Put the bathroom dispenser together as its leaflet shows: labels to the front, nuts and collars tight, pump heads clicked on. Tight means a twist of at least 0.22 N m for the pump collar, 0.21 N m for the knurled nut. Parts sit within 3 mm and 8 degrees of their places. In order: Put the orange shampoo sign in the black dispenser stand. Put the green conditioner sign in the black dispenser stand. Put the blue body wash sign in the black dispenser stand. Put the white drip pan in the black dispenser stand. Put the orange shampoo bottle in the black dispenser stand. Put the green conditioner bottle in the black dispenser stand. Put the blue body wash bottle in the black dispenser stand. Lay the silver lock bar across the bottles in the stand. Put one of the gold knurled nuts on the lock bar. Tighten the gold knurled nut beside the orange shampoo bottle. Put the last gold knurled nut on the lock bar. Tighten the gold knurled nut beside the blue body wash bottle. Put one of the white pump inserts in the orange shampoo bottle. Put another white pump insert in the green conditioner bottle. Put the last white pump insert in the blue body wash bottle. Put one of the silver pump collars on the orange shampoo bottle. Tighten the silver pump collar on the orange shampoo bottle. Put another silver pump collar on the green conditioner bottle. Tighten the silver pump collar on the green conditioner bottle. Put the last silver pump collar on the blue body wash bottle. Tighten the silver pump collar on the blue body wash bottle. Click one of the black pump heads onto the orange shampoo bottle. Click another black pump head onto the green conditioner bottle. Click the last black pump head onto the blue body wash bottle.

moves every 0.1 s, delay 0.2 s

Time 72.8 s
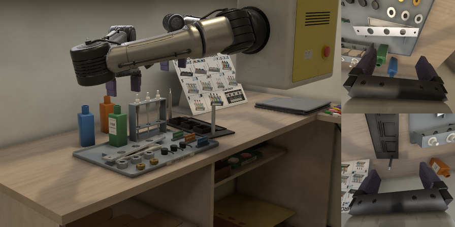C514 R503563709500600500433500426094e582526729 L462570616500600500433500426094e452535535

hold
R507500504 L503499502
R519500509 L508499505
R531501515 L512498508
R539501518 L514498509
R542500520 L515498509
R543500521 L516498510
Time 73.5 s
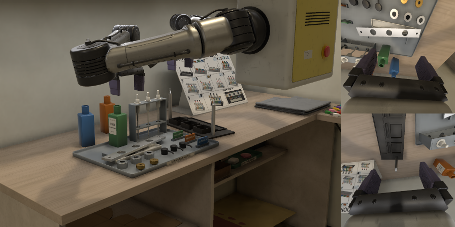C514 R512564713500600500433500426094e589527732 L466570618500600500433500426094e452535537

R544501521 L518497511
R545501521e546496506 L520497512
R545500521e548493504 L520497512
R544500522 L520497512
R544501522 L519497512
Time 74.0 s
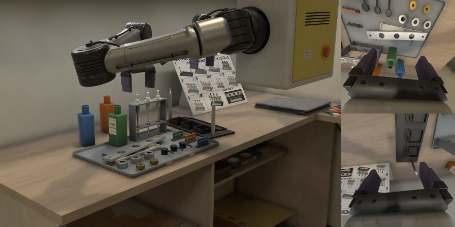C514 R535564724500600500433500426094e613527737 L475568624500600500433500426094e451537546

R544501521 L519497512e499496522
R544500521 L519497512e498489521
R544500521 L518497511e498491518
R543501520 L515497509e500496517
R540501519 L512498508
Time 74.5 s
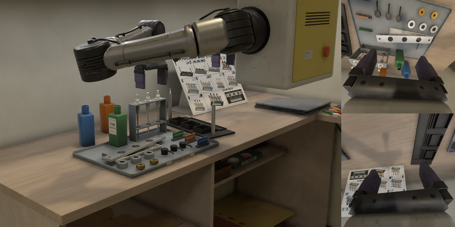C514 R559564736500600500433500426094e638524736 L485567630500600500433500426094e450536557

R534500516 L510498506
R528500514 L509499506
R519500509 L506499504
L503500502
hold
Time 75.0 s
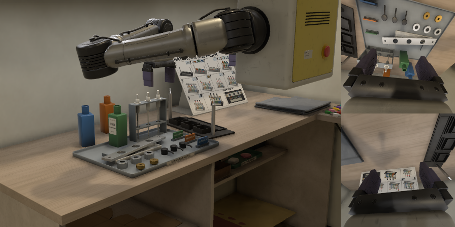C514 R577564745500600500433500426094e657522730 L491566634500600500433500426094e450535564

hold
R500500500
Le498491499
Le496478498
Le496469499
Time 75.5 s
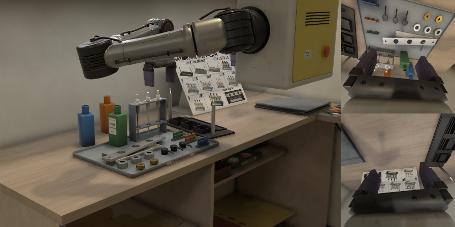C514 R578564745500600500433500426094e658521730 L492566634500600500433500426094e450535565

Le496467498
Le498469500
Le498469500
Le500467500
Le501467501
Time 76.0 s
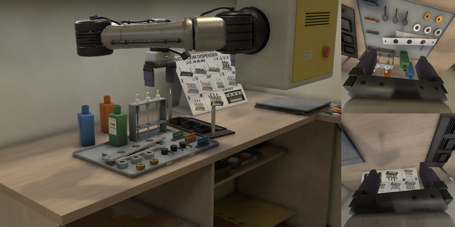C514 R578564745500600500433500426094e658522730 L492566634500600500433500426094e448521564

L500499500e502470502
Le502476502
hold
hold
hold
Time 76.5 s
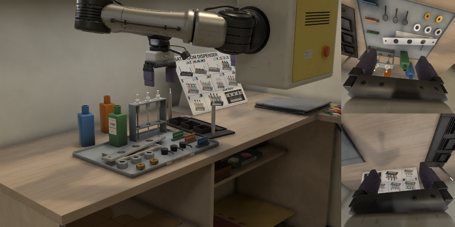C514 R578564745500600500433500426094e658521729 L491566634500600500433500426094e449505565

B500494500
B500481500
B500465499
B500452499
B500447499
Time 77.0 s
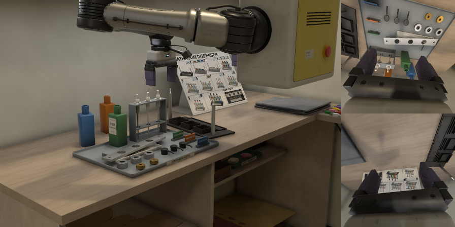C514 R580565748500600500433500426094e660521732 L494565637500600500433500426094e451505568

B500450499
B500460499
B500475500
hold
hold
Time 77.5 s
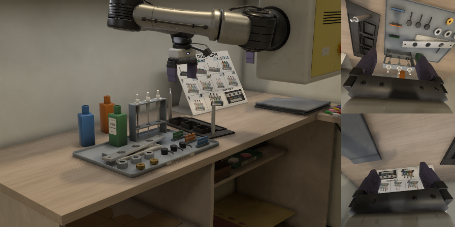C514 R599564767500600500433500426094e677521750 L512566657500600500433500426094e468505587

hold
hold
hold
hold
hold
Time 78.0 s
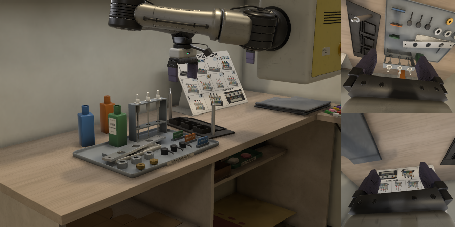C514 R598564767500600500433500426094e679521751 L512565656500600500433500426094e469505588

hold
R500502500 L500499500
R500506500e500506500 Le500502499
R500511500e500512500 Le501505498
R500515500e500516500 Le501507498
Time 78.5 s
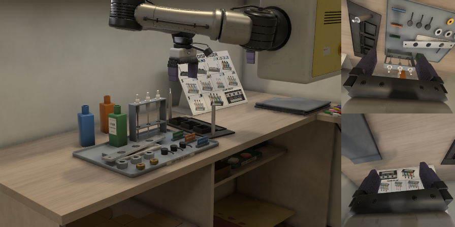C514 R599565767500600500433500426094e679521751 L512565657500600500433500426094e469505588

R500516500e500517500 Le501508498
R500517500e500516500 Le501507498
R500516500e500517500 Le502508498
R500514500e500515500 L500500500e502508498
R500510500e500511500 L500501500e501506499
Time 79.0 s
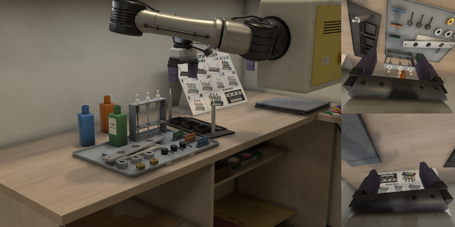C514 R599573767500600500433500426094e679529751 L512565656500600500433500426094e470508587

R500505500e500506500 Le500503500
hold
hold
hold
L502507500500509500494
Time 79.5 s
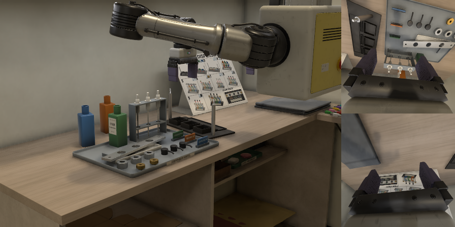C514 R599577767500600500433500426094e679534752 L512565657500600500433500426094e470511586

L503515499500520500482
L505525499500530500500
L506532499500538500469
L507538498500544500500e498521507
L507540498500546500473e499519508
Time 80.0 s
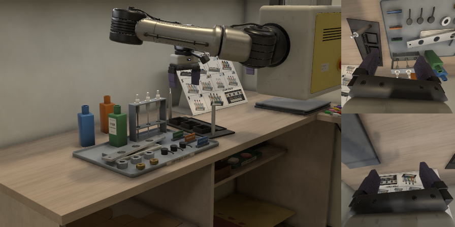C514 R599577767500600500433500426094e679534752 L513573656500600500412500452082e469515588

L507541498500547500500
L507541498500547500481
L506538498500544500500
L505533498500538500494
L504526499501529500500e501510506
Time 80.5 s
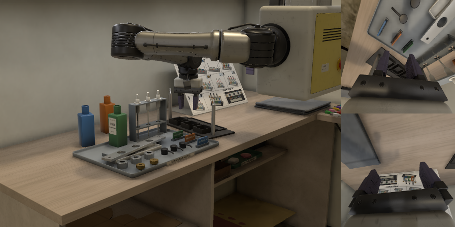C514 R599577767500600500433500426094e679534752 L517594655500600500406500534040e469526592

L503518499501520500500
L501509500500510500500
hold
hold
hold
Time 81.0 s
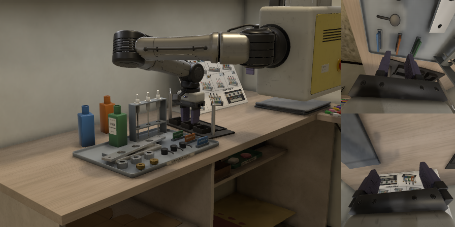C514 R599577767500600500433500426094e679535752 L518605655500600500426500568036e469532595

L500509500500500500495
L500519500500500500491
L501526500500499500500
L501528500
L500525500
L500518500500500500473
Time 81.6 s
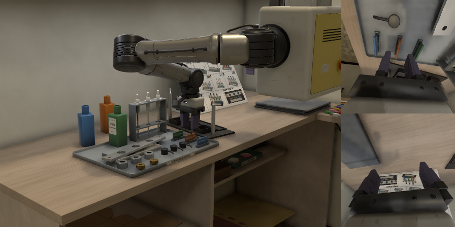C514 R599577767500600500433500426094e679535752 L518611655500600500426500567034e470536596

L500510500
hold
hold
hold
hold
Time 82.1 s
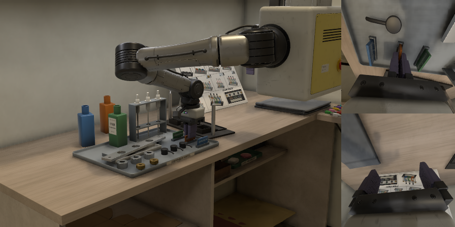C514 R599577767500600500433500426094e679535752 L518620655500600500426500567005e470542597

L499487502500499500500
L500473507500495500500
L501467522500483500500e501481514
L503468537500470500500
L510467550500460500500
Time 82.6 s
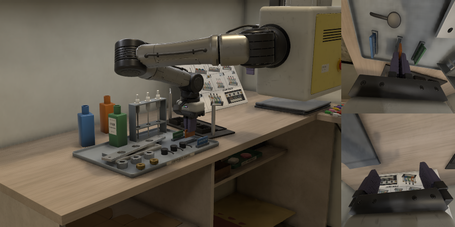C514 R599577767500600500433500426094e679535752 L518612657500600500422500562004e470539597

L518471553500453500500
L528484552501448500500e520500551
L536500548501447500500e525509552
L540516540500452500500e527518547
L539527530500460500500e528525540
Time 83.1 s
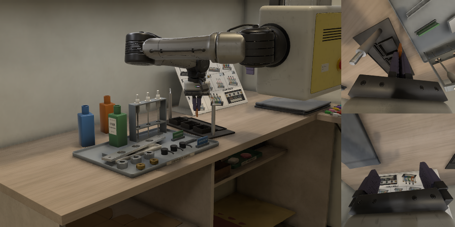C514 R598577767500600500433500426094e679534752 L527600683500600500401500486004e476534618

L526531517501475500500e520524524
L512527507501488500500
L503516501
L500506499
hold
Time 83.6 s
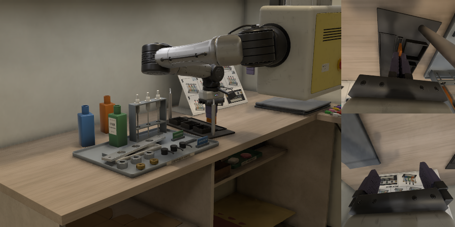C514 R599577767500600500433500426094e679534752 L541612694500600500420500440004e488545635

hold
hold
L499502500
L499504500
L500505500500499500500
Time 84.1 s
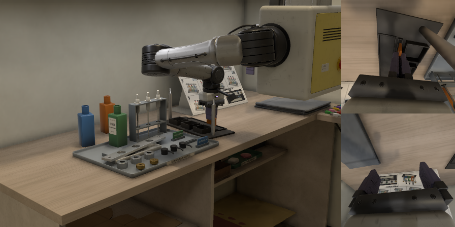C514 R599577767500600500433500426094e679534752 L541613694500600500420500440004e488546635

L500504500
L500504500
L500505500
L500505500
L500505500
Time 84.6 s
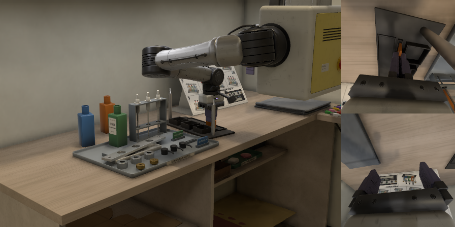C514 R599577767500600500433500426094e679534752 L541615694500600500421500439004e488547635

L500505500
L500504500
L500504500
L500504500
L500503500
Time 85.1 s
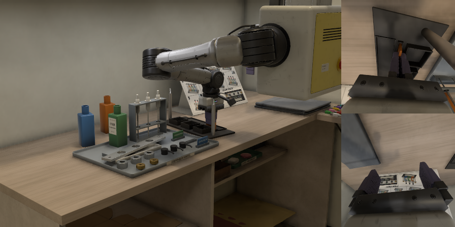C514 R599577767500600500433500426094e679534752 L541617694500600500421500439004e489549635

hold
hold
L500500500
hold
hold
hold
L500500500500500500520
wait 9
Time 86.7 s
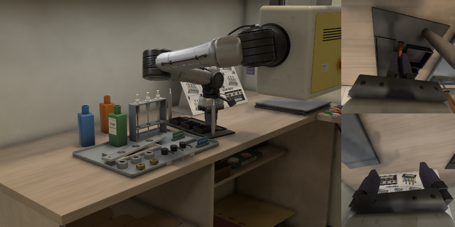C514 R599577767500600500433500426094e679534752 L541618694500600500421500439013e489549635

L500496500
L500485499
L496473496500504500500
L488462490500514500500
L477461482500526500505
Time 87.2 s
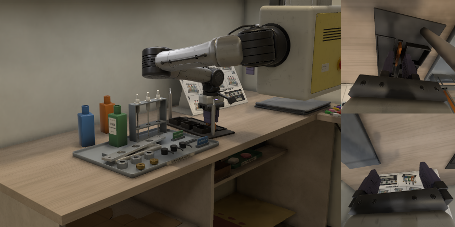C514 R599577767500600500433500426094e679534752 L541614693500600500420500440024e488548634

L467470472500539500500e476471467
L460484465499547501508
L457496463499550500500
L458504464500550500511
L461510467500547500500
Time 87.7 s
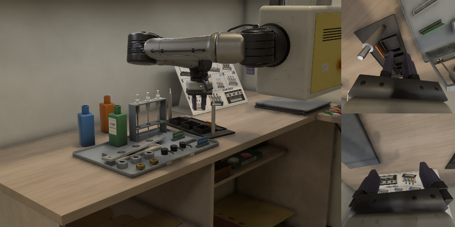C514 R599577767500600500433500426094e679534751 L526599680500600500400500498027e478535620

L467512472499541500500e489495464
L476511479499530500500
L485507487500519501500
L493503494500509501500
hold
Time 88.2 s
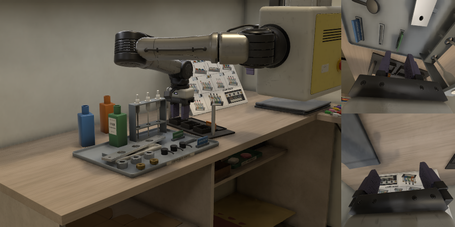C514 R599577767500600500433500426094e679535751 L508604666500600500423500564035e470533599

L500500501500500500500
hold
L500504500500500500496
L499512500
L499521500500500500491
L499528501
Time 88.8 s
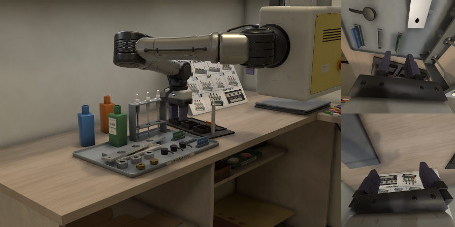C514 R599577767500600500433500426094e679535752 L507605665500600500426500567035e470533597

L500529501
L500524500
L500516500500500500474
hold
hold
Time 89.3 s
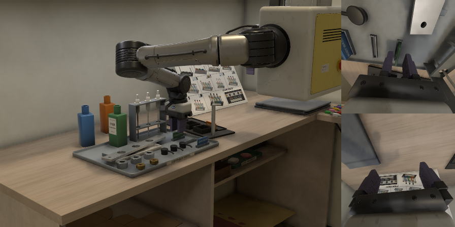C514 R599577767500600500433500426094e679535752 L507618665500600500426500567026e471541599

hold
L500500500
hold
hold
L501486502500499500500
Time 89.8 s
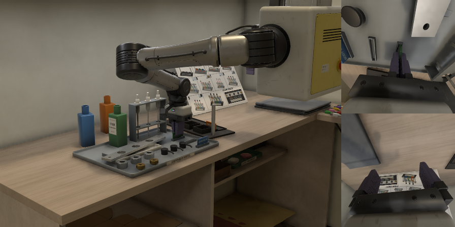C514 R599577767500600500433500426094e679535752 L507620665500600500426500567004e471542599

L502472505500495500500e499484502
L508462518500484500500e501479513
L516460532500472500500e506483528
L523470546500461500500e513491544
L527484553500453500500e518499550
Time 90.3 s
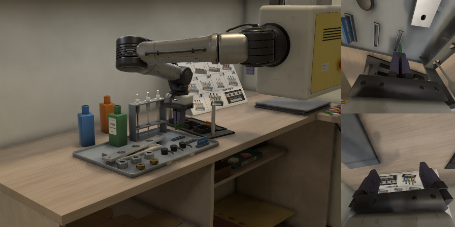C514 R598577767500600500433500426094e679534752 L509608670500600500416500554004e471537601

L529496557500449500500e525508555
L529504557501448500500e530512555
L527514553501452500500e531515548
L523521545501458500500
L515524530501472500500
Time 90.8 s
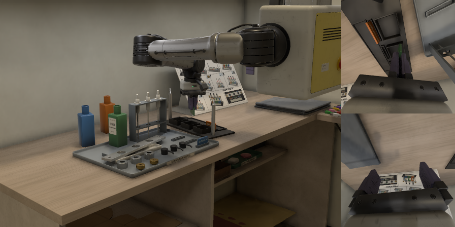C514 R599577767500600500433500426094e679534752 L524603698500600499404500471004e482537627

L507524514501486500500
L501516504
hold
hold
hold
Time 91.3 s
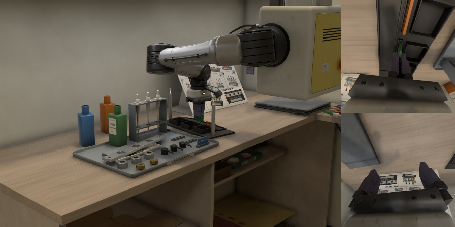C514 R599577767500600500433500426094e679534752 L529613709500600500420500439004e492545640

hold
L500502500
L500504500
L500505500
L500504500
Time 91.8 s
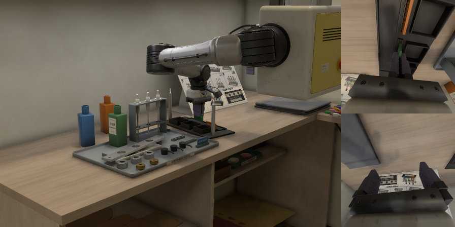C514 R599577767500600500433500426094e679534752 L529613710500600500420500440004e492546640

L499504500
L500505500
L500505500500499500500
L500505500
L500505500
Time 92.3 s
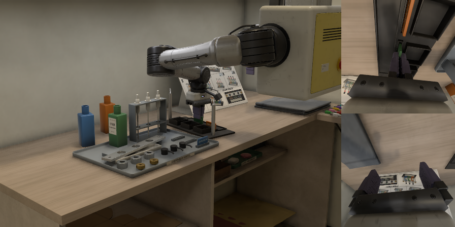C514 R599577767500600500433500426094e679534752 L529616710500600500420500440004e492547640

L500505500
L500504500
L500504500
hold
hold
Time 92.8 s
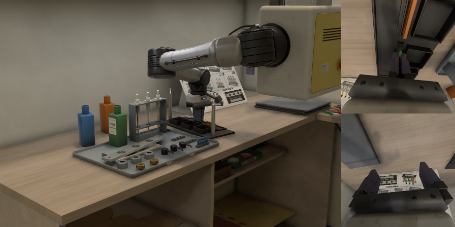C514 R599577767500600500433500426094e679534752 L529618710500600500421500439004e493549640

L500501500500500501520
hold
hold
hold
hold
hold
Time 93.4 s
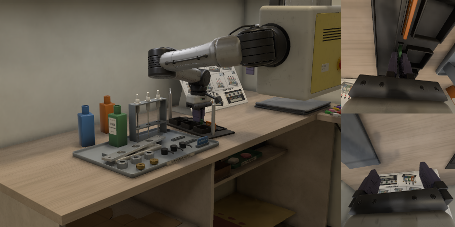C514 R599577767500600500433500426094e679534752 L529618710500600500421500439013e493549640

L499498499
L499487498500501500500
L498474496500503500500
L490465484500511500500e482474485
L483465468500520500504
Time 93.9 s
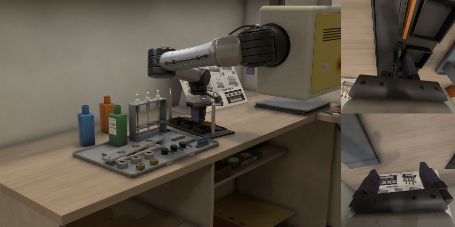C514 R599577767500600500433500426094e679534752 L529616709500600500420500440024e492548640

L478476452500529500500
L480490441499535499506
L486498435499539499500e472489448
L493500434499541500509
L502500435499541500500
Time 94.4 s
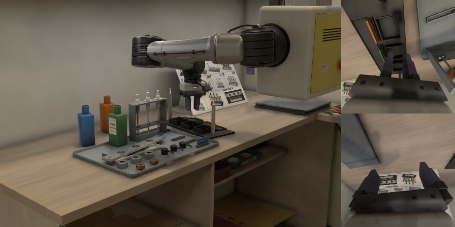C514 R598577767500600500433500426094e679534751 L521603691500600501403500475024e479537623

L511500435499540500500
L518501439499537500500
L521503446499533500503
L519506460499525500500e497499486
L515507473499517499500
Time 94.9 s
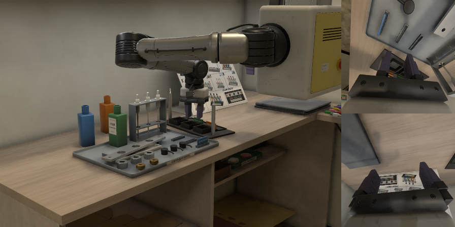C514 R599577767500600500433500426094e679534751 L523602657500600500411499545033e470534599

L508504487500508499500
hold
hold
L500501500499500500500
L500502500499500500495
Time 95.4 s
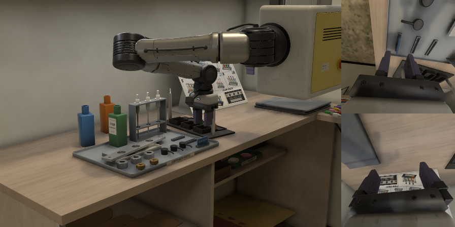C514 R599577767500600500433500426094e679534751 L529604645500600501426500567036e469534595

L500510500
L500519500500500500490
L500526500
L500529500
L500525500
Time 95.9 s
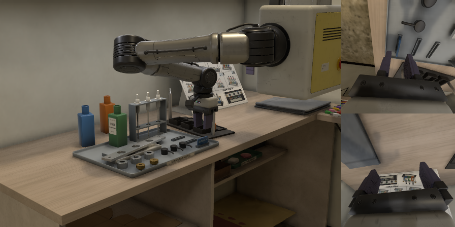C514 R599577767500600500433500426094e679534752 L529609645500600500426500567028e470537595

L500518501500500501474
L500510500
hold
hold
hold
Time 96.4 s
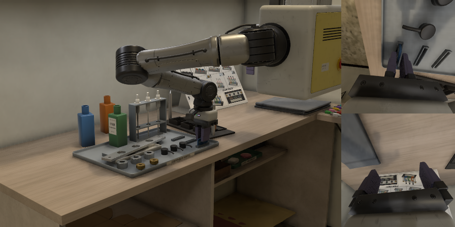C514 R599577767500600500433500426094e679534752 L529620645499600500426500567008e471544596

hold
hold
L499486503500499499500
L498473509500496499500
L495467526500488500500
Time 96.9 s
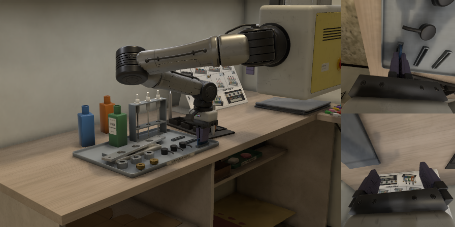C514 R599577767500600500433500426094e679534752 L529618645500600500426500567004e471543596

L494467543500479501500e504479528
L493468556500473500500
L492472560500471500500
R500500500 L490482563501469500500
L490494564501468500500
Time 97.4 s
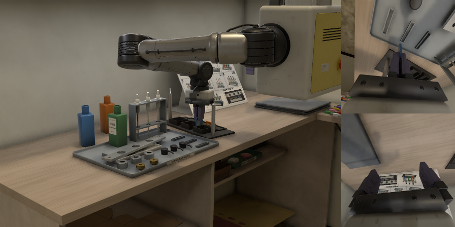C514 R599577767500600500433500426094e679534752 L526603664500600499408500540004e472535605

L491504566501467500500
L491509567501467501500e524508544
L490513566501468501500
L490514565501468501500
L490515561501469500500
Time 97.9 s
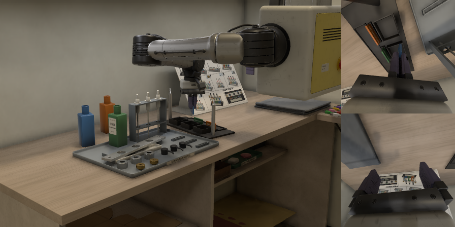C514 R599577767500600500433500426094e679534752 L521602699500600499402500482004e481537627

L492517554501473501500
L494521536501482501500
L497522518501491501500
L497516505
L498507500
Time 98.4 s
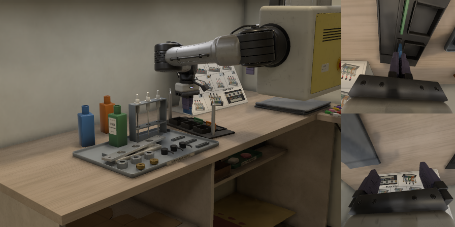C514 R599577768500600500433500426094e679534752 L518610725501600500420500440004e498545647

hold
hold
hold
L500502499
L500504500
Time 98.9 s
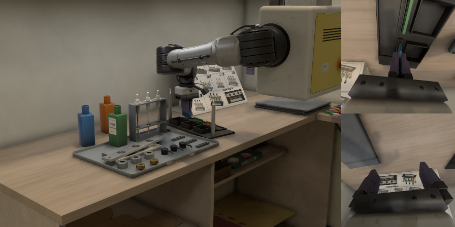C514 R599577767500600500433500426094e679534752 L517613726500600500420500440004e500547648

L499505500
L500505500e501498501
L500505500500499500500e501499500
L500504500
L500505500
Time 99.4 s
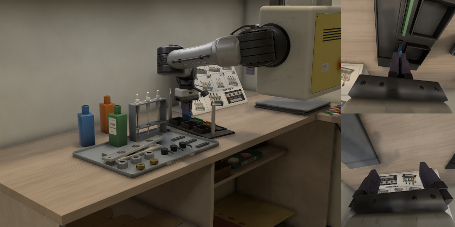C514 R599577767500600500433500426094e679534752 L517615725500600500420500439004e501548648

L500504500
L500504500
L500504500
L500505500
L500504500
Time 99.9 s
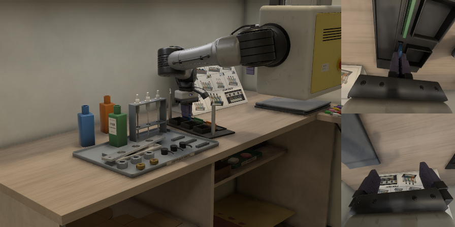C514 R599577767500600500433500426094e679534752 L517617725500600500421500439004e501549648

L500503500
hold
hold
L500500500
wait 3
L500500500500500500520
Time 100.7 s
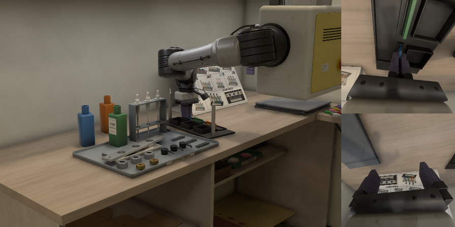C514 R599577767500600500433500426094e679534752 L517618725500600500421500439004e502550648

hold
hold
hold
hold
hold
L500496497500501500500
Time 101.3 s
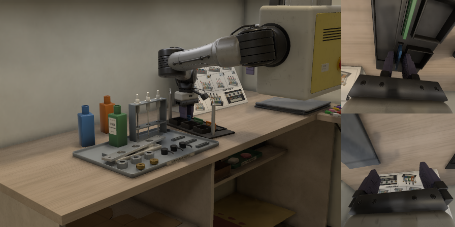C514 R599577767500600500433500426094e679534752 L517618725500600500421500439024e502550648

L501487491500503500500
L501480479500505500505
L501478461500509500500
L500481445499514500509
L498485437499516500500e461482453
L496488434499517499514
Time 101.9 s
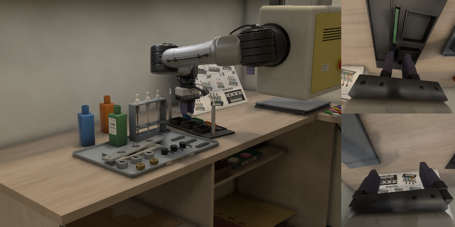C514 R599577768500600500433500426094e679534751 L518611717500600501416500445024e493545641

L492489434499518499500
L488491434499518500505
L483493435499518500500e476489441
L479494437499519499505e480486439
L475495439499519499500
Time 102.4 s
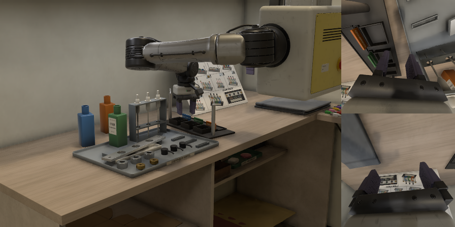C514 R599577767500600500433500426094e679534751 L515604683499600500404500474043e475538614

L471496440499519500505
L466496441499519500500
L462497444500519500505
Re500499500 L458498447500519500500e505492432
L455499450499519500504e510493439
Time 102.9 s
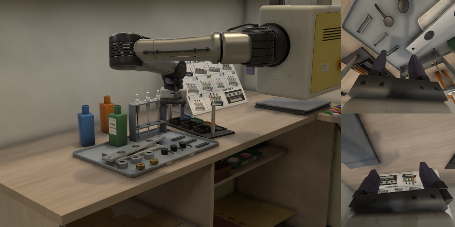C514 R599577767500600500433500426094e679534751 L501601651500600500400500508053e468532580

L452500454499518500500e512494444
L451501458500517500504
L452502462500516500500
L457503469500513501500
L467506478499510501500
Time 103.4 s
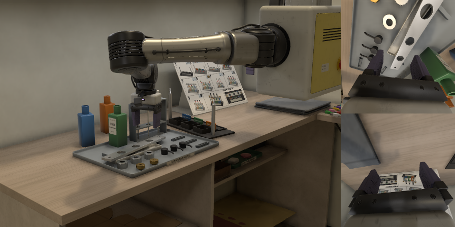C514 R599577767500600500433500426094e679534752 L477601625500600500408500540066e473530548

L479506487499507500500
L490503495500503500500
L497501499500500501503
L500500500
L501500500500500500500
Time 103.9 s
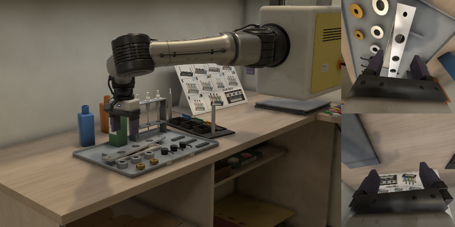C514 R599577767500600500433500426094e679534752 L462603615501600500416500555066e477531539

hold
hold
hold
L500511501500500500491
L500523501500500500485
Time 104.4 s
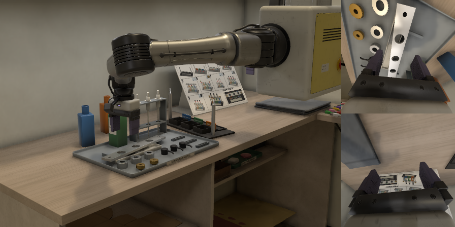C514 R599577767500600500433500426094e679534752 L462603615500600500416500554069e477531539

L500533501e495507512
L500535501
L500530500
L500522499
L500511500
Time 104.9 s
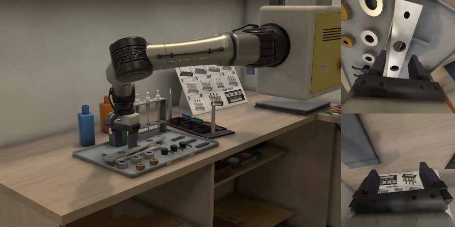C514 R599577767500600500433500426094e679534752 L462617615500600500416500554054e475533543

L500504500500500500460
L500500500500500500460
L500499500500500500460
L500499500500500500460
L500500500500500500460
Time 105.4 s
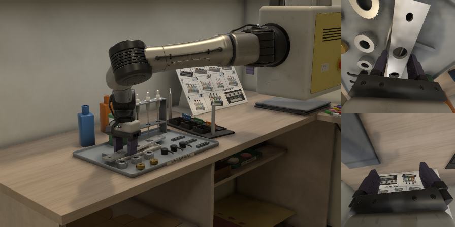C514 R599577767500600500433500426094e679534752 L462621615500600500416500554044e475536545

L499500500500500500490
L499500500500500500490
L500500500500500500490
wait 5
L497494502500502500500
L493490505500504500500
L488491510500506500500
L485495512501508500500
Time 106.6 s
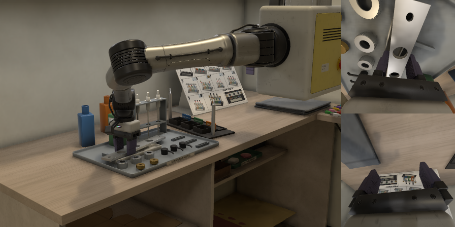C514 R599577767500600500433500426094e679534752 L462621615500600500417500555042e475536545

L484498512501509500500
L486499510501508500500
L492499506
L497499503500502500500
hold
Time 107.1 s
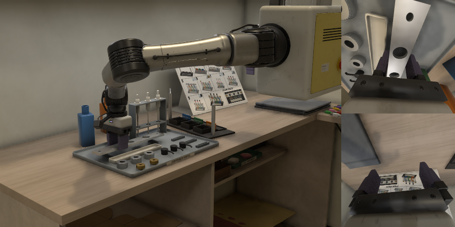C514 R599577767500600500433500426094e679534752 L454619621500600500425500566042e473535550

hold
hold
L499501500
L499503499
L500504499
L500504499
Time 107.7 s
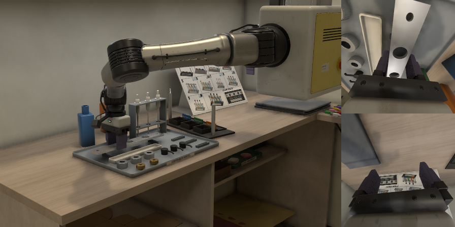C514 R599577767500600500433500426094e679534752 L454619621500600500426500567042e472535551

L500503500
L500503500
L500504500
L500504500
hold
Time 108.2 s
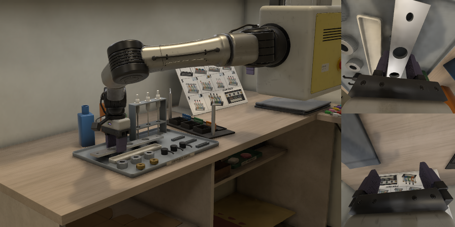C514 R599577767500600500433500426094e679534752 L454621621500600500426500567042e472536551

L500501500
hold
hold
L500499500500500500500
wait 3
L500500500500500500511
hold
hold
L500500500
hold
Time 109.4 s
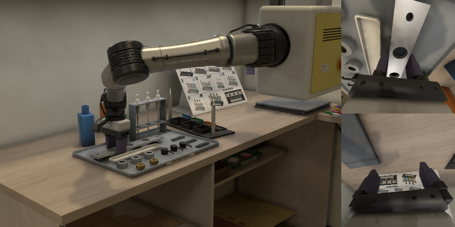C514 R599577767500600500433500426094e679534752 L454622621500600501426500567042e472537551

hold
L500496500
L500487500
L503480497500500500491
L511478491
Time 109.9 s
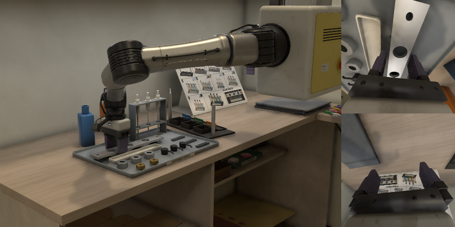C514 R599577767500600500433500426094e679534752 L454621621500600500426500567053e472537551

L519479485499500500477
L527480479
L529482478500500500475
L524489481
L516496488
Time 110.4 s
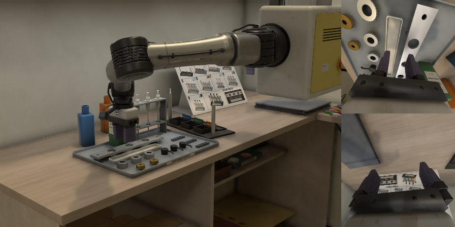C514 R599577767500600500433500426094e679534752 L463609614499600500426500567034e476533541

L507499495
hold
hold
hold
L500510500500500500495
L499521500500500500492
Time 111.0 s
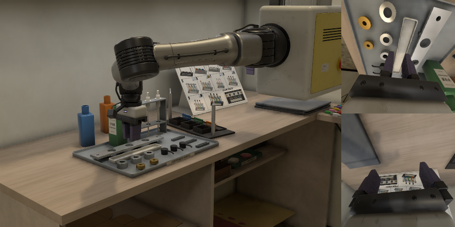C514 R599577767500600500433500426094e679534752 L468607610500600500426500567023e480532534

L500530500e495504509
L500531500
L500527500
L500520500500500500485
L500510500
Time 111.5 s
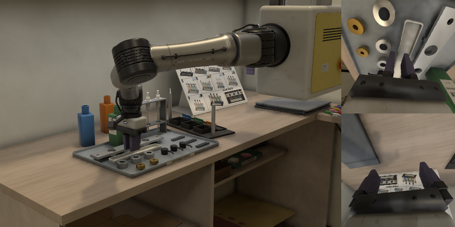C514 R599577767500600500433500426094e679534752 L468618610500600500426500567015e478535538

hold
hold
L500488500
L501475502
L509465512500495500500
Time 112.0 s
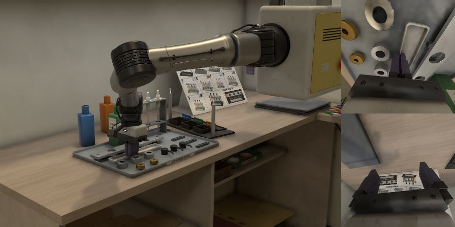C514 R599577767500600500433500426094e679534752 L468623610500600500426500568002e477536539

L518463524500490499500
L526463535500487499500
L530464540500485500500e487489530
L532464542500484500500e485486537
L531464542500484500500
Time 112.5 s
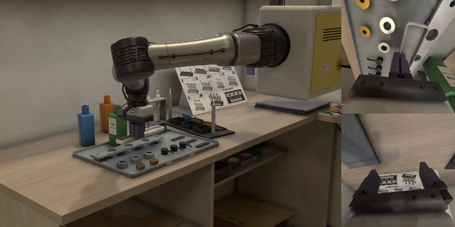C514 R599577767500600500433500426094e679534752 L475607618500600500419500558002e476533541

L532465542500483499500
L533467543500483499500
L534475546500482500500e492487554
L536483548500481500500e496488562
L538490550500480500500e500493566
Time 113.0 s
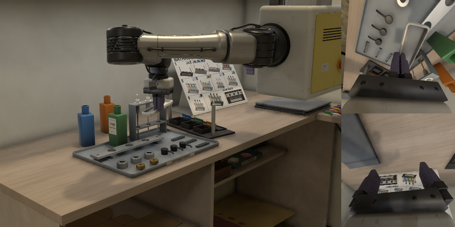C514 R599577767500600500433500426094e679534752 L492588641500600500405500531002e469526564

L539495551501480500500e505496567
L539498551501480500500e510499566
L538498550501480500500e514499563
L538498550501480500500e518499560
L538498551501479500500
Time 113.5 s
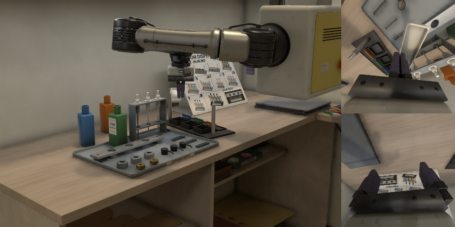C514 R599577767500600500433500426094e679534752 L512583667500600499400500495002e470522598

L539500551500479500500
L538503549500481500500
L532515542501484499500
L525528534501486500500e524516534
Re500498500 L520543526501489500500e522524528
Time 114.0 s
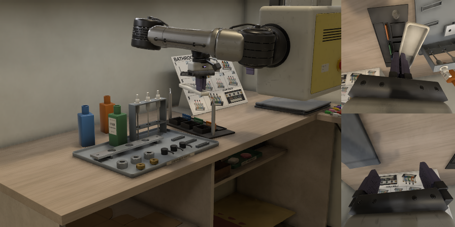C514 R599577767500600500433500426094e679534752 L532583694500600499409499460002e483523630

L516552522501491500500e521532523
L513555518501493500500e520534519
L510551514501494500500
L505541508
L500529502
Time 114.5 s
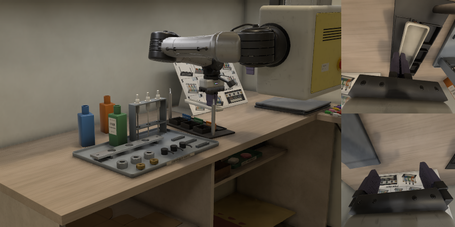C514 R599577767500600500433500426094e679533752 L543604708500600499418500442002e495537645

L498515500
L498505499
hold
hold
L500500500
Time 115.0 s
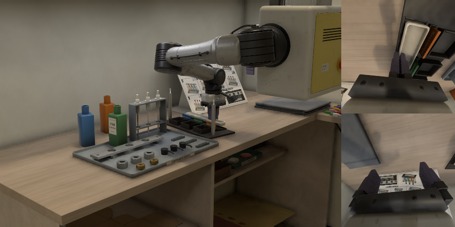C514 R599577767500600500433500426094e679534752 L545617710500600500420500440002e499545647

L500502500
L499504500
L499505500
L499504500
L499504500
L499505500
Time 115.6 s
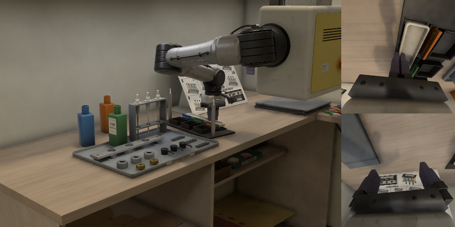C514 R599577767500600500433500426094e679534752 L544619710500600500420500440002e499546647

L500505500
L500504500
L500504500
L500504500
L500503500
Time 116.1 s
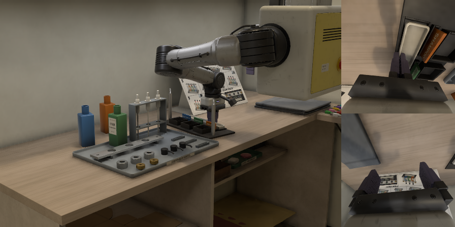C514 R599577767500600500433500426094e679534752 L544621710500600500420500440002e499548647

hold
hold
L500500500
hold
hold
hold
L500500500500500500511
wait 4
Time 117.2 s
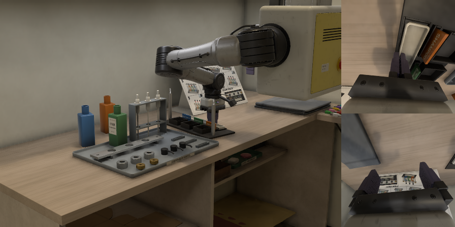C514 R599577767500600500433500426094e679534752 L544622710501600500420500440004e500548647

hold
L500496500
L500485500500499501500
L495473499500499501504
L485465498500500500500
L471463496500501500511
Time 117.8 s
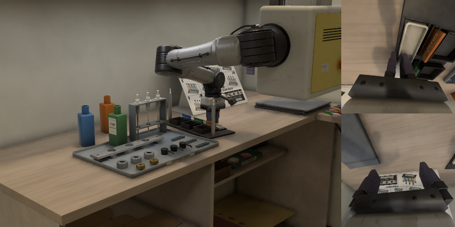C514 R599577767500600500433500426094e679534752 L544619710500600500420500440013e499547647

L457464494500502500500e477474480
L449467493500502500518
L446469493500502500500
L446470493500502500510
L445471492
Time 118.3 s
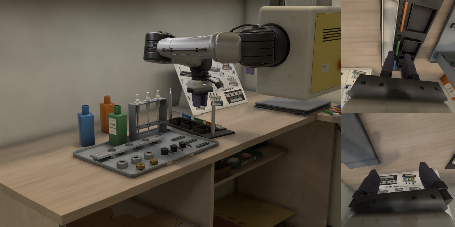C514 R599577767500600500433500426094e679534752 L527601708500600500419500441028e489535638

L444473492499501500508
L443478492499502500500e488487480
L441483492500502500508e490488482
L440487492500502500500
L439490491500502500508
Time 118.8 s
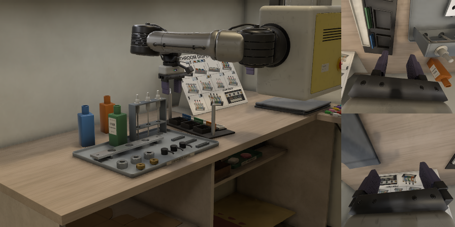C514 R599577767500600500433500426094e679533752 L498586703500600500417500444046e480527625

L438491492500502501500
L438493492500502501508
L439493492
L441493492500502500507e503498506
L444494492
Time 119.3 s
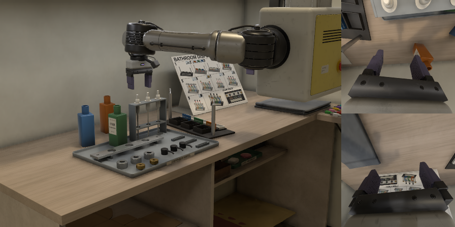C514 R599577767500600500433500426094e679534752 L465581699500600500415500447070e477526618

L451495494500501501503
L464500496500501501500
L478502498
hold
L498500501
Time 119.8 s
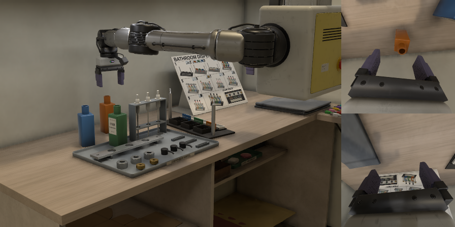C514 R599577767500600500433500426094e679533752 L438578695501600500414501449080e480527624

hold
L500500500
L500505500500500501496
L500514500500498500500
L500525500500496500486
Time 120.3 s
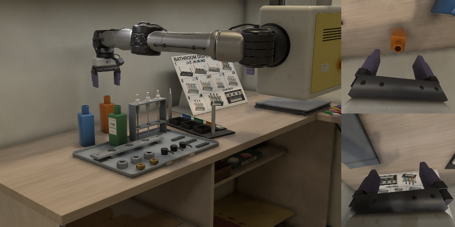C514 R599577767500600500433500426094e679533752 L436578695500600500414500450080e481528626

L500535501500493500500
L500538501500493500500
L501536501
L500532500
L500525500
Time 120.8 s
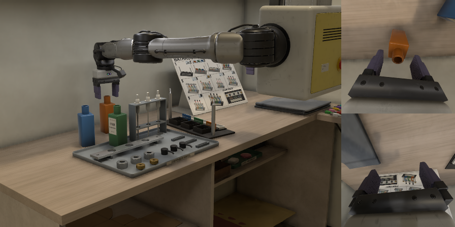C514 R599577767500600500433500426094e679533752 L436592695500600500418500443066e482536628

L500517500500500501460
L500508500500500500460
L499503500500500500460
hold
L500500500500501500460
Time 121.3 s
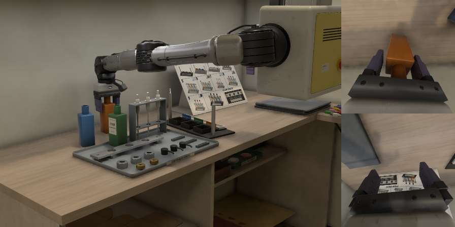C514 R599577767500600500433500426094e679533752 L436603695500600500419500442066e485542631

L500499500500500500460
L500499500500500500490
L500499500500500500490
L500500500500500500490
L500500500
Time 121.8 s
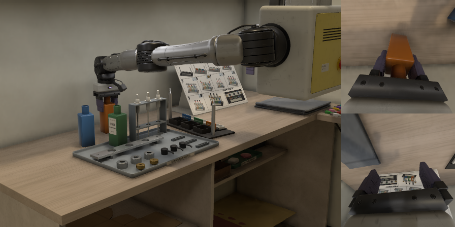C514 R599577767500600500433500426094e679533752 L436603695500600500418500442050e485543631

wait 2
L505490503
L512480506e492483490
L526476512
L540480517
L552483519
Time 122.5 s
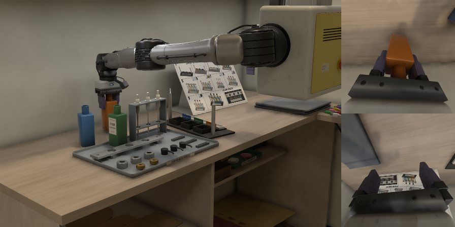C514 R599577767500600500433500426094e679533752 L438599696499600500418500442050e483539629

L556486518
L558488514500499500500e498488499
L559489510e499486500
L560490505500499499500
L560490501
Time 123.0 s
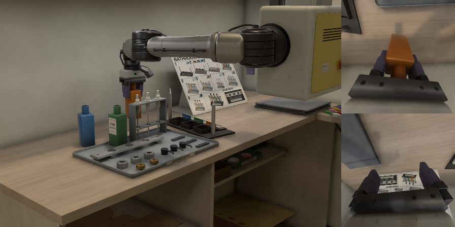C514 R599577767500600500433500426094e679534752 L464591705499600500419499442050e480532626

L560492496
L560495491e500493500
L558500485e500493500
L558503481500499499500
L556505477
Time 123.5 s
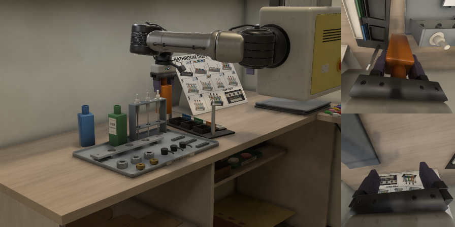C514 R599577767500600500433500426094e679534752 L496586705499600500419499441050e480527625

L554505474
L549506473e501501502
L542507474e501500502
L528510482
L514513490499499500500
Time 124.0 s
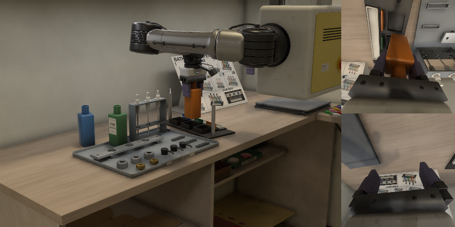C514 R599577767500600500433500426094e679533752 L525588692499600500420500440050e480526625

L505510497
hold
L500500500
hold
L500500500
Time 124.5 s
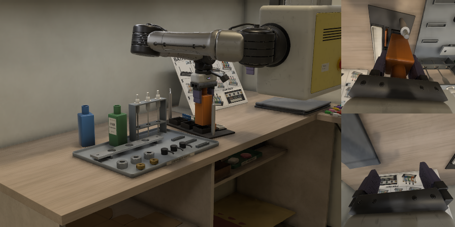C514 R599577767500600500433500426094e679533752 L532593687499600500420499440050e481528627

L500502500
L500504500
L499505500
L499505500500501500500
L499505500
L500505500
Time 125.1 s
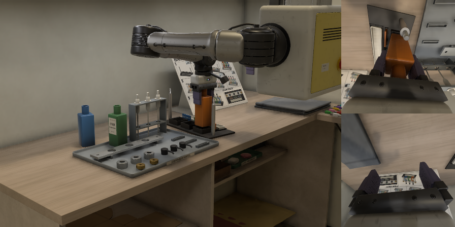C514 R599577767500600500433500426094e679533752 L532595687500600500420499440050e481529626

L500505500
L500505500
L500505500
L500505500
L500505500
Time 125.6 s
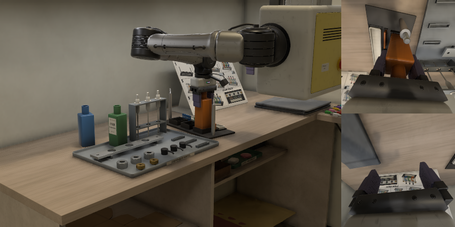C514 R599577767500600500433500426094e679533752 L532597687500600500420500440050e481531627

L500504500
L500504500
L500505500
L500505500
L500504500
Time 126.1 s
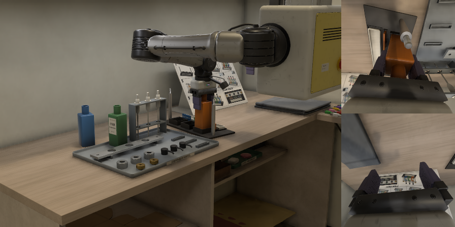C514 R599577767500600500433500426094e679533752 L532600687500600500420499440050e481532627

L500503500
hold
hold
L500500500
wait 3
L500500500500500500513
hold
hold
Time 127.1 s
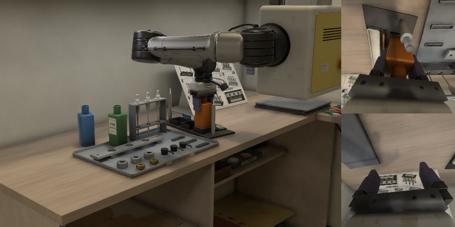C514 R599577767500600500433500426094e679533752 L532601687500600500420500440050e481534627

hold
hold
hold
L500495500
L500483500
L497469499
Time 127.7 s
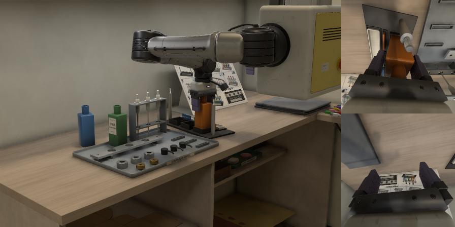C514 R599577767500600500433500426094e679533752 L532601687500600500420499440063e481534627

L491457496500499500500
L481457491500498500503
L465470482500497500500e483480464
L451484475500496500506e481487454
L444490472500495500500
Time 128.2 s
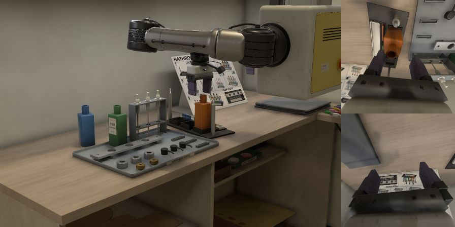C514 R599577767500600500433500426094e679533752 L527583684500600500421500439063e478524622

L441491471500494500505
L441491471500494500500
L441493472499494500503
L441494471499495500500e495497455
L441494471500495500500e497498457
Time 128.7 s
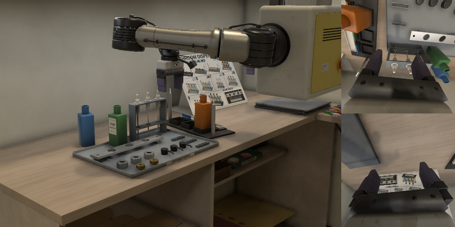C514 R599577767500600500433500426094e679533752 L497577669500600501427500432074e470521595

L441496471500494500500e499500461
L441499472500494501505e501501467
L445501473500495501500e501504475
L452501476500496501500e501503481
L465505483500497500500
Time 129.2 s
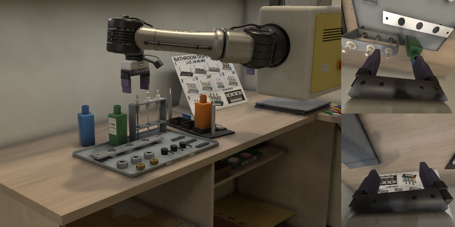C514 R599577767500600500433500426094e679534752 L466576654500600501434500425079e468521574

L478507490500498500500
L491504495
L498501499
hold
hold
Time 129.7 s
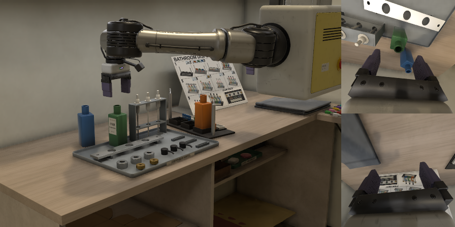C514 R599577767500600500433500426094e679533752 L452577647500600501437501422079e469523567

hold
L500511500499500500496
L500523500499501500487
L500533500500503500500
L499537500
L499537500500502500500
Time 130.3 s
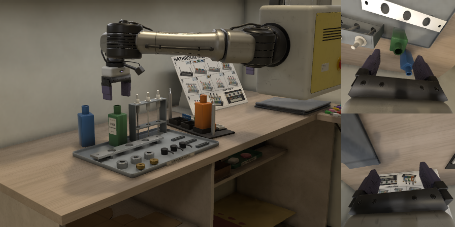C514 R599577767500600500433500426094e679533752 L452582647500600500437500422078e469525568

L500533500e499511506
L500526500
L500519500500500501460
L500510500500500500460
L500504500500500500460
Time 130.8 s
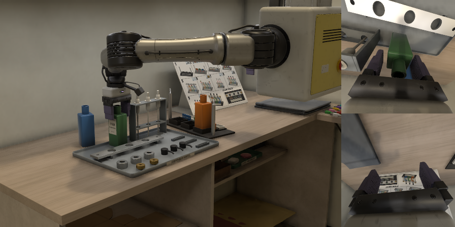C514 R599577767500600500433500426094e679534752 L452600647500600500434500425066e468532570

hold
hold
L500500500500500500460
L500500500500500500460
L500500500500500500490
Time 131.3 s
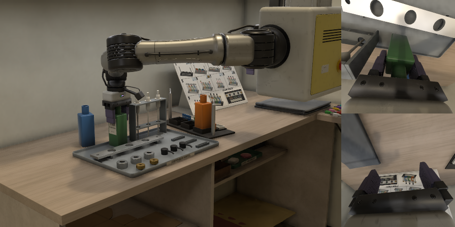C514 R599577767500600500433500426094e679534752 L452602647500600500434500425050e468533571

L500500500500500500490
L500500500500500500490
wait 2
L500486500500501500500
L501471501500502500500
L503455503500505500500
L506446505500509500500
L508439507500512500500e501474501
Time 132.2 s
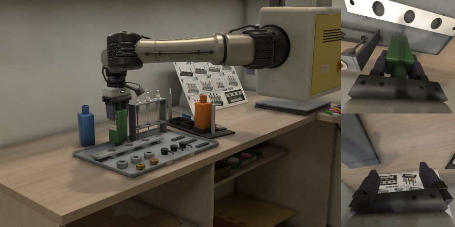C514 R599577767500600500433500426094e679534752 L452597647500600500433500425050e468531570

L510437508500514500500e502471503
L515439513500521500500
L521445517500529499500
L529461523499539499500
L533479527499546500500e501488526
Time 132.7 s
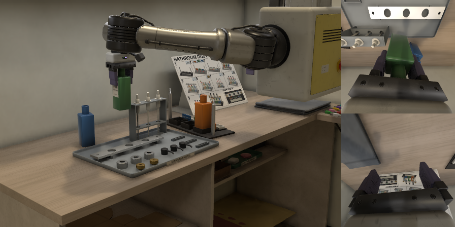C514 R599577767500600500433500426094e679534752 L457566651499600500417500444050e469518570

L537492530500551500500e501493530
L538497531500553500500e501498530
L539500532500555500500e502501533
L539500532500555500500e504500535
L539500532500554499500e506499537
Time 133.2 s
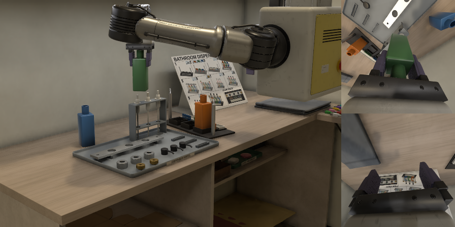C514 R599577767500600500433500426094e679534752 L475554666500600500403500525050e470512584

L539501531500554499500
L539504531500555500500
L538510531500554500500
L537524530500552500500e511514539
L536539529501550500500e511521536
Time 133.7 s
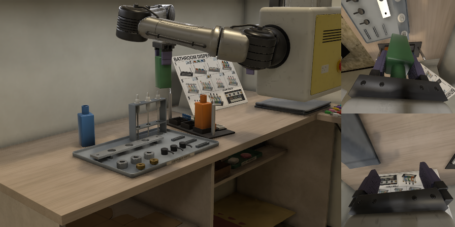C514 R599577767500600500433500426094e679534752 L495555682500600500470500595050e473513604

L533549526501546500500e512525534
L529552523500542500500
L526551521500537500500
L523548518500532499500
L515539512501521500500
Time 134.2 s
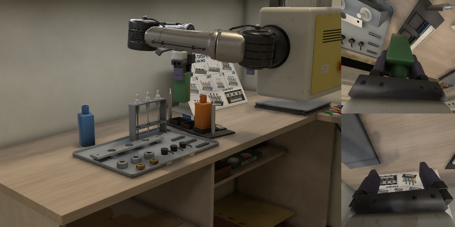C514 R599577767500600500433500426094e679534752 L513575697500600500554501584050e479525623

L507528506501511500500
L501514502
L499505500500501500500
hold
hold
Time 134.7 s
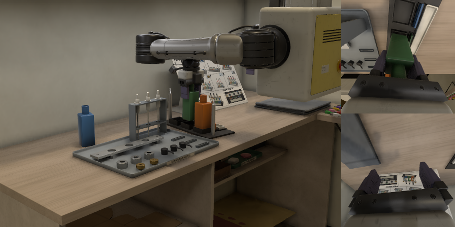C514 R599577767500600500433500426094e679534752 L521592703500600500580500560050e484536631

hold
L500502500
L500504500
L500505499
L500505499
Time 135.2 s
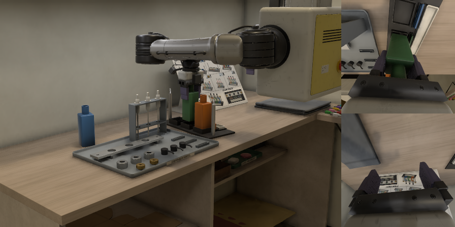C514 R599577767500600500433500426094e679534752 L521593703500600500580500560050e483536631

L500505499
L500505500
L500505500
L500505500
L500505500
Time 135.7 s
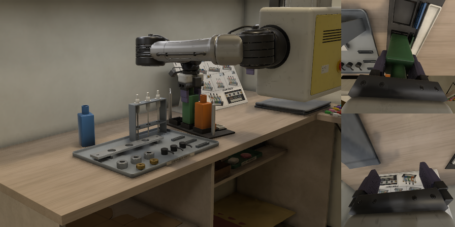C514 R599577767500600500433500426094e679534752 L521596702500600500580500561050e484537630

L500504500
L500504500e501498502
L500505500
L500505501
L500505500
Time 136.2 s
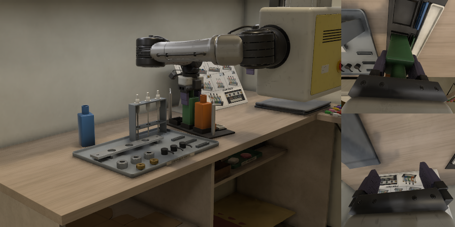C514 R599577767500600500433500426094e679534752 L521598702500600500580500560050e484538631

L500505500
L500505500
hold
hold
L500500500
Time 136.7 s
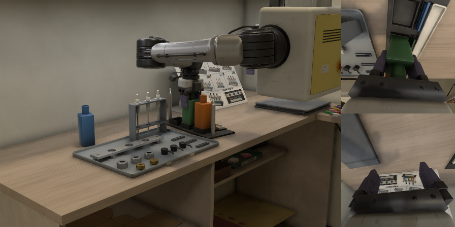C514 R599577767500600500433500426094e679534752 L521601703500600500580500561050e484539631

hold
hold
hold
L500500500500500500513
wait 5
L500495500
L500484500
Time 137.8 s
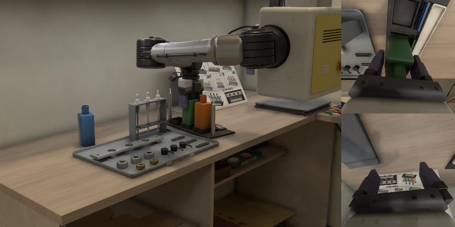C514 R599577767500600500433500426094e679534752 L521601703500600500580500561063e484539631

L497471499500499500500
L490459495500497500500
L480456490500492500503
L466463482500486500500e484477472
L454475476500482500504e481482463
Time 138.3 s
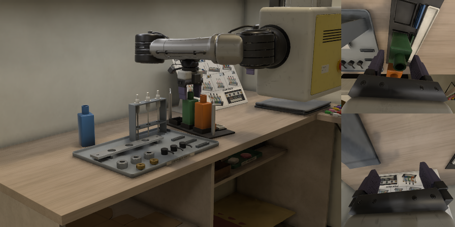C514 R599577767500600500433500426094e679534752 L519590702500600500578500562063e482534629

L447485472500479500500
L445491472499478500506
L445496472499478500500
L445498472500478500500
L445499471500478500500e491498465
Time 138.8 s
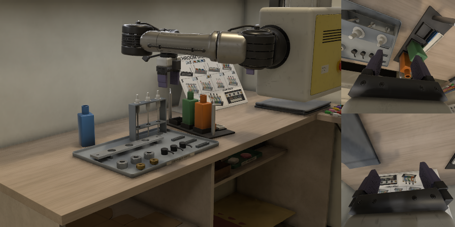C514 R599577767500600500433500426094e679534752 L495577689500600500554500584069e473526611

L445499471500478500505e493497467
L445499472500478500500e495498471
L444500471500477500500
L445500471500478501500
L445500471500478501504
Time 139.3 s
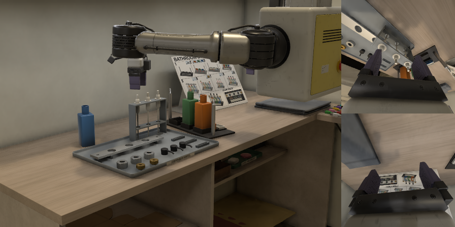C514 R599577767500600500433500426094e679534752 L466576674501600500516500599074e469526593

L445500472500478500500
L446500473500478500500e499500492
L449501474499480501500e500498496
L456503478499483501500
L469506484500487500500
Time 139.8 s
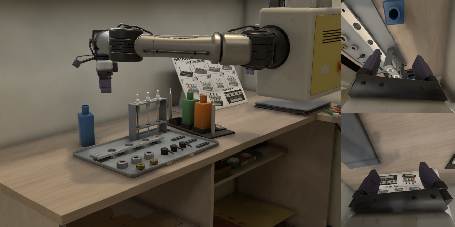C514 R599577767500600500433500426094e679534752 L437576659501600500475500597078e468527583

L481506491500492500503
L492504496500497501500
hold
L500500500
hold
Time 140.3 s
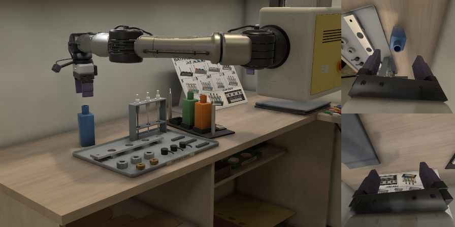C514 R599577767500600500433500426094e679534752 L422578652500600500456500590078e468528584

hold
hold
L501511500500500500495
L501523500500500500486
L501533499
L501536499
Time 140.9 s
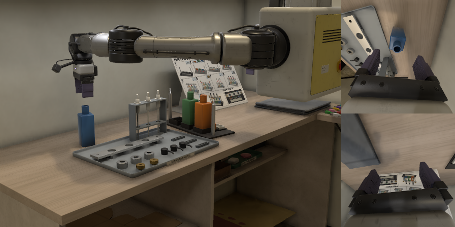C514 R599577767500600500433500426094e679534752 L422580652500600500456500590081e468529584

L501536499e500515503
L500533500e501512504
L500527500
L500520500500500500460
L500511500500500500460
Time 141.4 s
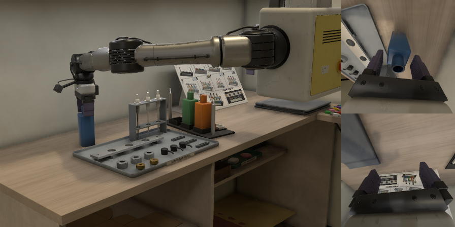C514 R599577767500600500433500426094e679535752 L423598651500600500456500590067e468537585

L500503500500501500460
L500500500500501500460
L500500500500500500460
L500500500500500500490
L500500500500500500490
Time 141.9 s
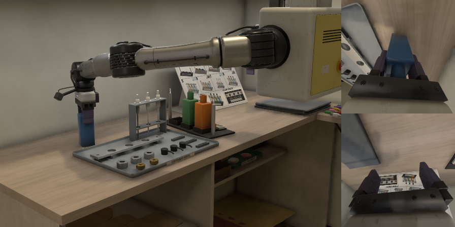C514 R599577767500600500433500426094e679534752 L423603651500600500457500590050e469540586

L500500500500500500490
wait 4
L505489504500502500500
L512477509500505500500
L524468519500511500500
L535467528500516500500
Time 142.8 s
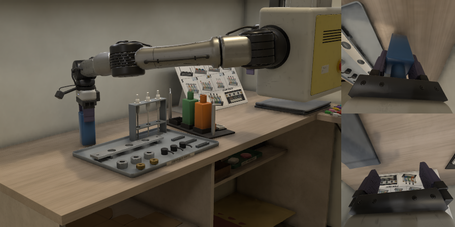C514 R599577767500600500433500426094e679534752 L424600652500600500459500591050e469539586

L542465534500519500500e500480511
L544465535500520499500
L544464535500520499500
L545464535500520499500
L544464535500520500500
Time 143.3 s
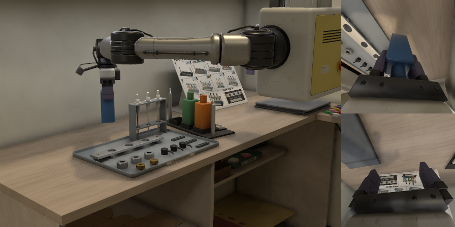C514 R599577767500600500433500426094e679535752 L444582668500600500489500599050e468530589

L544466535500520500500e507480528
L546470537500521500500
L547476537500522500500
L550486539500523500500
L551497540500523500500e515498540
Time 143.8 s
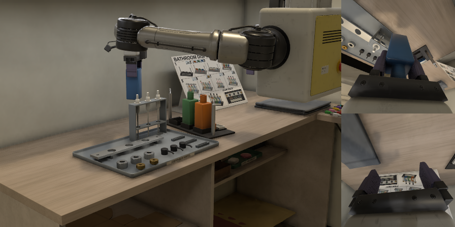C514 R599577767500600500433500426094e679535752 L467565687500600500526500597050e471521603

L550512539500522499500e517502540
L546524536500520499500
L542537532500519500500
L538542529501517500500
L535544527500516500500
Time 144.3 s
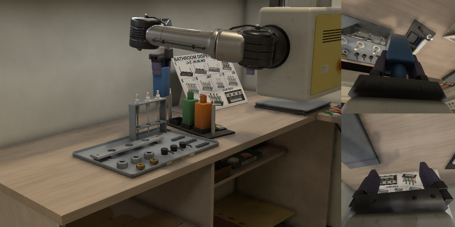C514 R599577767500600500433500426094e679534752 L493570707500600499562500579050e480522624

L531541524500514500500
L521534517501509500500
L510526508501505500500e508512510
L502514502
L500504500
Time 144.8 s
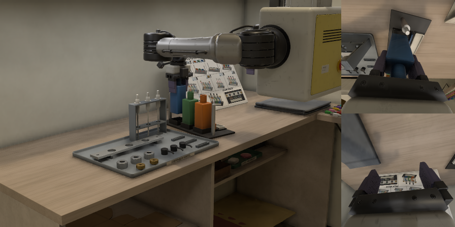C514 R599577767500600500433500426094e679534752 L509590718500600500579500562050e489534639

hold
hold
L499501500
L499502500
L499504500
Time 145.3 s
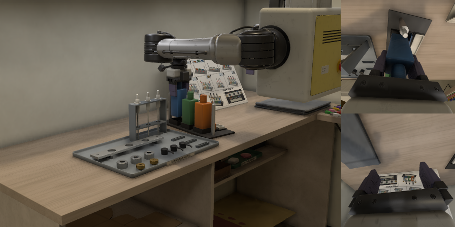C514 R599577767500600500433500426094e679535752 L509593719500600500579500561050e490536640

L500505500
L500505499
L500505499
L500505500
L500505500
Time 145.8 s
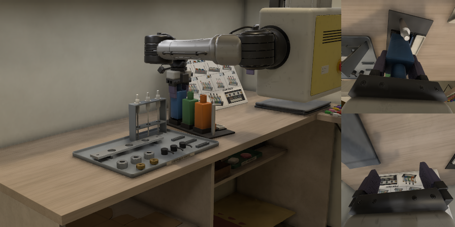C514 R599577767500600500433500426094e679535752 L509595719500600500579500561050e490537640

L500505500
L500505500
L500505500
L500505500
L500505500
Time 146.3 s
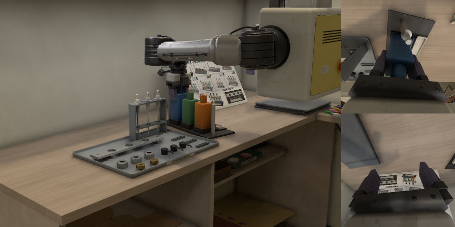C514 R599577767500600500433500426094e679535752 L509598718500600500579500561050e490538640

L500505500
L500505500
L500505500
L500504500
hold
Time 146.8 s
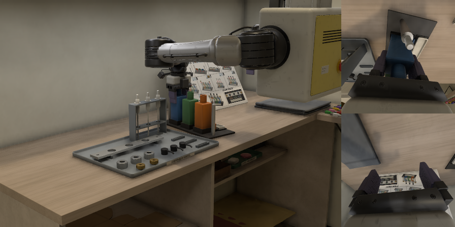C514 R599577767500600500433500426094e679535752 L509600718500600500579500561050e491540640

hold
L499502500500500500512
hold
hold
hold
L500499500
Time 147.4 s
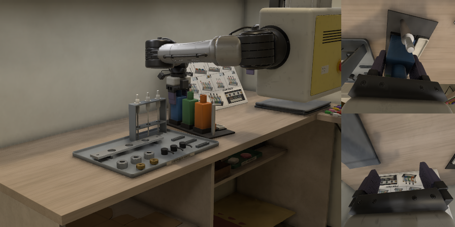C514 R599577767500600500433500426094e679535752 L508601718500600500579500561059e491541640

hold
L500492500
L500480500
L500467499500499500500
L500459495500497500500e494475496
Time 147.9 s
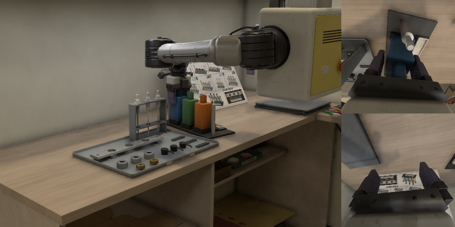C514 R599577767500600500433500426094e679535752 L509599718500600500579500561062e491540640

L501462484500493500500e488474487
L502475469500486500500
L500489454500479500503
L497499443499474500500
L494503438499471499500
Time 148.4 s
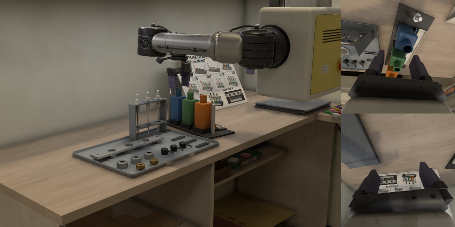C514 R599577767500600500433500426094e679534752 L509582709500600501569500572062e485530633

L490506437500469499500
L485509438500468500500e479502443
L480511440499468500500e482502441
L476511443499468499500e487503440
L471512445499468499500e491505438
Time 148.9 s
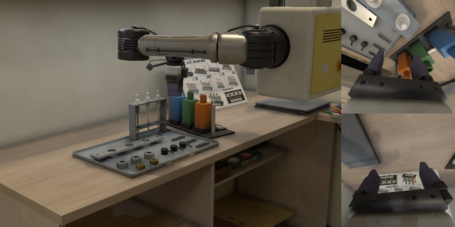C514 R599577767500600500433500426094e679534752 L504584678499600501522500598065e472530606

L466512447500468500500e496506439
L462512450500469500503e500504441
L459514454500470500500
L457519459499471500500
L457523464499473500500
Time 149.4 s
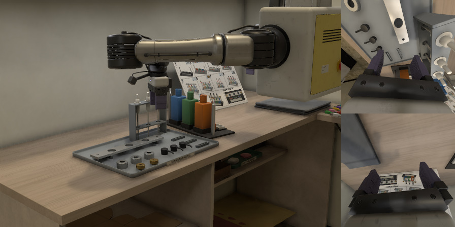C514 R599577767500600500433500426094e679534752 L487590650500600501465499594065e468532574

L460525470500477500500
L466523477500482500500
L475518484500487500500
L486511492500492500500
L494505497
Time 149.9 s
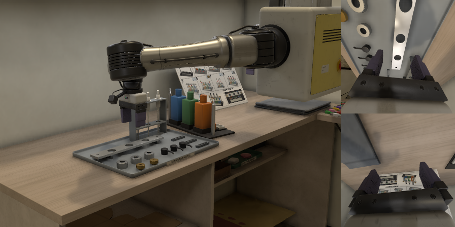C514 R599577767500600500433500426094e679534752 L466602633500600500429500571068e471536555

hold
L500500500
hold
L500506500500500501492
L500517500
L501527500500500500486e499507506
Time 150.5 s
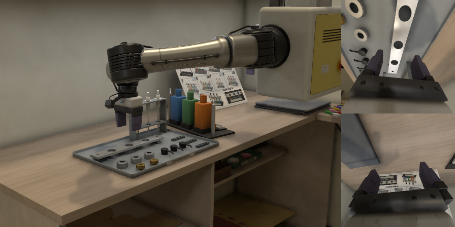C514 R599577767500600500433500426094e679534752 L464604632500600500426500567068e472537553

L500533500
L500533500
L500527500
L500517500500501500460
L500507500500501500460
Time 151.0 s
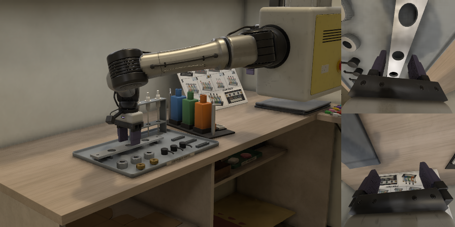C514 R599577767500600500433500426094e679534752 L464619632500600500426500567054e472542556

L500501500500501500460
L500500500500500500490
L500500500500500500490
L500500500500500500490
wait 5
L504488501500499500500
L509476503500496500500
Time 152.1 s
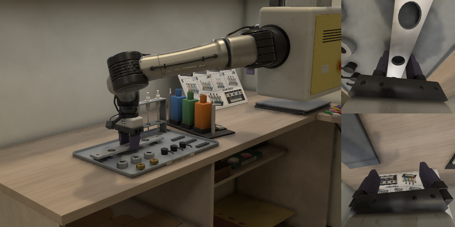C514 R599577767500600500433500426094e679534752 L464622632500600500427500568042e472544557

L520465508500492500500
L530459513500487500500
L536454517500485500500e496483509
L538454519500484500500
L537454521500483500500
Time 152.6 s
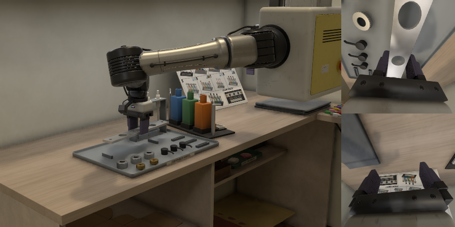C514 R599577767500600500433500426094e679534752 L474607636500600500417500556042e471540557

L538456524500482499500
L541466530500479499500
L543478537500476500500e495491549
L544488544500474500500e498495559
L541492548500473500500e502496563
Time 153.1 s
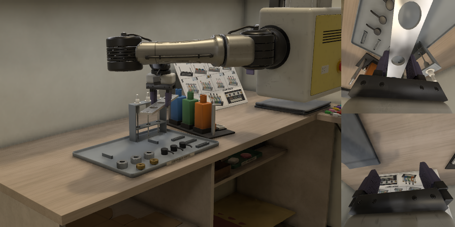C514 R599577767500600500433500426094e679535752 L494586649500600500403500525042e468533569

L536495551501473499500e507498563
L531495553501473500500
L526495557501473500500
L523496559501474500500
L517499557501477500500
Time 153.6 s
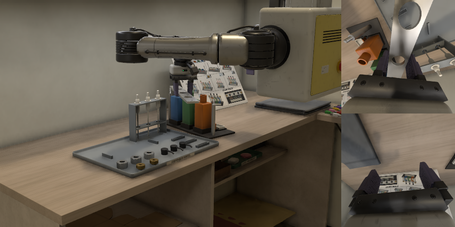C514 R599577767500600500433500426094e679535752 L513583675499600499403499475042e471531602

L512500551501480500500
L507501539501484500500
L503502526500489500500
L500502513500495500500
hold
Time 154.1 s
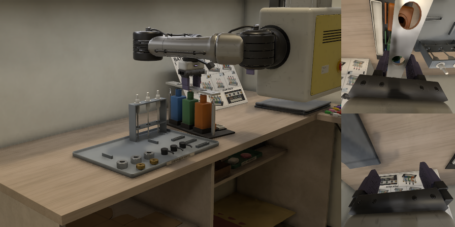C514 R599577767500600500433500426094e679535752 L521583701500600500419500442042e482532628

hold
hold
hold
hold
L499500500
L499502500
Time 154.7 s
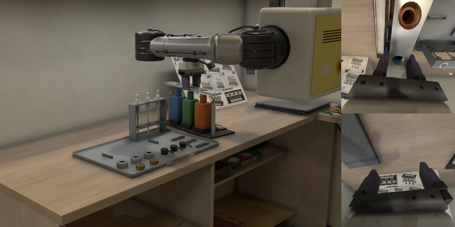C514 R599577767500600500433500426094e679535752 L521583703500600500420500440042e483533630

L499504501
L499505501
L499504501e500498500
L499504500
L499504500
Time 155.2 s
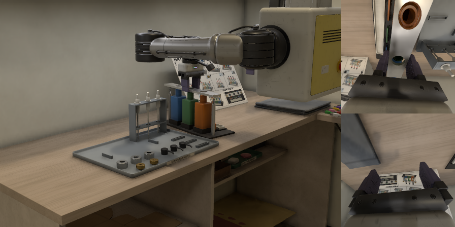C514 R599577767500600500433500426094e679535752 L520585703500600500420500440042e483534630

L500505500
L500504500
L500504500
L499504500
L500504500
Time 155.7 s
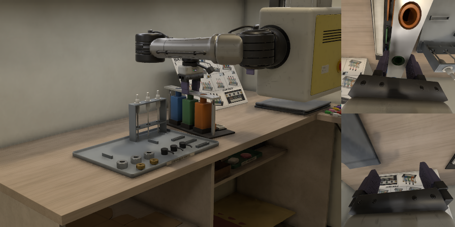C514 R599577767500600500433500426094e679534752 L520588703500600500420500440042e483534630

L500504500
L500504500
L500504500
L500504500
L500504500
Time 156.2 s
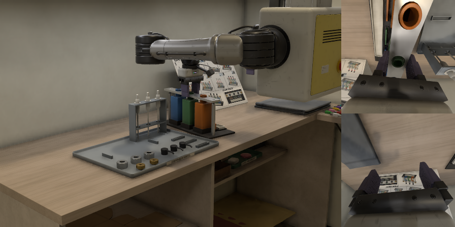C514 R599577767500600500433500426094e679534752 L520590703500600500420500440042e483536630

L500504501
L500504501
L500504500
L499503500
hold
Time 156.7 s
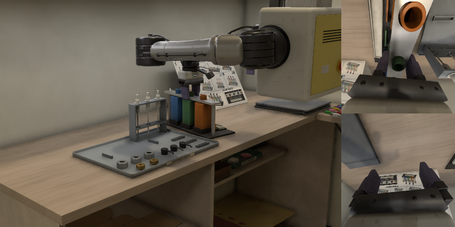C514 R599577767500600500433500426094e679534752 L520593703500600500420500440042e484537631

L499501500
hold
hold
L500499500
hold
hold
hold
L500500500500500500513
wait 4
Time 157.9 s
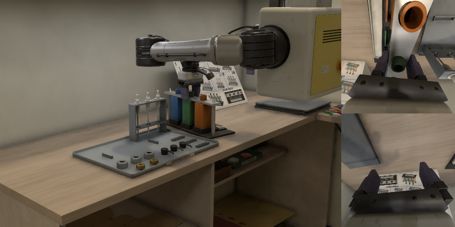C514 R599577767500600500433500426094e679534752 L520593703500600500420500440050e484538631

hold
L500496500
L500485500
L499475497
L496471489500499500500
L492476476500498500500
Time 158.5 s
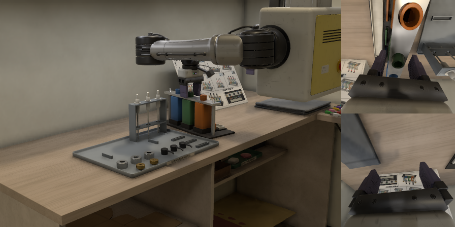C514 R599577767500600500433500426094e679534752 L520589703500600500420500440055e483536630

L487487459500498500500
L484498446500498500500e476495451
L482505441500497500500
L481508440499497499500
L481512439499497499500
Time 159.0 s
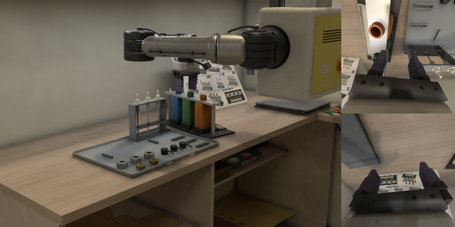C514 R599577767500600500433500426094e679535752 L514581684499600501422500437055e475531616

L482513440500497500500
L482515440500497500500
L481516440499497500500e498504433
L481516441499497500500e503502432
L482516442499497500500e508502432
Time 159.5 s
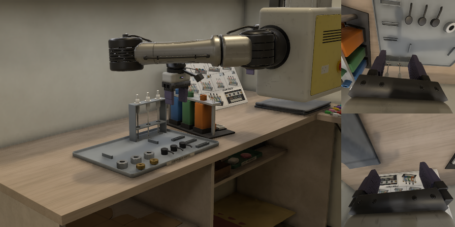C514 R599577767500600500433500426094e679535752 L504588652500600501426500433055e468534582

L482518441499497500500
L482518441500497500500
L482519442500497500500
L483520444499497500500
L484520448499497500500
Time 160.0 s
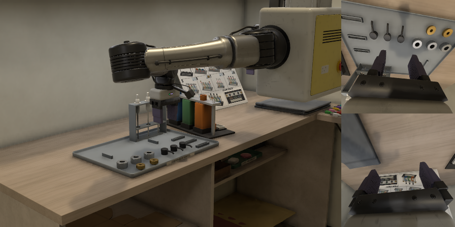C514 R599577767500600500433500426094e679535752 L495597621500600501430500429055e474536546

L486519456500497500500
L490517468
L494512480
L497506492
hold
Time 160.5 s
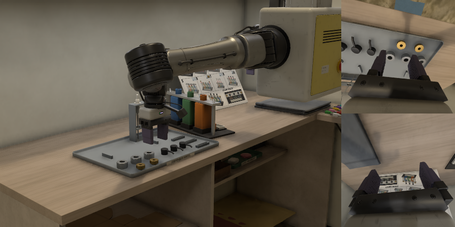C514 R599577767500600500433500426094e679535752 L488607598500600500433500426055e488535521

hold
hold
L499510500500500500492
L498521500500499500485
L499530501
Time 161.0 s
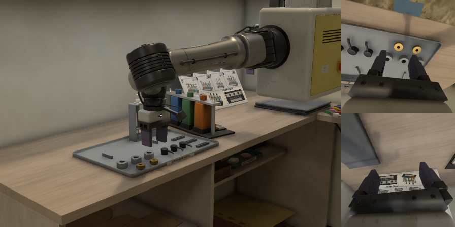C514 R599577767500600500433500426094e679535752 L487608597500600500433500426055e489535519

L499533501
L499528500
L500520499500500500460
L500510500
L500504500500501500500
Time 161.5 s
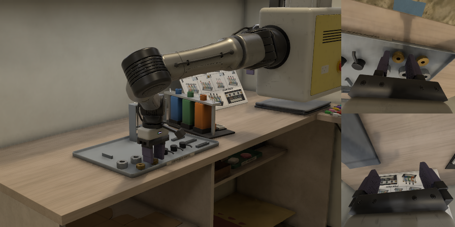C514 R599577767500600500433500426094e679535752 L487623597500600500433500425036e486539524

hold
hold
L500488501
L500475504500499500500
L501466517500497500500e495492506
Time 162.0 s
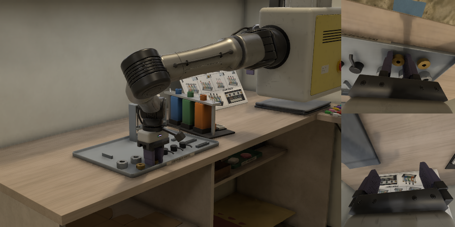C514 R599577767500600500433500426094e679535752 L487624597500600500433500426027e486540525

L503465533500494500500e485496522
L505466548500491500500e476497539
L510470555500490500500e473500548
L514473557500489500500e474502555
L518476556500488500500e477501559
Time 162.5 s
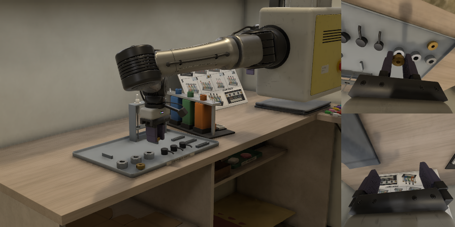C514 R599577767500600500433500426094e679534752 L488607612500600500441500419027e481537532

L522478555500488500500e481499563
L525479554501488500500e485496562
L531480552501488500500
L535481549500487500500
L540482547500487500500
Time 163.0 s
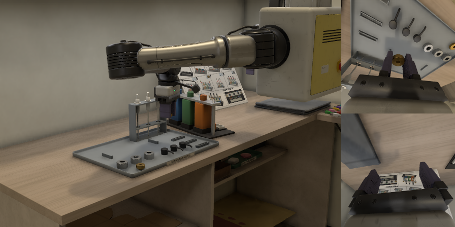C514 R599577767500600500433500426094e679534752 L499595642500600500460500409027e469537563

L544483544501487500500
L547485539501488499500e510494564
L550487535500488499500
L550488531500489500500
L547490526500490500500
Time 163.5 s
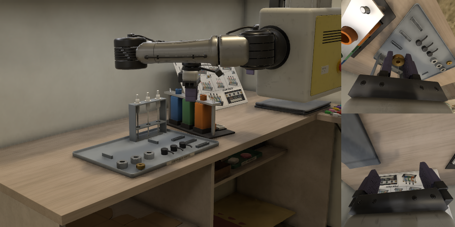C514 R599577767500600500433500426094e679535752 L522586665500600500482500402027e470535598

L536497518500492500500
L524503510500495500500
L511503504
L503501501
hold
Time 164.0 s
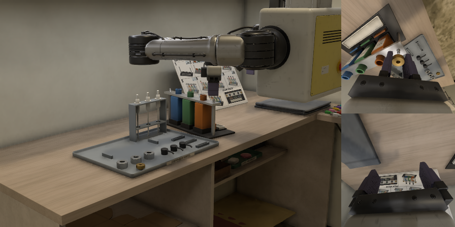C514 R599577767500600500433500426094e679535752 L541583675499600499496499400027e478535622

hold
hold
L500502500
L499504499
L499505499
L499504499501499499500
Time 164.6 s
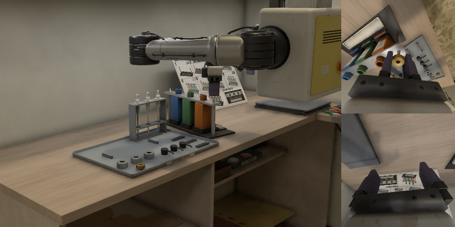C514 R599577767500600500433500426094e679535752 L542584675500600500496500400027e479535623

L499504500
L500504500500500500500
L500505500
L500505500
L500505500
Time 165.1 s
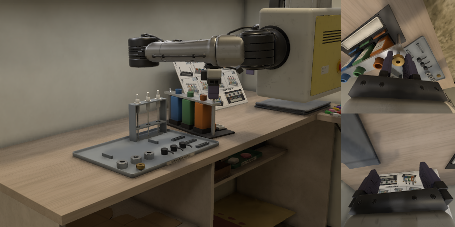C514 R599577767500600500433500426094e679535752 L541586675500600500496500400027e479537622

L500504500
L500504500
L500504500
hold
hold
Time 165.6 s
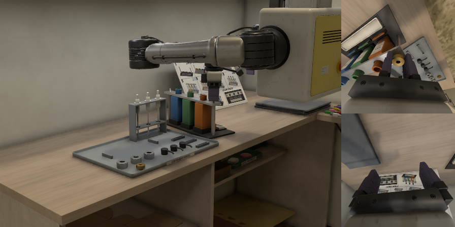C514 R599577767500600500433500426094e679535752 L541589675500600500496500400027e479539622

L499503500500525500500
L499503500500550500500e501495501
L499503500500561500500
L499503500500561500500
L499503500500562500500
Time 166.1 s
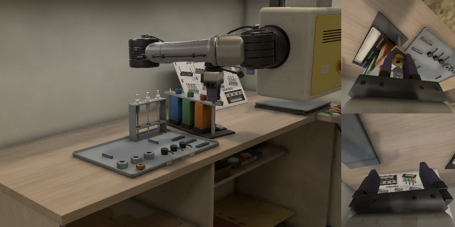C514 R599577767500600500433500426094e679534752 L541589675500600500453500412027e479538622

L499503500500562501500e500492502
L499503499500562501500
L499503499500562500500
L499503499500562500500
L499503499500562501500e500494500
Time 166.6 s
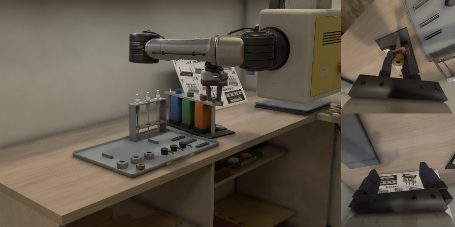C514 R599577767500600500433500426094e679536752 L542589675500600500400500504027e479534623

L499503499500562501500
L498503499500562501500
L498503499500562501500
L498503499500562501500
L498503500500562501500
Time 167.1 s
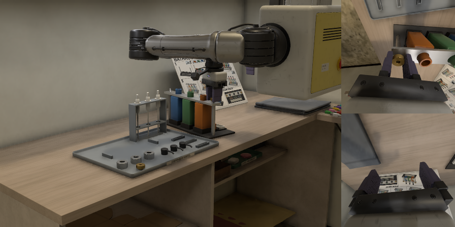C514 R599577767500600500433500426094e679533752 L542589675500600500460500592027e479531623

L498503500500562501500
L498503500500562500500
Re500500501 L498503500500562500500e500494500
L498503500500562501500
L498503500500562501500
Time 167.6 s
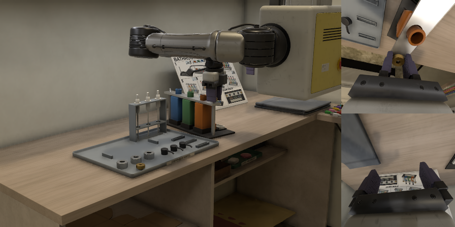C514 R599577767500600500433500426094e679533752 L542589675501600500565500576027e479530623

L498503501500562500500
L498503501500562500500e501497501
L498503501500562500500
L498503501500558500512
L499503501500538500500
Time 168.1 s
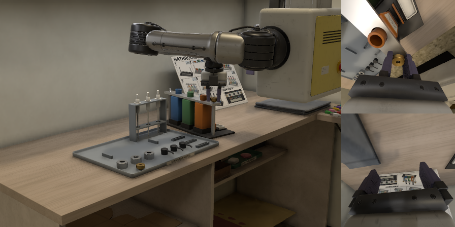C514 R599577767500600500433500426094e679534752 L542589675500600500597500474027e479527624

hold
L499503501500503500500
hold
hold
hold
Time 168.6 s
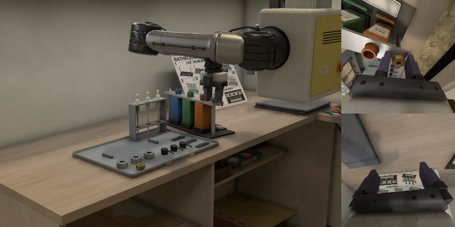C514 R599577767500600500433500426094e679534752 L541590675500600500576500435039e479527624

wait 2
L500500500500477500500e501498501
L500500500500454500500
L500500500500443500500
L500500500500443500500
L500500500500442501500
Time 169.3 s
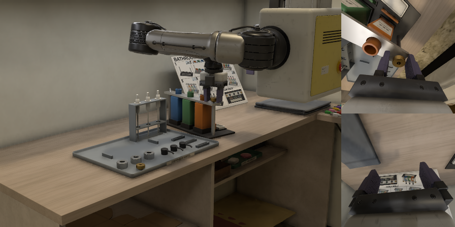C514 R599577767500600500433500426094e679533752 L541590675500600500593500462039e479527624

L500500500500443501500e499500500
Re501504499 L500500500500443500500
L500500500501442500500
L500501499500443500500e499505499
L500498500500443500500
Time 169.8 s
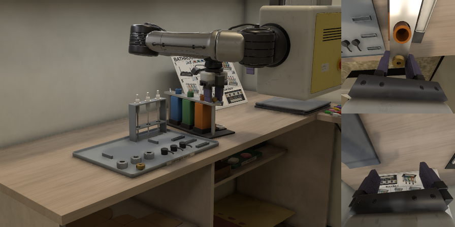C514 R599576767500600500433500426094e679533752 L541590675500600500579500561039e479528624

L500500501500443500500
L500500500500443500500e500503500
L500500499500443500500
L500500500500443500500
L500499500500442500500
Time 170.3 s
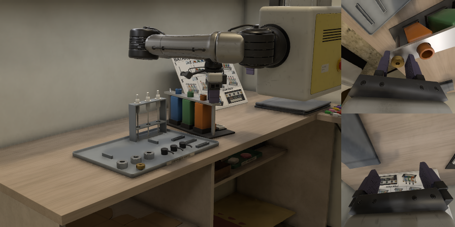C514 R599577767500600500433500426094e679534752 L541590675500600500486500599039e479531623

L500499500500442500500e499502499
L500500500500443500500
L500500500500443500500
L500499500500443500500
L500500500500443500500
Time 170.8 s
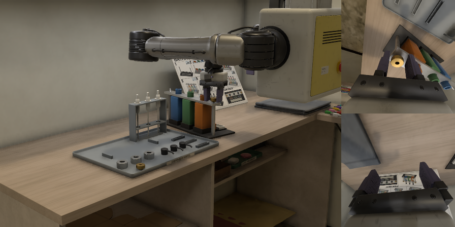C514 R599577767500600500433500426094e679535752 L541590675500600500407500538039e479533623

L500500500500442500500
L500500500501443500500e500504499
L500500500501443500500
L500500500500443500500
L500501500500442499500e500505499
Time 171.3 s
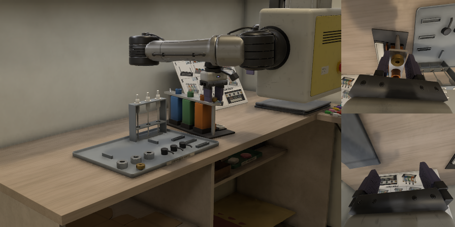C514 R599577767500600500433500426094e679535752 L541589675500600500421500439039e479536622

L500500500500446500461
L500500500500467500500
L501500500500488500500
L500500500
hold
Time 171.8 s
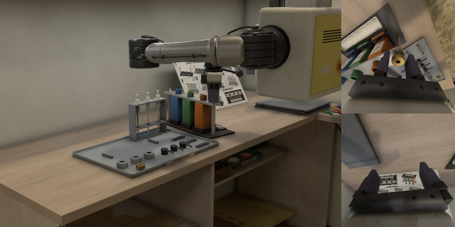C514 R599577767500600500433500426094e679534752 L541589675500600500500500400039e479538622

hold
hold
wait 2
L500500500500525500500
L500500500500550500500
L500500500500561500500
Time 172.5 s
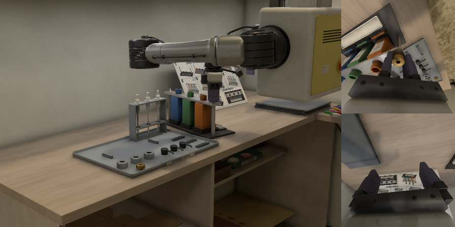C514 R599577767500600500433500426094e679534752 L541589675500600500502500400027e479538622

L500500499500561500500e500491501
L500500499500561500500
L499500499500561500500
L499500499500561500500
L499500499500561500500
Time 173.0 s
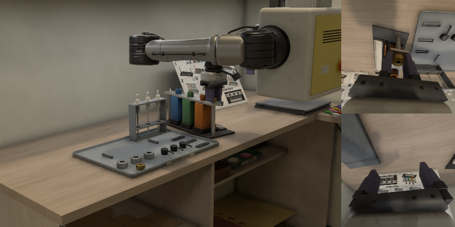C514 R599577767500600500433500426094e679535752 L541589675500600500416500446027e479535623

L499500499500562500500e500491501
Re499501500 L498500499500562501500
L498500499500561501500
L498500499500561501500
L497500499500562501500
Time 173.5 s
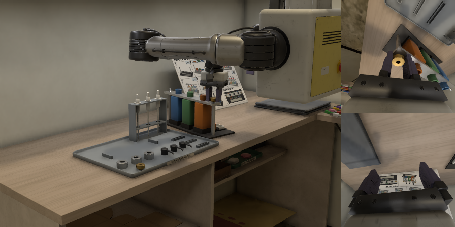C514 R599577767500600500433500426094e679535752 L542590675500600500415500553027e479532623

L497500499500562501500
L497500499500561501500
L497500500500561501500
L497500500500561501500
L497500500500561501500e500494500
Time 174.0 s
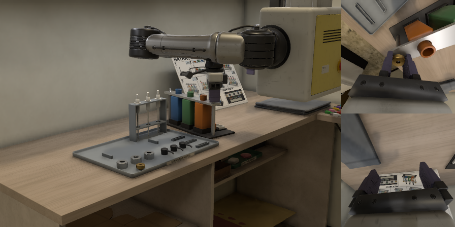C514 R599577767500600500433500426094e679535752 L542590675500600500510500599027e479530623

Re501498500 L497500501500562501500
L497500501500561501500
L498500501501561500500
L498500501500561500500
L498500501500562501500e501496501
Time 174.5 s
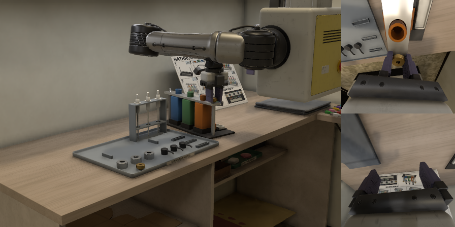C514 R599577767500600500433500426094e679534752 L542590674500600500594500534027e479528624

L498500501501558500512
L499500501501537500500
L499500501500514501500
hold
hold
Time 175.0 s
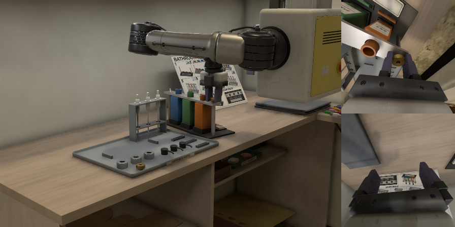C514 R599577767500600500433500426094e679535752 L541590675500600500580500441027e479527624

hold
hold
hold
hold
L500500500500477499500e500497500
L500500500500454499500
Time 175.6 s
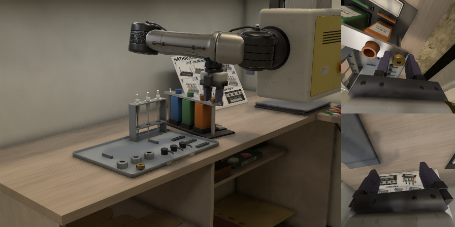C514 R599577767500600500433500426094e679535752 L541590675499600500579500439039e479527624

L500500500500444500500
L500501500500443500500
L500500500500443500500
L500500500500443500500
L500499500500443500500e500502500
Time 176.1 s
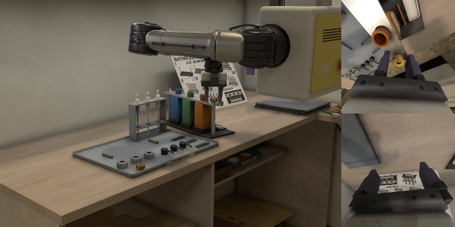C514 R599577767500600500433500426094e679534752 L541590675500600500600500508039e479527624

Re500503500 L500500500500443500500
L500500500500443501500e499503500
L500500500500443500500
L500499501500443500500e499501500
L500501500500443500500
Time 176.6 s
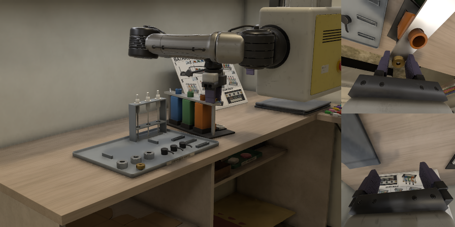C514 R599577767500600500433500426094e679534752 L541590675500600500543500590039e479530623

L500500500500443500500
L500500500500443500500
L500500500500443500500e500503500
L500500500500443500500
L500500500500443500500
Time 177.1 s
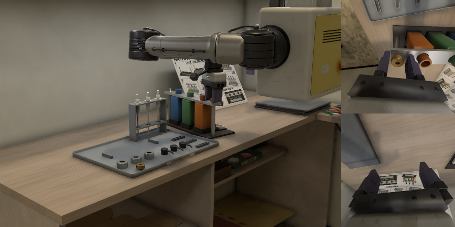C514 R599577767500600500433500426094e679534752 L541590675500600500444500583039e479532623

L500500500500443500500
L500500500500443500500e499502499
L500500500500443500500
L500500500500443500500
L500500500500443500500
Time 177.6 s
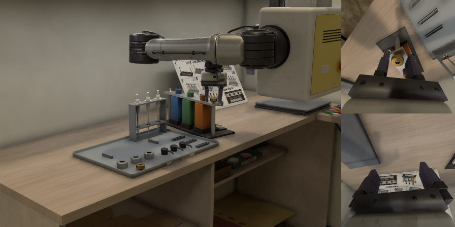C514 R599577767500600500433500426094e679535752 L541590675500600500400500493039e479534623

L500500500501443500500
L500500500501443500500
L500500500500443500500e500506499
L500500500500447500461
L500500500500467500500
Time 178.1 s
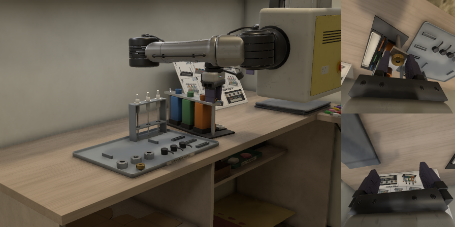C514 R599577767500600500433500426094e679535752 L541590675500600500456500410039e479538622

L500501500500488500500
L500500500
hold
hold
hold
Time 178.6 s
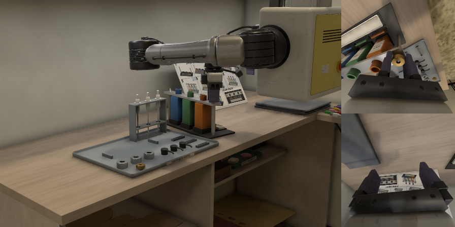C514 R599577767500600500433500426094e679534752 L541590675500600500505500400028e479539622

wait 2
L500500500500525500500e499494500
L500500500500550500500
L500500500500560500500
L500500499500561500500
L500500499500562500500
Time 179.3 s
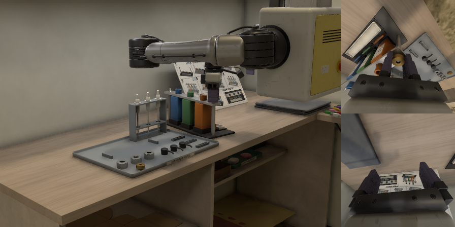C514 R599577767500600500433500426094e679534752 L541590675500600500470500405027e479538622

L500500499500561500500e500490501
L500500498500561500500
L499500498500561500500
L499500498499561501500
L498500498499562501500
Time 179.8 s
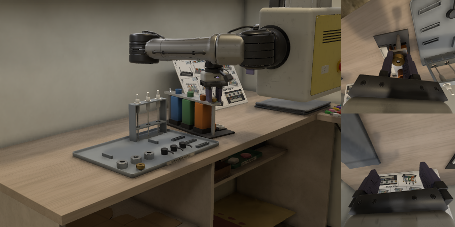C514 R599577767500600500433500426094e679534752 L541590675500600501401500485027e479534623

L498500498500562500500
L498500499500562500500e500493500
L498500500500561501500
L498500500500561501500
L498500500500561501500
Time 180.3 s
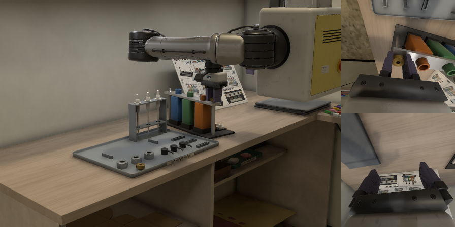C514 R599577767500600500433500426094e679534752 L542590675501600500444500583025e479532623

L498500500500561501500
L498500500500561501500e500494501
Re500501500 L498500500500561501500
L498500500500562500500
L498500500501562500500e501495500
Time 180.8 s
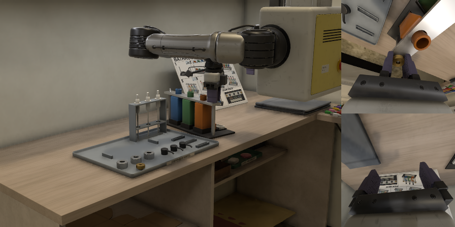C514 R599577767500600500433500426094e679534752 L542590675500600500549500587025e479530624

Re500500500 L498500500501562500500
L499500500500561500500
L499500500500561500500
L499500500500557500513
L499500500500537500500
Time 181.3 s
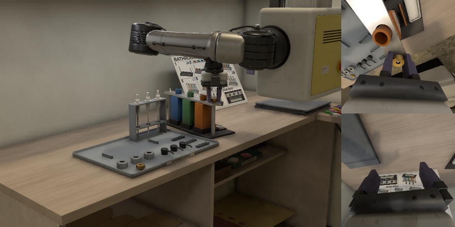C514 R599576767500600500433500426094e679534752 L542590675500600500600500493025e479527624

L499500500500515500500
hold
hold
L500500500
hold
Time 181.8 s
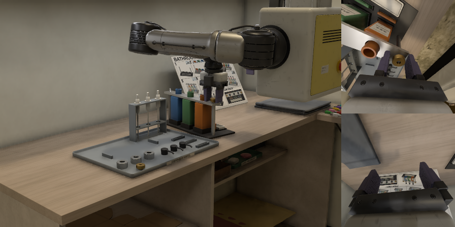C514 R599577767500600500433500426094e679535752 L541590675500600500581500441038e479527624

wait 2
L500500500500475500500
L500500500500450500500e500500500
L500500500500439500500
L500500500500439500500
L500500500500439500500
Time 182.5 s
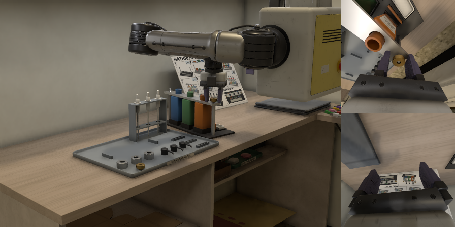C514 R599577767500600500433500426094e679534752 L541590675500600500599500483038e479527624

L500500500500439500500
L500500500500439500500e500501500
L500500500500439500500
L500500500500439501500
L500500500500439500500
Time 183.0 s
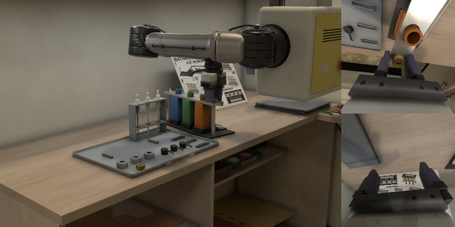C514 R599577767500600500433500426094e679534752 L541590675500600500558500581038e479529623

L500500500500439500500e500504500
L500500500500438500500
L500500500500438500500
L500499500500439500500
L500500500500439500500e499502499
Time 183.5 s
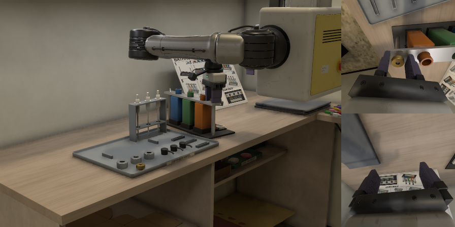C514 R599577767500600500433500426094e679534752 L541590675500600500442500582038e479532623

L500500500500439500500
L500500500500439500500
L500500500500439500500
L500500500500439500500
L500500500501439500500e500505499
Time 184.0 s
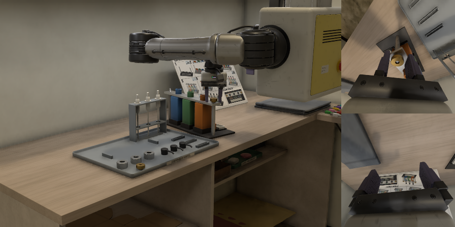C514 R599577767500600500433500426094e679534752 L541590675500600500400500495038e479534623

L500500500501439500500
L500500500500439499500
L500501500500439499500e500505499
L500500500500443500462
L501500500500464500500
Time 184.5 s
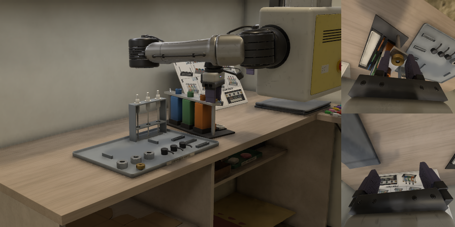C514 R599577767500600500433500426094e679534752 L541590675500600500461500408038e479538622

L501500500
hold
hold
hold
hold
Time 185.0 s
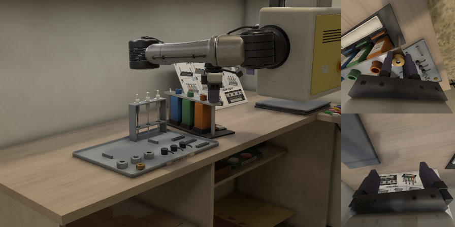C514 R599577767500600500433500426094e679534752 L541590675500600500503500400026e479539622

hold
L500500500500525500500
L500500500500550500500
L500500500500560500500
L500500500500561500500e500492501
L500500499500561500500
L499500499500562500500
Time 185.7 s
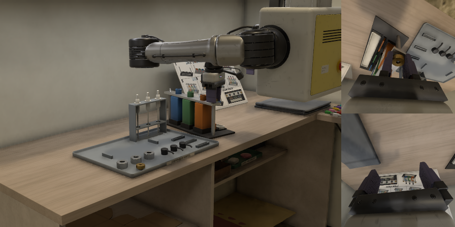C514 R599577767500600500433500426094e679534752 L541590675500600500439500420026e479538622

L499500499500561500500
L499500499500561501500e500493501
L499500499500562501500
L499500499500562500500
L499500500500561500500
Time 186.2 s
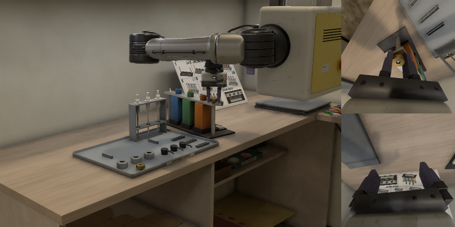C514 R599577767500600500433500426094e679534752 L542590675500600500402500520026e479534623

L499500500500561500500e500491501
L499500500500561500500
L499500500500562500500
L499500500500562500500
L499500500500561500500
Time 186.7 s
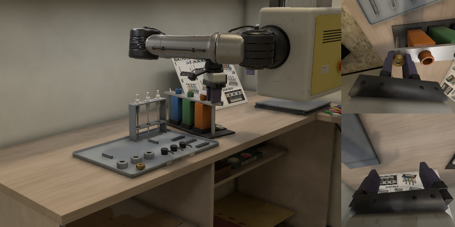C514 R599577767500600500433500426094e679535752 L542590675500600500476500597025e479531623

L499500500500561500500e501495501
L499500500500561500500
L499500500500562500500
L499500500500561500500e500495500
L499500500500561500500
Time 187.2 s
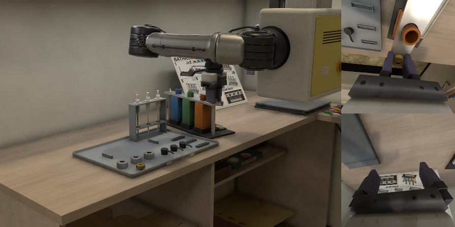C514 R599577767500600500433500426094e679535752 L542590675500600500577500564025e479529624

L499500500500561500500
L499500500500561500500e501494501
L499500500500558500513
L499500500500537500500
L499500500501514500500
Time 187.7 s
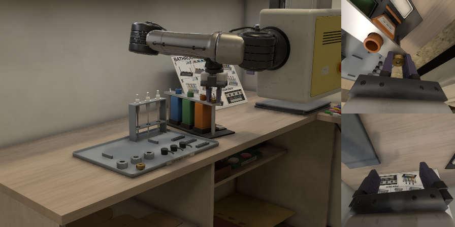C514 R599577767500600500433500426094e679535752 L542590675500600500591500459025e480527624

hold
L499500500500500500500
hold
hold
hold
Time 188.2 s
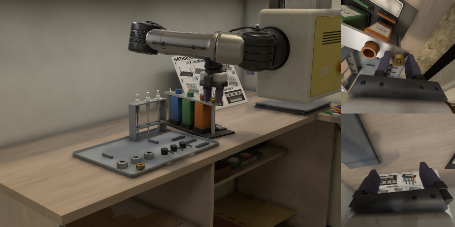C514 R598577767500600500433500426094e679535752 L541590675500600500580500440038e479526624

hold
L500500500500477500500
L500500500500453500500
L500500500500443500500
L500500500500442500500e500501500
L500500500500442500500
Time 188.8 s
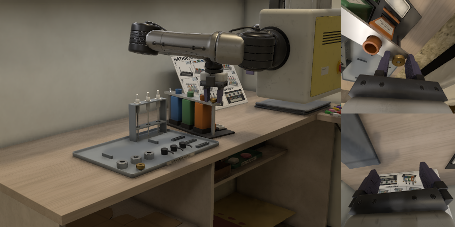C514 R599577767500600500433500426094e679535752 L541590675500600500595500469038e479527624

L500500500500442500500
L500500500500442500500
L500500500500442500500
L500500500500442500500e500501500
L500500500500442500500
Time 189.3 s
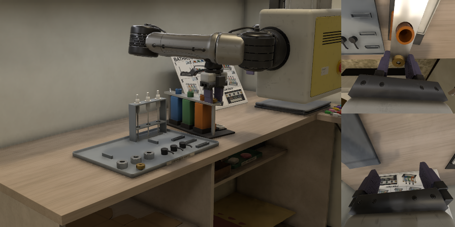C514 R599577767500600500433500426094e679535752 L541590675500600500574500567038e479529624

L500500500500442500500
L500500499500442500500
L500500500500442500500e499501499
L500500500500442500500
L500500500500442500500
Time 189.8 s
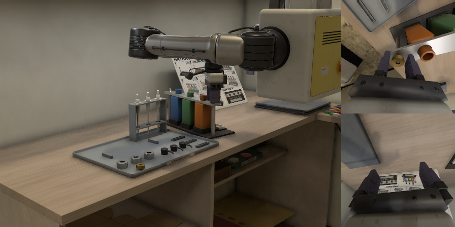C514 R599577767500600500433500426094e679535752 L541590675500600500478500597038e479531623

L500500500500442500500
L500500500500442500500
L500500500500442500500e499502499
L500500500500442500500
L500500500500442500500
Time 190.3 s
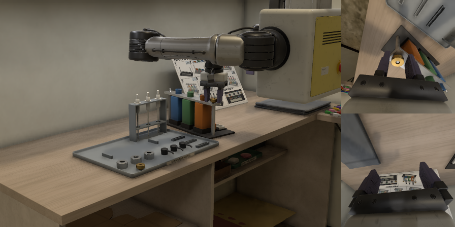C514 R599577767500600500433500426094e679535752 L541590675500600500404500528038e479533623

L500501500500442500500
L500500500500442500500
L500500500500442500500e499502499
L500500500501446500462
L500500500501466500500
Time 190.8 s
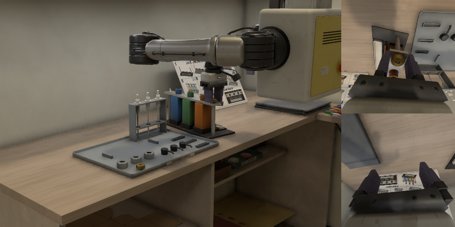C514 R599577767500600500433500426094e679535752 L541590675500600500429500430038e479536623

L500500500
hold
hold
hold
hold
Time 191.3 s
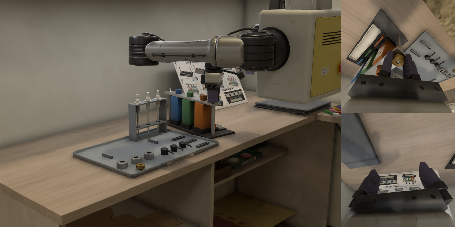C514 R599577767500600500433500426094e679536752 L541590675500600501473500404027e479536623

hold
L500500500500523500500
L500500499500545500500
L500500499499555500500
L499500499499555500500e501494501
Re500499500 L499500499500555500500
L499500499500554501500
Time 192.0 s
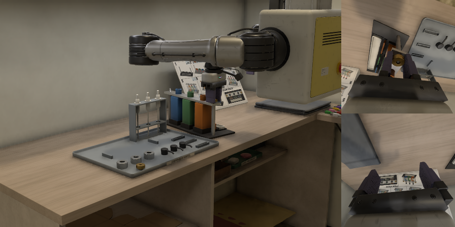C514 R599577767500600500433500426094e679536752 L541590675500600500428500430027e479535623

L499500499500541501500e500494501
L499500499500527500500
L499500499499520500500
L499500499499518501500
L499500499500518501500
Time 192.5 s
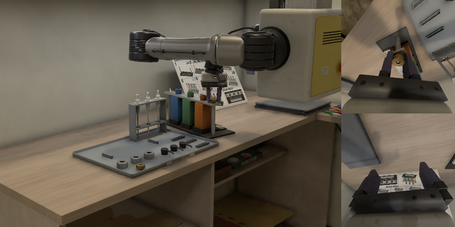C514 R599577767500600500433500426094e679535752 L542590675500600501400500503027e479533623

L498500499500521500500
L498500499500533500500
L498500499500546501500
L498500499500554501500
L498500499500556501500e501494501
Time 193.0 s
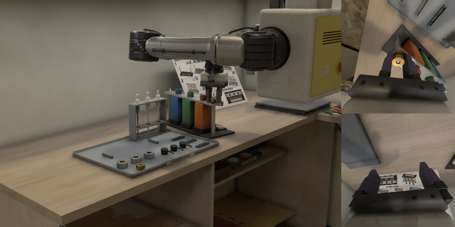C514 R599577767500600500433500426094e679535752 L542590675500600500410500544027e479532623

L498500499500555501500
L498500499500553501500
L498500499500541501500
L498500500500527501500
L498500500500520501500
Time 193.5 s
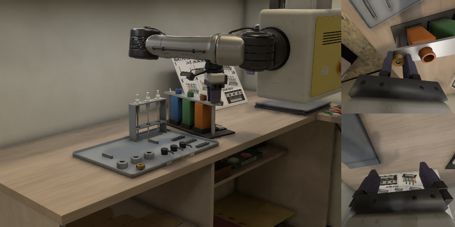C514 R599577767500600500433500426094e679536752 L542590675501600500488500599027e479531623

L498500500500518501500
L498500500500518500500e500495500
L498500500500518500500
L498500500500515501500
L498500500500511501500
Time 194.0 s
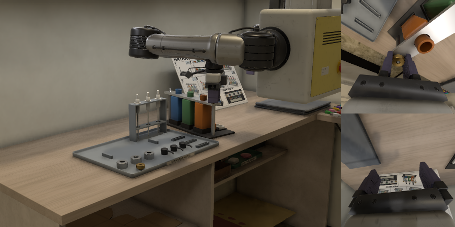C514 R599577767500600500433500426094e679535752 L542590675500600500529500596027e479530624

L498500500500509500500
L498500500500509500500
L498500500500509500500
L498500500500509501500
L498500500501509501500
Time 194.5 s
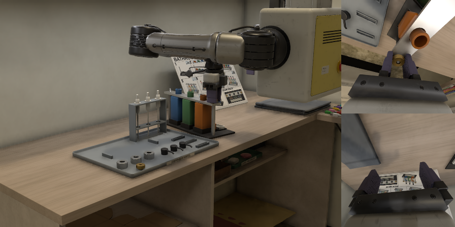C514 R599577767500600500433500426094e679535752 L542590675500600500550500587027e479529624

L498500500500509500500
L498500500500509500500
L498500500500509500500
L498500500500509500500
L498500500500510500500
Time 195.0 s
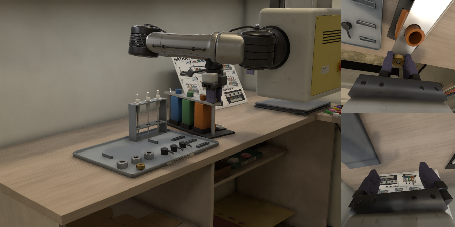C514 R599577767500600500433500426094e679535752 L542590675500600500564500577027e479529624

L498500500500517500500
L498500500501524501500
L498500500501528501500
L498500500500527500500
L499500500499521500500
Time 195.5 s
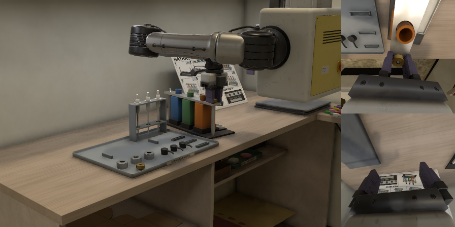C514 R599577767500600500433500426094e679535752 L542590675500600500583500556027e479528624

L499500500500514500500
L499500499500510500500
L499500499500509500500
L499500500500509500500
L499500500500509500500
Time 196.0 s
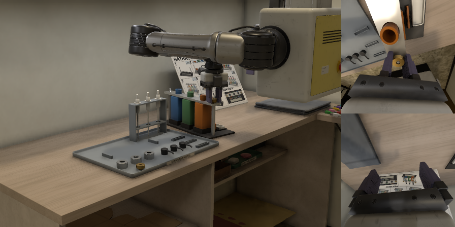C514 R599577767500600500433500426094e679535752 L542590675500600500597500524026e479528624

L499500500500499500500
hold
hold
hold
hold
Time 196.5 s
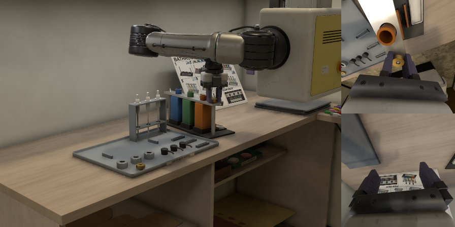C514 R599577767500600500433500426094e679535752 L542590675501600500598499518025e479528624

L499500499500510500500
L499500499500520500500
L499500499500526500500
L499500500500526500500
L499500500500517500500
hold
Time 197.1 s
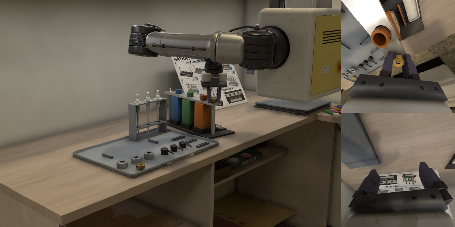C514 R599577767500600500433500426094e679535752 L542590675501600500600499496025e479528624

hold
L499500499500502501513
hold
L499500499500502500500
hold
L500500500
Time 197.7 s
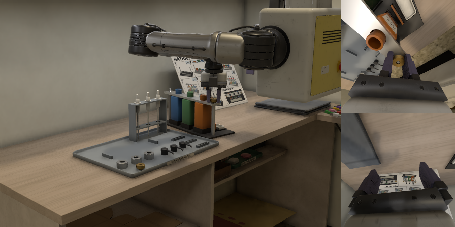C514 R599577767500600500433500426094e679535752 L542590675500600500598500482026e479528624

hold
L501498501
L499487500
L496477498500499500500
L483476493500496500500
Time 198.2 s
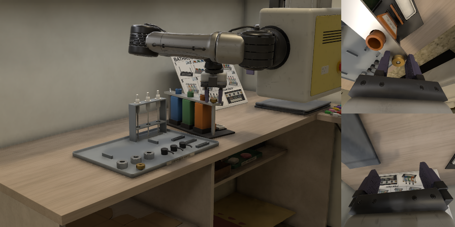C514 R599577767500600500433500426094e679535752 L542590675501600500598499481039e479528624

L469483485500492500503e487486468
L455492477500488500500
L447500471500485500505
L446505467499485500500
L448508464499484500500
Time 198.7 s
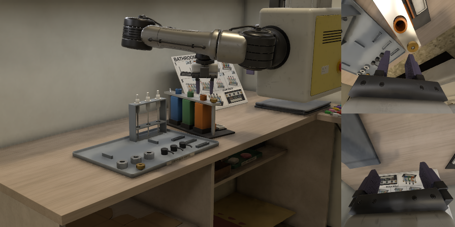C514 R599577767500600500433500426094e679535752 L530581669501600501600500492040e474522610

L452511461500484501500e493505438
L454512457500483501504e498505437
L457513454500483500500e503507437
L461515452500483500500
L465516449500484500500
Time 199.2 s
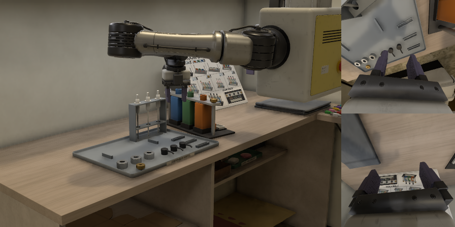C514 R599577767500600500433500426094e679535752 L503585649500600500598500521048e468525576

L470517447499484500503
L474518445499484501500
L477518443499484501500
L482518442500484500500
L485519441500485500504
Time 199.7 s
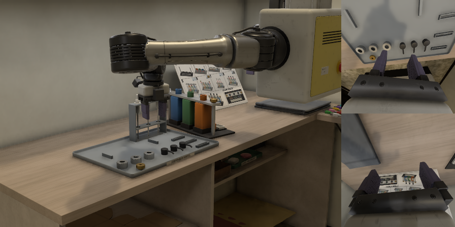C514 R599577767500600500433500426094e679535752 L485594622500600500587500549051e475531542

L489519444500486500500
L492518450499488500500
L495516462499491501500
L497513476500494501500
L499508488500497500500
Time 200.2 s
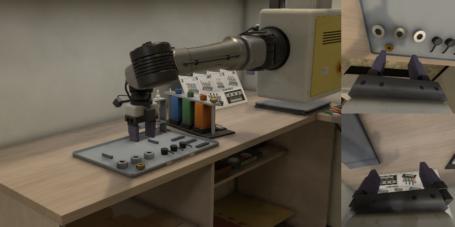C514 R599577767500600500433500426094e679535752 L478604592500600500571500570055e493534516

hold
hold
hold
Re500494500 L500510501500500500492e494494506
L500522501500500500485
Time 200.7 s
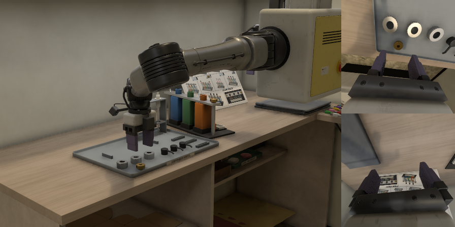C514 R599577767500600500433500426094e679535752 L477607586500600500567500574055e497534511

L500531501
L500534501
L500528500
L500520500500500500460
L499510500500500500461
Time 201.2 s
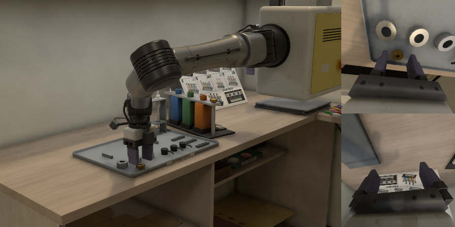C514 R599577767500600500433500426094e679534752 L477621586500600500567500574043e493534516

L500503500
hold
L500501500500501500500
hold
hold
L500488500500499500500
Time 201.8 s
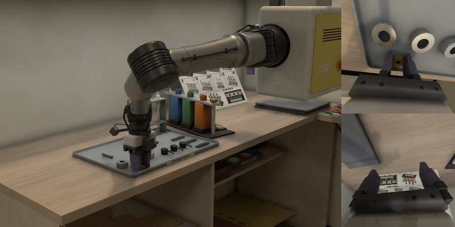C514 R599577767500600500433500426094e679534752 L477624586500600500567500574027e491535518

L501474504500496500500
L503467520500481500500
L506468536500465500500
L507470549500455500500
L508473554500450500500e471498540
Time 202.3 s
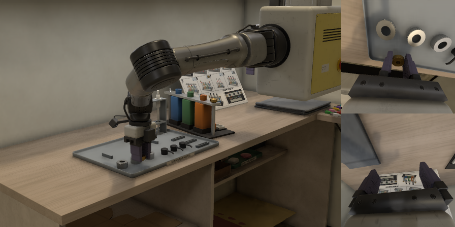C514 R599577767500600500433500426094e679534752 L477616589500600500558500581027e491534517

L508475554500447500500e471497546
L508476554500447500500e473496548
L509476555500446500500e475494551
L509475557500445500500
L509475557500445500500
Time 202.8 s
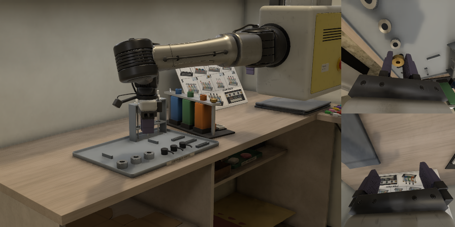C514 R599577767500600500433500426094e679534752 L481601616500600500473500596027e478533538

L509475556501444500500
L509475556501444500500e489492556
L509475557500444500500e493490558
Re501497500 L509476557500445500500e497488558
L509478557501445500500e501490555
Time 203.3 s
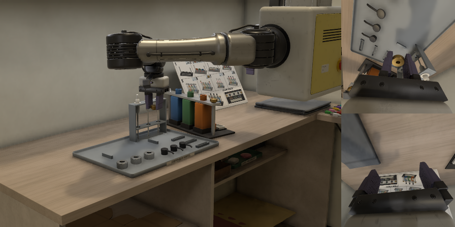C514 R599577767500600500433500426094e679534752 L486588646500600500404500528027e469530567

L509481556501445501500e505491555
L509485556500444500500e509493557
L509492556500445500500e512495554
L509497556501445500500e515497552
L509503556501445501500
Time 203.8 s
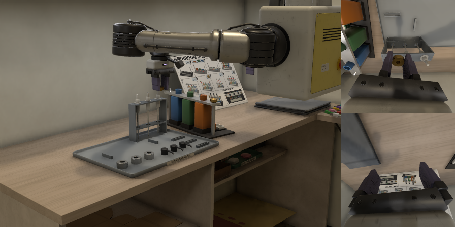C514 R599577767500600500433500426094e679534752 L491577676500600499425500433027e470525598

L509506556501444501500
L509508557501444501500
L508509557501445500500e531506553
L508509554501448500500e534504549
L507509550501451501500
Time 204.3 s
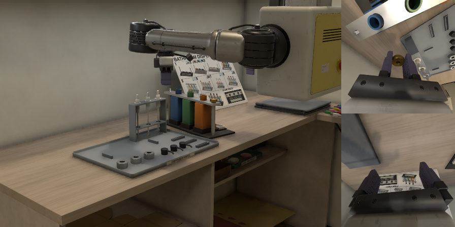C514 R599577767500600500433500426094e679534752 L496578706500600500517500402027e481526626

L505509539500461501500
L504509528500472501500
L501506515501484501500
hold
hold
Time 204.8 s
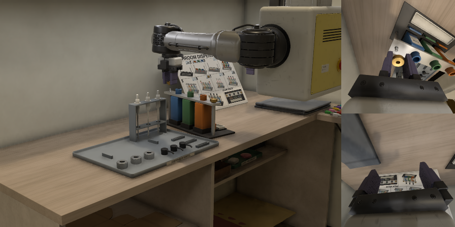C514 R599577767500600500433500426094e679534752 L500583730500600499581499442027e498529648

hold
hold
L500502500
L499504500
L499505499
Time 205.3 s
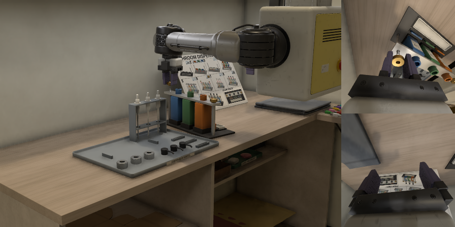C514 R599577767500600500433500426094e679534752 L500583731500600500584500446027e499530649

L500505499
L500504500
L500504500
L500504500
L499505500
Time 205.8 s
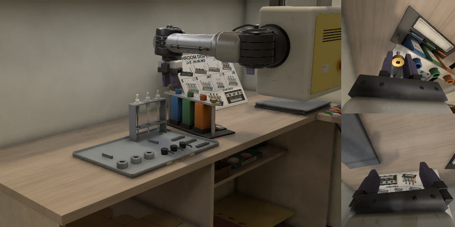C514 R599577767500600500433500426094e679534752 L499586731500600500584500446027e499531649

L499505500
L500505500
L500505500
L500505500
hold
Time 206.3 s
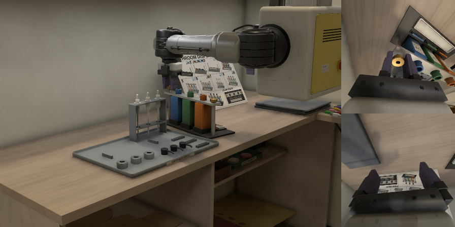C514 R599577767500600500433500426094e679534752 L499588731500600500584500446027e499533649

hold
L500503500500525500500
L500503499500550500500e499500499
L500503499500561500500
L500503499499561500500
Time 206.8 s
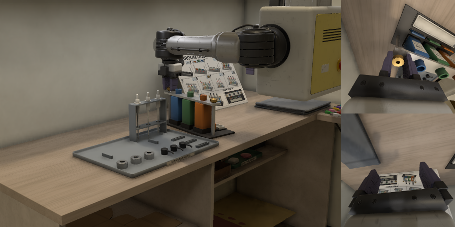C514 R599577767500600500433500426094e679534752 L499589731500600500569500428027e500534649

L500503499500562500500e500501501
L500503499500562500500
L499503499500562500500
L499503499500562500500
L499503499500562500500e500500501
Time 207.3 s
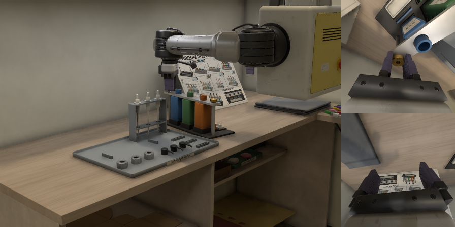C514 R599577767500600500433500426094e679533752 L499589731500600500466500406027e499533649

L499503499500562500500
L499503499500562501500
L499503499500562501500
L499503499499562500500e501501501
L499503499499562500500
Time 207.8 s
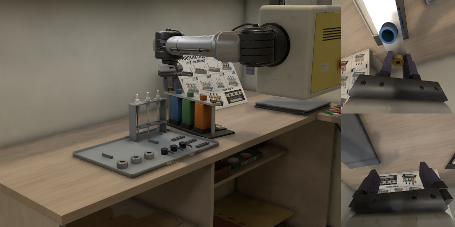C514 R599577767500600500433500426094e679533752 L499589730500600501401500490027e499534649

L499503499500562501500
L499503500500562500500e501500501
L499503500500562500500
L499503500500562501500
L499503500500562501500
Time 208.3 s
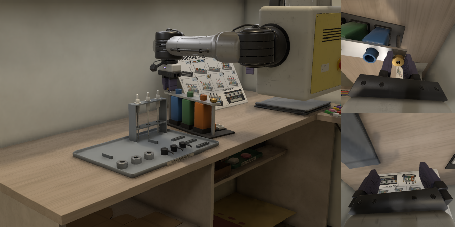C514 R599577767500600500433500426094e679533752 L499589730500600500448500585027e499534649

L499503500500562500500e501501502
L499503500500562500500
L499503500500562500500
L499503500500562500500
L499504500500558500512e501500502
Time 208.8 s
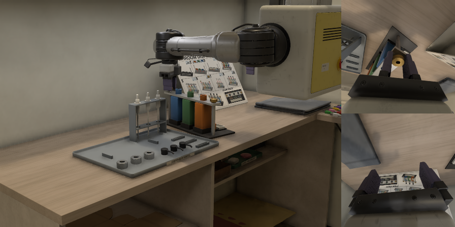C514 R599577767500600500433500426094e679533752 L499589731500600500554500584027e500535649

L499503500500537500500
L499503500500515500500
hold
hold
hold
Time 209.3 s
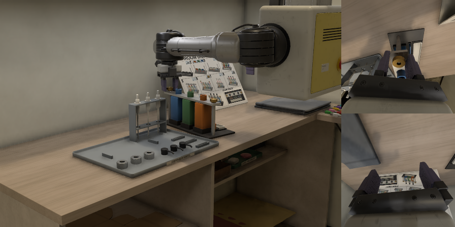C514 R599577767500600500433500426094e679533752 L499590731500600500595500532039e500535649

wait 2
L500500500500477501500
L500500500500454501500
L500501500500443500500
L500500500501443500500e499498500
L500500500501443500500
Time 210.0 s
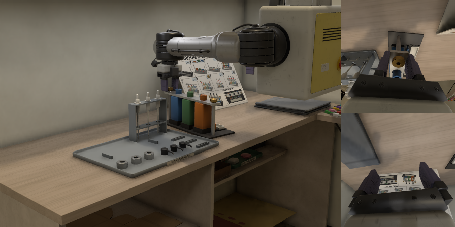C514 R599577767500600500433500426094e679533752 L499590731499600500579501561039e500535649

L500499500500443500500
L500500499500442500500e500499501
L501500500500442500500
L500500500500443500500
L500500500500443500500e500500499
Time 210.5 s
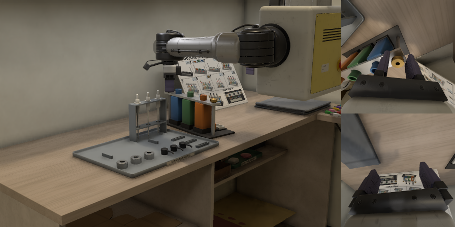C514 R599577767500600500433500426094e679533752 L499590731500600500487500599039e500535649

L500499500500443500500
L500499500500443500500e500497499
L500499500500443500500
L500500500501443500500
L500500500501442500500e499500500
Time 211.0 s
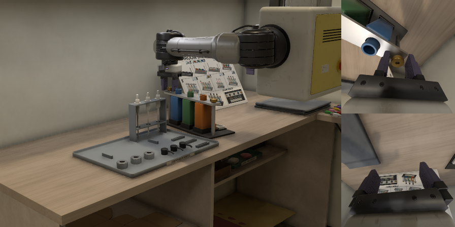C514 R599577767500600500433500426094e679534752 L499590731500600500408500539039e500535649

L500500499500442500500
L500499500500443500500e500498499
L500500500500443500500
L500499500500443500500e501497501
L500500500500443500500
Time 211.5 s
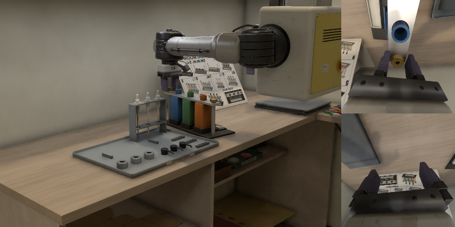C514 R599577767500600500433500426094e679534752 L499590731500600500421500439039e500534649

L500500500501443500500
L501501499501442500500e498498500
L500499499500442500500
L500499500500443500500
L500500501501443500500
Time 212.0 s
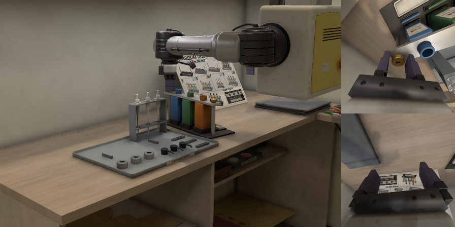C514 R599577767500600500433500426094e679533752 L499589730500600500513500401039e499534649

L500501500500446500461
L500500499500466500500e500497501
L500500500
hold
hold
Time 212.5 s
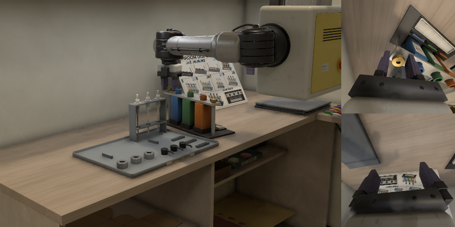C514 R599577767500600500433500426094e679533752 L499589730500600500587500451039e499533649

hold
hold
hold
hold
L500500500500525500500
L500500500500550500500
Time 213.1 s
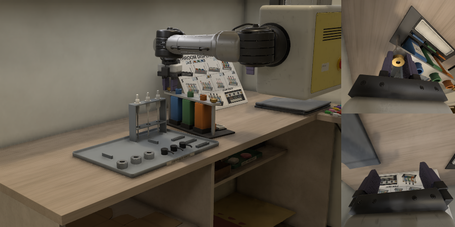C514 R599577767500600500433500426094e679533752 L499589730500600500587500451027e500533649

L500500500500561500500
L500500500500561500500e500498501
L500500500500561500500
L500500500500561500500
L500500500499562500500
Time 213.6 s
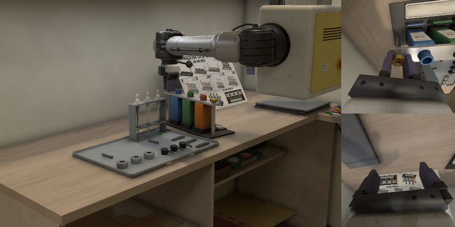C514 R599577767500600500433500426094e679533752 L499589731500600500526500403027e499534649

L500500499499562500500e500500499
L500500499500561500500
L500500499500559500500
L500500499499545500500e502498502
L500500499499530500500
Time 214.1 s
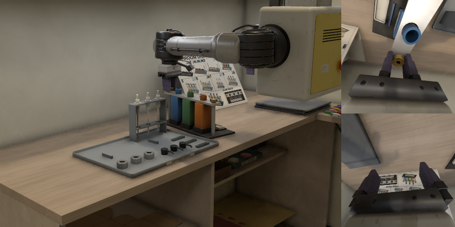C514 R599577767500600500433500426094e679534752 L499590731500600500424500435027e499534649

L500500499500522500500
L499500499500520500500
L499500499500520500500
L499500499500523501500
L499500499500537501500
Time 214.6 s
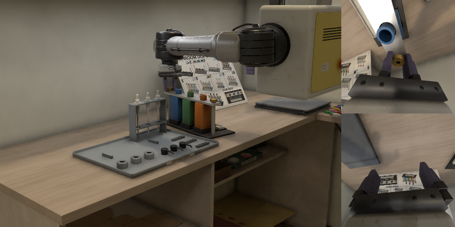C514 R599577767500600500433500426094e679533752 L499590731500600500401500488027e500534649

L499500499499552500500e501498501
Re500502500 L499500499499559500500
L499500499500558501500
L499500499500545500500
L499500499500530500500
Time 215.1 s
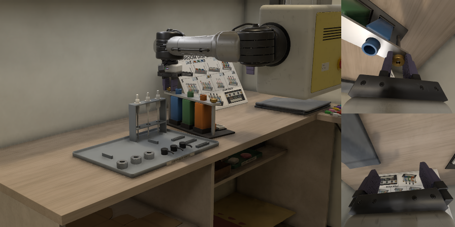C514 R599577767500600500433500426094e679533752 L499590731500600500419500559027e500534649

L499500499500522501500
L499500499500520500500e499497499
L499500499500520500500
L498500499500523501500
L498500499500536501500
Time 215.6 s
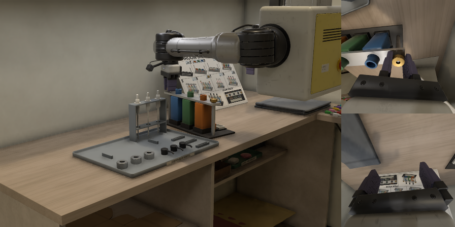C514 R599577767500600500433500426094e679534752 L499590731500600500467500594027e499535649

L498500499500551500500
L499500500499560500500e502499501
L499500500500561501500
L499500500500561500500
L499500500500557500512e500499501
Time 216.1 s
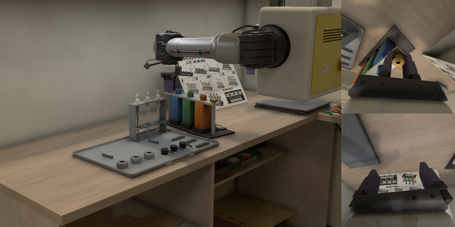C514 R599577767500600500433500426094e679534752 L499590731500600500540500592027e499535649

L499500500500537500500
L499500500500515500500
hold
hold
hold
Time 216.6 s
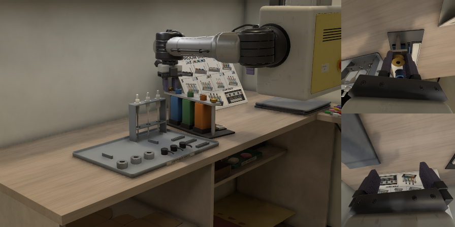C514 R599577767500600500433500426094e679533752 L499590730500600500593500537033e499535649

hold
hold
L500500500500475501500
L500500500500450500500
L500500500500440500500e500500499
L500500500500439500500
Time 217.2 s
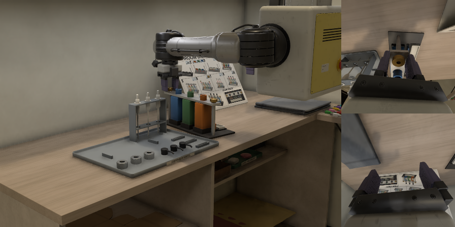C514 R599577767500600500433500426094e679533752 L499590730500600500581500558039e499535649

L500499500500438500500e500498500
L500500500500438500500
L500500500500439500500
L500500500500439500500e500498499
L500500500500439500500
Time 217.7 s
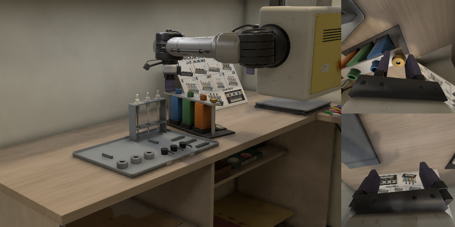C514 R599577767500600500433500426094e679534752 L499590730500600500483500599039e499535649

L500500500500439501500
L500500500500439500500e500498500
L500500500500438500500
L500500500500438500500
L500500500500439500500
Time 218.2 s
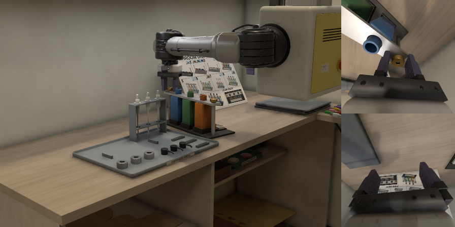C514 R599577767500600500433500426094e679534752 L499590730500600500404500528039e499535649

L500500500501439500500e499498501
L500500500500438500500
L500499500500439500500
L500500500500439500500e500499499
L500500500500439500500
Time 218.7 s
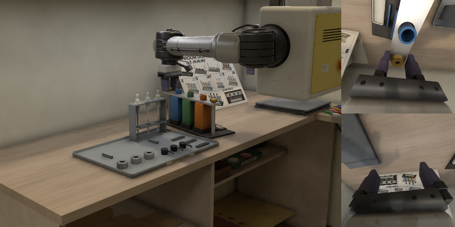C514 R599577767500600500433500426094e679534752 L499590730500600500434500425039e499534649

L500500500500439500500
L500500500501439500500e499497501
L500500500501438500500
L500499500500439500500
L500500500500443500461
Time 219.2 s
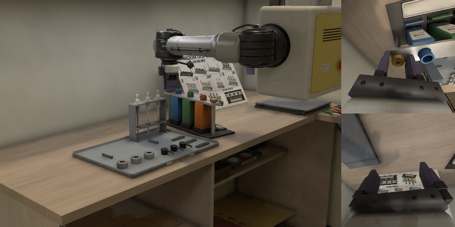C514 R599577767500600500433500426094e679533752 L499590730500600500538500407039e500534649

L500500500500464500500
L500500500500487500500
L500500500500498500500
hold
hold
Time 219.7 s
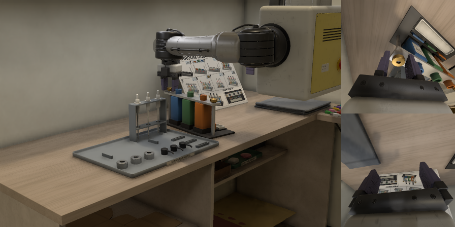C514 R599577767500600500433500426094e679533752 L499590730500600500587500450034e499534649

hold
hold
hold
L499500500500525500500e500497500
L499500500500550500500
L500500500500561500500
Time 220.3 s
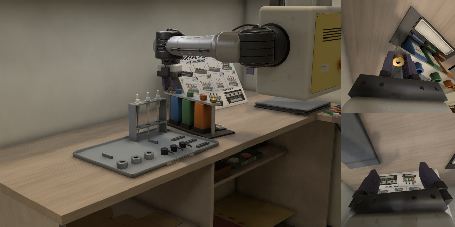C514 R599577767500600500433500426094e679533752 L499590730500600500585500447025e499534649

L500500500500561500500e500499500
L500500500500561500500
L500500500500561500500
L500500500500562500500
L500500500500562500500e500500500
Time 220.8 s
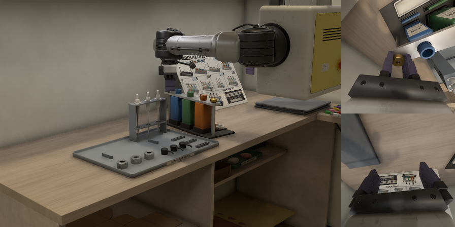C514 R599577767500600500433500426094e679533752 L499590731500600500492500400025e499534649

L500500499500561500500
L500500499500561500500
L500500499500561501500e499499499
L499500499500562501500
L499500499499562500500
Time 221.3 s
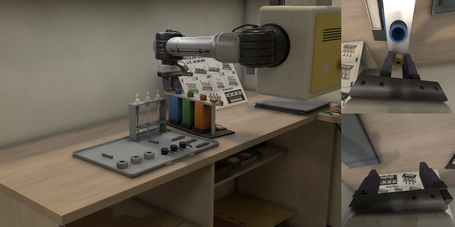C514 R599577767500600500433500426094e679533752 L499590731500600500407500464025e499535649

L499500499499561500500e501500501
L499500499500561501500
L499500499500562501500
L499500499499561501500e501499501
L499500499500561500500
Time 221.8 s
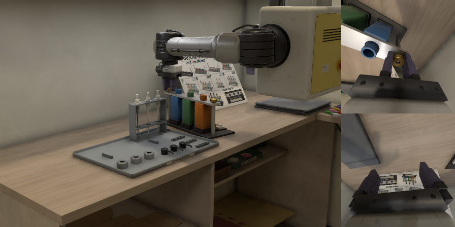C514 R599577767500600500433500426094e679534752 L499590731500600500427500569025e499535649

L499500499500561500500
L498500499500562501500e499499501
L498500500500561501500
L498500500500561501500
L499500500500561501500e500500501
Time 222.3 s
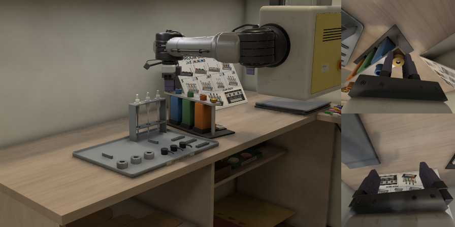C514 R599577767500600500433500426094e679533752 L499590731500600500531500595025e499535649

L499500500500558501513
L499500500500537501500
L499500500500514500500
L499500500500502500500
hold
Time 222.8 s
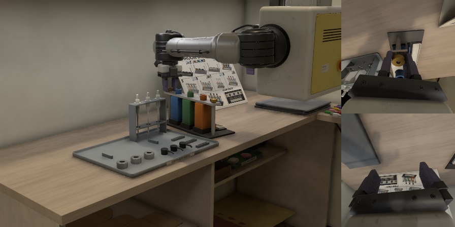C514 R599577767500600500433500426094e679534752 L499590730500600500593500537034e499535649

hold
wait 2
L500500500500475500500
L501500500500451500500e501498502
L501501500500440500500
L500500501500439500500
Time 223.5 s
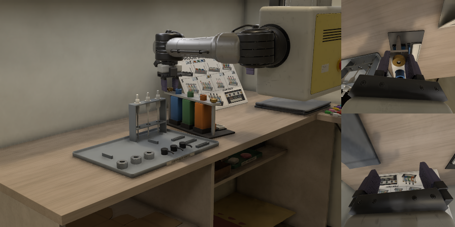C514 R599577767500600500433500426094e679534752 L499590730500600500588500548038e499536649

L500501500500438500500e500499500
L500499500500439500500
L500499500500439500500
L500499500500439500500e500498499
L500501500500439500500
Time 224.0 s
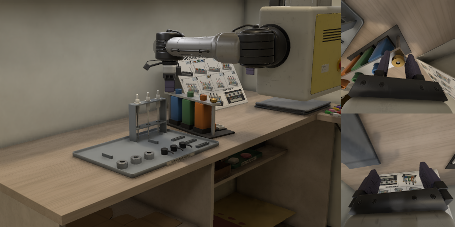C514 R599577767500600500433500426094e679534752 L499590730500600500496500600038e499535649

L500500500500438500500
L500500500500438500500e500500499
L500500500500439500500
L500500500500439500500e500497499
L500500500500439500500
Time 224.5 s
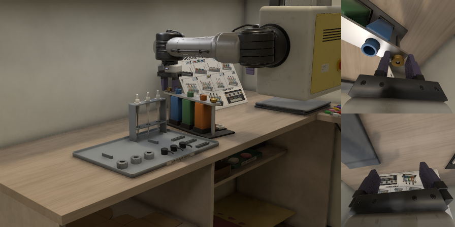C514 R599577767500600500433500426094e679534752 L499590731500600500408500539038e500535649

L500500500500439500500
L500500500500439500500e500500499
L500500500500439500500
L500500500500439500500e500499499
L500500500501439500500
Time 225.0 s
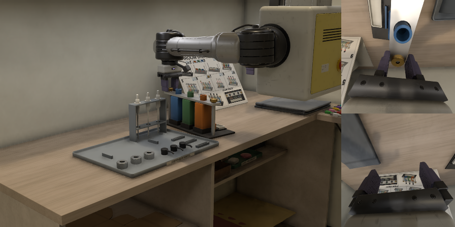C514 R599577767500600500433500426094e679534752 L499590730500600500424500435038e500535649

L500500500501438500500e499496501
L500500500500438500500
L500499500500439500500
L500500500500439500500
L500500500500443500462e500500499
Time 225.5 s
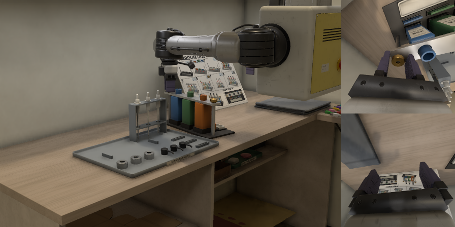C514 R599577767500600500433500426094e679533752 L499590730500600500526500403038e500534649

L500500500500464500500
L500500500500486500500
hold
hold
hold
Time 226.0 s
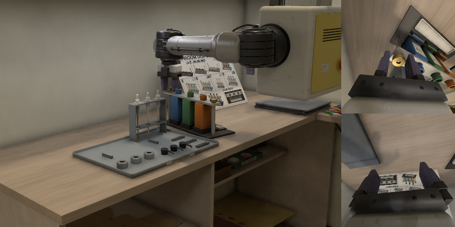C514 R599577767500600500433500426094e679534752 L499590731500600500586500449038e500534649

hold
hold
hold
L500500500500525500500
L500500501500550500500e501499501
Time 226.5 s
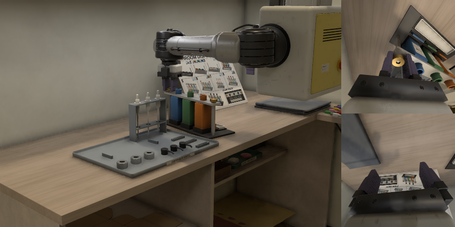C514 R599577767500600500433500426094e679534752 L499590730500600500586500449027e500534649

L500500501500561500500
L500500500500561500500
L500500500500562500500e499500498
L500500500500562500500
L500500500500561500500
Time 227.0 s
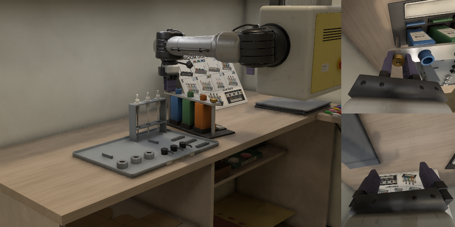C514 R599577767500600500433500426094e679533752 L499590731500600500523500403026e500534649

L500500500500561500500e500501501
L500500499500561500500
L500500499500562500500
L500500499499562500500e501499502
L500500499499561500500
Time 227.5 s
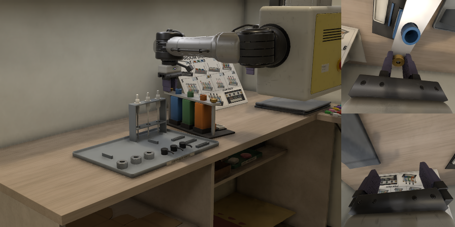C514 R599577767500600500433500426094e679534752 L499590731500600500422500437026e499535649

L499500499499561500500
L499500499500561500500e499499499
L499500499500561500500
L499500500500562500500
L499500500500561500500e500500499
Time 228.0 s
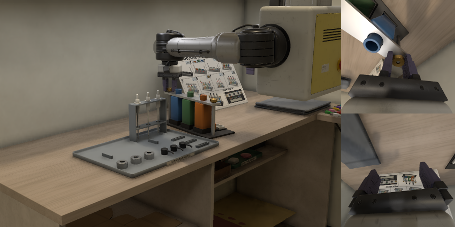C514 R599577767500600500433500426094e679534752 L499590731500600500409500542026e500535649

L499500500500561500500
L499500500500562500500
L499500500500562500500e500499499
L499500500500561500500
L499500500500561500500
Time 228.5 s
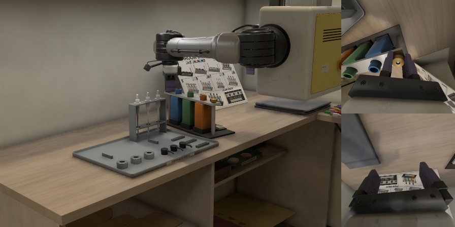C514 R599577767500600500433500426094e679534752 L499590731500600500499500600025e500536649

L499500500500561500500
L499500500500558500513e500498500
L499500500500537500500
L499500500500514500500
L500500500500503500500
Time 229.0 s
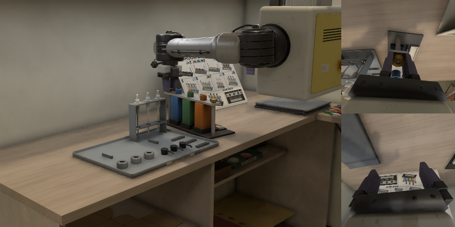C514 R599577767500600500433500426094e679534752 L499590731500600500589500546025e500536649

hold
hold
hold
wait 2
L500500500500476500500
L500500500500453500500
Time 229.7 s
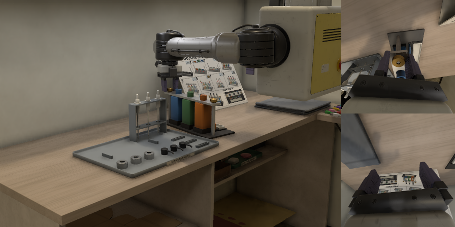C514 R599577767500600500433500426094e679534752 L499590731500600500594500534038e500535649

L500500500500443500500e500499500
L500500500500442500500
L500499500500442501500
L500500500500442500500e500499500
L500500500500442500500
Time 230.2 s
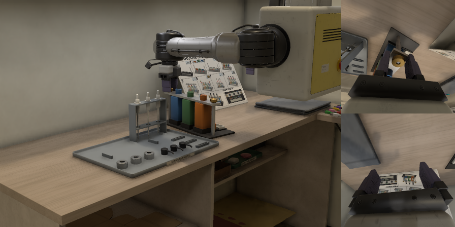C514 R599577767500600500433500426094e679534752 L499590731500600500545500589038e500535649

L500500500500442500500
L500500500500443500500e500499499
L500500500500442500500
L500500500500442500500
L501500500500442500500e500499500
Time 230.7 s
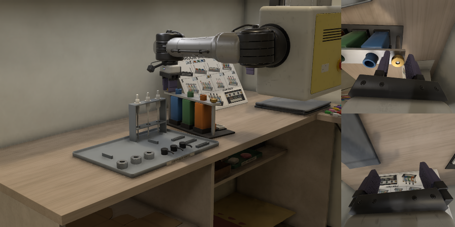C514 R599577767500600500433500426094e679533752 L499590731500600500444500583038e500535649

L500500499500442500500
L500499500500442500500
L500500500500442500500e500498499
L500500500500442500500
L500500500500442500500
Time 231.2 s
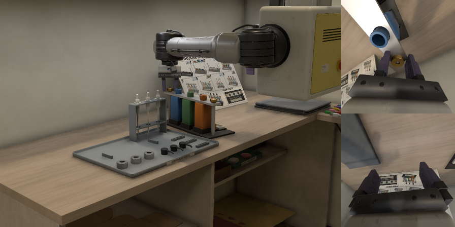C514 R599577767500600500433500426094e679534752 L499590730500600500400500492038e500535649

L500500500501442500500
L500500500500442500500e500496499
L499500500500442500500
L499499501500442500500
L500500500500442500500
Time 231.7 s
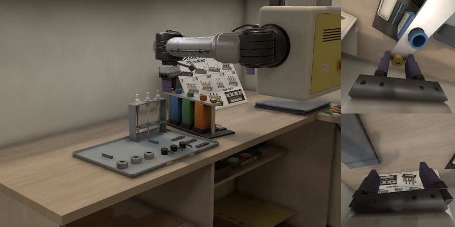C514 R599577767500600500433500426094e679534752 L499590730500600500458500409038e499535649

L501500500500442500500e500499499
L501500500500446500462
L500500500500466500500
hold
hold
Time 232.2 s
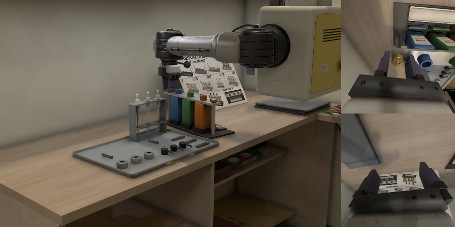C514 R599577767500600500433500426094e679534752 L499590731500600500557500418038e500534649

hold
hold
hold
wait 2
L500500500500523501500
L500500501500545501500e501498501
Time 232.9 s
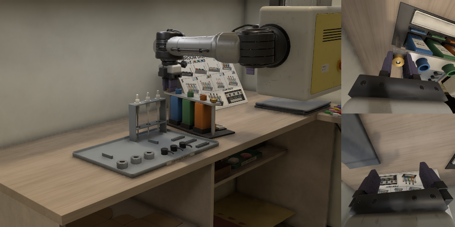C514 R599577767500600500433500426094e679534752 L499590730500600500566500425027e500534649

L500500500500555500500
L500500500500555500500
L500500500500556500500
L500500500500555500500e500498501
L500500500500555500500
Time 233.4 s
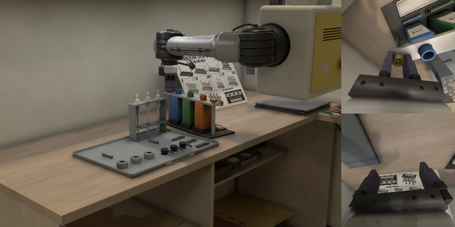C514 R599577767500600500433500426094e679533752 L499590731499600500500500400027e500535649

L500500500500556500500
L500500499499556500500
L500500499499556500500
L500500499499556500500e500499499
L499500499499555500500
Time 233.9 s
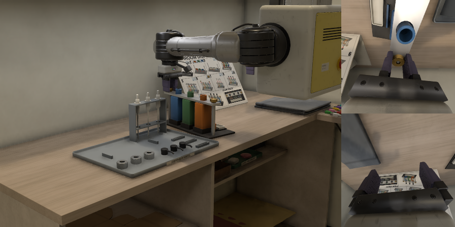C514 R599577767500600500433500426094e679533752 L499590731500600501415500447027e500535649

L499500499499555500500
L499500499500555501500e499498499
L499500499500556501500
L499500499500554501500
L499500499500545500500
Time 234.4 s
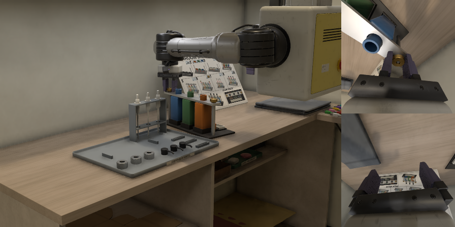C514 R599577767500600500433500426094e679534752 L499590731500600500410500544027e500535649

L498500499500534500500
L498500500500522501500
L498500500500514501500e500496500
L498500500500510500500
L498500500500509500500
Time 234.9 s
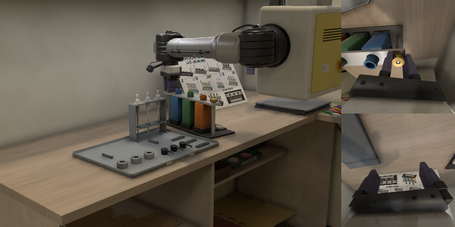C514 R599577767500600500433500426094e679533752 L499590731500600500463500593027e499536649

L498500500500509500500
L498500500500510501500
L498500500500517501500
L498500500500524500500
L498500500500528500500
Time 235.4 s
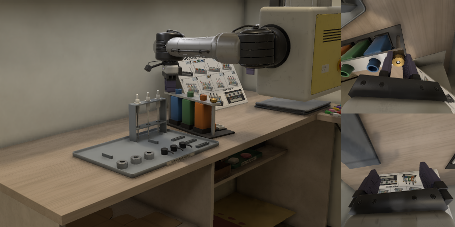C514 R599577767500600500433500426094e679534752 L499590731500600500481500598027e500535649

L499500500500529500500
L501500500500529500500
L501500500500528500500e501497502
L501500499500529500500
L501500499500528500500
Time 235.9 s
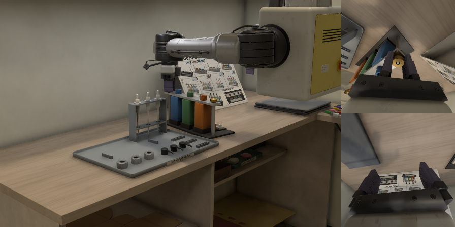C514 R599577767500600500433500426094e679534752 L499590731500600500529500596025e499536649

L500500500500490500500
hold
R500499500 L500500500500489500500
hold
hold
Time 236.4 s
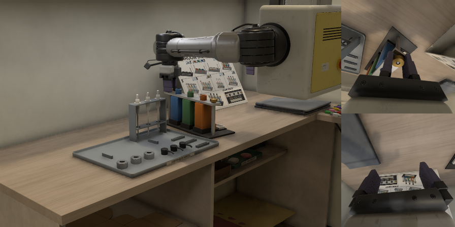C514 R599577767500600500433500426094e679533752 L499590731500600500541500591025e500536649

L500500500500510500500
L500500500500521500500
L500500500500527500500
L500500500500526500500
L500500500500517500500
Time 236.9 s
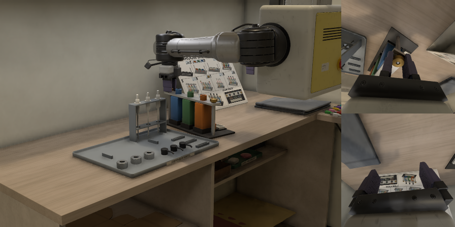C514 R599577767500600500433500426094e679533752 L499590731500600500553500585025e500536649

hold
hold
L500500499500502500512
hold
hold
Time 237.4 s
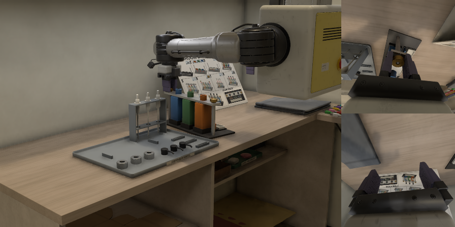C514 R599577767500600500433500426094e679533752 L499590731500600500571500571026e500536649

hold
L500498500
L500488500e498490499
L499478498e495485496
L496475487500504500500e485484487
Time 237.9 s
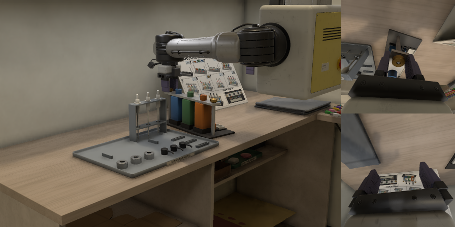C514 R599577767500600500433500426094e679533752 L499590731500600500572500569038e499536649

L493478473500508500500e473485474
L489481459500511500500
L487485448499514500503
L486486442499516500500
L486489441499517499500
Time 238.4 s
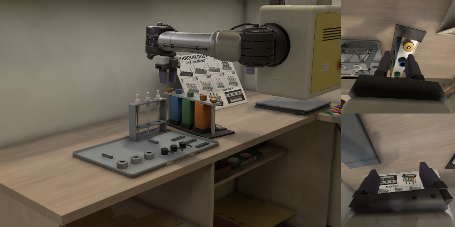C514 R599577767500600500433500426094e679533752 L496578718500600501580500560038e485528633

L487493444499516499500e474493448
L488496449499514500500
L491500461499511500500
L494502474500508499500
L497503487
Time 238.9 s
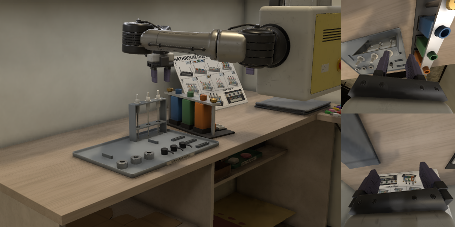C514 R599577767500600500433500426094e679534752 L490574691499600500593500537041e474525611

hold
L500501500499500500500
hold
L500502500500500500493
L499508499500500500500
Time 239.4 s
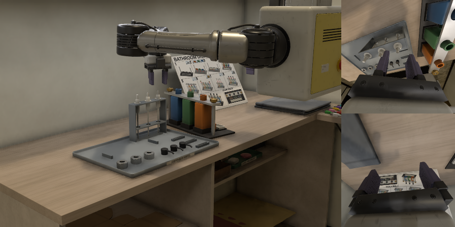C514 R599577767500600500433500426094e679534752 L488575684500600500595500531041e471526604

L499517499500500500486
L499524500
L500527500
L500523500
L500517500500500500473
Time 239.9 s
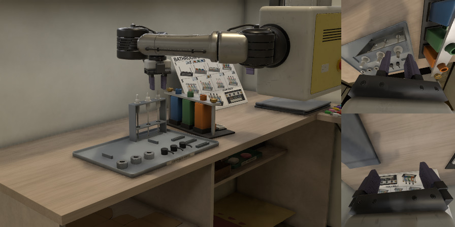C514 R599577767500600500433500426094e679534752 L488581684500600500595500531030e471529604

L500509500
L500503500500501500500
hold
hold
L500487500e500490501
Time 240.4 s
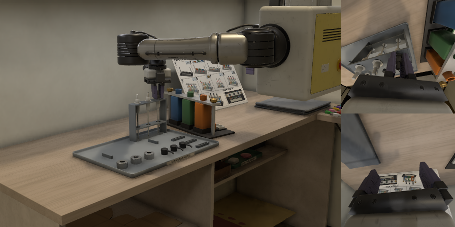C514 R599577767500600500433500426094e679534752 L488588684500600500595500530014e471533604

L500471500e499482500
L499453500e500474500
L500444500e501471500
L500439500
L501444500
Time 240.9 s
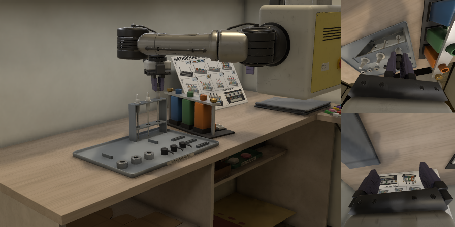C514 R599577767500600500433500426094e679533752 L488578684500600500595500530014e471527604

L504457497500501501500
L510471493501504502500
L523485485502509503500
L536493478504514505500e498491485
L549497476505519508500e499490489
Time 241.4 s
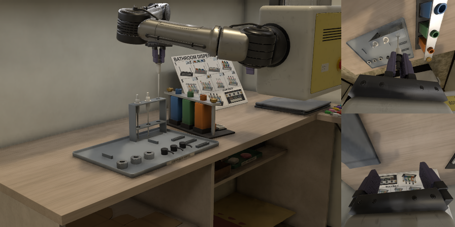C514 R599576767500600500433500426094e679533752 L490552683499600501596501527014e472515603

L558497479505522510500e502488500
L563497489505523511500
L564499498504523511500
L561500507503522510500
L555500512503519510500
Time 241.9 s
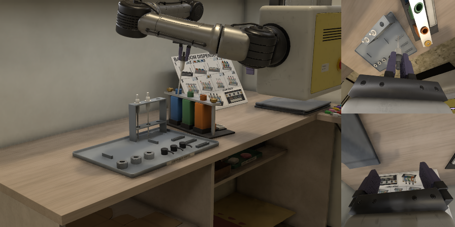C514 R599577767500600500433500426094e679533752 L515549673485598512599516495014e473509602

L543501513502515508500
L529501511501510505500
L514501507
L505500502500501501500
L500500500
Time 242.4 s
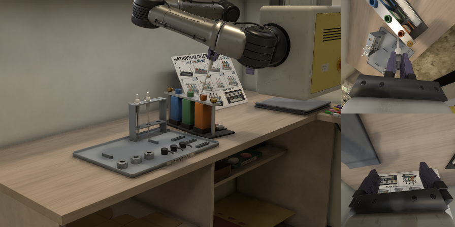C514 R599577767500600500433500426094e679533752 L540549678475594522589532467014e483503623

L500500500
L499501501500500499500
L495507505496500495500
L489513509492500491500
L483516514488500487500
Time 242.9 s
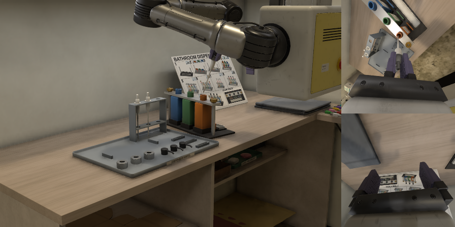C514 R599577767500600500433500426094e679533752 L542550679475594523588532466014e484503625

L480517517486500485500
L484522515489500487500e495523500
L490528510493500491500e496521500
L495532504
L498532501499500499500
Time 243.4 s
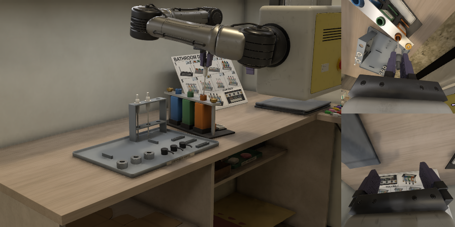C514 R599576767500600500433500426094e679533752 L534558686496600503592505462014e480514624

L500527500
R500500500 L500522500
L500517500
L500515500
L500513500
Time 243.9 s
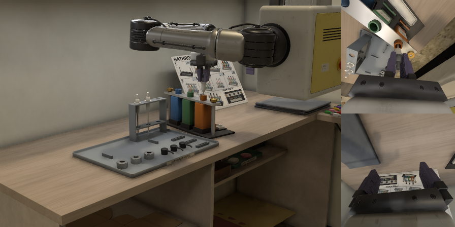C514 R599577767500600500433500426094e679533752 L532573687500600500592500462014e480524624

L500514500
L500513500
L500512500
L500512500
L500511500
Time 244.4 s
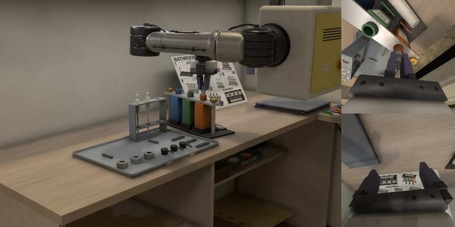C514 R599577767500600500433500426094e679533752 L532581687500600500592500462014e480529624

L500506500
hold
hold
L500500500500500500514
hold
hold
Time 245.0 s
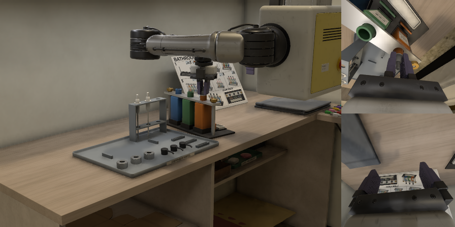C514 R599577767500600500433500426094e679533752 L532585687500600500592500462014e480531624

hold
hold
hold
L500494500
L500482500
L497473499500498500500e498481496
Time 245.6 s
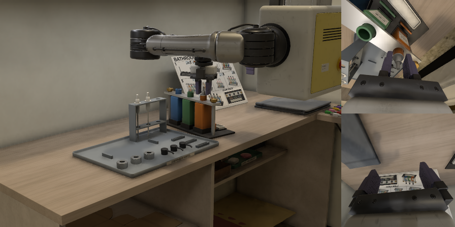C514 R599577767500600500433500426094e679533752 L532585687500600500592500462028e480531624

L491470498500495500500
L479475495500487500503
L463482492500476500500
L451491489499468500507
L443496487500463500500
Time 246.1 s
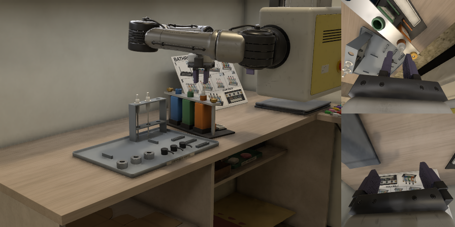C514 R599576767500600500433500426094e679534752 L528573686500600500596500471028e478523621

L441499486500461500503e487499463
L439502486500461500500e489500464
L442505487500462500500e492501469
L447508487500465500500e494503473
L456508489500471501504
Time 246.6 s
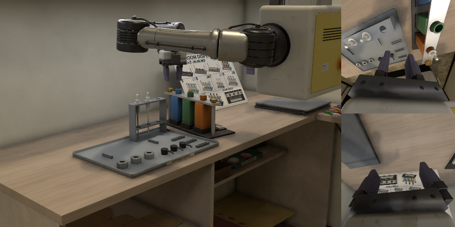C514 R599576767500600500433500426094e679533751 L499570679500600500593500536038e471522602

L469509493500480501500
L482507497500489500500
L493504499500495500500
hold
hold
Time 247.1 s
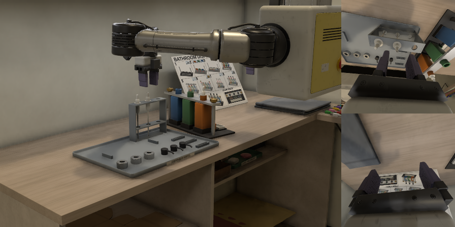C514 R599577767500600500433500426094e679533752 L479574674500600500568500573042e469525593

hold
L500508500500501500492
L501517500500501500486
L501524499
L501526499
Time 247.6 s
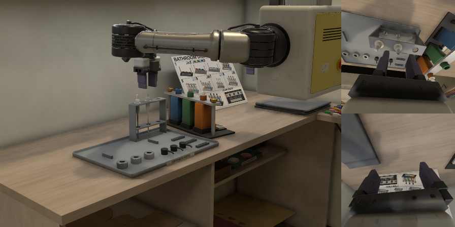C514 R599577767500600500433500426094e679533752 L478577674500600500567500574041e469525593

L500523499
L500517500500500500472
L500508500
hold
hold
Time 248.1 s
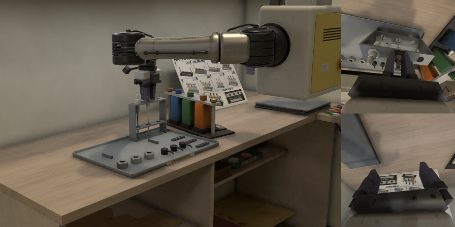C514 R599577767500600500433500426094e679533752 L479588674500600500567500574015e469531593

hold
L500487500
Re500500500 L500471500e500483499
L499453501e500475498
L499443500e501472499
L500440500e502471499
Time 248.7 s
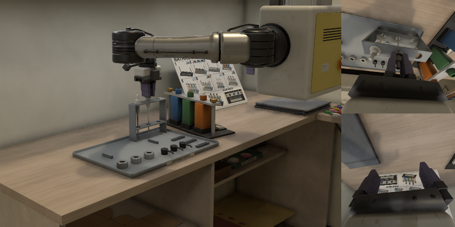C514 R599577767500600500433500426094e679533752 L479582674500600500568500574014e469529593

L501445500500501500500e503473501
L505458499500502501500
L512471498501504502500
L528485498502509503500
L543493498504514505500
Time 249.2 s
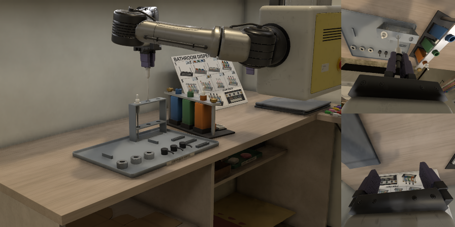C514 R599577767500600500433500426094e679533752 L479554674500600500569500573014e470515592

L555497502505519508500
L561497509506522509500e506488521
L561497519505523510500
L558498528504523511500
L552499535504522511500
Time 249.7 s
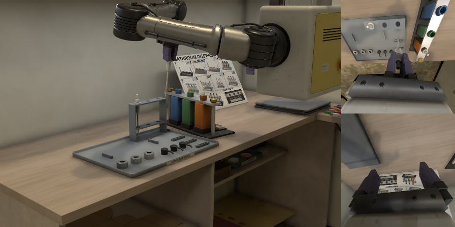C514 R599577767500600500433500426094e679533752 L502550675489599509586505552014e472510597

L544500537503519510500
L532501531502514508500e521491539
L520501523502509506500
L509501512501505503500
hold
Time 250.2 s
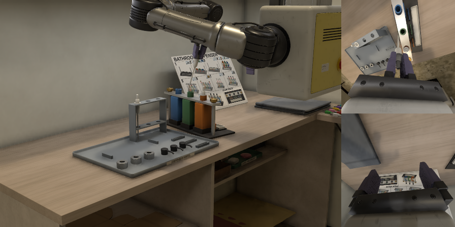C514 R599577767500600500433500426094e679533752 L527549691476595521596520519014e482505622

hold
hold
L494506504497499496500
L488513510492499491500
L483516515488500486500
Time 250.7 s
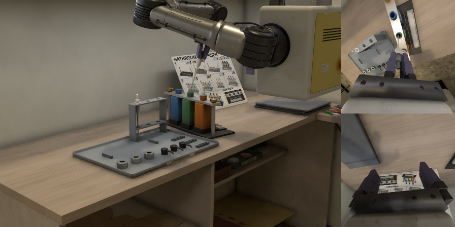C514 R599577767500600500433500426094e679533752 L530550694475594523596522515014e484504625

L481517518486500485500
L483522515488500487500
L489528510492500491500
L495532504496500496500
L498532501
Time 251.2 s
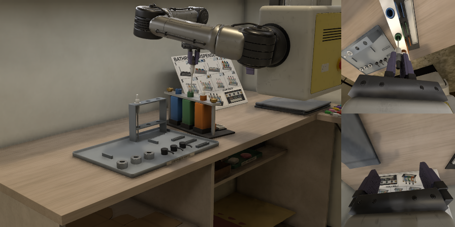C514 R599577767500600500433500426094e679533752 L522558701496600503599503513014e483515628

L500527500e499511500
L500521500
L500516500
L500515500
L500515500
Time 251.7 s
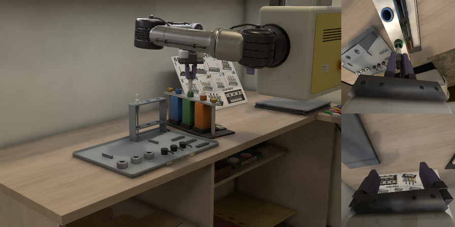C514 R599577767500600500433500426094e679534752 L520573702500600500599500513014e483523630

L500514500
L500513500
L500512500
L500511500
L500510500
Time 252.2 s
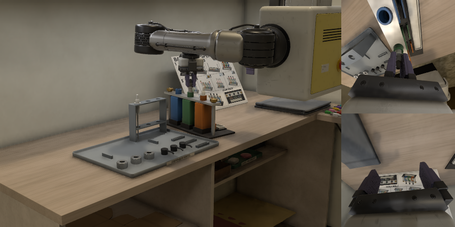C514 R599577767500600500433500426094e679534752 L520580702500600500599500513014e483528630

L500507500
hold
hold
hold
L500499500500500500514
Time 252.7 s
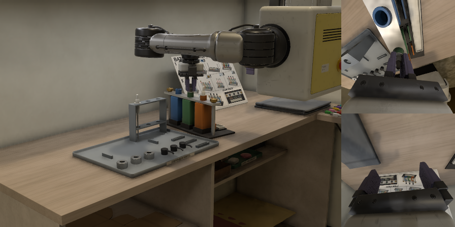C514 R599577767500600500433500426094e679534752 L520585702500600500599500513014e483530630

hold
hold
hold
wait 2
L500493500
L500480500
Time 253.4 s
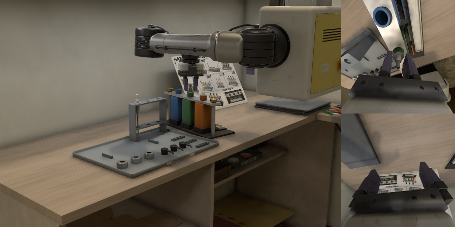C514 R599577767500600500433500426094e679534752 L520584702500600500599500513028e483530630

L495471497500498500500
L487469491500495500500e493480487
L475475481500490500504e487482476
L461483470500485500500
L452491463500481499507
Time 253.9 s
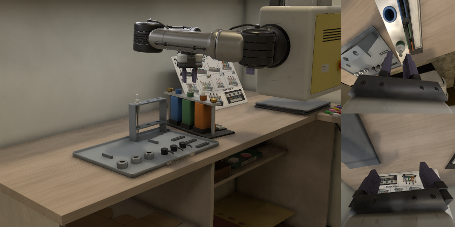C514 R599577767500600500433500426094e679534752 L517573700500600500598500518028e480522625

L448496460500479499500
L447500460500479500503e483499448
L447504461499479500500
L448506461499480500503
L451509463499481500500
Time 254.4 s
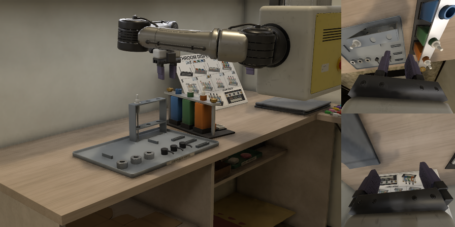C514 R599577767500600500433500426094e679533752 L494569682500600501588500548038e471522603

L460509469500484500500
L471510478500488500500e498503476
L483508488500493501500
L493504496
hold
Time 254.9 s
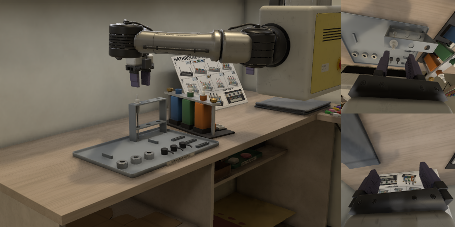C514 R599577767500600500433500426094e679533752 L471574665501600500569499573041e468525583

hold
L501500500
L501505500500500500493
L500513500
L500521500500500500487
L501526500
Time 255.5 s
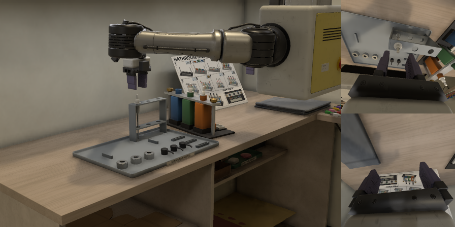C514 R599577767500600500433500426094e679533752 L469575664500600500567500574041e468525582

L501525499
L500520500
L499513500500500500472
L500505500500501500500
L500501500
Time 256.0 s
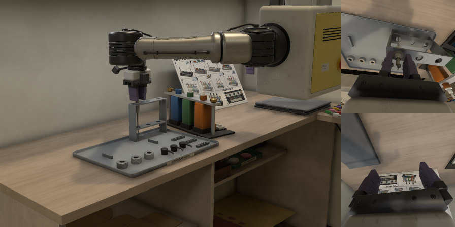C514 R599577767500600500433500426094e679533752 L469587664500600500567500574028e468531582

hold
hold
L500487500
Re500501500 L500472500e500484498
L499456500e500478498
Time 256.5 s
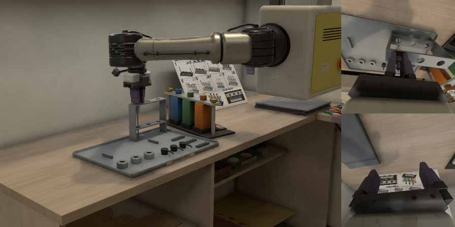C514 R599577767500600500433500426094e679533752 L469588664500600500568500574014e468531583

L499447500e501475499
L500442500e502473500
L501445500e502477501
L502455502500498500500e502481503
L505469506501495500500e502485506
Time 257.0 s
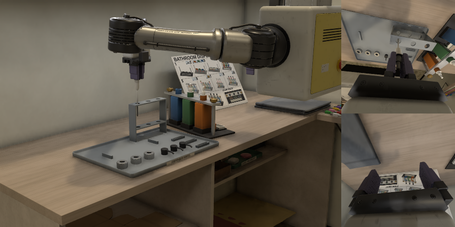C514 R599577767500600500433500426094e679534752 L469563664500600500568500574014e468521582

L516483516502487502500e503488514
L527492526504478504500
L537497536506470504500
L542497542509465504500
L545497543510463504500e510489541
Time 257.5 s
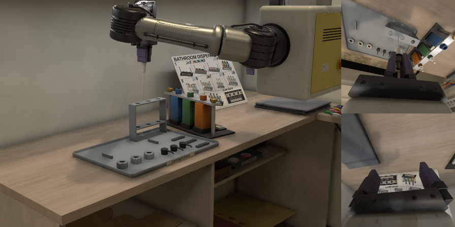C514 R599577767500600500433500426094e679533752 L478551672495600504548499588014e470513587

L546498544511463503500e514487545
L546499544512463502500e517488546
L545499543512463501500
L543499541513465500500
L538499537512469499500
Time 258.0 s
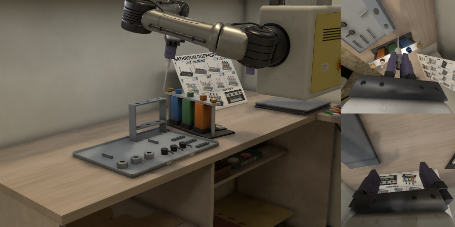C514 R599577767500600500433500426094e679533752 L501550695483597516484482597014e476507610

L529500528510476499500
L520501519507484499500
L510501510504492500500
L503501503502497500500
L500500500
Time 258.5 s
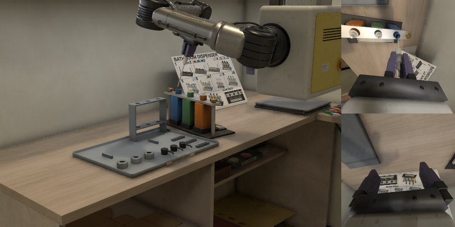C514 R599577767500600500433500426094e679533752 L517550710475594523444467576014e486506629

hold
L499501501499500499500
L495507505496500496500e502503504
L490513510492500492500
L484515515488500487500
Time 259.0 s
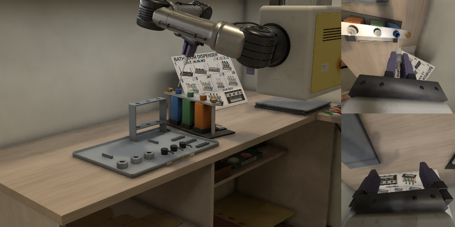C514 R599577767500600500433500426094e679533752 L517550711476595522443468575014e486506630

L481517518486500484500
L484522515488500487500
L490528510492500492500
L495532504
L498533501499500499500
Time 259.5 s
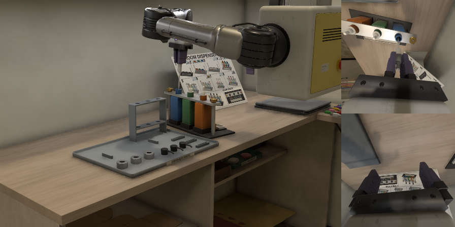C514 R599576767500600500433500426094e679533752 L509560718498600502439498579014e490515638

L499527500e499512501
L500521500
L501517500
L500516499
L500514499
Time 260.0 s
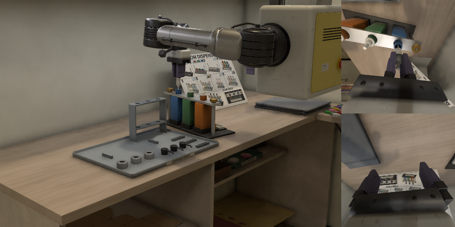C514 R599577767500600500433500426094e679533752 L509574719500600500439500579014e490523640

L500513500
L500513500
L500512500
L500511500
L500510500
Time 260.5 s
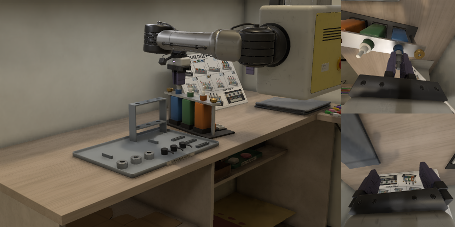C514 R599577767500600500433500426094e679533752 L509582719500600500439500579014e490528640

L500507500
hold
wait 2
L500499500500500500514
hold
L500500500
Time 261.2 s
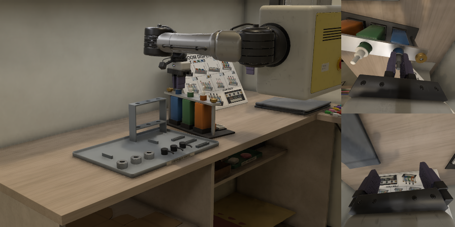C514 R599577767500600500433500426094e679533752 L509585719500600500439500579014e490530640

hold
hold
hold
L499493499
L499482496
L497474487500498500500e491482489
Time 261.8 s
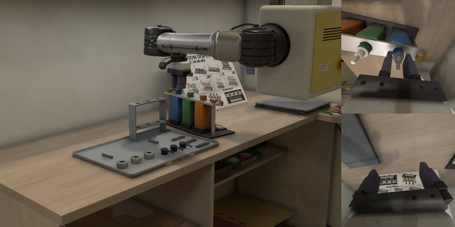C514 R599577767500600500433500426094e679533752 L509585719500600500439500579028e490530640

L494475476500495500503e484480478
L490484463500493500506
L488498451500491500500
L486511444500490500510
L486516441499489499500
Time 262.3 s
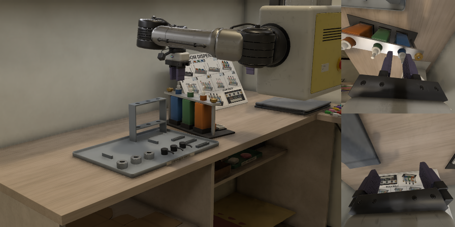C514 R599576767500600500433500426094e679533752 L506575709500600500434500575028e484523631

L486518442499489499504e478507446
L486518442500489499500e482505445
L485519441500489500504e485507442
L486519441499489500500e489508442
L486519442499489500504e493508442
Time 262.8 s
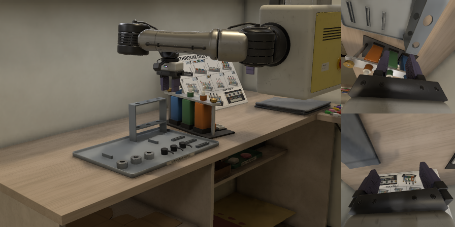C514 R599576767500600500433500426094e679533751 L499582679500600501421500561041e471525603

L486519444499489500500e496508442
L486519443499489500504e501507441
L486519443500490500500
L486520443500490499504
L486520443499489499500
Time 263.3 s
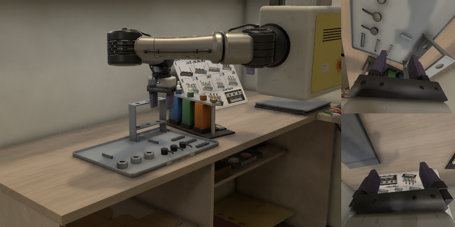C514 R599577767500600500433500426094e679533752 L491592649500600500410500544053e468530572

L487520445499489500503
L488520450500491500500
L490518459500493500500
L493515471500495500500
L496510484500497500500
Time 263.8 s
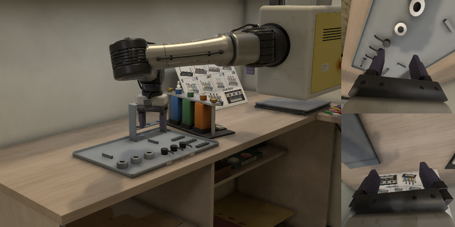C514 R599577767500600500433500426094e679533752 L484602620500600500404500527060e476534541

L498505494
hold
hold
hold
L500510501499499500493
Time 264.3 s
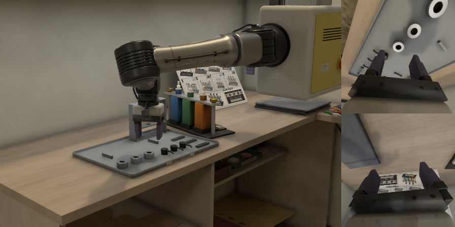C514 R599577767500600500433500426094e679533752 L482607611500600500402500522060e480535533

L499522502499499500487
L499531502e495508510
L500534501e495508511
L500529500
L500522499500500501460
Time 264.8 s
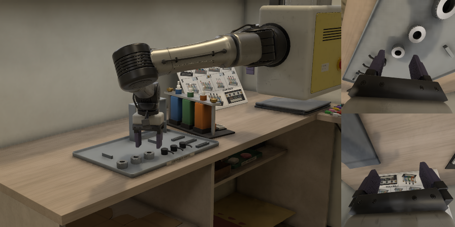C514 R599576767500600500433500426094e679533752 L482617612501600499402501521058e478537537

L500511500501500501460
L500504500501500500462
hold
hold
L500486501
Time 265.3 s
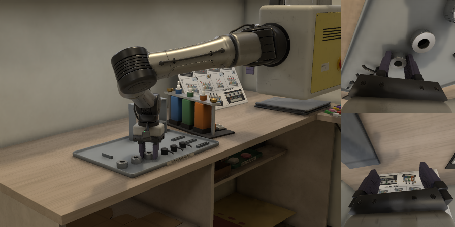C514 R599577767500600500433500426094e679533752 L482624612500600500402500521034e477540540

L502472504500498500500
L510461515500488500500
L519457529500477500500
L527458541500469500500e485492536
L531462547500464500500e482491548
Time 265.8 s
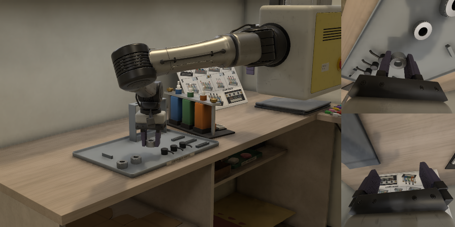C514 R599577767500600500433500426094e679533752 L485612616500600500400500509034e477538539

L532466549500461500500
L533469549500460499500
L534470550500460499500
L534472551500460500500e494490566
L534472551500459500500
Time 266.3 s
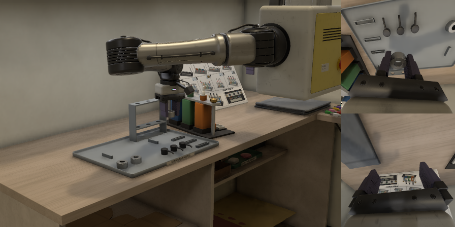C514 R599577767500600500433500426094e679533752 L501593641500600500417500445034e469534564

L534472551500458500500
L534473550501458500500
L534474550501459500500
L534479550500460500500e519487561
L531485547500463500500e520488553
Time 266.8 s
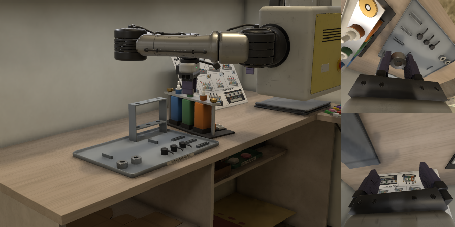C514 R599577767500600500433500426094e679534752 L520578668500600500477500403034e470529599

L525495536501471500500e518494540
L517502524501480500500
L508503511501489500500
hold
hold
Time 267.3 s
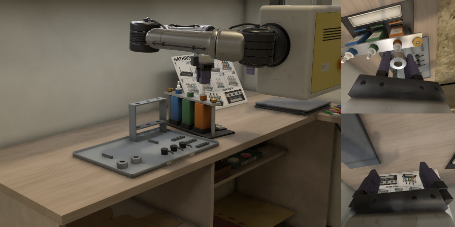C514 R599577767500600500433500426094e679533752 L533574687500600500529500404034e479525624

hold
hold
L499502500
L499504499
L499506499
L499506499
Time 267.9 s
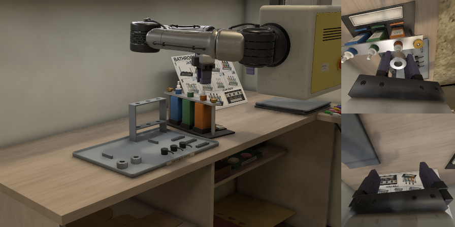C514 R599577767500600500433500426094e679533752 L533574687500600500531500405034e480525625

L499505500
L499505500
L500505500
L500505500
L500505500
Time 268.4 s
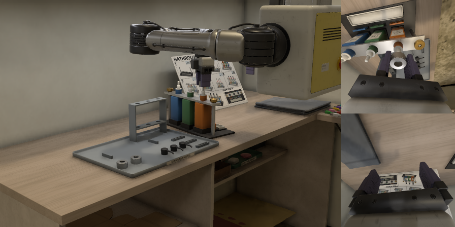C514 R599577767500600500433500426094e679533752 L532577687500600500531500405034e479527624

L500505500
L500505500
L500506500
L500506500
L500505500
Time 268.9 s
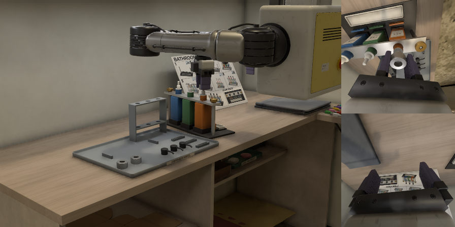C514 R599577767500600500433500426094e679533752 L532580687500600500531500405034e479528624

L500505500
L500505500
L500505500
L500505500
L500505500
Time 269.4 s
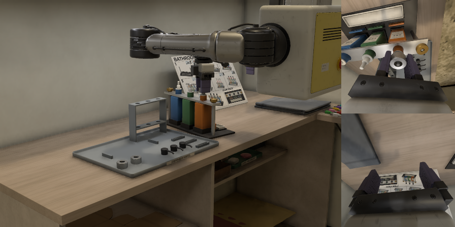C514 R599577767500600500433500426094e679533752 L532583687500600500531500405034e479530624

L500505500
L500505500
L500506500
L500506500
L500505500
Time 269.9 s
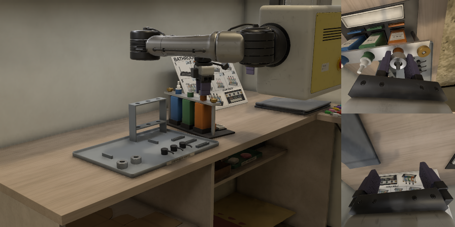C514 R599577767500600500433500426094e679533752 L532585687500600500531500405034e480532624

hold
hold
hold
L500500500
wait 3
L500502500500525500500
L500503500500550500500
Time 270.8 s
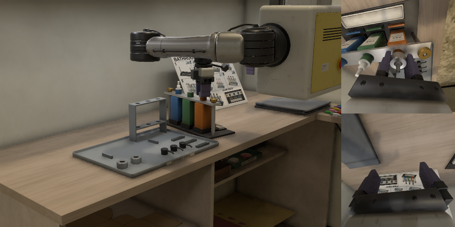C514 R599577767500600500433500426094e679533752 L532587687500600500531500405034e480533624

L500503499500561500500
L500503499500561500500e500497500
L500503499500562500500
L500503499500562500500
L500503499499561500500e501497502
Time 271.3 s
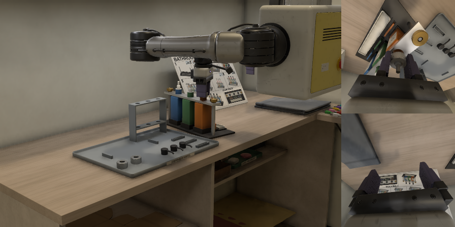C514 R599577767500600500433500426094e679533752 L532587687500600500454500411034e480532624

L500503499499562500500
L500503499500562500500
L500503499500562500500e500496501
L500503499500562500500
L500503499500562500500
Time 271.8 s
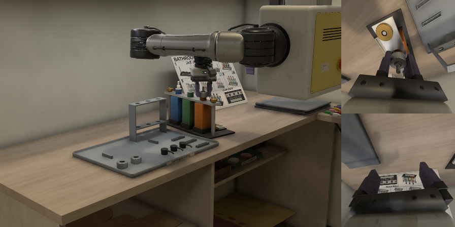C514 R599577767500600500433500426094e679533752 L532587687500600500400500503034e480531625

L500503499500562500500
L500503499500562501500e500497501
L500503499500562501500
L499503499500561500500
L499503499499561500500
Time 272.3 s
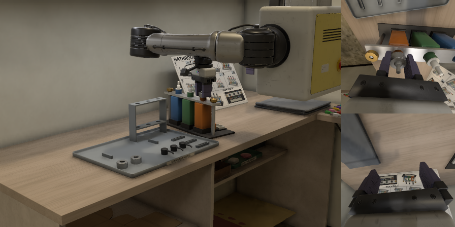C514 R599577767500600500433500426094e679533752 L532587687500600500460500592034e480529625

L499503499500562500500e501497501
L499503499500562500500
L499503499500562500500
L499503499500562501500
L499503499500562501500
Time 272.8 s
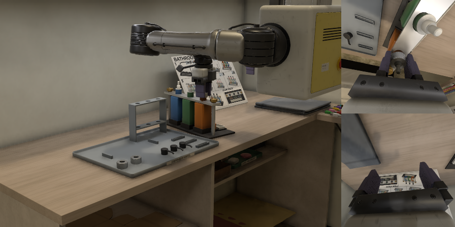C514 R599577767500600500433500426094e679533752 L532587687500600500565500576034e480528625

L499503500500562500500e500498500
L499503500500557500511
L500503500500537500500
L500503499500515500500
hold
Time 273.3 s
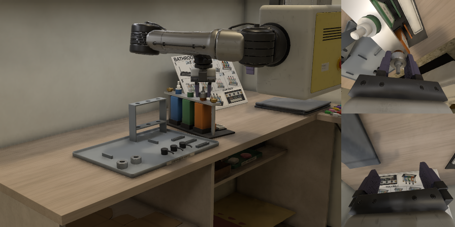C514 R599577767500600500433500426094e679533752 L532587687500600500597500477034e480527625

hold
hold
hold
hold
L500500500500476501500
L500500500500453501500e501500502
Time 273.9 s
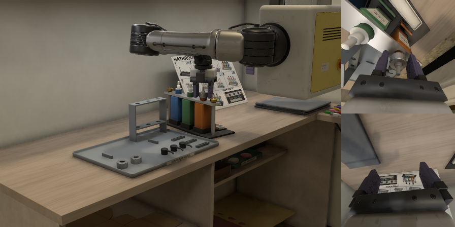C514 R599577767500600500433500426094e679533752 L532588686500600500593500464045e480528625

L500500501500443500500
L500500501500442500500e499501500
L500500500500441500500
L500499499500442500500e499500500
L500500500500442500500
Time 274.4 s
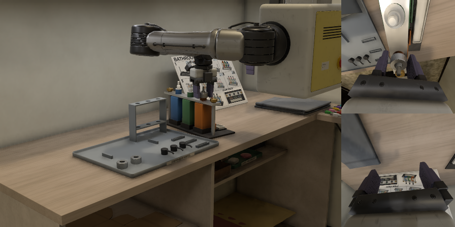C514 R599577767500600500433500426094e679532751 L532588687500600500588500548045e480528625

L500500500500441500500
L500500500500441500500e500501501
L500500500500442500500
L500499500500442500500
L500499500500442500500
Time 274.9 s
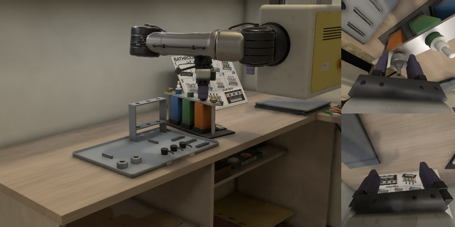C514 R599577767500600500433500426094e679533752 L532588686500600500500500600045e480529625

L500500500500442500500e500501500
L500500500500442500500
L500500500500442500500
L500500500500441500500e500502500
L500499500500441500500
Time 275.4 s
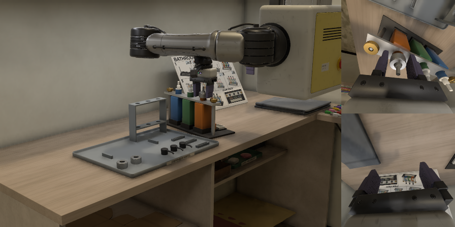C514 R599577767500600500433500426094e679533752 L532588686500600500413500549045e480530625

L500499500500442500500
L500500500500442500500e500501500
L500500500500442500500
L500500500500442500500
L500500500500441500500
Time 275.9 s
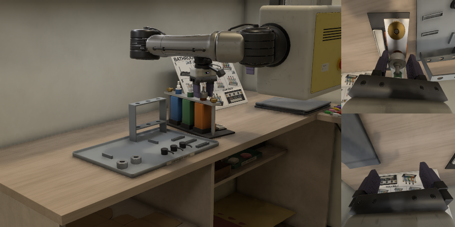C514 R599576767500600500433500426094e679533752 L532588686500600500415500447045e480531624

L500500500500441500500e500501500
L500500500500445500484
L500500500500466500500
hold
hold
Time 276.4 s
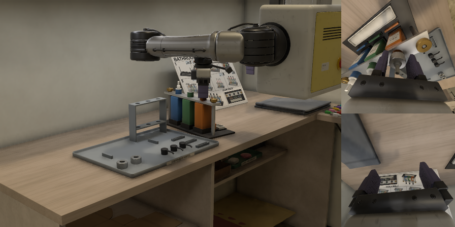C514 R599577767500600500433500426094e679533752 L532588686500600500500500400045e480532624

L500500500500500500500
hold
hold
L500500500500500500490
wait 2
L500500500500524500500
L500500500500548500500
L500500500500559500500e501495502
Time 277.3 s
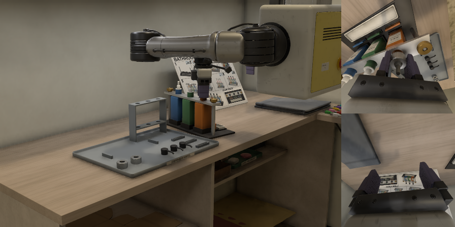C514 R599577767500600500433500426094e679533752 L532588686500600500501500400034e480533624

L500500500500559500500
L500500500500559500500
L500500500500559500500
L500500500499559500500e501494502
L500500499499559500500
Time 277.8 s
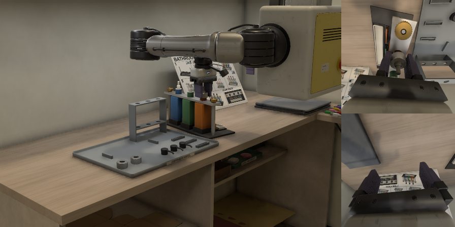C514 R599577767500600500433500426094e679533752 L532588687500600500413500450034e480532624

L500500499499559500500
L500500499500559500500
L500500500500558500500e501495502
L500500500499559500500
L500500500499559500500
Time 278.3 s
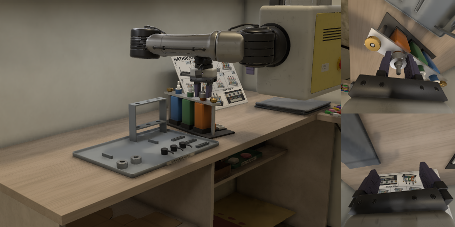C514 R599577767500600500433500426094e679533752 L532588687500600500415500552034e480530625

L500501499500558500500
L500501499500559500500
L500500499499559500500e501495501
L500500499499559500500
L500500499499559500500
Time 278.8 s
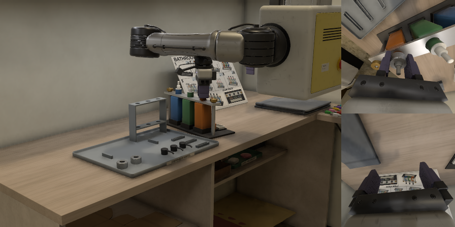C514 R599577767500600500433500426094e679533752 L532588687500600501506499600034e480529625

L500500500499559500500
L500500500499559500500e501498502
L499500500500558500500
L499500500500559500500
L499501499500559501500e501497501
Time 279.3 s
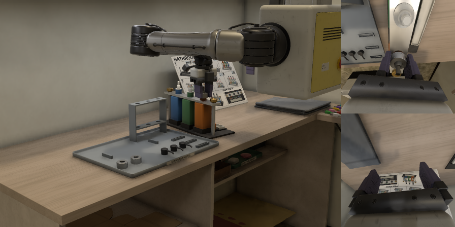C514 R599576767500600500433500426094e679533752 L532588687500600500590500543034e480528625

L500500499500555501511
L499500500500535501500
L499500500500514500500
hold
hold
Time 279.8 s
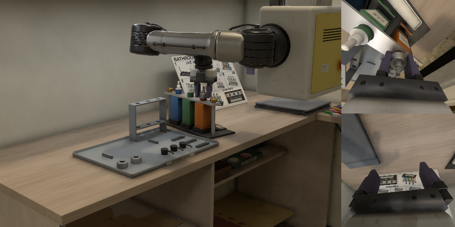C514 R599577767500600500433500426094e679533752 L532588687500600500592500461036e480527625

hold
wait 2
L500500500500477500500
L500500500500453500500e500499500
L500500500500443500500
L500499500500443500500
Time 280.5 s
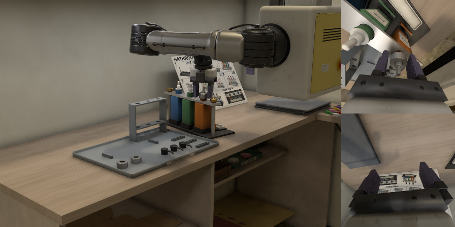C514 R599577767500600500433500426094e679533752 L532588687500600500596500471045e480528625

L500500500500443500500
L500500500500443500500e500500500
L500500500500443500500
L500500500500443500500
L500500500500442500500
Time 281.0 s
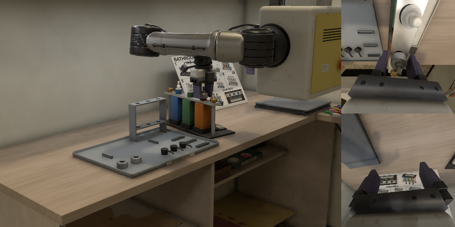C514 R599577767500600500433500426094e679533752 L532588686500600500573500568045e480528625

L500500500500442500500e500500501
L500500500500442500500
L500500500500443500500
L500500500500443500500
L500500500500443500500e500502500
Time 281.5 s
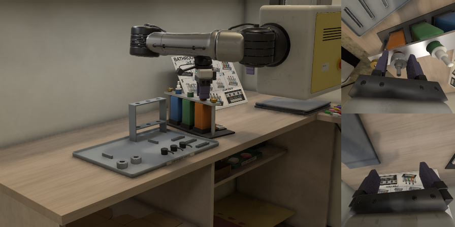C514 R599577767500600500433500426094e679533752 L532588686500600500477500597045e480529625

L500500500500443500500
L500500500500443500500e500501500
L500500500500442500500
L500500500500442500500
L500500500500443500500e500503500
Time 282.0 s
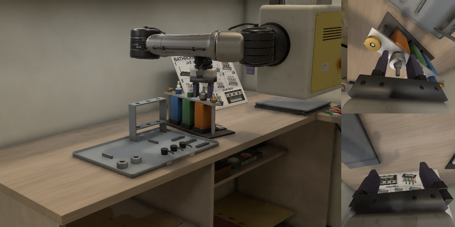C514 R599577767500600500433500426094e679533752 L532588686500600500404500529045e480531625

L500500500500443500500
L500500500500443500500
L500500500500443500500e500500500
L500500500500442500500
L500500500501446500484
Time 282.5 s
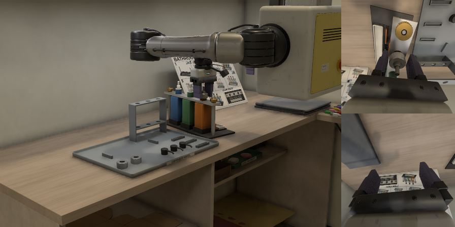C514 R599577767500600500433500426094e679533752 L532588686500600500427500431045e480533625

L500501500500466500500
hold
hold
hold
L500500500500500500492
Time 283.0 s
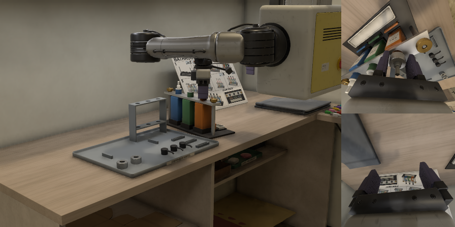C514 R599577767500600500433500426094e679533752 L532588686500600499491499400037e480534624

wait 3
L500500500500524500500
L500500500500548500500
L500500500500558500500e501494502
L500500500500559500500
L500500499500559500500
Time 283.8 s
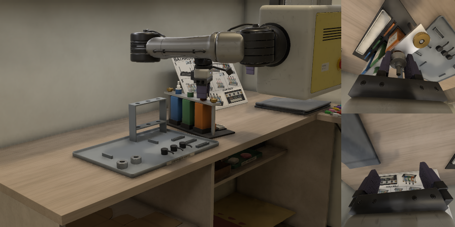C514 R599577767500600500433500426094e679533752 L532588687500600500459500409034e480533624

L500500499500559500500
L500500500499559500500e501495502
L500500500499559500500
L500500500500559500500
L500500500500559500500e499496499
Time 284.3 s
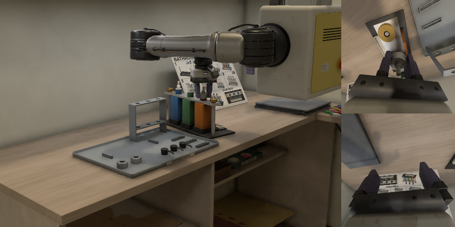C514 R599577767500600500433500426094e679533752 L532588687500600500400500493034e480531625

L500500500500559500500
L500500500500559500500
L500500499500558500500
L500500499499559500500e500495501
L500500500499559500500
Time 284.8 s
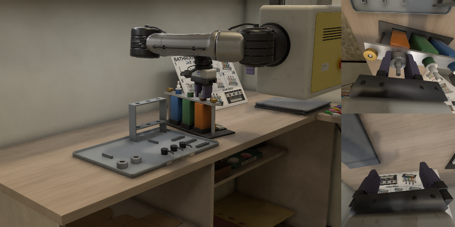C514 R599577767500600500433500426094e679533752 L532588687500600500446500584033e480530625

L499500500499559500500
L499500499500559500500
L500500499500558500500e500497499
L500500499500558500500
L500500500499559501500
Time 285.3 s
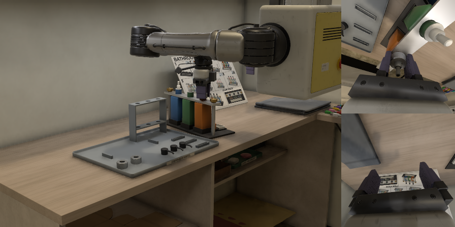C514 R599577767500600500433500426094e679533752 L532588687500600500549500587033e480529625

L500500500499559501500e502496503
L500500500499559500500
L499500499500559500500
L499500499500555500512e501497501
L499500500500535500500
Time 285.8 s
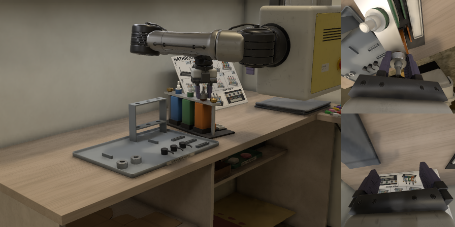C514 R599577767500600500433500426094e679533752 L532589687500600500600500499033e480528626

L500500500499514500500
L500500500
L500500500500500500500
L500500500
hold
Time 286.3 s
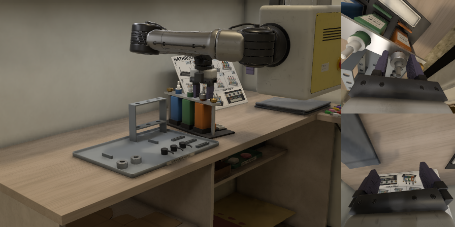C514 R599577767500600500433500426094e679533752 L532589686500600499585500448045e480527626

hold
hold
L500500500500477500500
L500500500500453500500
L500500500500443500500
L500500500500443500500e500500500
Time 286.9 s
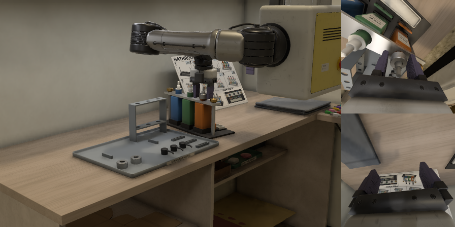C514 R599577767500600500433500426094e679533752 L532589686500600500591500459045e480527625

L500500500500442501500
L500500500500442501500
L500500500500442500500e499503500
L500500500500442500500
L500500500500443500500e500501501
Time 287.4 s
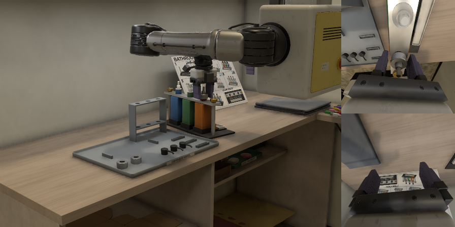C514 R599577767500600500433500426094e679533752 L532589687500600500581501558045e480528625

L500500500500443500500
L500500500501443500500
L500500500501442500500e500500500
L500500500500442500500
L500500500500443500500
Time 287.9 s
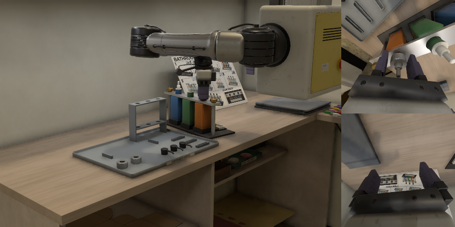C514 R599577767500600500433500426094e679533752 L532589686500600500479500598045e480530625

L500500500500443500500
L500500500500442500500
L500500500500442500500e500501500
L500500500500442500500
L500500500500443500500
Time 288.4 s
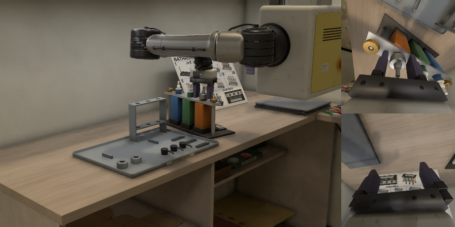C514 R599577767500600500433500426094e679533752 L532589686500600500408500540045e480531625

L500500500500443500500
L500500500500442500500e500502500
L500500500500446500483
L500500500501466500500
hold
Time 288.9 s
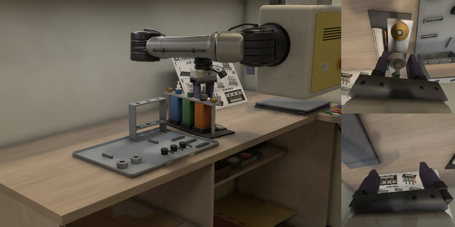C514 R599577767500600500433500426094e679533752 L532589686500600500420500440045e480533625

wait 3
L500500500500500500491
hold
hold
L500500500499522500500
L500500500499544500500
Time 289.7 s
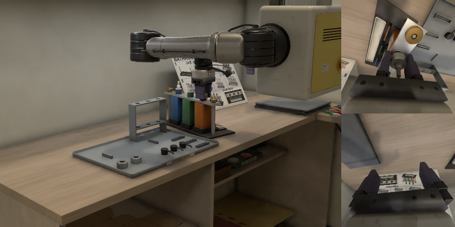C514 R599577767500600500433500426094e679533752 L532589686500600500441500419034e480533624

L500500500500554500500e500496500
L500500500500555500500
L500500500499555500500
L500501500499552500500e500496501
L500500500500539500500
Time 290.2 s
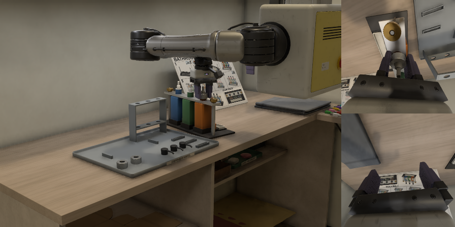C514 R599576767500600500433500426094e679532752 L532589687500600501403500477034e480532624

L500500500500527500500
L500500500500520500500
L500500500500518500500
L500500499500518500500
L500500499500521500500
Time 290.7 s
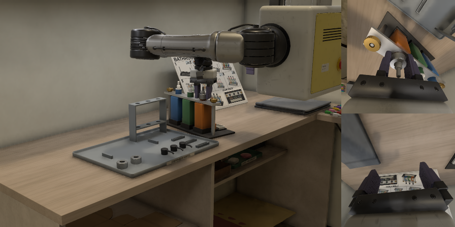C514 R599577767500600500433500426094e679533752 L532589687500600500409500542034e480531625

L500500500500533500500e501495502
L500500500499546500500
L500500500499553500500
L500500500500554500500
L500500499500554500500e500497501
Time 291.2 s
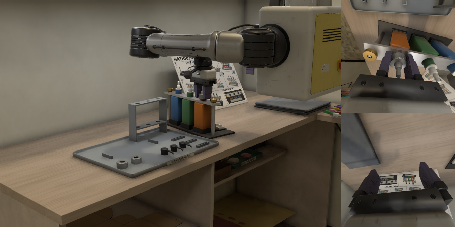C514 R599577767500600500433500426094e679534752 L532589687500600500444500583034e480530625

L500500499500553500500
L500500500499545500500
L500500500499535500500
L500500499500529500500
L500500499500528500500
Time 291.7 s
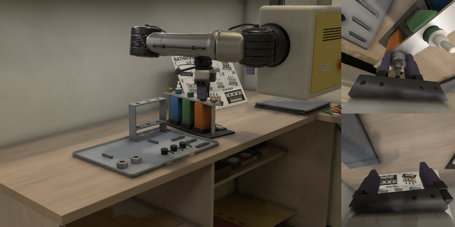C514 R599577767500600500433500426094e679533752 L532589687500600500533500594034e480529625

L500500499499529500500e501496501
L500500500499529501500
L500500500499529501500
L500500500500499500500
hold
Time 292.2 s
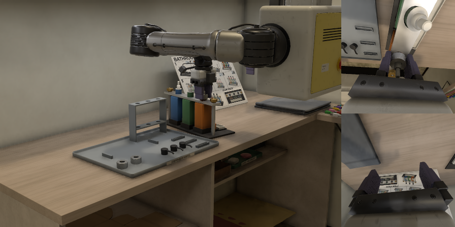C514 R599577767500600500433500426094e679533752 L532589687500600500576500565034e480528625

hold
hold
hold
L500500500500509500500
L500500500500518500500
L500500500500523500500
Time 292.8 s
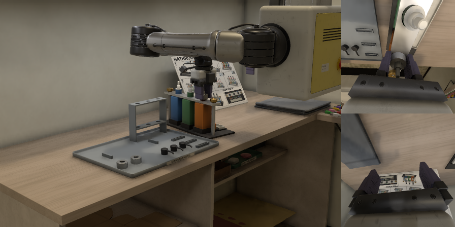C514 R599577767500600500433500426094e679533752 L532589687500600500576500565034e480529625

L500500500500524500500
L500500500500524500500e500496500
L500500500500522500500
L500500500500515500500
hold
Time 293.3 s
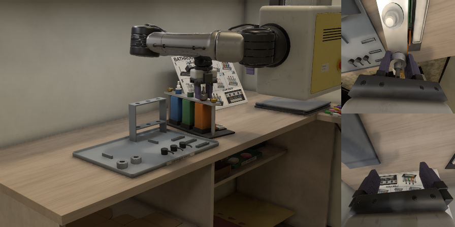C514 R599577767500600500433500426094e679533752 L532589687500600500594500533035e480528625

hold
hold
L500500499500500500511
hold
hold
hold
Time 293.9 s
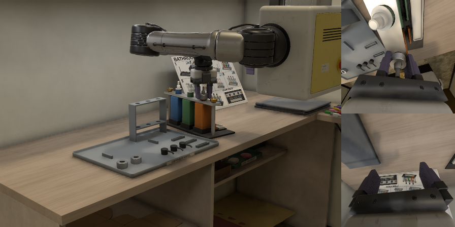C514 R599577767500600500433500426094e679533752 L532589687500600500598500521038e480528625

hold
hold
L500493500
L499481500
L496470496
L491464488500498500500
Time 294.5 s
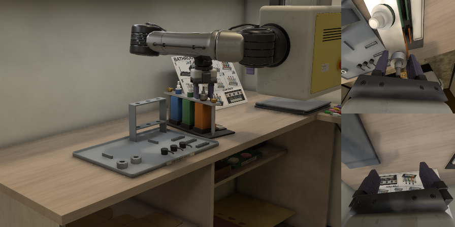C514 R599577767500600500433500426094e679533752 L532588686500600500598500521045e480528625

L484470476500495500503
L475485464500492500500e484488460
L470502456499491500505
L467512452499490500500
L467518452500490500500
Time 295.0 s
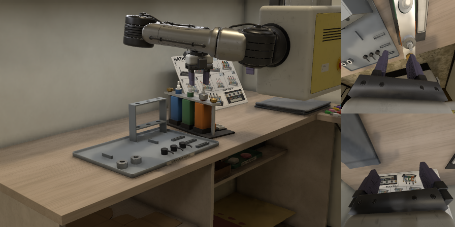C514 R599577767500600500433500426094e679533752 L526574677500600501596500527048e475519613

L467519452500490500500
L467520452499490500503
L466520452499490500500e499510438
L467520452500490500500e504508438
L467520452500490500500e508507437
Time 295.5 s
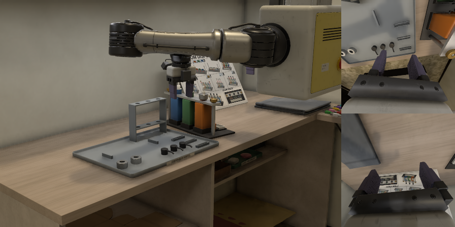C514 R599577767500600500433500426094e679533752 L508583652500600500590500544053e468525581

L467520452500490500504
L466520453500490500500
L466520452499490501500
L467521452499490501500
L469521455500490500504
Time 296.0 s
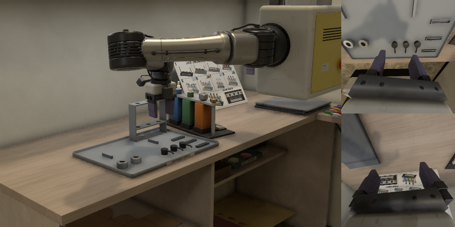C514 R599577767500600500433500426094e679533751 L490593627501600501580499560057e473530548

L471520458500491500500
L476518466500493501500
L483516476500495501500
L490512487500497500500
hold
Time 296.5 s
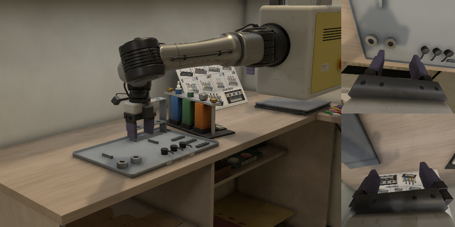C514 R599577767500600500433500426094e679533752 L475604604500600500569500572061e484533526

hold
hold
hold
L500510500500500500492
L500522500500500500486
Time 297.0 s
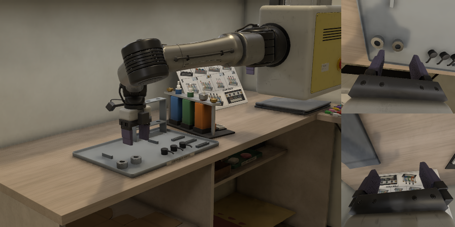C514 R599577767500600500433500426094e679533752 L472607600500600500567500574061e486533524

L500531500
L499533500
L500529500
L500521500500500500460e494503510
L500511500500500500460
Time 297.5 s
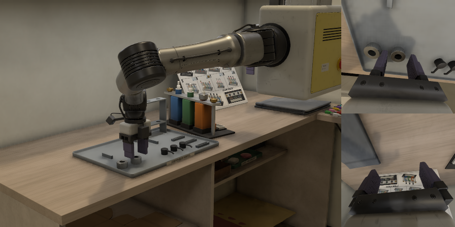C514 R599577767500600500433500426094e679533752 L472620600500600500567500574047e483536528

L499503500500501501462
hold
L500501500500500500500
hold
hold
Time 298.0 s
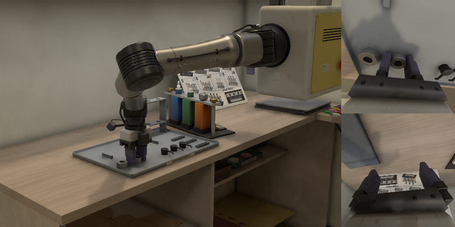C514 R599577767500600500433500426094e679533752 L472624600500600500568500574034e482537530

L500488501
L502474504500497500500
L507464516500484500500
L514462530500470500500
L520464543500459500500
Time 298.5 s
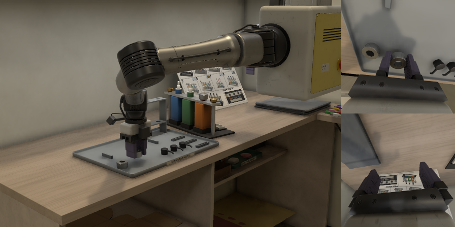C514 R599577767500600500433500426094e679533752 L473617602500600500564500577034e483535529

L523468550500453500500
L524472551500450499500e479495547
L524474551500449499500e480492551
L524476551500449500500
L524478551500449500500
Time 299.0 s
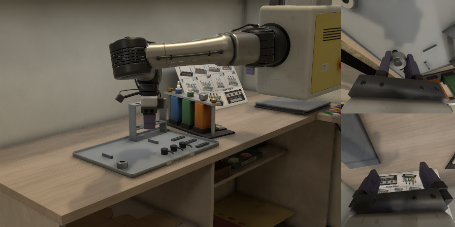C514 R599576767500600500433500426094e679533752 L484600625500600500489500599034e475533544

L525478553500448500500
L526479554500447500500e493494561
L526479555501446500500e497492562
L526479555501445500500e503491563
L525480554501446500500e507490561
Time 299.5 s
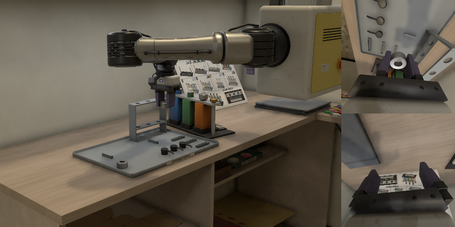C514 R599577767500600500433500426094e679533752 L497588653500600499413500550034e468530574

L526480555501446500500
L526481555501446500500
L526482555500446500500
L524484552500448500500e521491552
L523488548501452500500e522489545
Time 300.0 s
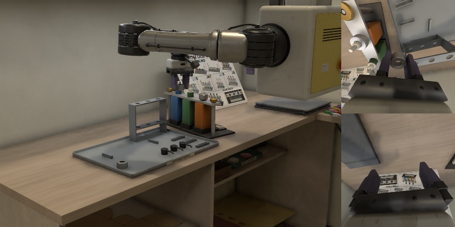C514 R599577767500600500433500426094e679533752 L511577682500600500411499455034e472526607

L518494537501462500500e519494535
L512501525501474500500
L505503513501486500500
L501502505500494500500
hold
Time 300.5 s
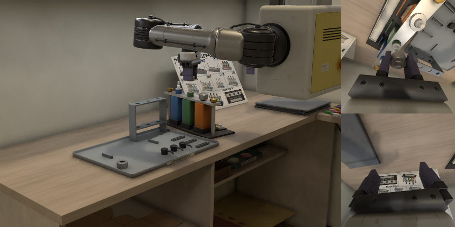C514 R599577767500600500433500426094e679533752 L520574702500600500460500408034e482522629

L500500500
hold
L500502499
L500504499
L500505499500501500500
L500506500
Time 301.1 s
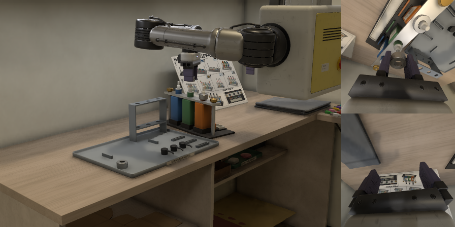C514 R599577767500600500433500426094e679533752 L520574703500600500462500407034e483523630

L500506500
L500505500
L500505500
L500505500
L500505500
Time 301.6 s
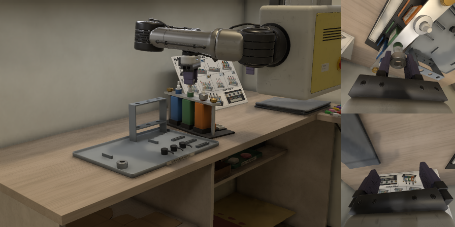C514 R599577767500600500433500426094e679533752 L520577703500600500461500408034e483525630

L500505500
L500506500
L500506500
L500505500
L500505500
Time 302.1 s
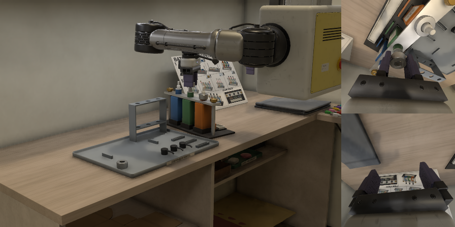C514 R599577767500600500433500426094e679533752 L520580703500600500461500408034e483526630

L500505500
L500505500
L500505500
L500505500
L500505500
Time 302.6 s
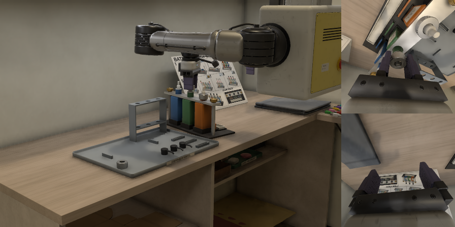C514 R599577767500600500433500426094e679533752 L520583703500600500461500408034e483528630

L500505500
L500505500
L500505500
L500506500
L500505500
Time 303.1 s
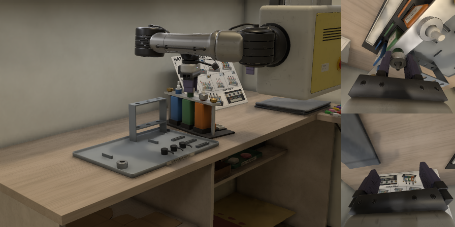C514 R599577767500600500433500426094e679533752 L520586703500600500462500408034e483530630

L500503500
L500503500
hold
hold
L500500500
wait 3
L500502500500525500500
L500503500500550500500
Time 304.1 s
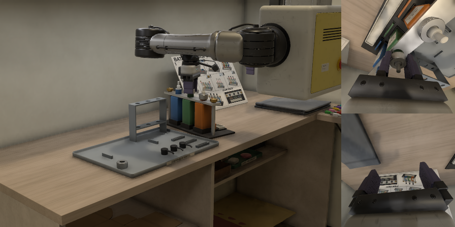C514 R599577767500600500433500426094e679533752 L520587703500600500461500408034e483530631

L500504500500560500500e500500500
L500504500500561500500e500498500
L500504499500562500500
L500504499500562500500
L500504499500562500500
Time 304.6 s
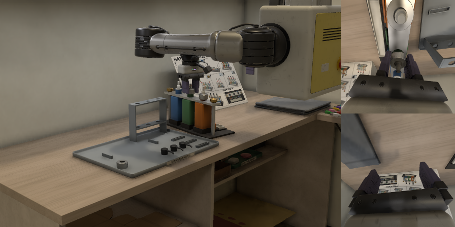C514 R599577767500600500433500426094e679533752 L520587703500600500407500462034e483530631

L500504500500562500500e500498500
L500504500500562500500
L500504499500562501500
L500504499500562501500
L499504499500562500500e500501500
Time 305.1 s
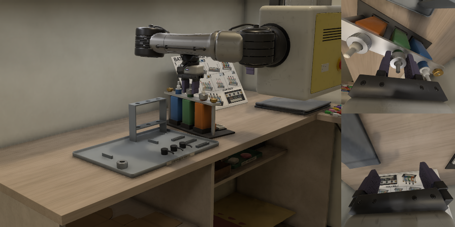C514 R599577767500600500433500426094e679533752 L520587703501600500426500567034e483530631

L499504500500562500500e500499500
L500504500500561501500e500498500
L500504499500562501500e500500500
L500504499500562500500e500501500
L499504499500562500500
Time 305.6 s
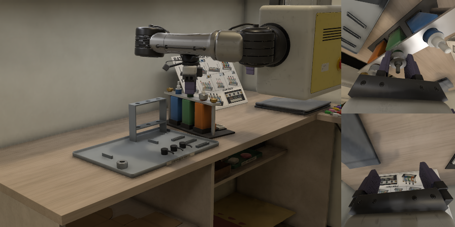C514 R599577767500600500433500426094e679533752 L520587703500600500528500596034e483530631

L500504500500562500500
L500504499500562500500
L500504499500558501511e500500500
L500504500500537501500
L500503500499515500500
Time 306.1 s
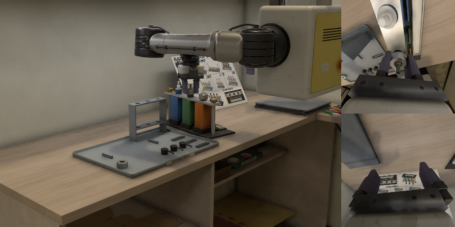C514 R599577767500600500433500426094e679533752 L520587703500600500599500516034e483530630

hold
hold
hold
hold
hold
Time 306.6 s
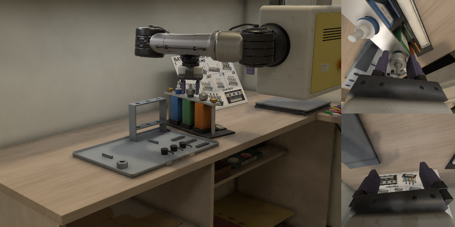C514 R599577767500600500433500426094e679533752 L520588703500600500599500483045e483530631

hold
L500500500500477500500
L500500500500454500500
L499500500500444500500e500500500
L500500500500443500500
L500500500500443501500e500498500
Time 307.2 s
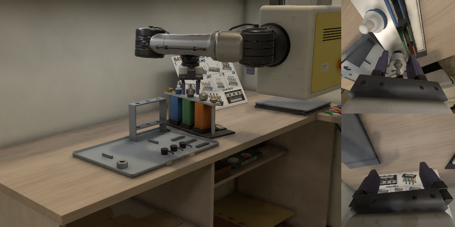C514 R599577767500600500433500426094e679533752 L520588703500600500599500515045e483531631

L500501500500443500500
L500500500500443500500
L500500500500443500500e500500500
L500500500500443500500
L500499500500443500500e500499500
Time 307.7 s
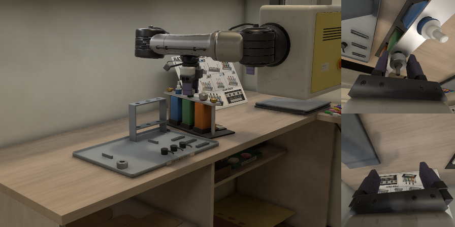C514 R599577767500600500433500426094e679533752 L520588703500600500537500593045e483531630

L500499500500443500500
L500500500500443500500e500499500
L500501500500443500500
L500500500500443500500
L500500500500443500500e500500500
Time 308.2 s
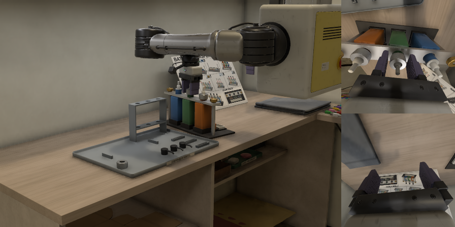C514 R599577767500600500433500426094e679533752 L520588703500600500438500579045e483531630

L500500500500443500500
L500499500500443500500
L500499500500443500500e500499500
L500500500500443500500
L500500500500443500500
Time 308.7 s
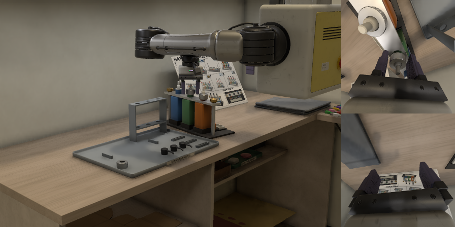C514 R599577767500600500433500426094e679533752 L520588703500600500401500486045e483531630

L500500500500443500500e500499500
L500499500501443500500
L500499500501443500500
L500501499500443500500e500502500
L500500500500443500500
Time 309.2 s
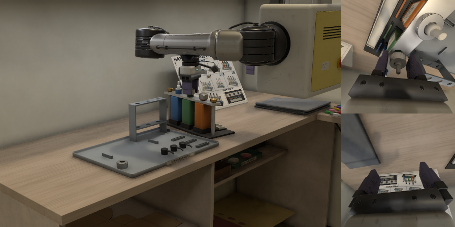C514 R599577767500600500433500426094e679532751 L520587703500600500462500408045e483531630

L500499500500447500483e500500500
Re500503500 L500500500500467500500
L500500500500488500500
hold
hold
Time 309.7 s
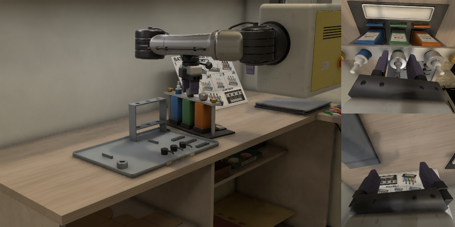C514 R599577767500600500433500426094e679533751 L520587703500600500549500413043e483532630

hold
hold
L500500500500500500490
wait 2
L500500500500525500500e500497500
L500500500500550500500
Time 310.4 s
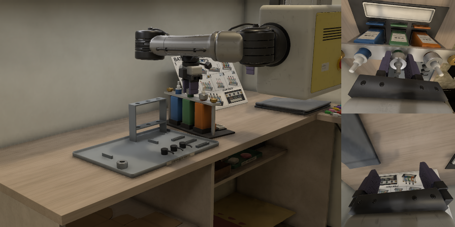C514 R599577767500600500433500426094e679533752 L520587703500600500551500414034e483532630

L500500500500560500500
L500500500500561500500e501498502
L500500500500562500500
L500500500500561500500
L500501500499561500500
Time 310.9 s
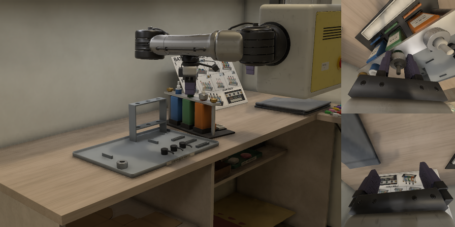C514 R599577767500600500433500426094e679533752 L520588703500600500474500403034e483531630

L500500500499561500500e501498502
L500500500500561500500
L500500499500562500500e500496500
L500500499500562500500
L500500500500561501500
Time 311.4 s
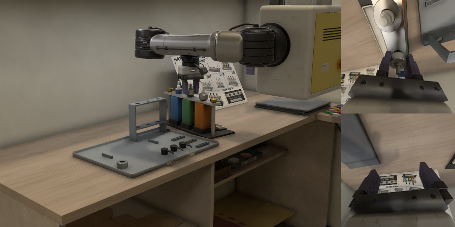C514 R599577767500600500433500426094e679533752 L520588703500600500402500481034e483531630

L500500500500561501500
L500500500500562500500e501499502
L500500500500562500500
L500500500500562500500
L500500500500561501500e500499500
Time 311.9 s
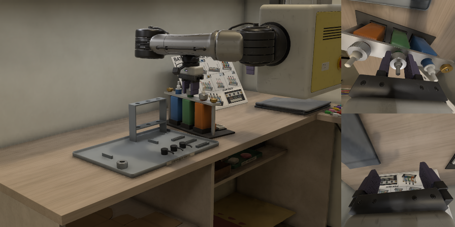C514 R599577767500600500433500426094e679533752 L520588703500600500440500580034e483531630

L500500500500561500500
L500500500500562500500e501497502
L499500500500562500500
L500500500500561500500
L500500500500561500500
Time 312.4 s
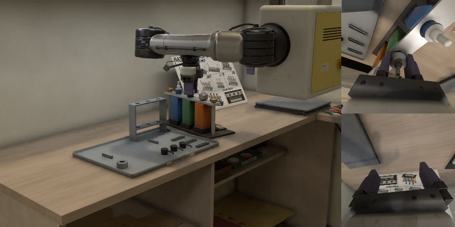C514 R599577767500600500433500426094e679533752 L520588703500600500547500588034e483530630

L500500500500561501500e500498500
L500500500500558500511
L500499500500537500500
L499499500500514500500
hold
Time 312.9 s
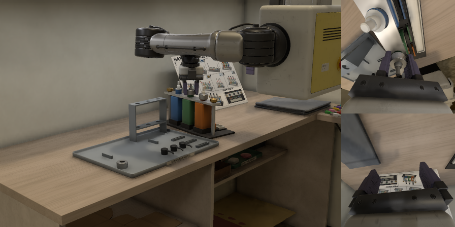C514 R599577767500600500433500426094e679533752 L520588703500600500600500498034e483530631

hold
L500500500
hold
hold
hold
L500500500500476500500e501498502
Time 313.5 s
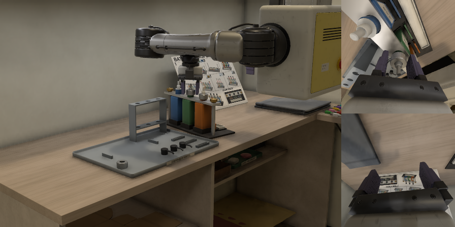C514 R599577767500600500433500426094e679533752 L520588703500600500599500486045e483531630

L500500500500451500500
L500500500500440500500
L500500500500439500500e500500500
L500500500500438500500
L500500500500439500500
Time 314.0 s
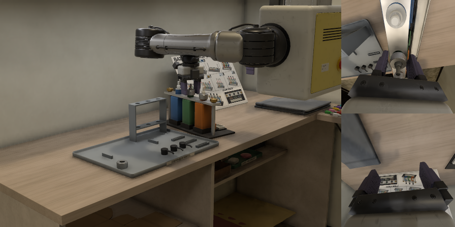C514 R599577767500600500433500426094e679533752 L520588703500600500586500551045e483531630

L500500500500438500500e500500500
L500500500500439500500
L500500500500439500500e501498502
L500501500500439500500
L500500500500438500500
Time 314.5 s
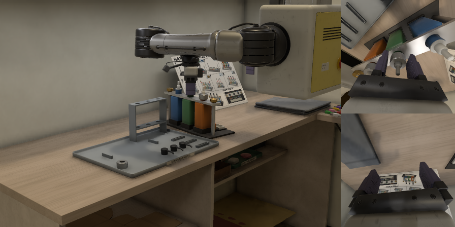C514 R599577767500600500433500426094e679533752 L520588703500600500492500600045e483531630

L500500500500438500500e500500500
L500500500500439500500
L500500500500439500500
L500500500500438500500e500500500
L500500500500439500500
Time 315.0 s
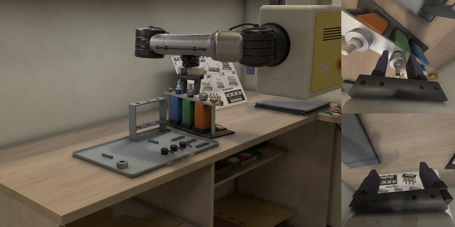C514 R599577767500600500433500426094e679533752 L520588703500600500407500536045e483531631

L500500500500439500500
L500500500500439500500e500502500
L500500500500439500500
L500500500501439500500e500500500
L500500500501439500500
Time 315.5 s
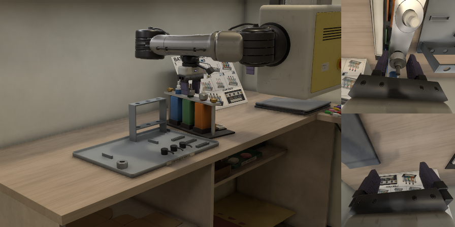C514 R599577767500600500433500426094e679533752 L520588703500600500427500431045e483532630

L500500500500438500500e500500500
L500500500500438500500
L500499500500443500484e500500500
L500500500500464500500
hold
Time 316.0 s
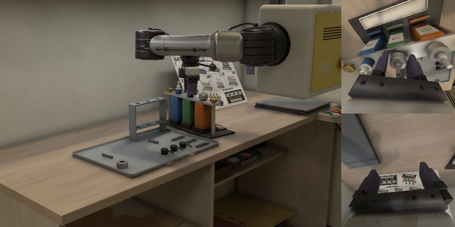C514 R599577767500600500433500426094e679533752 L520588703500600500530500405045e483532630

hold
hold
L500500500500500500492
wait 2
L500500500500525500500
L500500500500550500500
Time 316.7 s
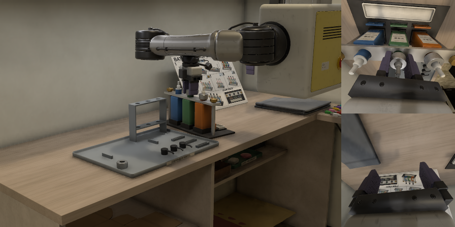C514 R599577767500600500433500426094e679532751 L520588703500600500549500413034e483532630

L500500500500561500500e500498500
L500500500500561500500
L500500500500561500500
L500500500500561500500e500498500
L500500500500562500500
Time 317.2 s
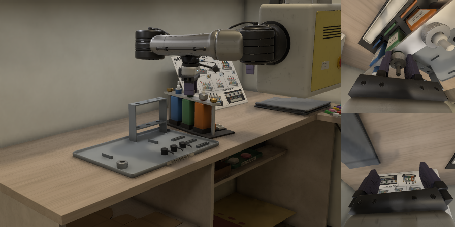C514 R599577767500600500433500426094e679532751 L520588703500600500462500408034e483532630

L500500500499562500500
L500500500499561500500e501497502
L500500499500561500500
L500500499500562500500
L500500500500562501500e500498500
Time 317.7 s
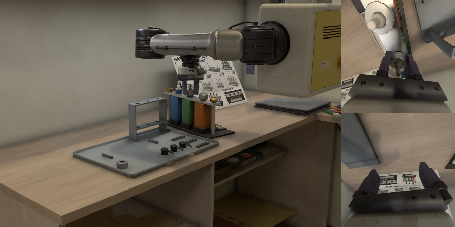C514 R599577767500600500433500426094e679532751 L520588703500600500400500494034e483531630

L500500500500561501500
L500500500500561501500
L500500500500561500500e501497502
L500500500500562500500
L499500500500562500500
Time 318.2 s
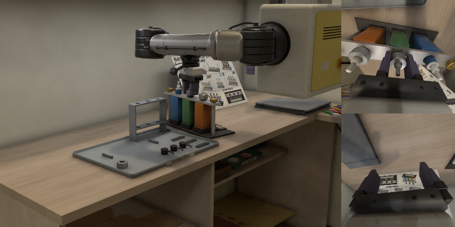C514 R599577767500600500433500426094e679532751 L521588703500600500452500588034e483531630

L500500500500561500500
L500500500500561500500e500498500
L500500500500562501500
L500500500500562500500
L500500500500561500500e500499500
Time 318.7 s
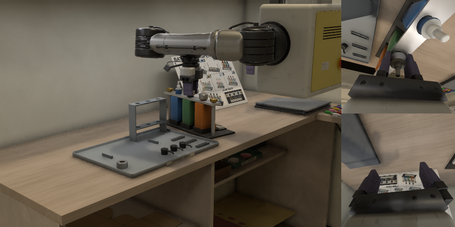C514 R599577767500600500433500426094e679532751 L520589703500600500558500581034e483530631

L500500500500561500500
L500500500500557500512
L500500500500537500500
L500500500500515500500
hold
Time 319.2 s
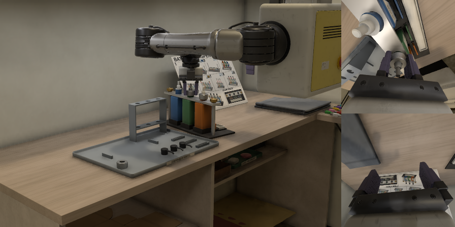C514 R599577767500600500433500426094e679532751 L520589703500600500599500489034e483530631

hold
hold
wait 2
L500500500500476500500e501496502
L500500500500453500500
L500499500500443500500
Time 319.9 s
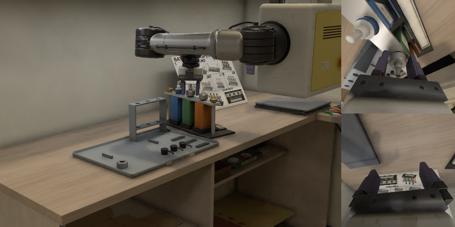C514 R599577767500600500433500426094e679532751 L520589703500600500599500483046e483530631

L500500500500442500500e500500500
L500500500500442500500
L500500500500442500500
L500500500500442500500e500499500
L500500500500442500500
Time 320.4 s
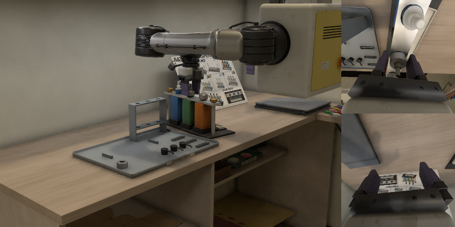C514 R599577767500600500433500426094e679532751 L520589703500600500570500572046e483530631

L500499500500443500500
L500500500500442500500
L500500500500442500500e500499500
L500500500500442500500
L499500500500443500500
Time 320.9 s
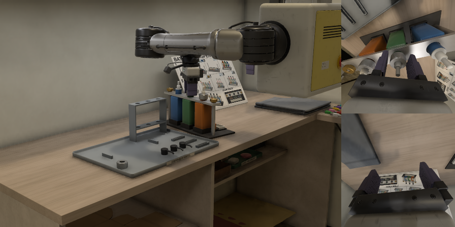C514 R599577767500600500433500426094e679532751 L520588703500600500472500596046e483531631

L500500500500443500500
L500500500500442500500e500499500
L500500500500442500500
L500500500500442500500
L500500500500442500500
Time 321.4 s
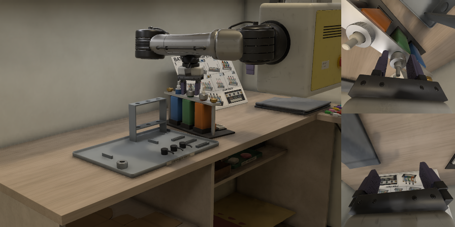C514 R599577767500600500433500426094e679532751 L520589703500600500403500523046e483531631

L500500500500442500500e500499500
L500500500500442500500
L500500500500442500500
L500500500500442500500e500503500
L500500500500442500500
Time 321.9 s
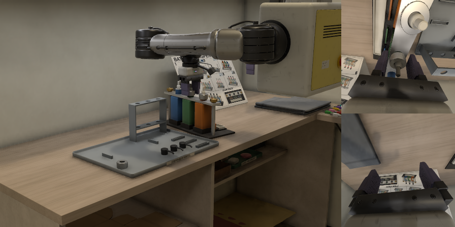C514 R599577767500600500433500426094e679532751 L520588703500600500433500426046e483532630

L500500500500446500483e500501500
L500500500500466500500
hold
hold
hold
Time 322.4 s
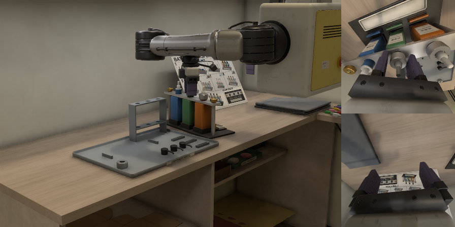C514 R599576767500600500433500426094e679532751 L520588703500600500518500402046e483533630

hold
hold
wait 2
L500500500500522500490
L500500500500545500500
L500500500500555500500e499496499
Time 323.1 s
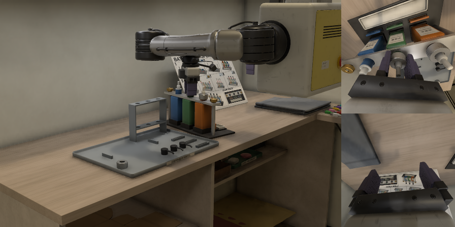C514 R599577767500600500433500426094e679532751 L520589703500600500520500402034e483533630

L500500500500555500500
L500500500500555500500
L500500500500555500500e500497500
L500500500500556500500
L500500500500556500500
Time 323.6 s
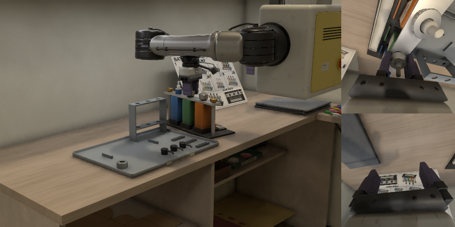C514 R599577767500600500433500426094e679533752 L520589703500600500434500425034e483532630

L500500500500556500500
L500500500500556500500e500498500
L500500500500555500500
L500500500500555500500
L500500500500556500500e501497502
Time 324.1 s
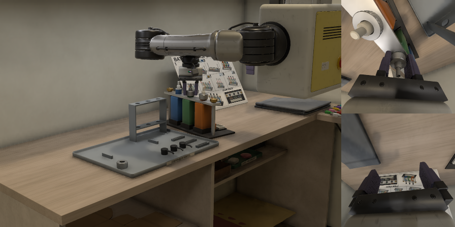C514 R599577767500600500433500426094e679532751 L520589703500600500401500517034e483532630

L500500500500556500500
L500500500500555500500
L500500500500553500500
L500500500500545501500
L500500500500535501500e501496502
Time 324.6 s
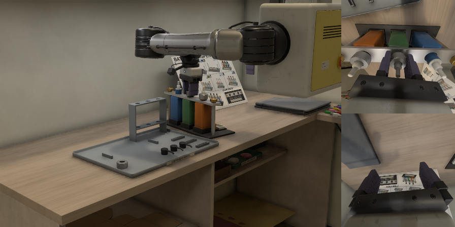C514 R599577767500600500433500426094e679532751 L520589703500600500462500592034e483531630

L500500500500530500500
L500500500500529500500
L500500500500529500500
L500500500500529500500
L500500500500529500500
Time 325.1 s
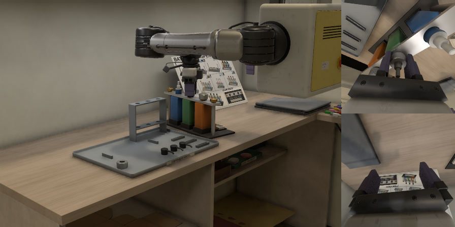C514 R599577767500600500433500426094e679532751 L520589703500600500528500596034e483530631

L500500500500528500500
L500500500500496500500
hold
hold
hold
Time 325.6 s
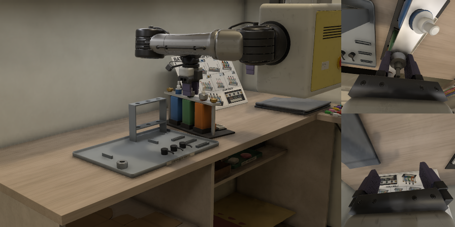C514 R599577767500600500433500426094e679532751 L520589703500600500559500581034e483531631

hold
L500500500500512500500
L500500500500524500500
L500500500500529500500e500498500
L500500500500527500500
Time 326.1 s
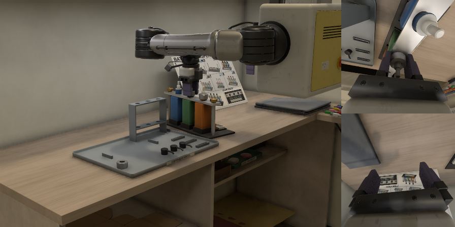C514 R599577767500600500433500426094e679532751 L520589703500600500563500578034e483531631

L500500500500518500500
hold
hold
hold
L500500500500501500512
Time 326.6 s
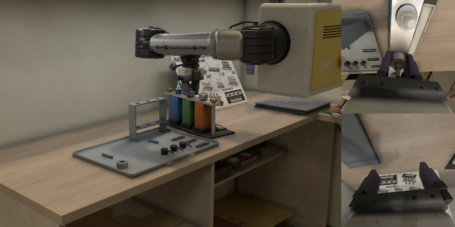C514 R599577767500600500433500426094e679532751 L520589703500600500583500556033e483531631

hold
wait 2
L500500500500501500500
hold
L500492499
L500479499
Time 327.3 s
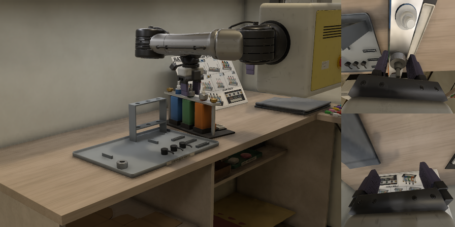C514 R599577767500600500433500426094e679532751 L520589703500600500583500555045e483531631

L497468495500498500500
L493464489500494500500e493476488
L487472476500488500503
L479488460500481500500
L473503448499477500504
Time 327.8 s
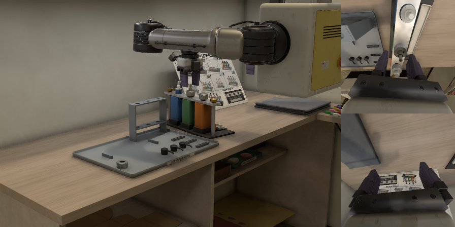C514 R599577767500600500433500426094e679532751 L519578701500600500582500558045e482524628

L471512443499475500500
L471517443500474499500e481505439
L471518443500473499500
L470517443499473500503
L470517443499474500500
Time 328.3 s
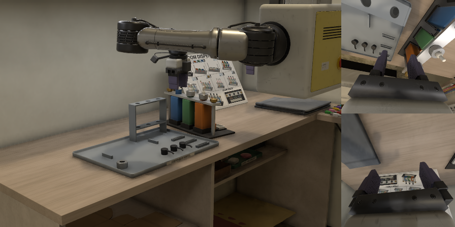C514 R599577767500600500433500426094e679533751 L506578675500600501552499586049e471524601

L471517443499474500500
L471517443500474500500
L471517444500474500503e509504435
L471517444499474500500
L471517444499474500500
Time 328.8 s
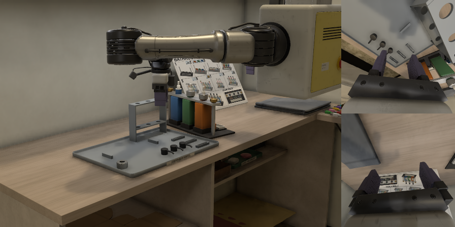C514 R599577767500600500433500426094e679533751 L490587645500600501505499600052e469529566

L471518443500474500500
L471518443500474500504
L471518443499474500500
L472518447499476500500
L473519451500477500500
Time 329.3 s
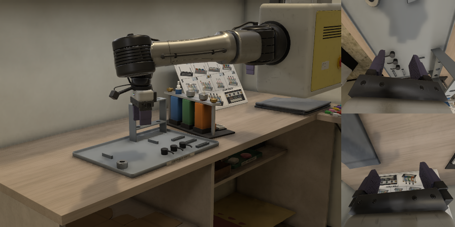C514 R599577767500600500433500426094e679532751 L475596615500600500458500591059e479531535

L478518458500481500500
L485515470500486501500
L491510484500492501503
L496505494
hold
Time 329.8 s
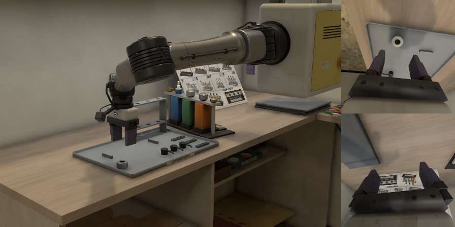C514 R599577767500600500433500426094e679532751 L463606591500600500428500569059e490531519

L500500500
hold
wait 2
Re500506500 L500511501500500500491e499508502
L501522501500500500485
L502531500
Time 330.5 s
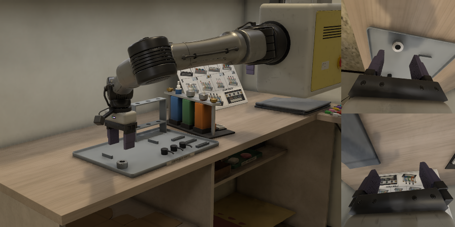C514 R599577767500600500433500426094e679532751 L462607589500600500426500567062e490531518

L501533500
L500530500
L500522500500500500460
L500511500500500500460
L500503500500500500461
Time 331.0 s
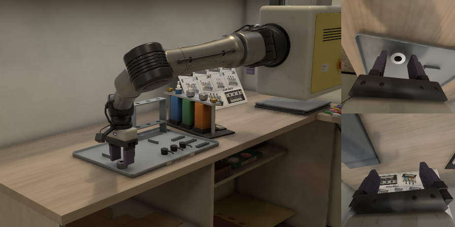C514 R599577767500600500433500426094e679534752 L462622590500600500426500567048e487536522

hold
hold
L501487503500498500500
L503474509500495500500
L508467525500485500500
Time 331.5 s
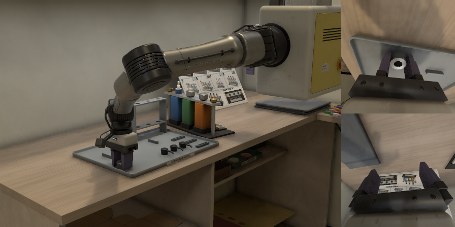C514 R599577767500600500433500426094e679534752 L462624590500600500426500567034e487537523

L514466541500475500500
L519468553500469500500e480500530
L521471557500466500500e476498540
L520474557500464500500
L521476558500463499500
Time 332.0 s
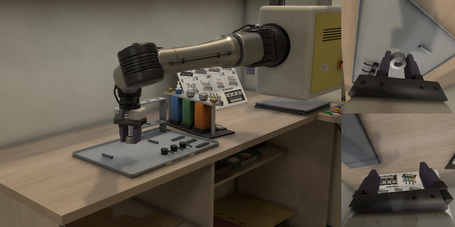C514 R599577767500600500433500426094e679534752 L469607608500600500406500534034e483536529

L521477559500463499500
L522478560500463500500
L522479560500463500500
L521480560501463500500e490496562
L521480560501462500500e494493563
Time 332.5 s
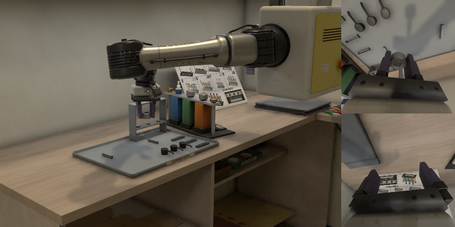C514 R599577767500600500433500426094e679534752 L480594639500600499405500468034e471536556

L521480560500462500500e498494562
L522481560500462500500e503494564
L522482560500462500500
L522482561501462501500
L522483561501462501500
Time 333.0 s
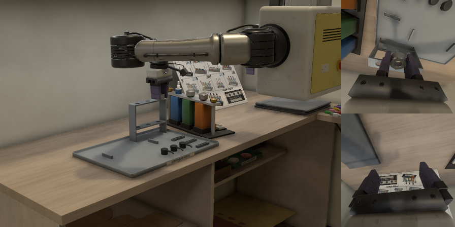C514 R599577767500600500433500426094e679534752 L491584671500600499447499415034e468533589

L522483561501462500500
L522484560501462500500e525491558
L520486557501464500500e528489553
L519490553500467501500
L514497541500474501500
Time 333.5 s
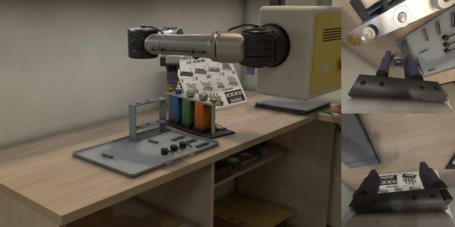C514 R599576767500600500433500426094e679534752 L503575703500600499514499401034e478530622

L510501528501482501500
L503503513501491500500
hold
hold
hold
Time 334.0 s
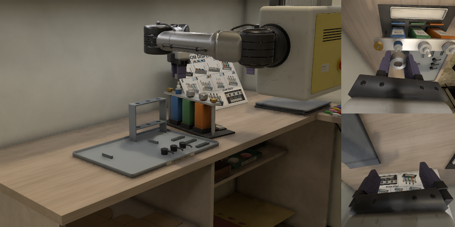C514 R599577767500600500433500426094e679534752 L509574719500600500547500412034e490528639

L500501500
L500503500
L500504500
L500505500
L500505499
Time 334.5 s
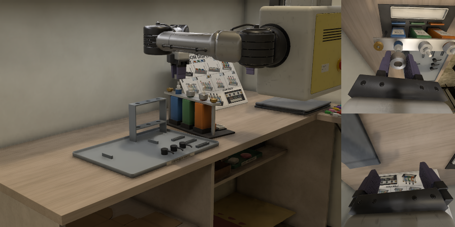C514 R599577767500600500433500426094e679534752 L508575719500600500546500411034e490528639

L500506499
L500505500
L500505500
L500505500
L500505500
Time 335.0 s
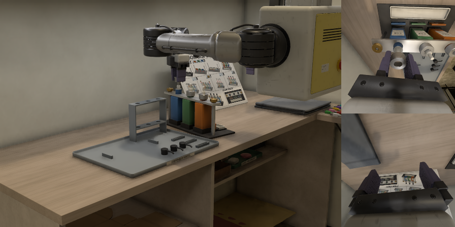C514 R599577767500600500433500426094e679534752 L508578719500600500546500411034e490530639

L500505500
L500505500
L500505500
L500505500
L500506500
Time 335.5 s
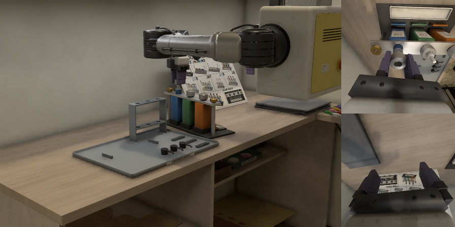C514 R599577767500600500433500426094e679534752 L508580719500600500546500411034e490532639

L500506500
L500505500
L500505500
L500505500
L500505500
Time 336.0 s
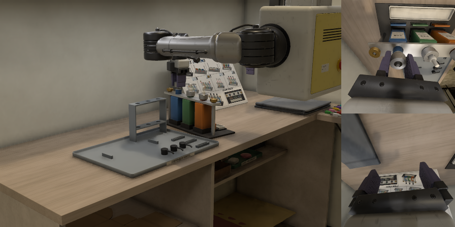C514 R599577767500600500433500426094e679534752 L508583719500600500546500411034e490533639

L500505500
L500505500
L500505500
L500506500
L500505500
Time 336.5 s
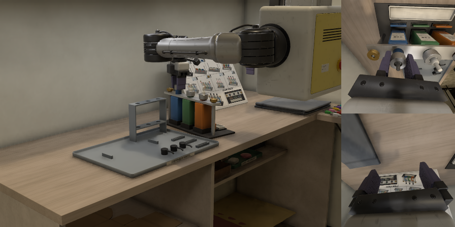C514 R599577767500600500433500426094e679534752 L508586719500600500546500411034e490535639

L500503500
hold
hold
L500500500
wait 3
L500502500500524500500
L500503500500548500500
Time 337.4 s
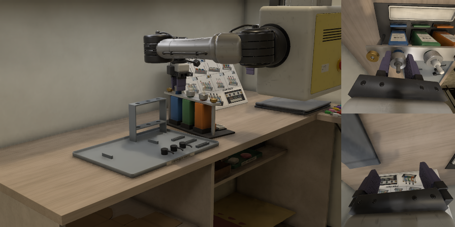C514 R599577767500600500433500426094e679534752 L508587719500600500546500411034e490536639

L500503500500558500500e500499500
L500503500500559500500
L500503500500559500500
L500503500500559500500e500501499
L500503499500560500500
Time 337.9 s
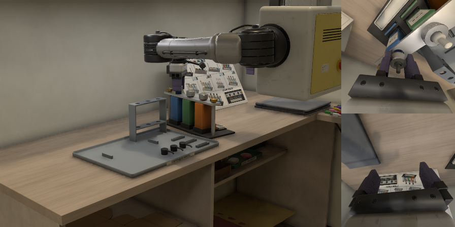C514 R599577767500600500433500426094e679534752 L508587719500600500463500407034e490535639

L500503500500560500500e500498500
L500503500500559500500
L500503499500559500500
L500503499500559500500e500501500
L500503500500559500500
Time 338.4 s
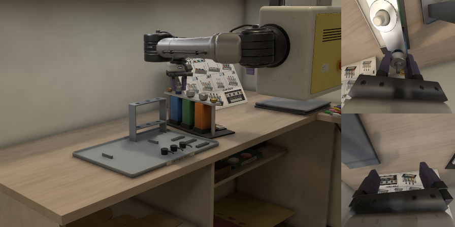C514 R599577767500600500433500426094e679534752 L508587719500600500401500488034e490535639

L500503500500560500500
L500503500500560501500e500498500
L500503500500560501500
L500503500500559500500
L500503500500559500500e500501499
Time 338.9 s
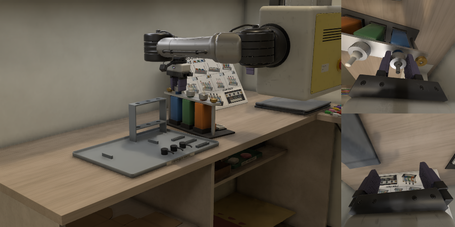C514 R599577767500600500433500426094e679534752 L508587719500600500443500582034e490535639

L500503500500559500500
L500503500500559500500
L500503500501559500500e499499499
L500503499501560500500
L500503500500560500500
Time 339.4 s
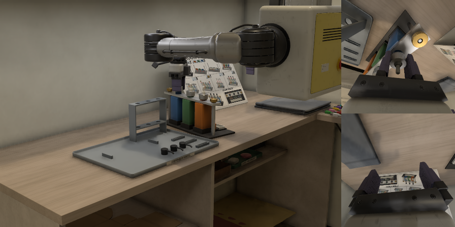C514 R599577767500600500433500426094e679534752 L508587719500600499545500589034e490535640

L500503500500559500500
L500503500500555500511e500498500
L500503499500536500500
L500503500500515500500
hold
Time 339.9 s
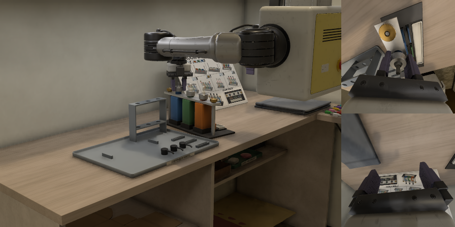C514 R599577767500600500433500426094e679534752 L508587719500600500600500509034e490534639

hold
hold
L500500500
hold
hold
L500500500500476500500
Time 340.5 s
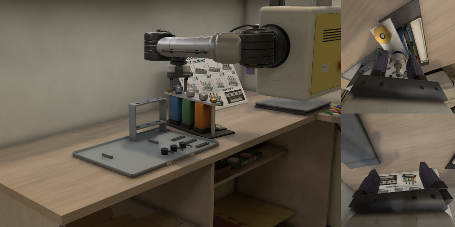C514 R599577767500600500433500426094e679534752 L508588719500600500600500503045e490534640

L500500500500452500500
L500500500500442500500
L500500500500441500500e500499500
L500500500500440500500
L500500500500440501500
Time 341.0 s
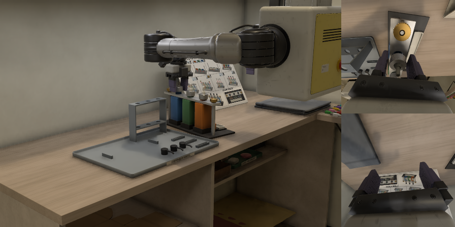C514 R599577767500600500433500426094e679534752 L508588719500600500577500563045e490535639

L500500500500441500500e500499501
L501499500500441500500
L500499500500441500500
L500500500500441500500
L500500500500441500500e500500500
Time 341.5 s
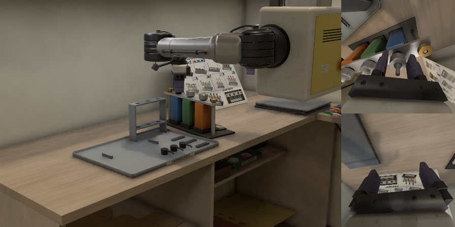C514 R599577767500600500433500426094e679534752 L508588719500600500479500598045e490535639

L500500500500441500500
L500499500500441500500
L500500499500441500500e500500501
L500500500500441500500
L500500500500441500500
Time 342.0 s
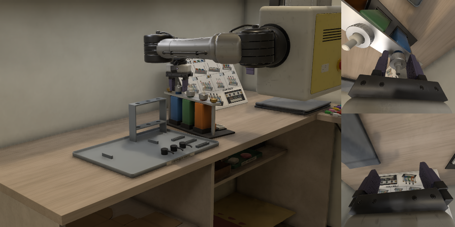C514 R599577767500600500433500426094e679534752 L508588719500600500404500528045e490536639

L500500500500441500500e500499500
L500499500500441500500
L500499500500441500500
L500500500500440500500
L500500500501441500500e499499499
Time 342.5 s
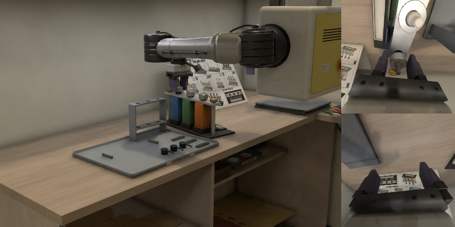C514 R599577767500600500433500426094e679534752 L508588719500600500430500428045e490535639

L500500500501441500500
L500500500500441500500
L500500500500444500484
L500500500500465500500e500499500
hold
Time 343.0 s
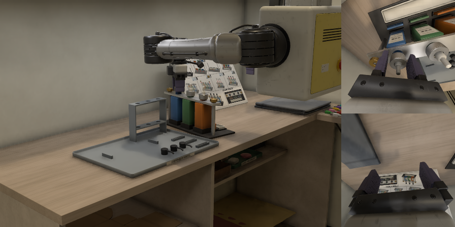C514 R599577767500600500433500426094e679534752 L508588719500600500530500405045e490536639

hold
L500500500500500500500
hold
hold
hold
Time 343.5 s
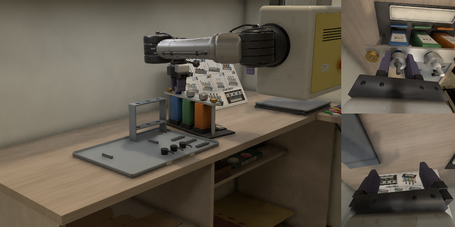C514 R599577767500600500433500426094e679534752 L508588719500600500549500413034e490536639

L500500500500500500491
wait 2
L500500500500524500500
L500500500500548500500
L500500500500558500500e500498501
L500500500500558500500
L500500500500559500500
L500500500500559500500e500497501
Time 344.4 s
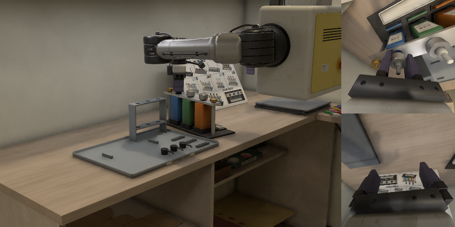C514 R599577767500600500433500426094e679534752 L508588719500600500497500400034e490536639

L500500500499559500500
L500500500499557500500
L500500500500543500500
L500500500500529500500
L500500500500521500500
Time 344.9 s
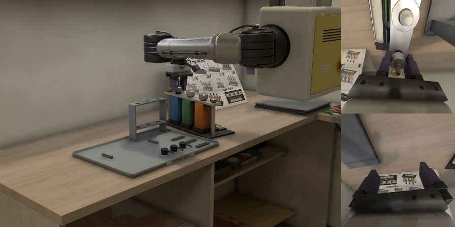C514 R599577767500600500433500426094e679534752 L508588719500600500411500454034e490536639

L500500500500519500500
L500500500500519500500e500497500
L500500500500522500500
L500500500500535501500
L500500500500550501500
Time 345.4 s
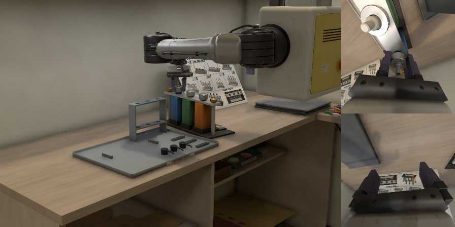C514 R599577767500600500433500426094e679534752 L508588719500600500400500496034e490536639

L500500500500557500500e500498500
L500500500500556500500
L500500500500543500500
L500500500500528500500
L500500500500521500500
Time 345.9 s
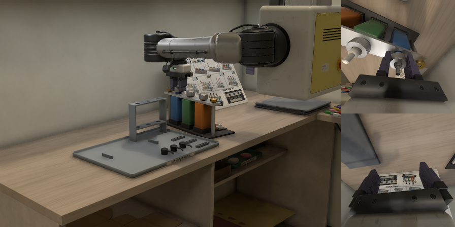C514 R599577767500600500433500426094e679534752 L508588719500600500431500573034e490535639

L500500500500520500500
L500500501500520500500e501496502
L500500501500522500500
L500500500500535500500
L500500500501549500500
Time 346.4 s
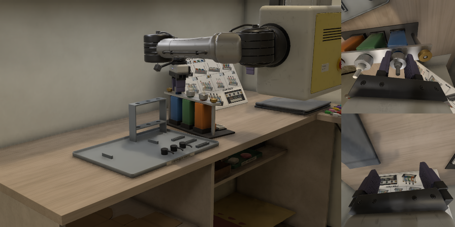C514 R599577767500600500433500426094e679534752 L508588719500600500469500595034e490535639

L500500500501557500500
L500500500501559500500e499496500
L500500501500559500500
L500500501500558500500
L500500500500559500500
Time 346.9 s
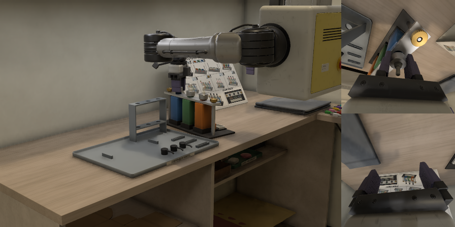C514 R599577767500600500433500426094e679534752 L508588719500600500552500585034e490534639

L500500500501555500511e499499499
L500500500501536500500
L500500501500514500500
hold
L500500500
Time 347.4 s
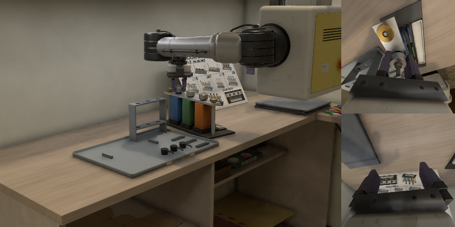C514 R599576767500600500433500426094e679534752 L508588719500600500600500508034e490534639

hold
hold
hold
hold
L500500500500476500500
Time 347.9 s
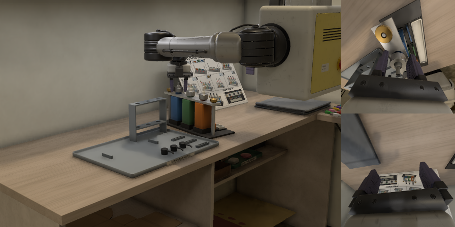C514 R599577767500600500433500426094e679534752 L508588719500600500600500506045e490534639

L500500500500453500500
L500500500500442500500e500498500
L500500500500441500500
L500500500500441500500
L500500500501441500500
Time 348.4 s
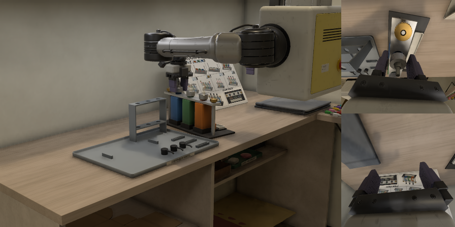C514 R599577767500600500433500426094e679534752 L508588719500600500576500565045e490534639

L500500500500442500500e500498500
L500500500500442500500
L500500500500441500500
L500500500500441500500
L500500500500442500500e500501499
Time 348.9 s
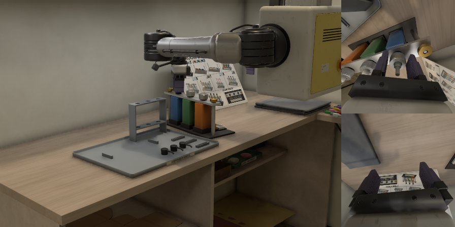C514 R599577767500600500433500426094e679534752 L508588719500600500479500598045e490534639

L500500500500442500500
L500500500500441500500e500499500
L500500500500441500500
L500499500500441500500
L500500500500441500500e500500500
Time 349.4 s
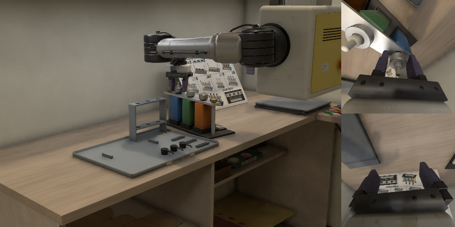C514 R599577767500600500433500426094e679534752 L508588719500600500404500528045e490535639

L500500500500441500500
L500500500500442500500
L500500500500442500500e500502499
L500500500500441500500
L500500500501441500500e499499499
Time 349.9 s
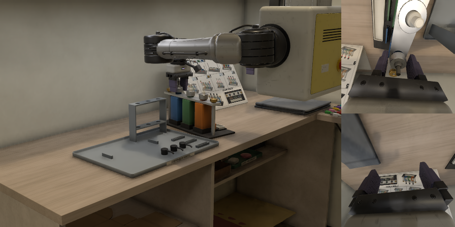C514 R599577767500600500433500426094e679534752 L508588719500600500430500429045e490536639

L500501500501441500500
L500500500500442500500
L500500500500445500484e500502499
L501500500500466500500
L500500500
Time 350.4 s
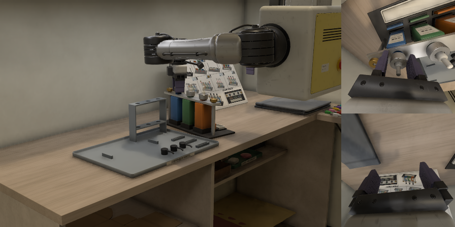C514 R599577767500600500433500426094e679534752 L508588719500600500528500404045e490537639

hold
L500500500500500500500
hold
hold
hold
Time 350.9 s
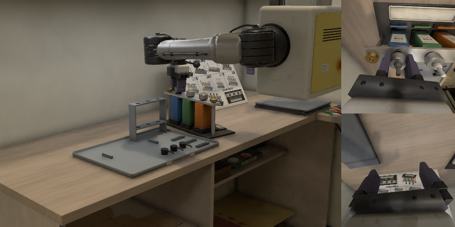C514 R599577767500600500433500426094e679534752 L508588719500600500547500412034e490537639

hold
L500500500500524500490
L500500500500548500500e500497501
L500500500500558500500
L500500500500558500500
L500500500500559500500e500497501
L500500500500558500500
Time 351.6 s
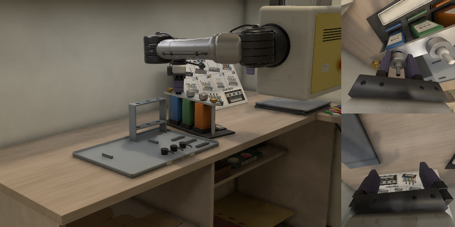C514 R599577767500600500433500426094e679534752 L508588719500600500494500400034e490536639

L500500500500559500500
L500500500500559500500
L500500500500559500500e500497500
L500500501500558500500
L500500501500559500500
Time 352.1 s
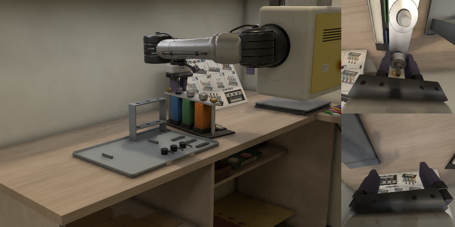C514 R599577767500600500433500426094e679534752 L508588719500600500409500458034e490536639

L500500500500559501500
L500500500500559501500e500498500
L500500500500559500500
L499500500500559500500
L500500500500559500500e500498500
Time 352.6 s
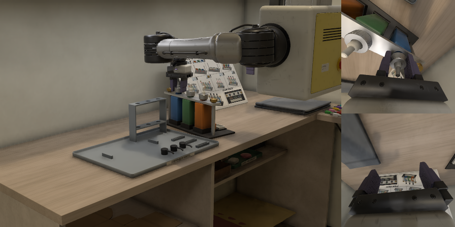C514 R599577767500600500433500426094e679534752 L508589719500600500419500559034e490536639

L500500500500559500500
L500500501501558500500
L500500500501559500500e499497500
L500500500501559500500
L500500501500559500500
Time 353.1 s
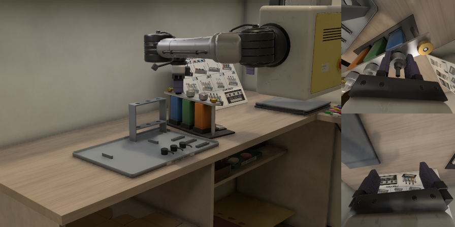C514 R599577767500600500433500426094e679534752 L508589719500600500514500599034e490536639

L500500501500559500500
L500500501501559500500e500497501
L500500500501555500511
L500500500500535500500
L500500500500514500500
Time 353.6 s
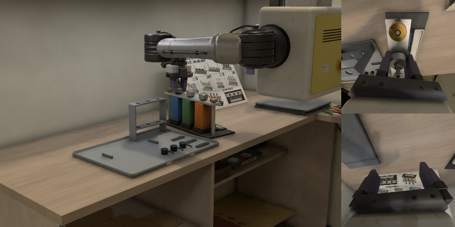C514 R599577767500600500433500426094e679534752 L508589719500600500594500535034e490535640

hold
hold
hold
hold
L500500500500475500500
L500500500500451500500
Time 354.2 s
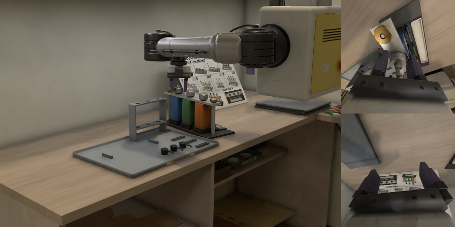C514 R599577767500600500433500426094e679534752 L508589719500600500600500504045e490534639

L500500500500440500500e500501499
L500500500500439500500
L500501500500440500500e500498500
L500501500500440500500
L500499500500440500500
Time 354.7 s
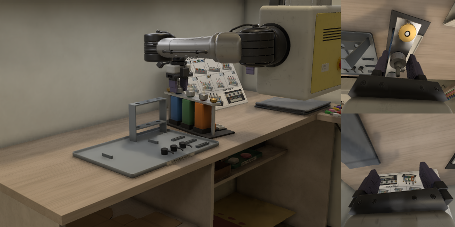C514 R599576767500600500433500426094e679533752 L508589719500600500568500574045e490535639

L500499500500440500500e500500500
L500501500500440500500
L500500500500439500500
L500501500500439500500e500500500
L500500500500440500500
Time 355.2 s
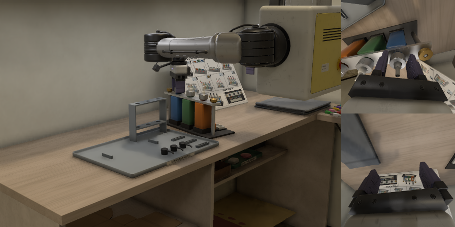C514 R599577767500600500433500426094e679534752 L508589719500600500465500594045e490535639

L500499500500440500500
L500500500500440500500e500500500
L500500500500440500500
L500500500500440500500
L500500500500439500500e500501500
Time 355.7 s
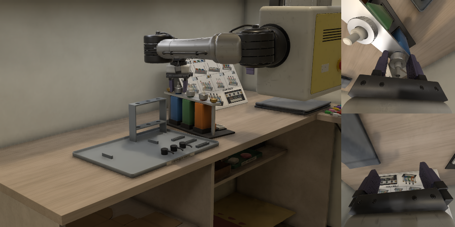C514 R599577767500600500433500426094e679534752 L508589719500600500401500511045e490536639

L500500500500439500500
L500499500500440500500
L500500500500440500500e500502500
L500500500500440500500
L500500500500444500484e500499500
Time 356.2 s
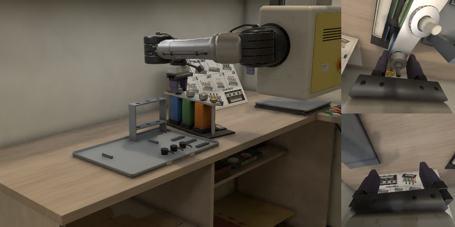C514 R599577767500600500433500426094e679534752 L508589719500600500446500416045e490537639

L500500500500464500500
hold
hold
hold
hold
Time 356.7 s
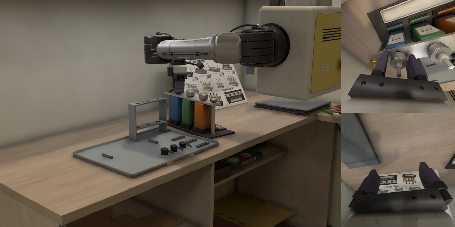C514 R599577767500600500433500426094e679534752 L508589719500600500518500402045e490537639

hold
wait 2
L500500500501524500490
L501500500501548500500
L501500500500558500500e500499500
L500500501500559500500
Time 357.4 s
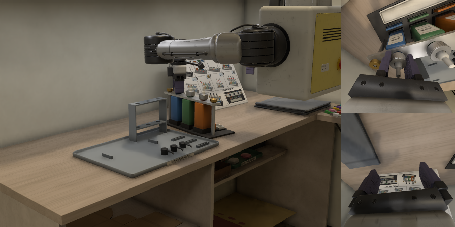C514 R599577767500600500433500426094e679534752 L508589719500600500505500400034e490537639

L500500501500559500500e500498500
L500500500500559500500
L500500500500559500500e500496501
L500500500500559500500
L500500500500559500500
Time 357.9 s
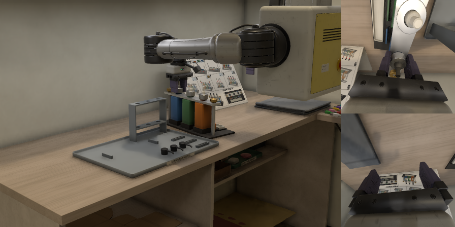C514 R599577767500600500433500426094e679534752 L508589719500600500415500448034e490536639

L500500500500559500500
L500500500500559500500e500498500
L500500500500560500500
L500500500500560500500
L500501500500557500500e500498500
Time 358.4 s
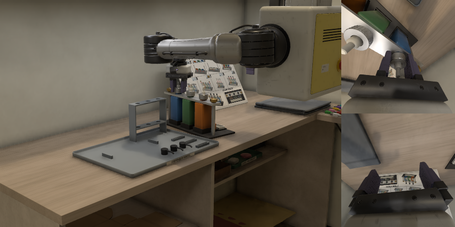C514 R599577767500600500433500426094e679534752 L508589719500600500413500550034e490536639

L500500500500547500500
L500500500500536500500
L500500500500530500500
L500500500500529500500
L500500500500529500500
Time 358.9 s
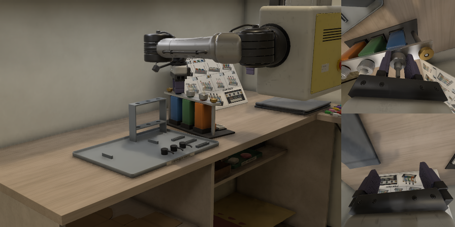C514 R599577767500600500433500426094e679534752 L508589719500600500487500599034e490535639

L500500500500529500500
L500500500500529500500e500497500
L500500500500529500500
L500500500500530500500
R500500500 L500500500500495500500
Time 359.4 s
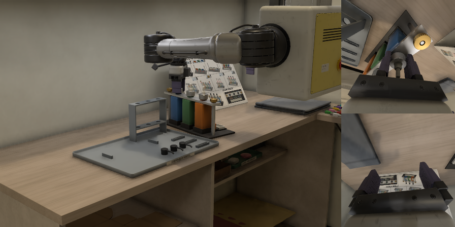C514 R599577767500600500433500426094e679534752 L508589719500600500538500592034e490535639

hold
hold
hold
hold
L500500500500510500500
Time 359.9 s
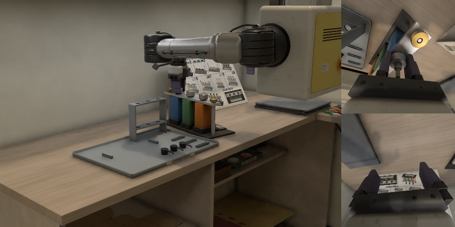C514 R599577767500600500433500426094e679534752 L508589719500600500544500590034e490536639

L500500500500521500500
L500500500500526500500e500497500
L500500500500525500500
L500500500500517500500
hold
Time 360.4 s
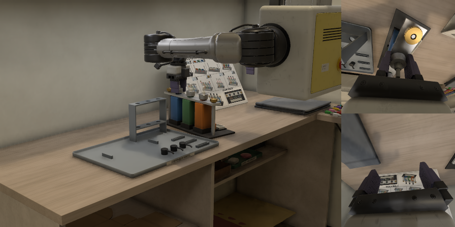C514 R599576767500600500433500426094e679534752 L508589719500600500567500574034e490535639

hold
hold
L500500500500501500511
hold
hold
L500500500500500500500
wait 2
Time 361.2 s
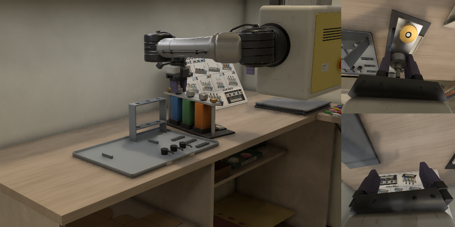C514 R599577767500600500433500426094e679533752 L508589719500600500574500567036e490535639

L500493500
L500479499
L500468496
L500463491
Re499500500 L501470477500499500500e486481481
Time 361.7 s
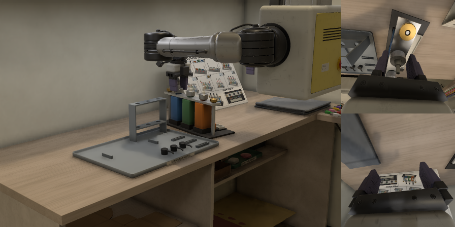C514 R599577767500600500433500426094e679533752 L508585719500600500574500567045e490533639

L501484458500498500500e476486466
L501499444500498500503
L502510437499498500500
L503520438499498500504
L503529441499498499500
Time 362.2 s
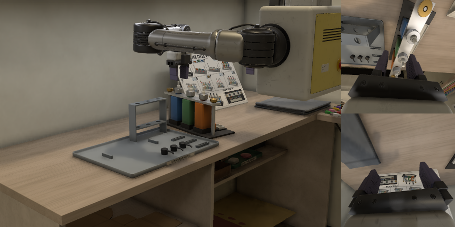C514 R599577767500600500433500426094e679534752 L509574703500600501573500569045e480526626

L502533442499498499505
L502535442500498500500
L502535442500498500500
L503534443499498499500e493514452
L503533445499498499500
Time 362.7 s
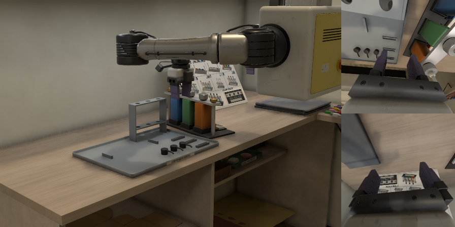C514 R599576767500600500433500426094e679534752 L510588671499600501570500571050e470534600

L502531449500498500500
L502528457
L501522470
L500514484
L500506494
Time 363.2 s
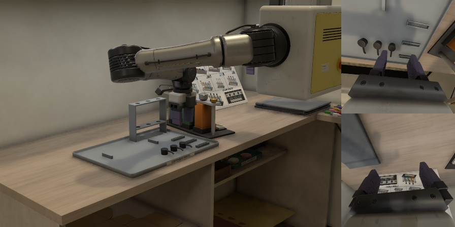C514 R599577767500600500433500426094e679533752 L511605644500600501568500573050e469542576

L500501499500499500500
hold
hold
L500510501499500500495
L499521501499500500489
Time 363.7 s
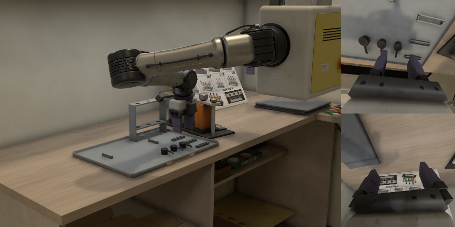C514 R599577767500600500433500426094e679533752 L511608640500600500567500574050e469544572

L500529500
L500531499
L500527499
L499520500501500500461
L500510500
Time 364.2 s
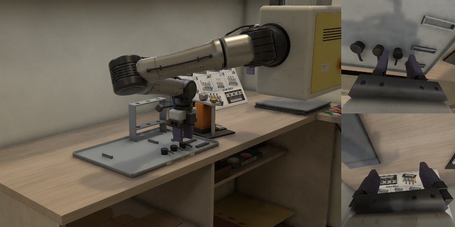C514 R599577767500600500433500426094e679533752 L511619640500600499567500574039e470549573

hold
L500500500500501500500
hold
hold
hold
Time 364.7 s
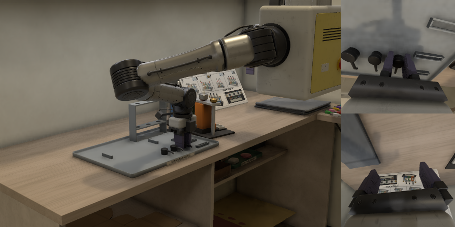C514 R599577767500600500433500426094e679533752 L511624640500600500568500574024e471552573

L500487500
L502472503500497500500
L506461514500488500500
L511456526500478500500e496483528
L516453536500471500500
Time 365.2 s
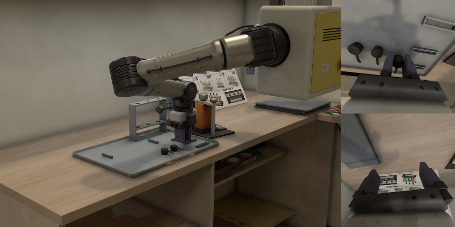C514 R599577767500600500433500426094e679533752 L512617640500600500565500576024e470549573

L518453540500467500500
L518453541500465500500
L518453541500465500500
L518452541500465500500
L518454541500465500500e512475548
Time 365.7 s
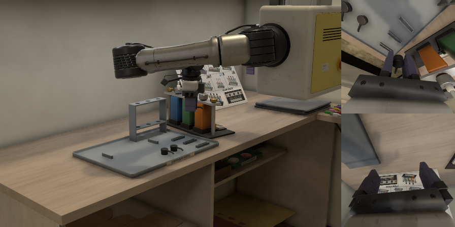C514 R599577767500600500433500426094e679533752 L520592660500600500514500599024e470541593

L519464543500463499500e515479547
L520476544500462499500e518486546
L517491536500469500500
L511500525501479500500
L505503512501489500500
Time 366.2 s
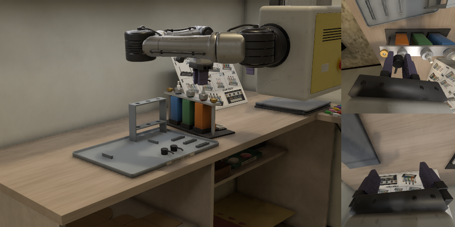C514 R599577767500600500433500426094e679534752 L530573682500600499451501587024e476531618

hold
hold
L500501500500500500500
L500502500
L500506500
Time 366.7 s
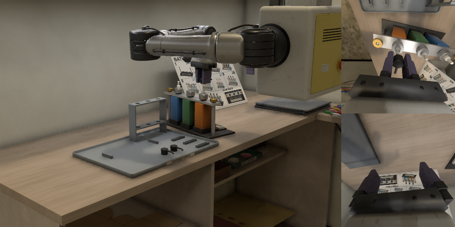C514 R599577767500600500433500426094e679534752 L532574687500600500439500579024e479531624

L500511499
L501511499
L501507499
hold
hold
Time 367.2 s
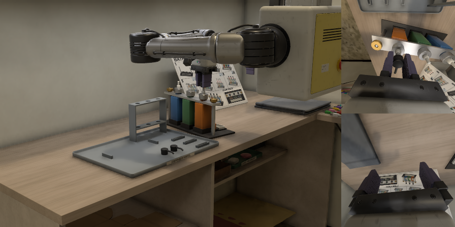C514 R599577767500600500433500426094e679534752 L532577687500600500439500579024e479533624

hold
L500504499
L500507499
L501508498
L501509498
L501511498
L501512497
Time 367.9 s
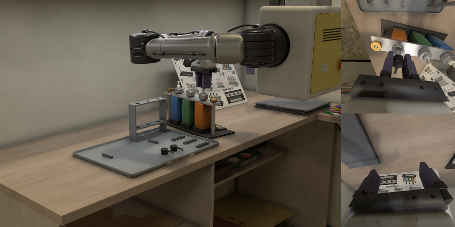C514 R598576767500600500433500426094e679534752 L532578687500600500439500579024e479534624

hold
hold
hold
L501504499
L500500500
L500498500
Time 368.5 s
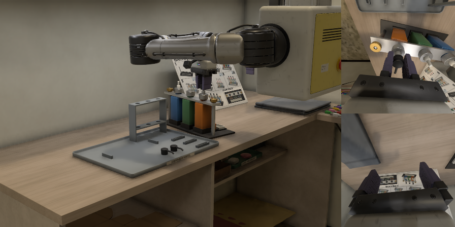C514 R598577768500600500433500426094e679534752 L532580686500600501439499579024e479535624

L500497500
hold
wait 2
L500501500
L500502500500499500514
L500502500
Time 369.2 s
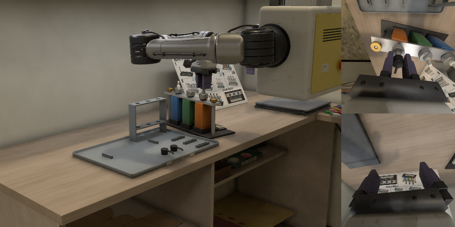C514 R599576767500600500433500426094e679534752 L532579686500600500439500579024e479534624

hold
hold
L500499500
L500488500
L499478498500502500500
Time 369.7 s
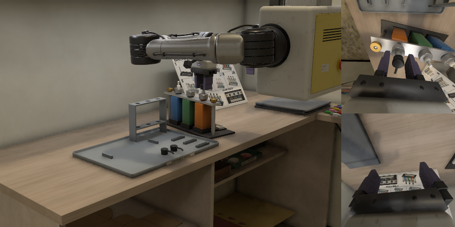C514 R599577767500600500433500426094e679534752 L532580686500600500438500578038e479535624

L494479490500508500500
L488487478500515500504
L481498464500525500500
L477509455500532500507e481502452
L475522452500534500500
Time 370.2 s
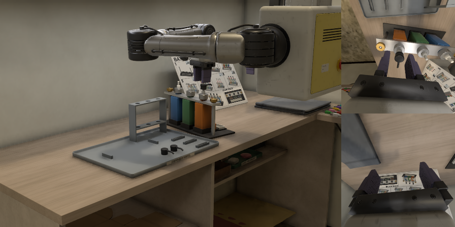C514 R599576768500600500433500426094e679534752 L530572682500600500447500585038e477531620

L476532453499534500504
L477537454499533500500
L477538455500533500503
L476538454500533500500
L477537455500532500500
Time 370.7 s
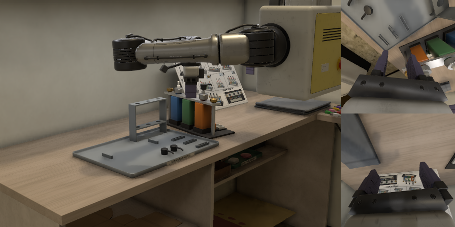C514 R599577767500600500433500426094e679534751 L517584658500600500505500600047e469537592

L478535458500530500500
L481533463500527501500
L486527472500521501500
L491520482499514500503
L495510492
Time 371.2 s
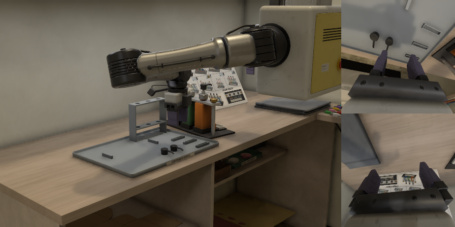C514 R599577767500600500433500426094e679534752 L506603635500600500557500582050e470543563

hold
hold
hold
hold
hold
L500510500500501500492e500502503
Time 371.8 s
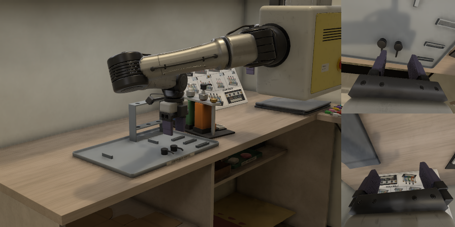C514 R599577767500600500433500426094e679534752 L503608630500600500567500574053e472544557

L500521501500501500486e500507504
L500529501e501512505
L500531500e502514505
L499527500e501511503
L500520500501500500460
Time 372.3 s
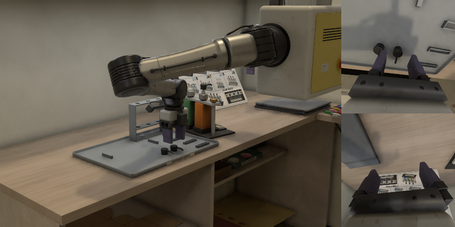C514 R599576767500600500433500426094e679533752 L503617631500600499567500574048e472547559

L500510500501501500462
hold
hold
hold
L500489500
L500475502500498500500
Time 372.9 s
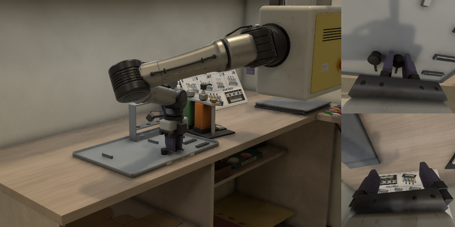C514 R599577767500600500433500426094e679534752 L503624631500600500568500573024e472550560

L503463513500492501500
L506458527500486500500
L509458539500480500500
L511459544499476500500
L512460546499475500500
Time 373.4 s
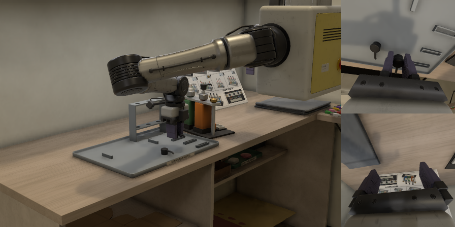C514 R599577767500600500433500426094e679534752 L504611636500600501560500580024e471546564

L511460546500475500500e498484550
L511460546501475500500e501481549
L511461546501475500500
L511461546500475500500
L511462547500474500500
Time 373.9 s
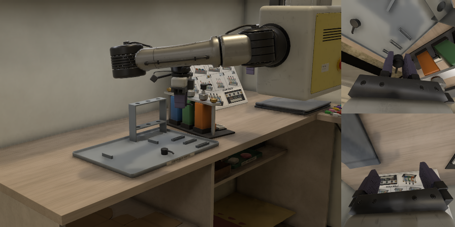C514 R599577767500600500433500426094e679534752 L510589660500600500519500598024e469539589

L512469550500472500500
L513478552501471500500
L513491552501471500500
L512501548501473500500e521496543
L509508537500480500500
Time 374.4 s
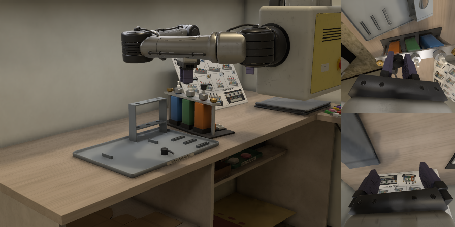C514 R599577767500600500433500426094e679534752 L516572686500600499470500595024e475531615

L505509524501487500500
L502506511501493500500
hold
hold
hold
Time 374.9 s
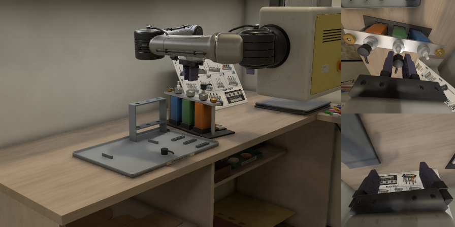C514 R599576767500600500433500426094e679534752 L521574703500600500441500580024e483531630

L500506500
L500512500
L500512500
L500507500
hold
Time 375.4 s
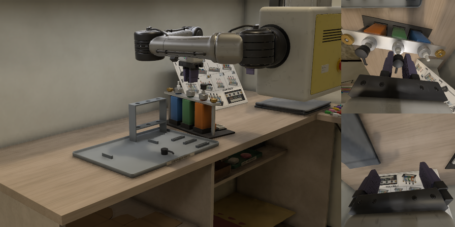C514 R599577767500600500433500426094e679534752 L520576703500600500440500580024e483533630

hold
hold
L501505499
L501507499
L501509498
L501510498
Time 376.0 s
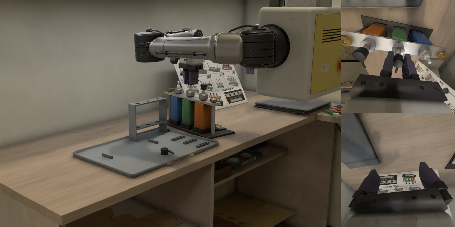C514 R599577767500600500433500426094e679534752 L520578703500600500440500580024e483533630

L501512498
L501512497
L501510497499501500500
hold
hold
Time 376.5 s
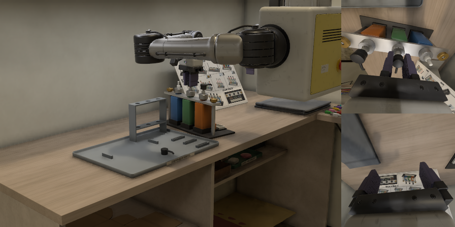C514 R598576767500600500433500426094e679534752 L520579703500600501440499580024e483535629

L501505499
L500500500
L500498500
L500497500
hold
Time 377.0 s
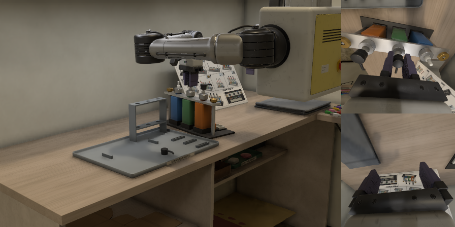C514 R599577767500600500433500426094e679534752 L520579702500600500441500581024e483535630

hold
hold
L500501500
L500502500500500500515
L500502500
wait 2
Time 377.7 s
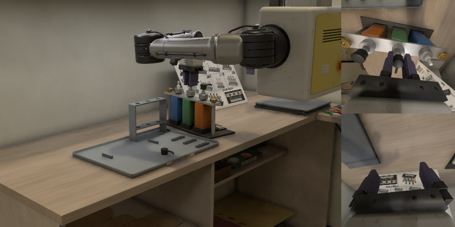C514 R599576767500600500433500426094e679534752 L520579703500600500441500581024e483534630

L500499500
L500488499
L499477497500501500500
L495478485500507500500
L490487470500514500503
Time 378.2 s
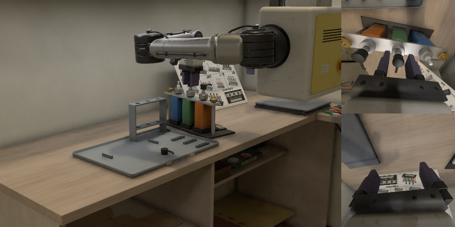C514 R599577767500600500433500426094e679534752 L520578702500600500441500581039e483534630

L485500455500522500500e479499460
L483509445500527500505e478503451
L482519442499528500500e479509445
L482525442499528500506e482514441
L483528443499528500500e487515442
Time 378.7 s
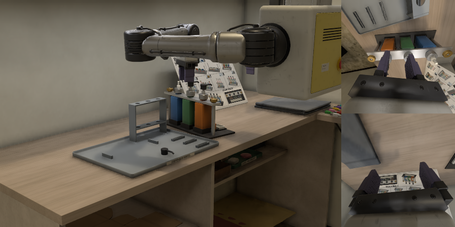C514 R599576767500600500433500426094e679533751 L515573685500600501467499594040e475531614

L483527443500528500500e491511439
L482529444499527500500e495509439
L482529444499527500504
L483530445499527500500
L483531446500526500500
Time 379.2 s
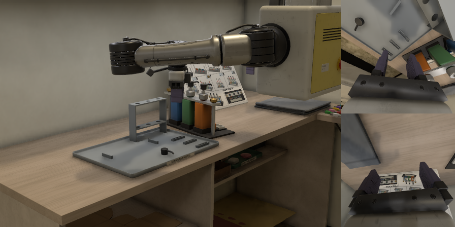C514 R599577767500600500433500426094e679534752 L505587655499600500518500598046e468537582

L484531450500525500500
L486530455500522500500
L490525467500516500500
L493519479499511500503
L497510491
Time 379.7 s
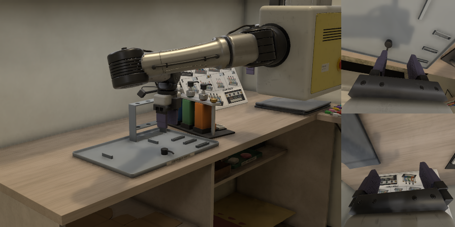C514 R599577767500600500433500426094e679534752 L497603627500600500560500580050e473541551

L499503498
hold
L500500500500500500503
hold
L500500500
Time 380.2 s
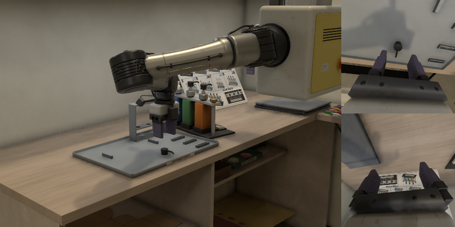C514 R599577767500600500433500426094e679534752 L495608622500600500567501574053e475542545

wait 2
L500510500500500500492
L499521500500500500486
L500529500
L500531500
L500527500
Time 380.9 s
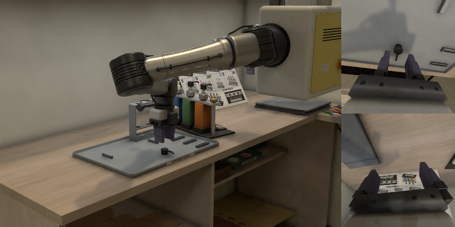C514 R599577767500600500433500426094e679534752 L495614622500600500568501574039e475544546

L499519500501500500461
L500510500
hold
L500501500
hold
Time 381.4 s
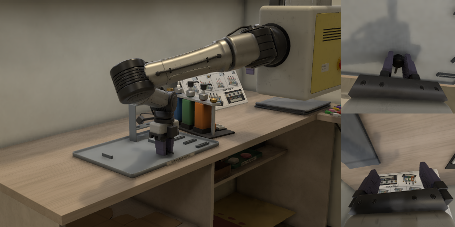C514 R599577767500600500433500426094e679534752 L495624622500600500568500574024e475549548

hold
L501489504500499500500e497492503
L502476510500496500500e496491507
L502466525500490500500e493493520
L505464539500484500500e489495533
L507463549500480500500e488494547
L507465552500479500500
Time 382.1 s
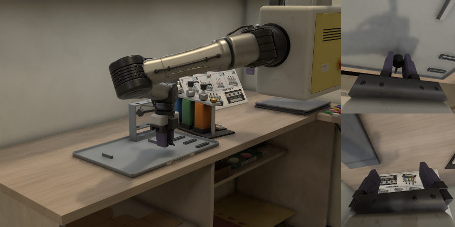C514 R599577767500600500433500426094e679534752 L496616627500600500562500578024e474546551

L507466553500478500500
L508466553500478500500
L508466554500478500500
L507466554500478500500
L507466553500478500500
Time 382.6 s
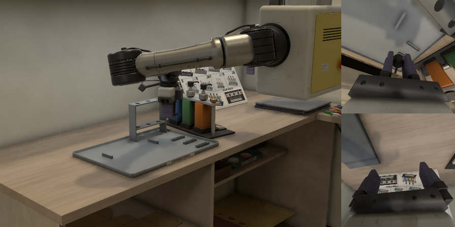C514 R599577767500600500433500426094e679533752 L499597654500600500528500596024e469543578

L508466553501478500500e508481552
L508467553501478500500e511482550
L508467554500478500500e515484550
L508474556500477500500e520485553
L508483558501476500500
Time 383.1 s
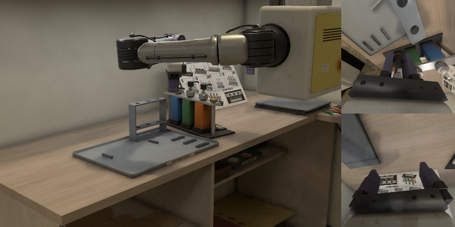C514 R599577767500600500433500426094e679534752 L503579682500600500487500599024e472535606

L508494557501477500500
L508502552501478501500
L506508540500483501500
L503509526500489500500
L500507512501495500500
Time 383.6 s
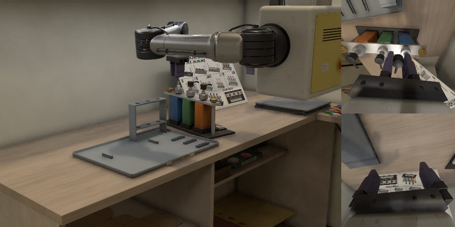C514 R599576767500600500433500426094e679534752 L507571711500600500448500585024e485531633

hold
hold
hold
L500506501
L500511500
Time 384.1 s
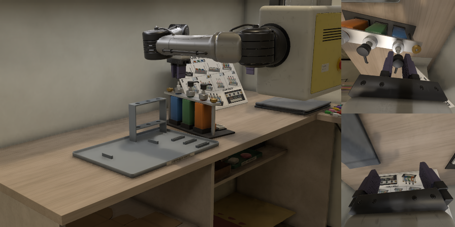C514 R599577767500600500433500426094e679534752 L508574718500600500439500579024e489532639

L500511499
L500507499
hold
hold
hold
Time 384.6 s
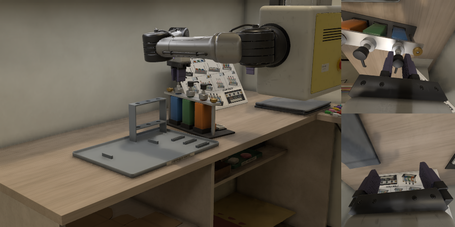C514 R599577767500600500433500426094e679534752 L508577718500600500439500579024e489534639

L500505499
L501507499
L501509498
L501511498
L501513498
L501514497
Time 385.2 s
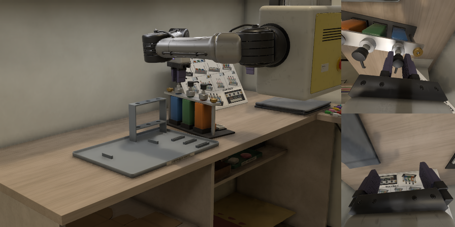C514 R598576767500600500433500426094e679534752 L508578718500600501439500579024e489535639

hold
hold
hold
L501505498
L500500499
L500498500
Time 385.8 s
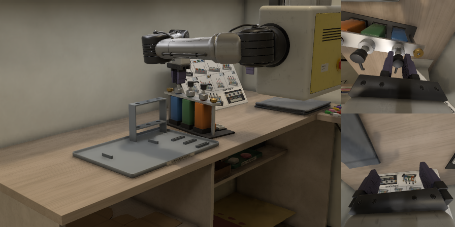C514 R598576768500600500433500426094e679534752 L508579718500600501439499580024e489536638

L500497500e500493501
Le500495501
hold
hold
hold
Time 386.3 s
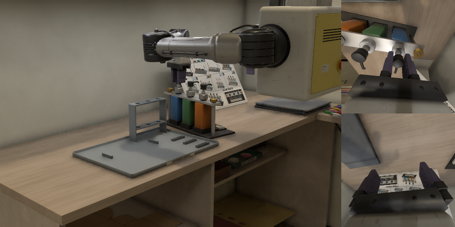C514 R599576767500600500433500426094e679534752 L508579718500600500439500579024e489534639

L499501501
L499502501500500500515
L500502500
hold
hold
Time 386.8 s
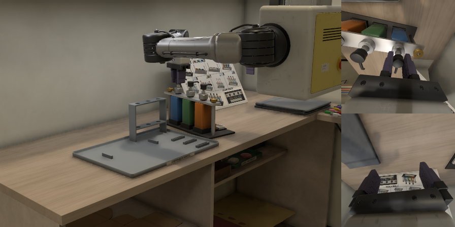C514 R599576767500600500433500426094e679533752 L508579719500600500439500579024e490535639

hold
hold
L500498500
L500489500
L499478499
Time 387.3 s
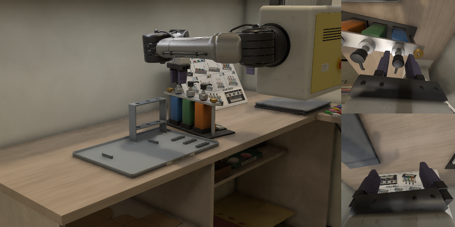C514 R599577767500600500433500426094e679533752 L508579718500600500439500579039e489535639

L493473494
L487474486500500500508
L477474475
L470474467499500500524e478485467
L467475464e478484463
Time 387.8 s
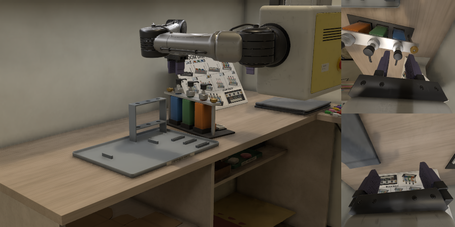C514 R599576767500600500433500426094e679533752 L505568714500600500439500580039e487530636

L469479466500500500540
L475487472500500500540
L483492481500500500535
L491498491
hold
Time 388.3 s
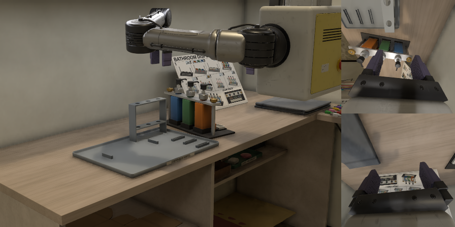C514 R599577767500600500433500426094e679534752 L489557698500600500439499579072e477524619

hold
L501500500
hold
hold
hold
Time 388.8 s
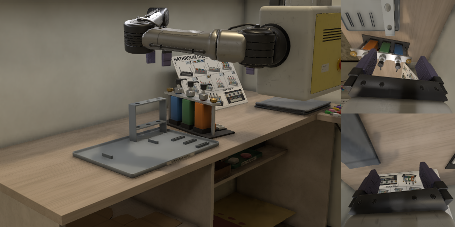C514 R599577767500600500433500426094e679534752 L488557696500600500439500580094e476524616

hold
hold
hold
hold
hold
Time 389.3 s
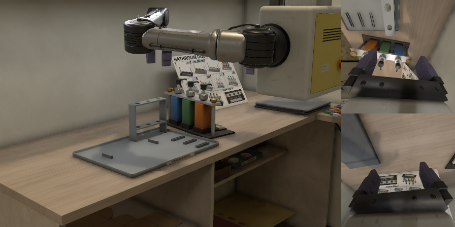C514 R599577767500600500433500426094e679534752 L488557696500600500439500579094e476524616

done
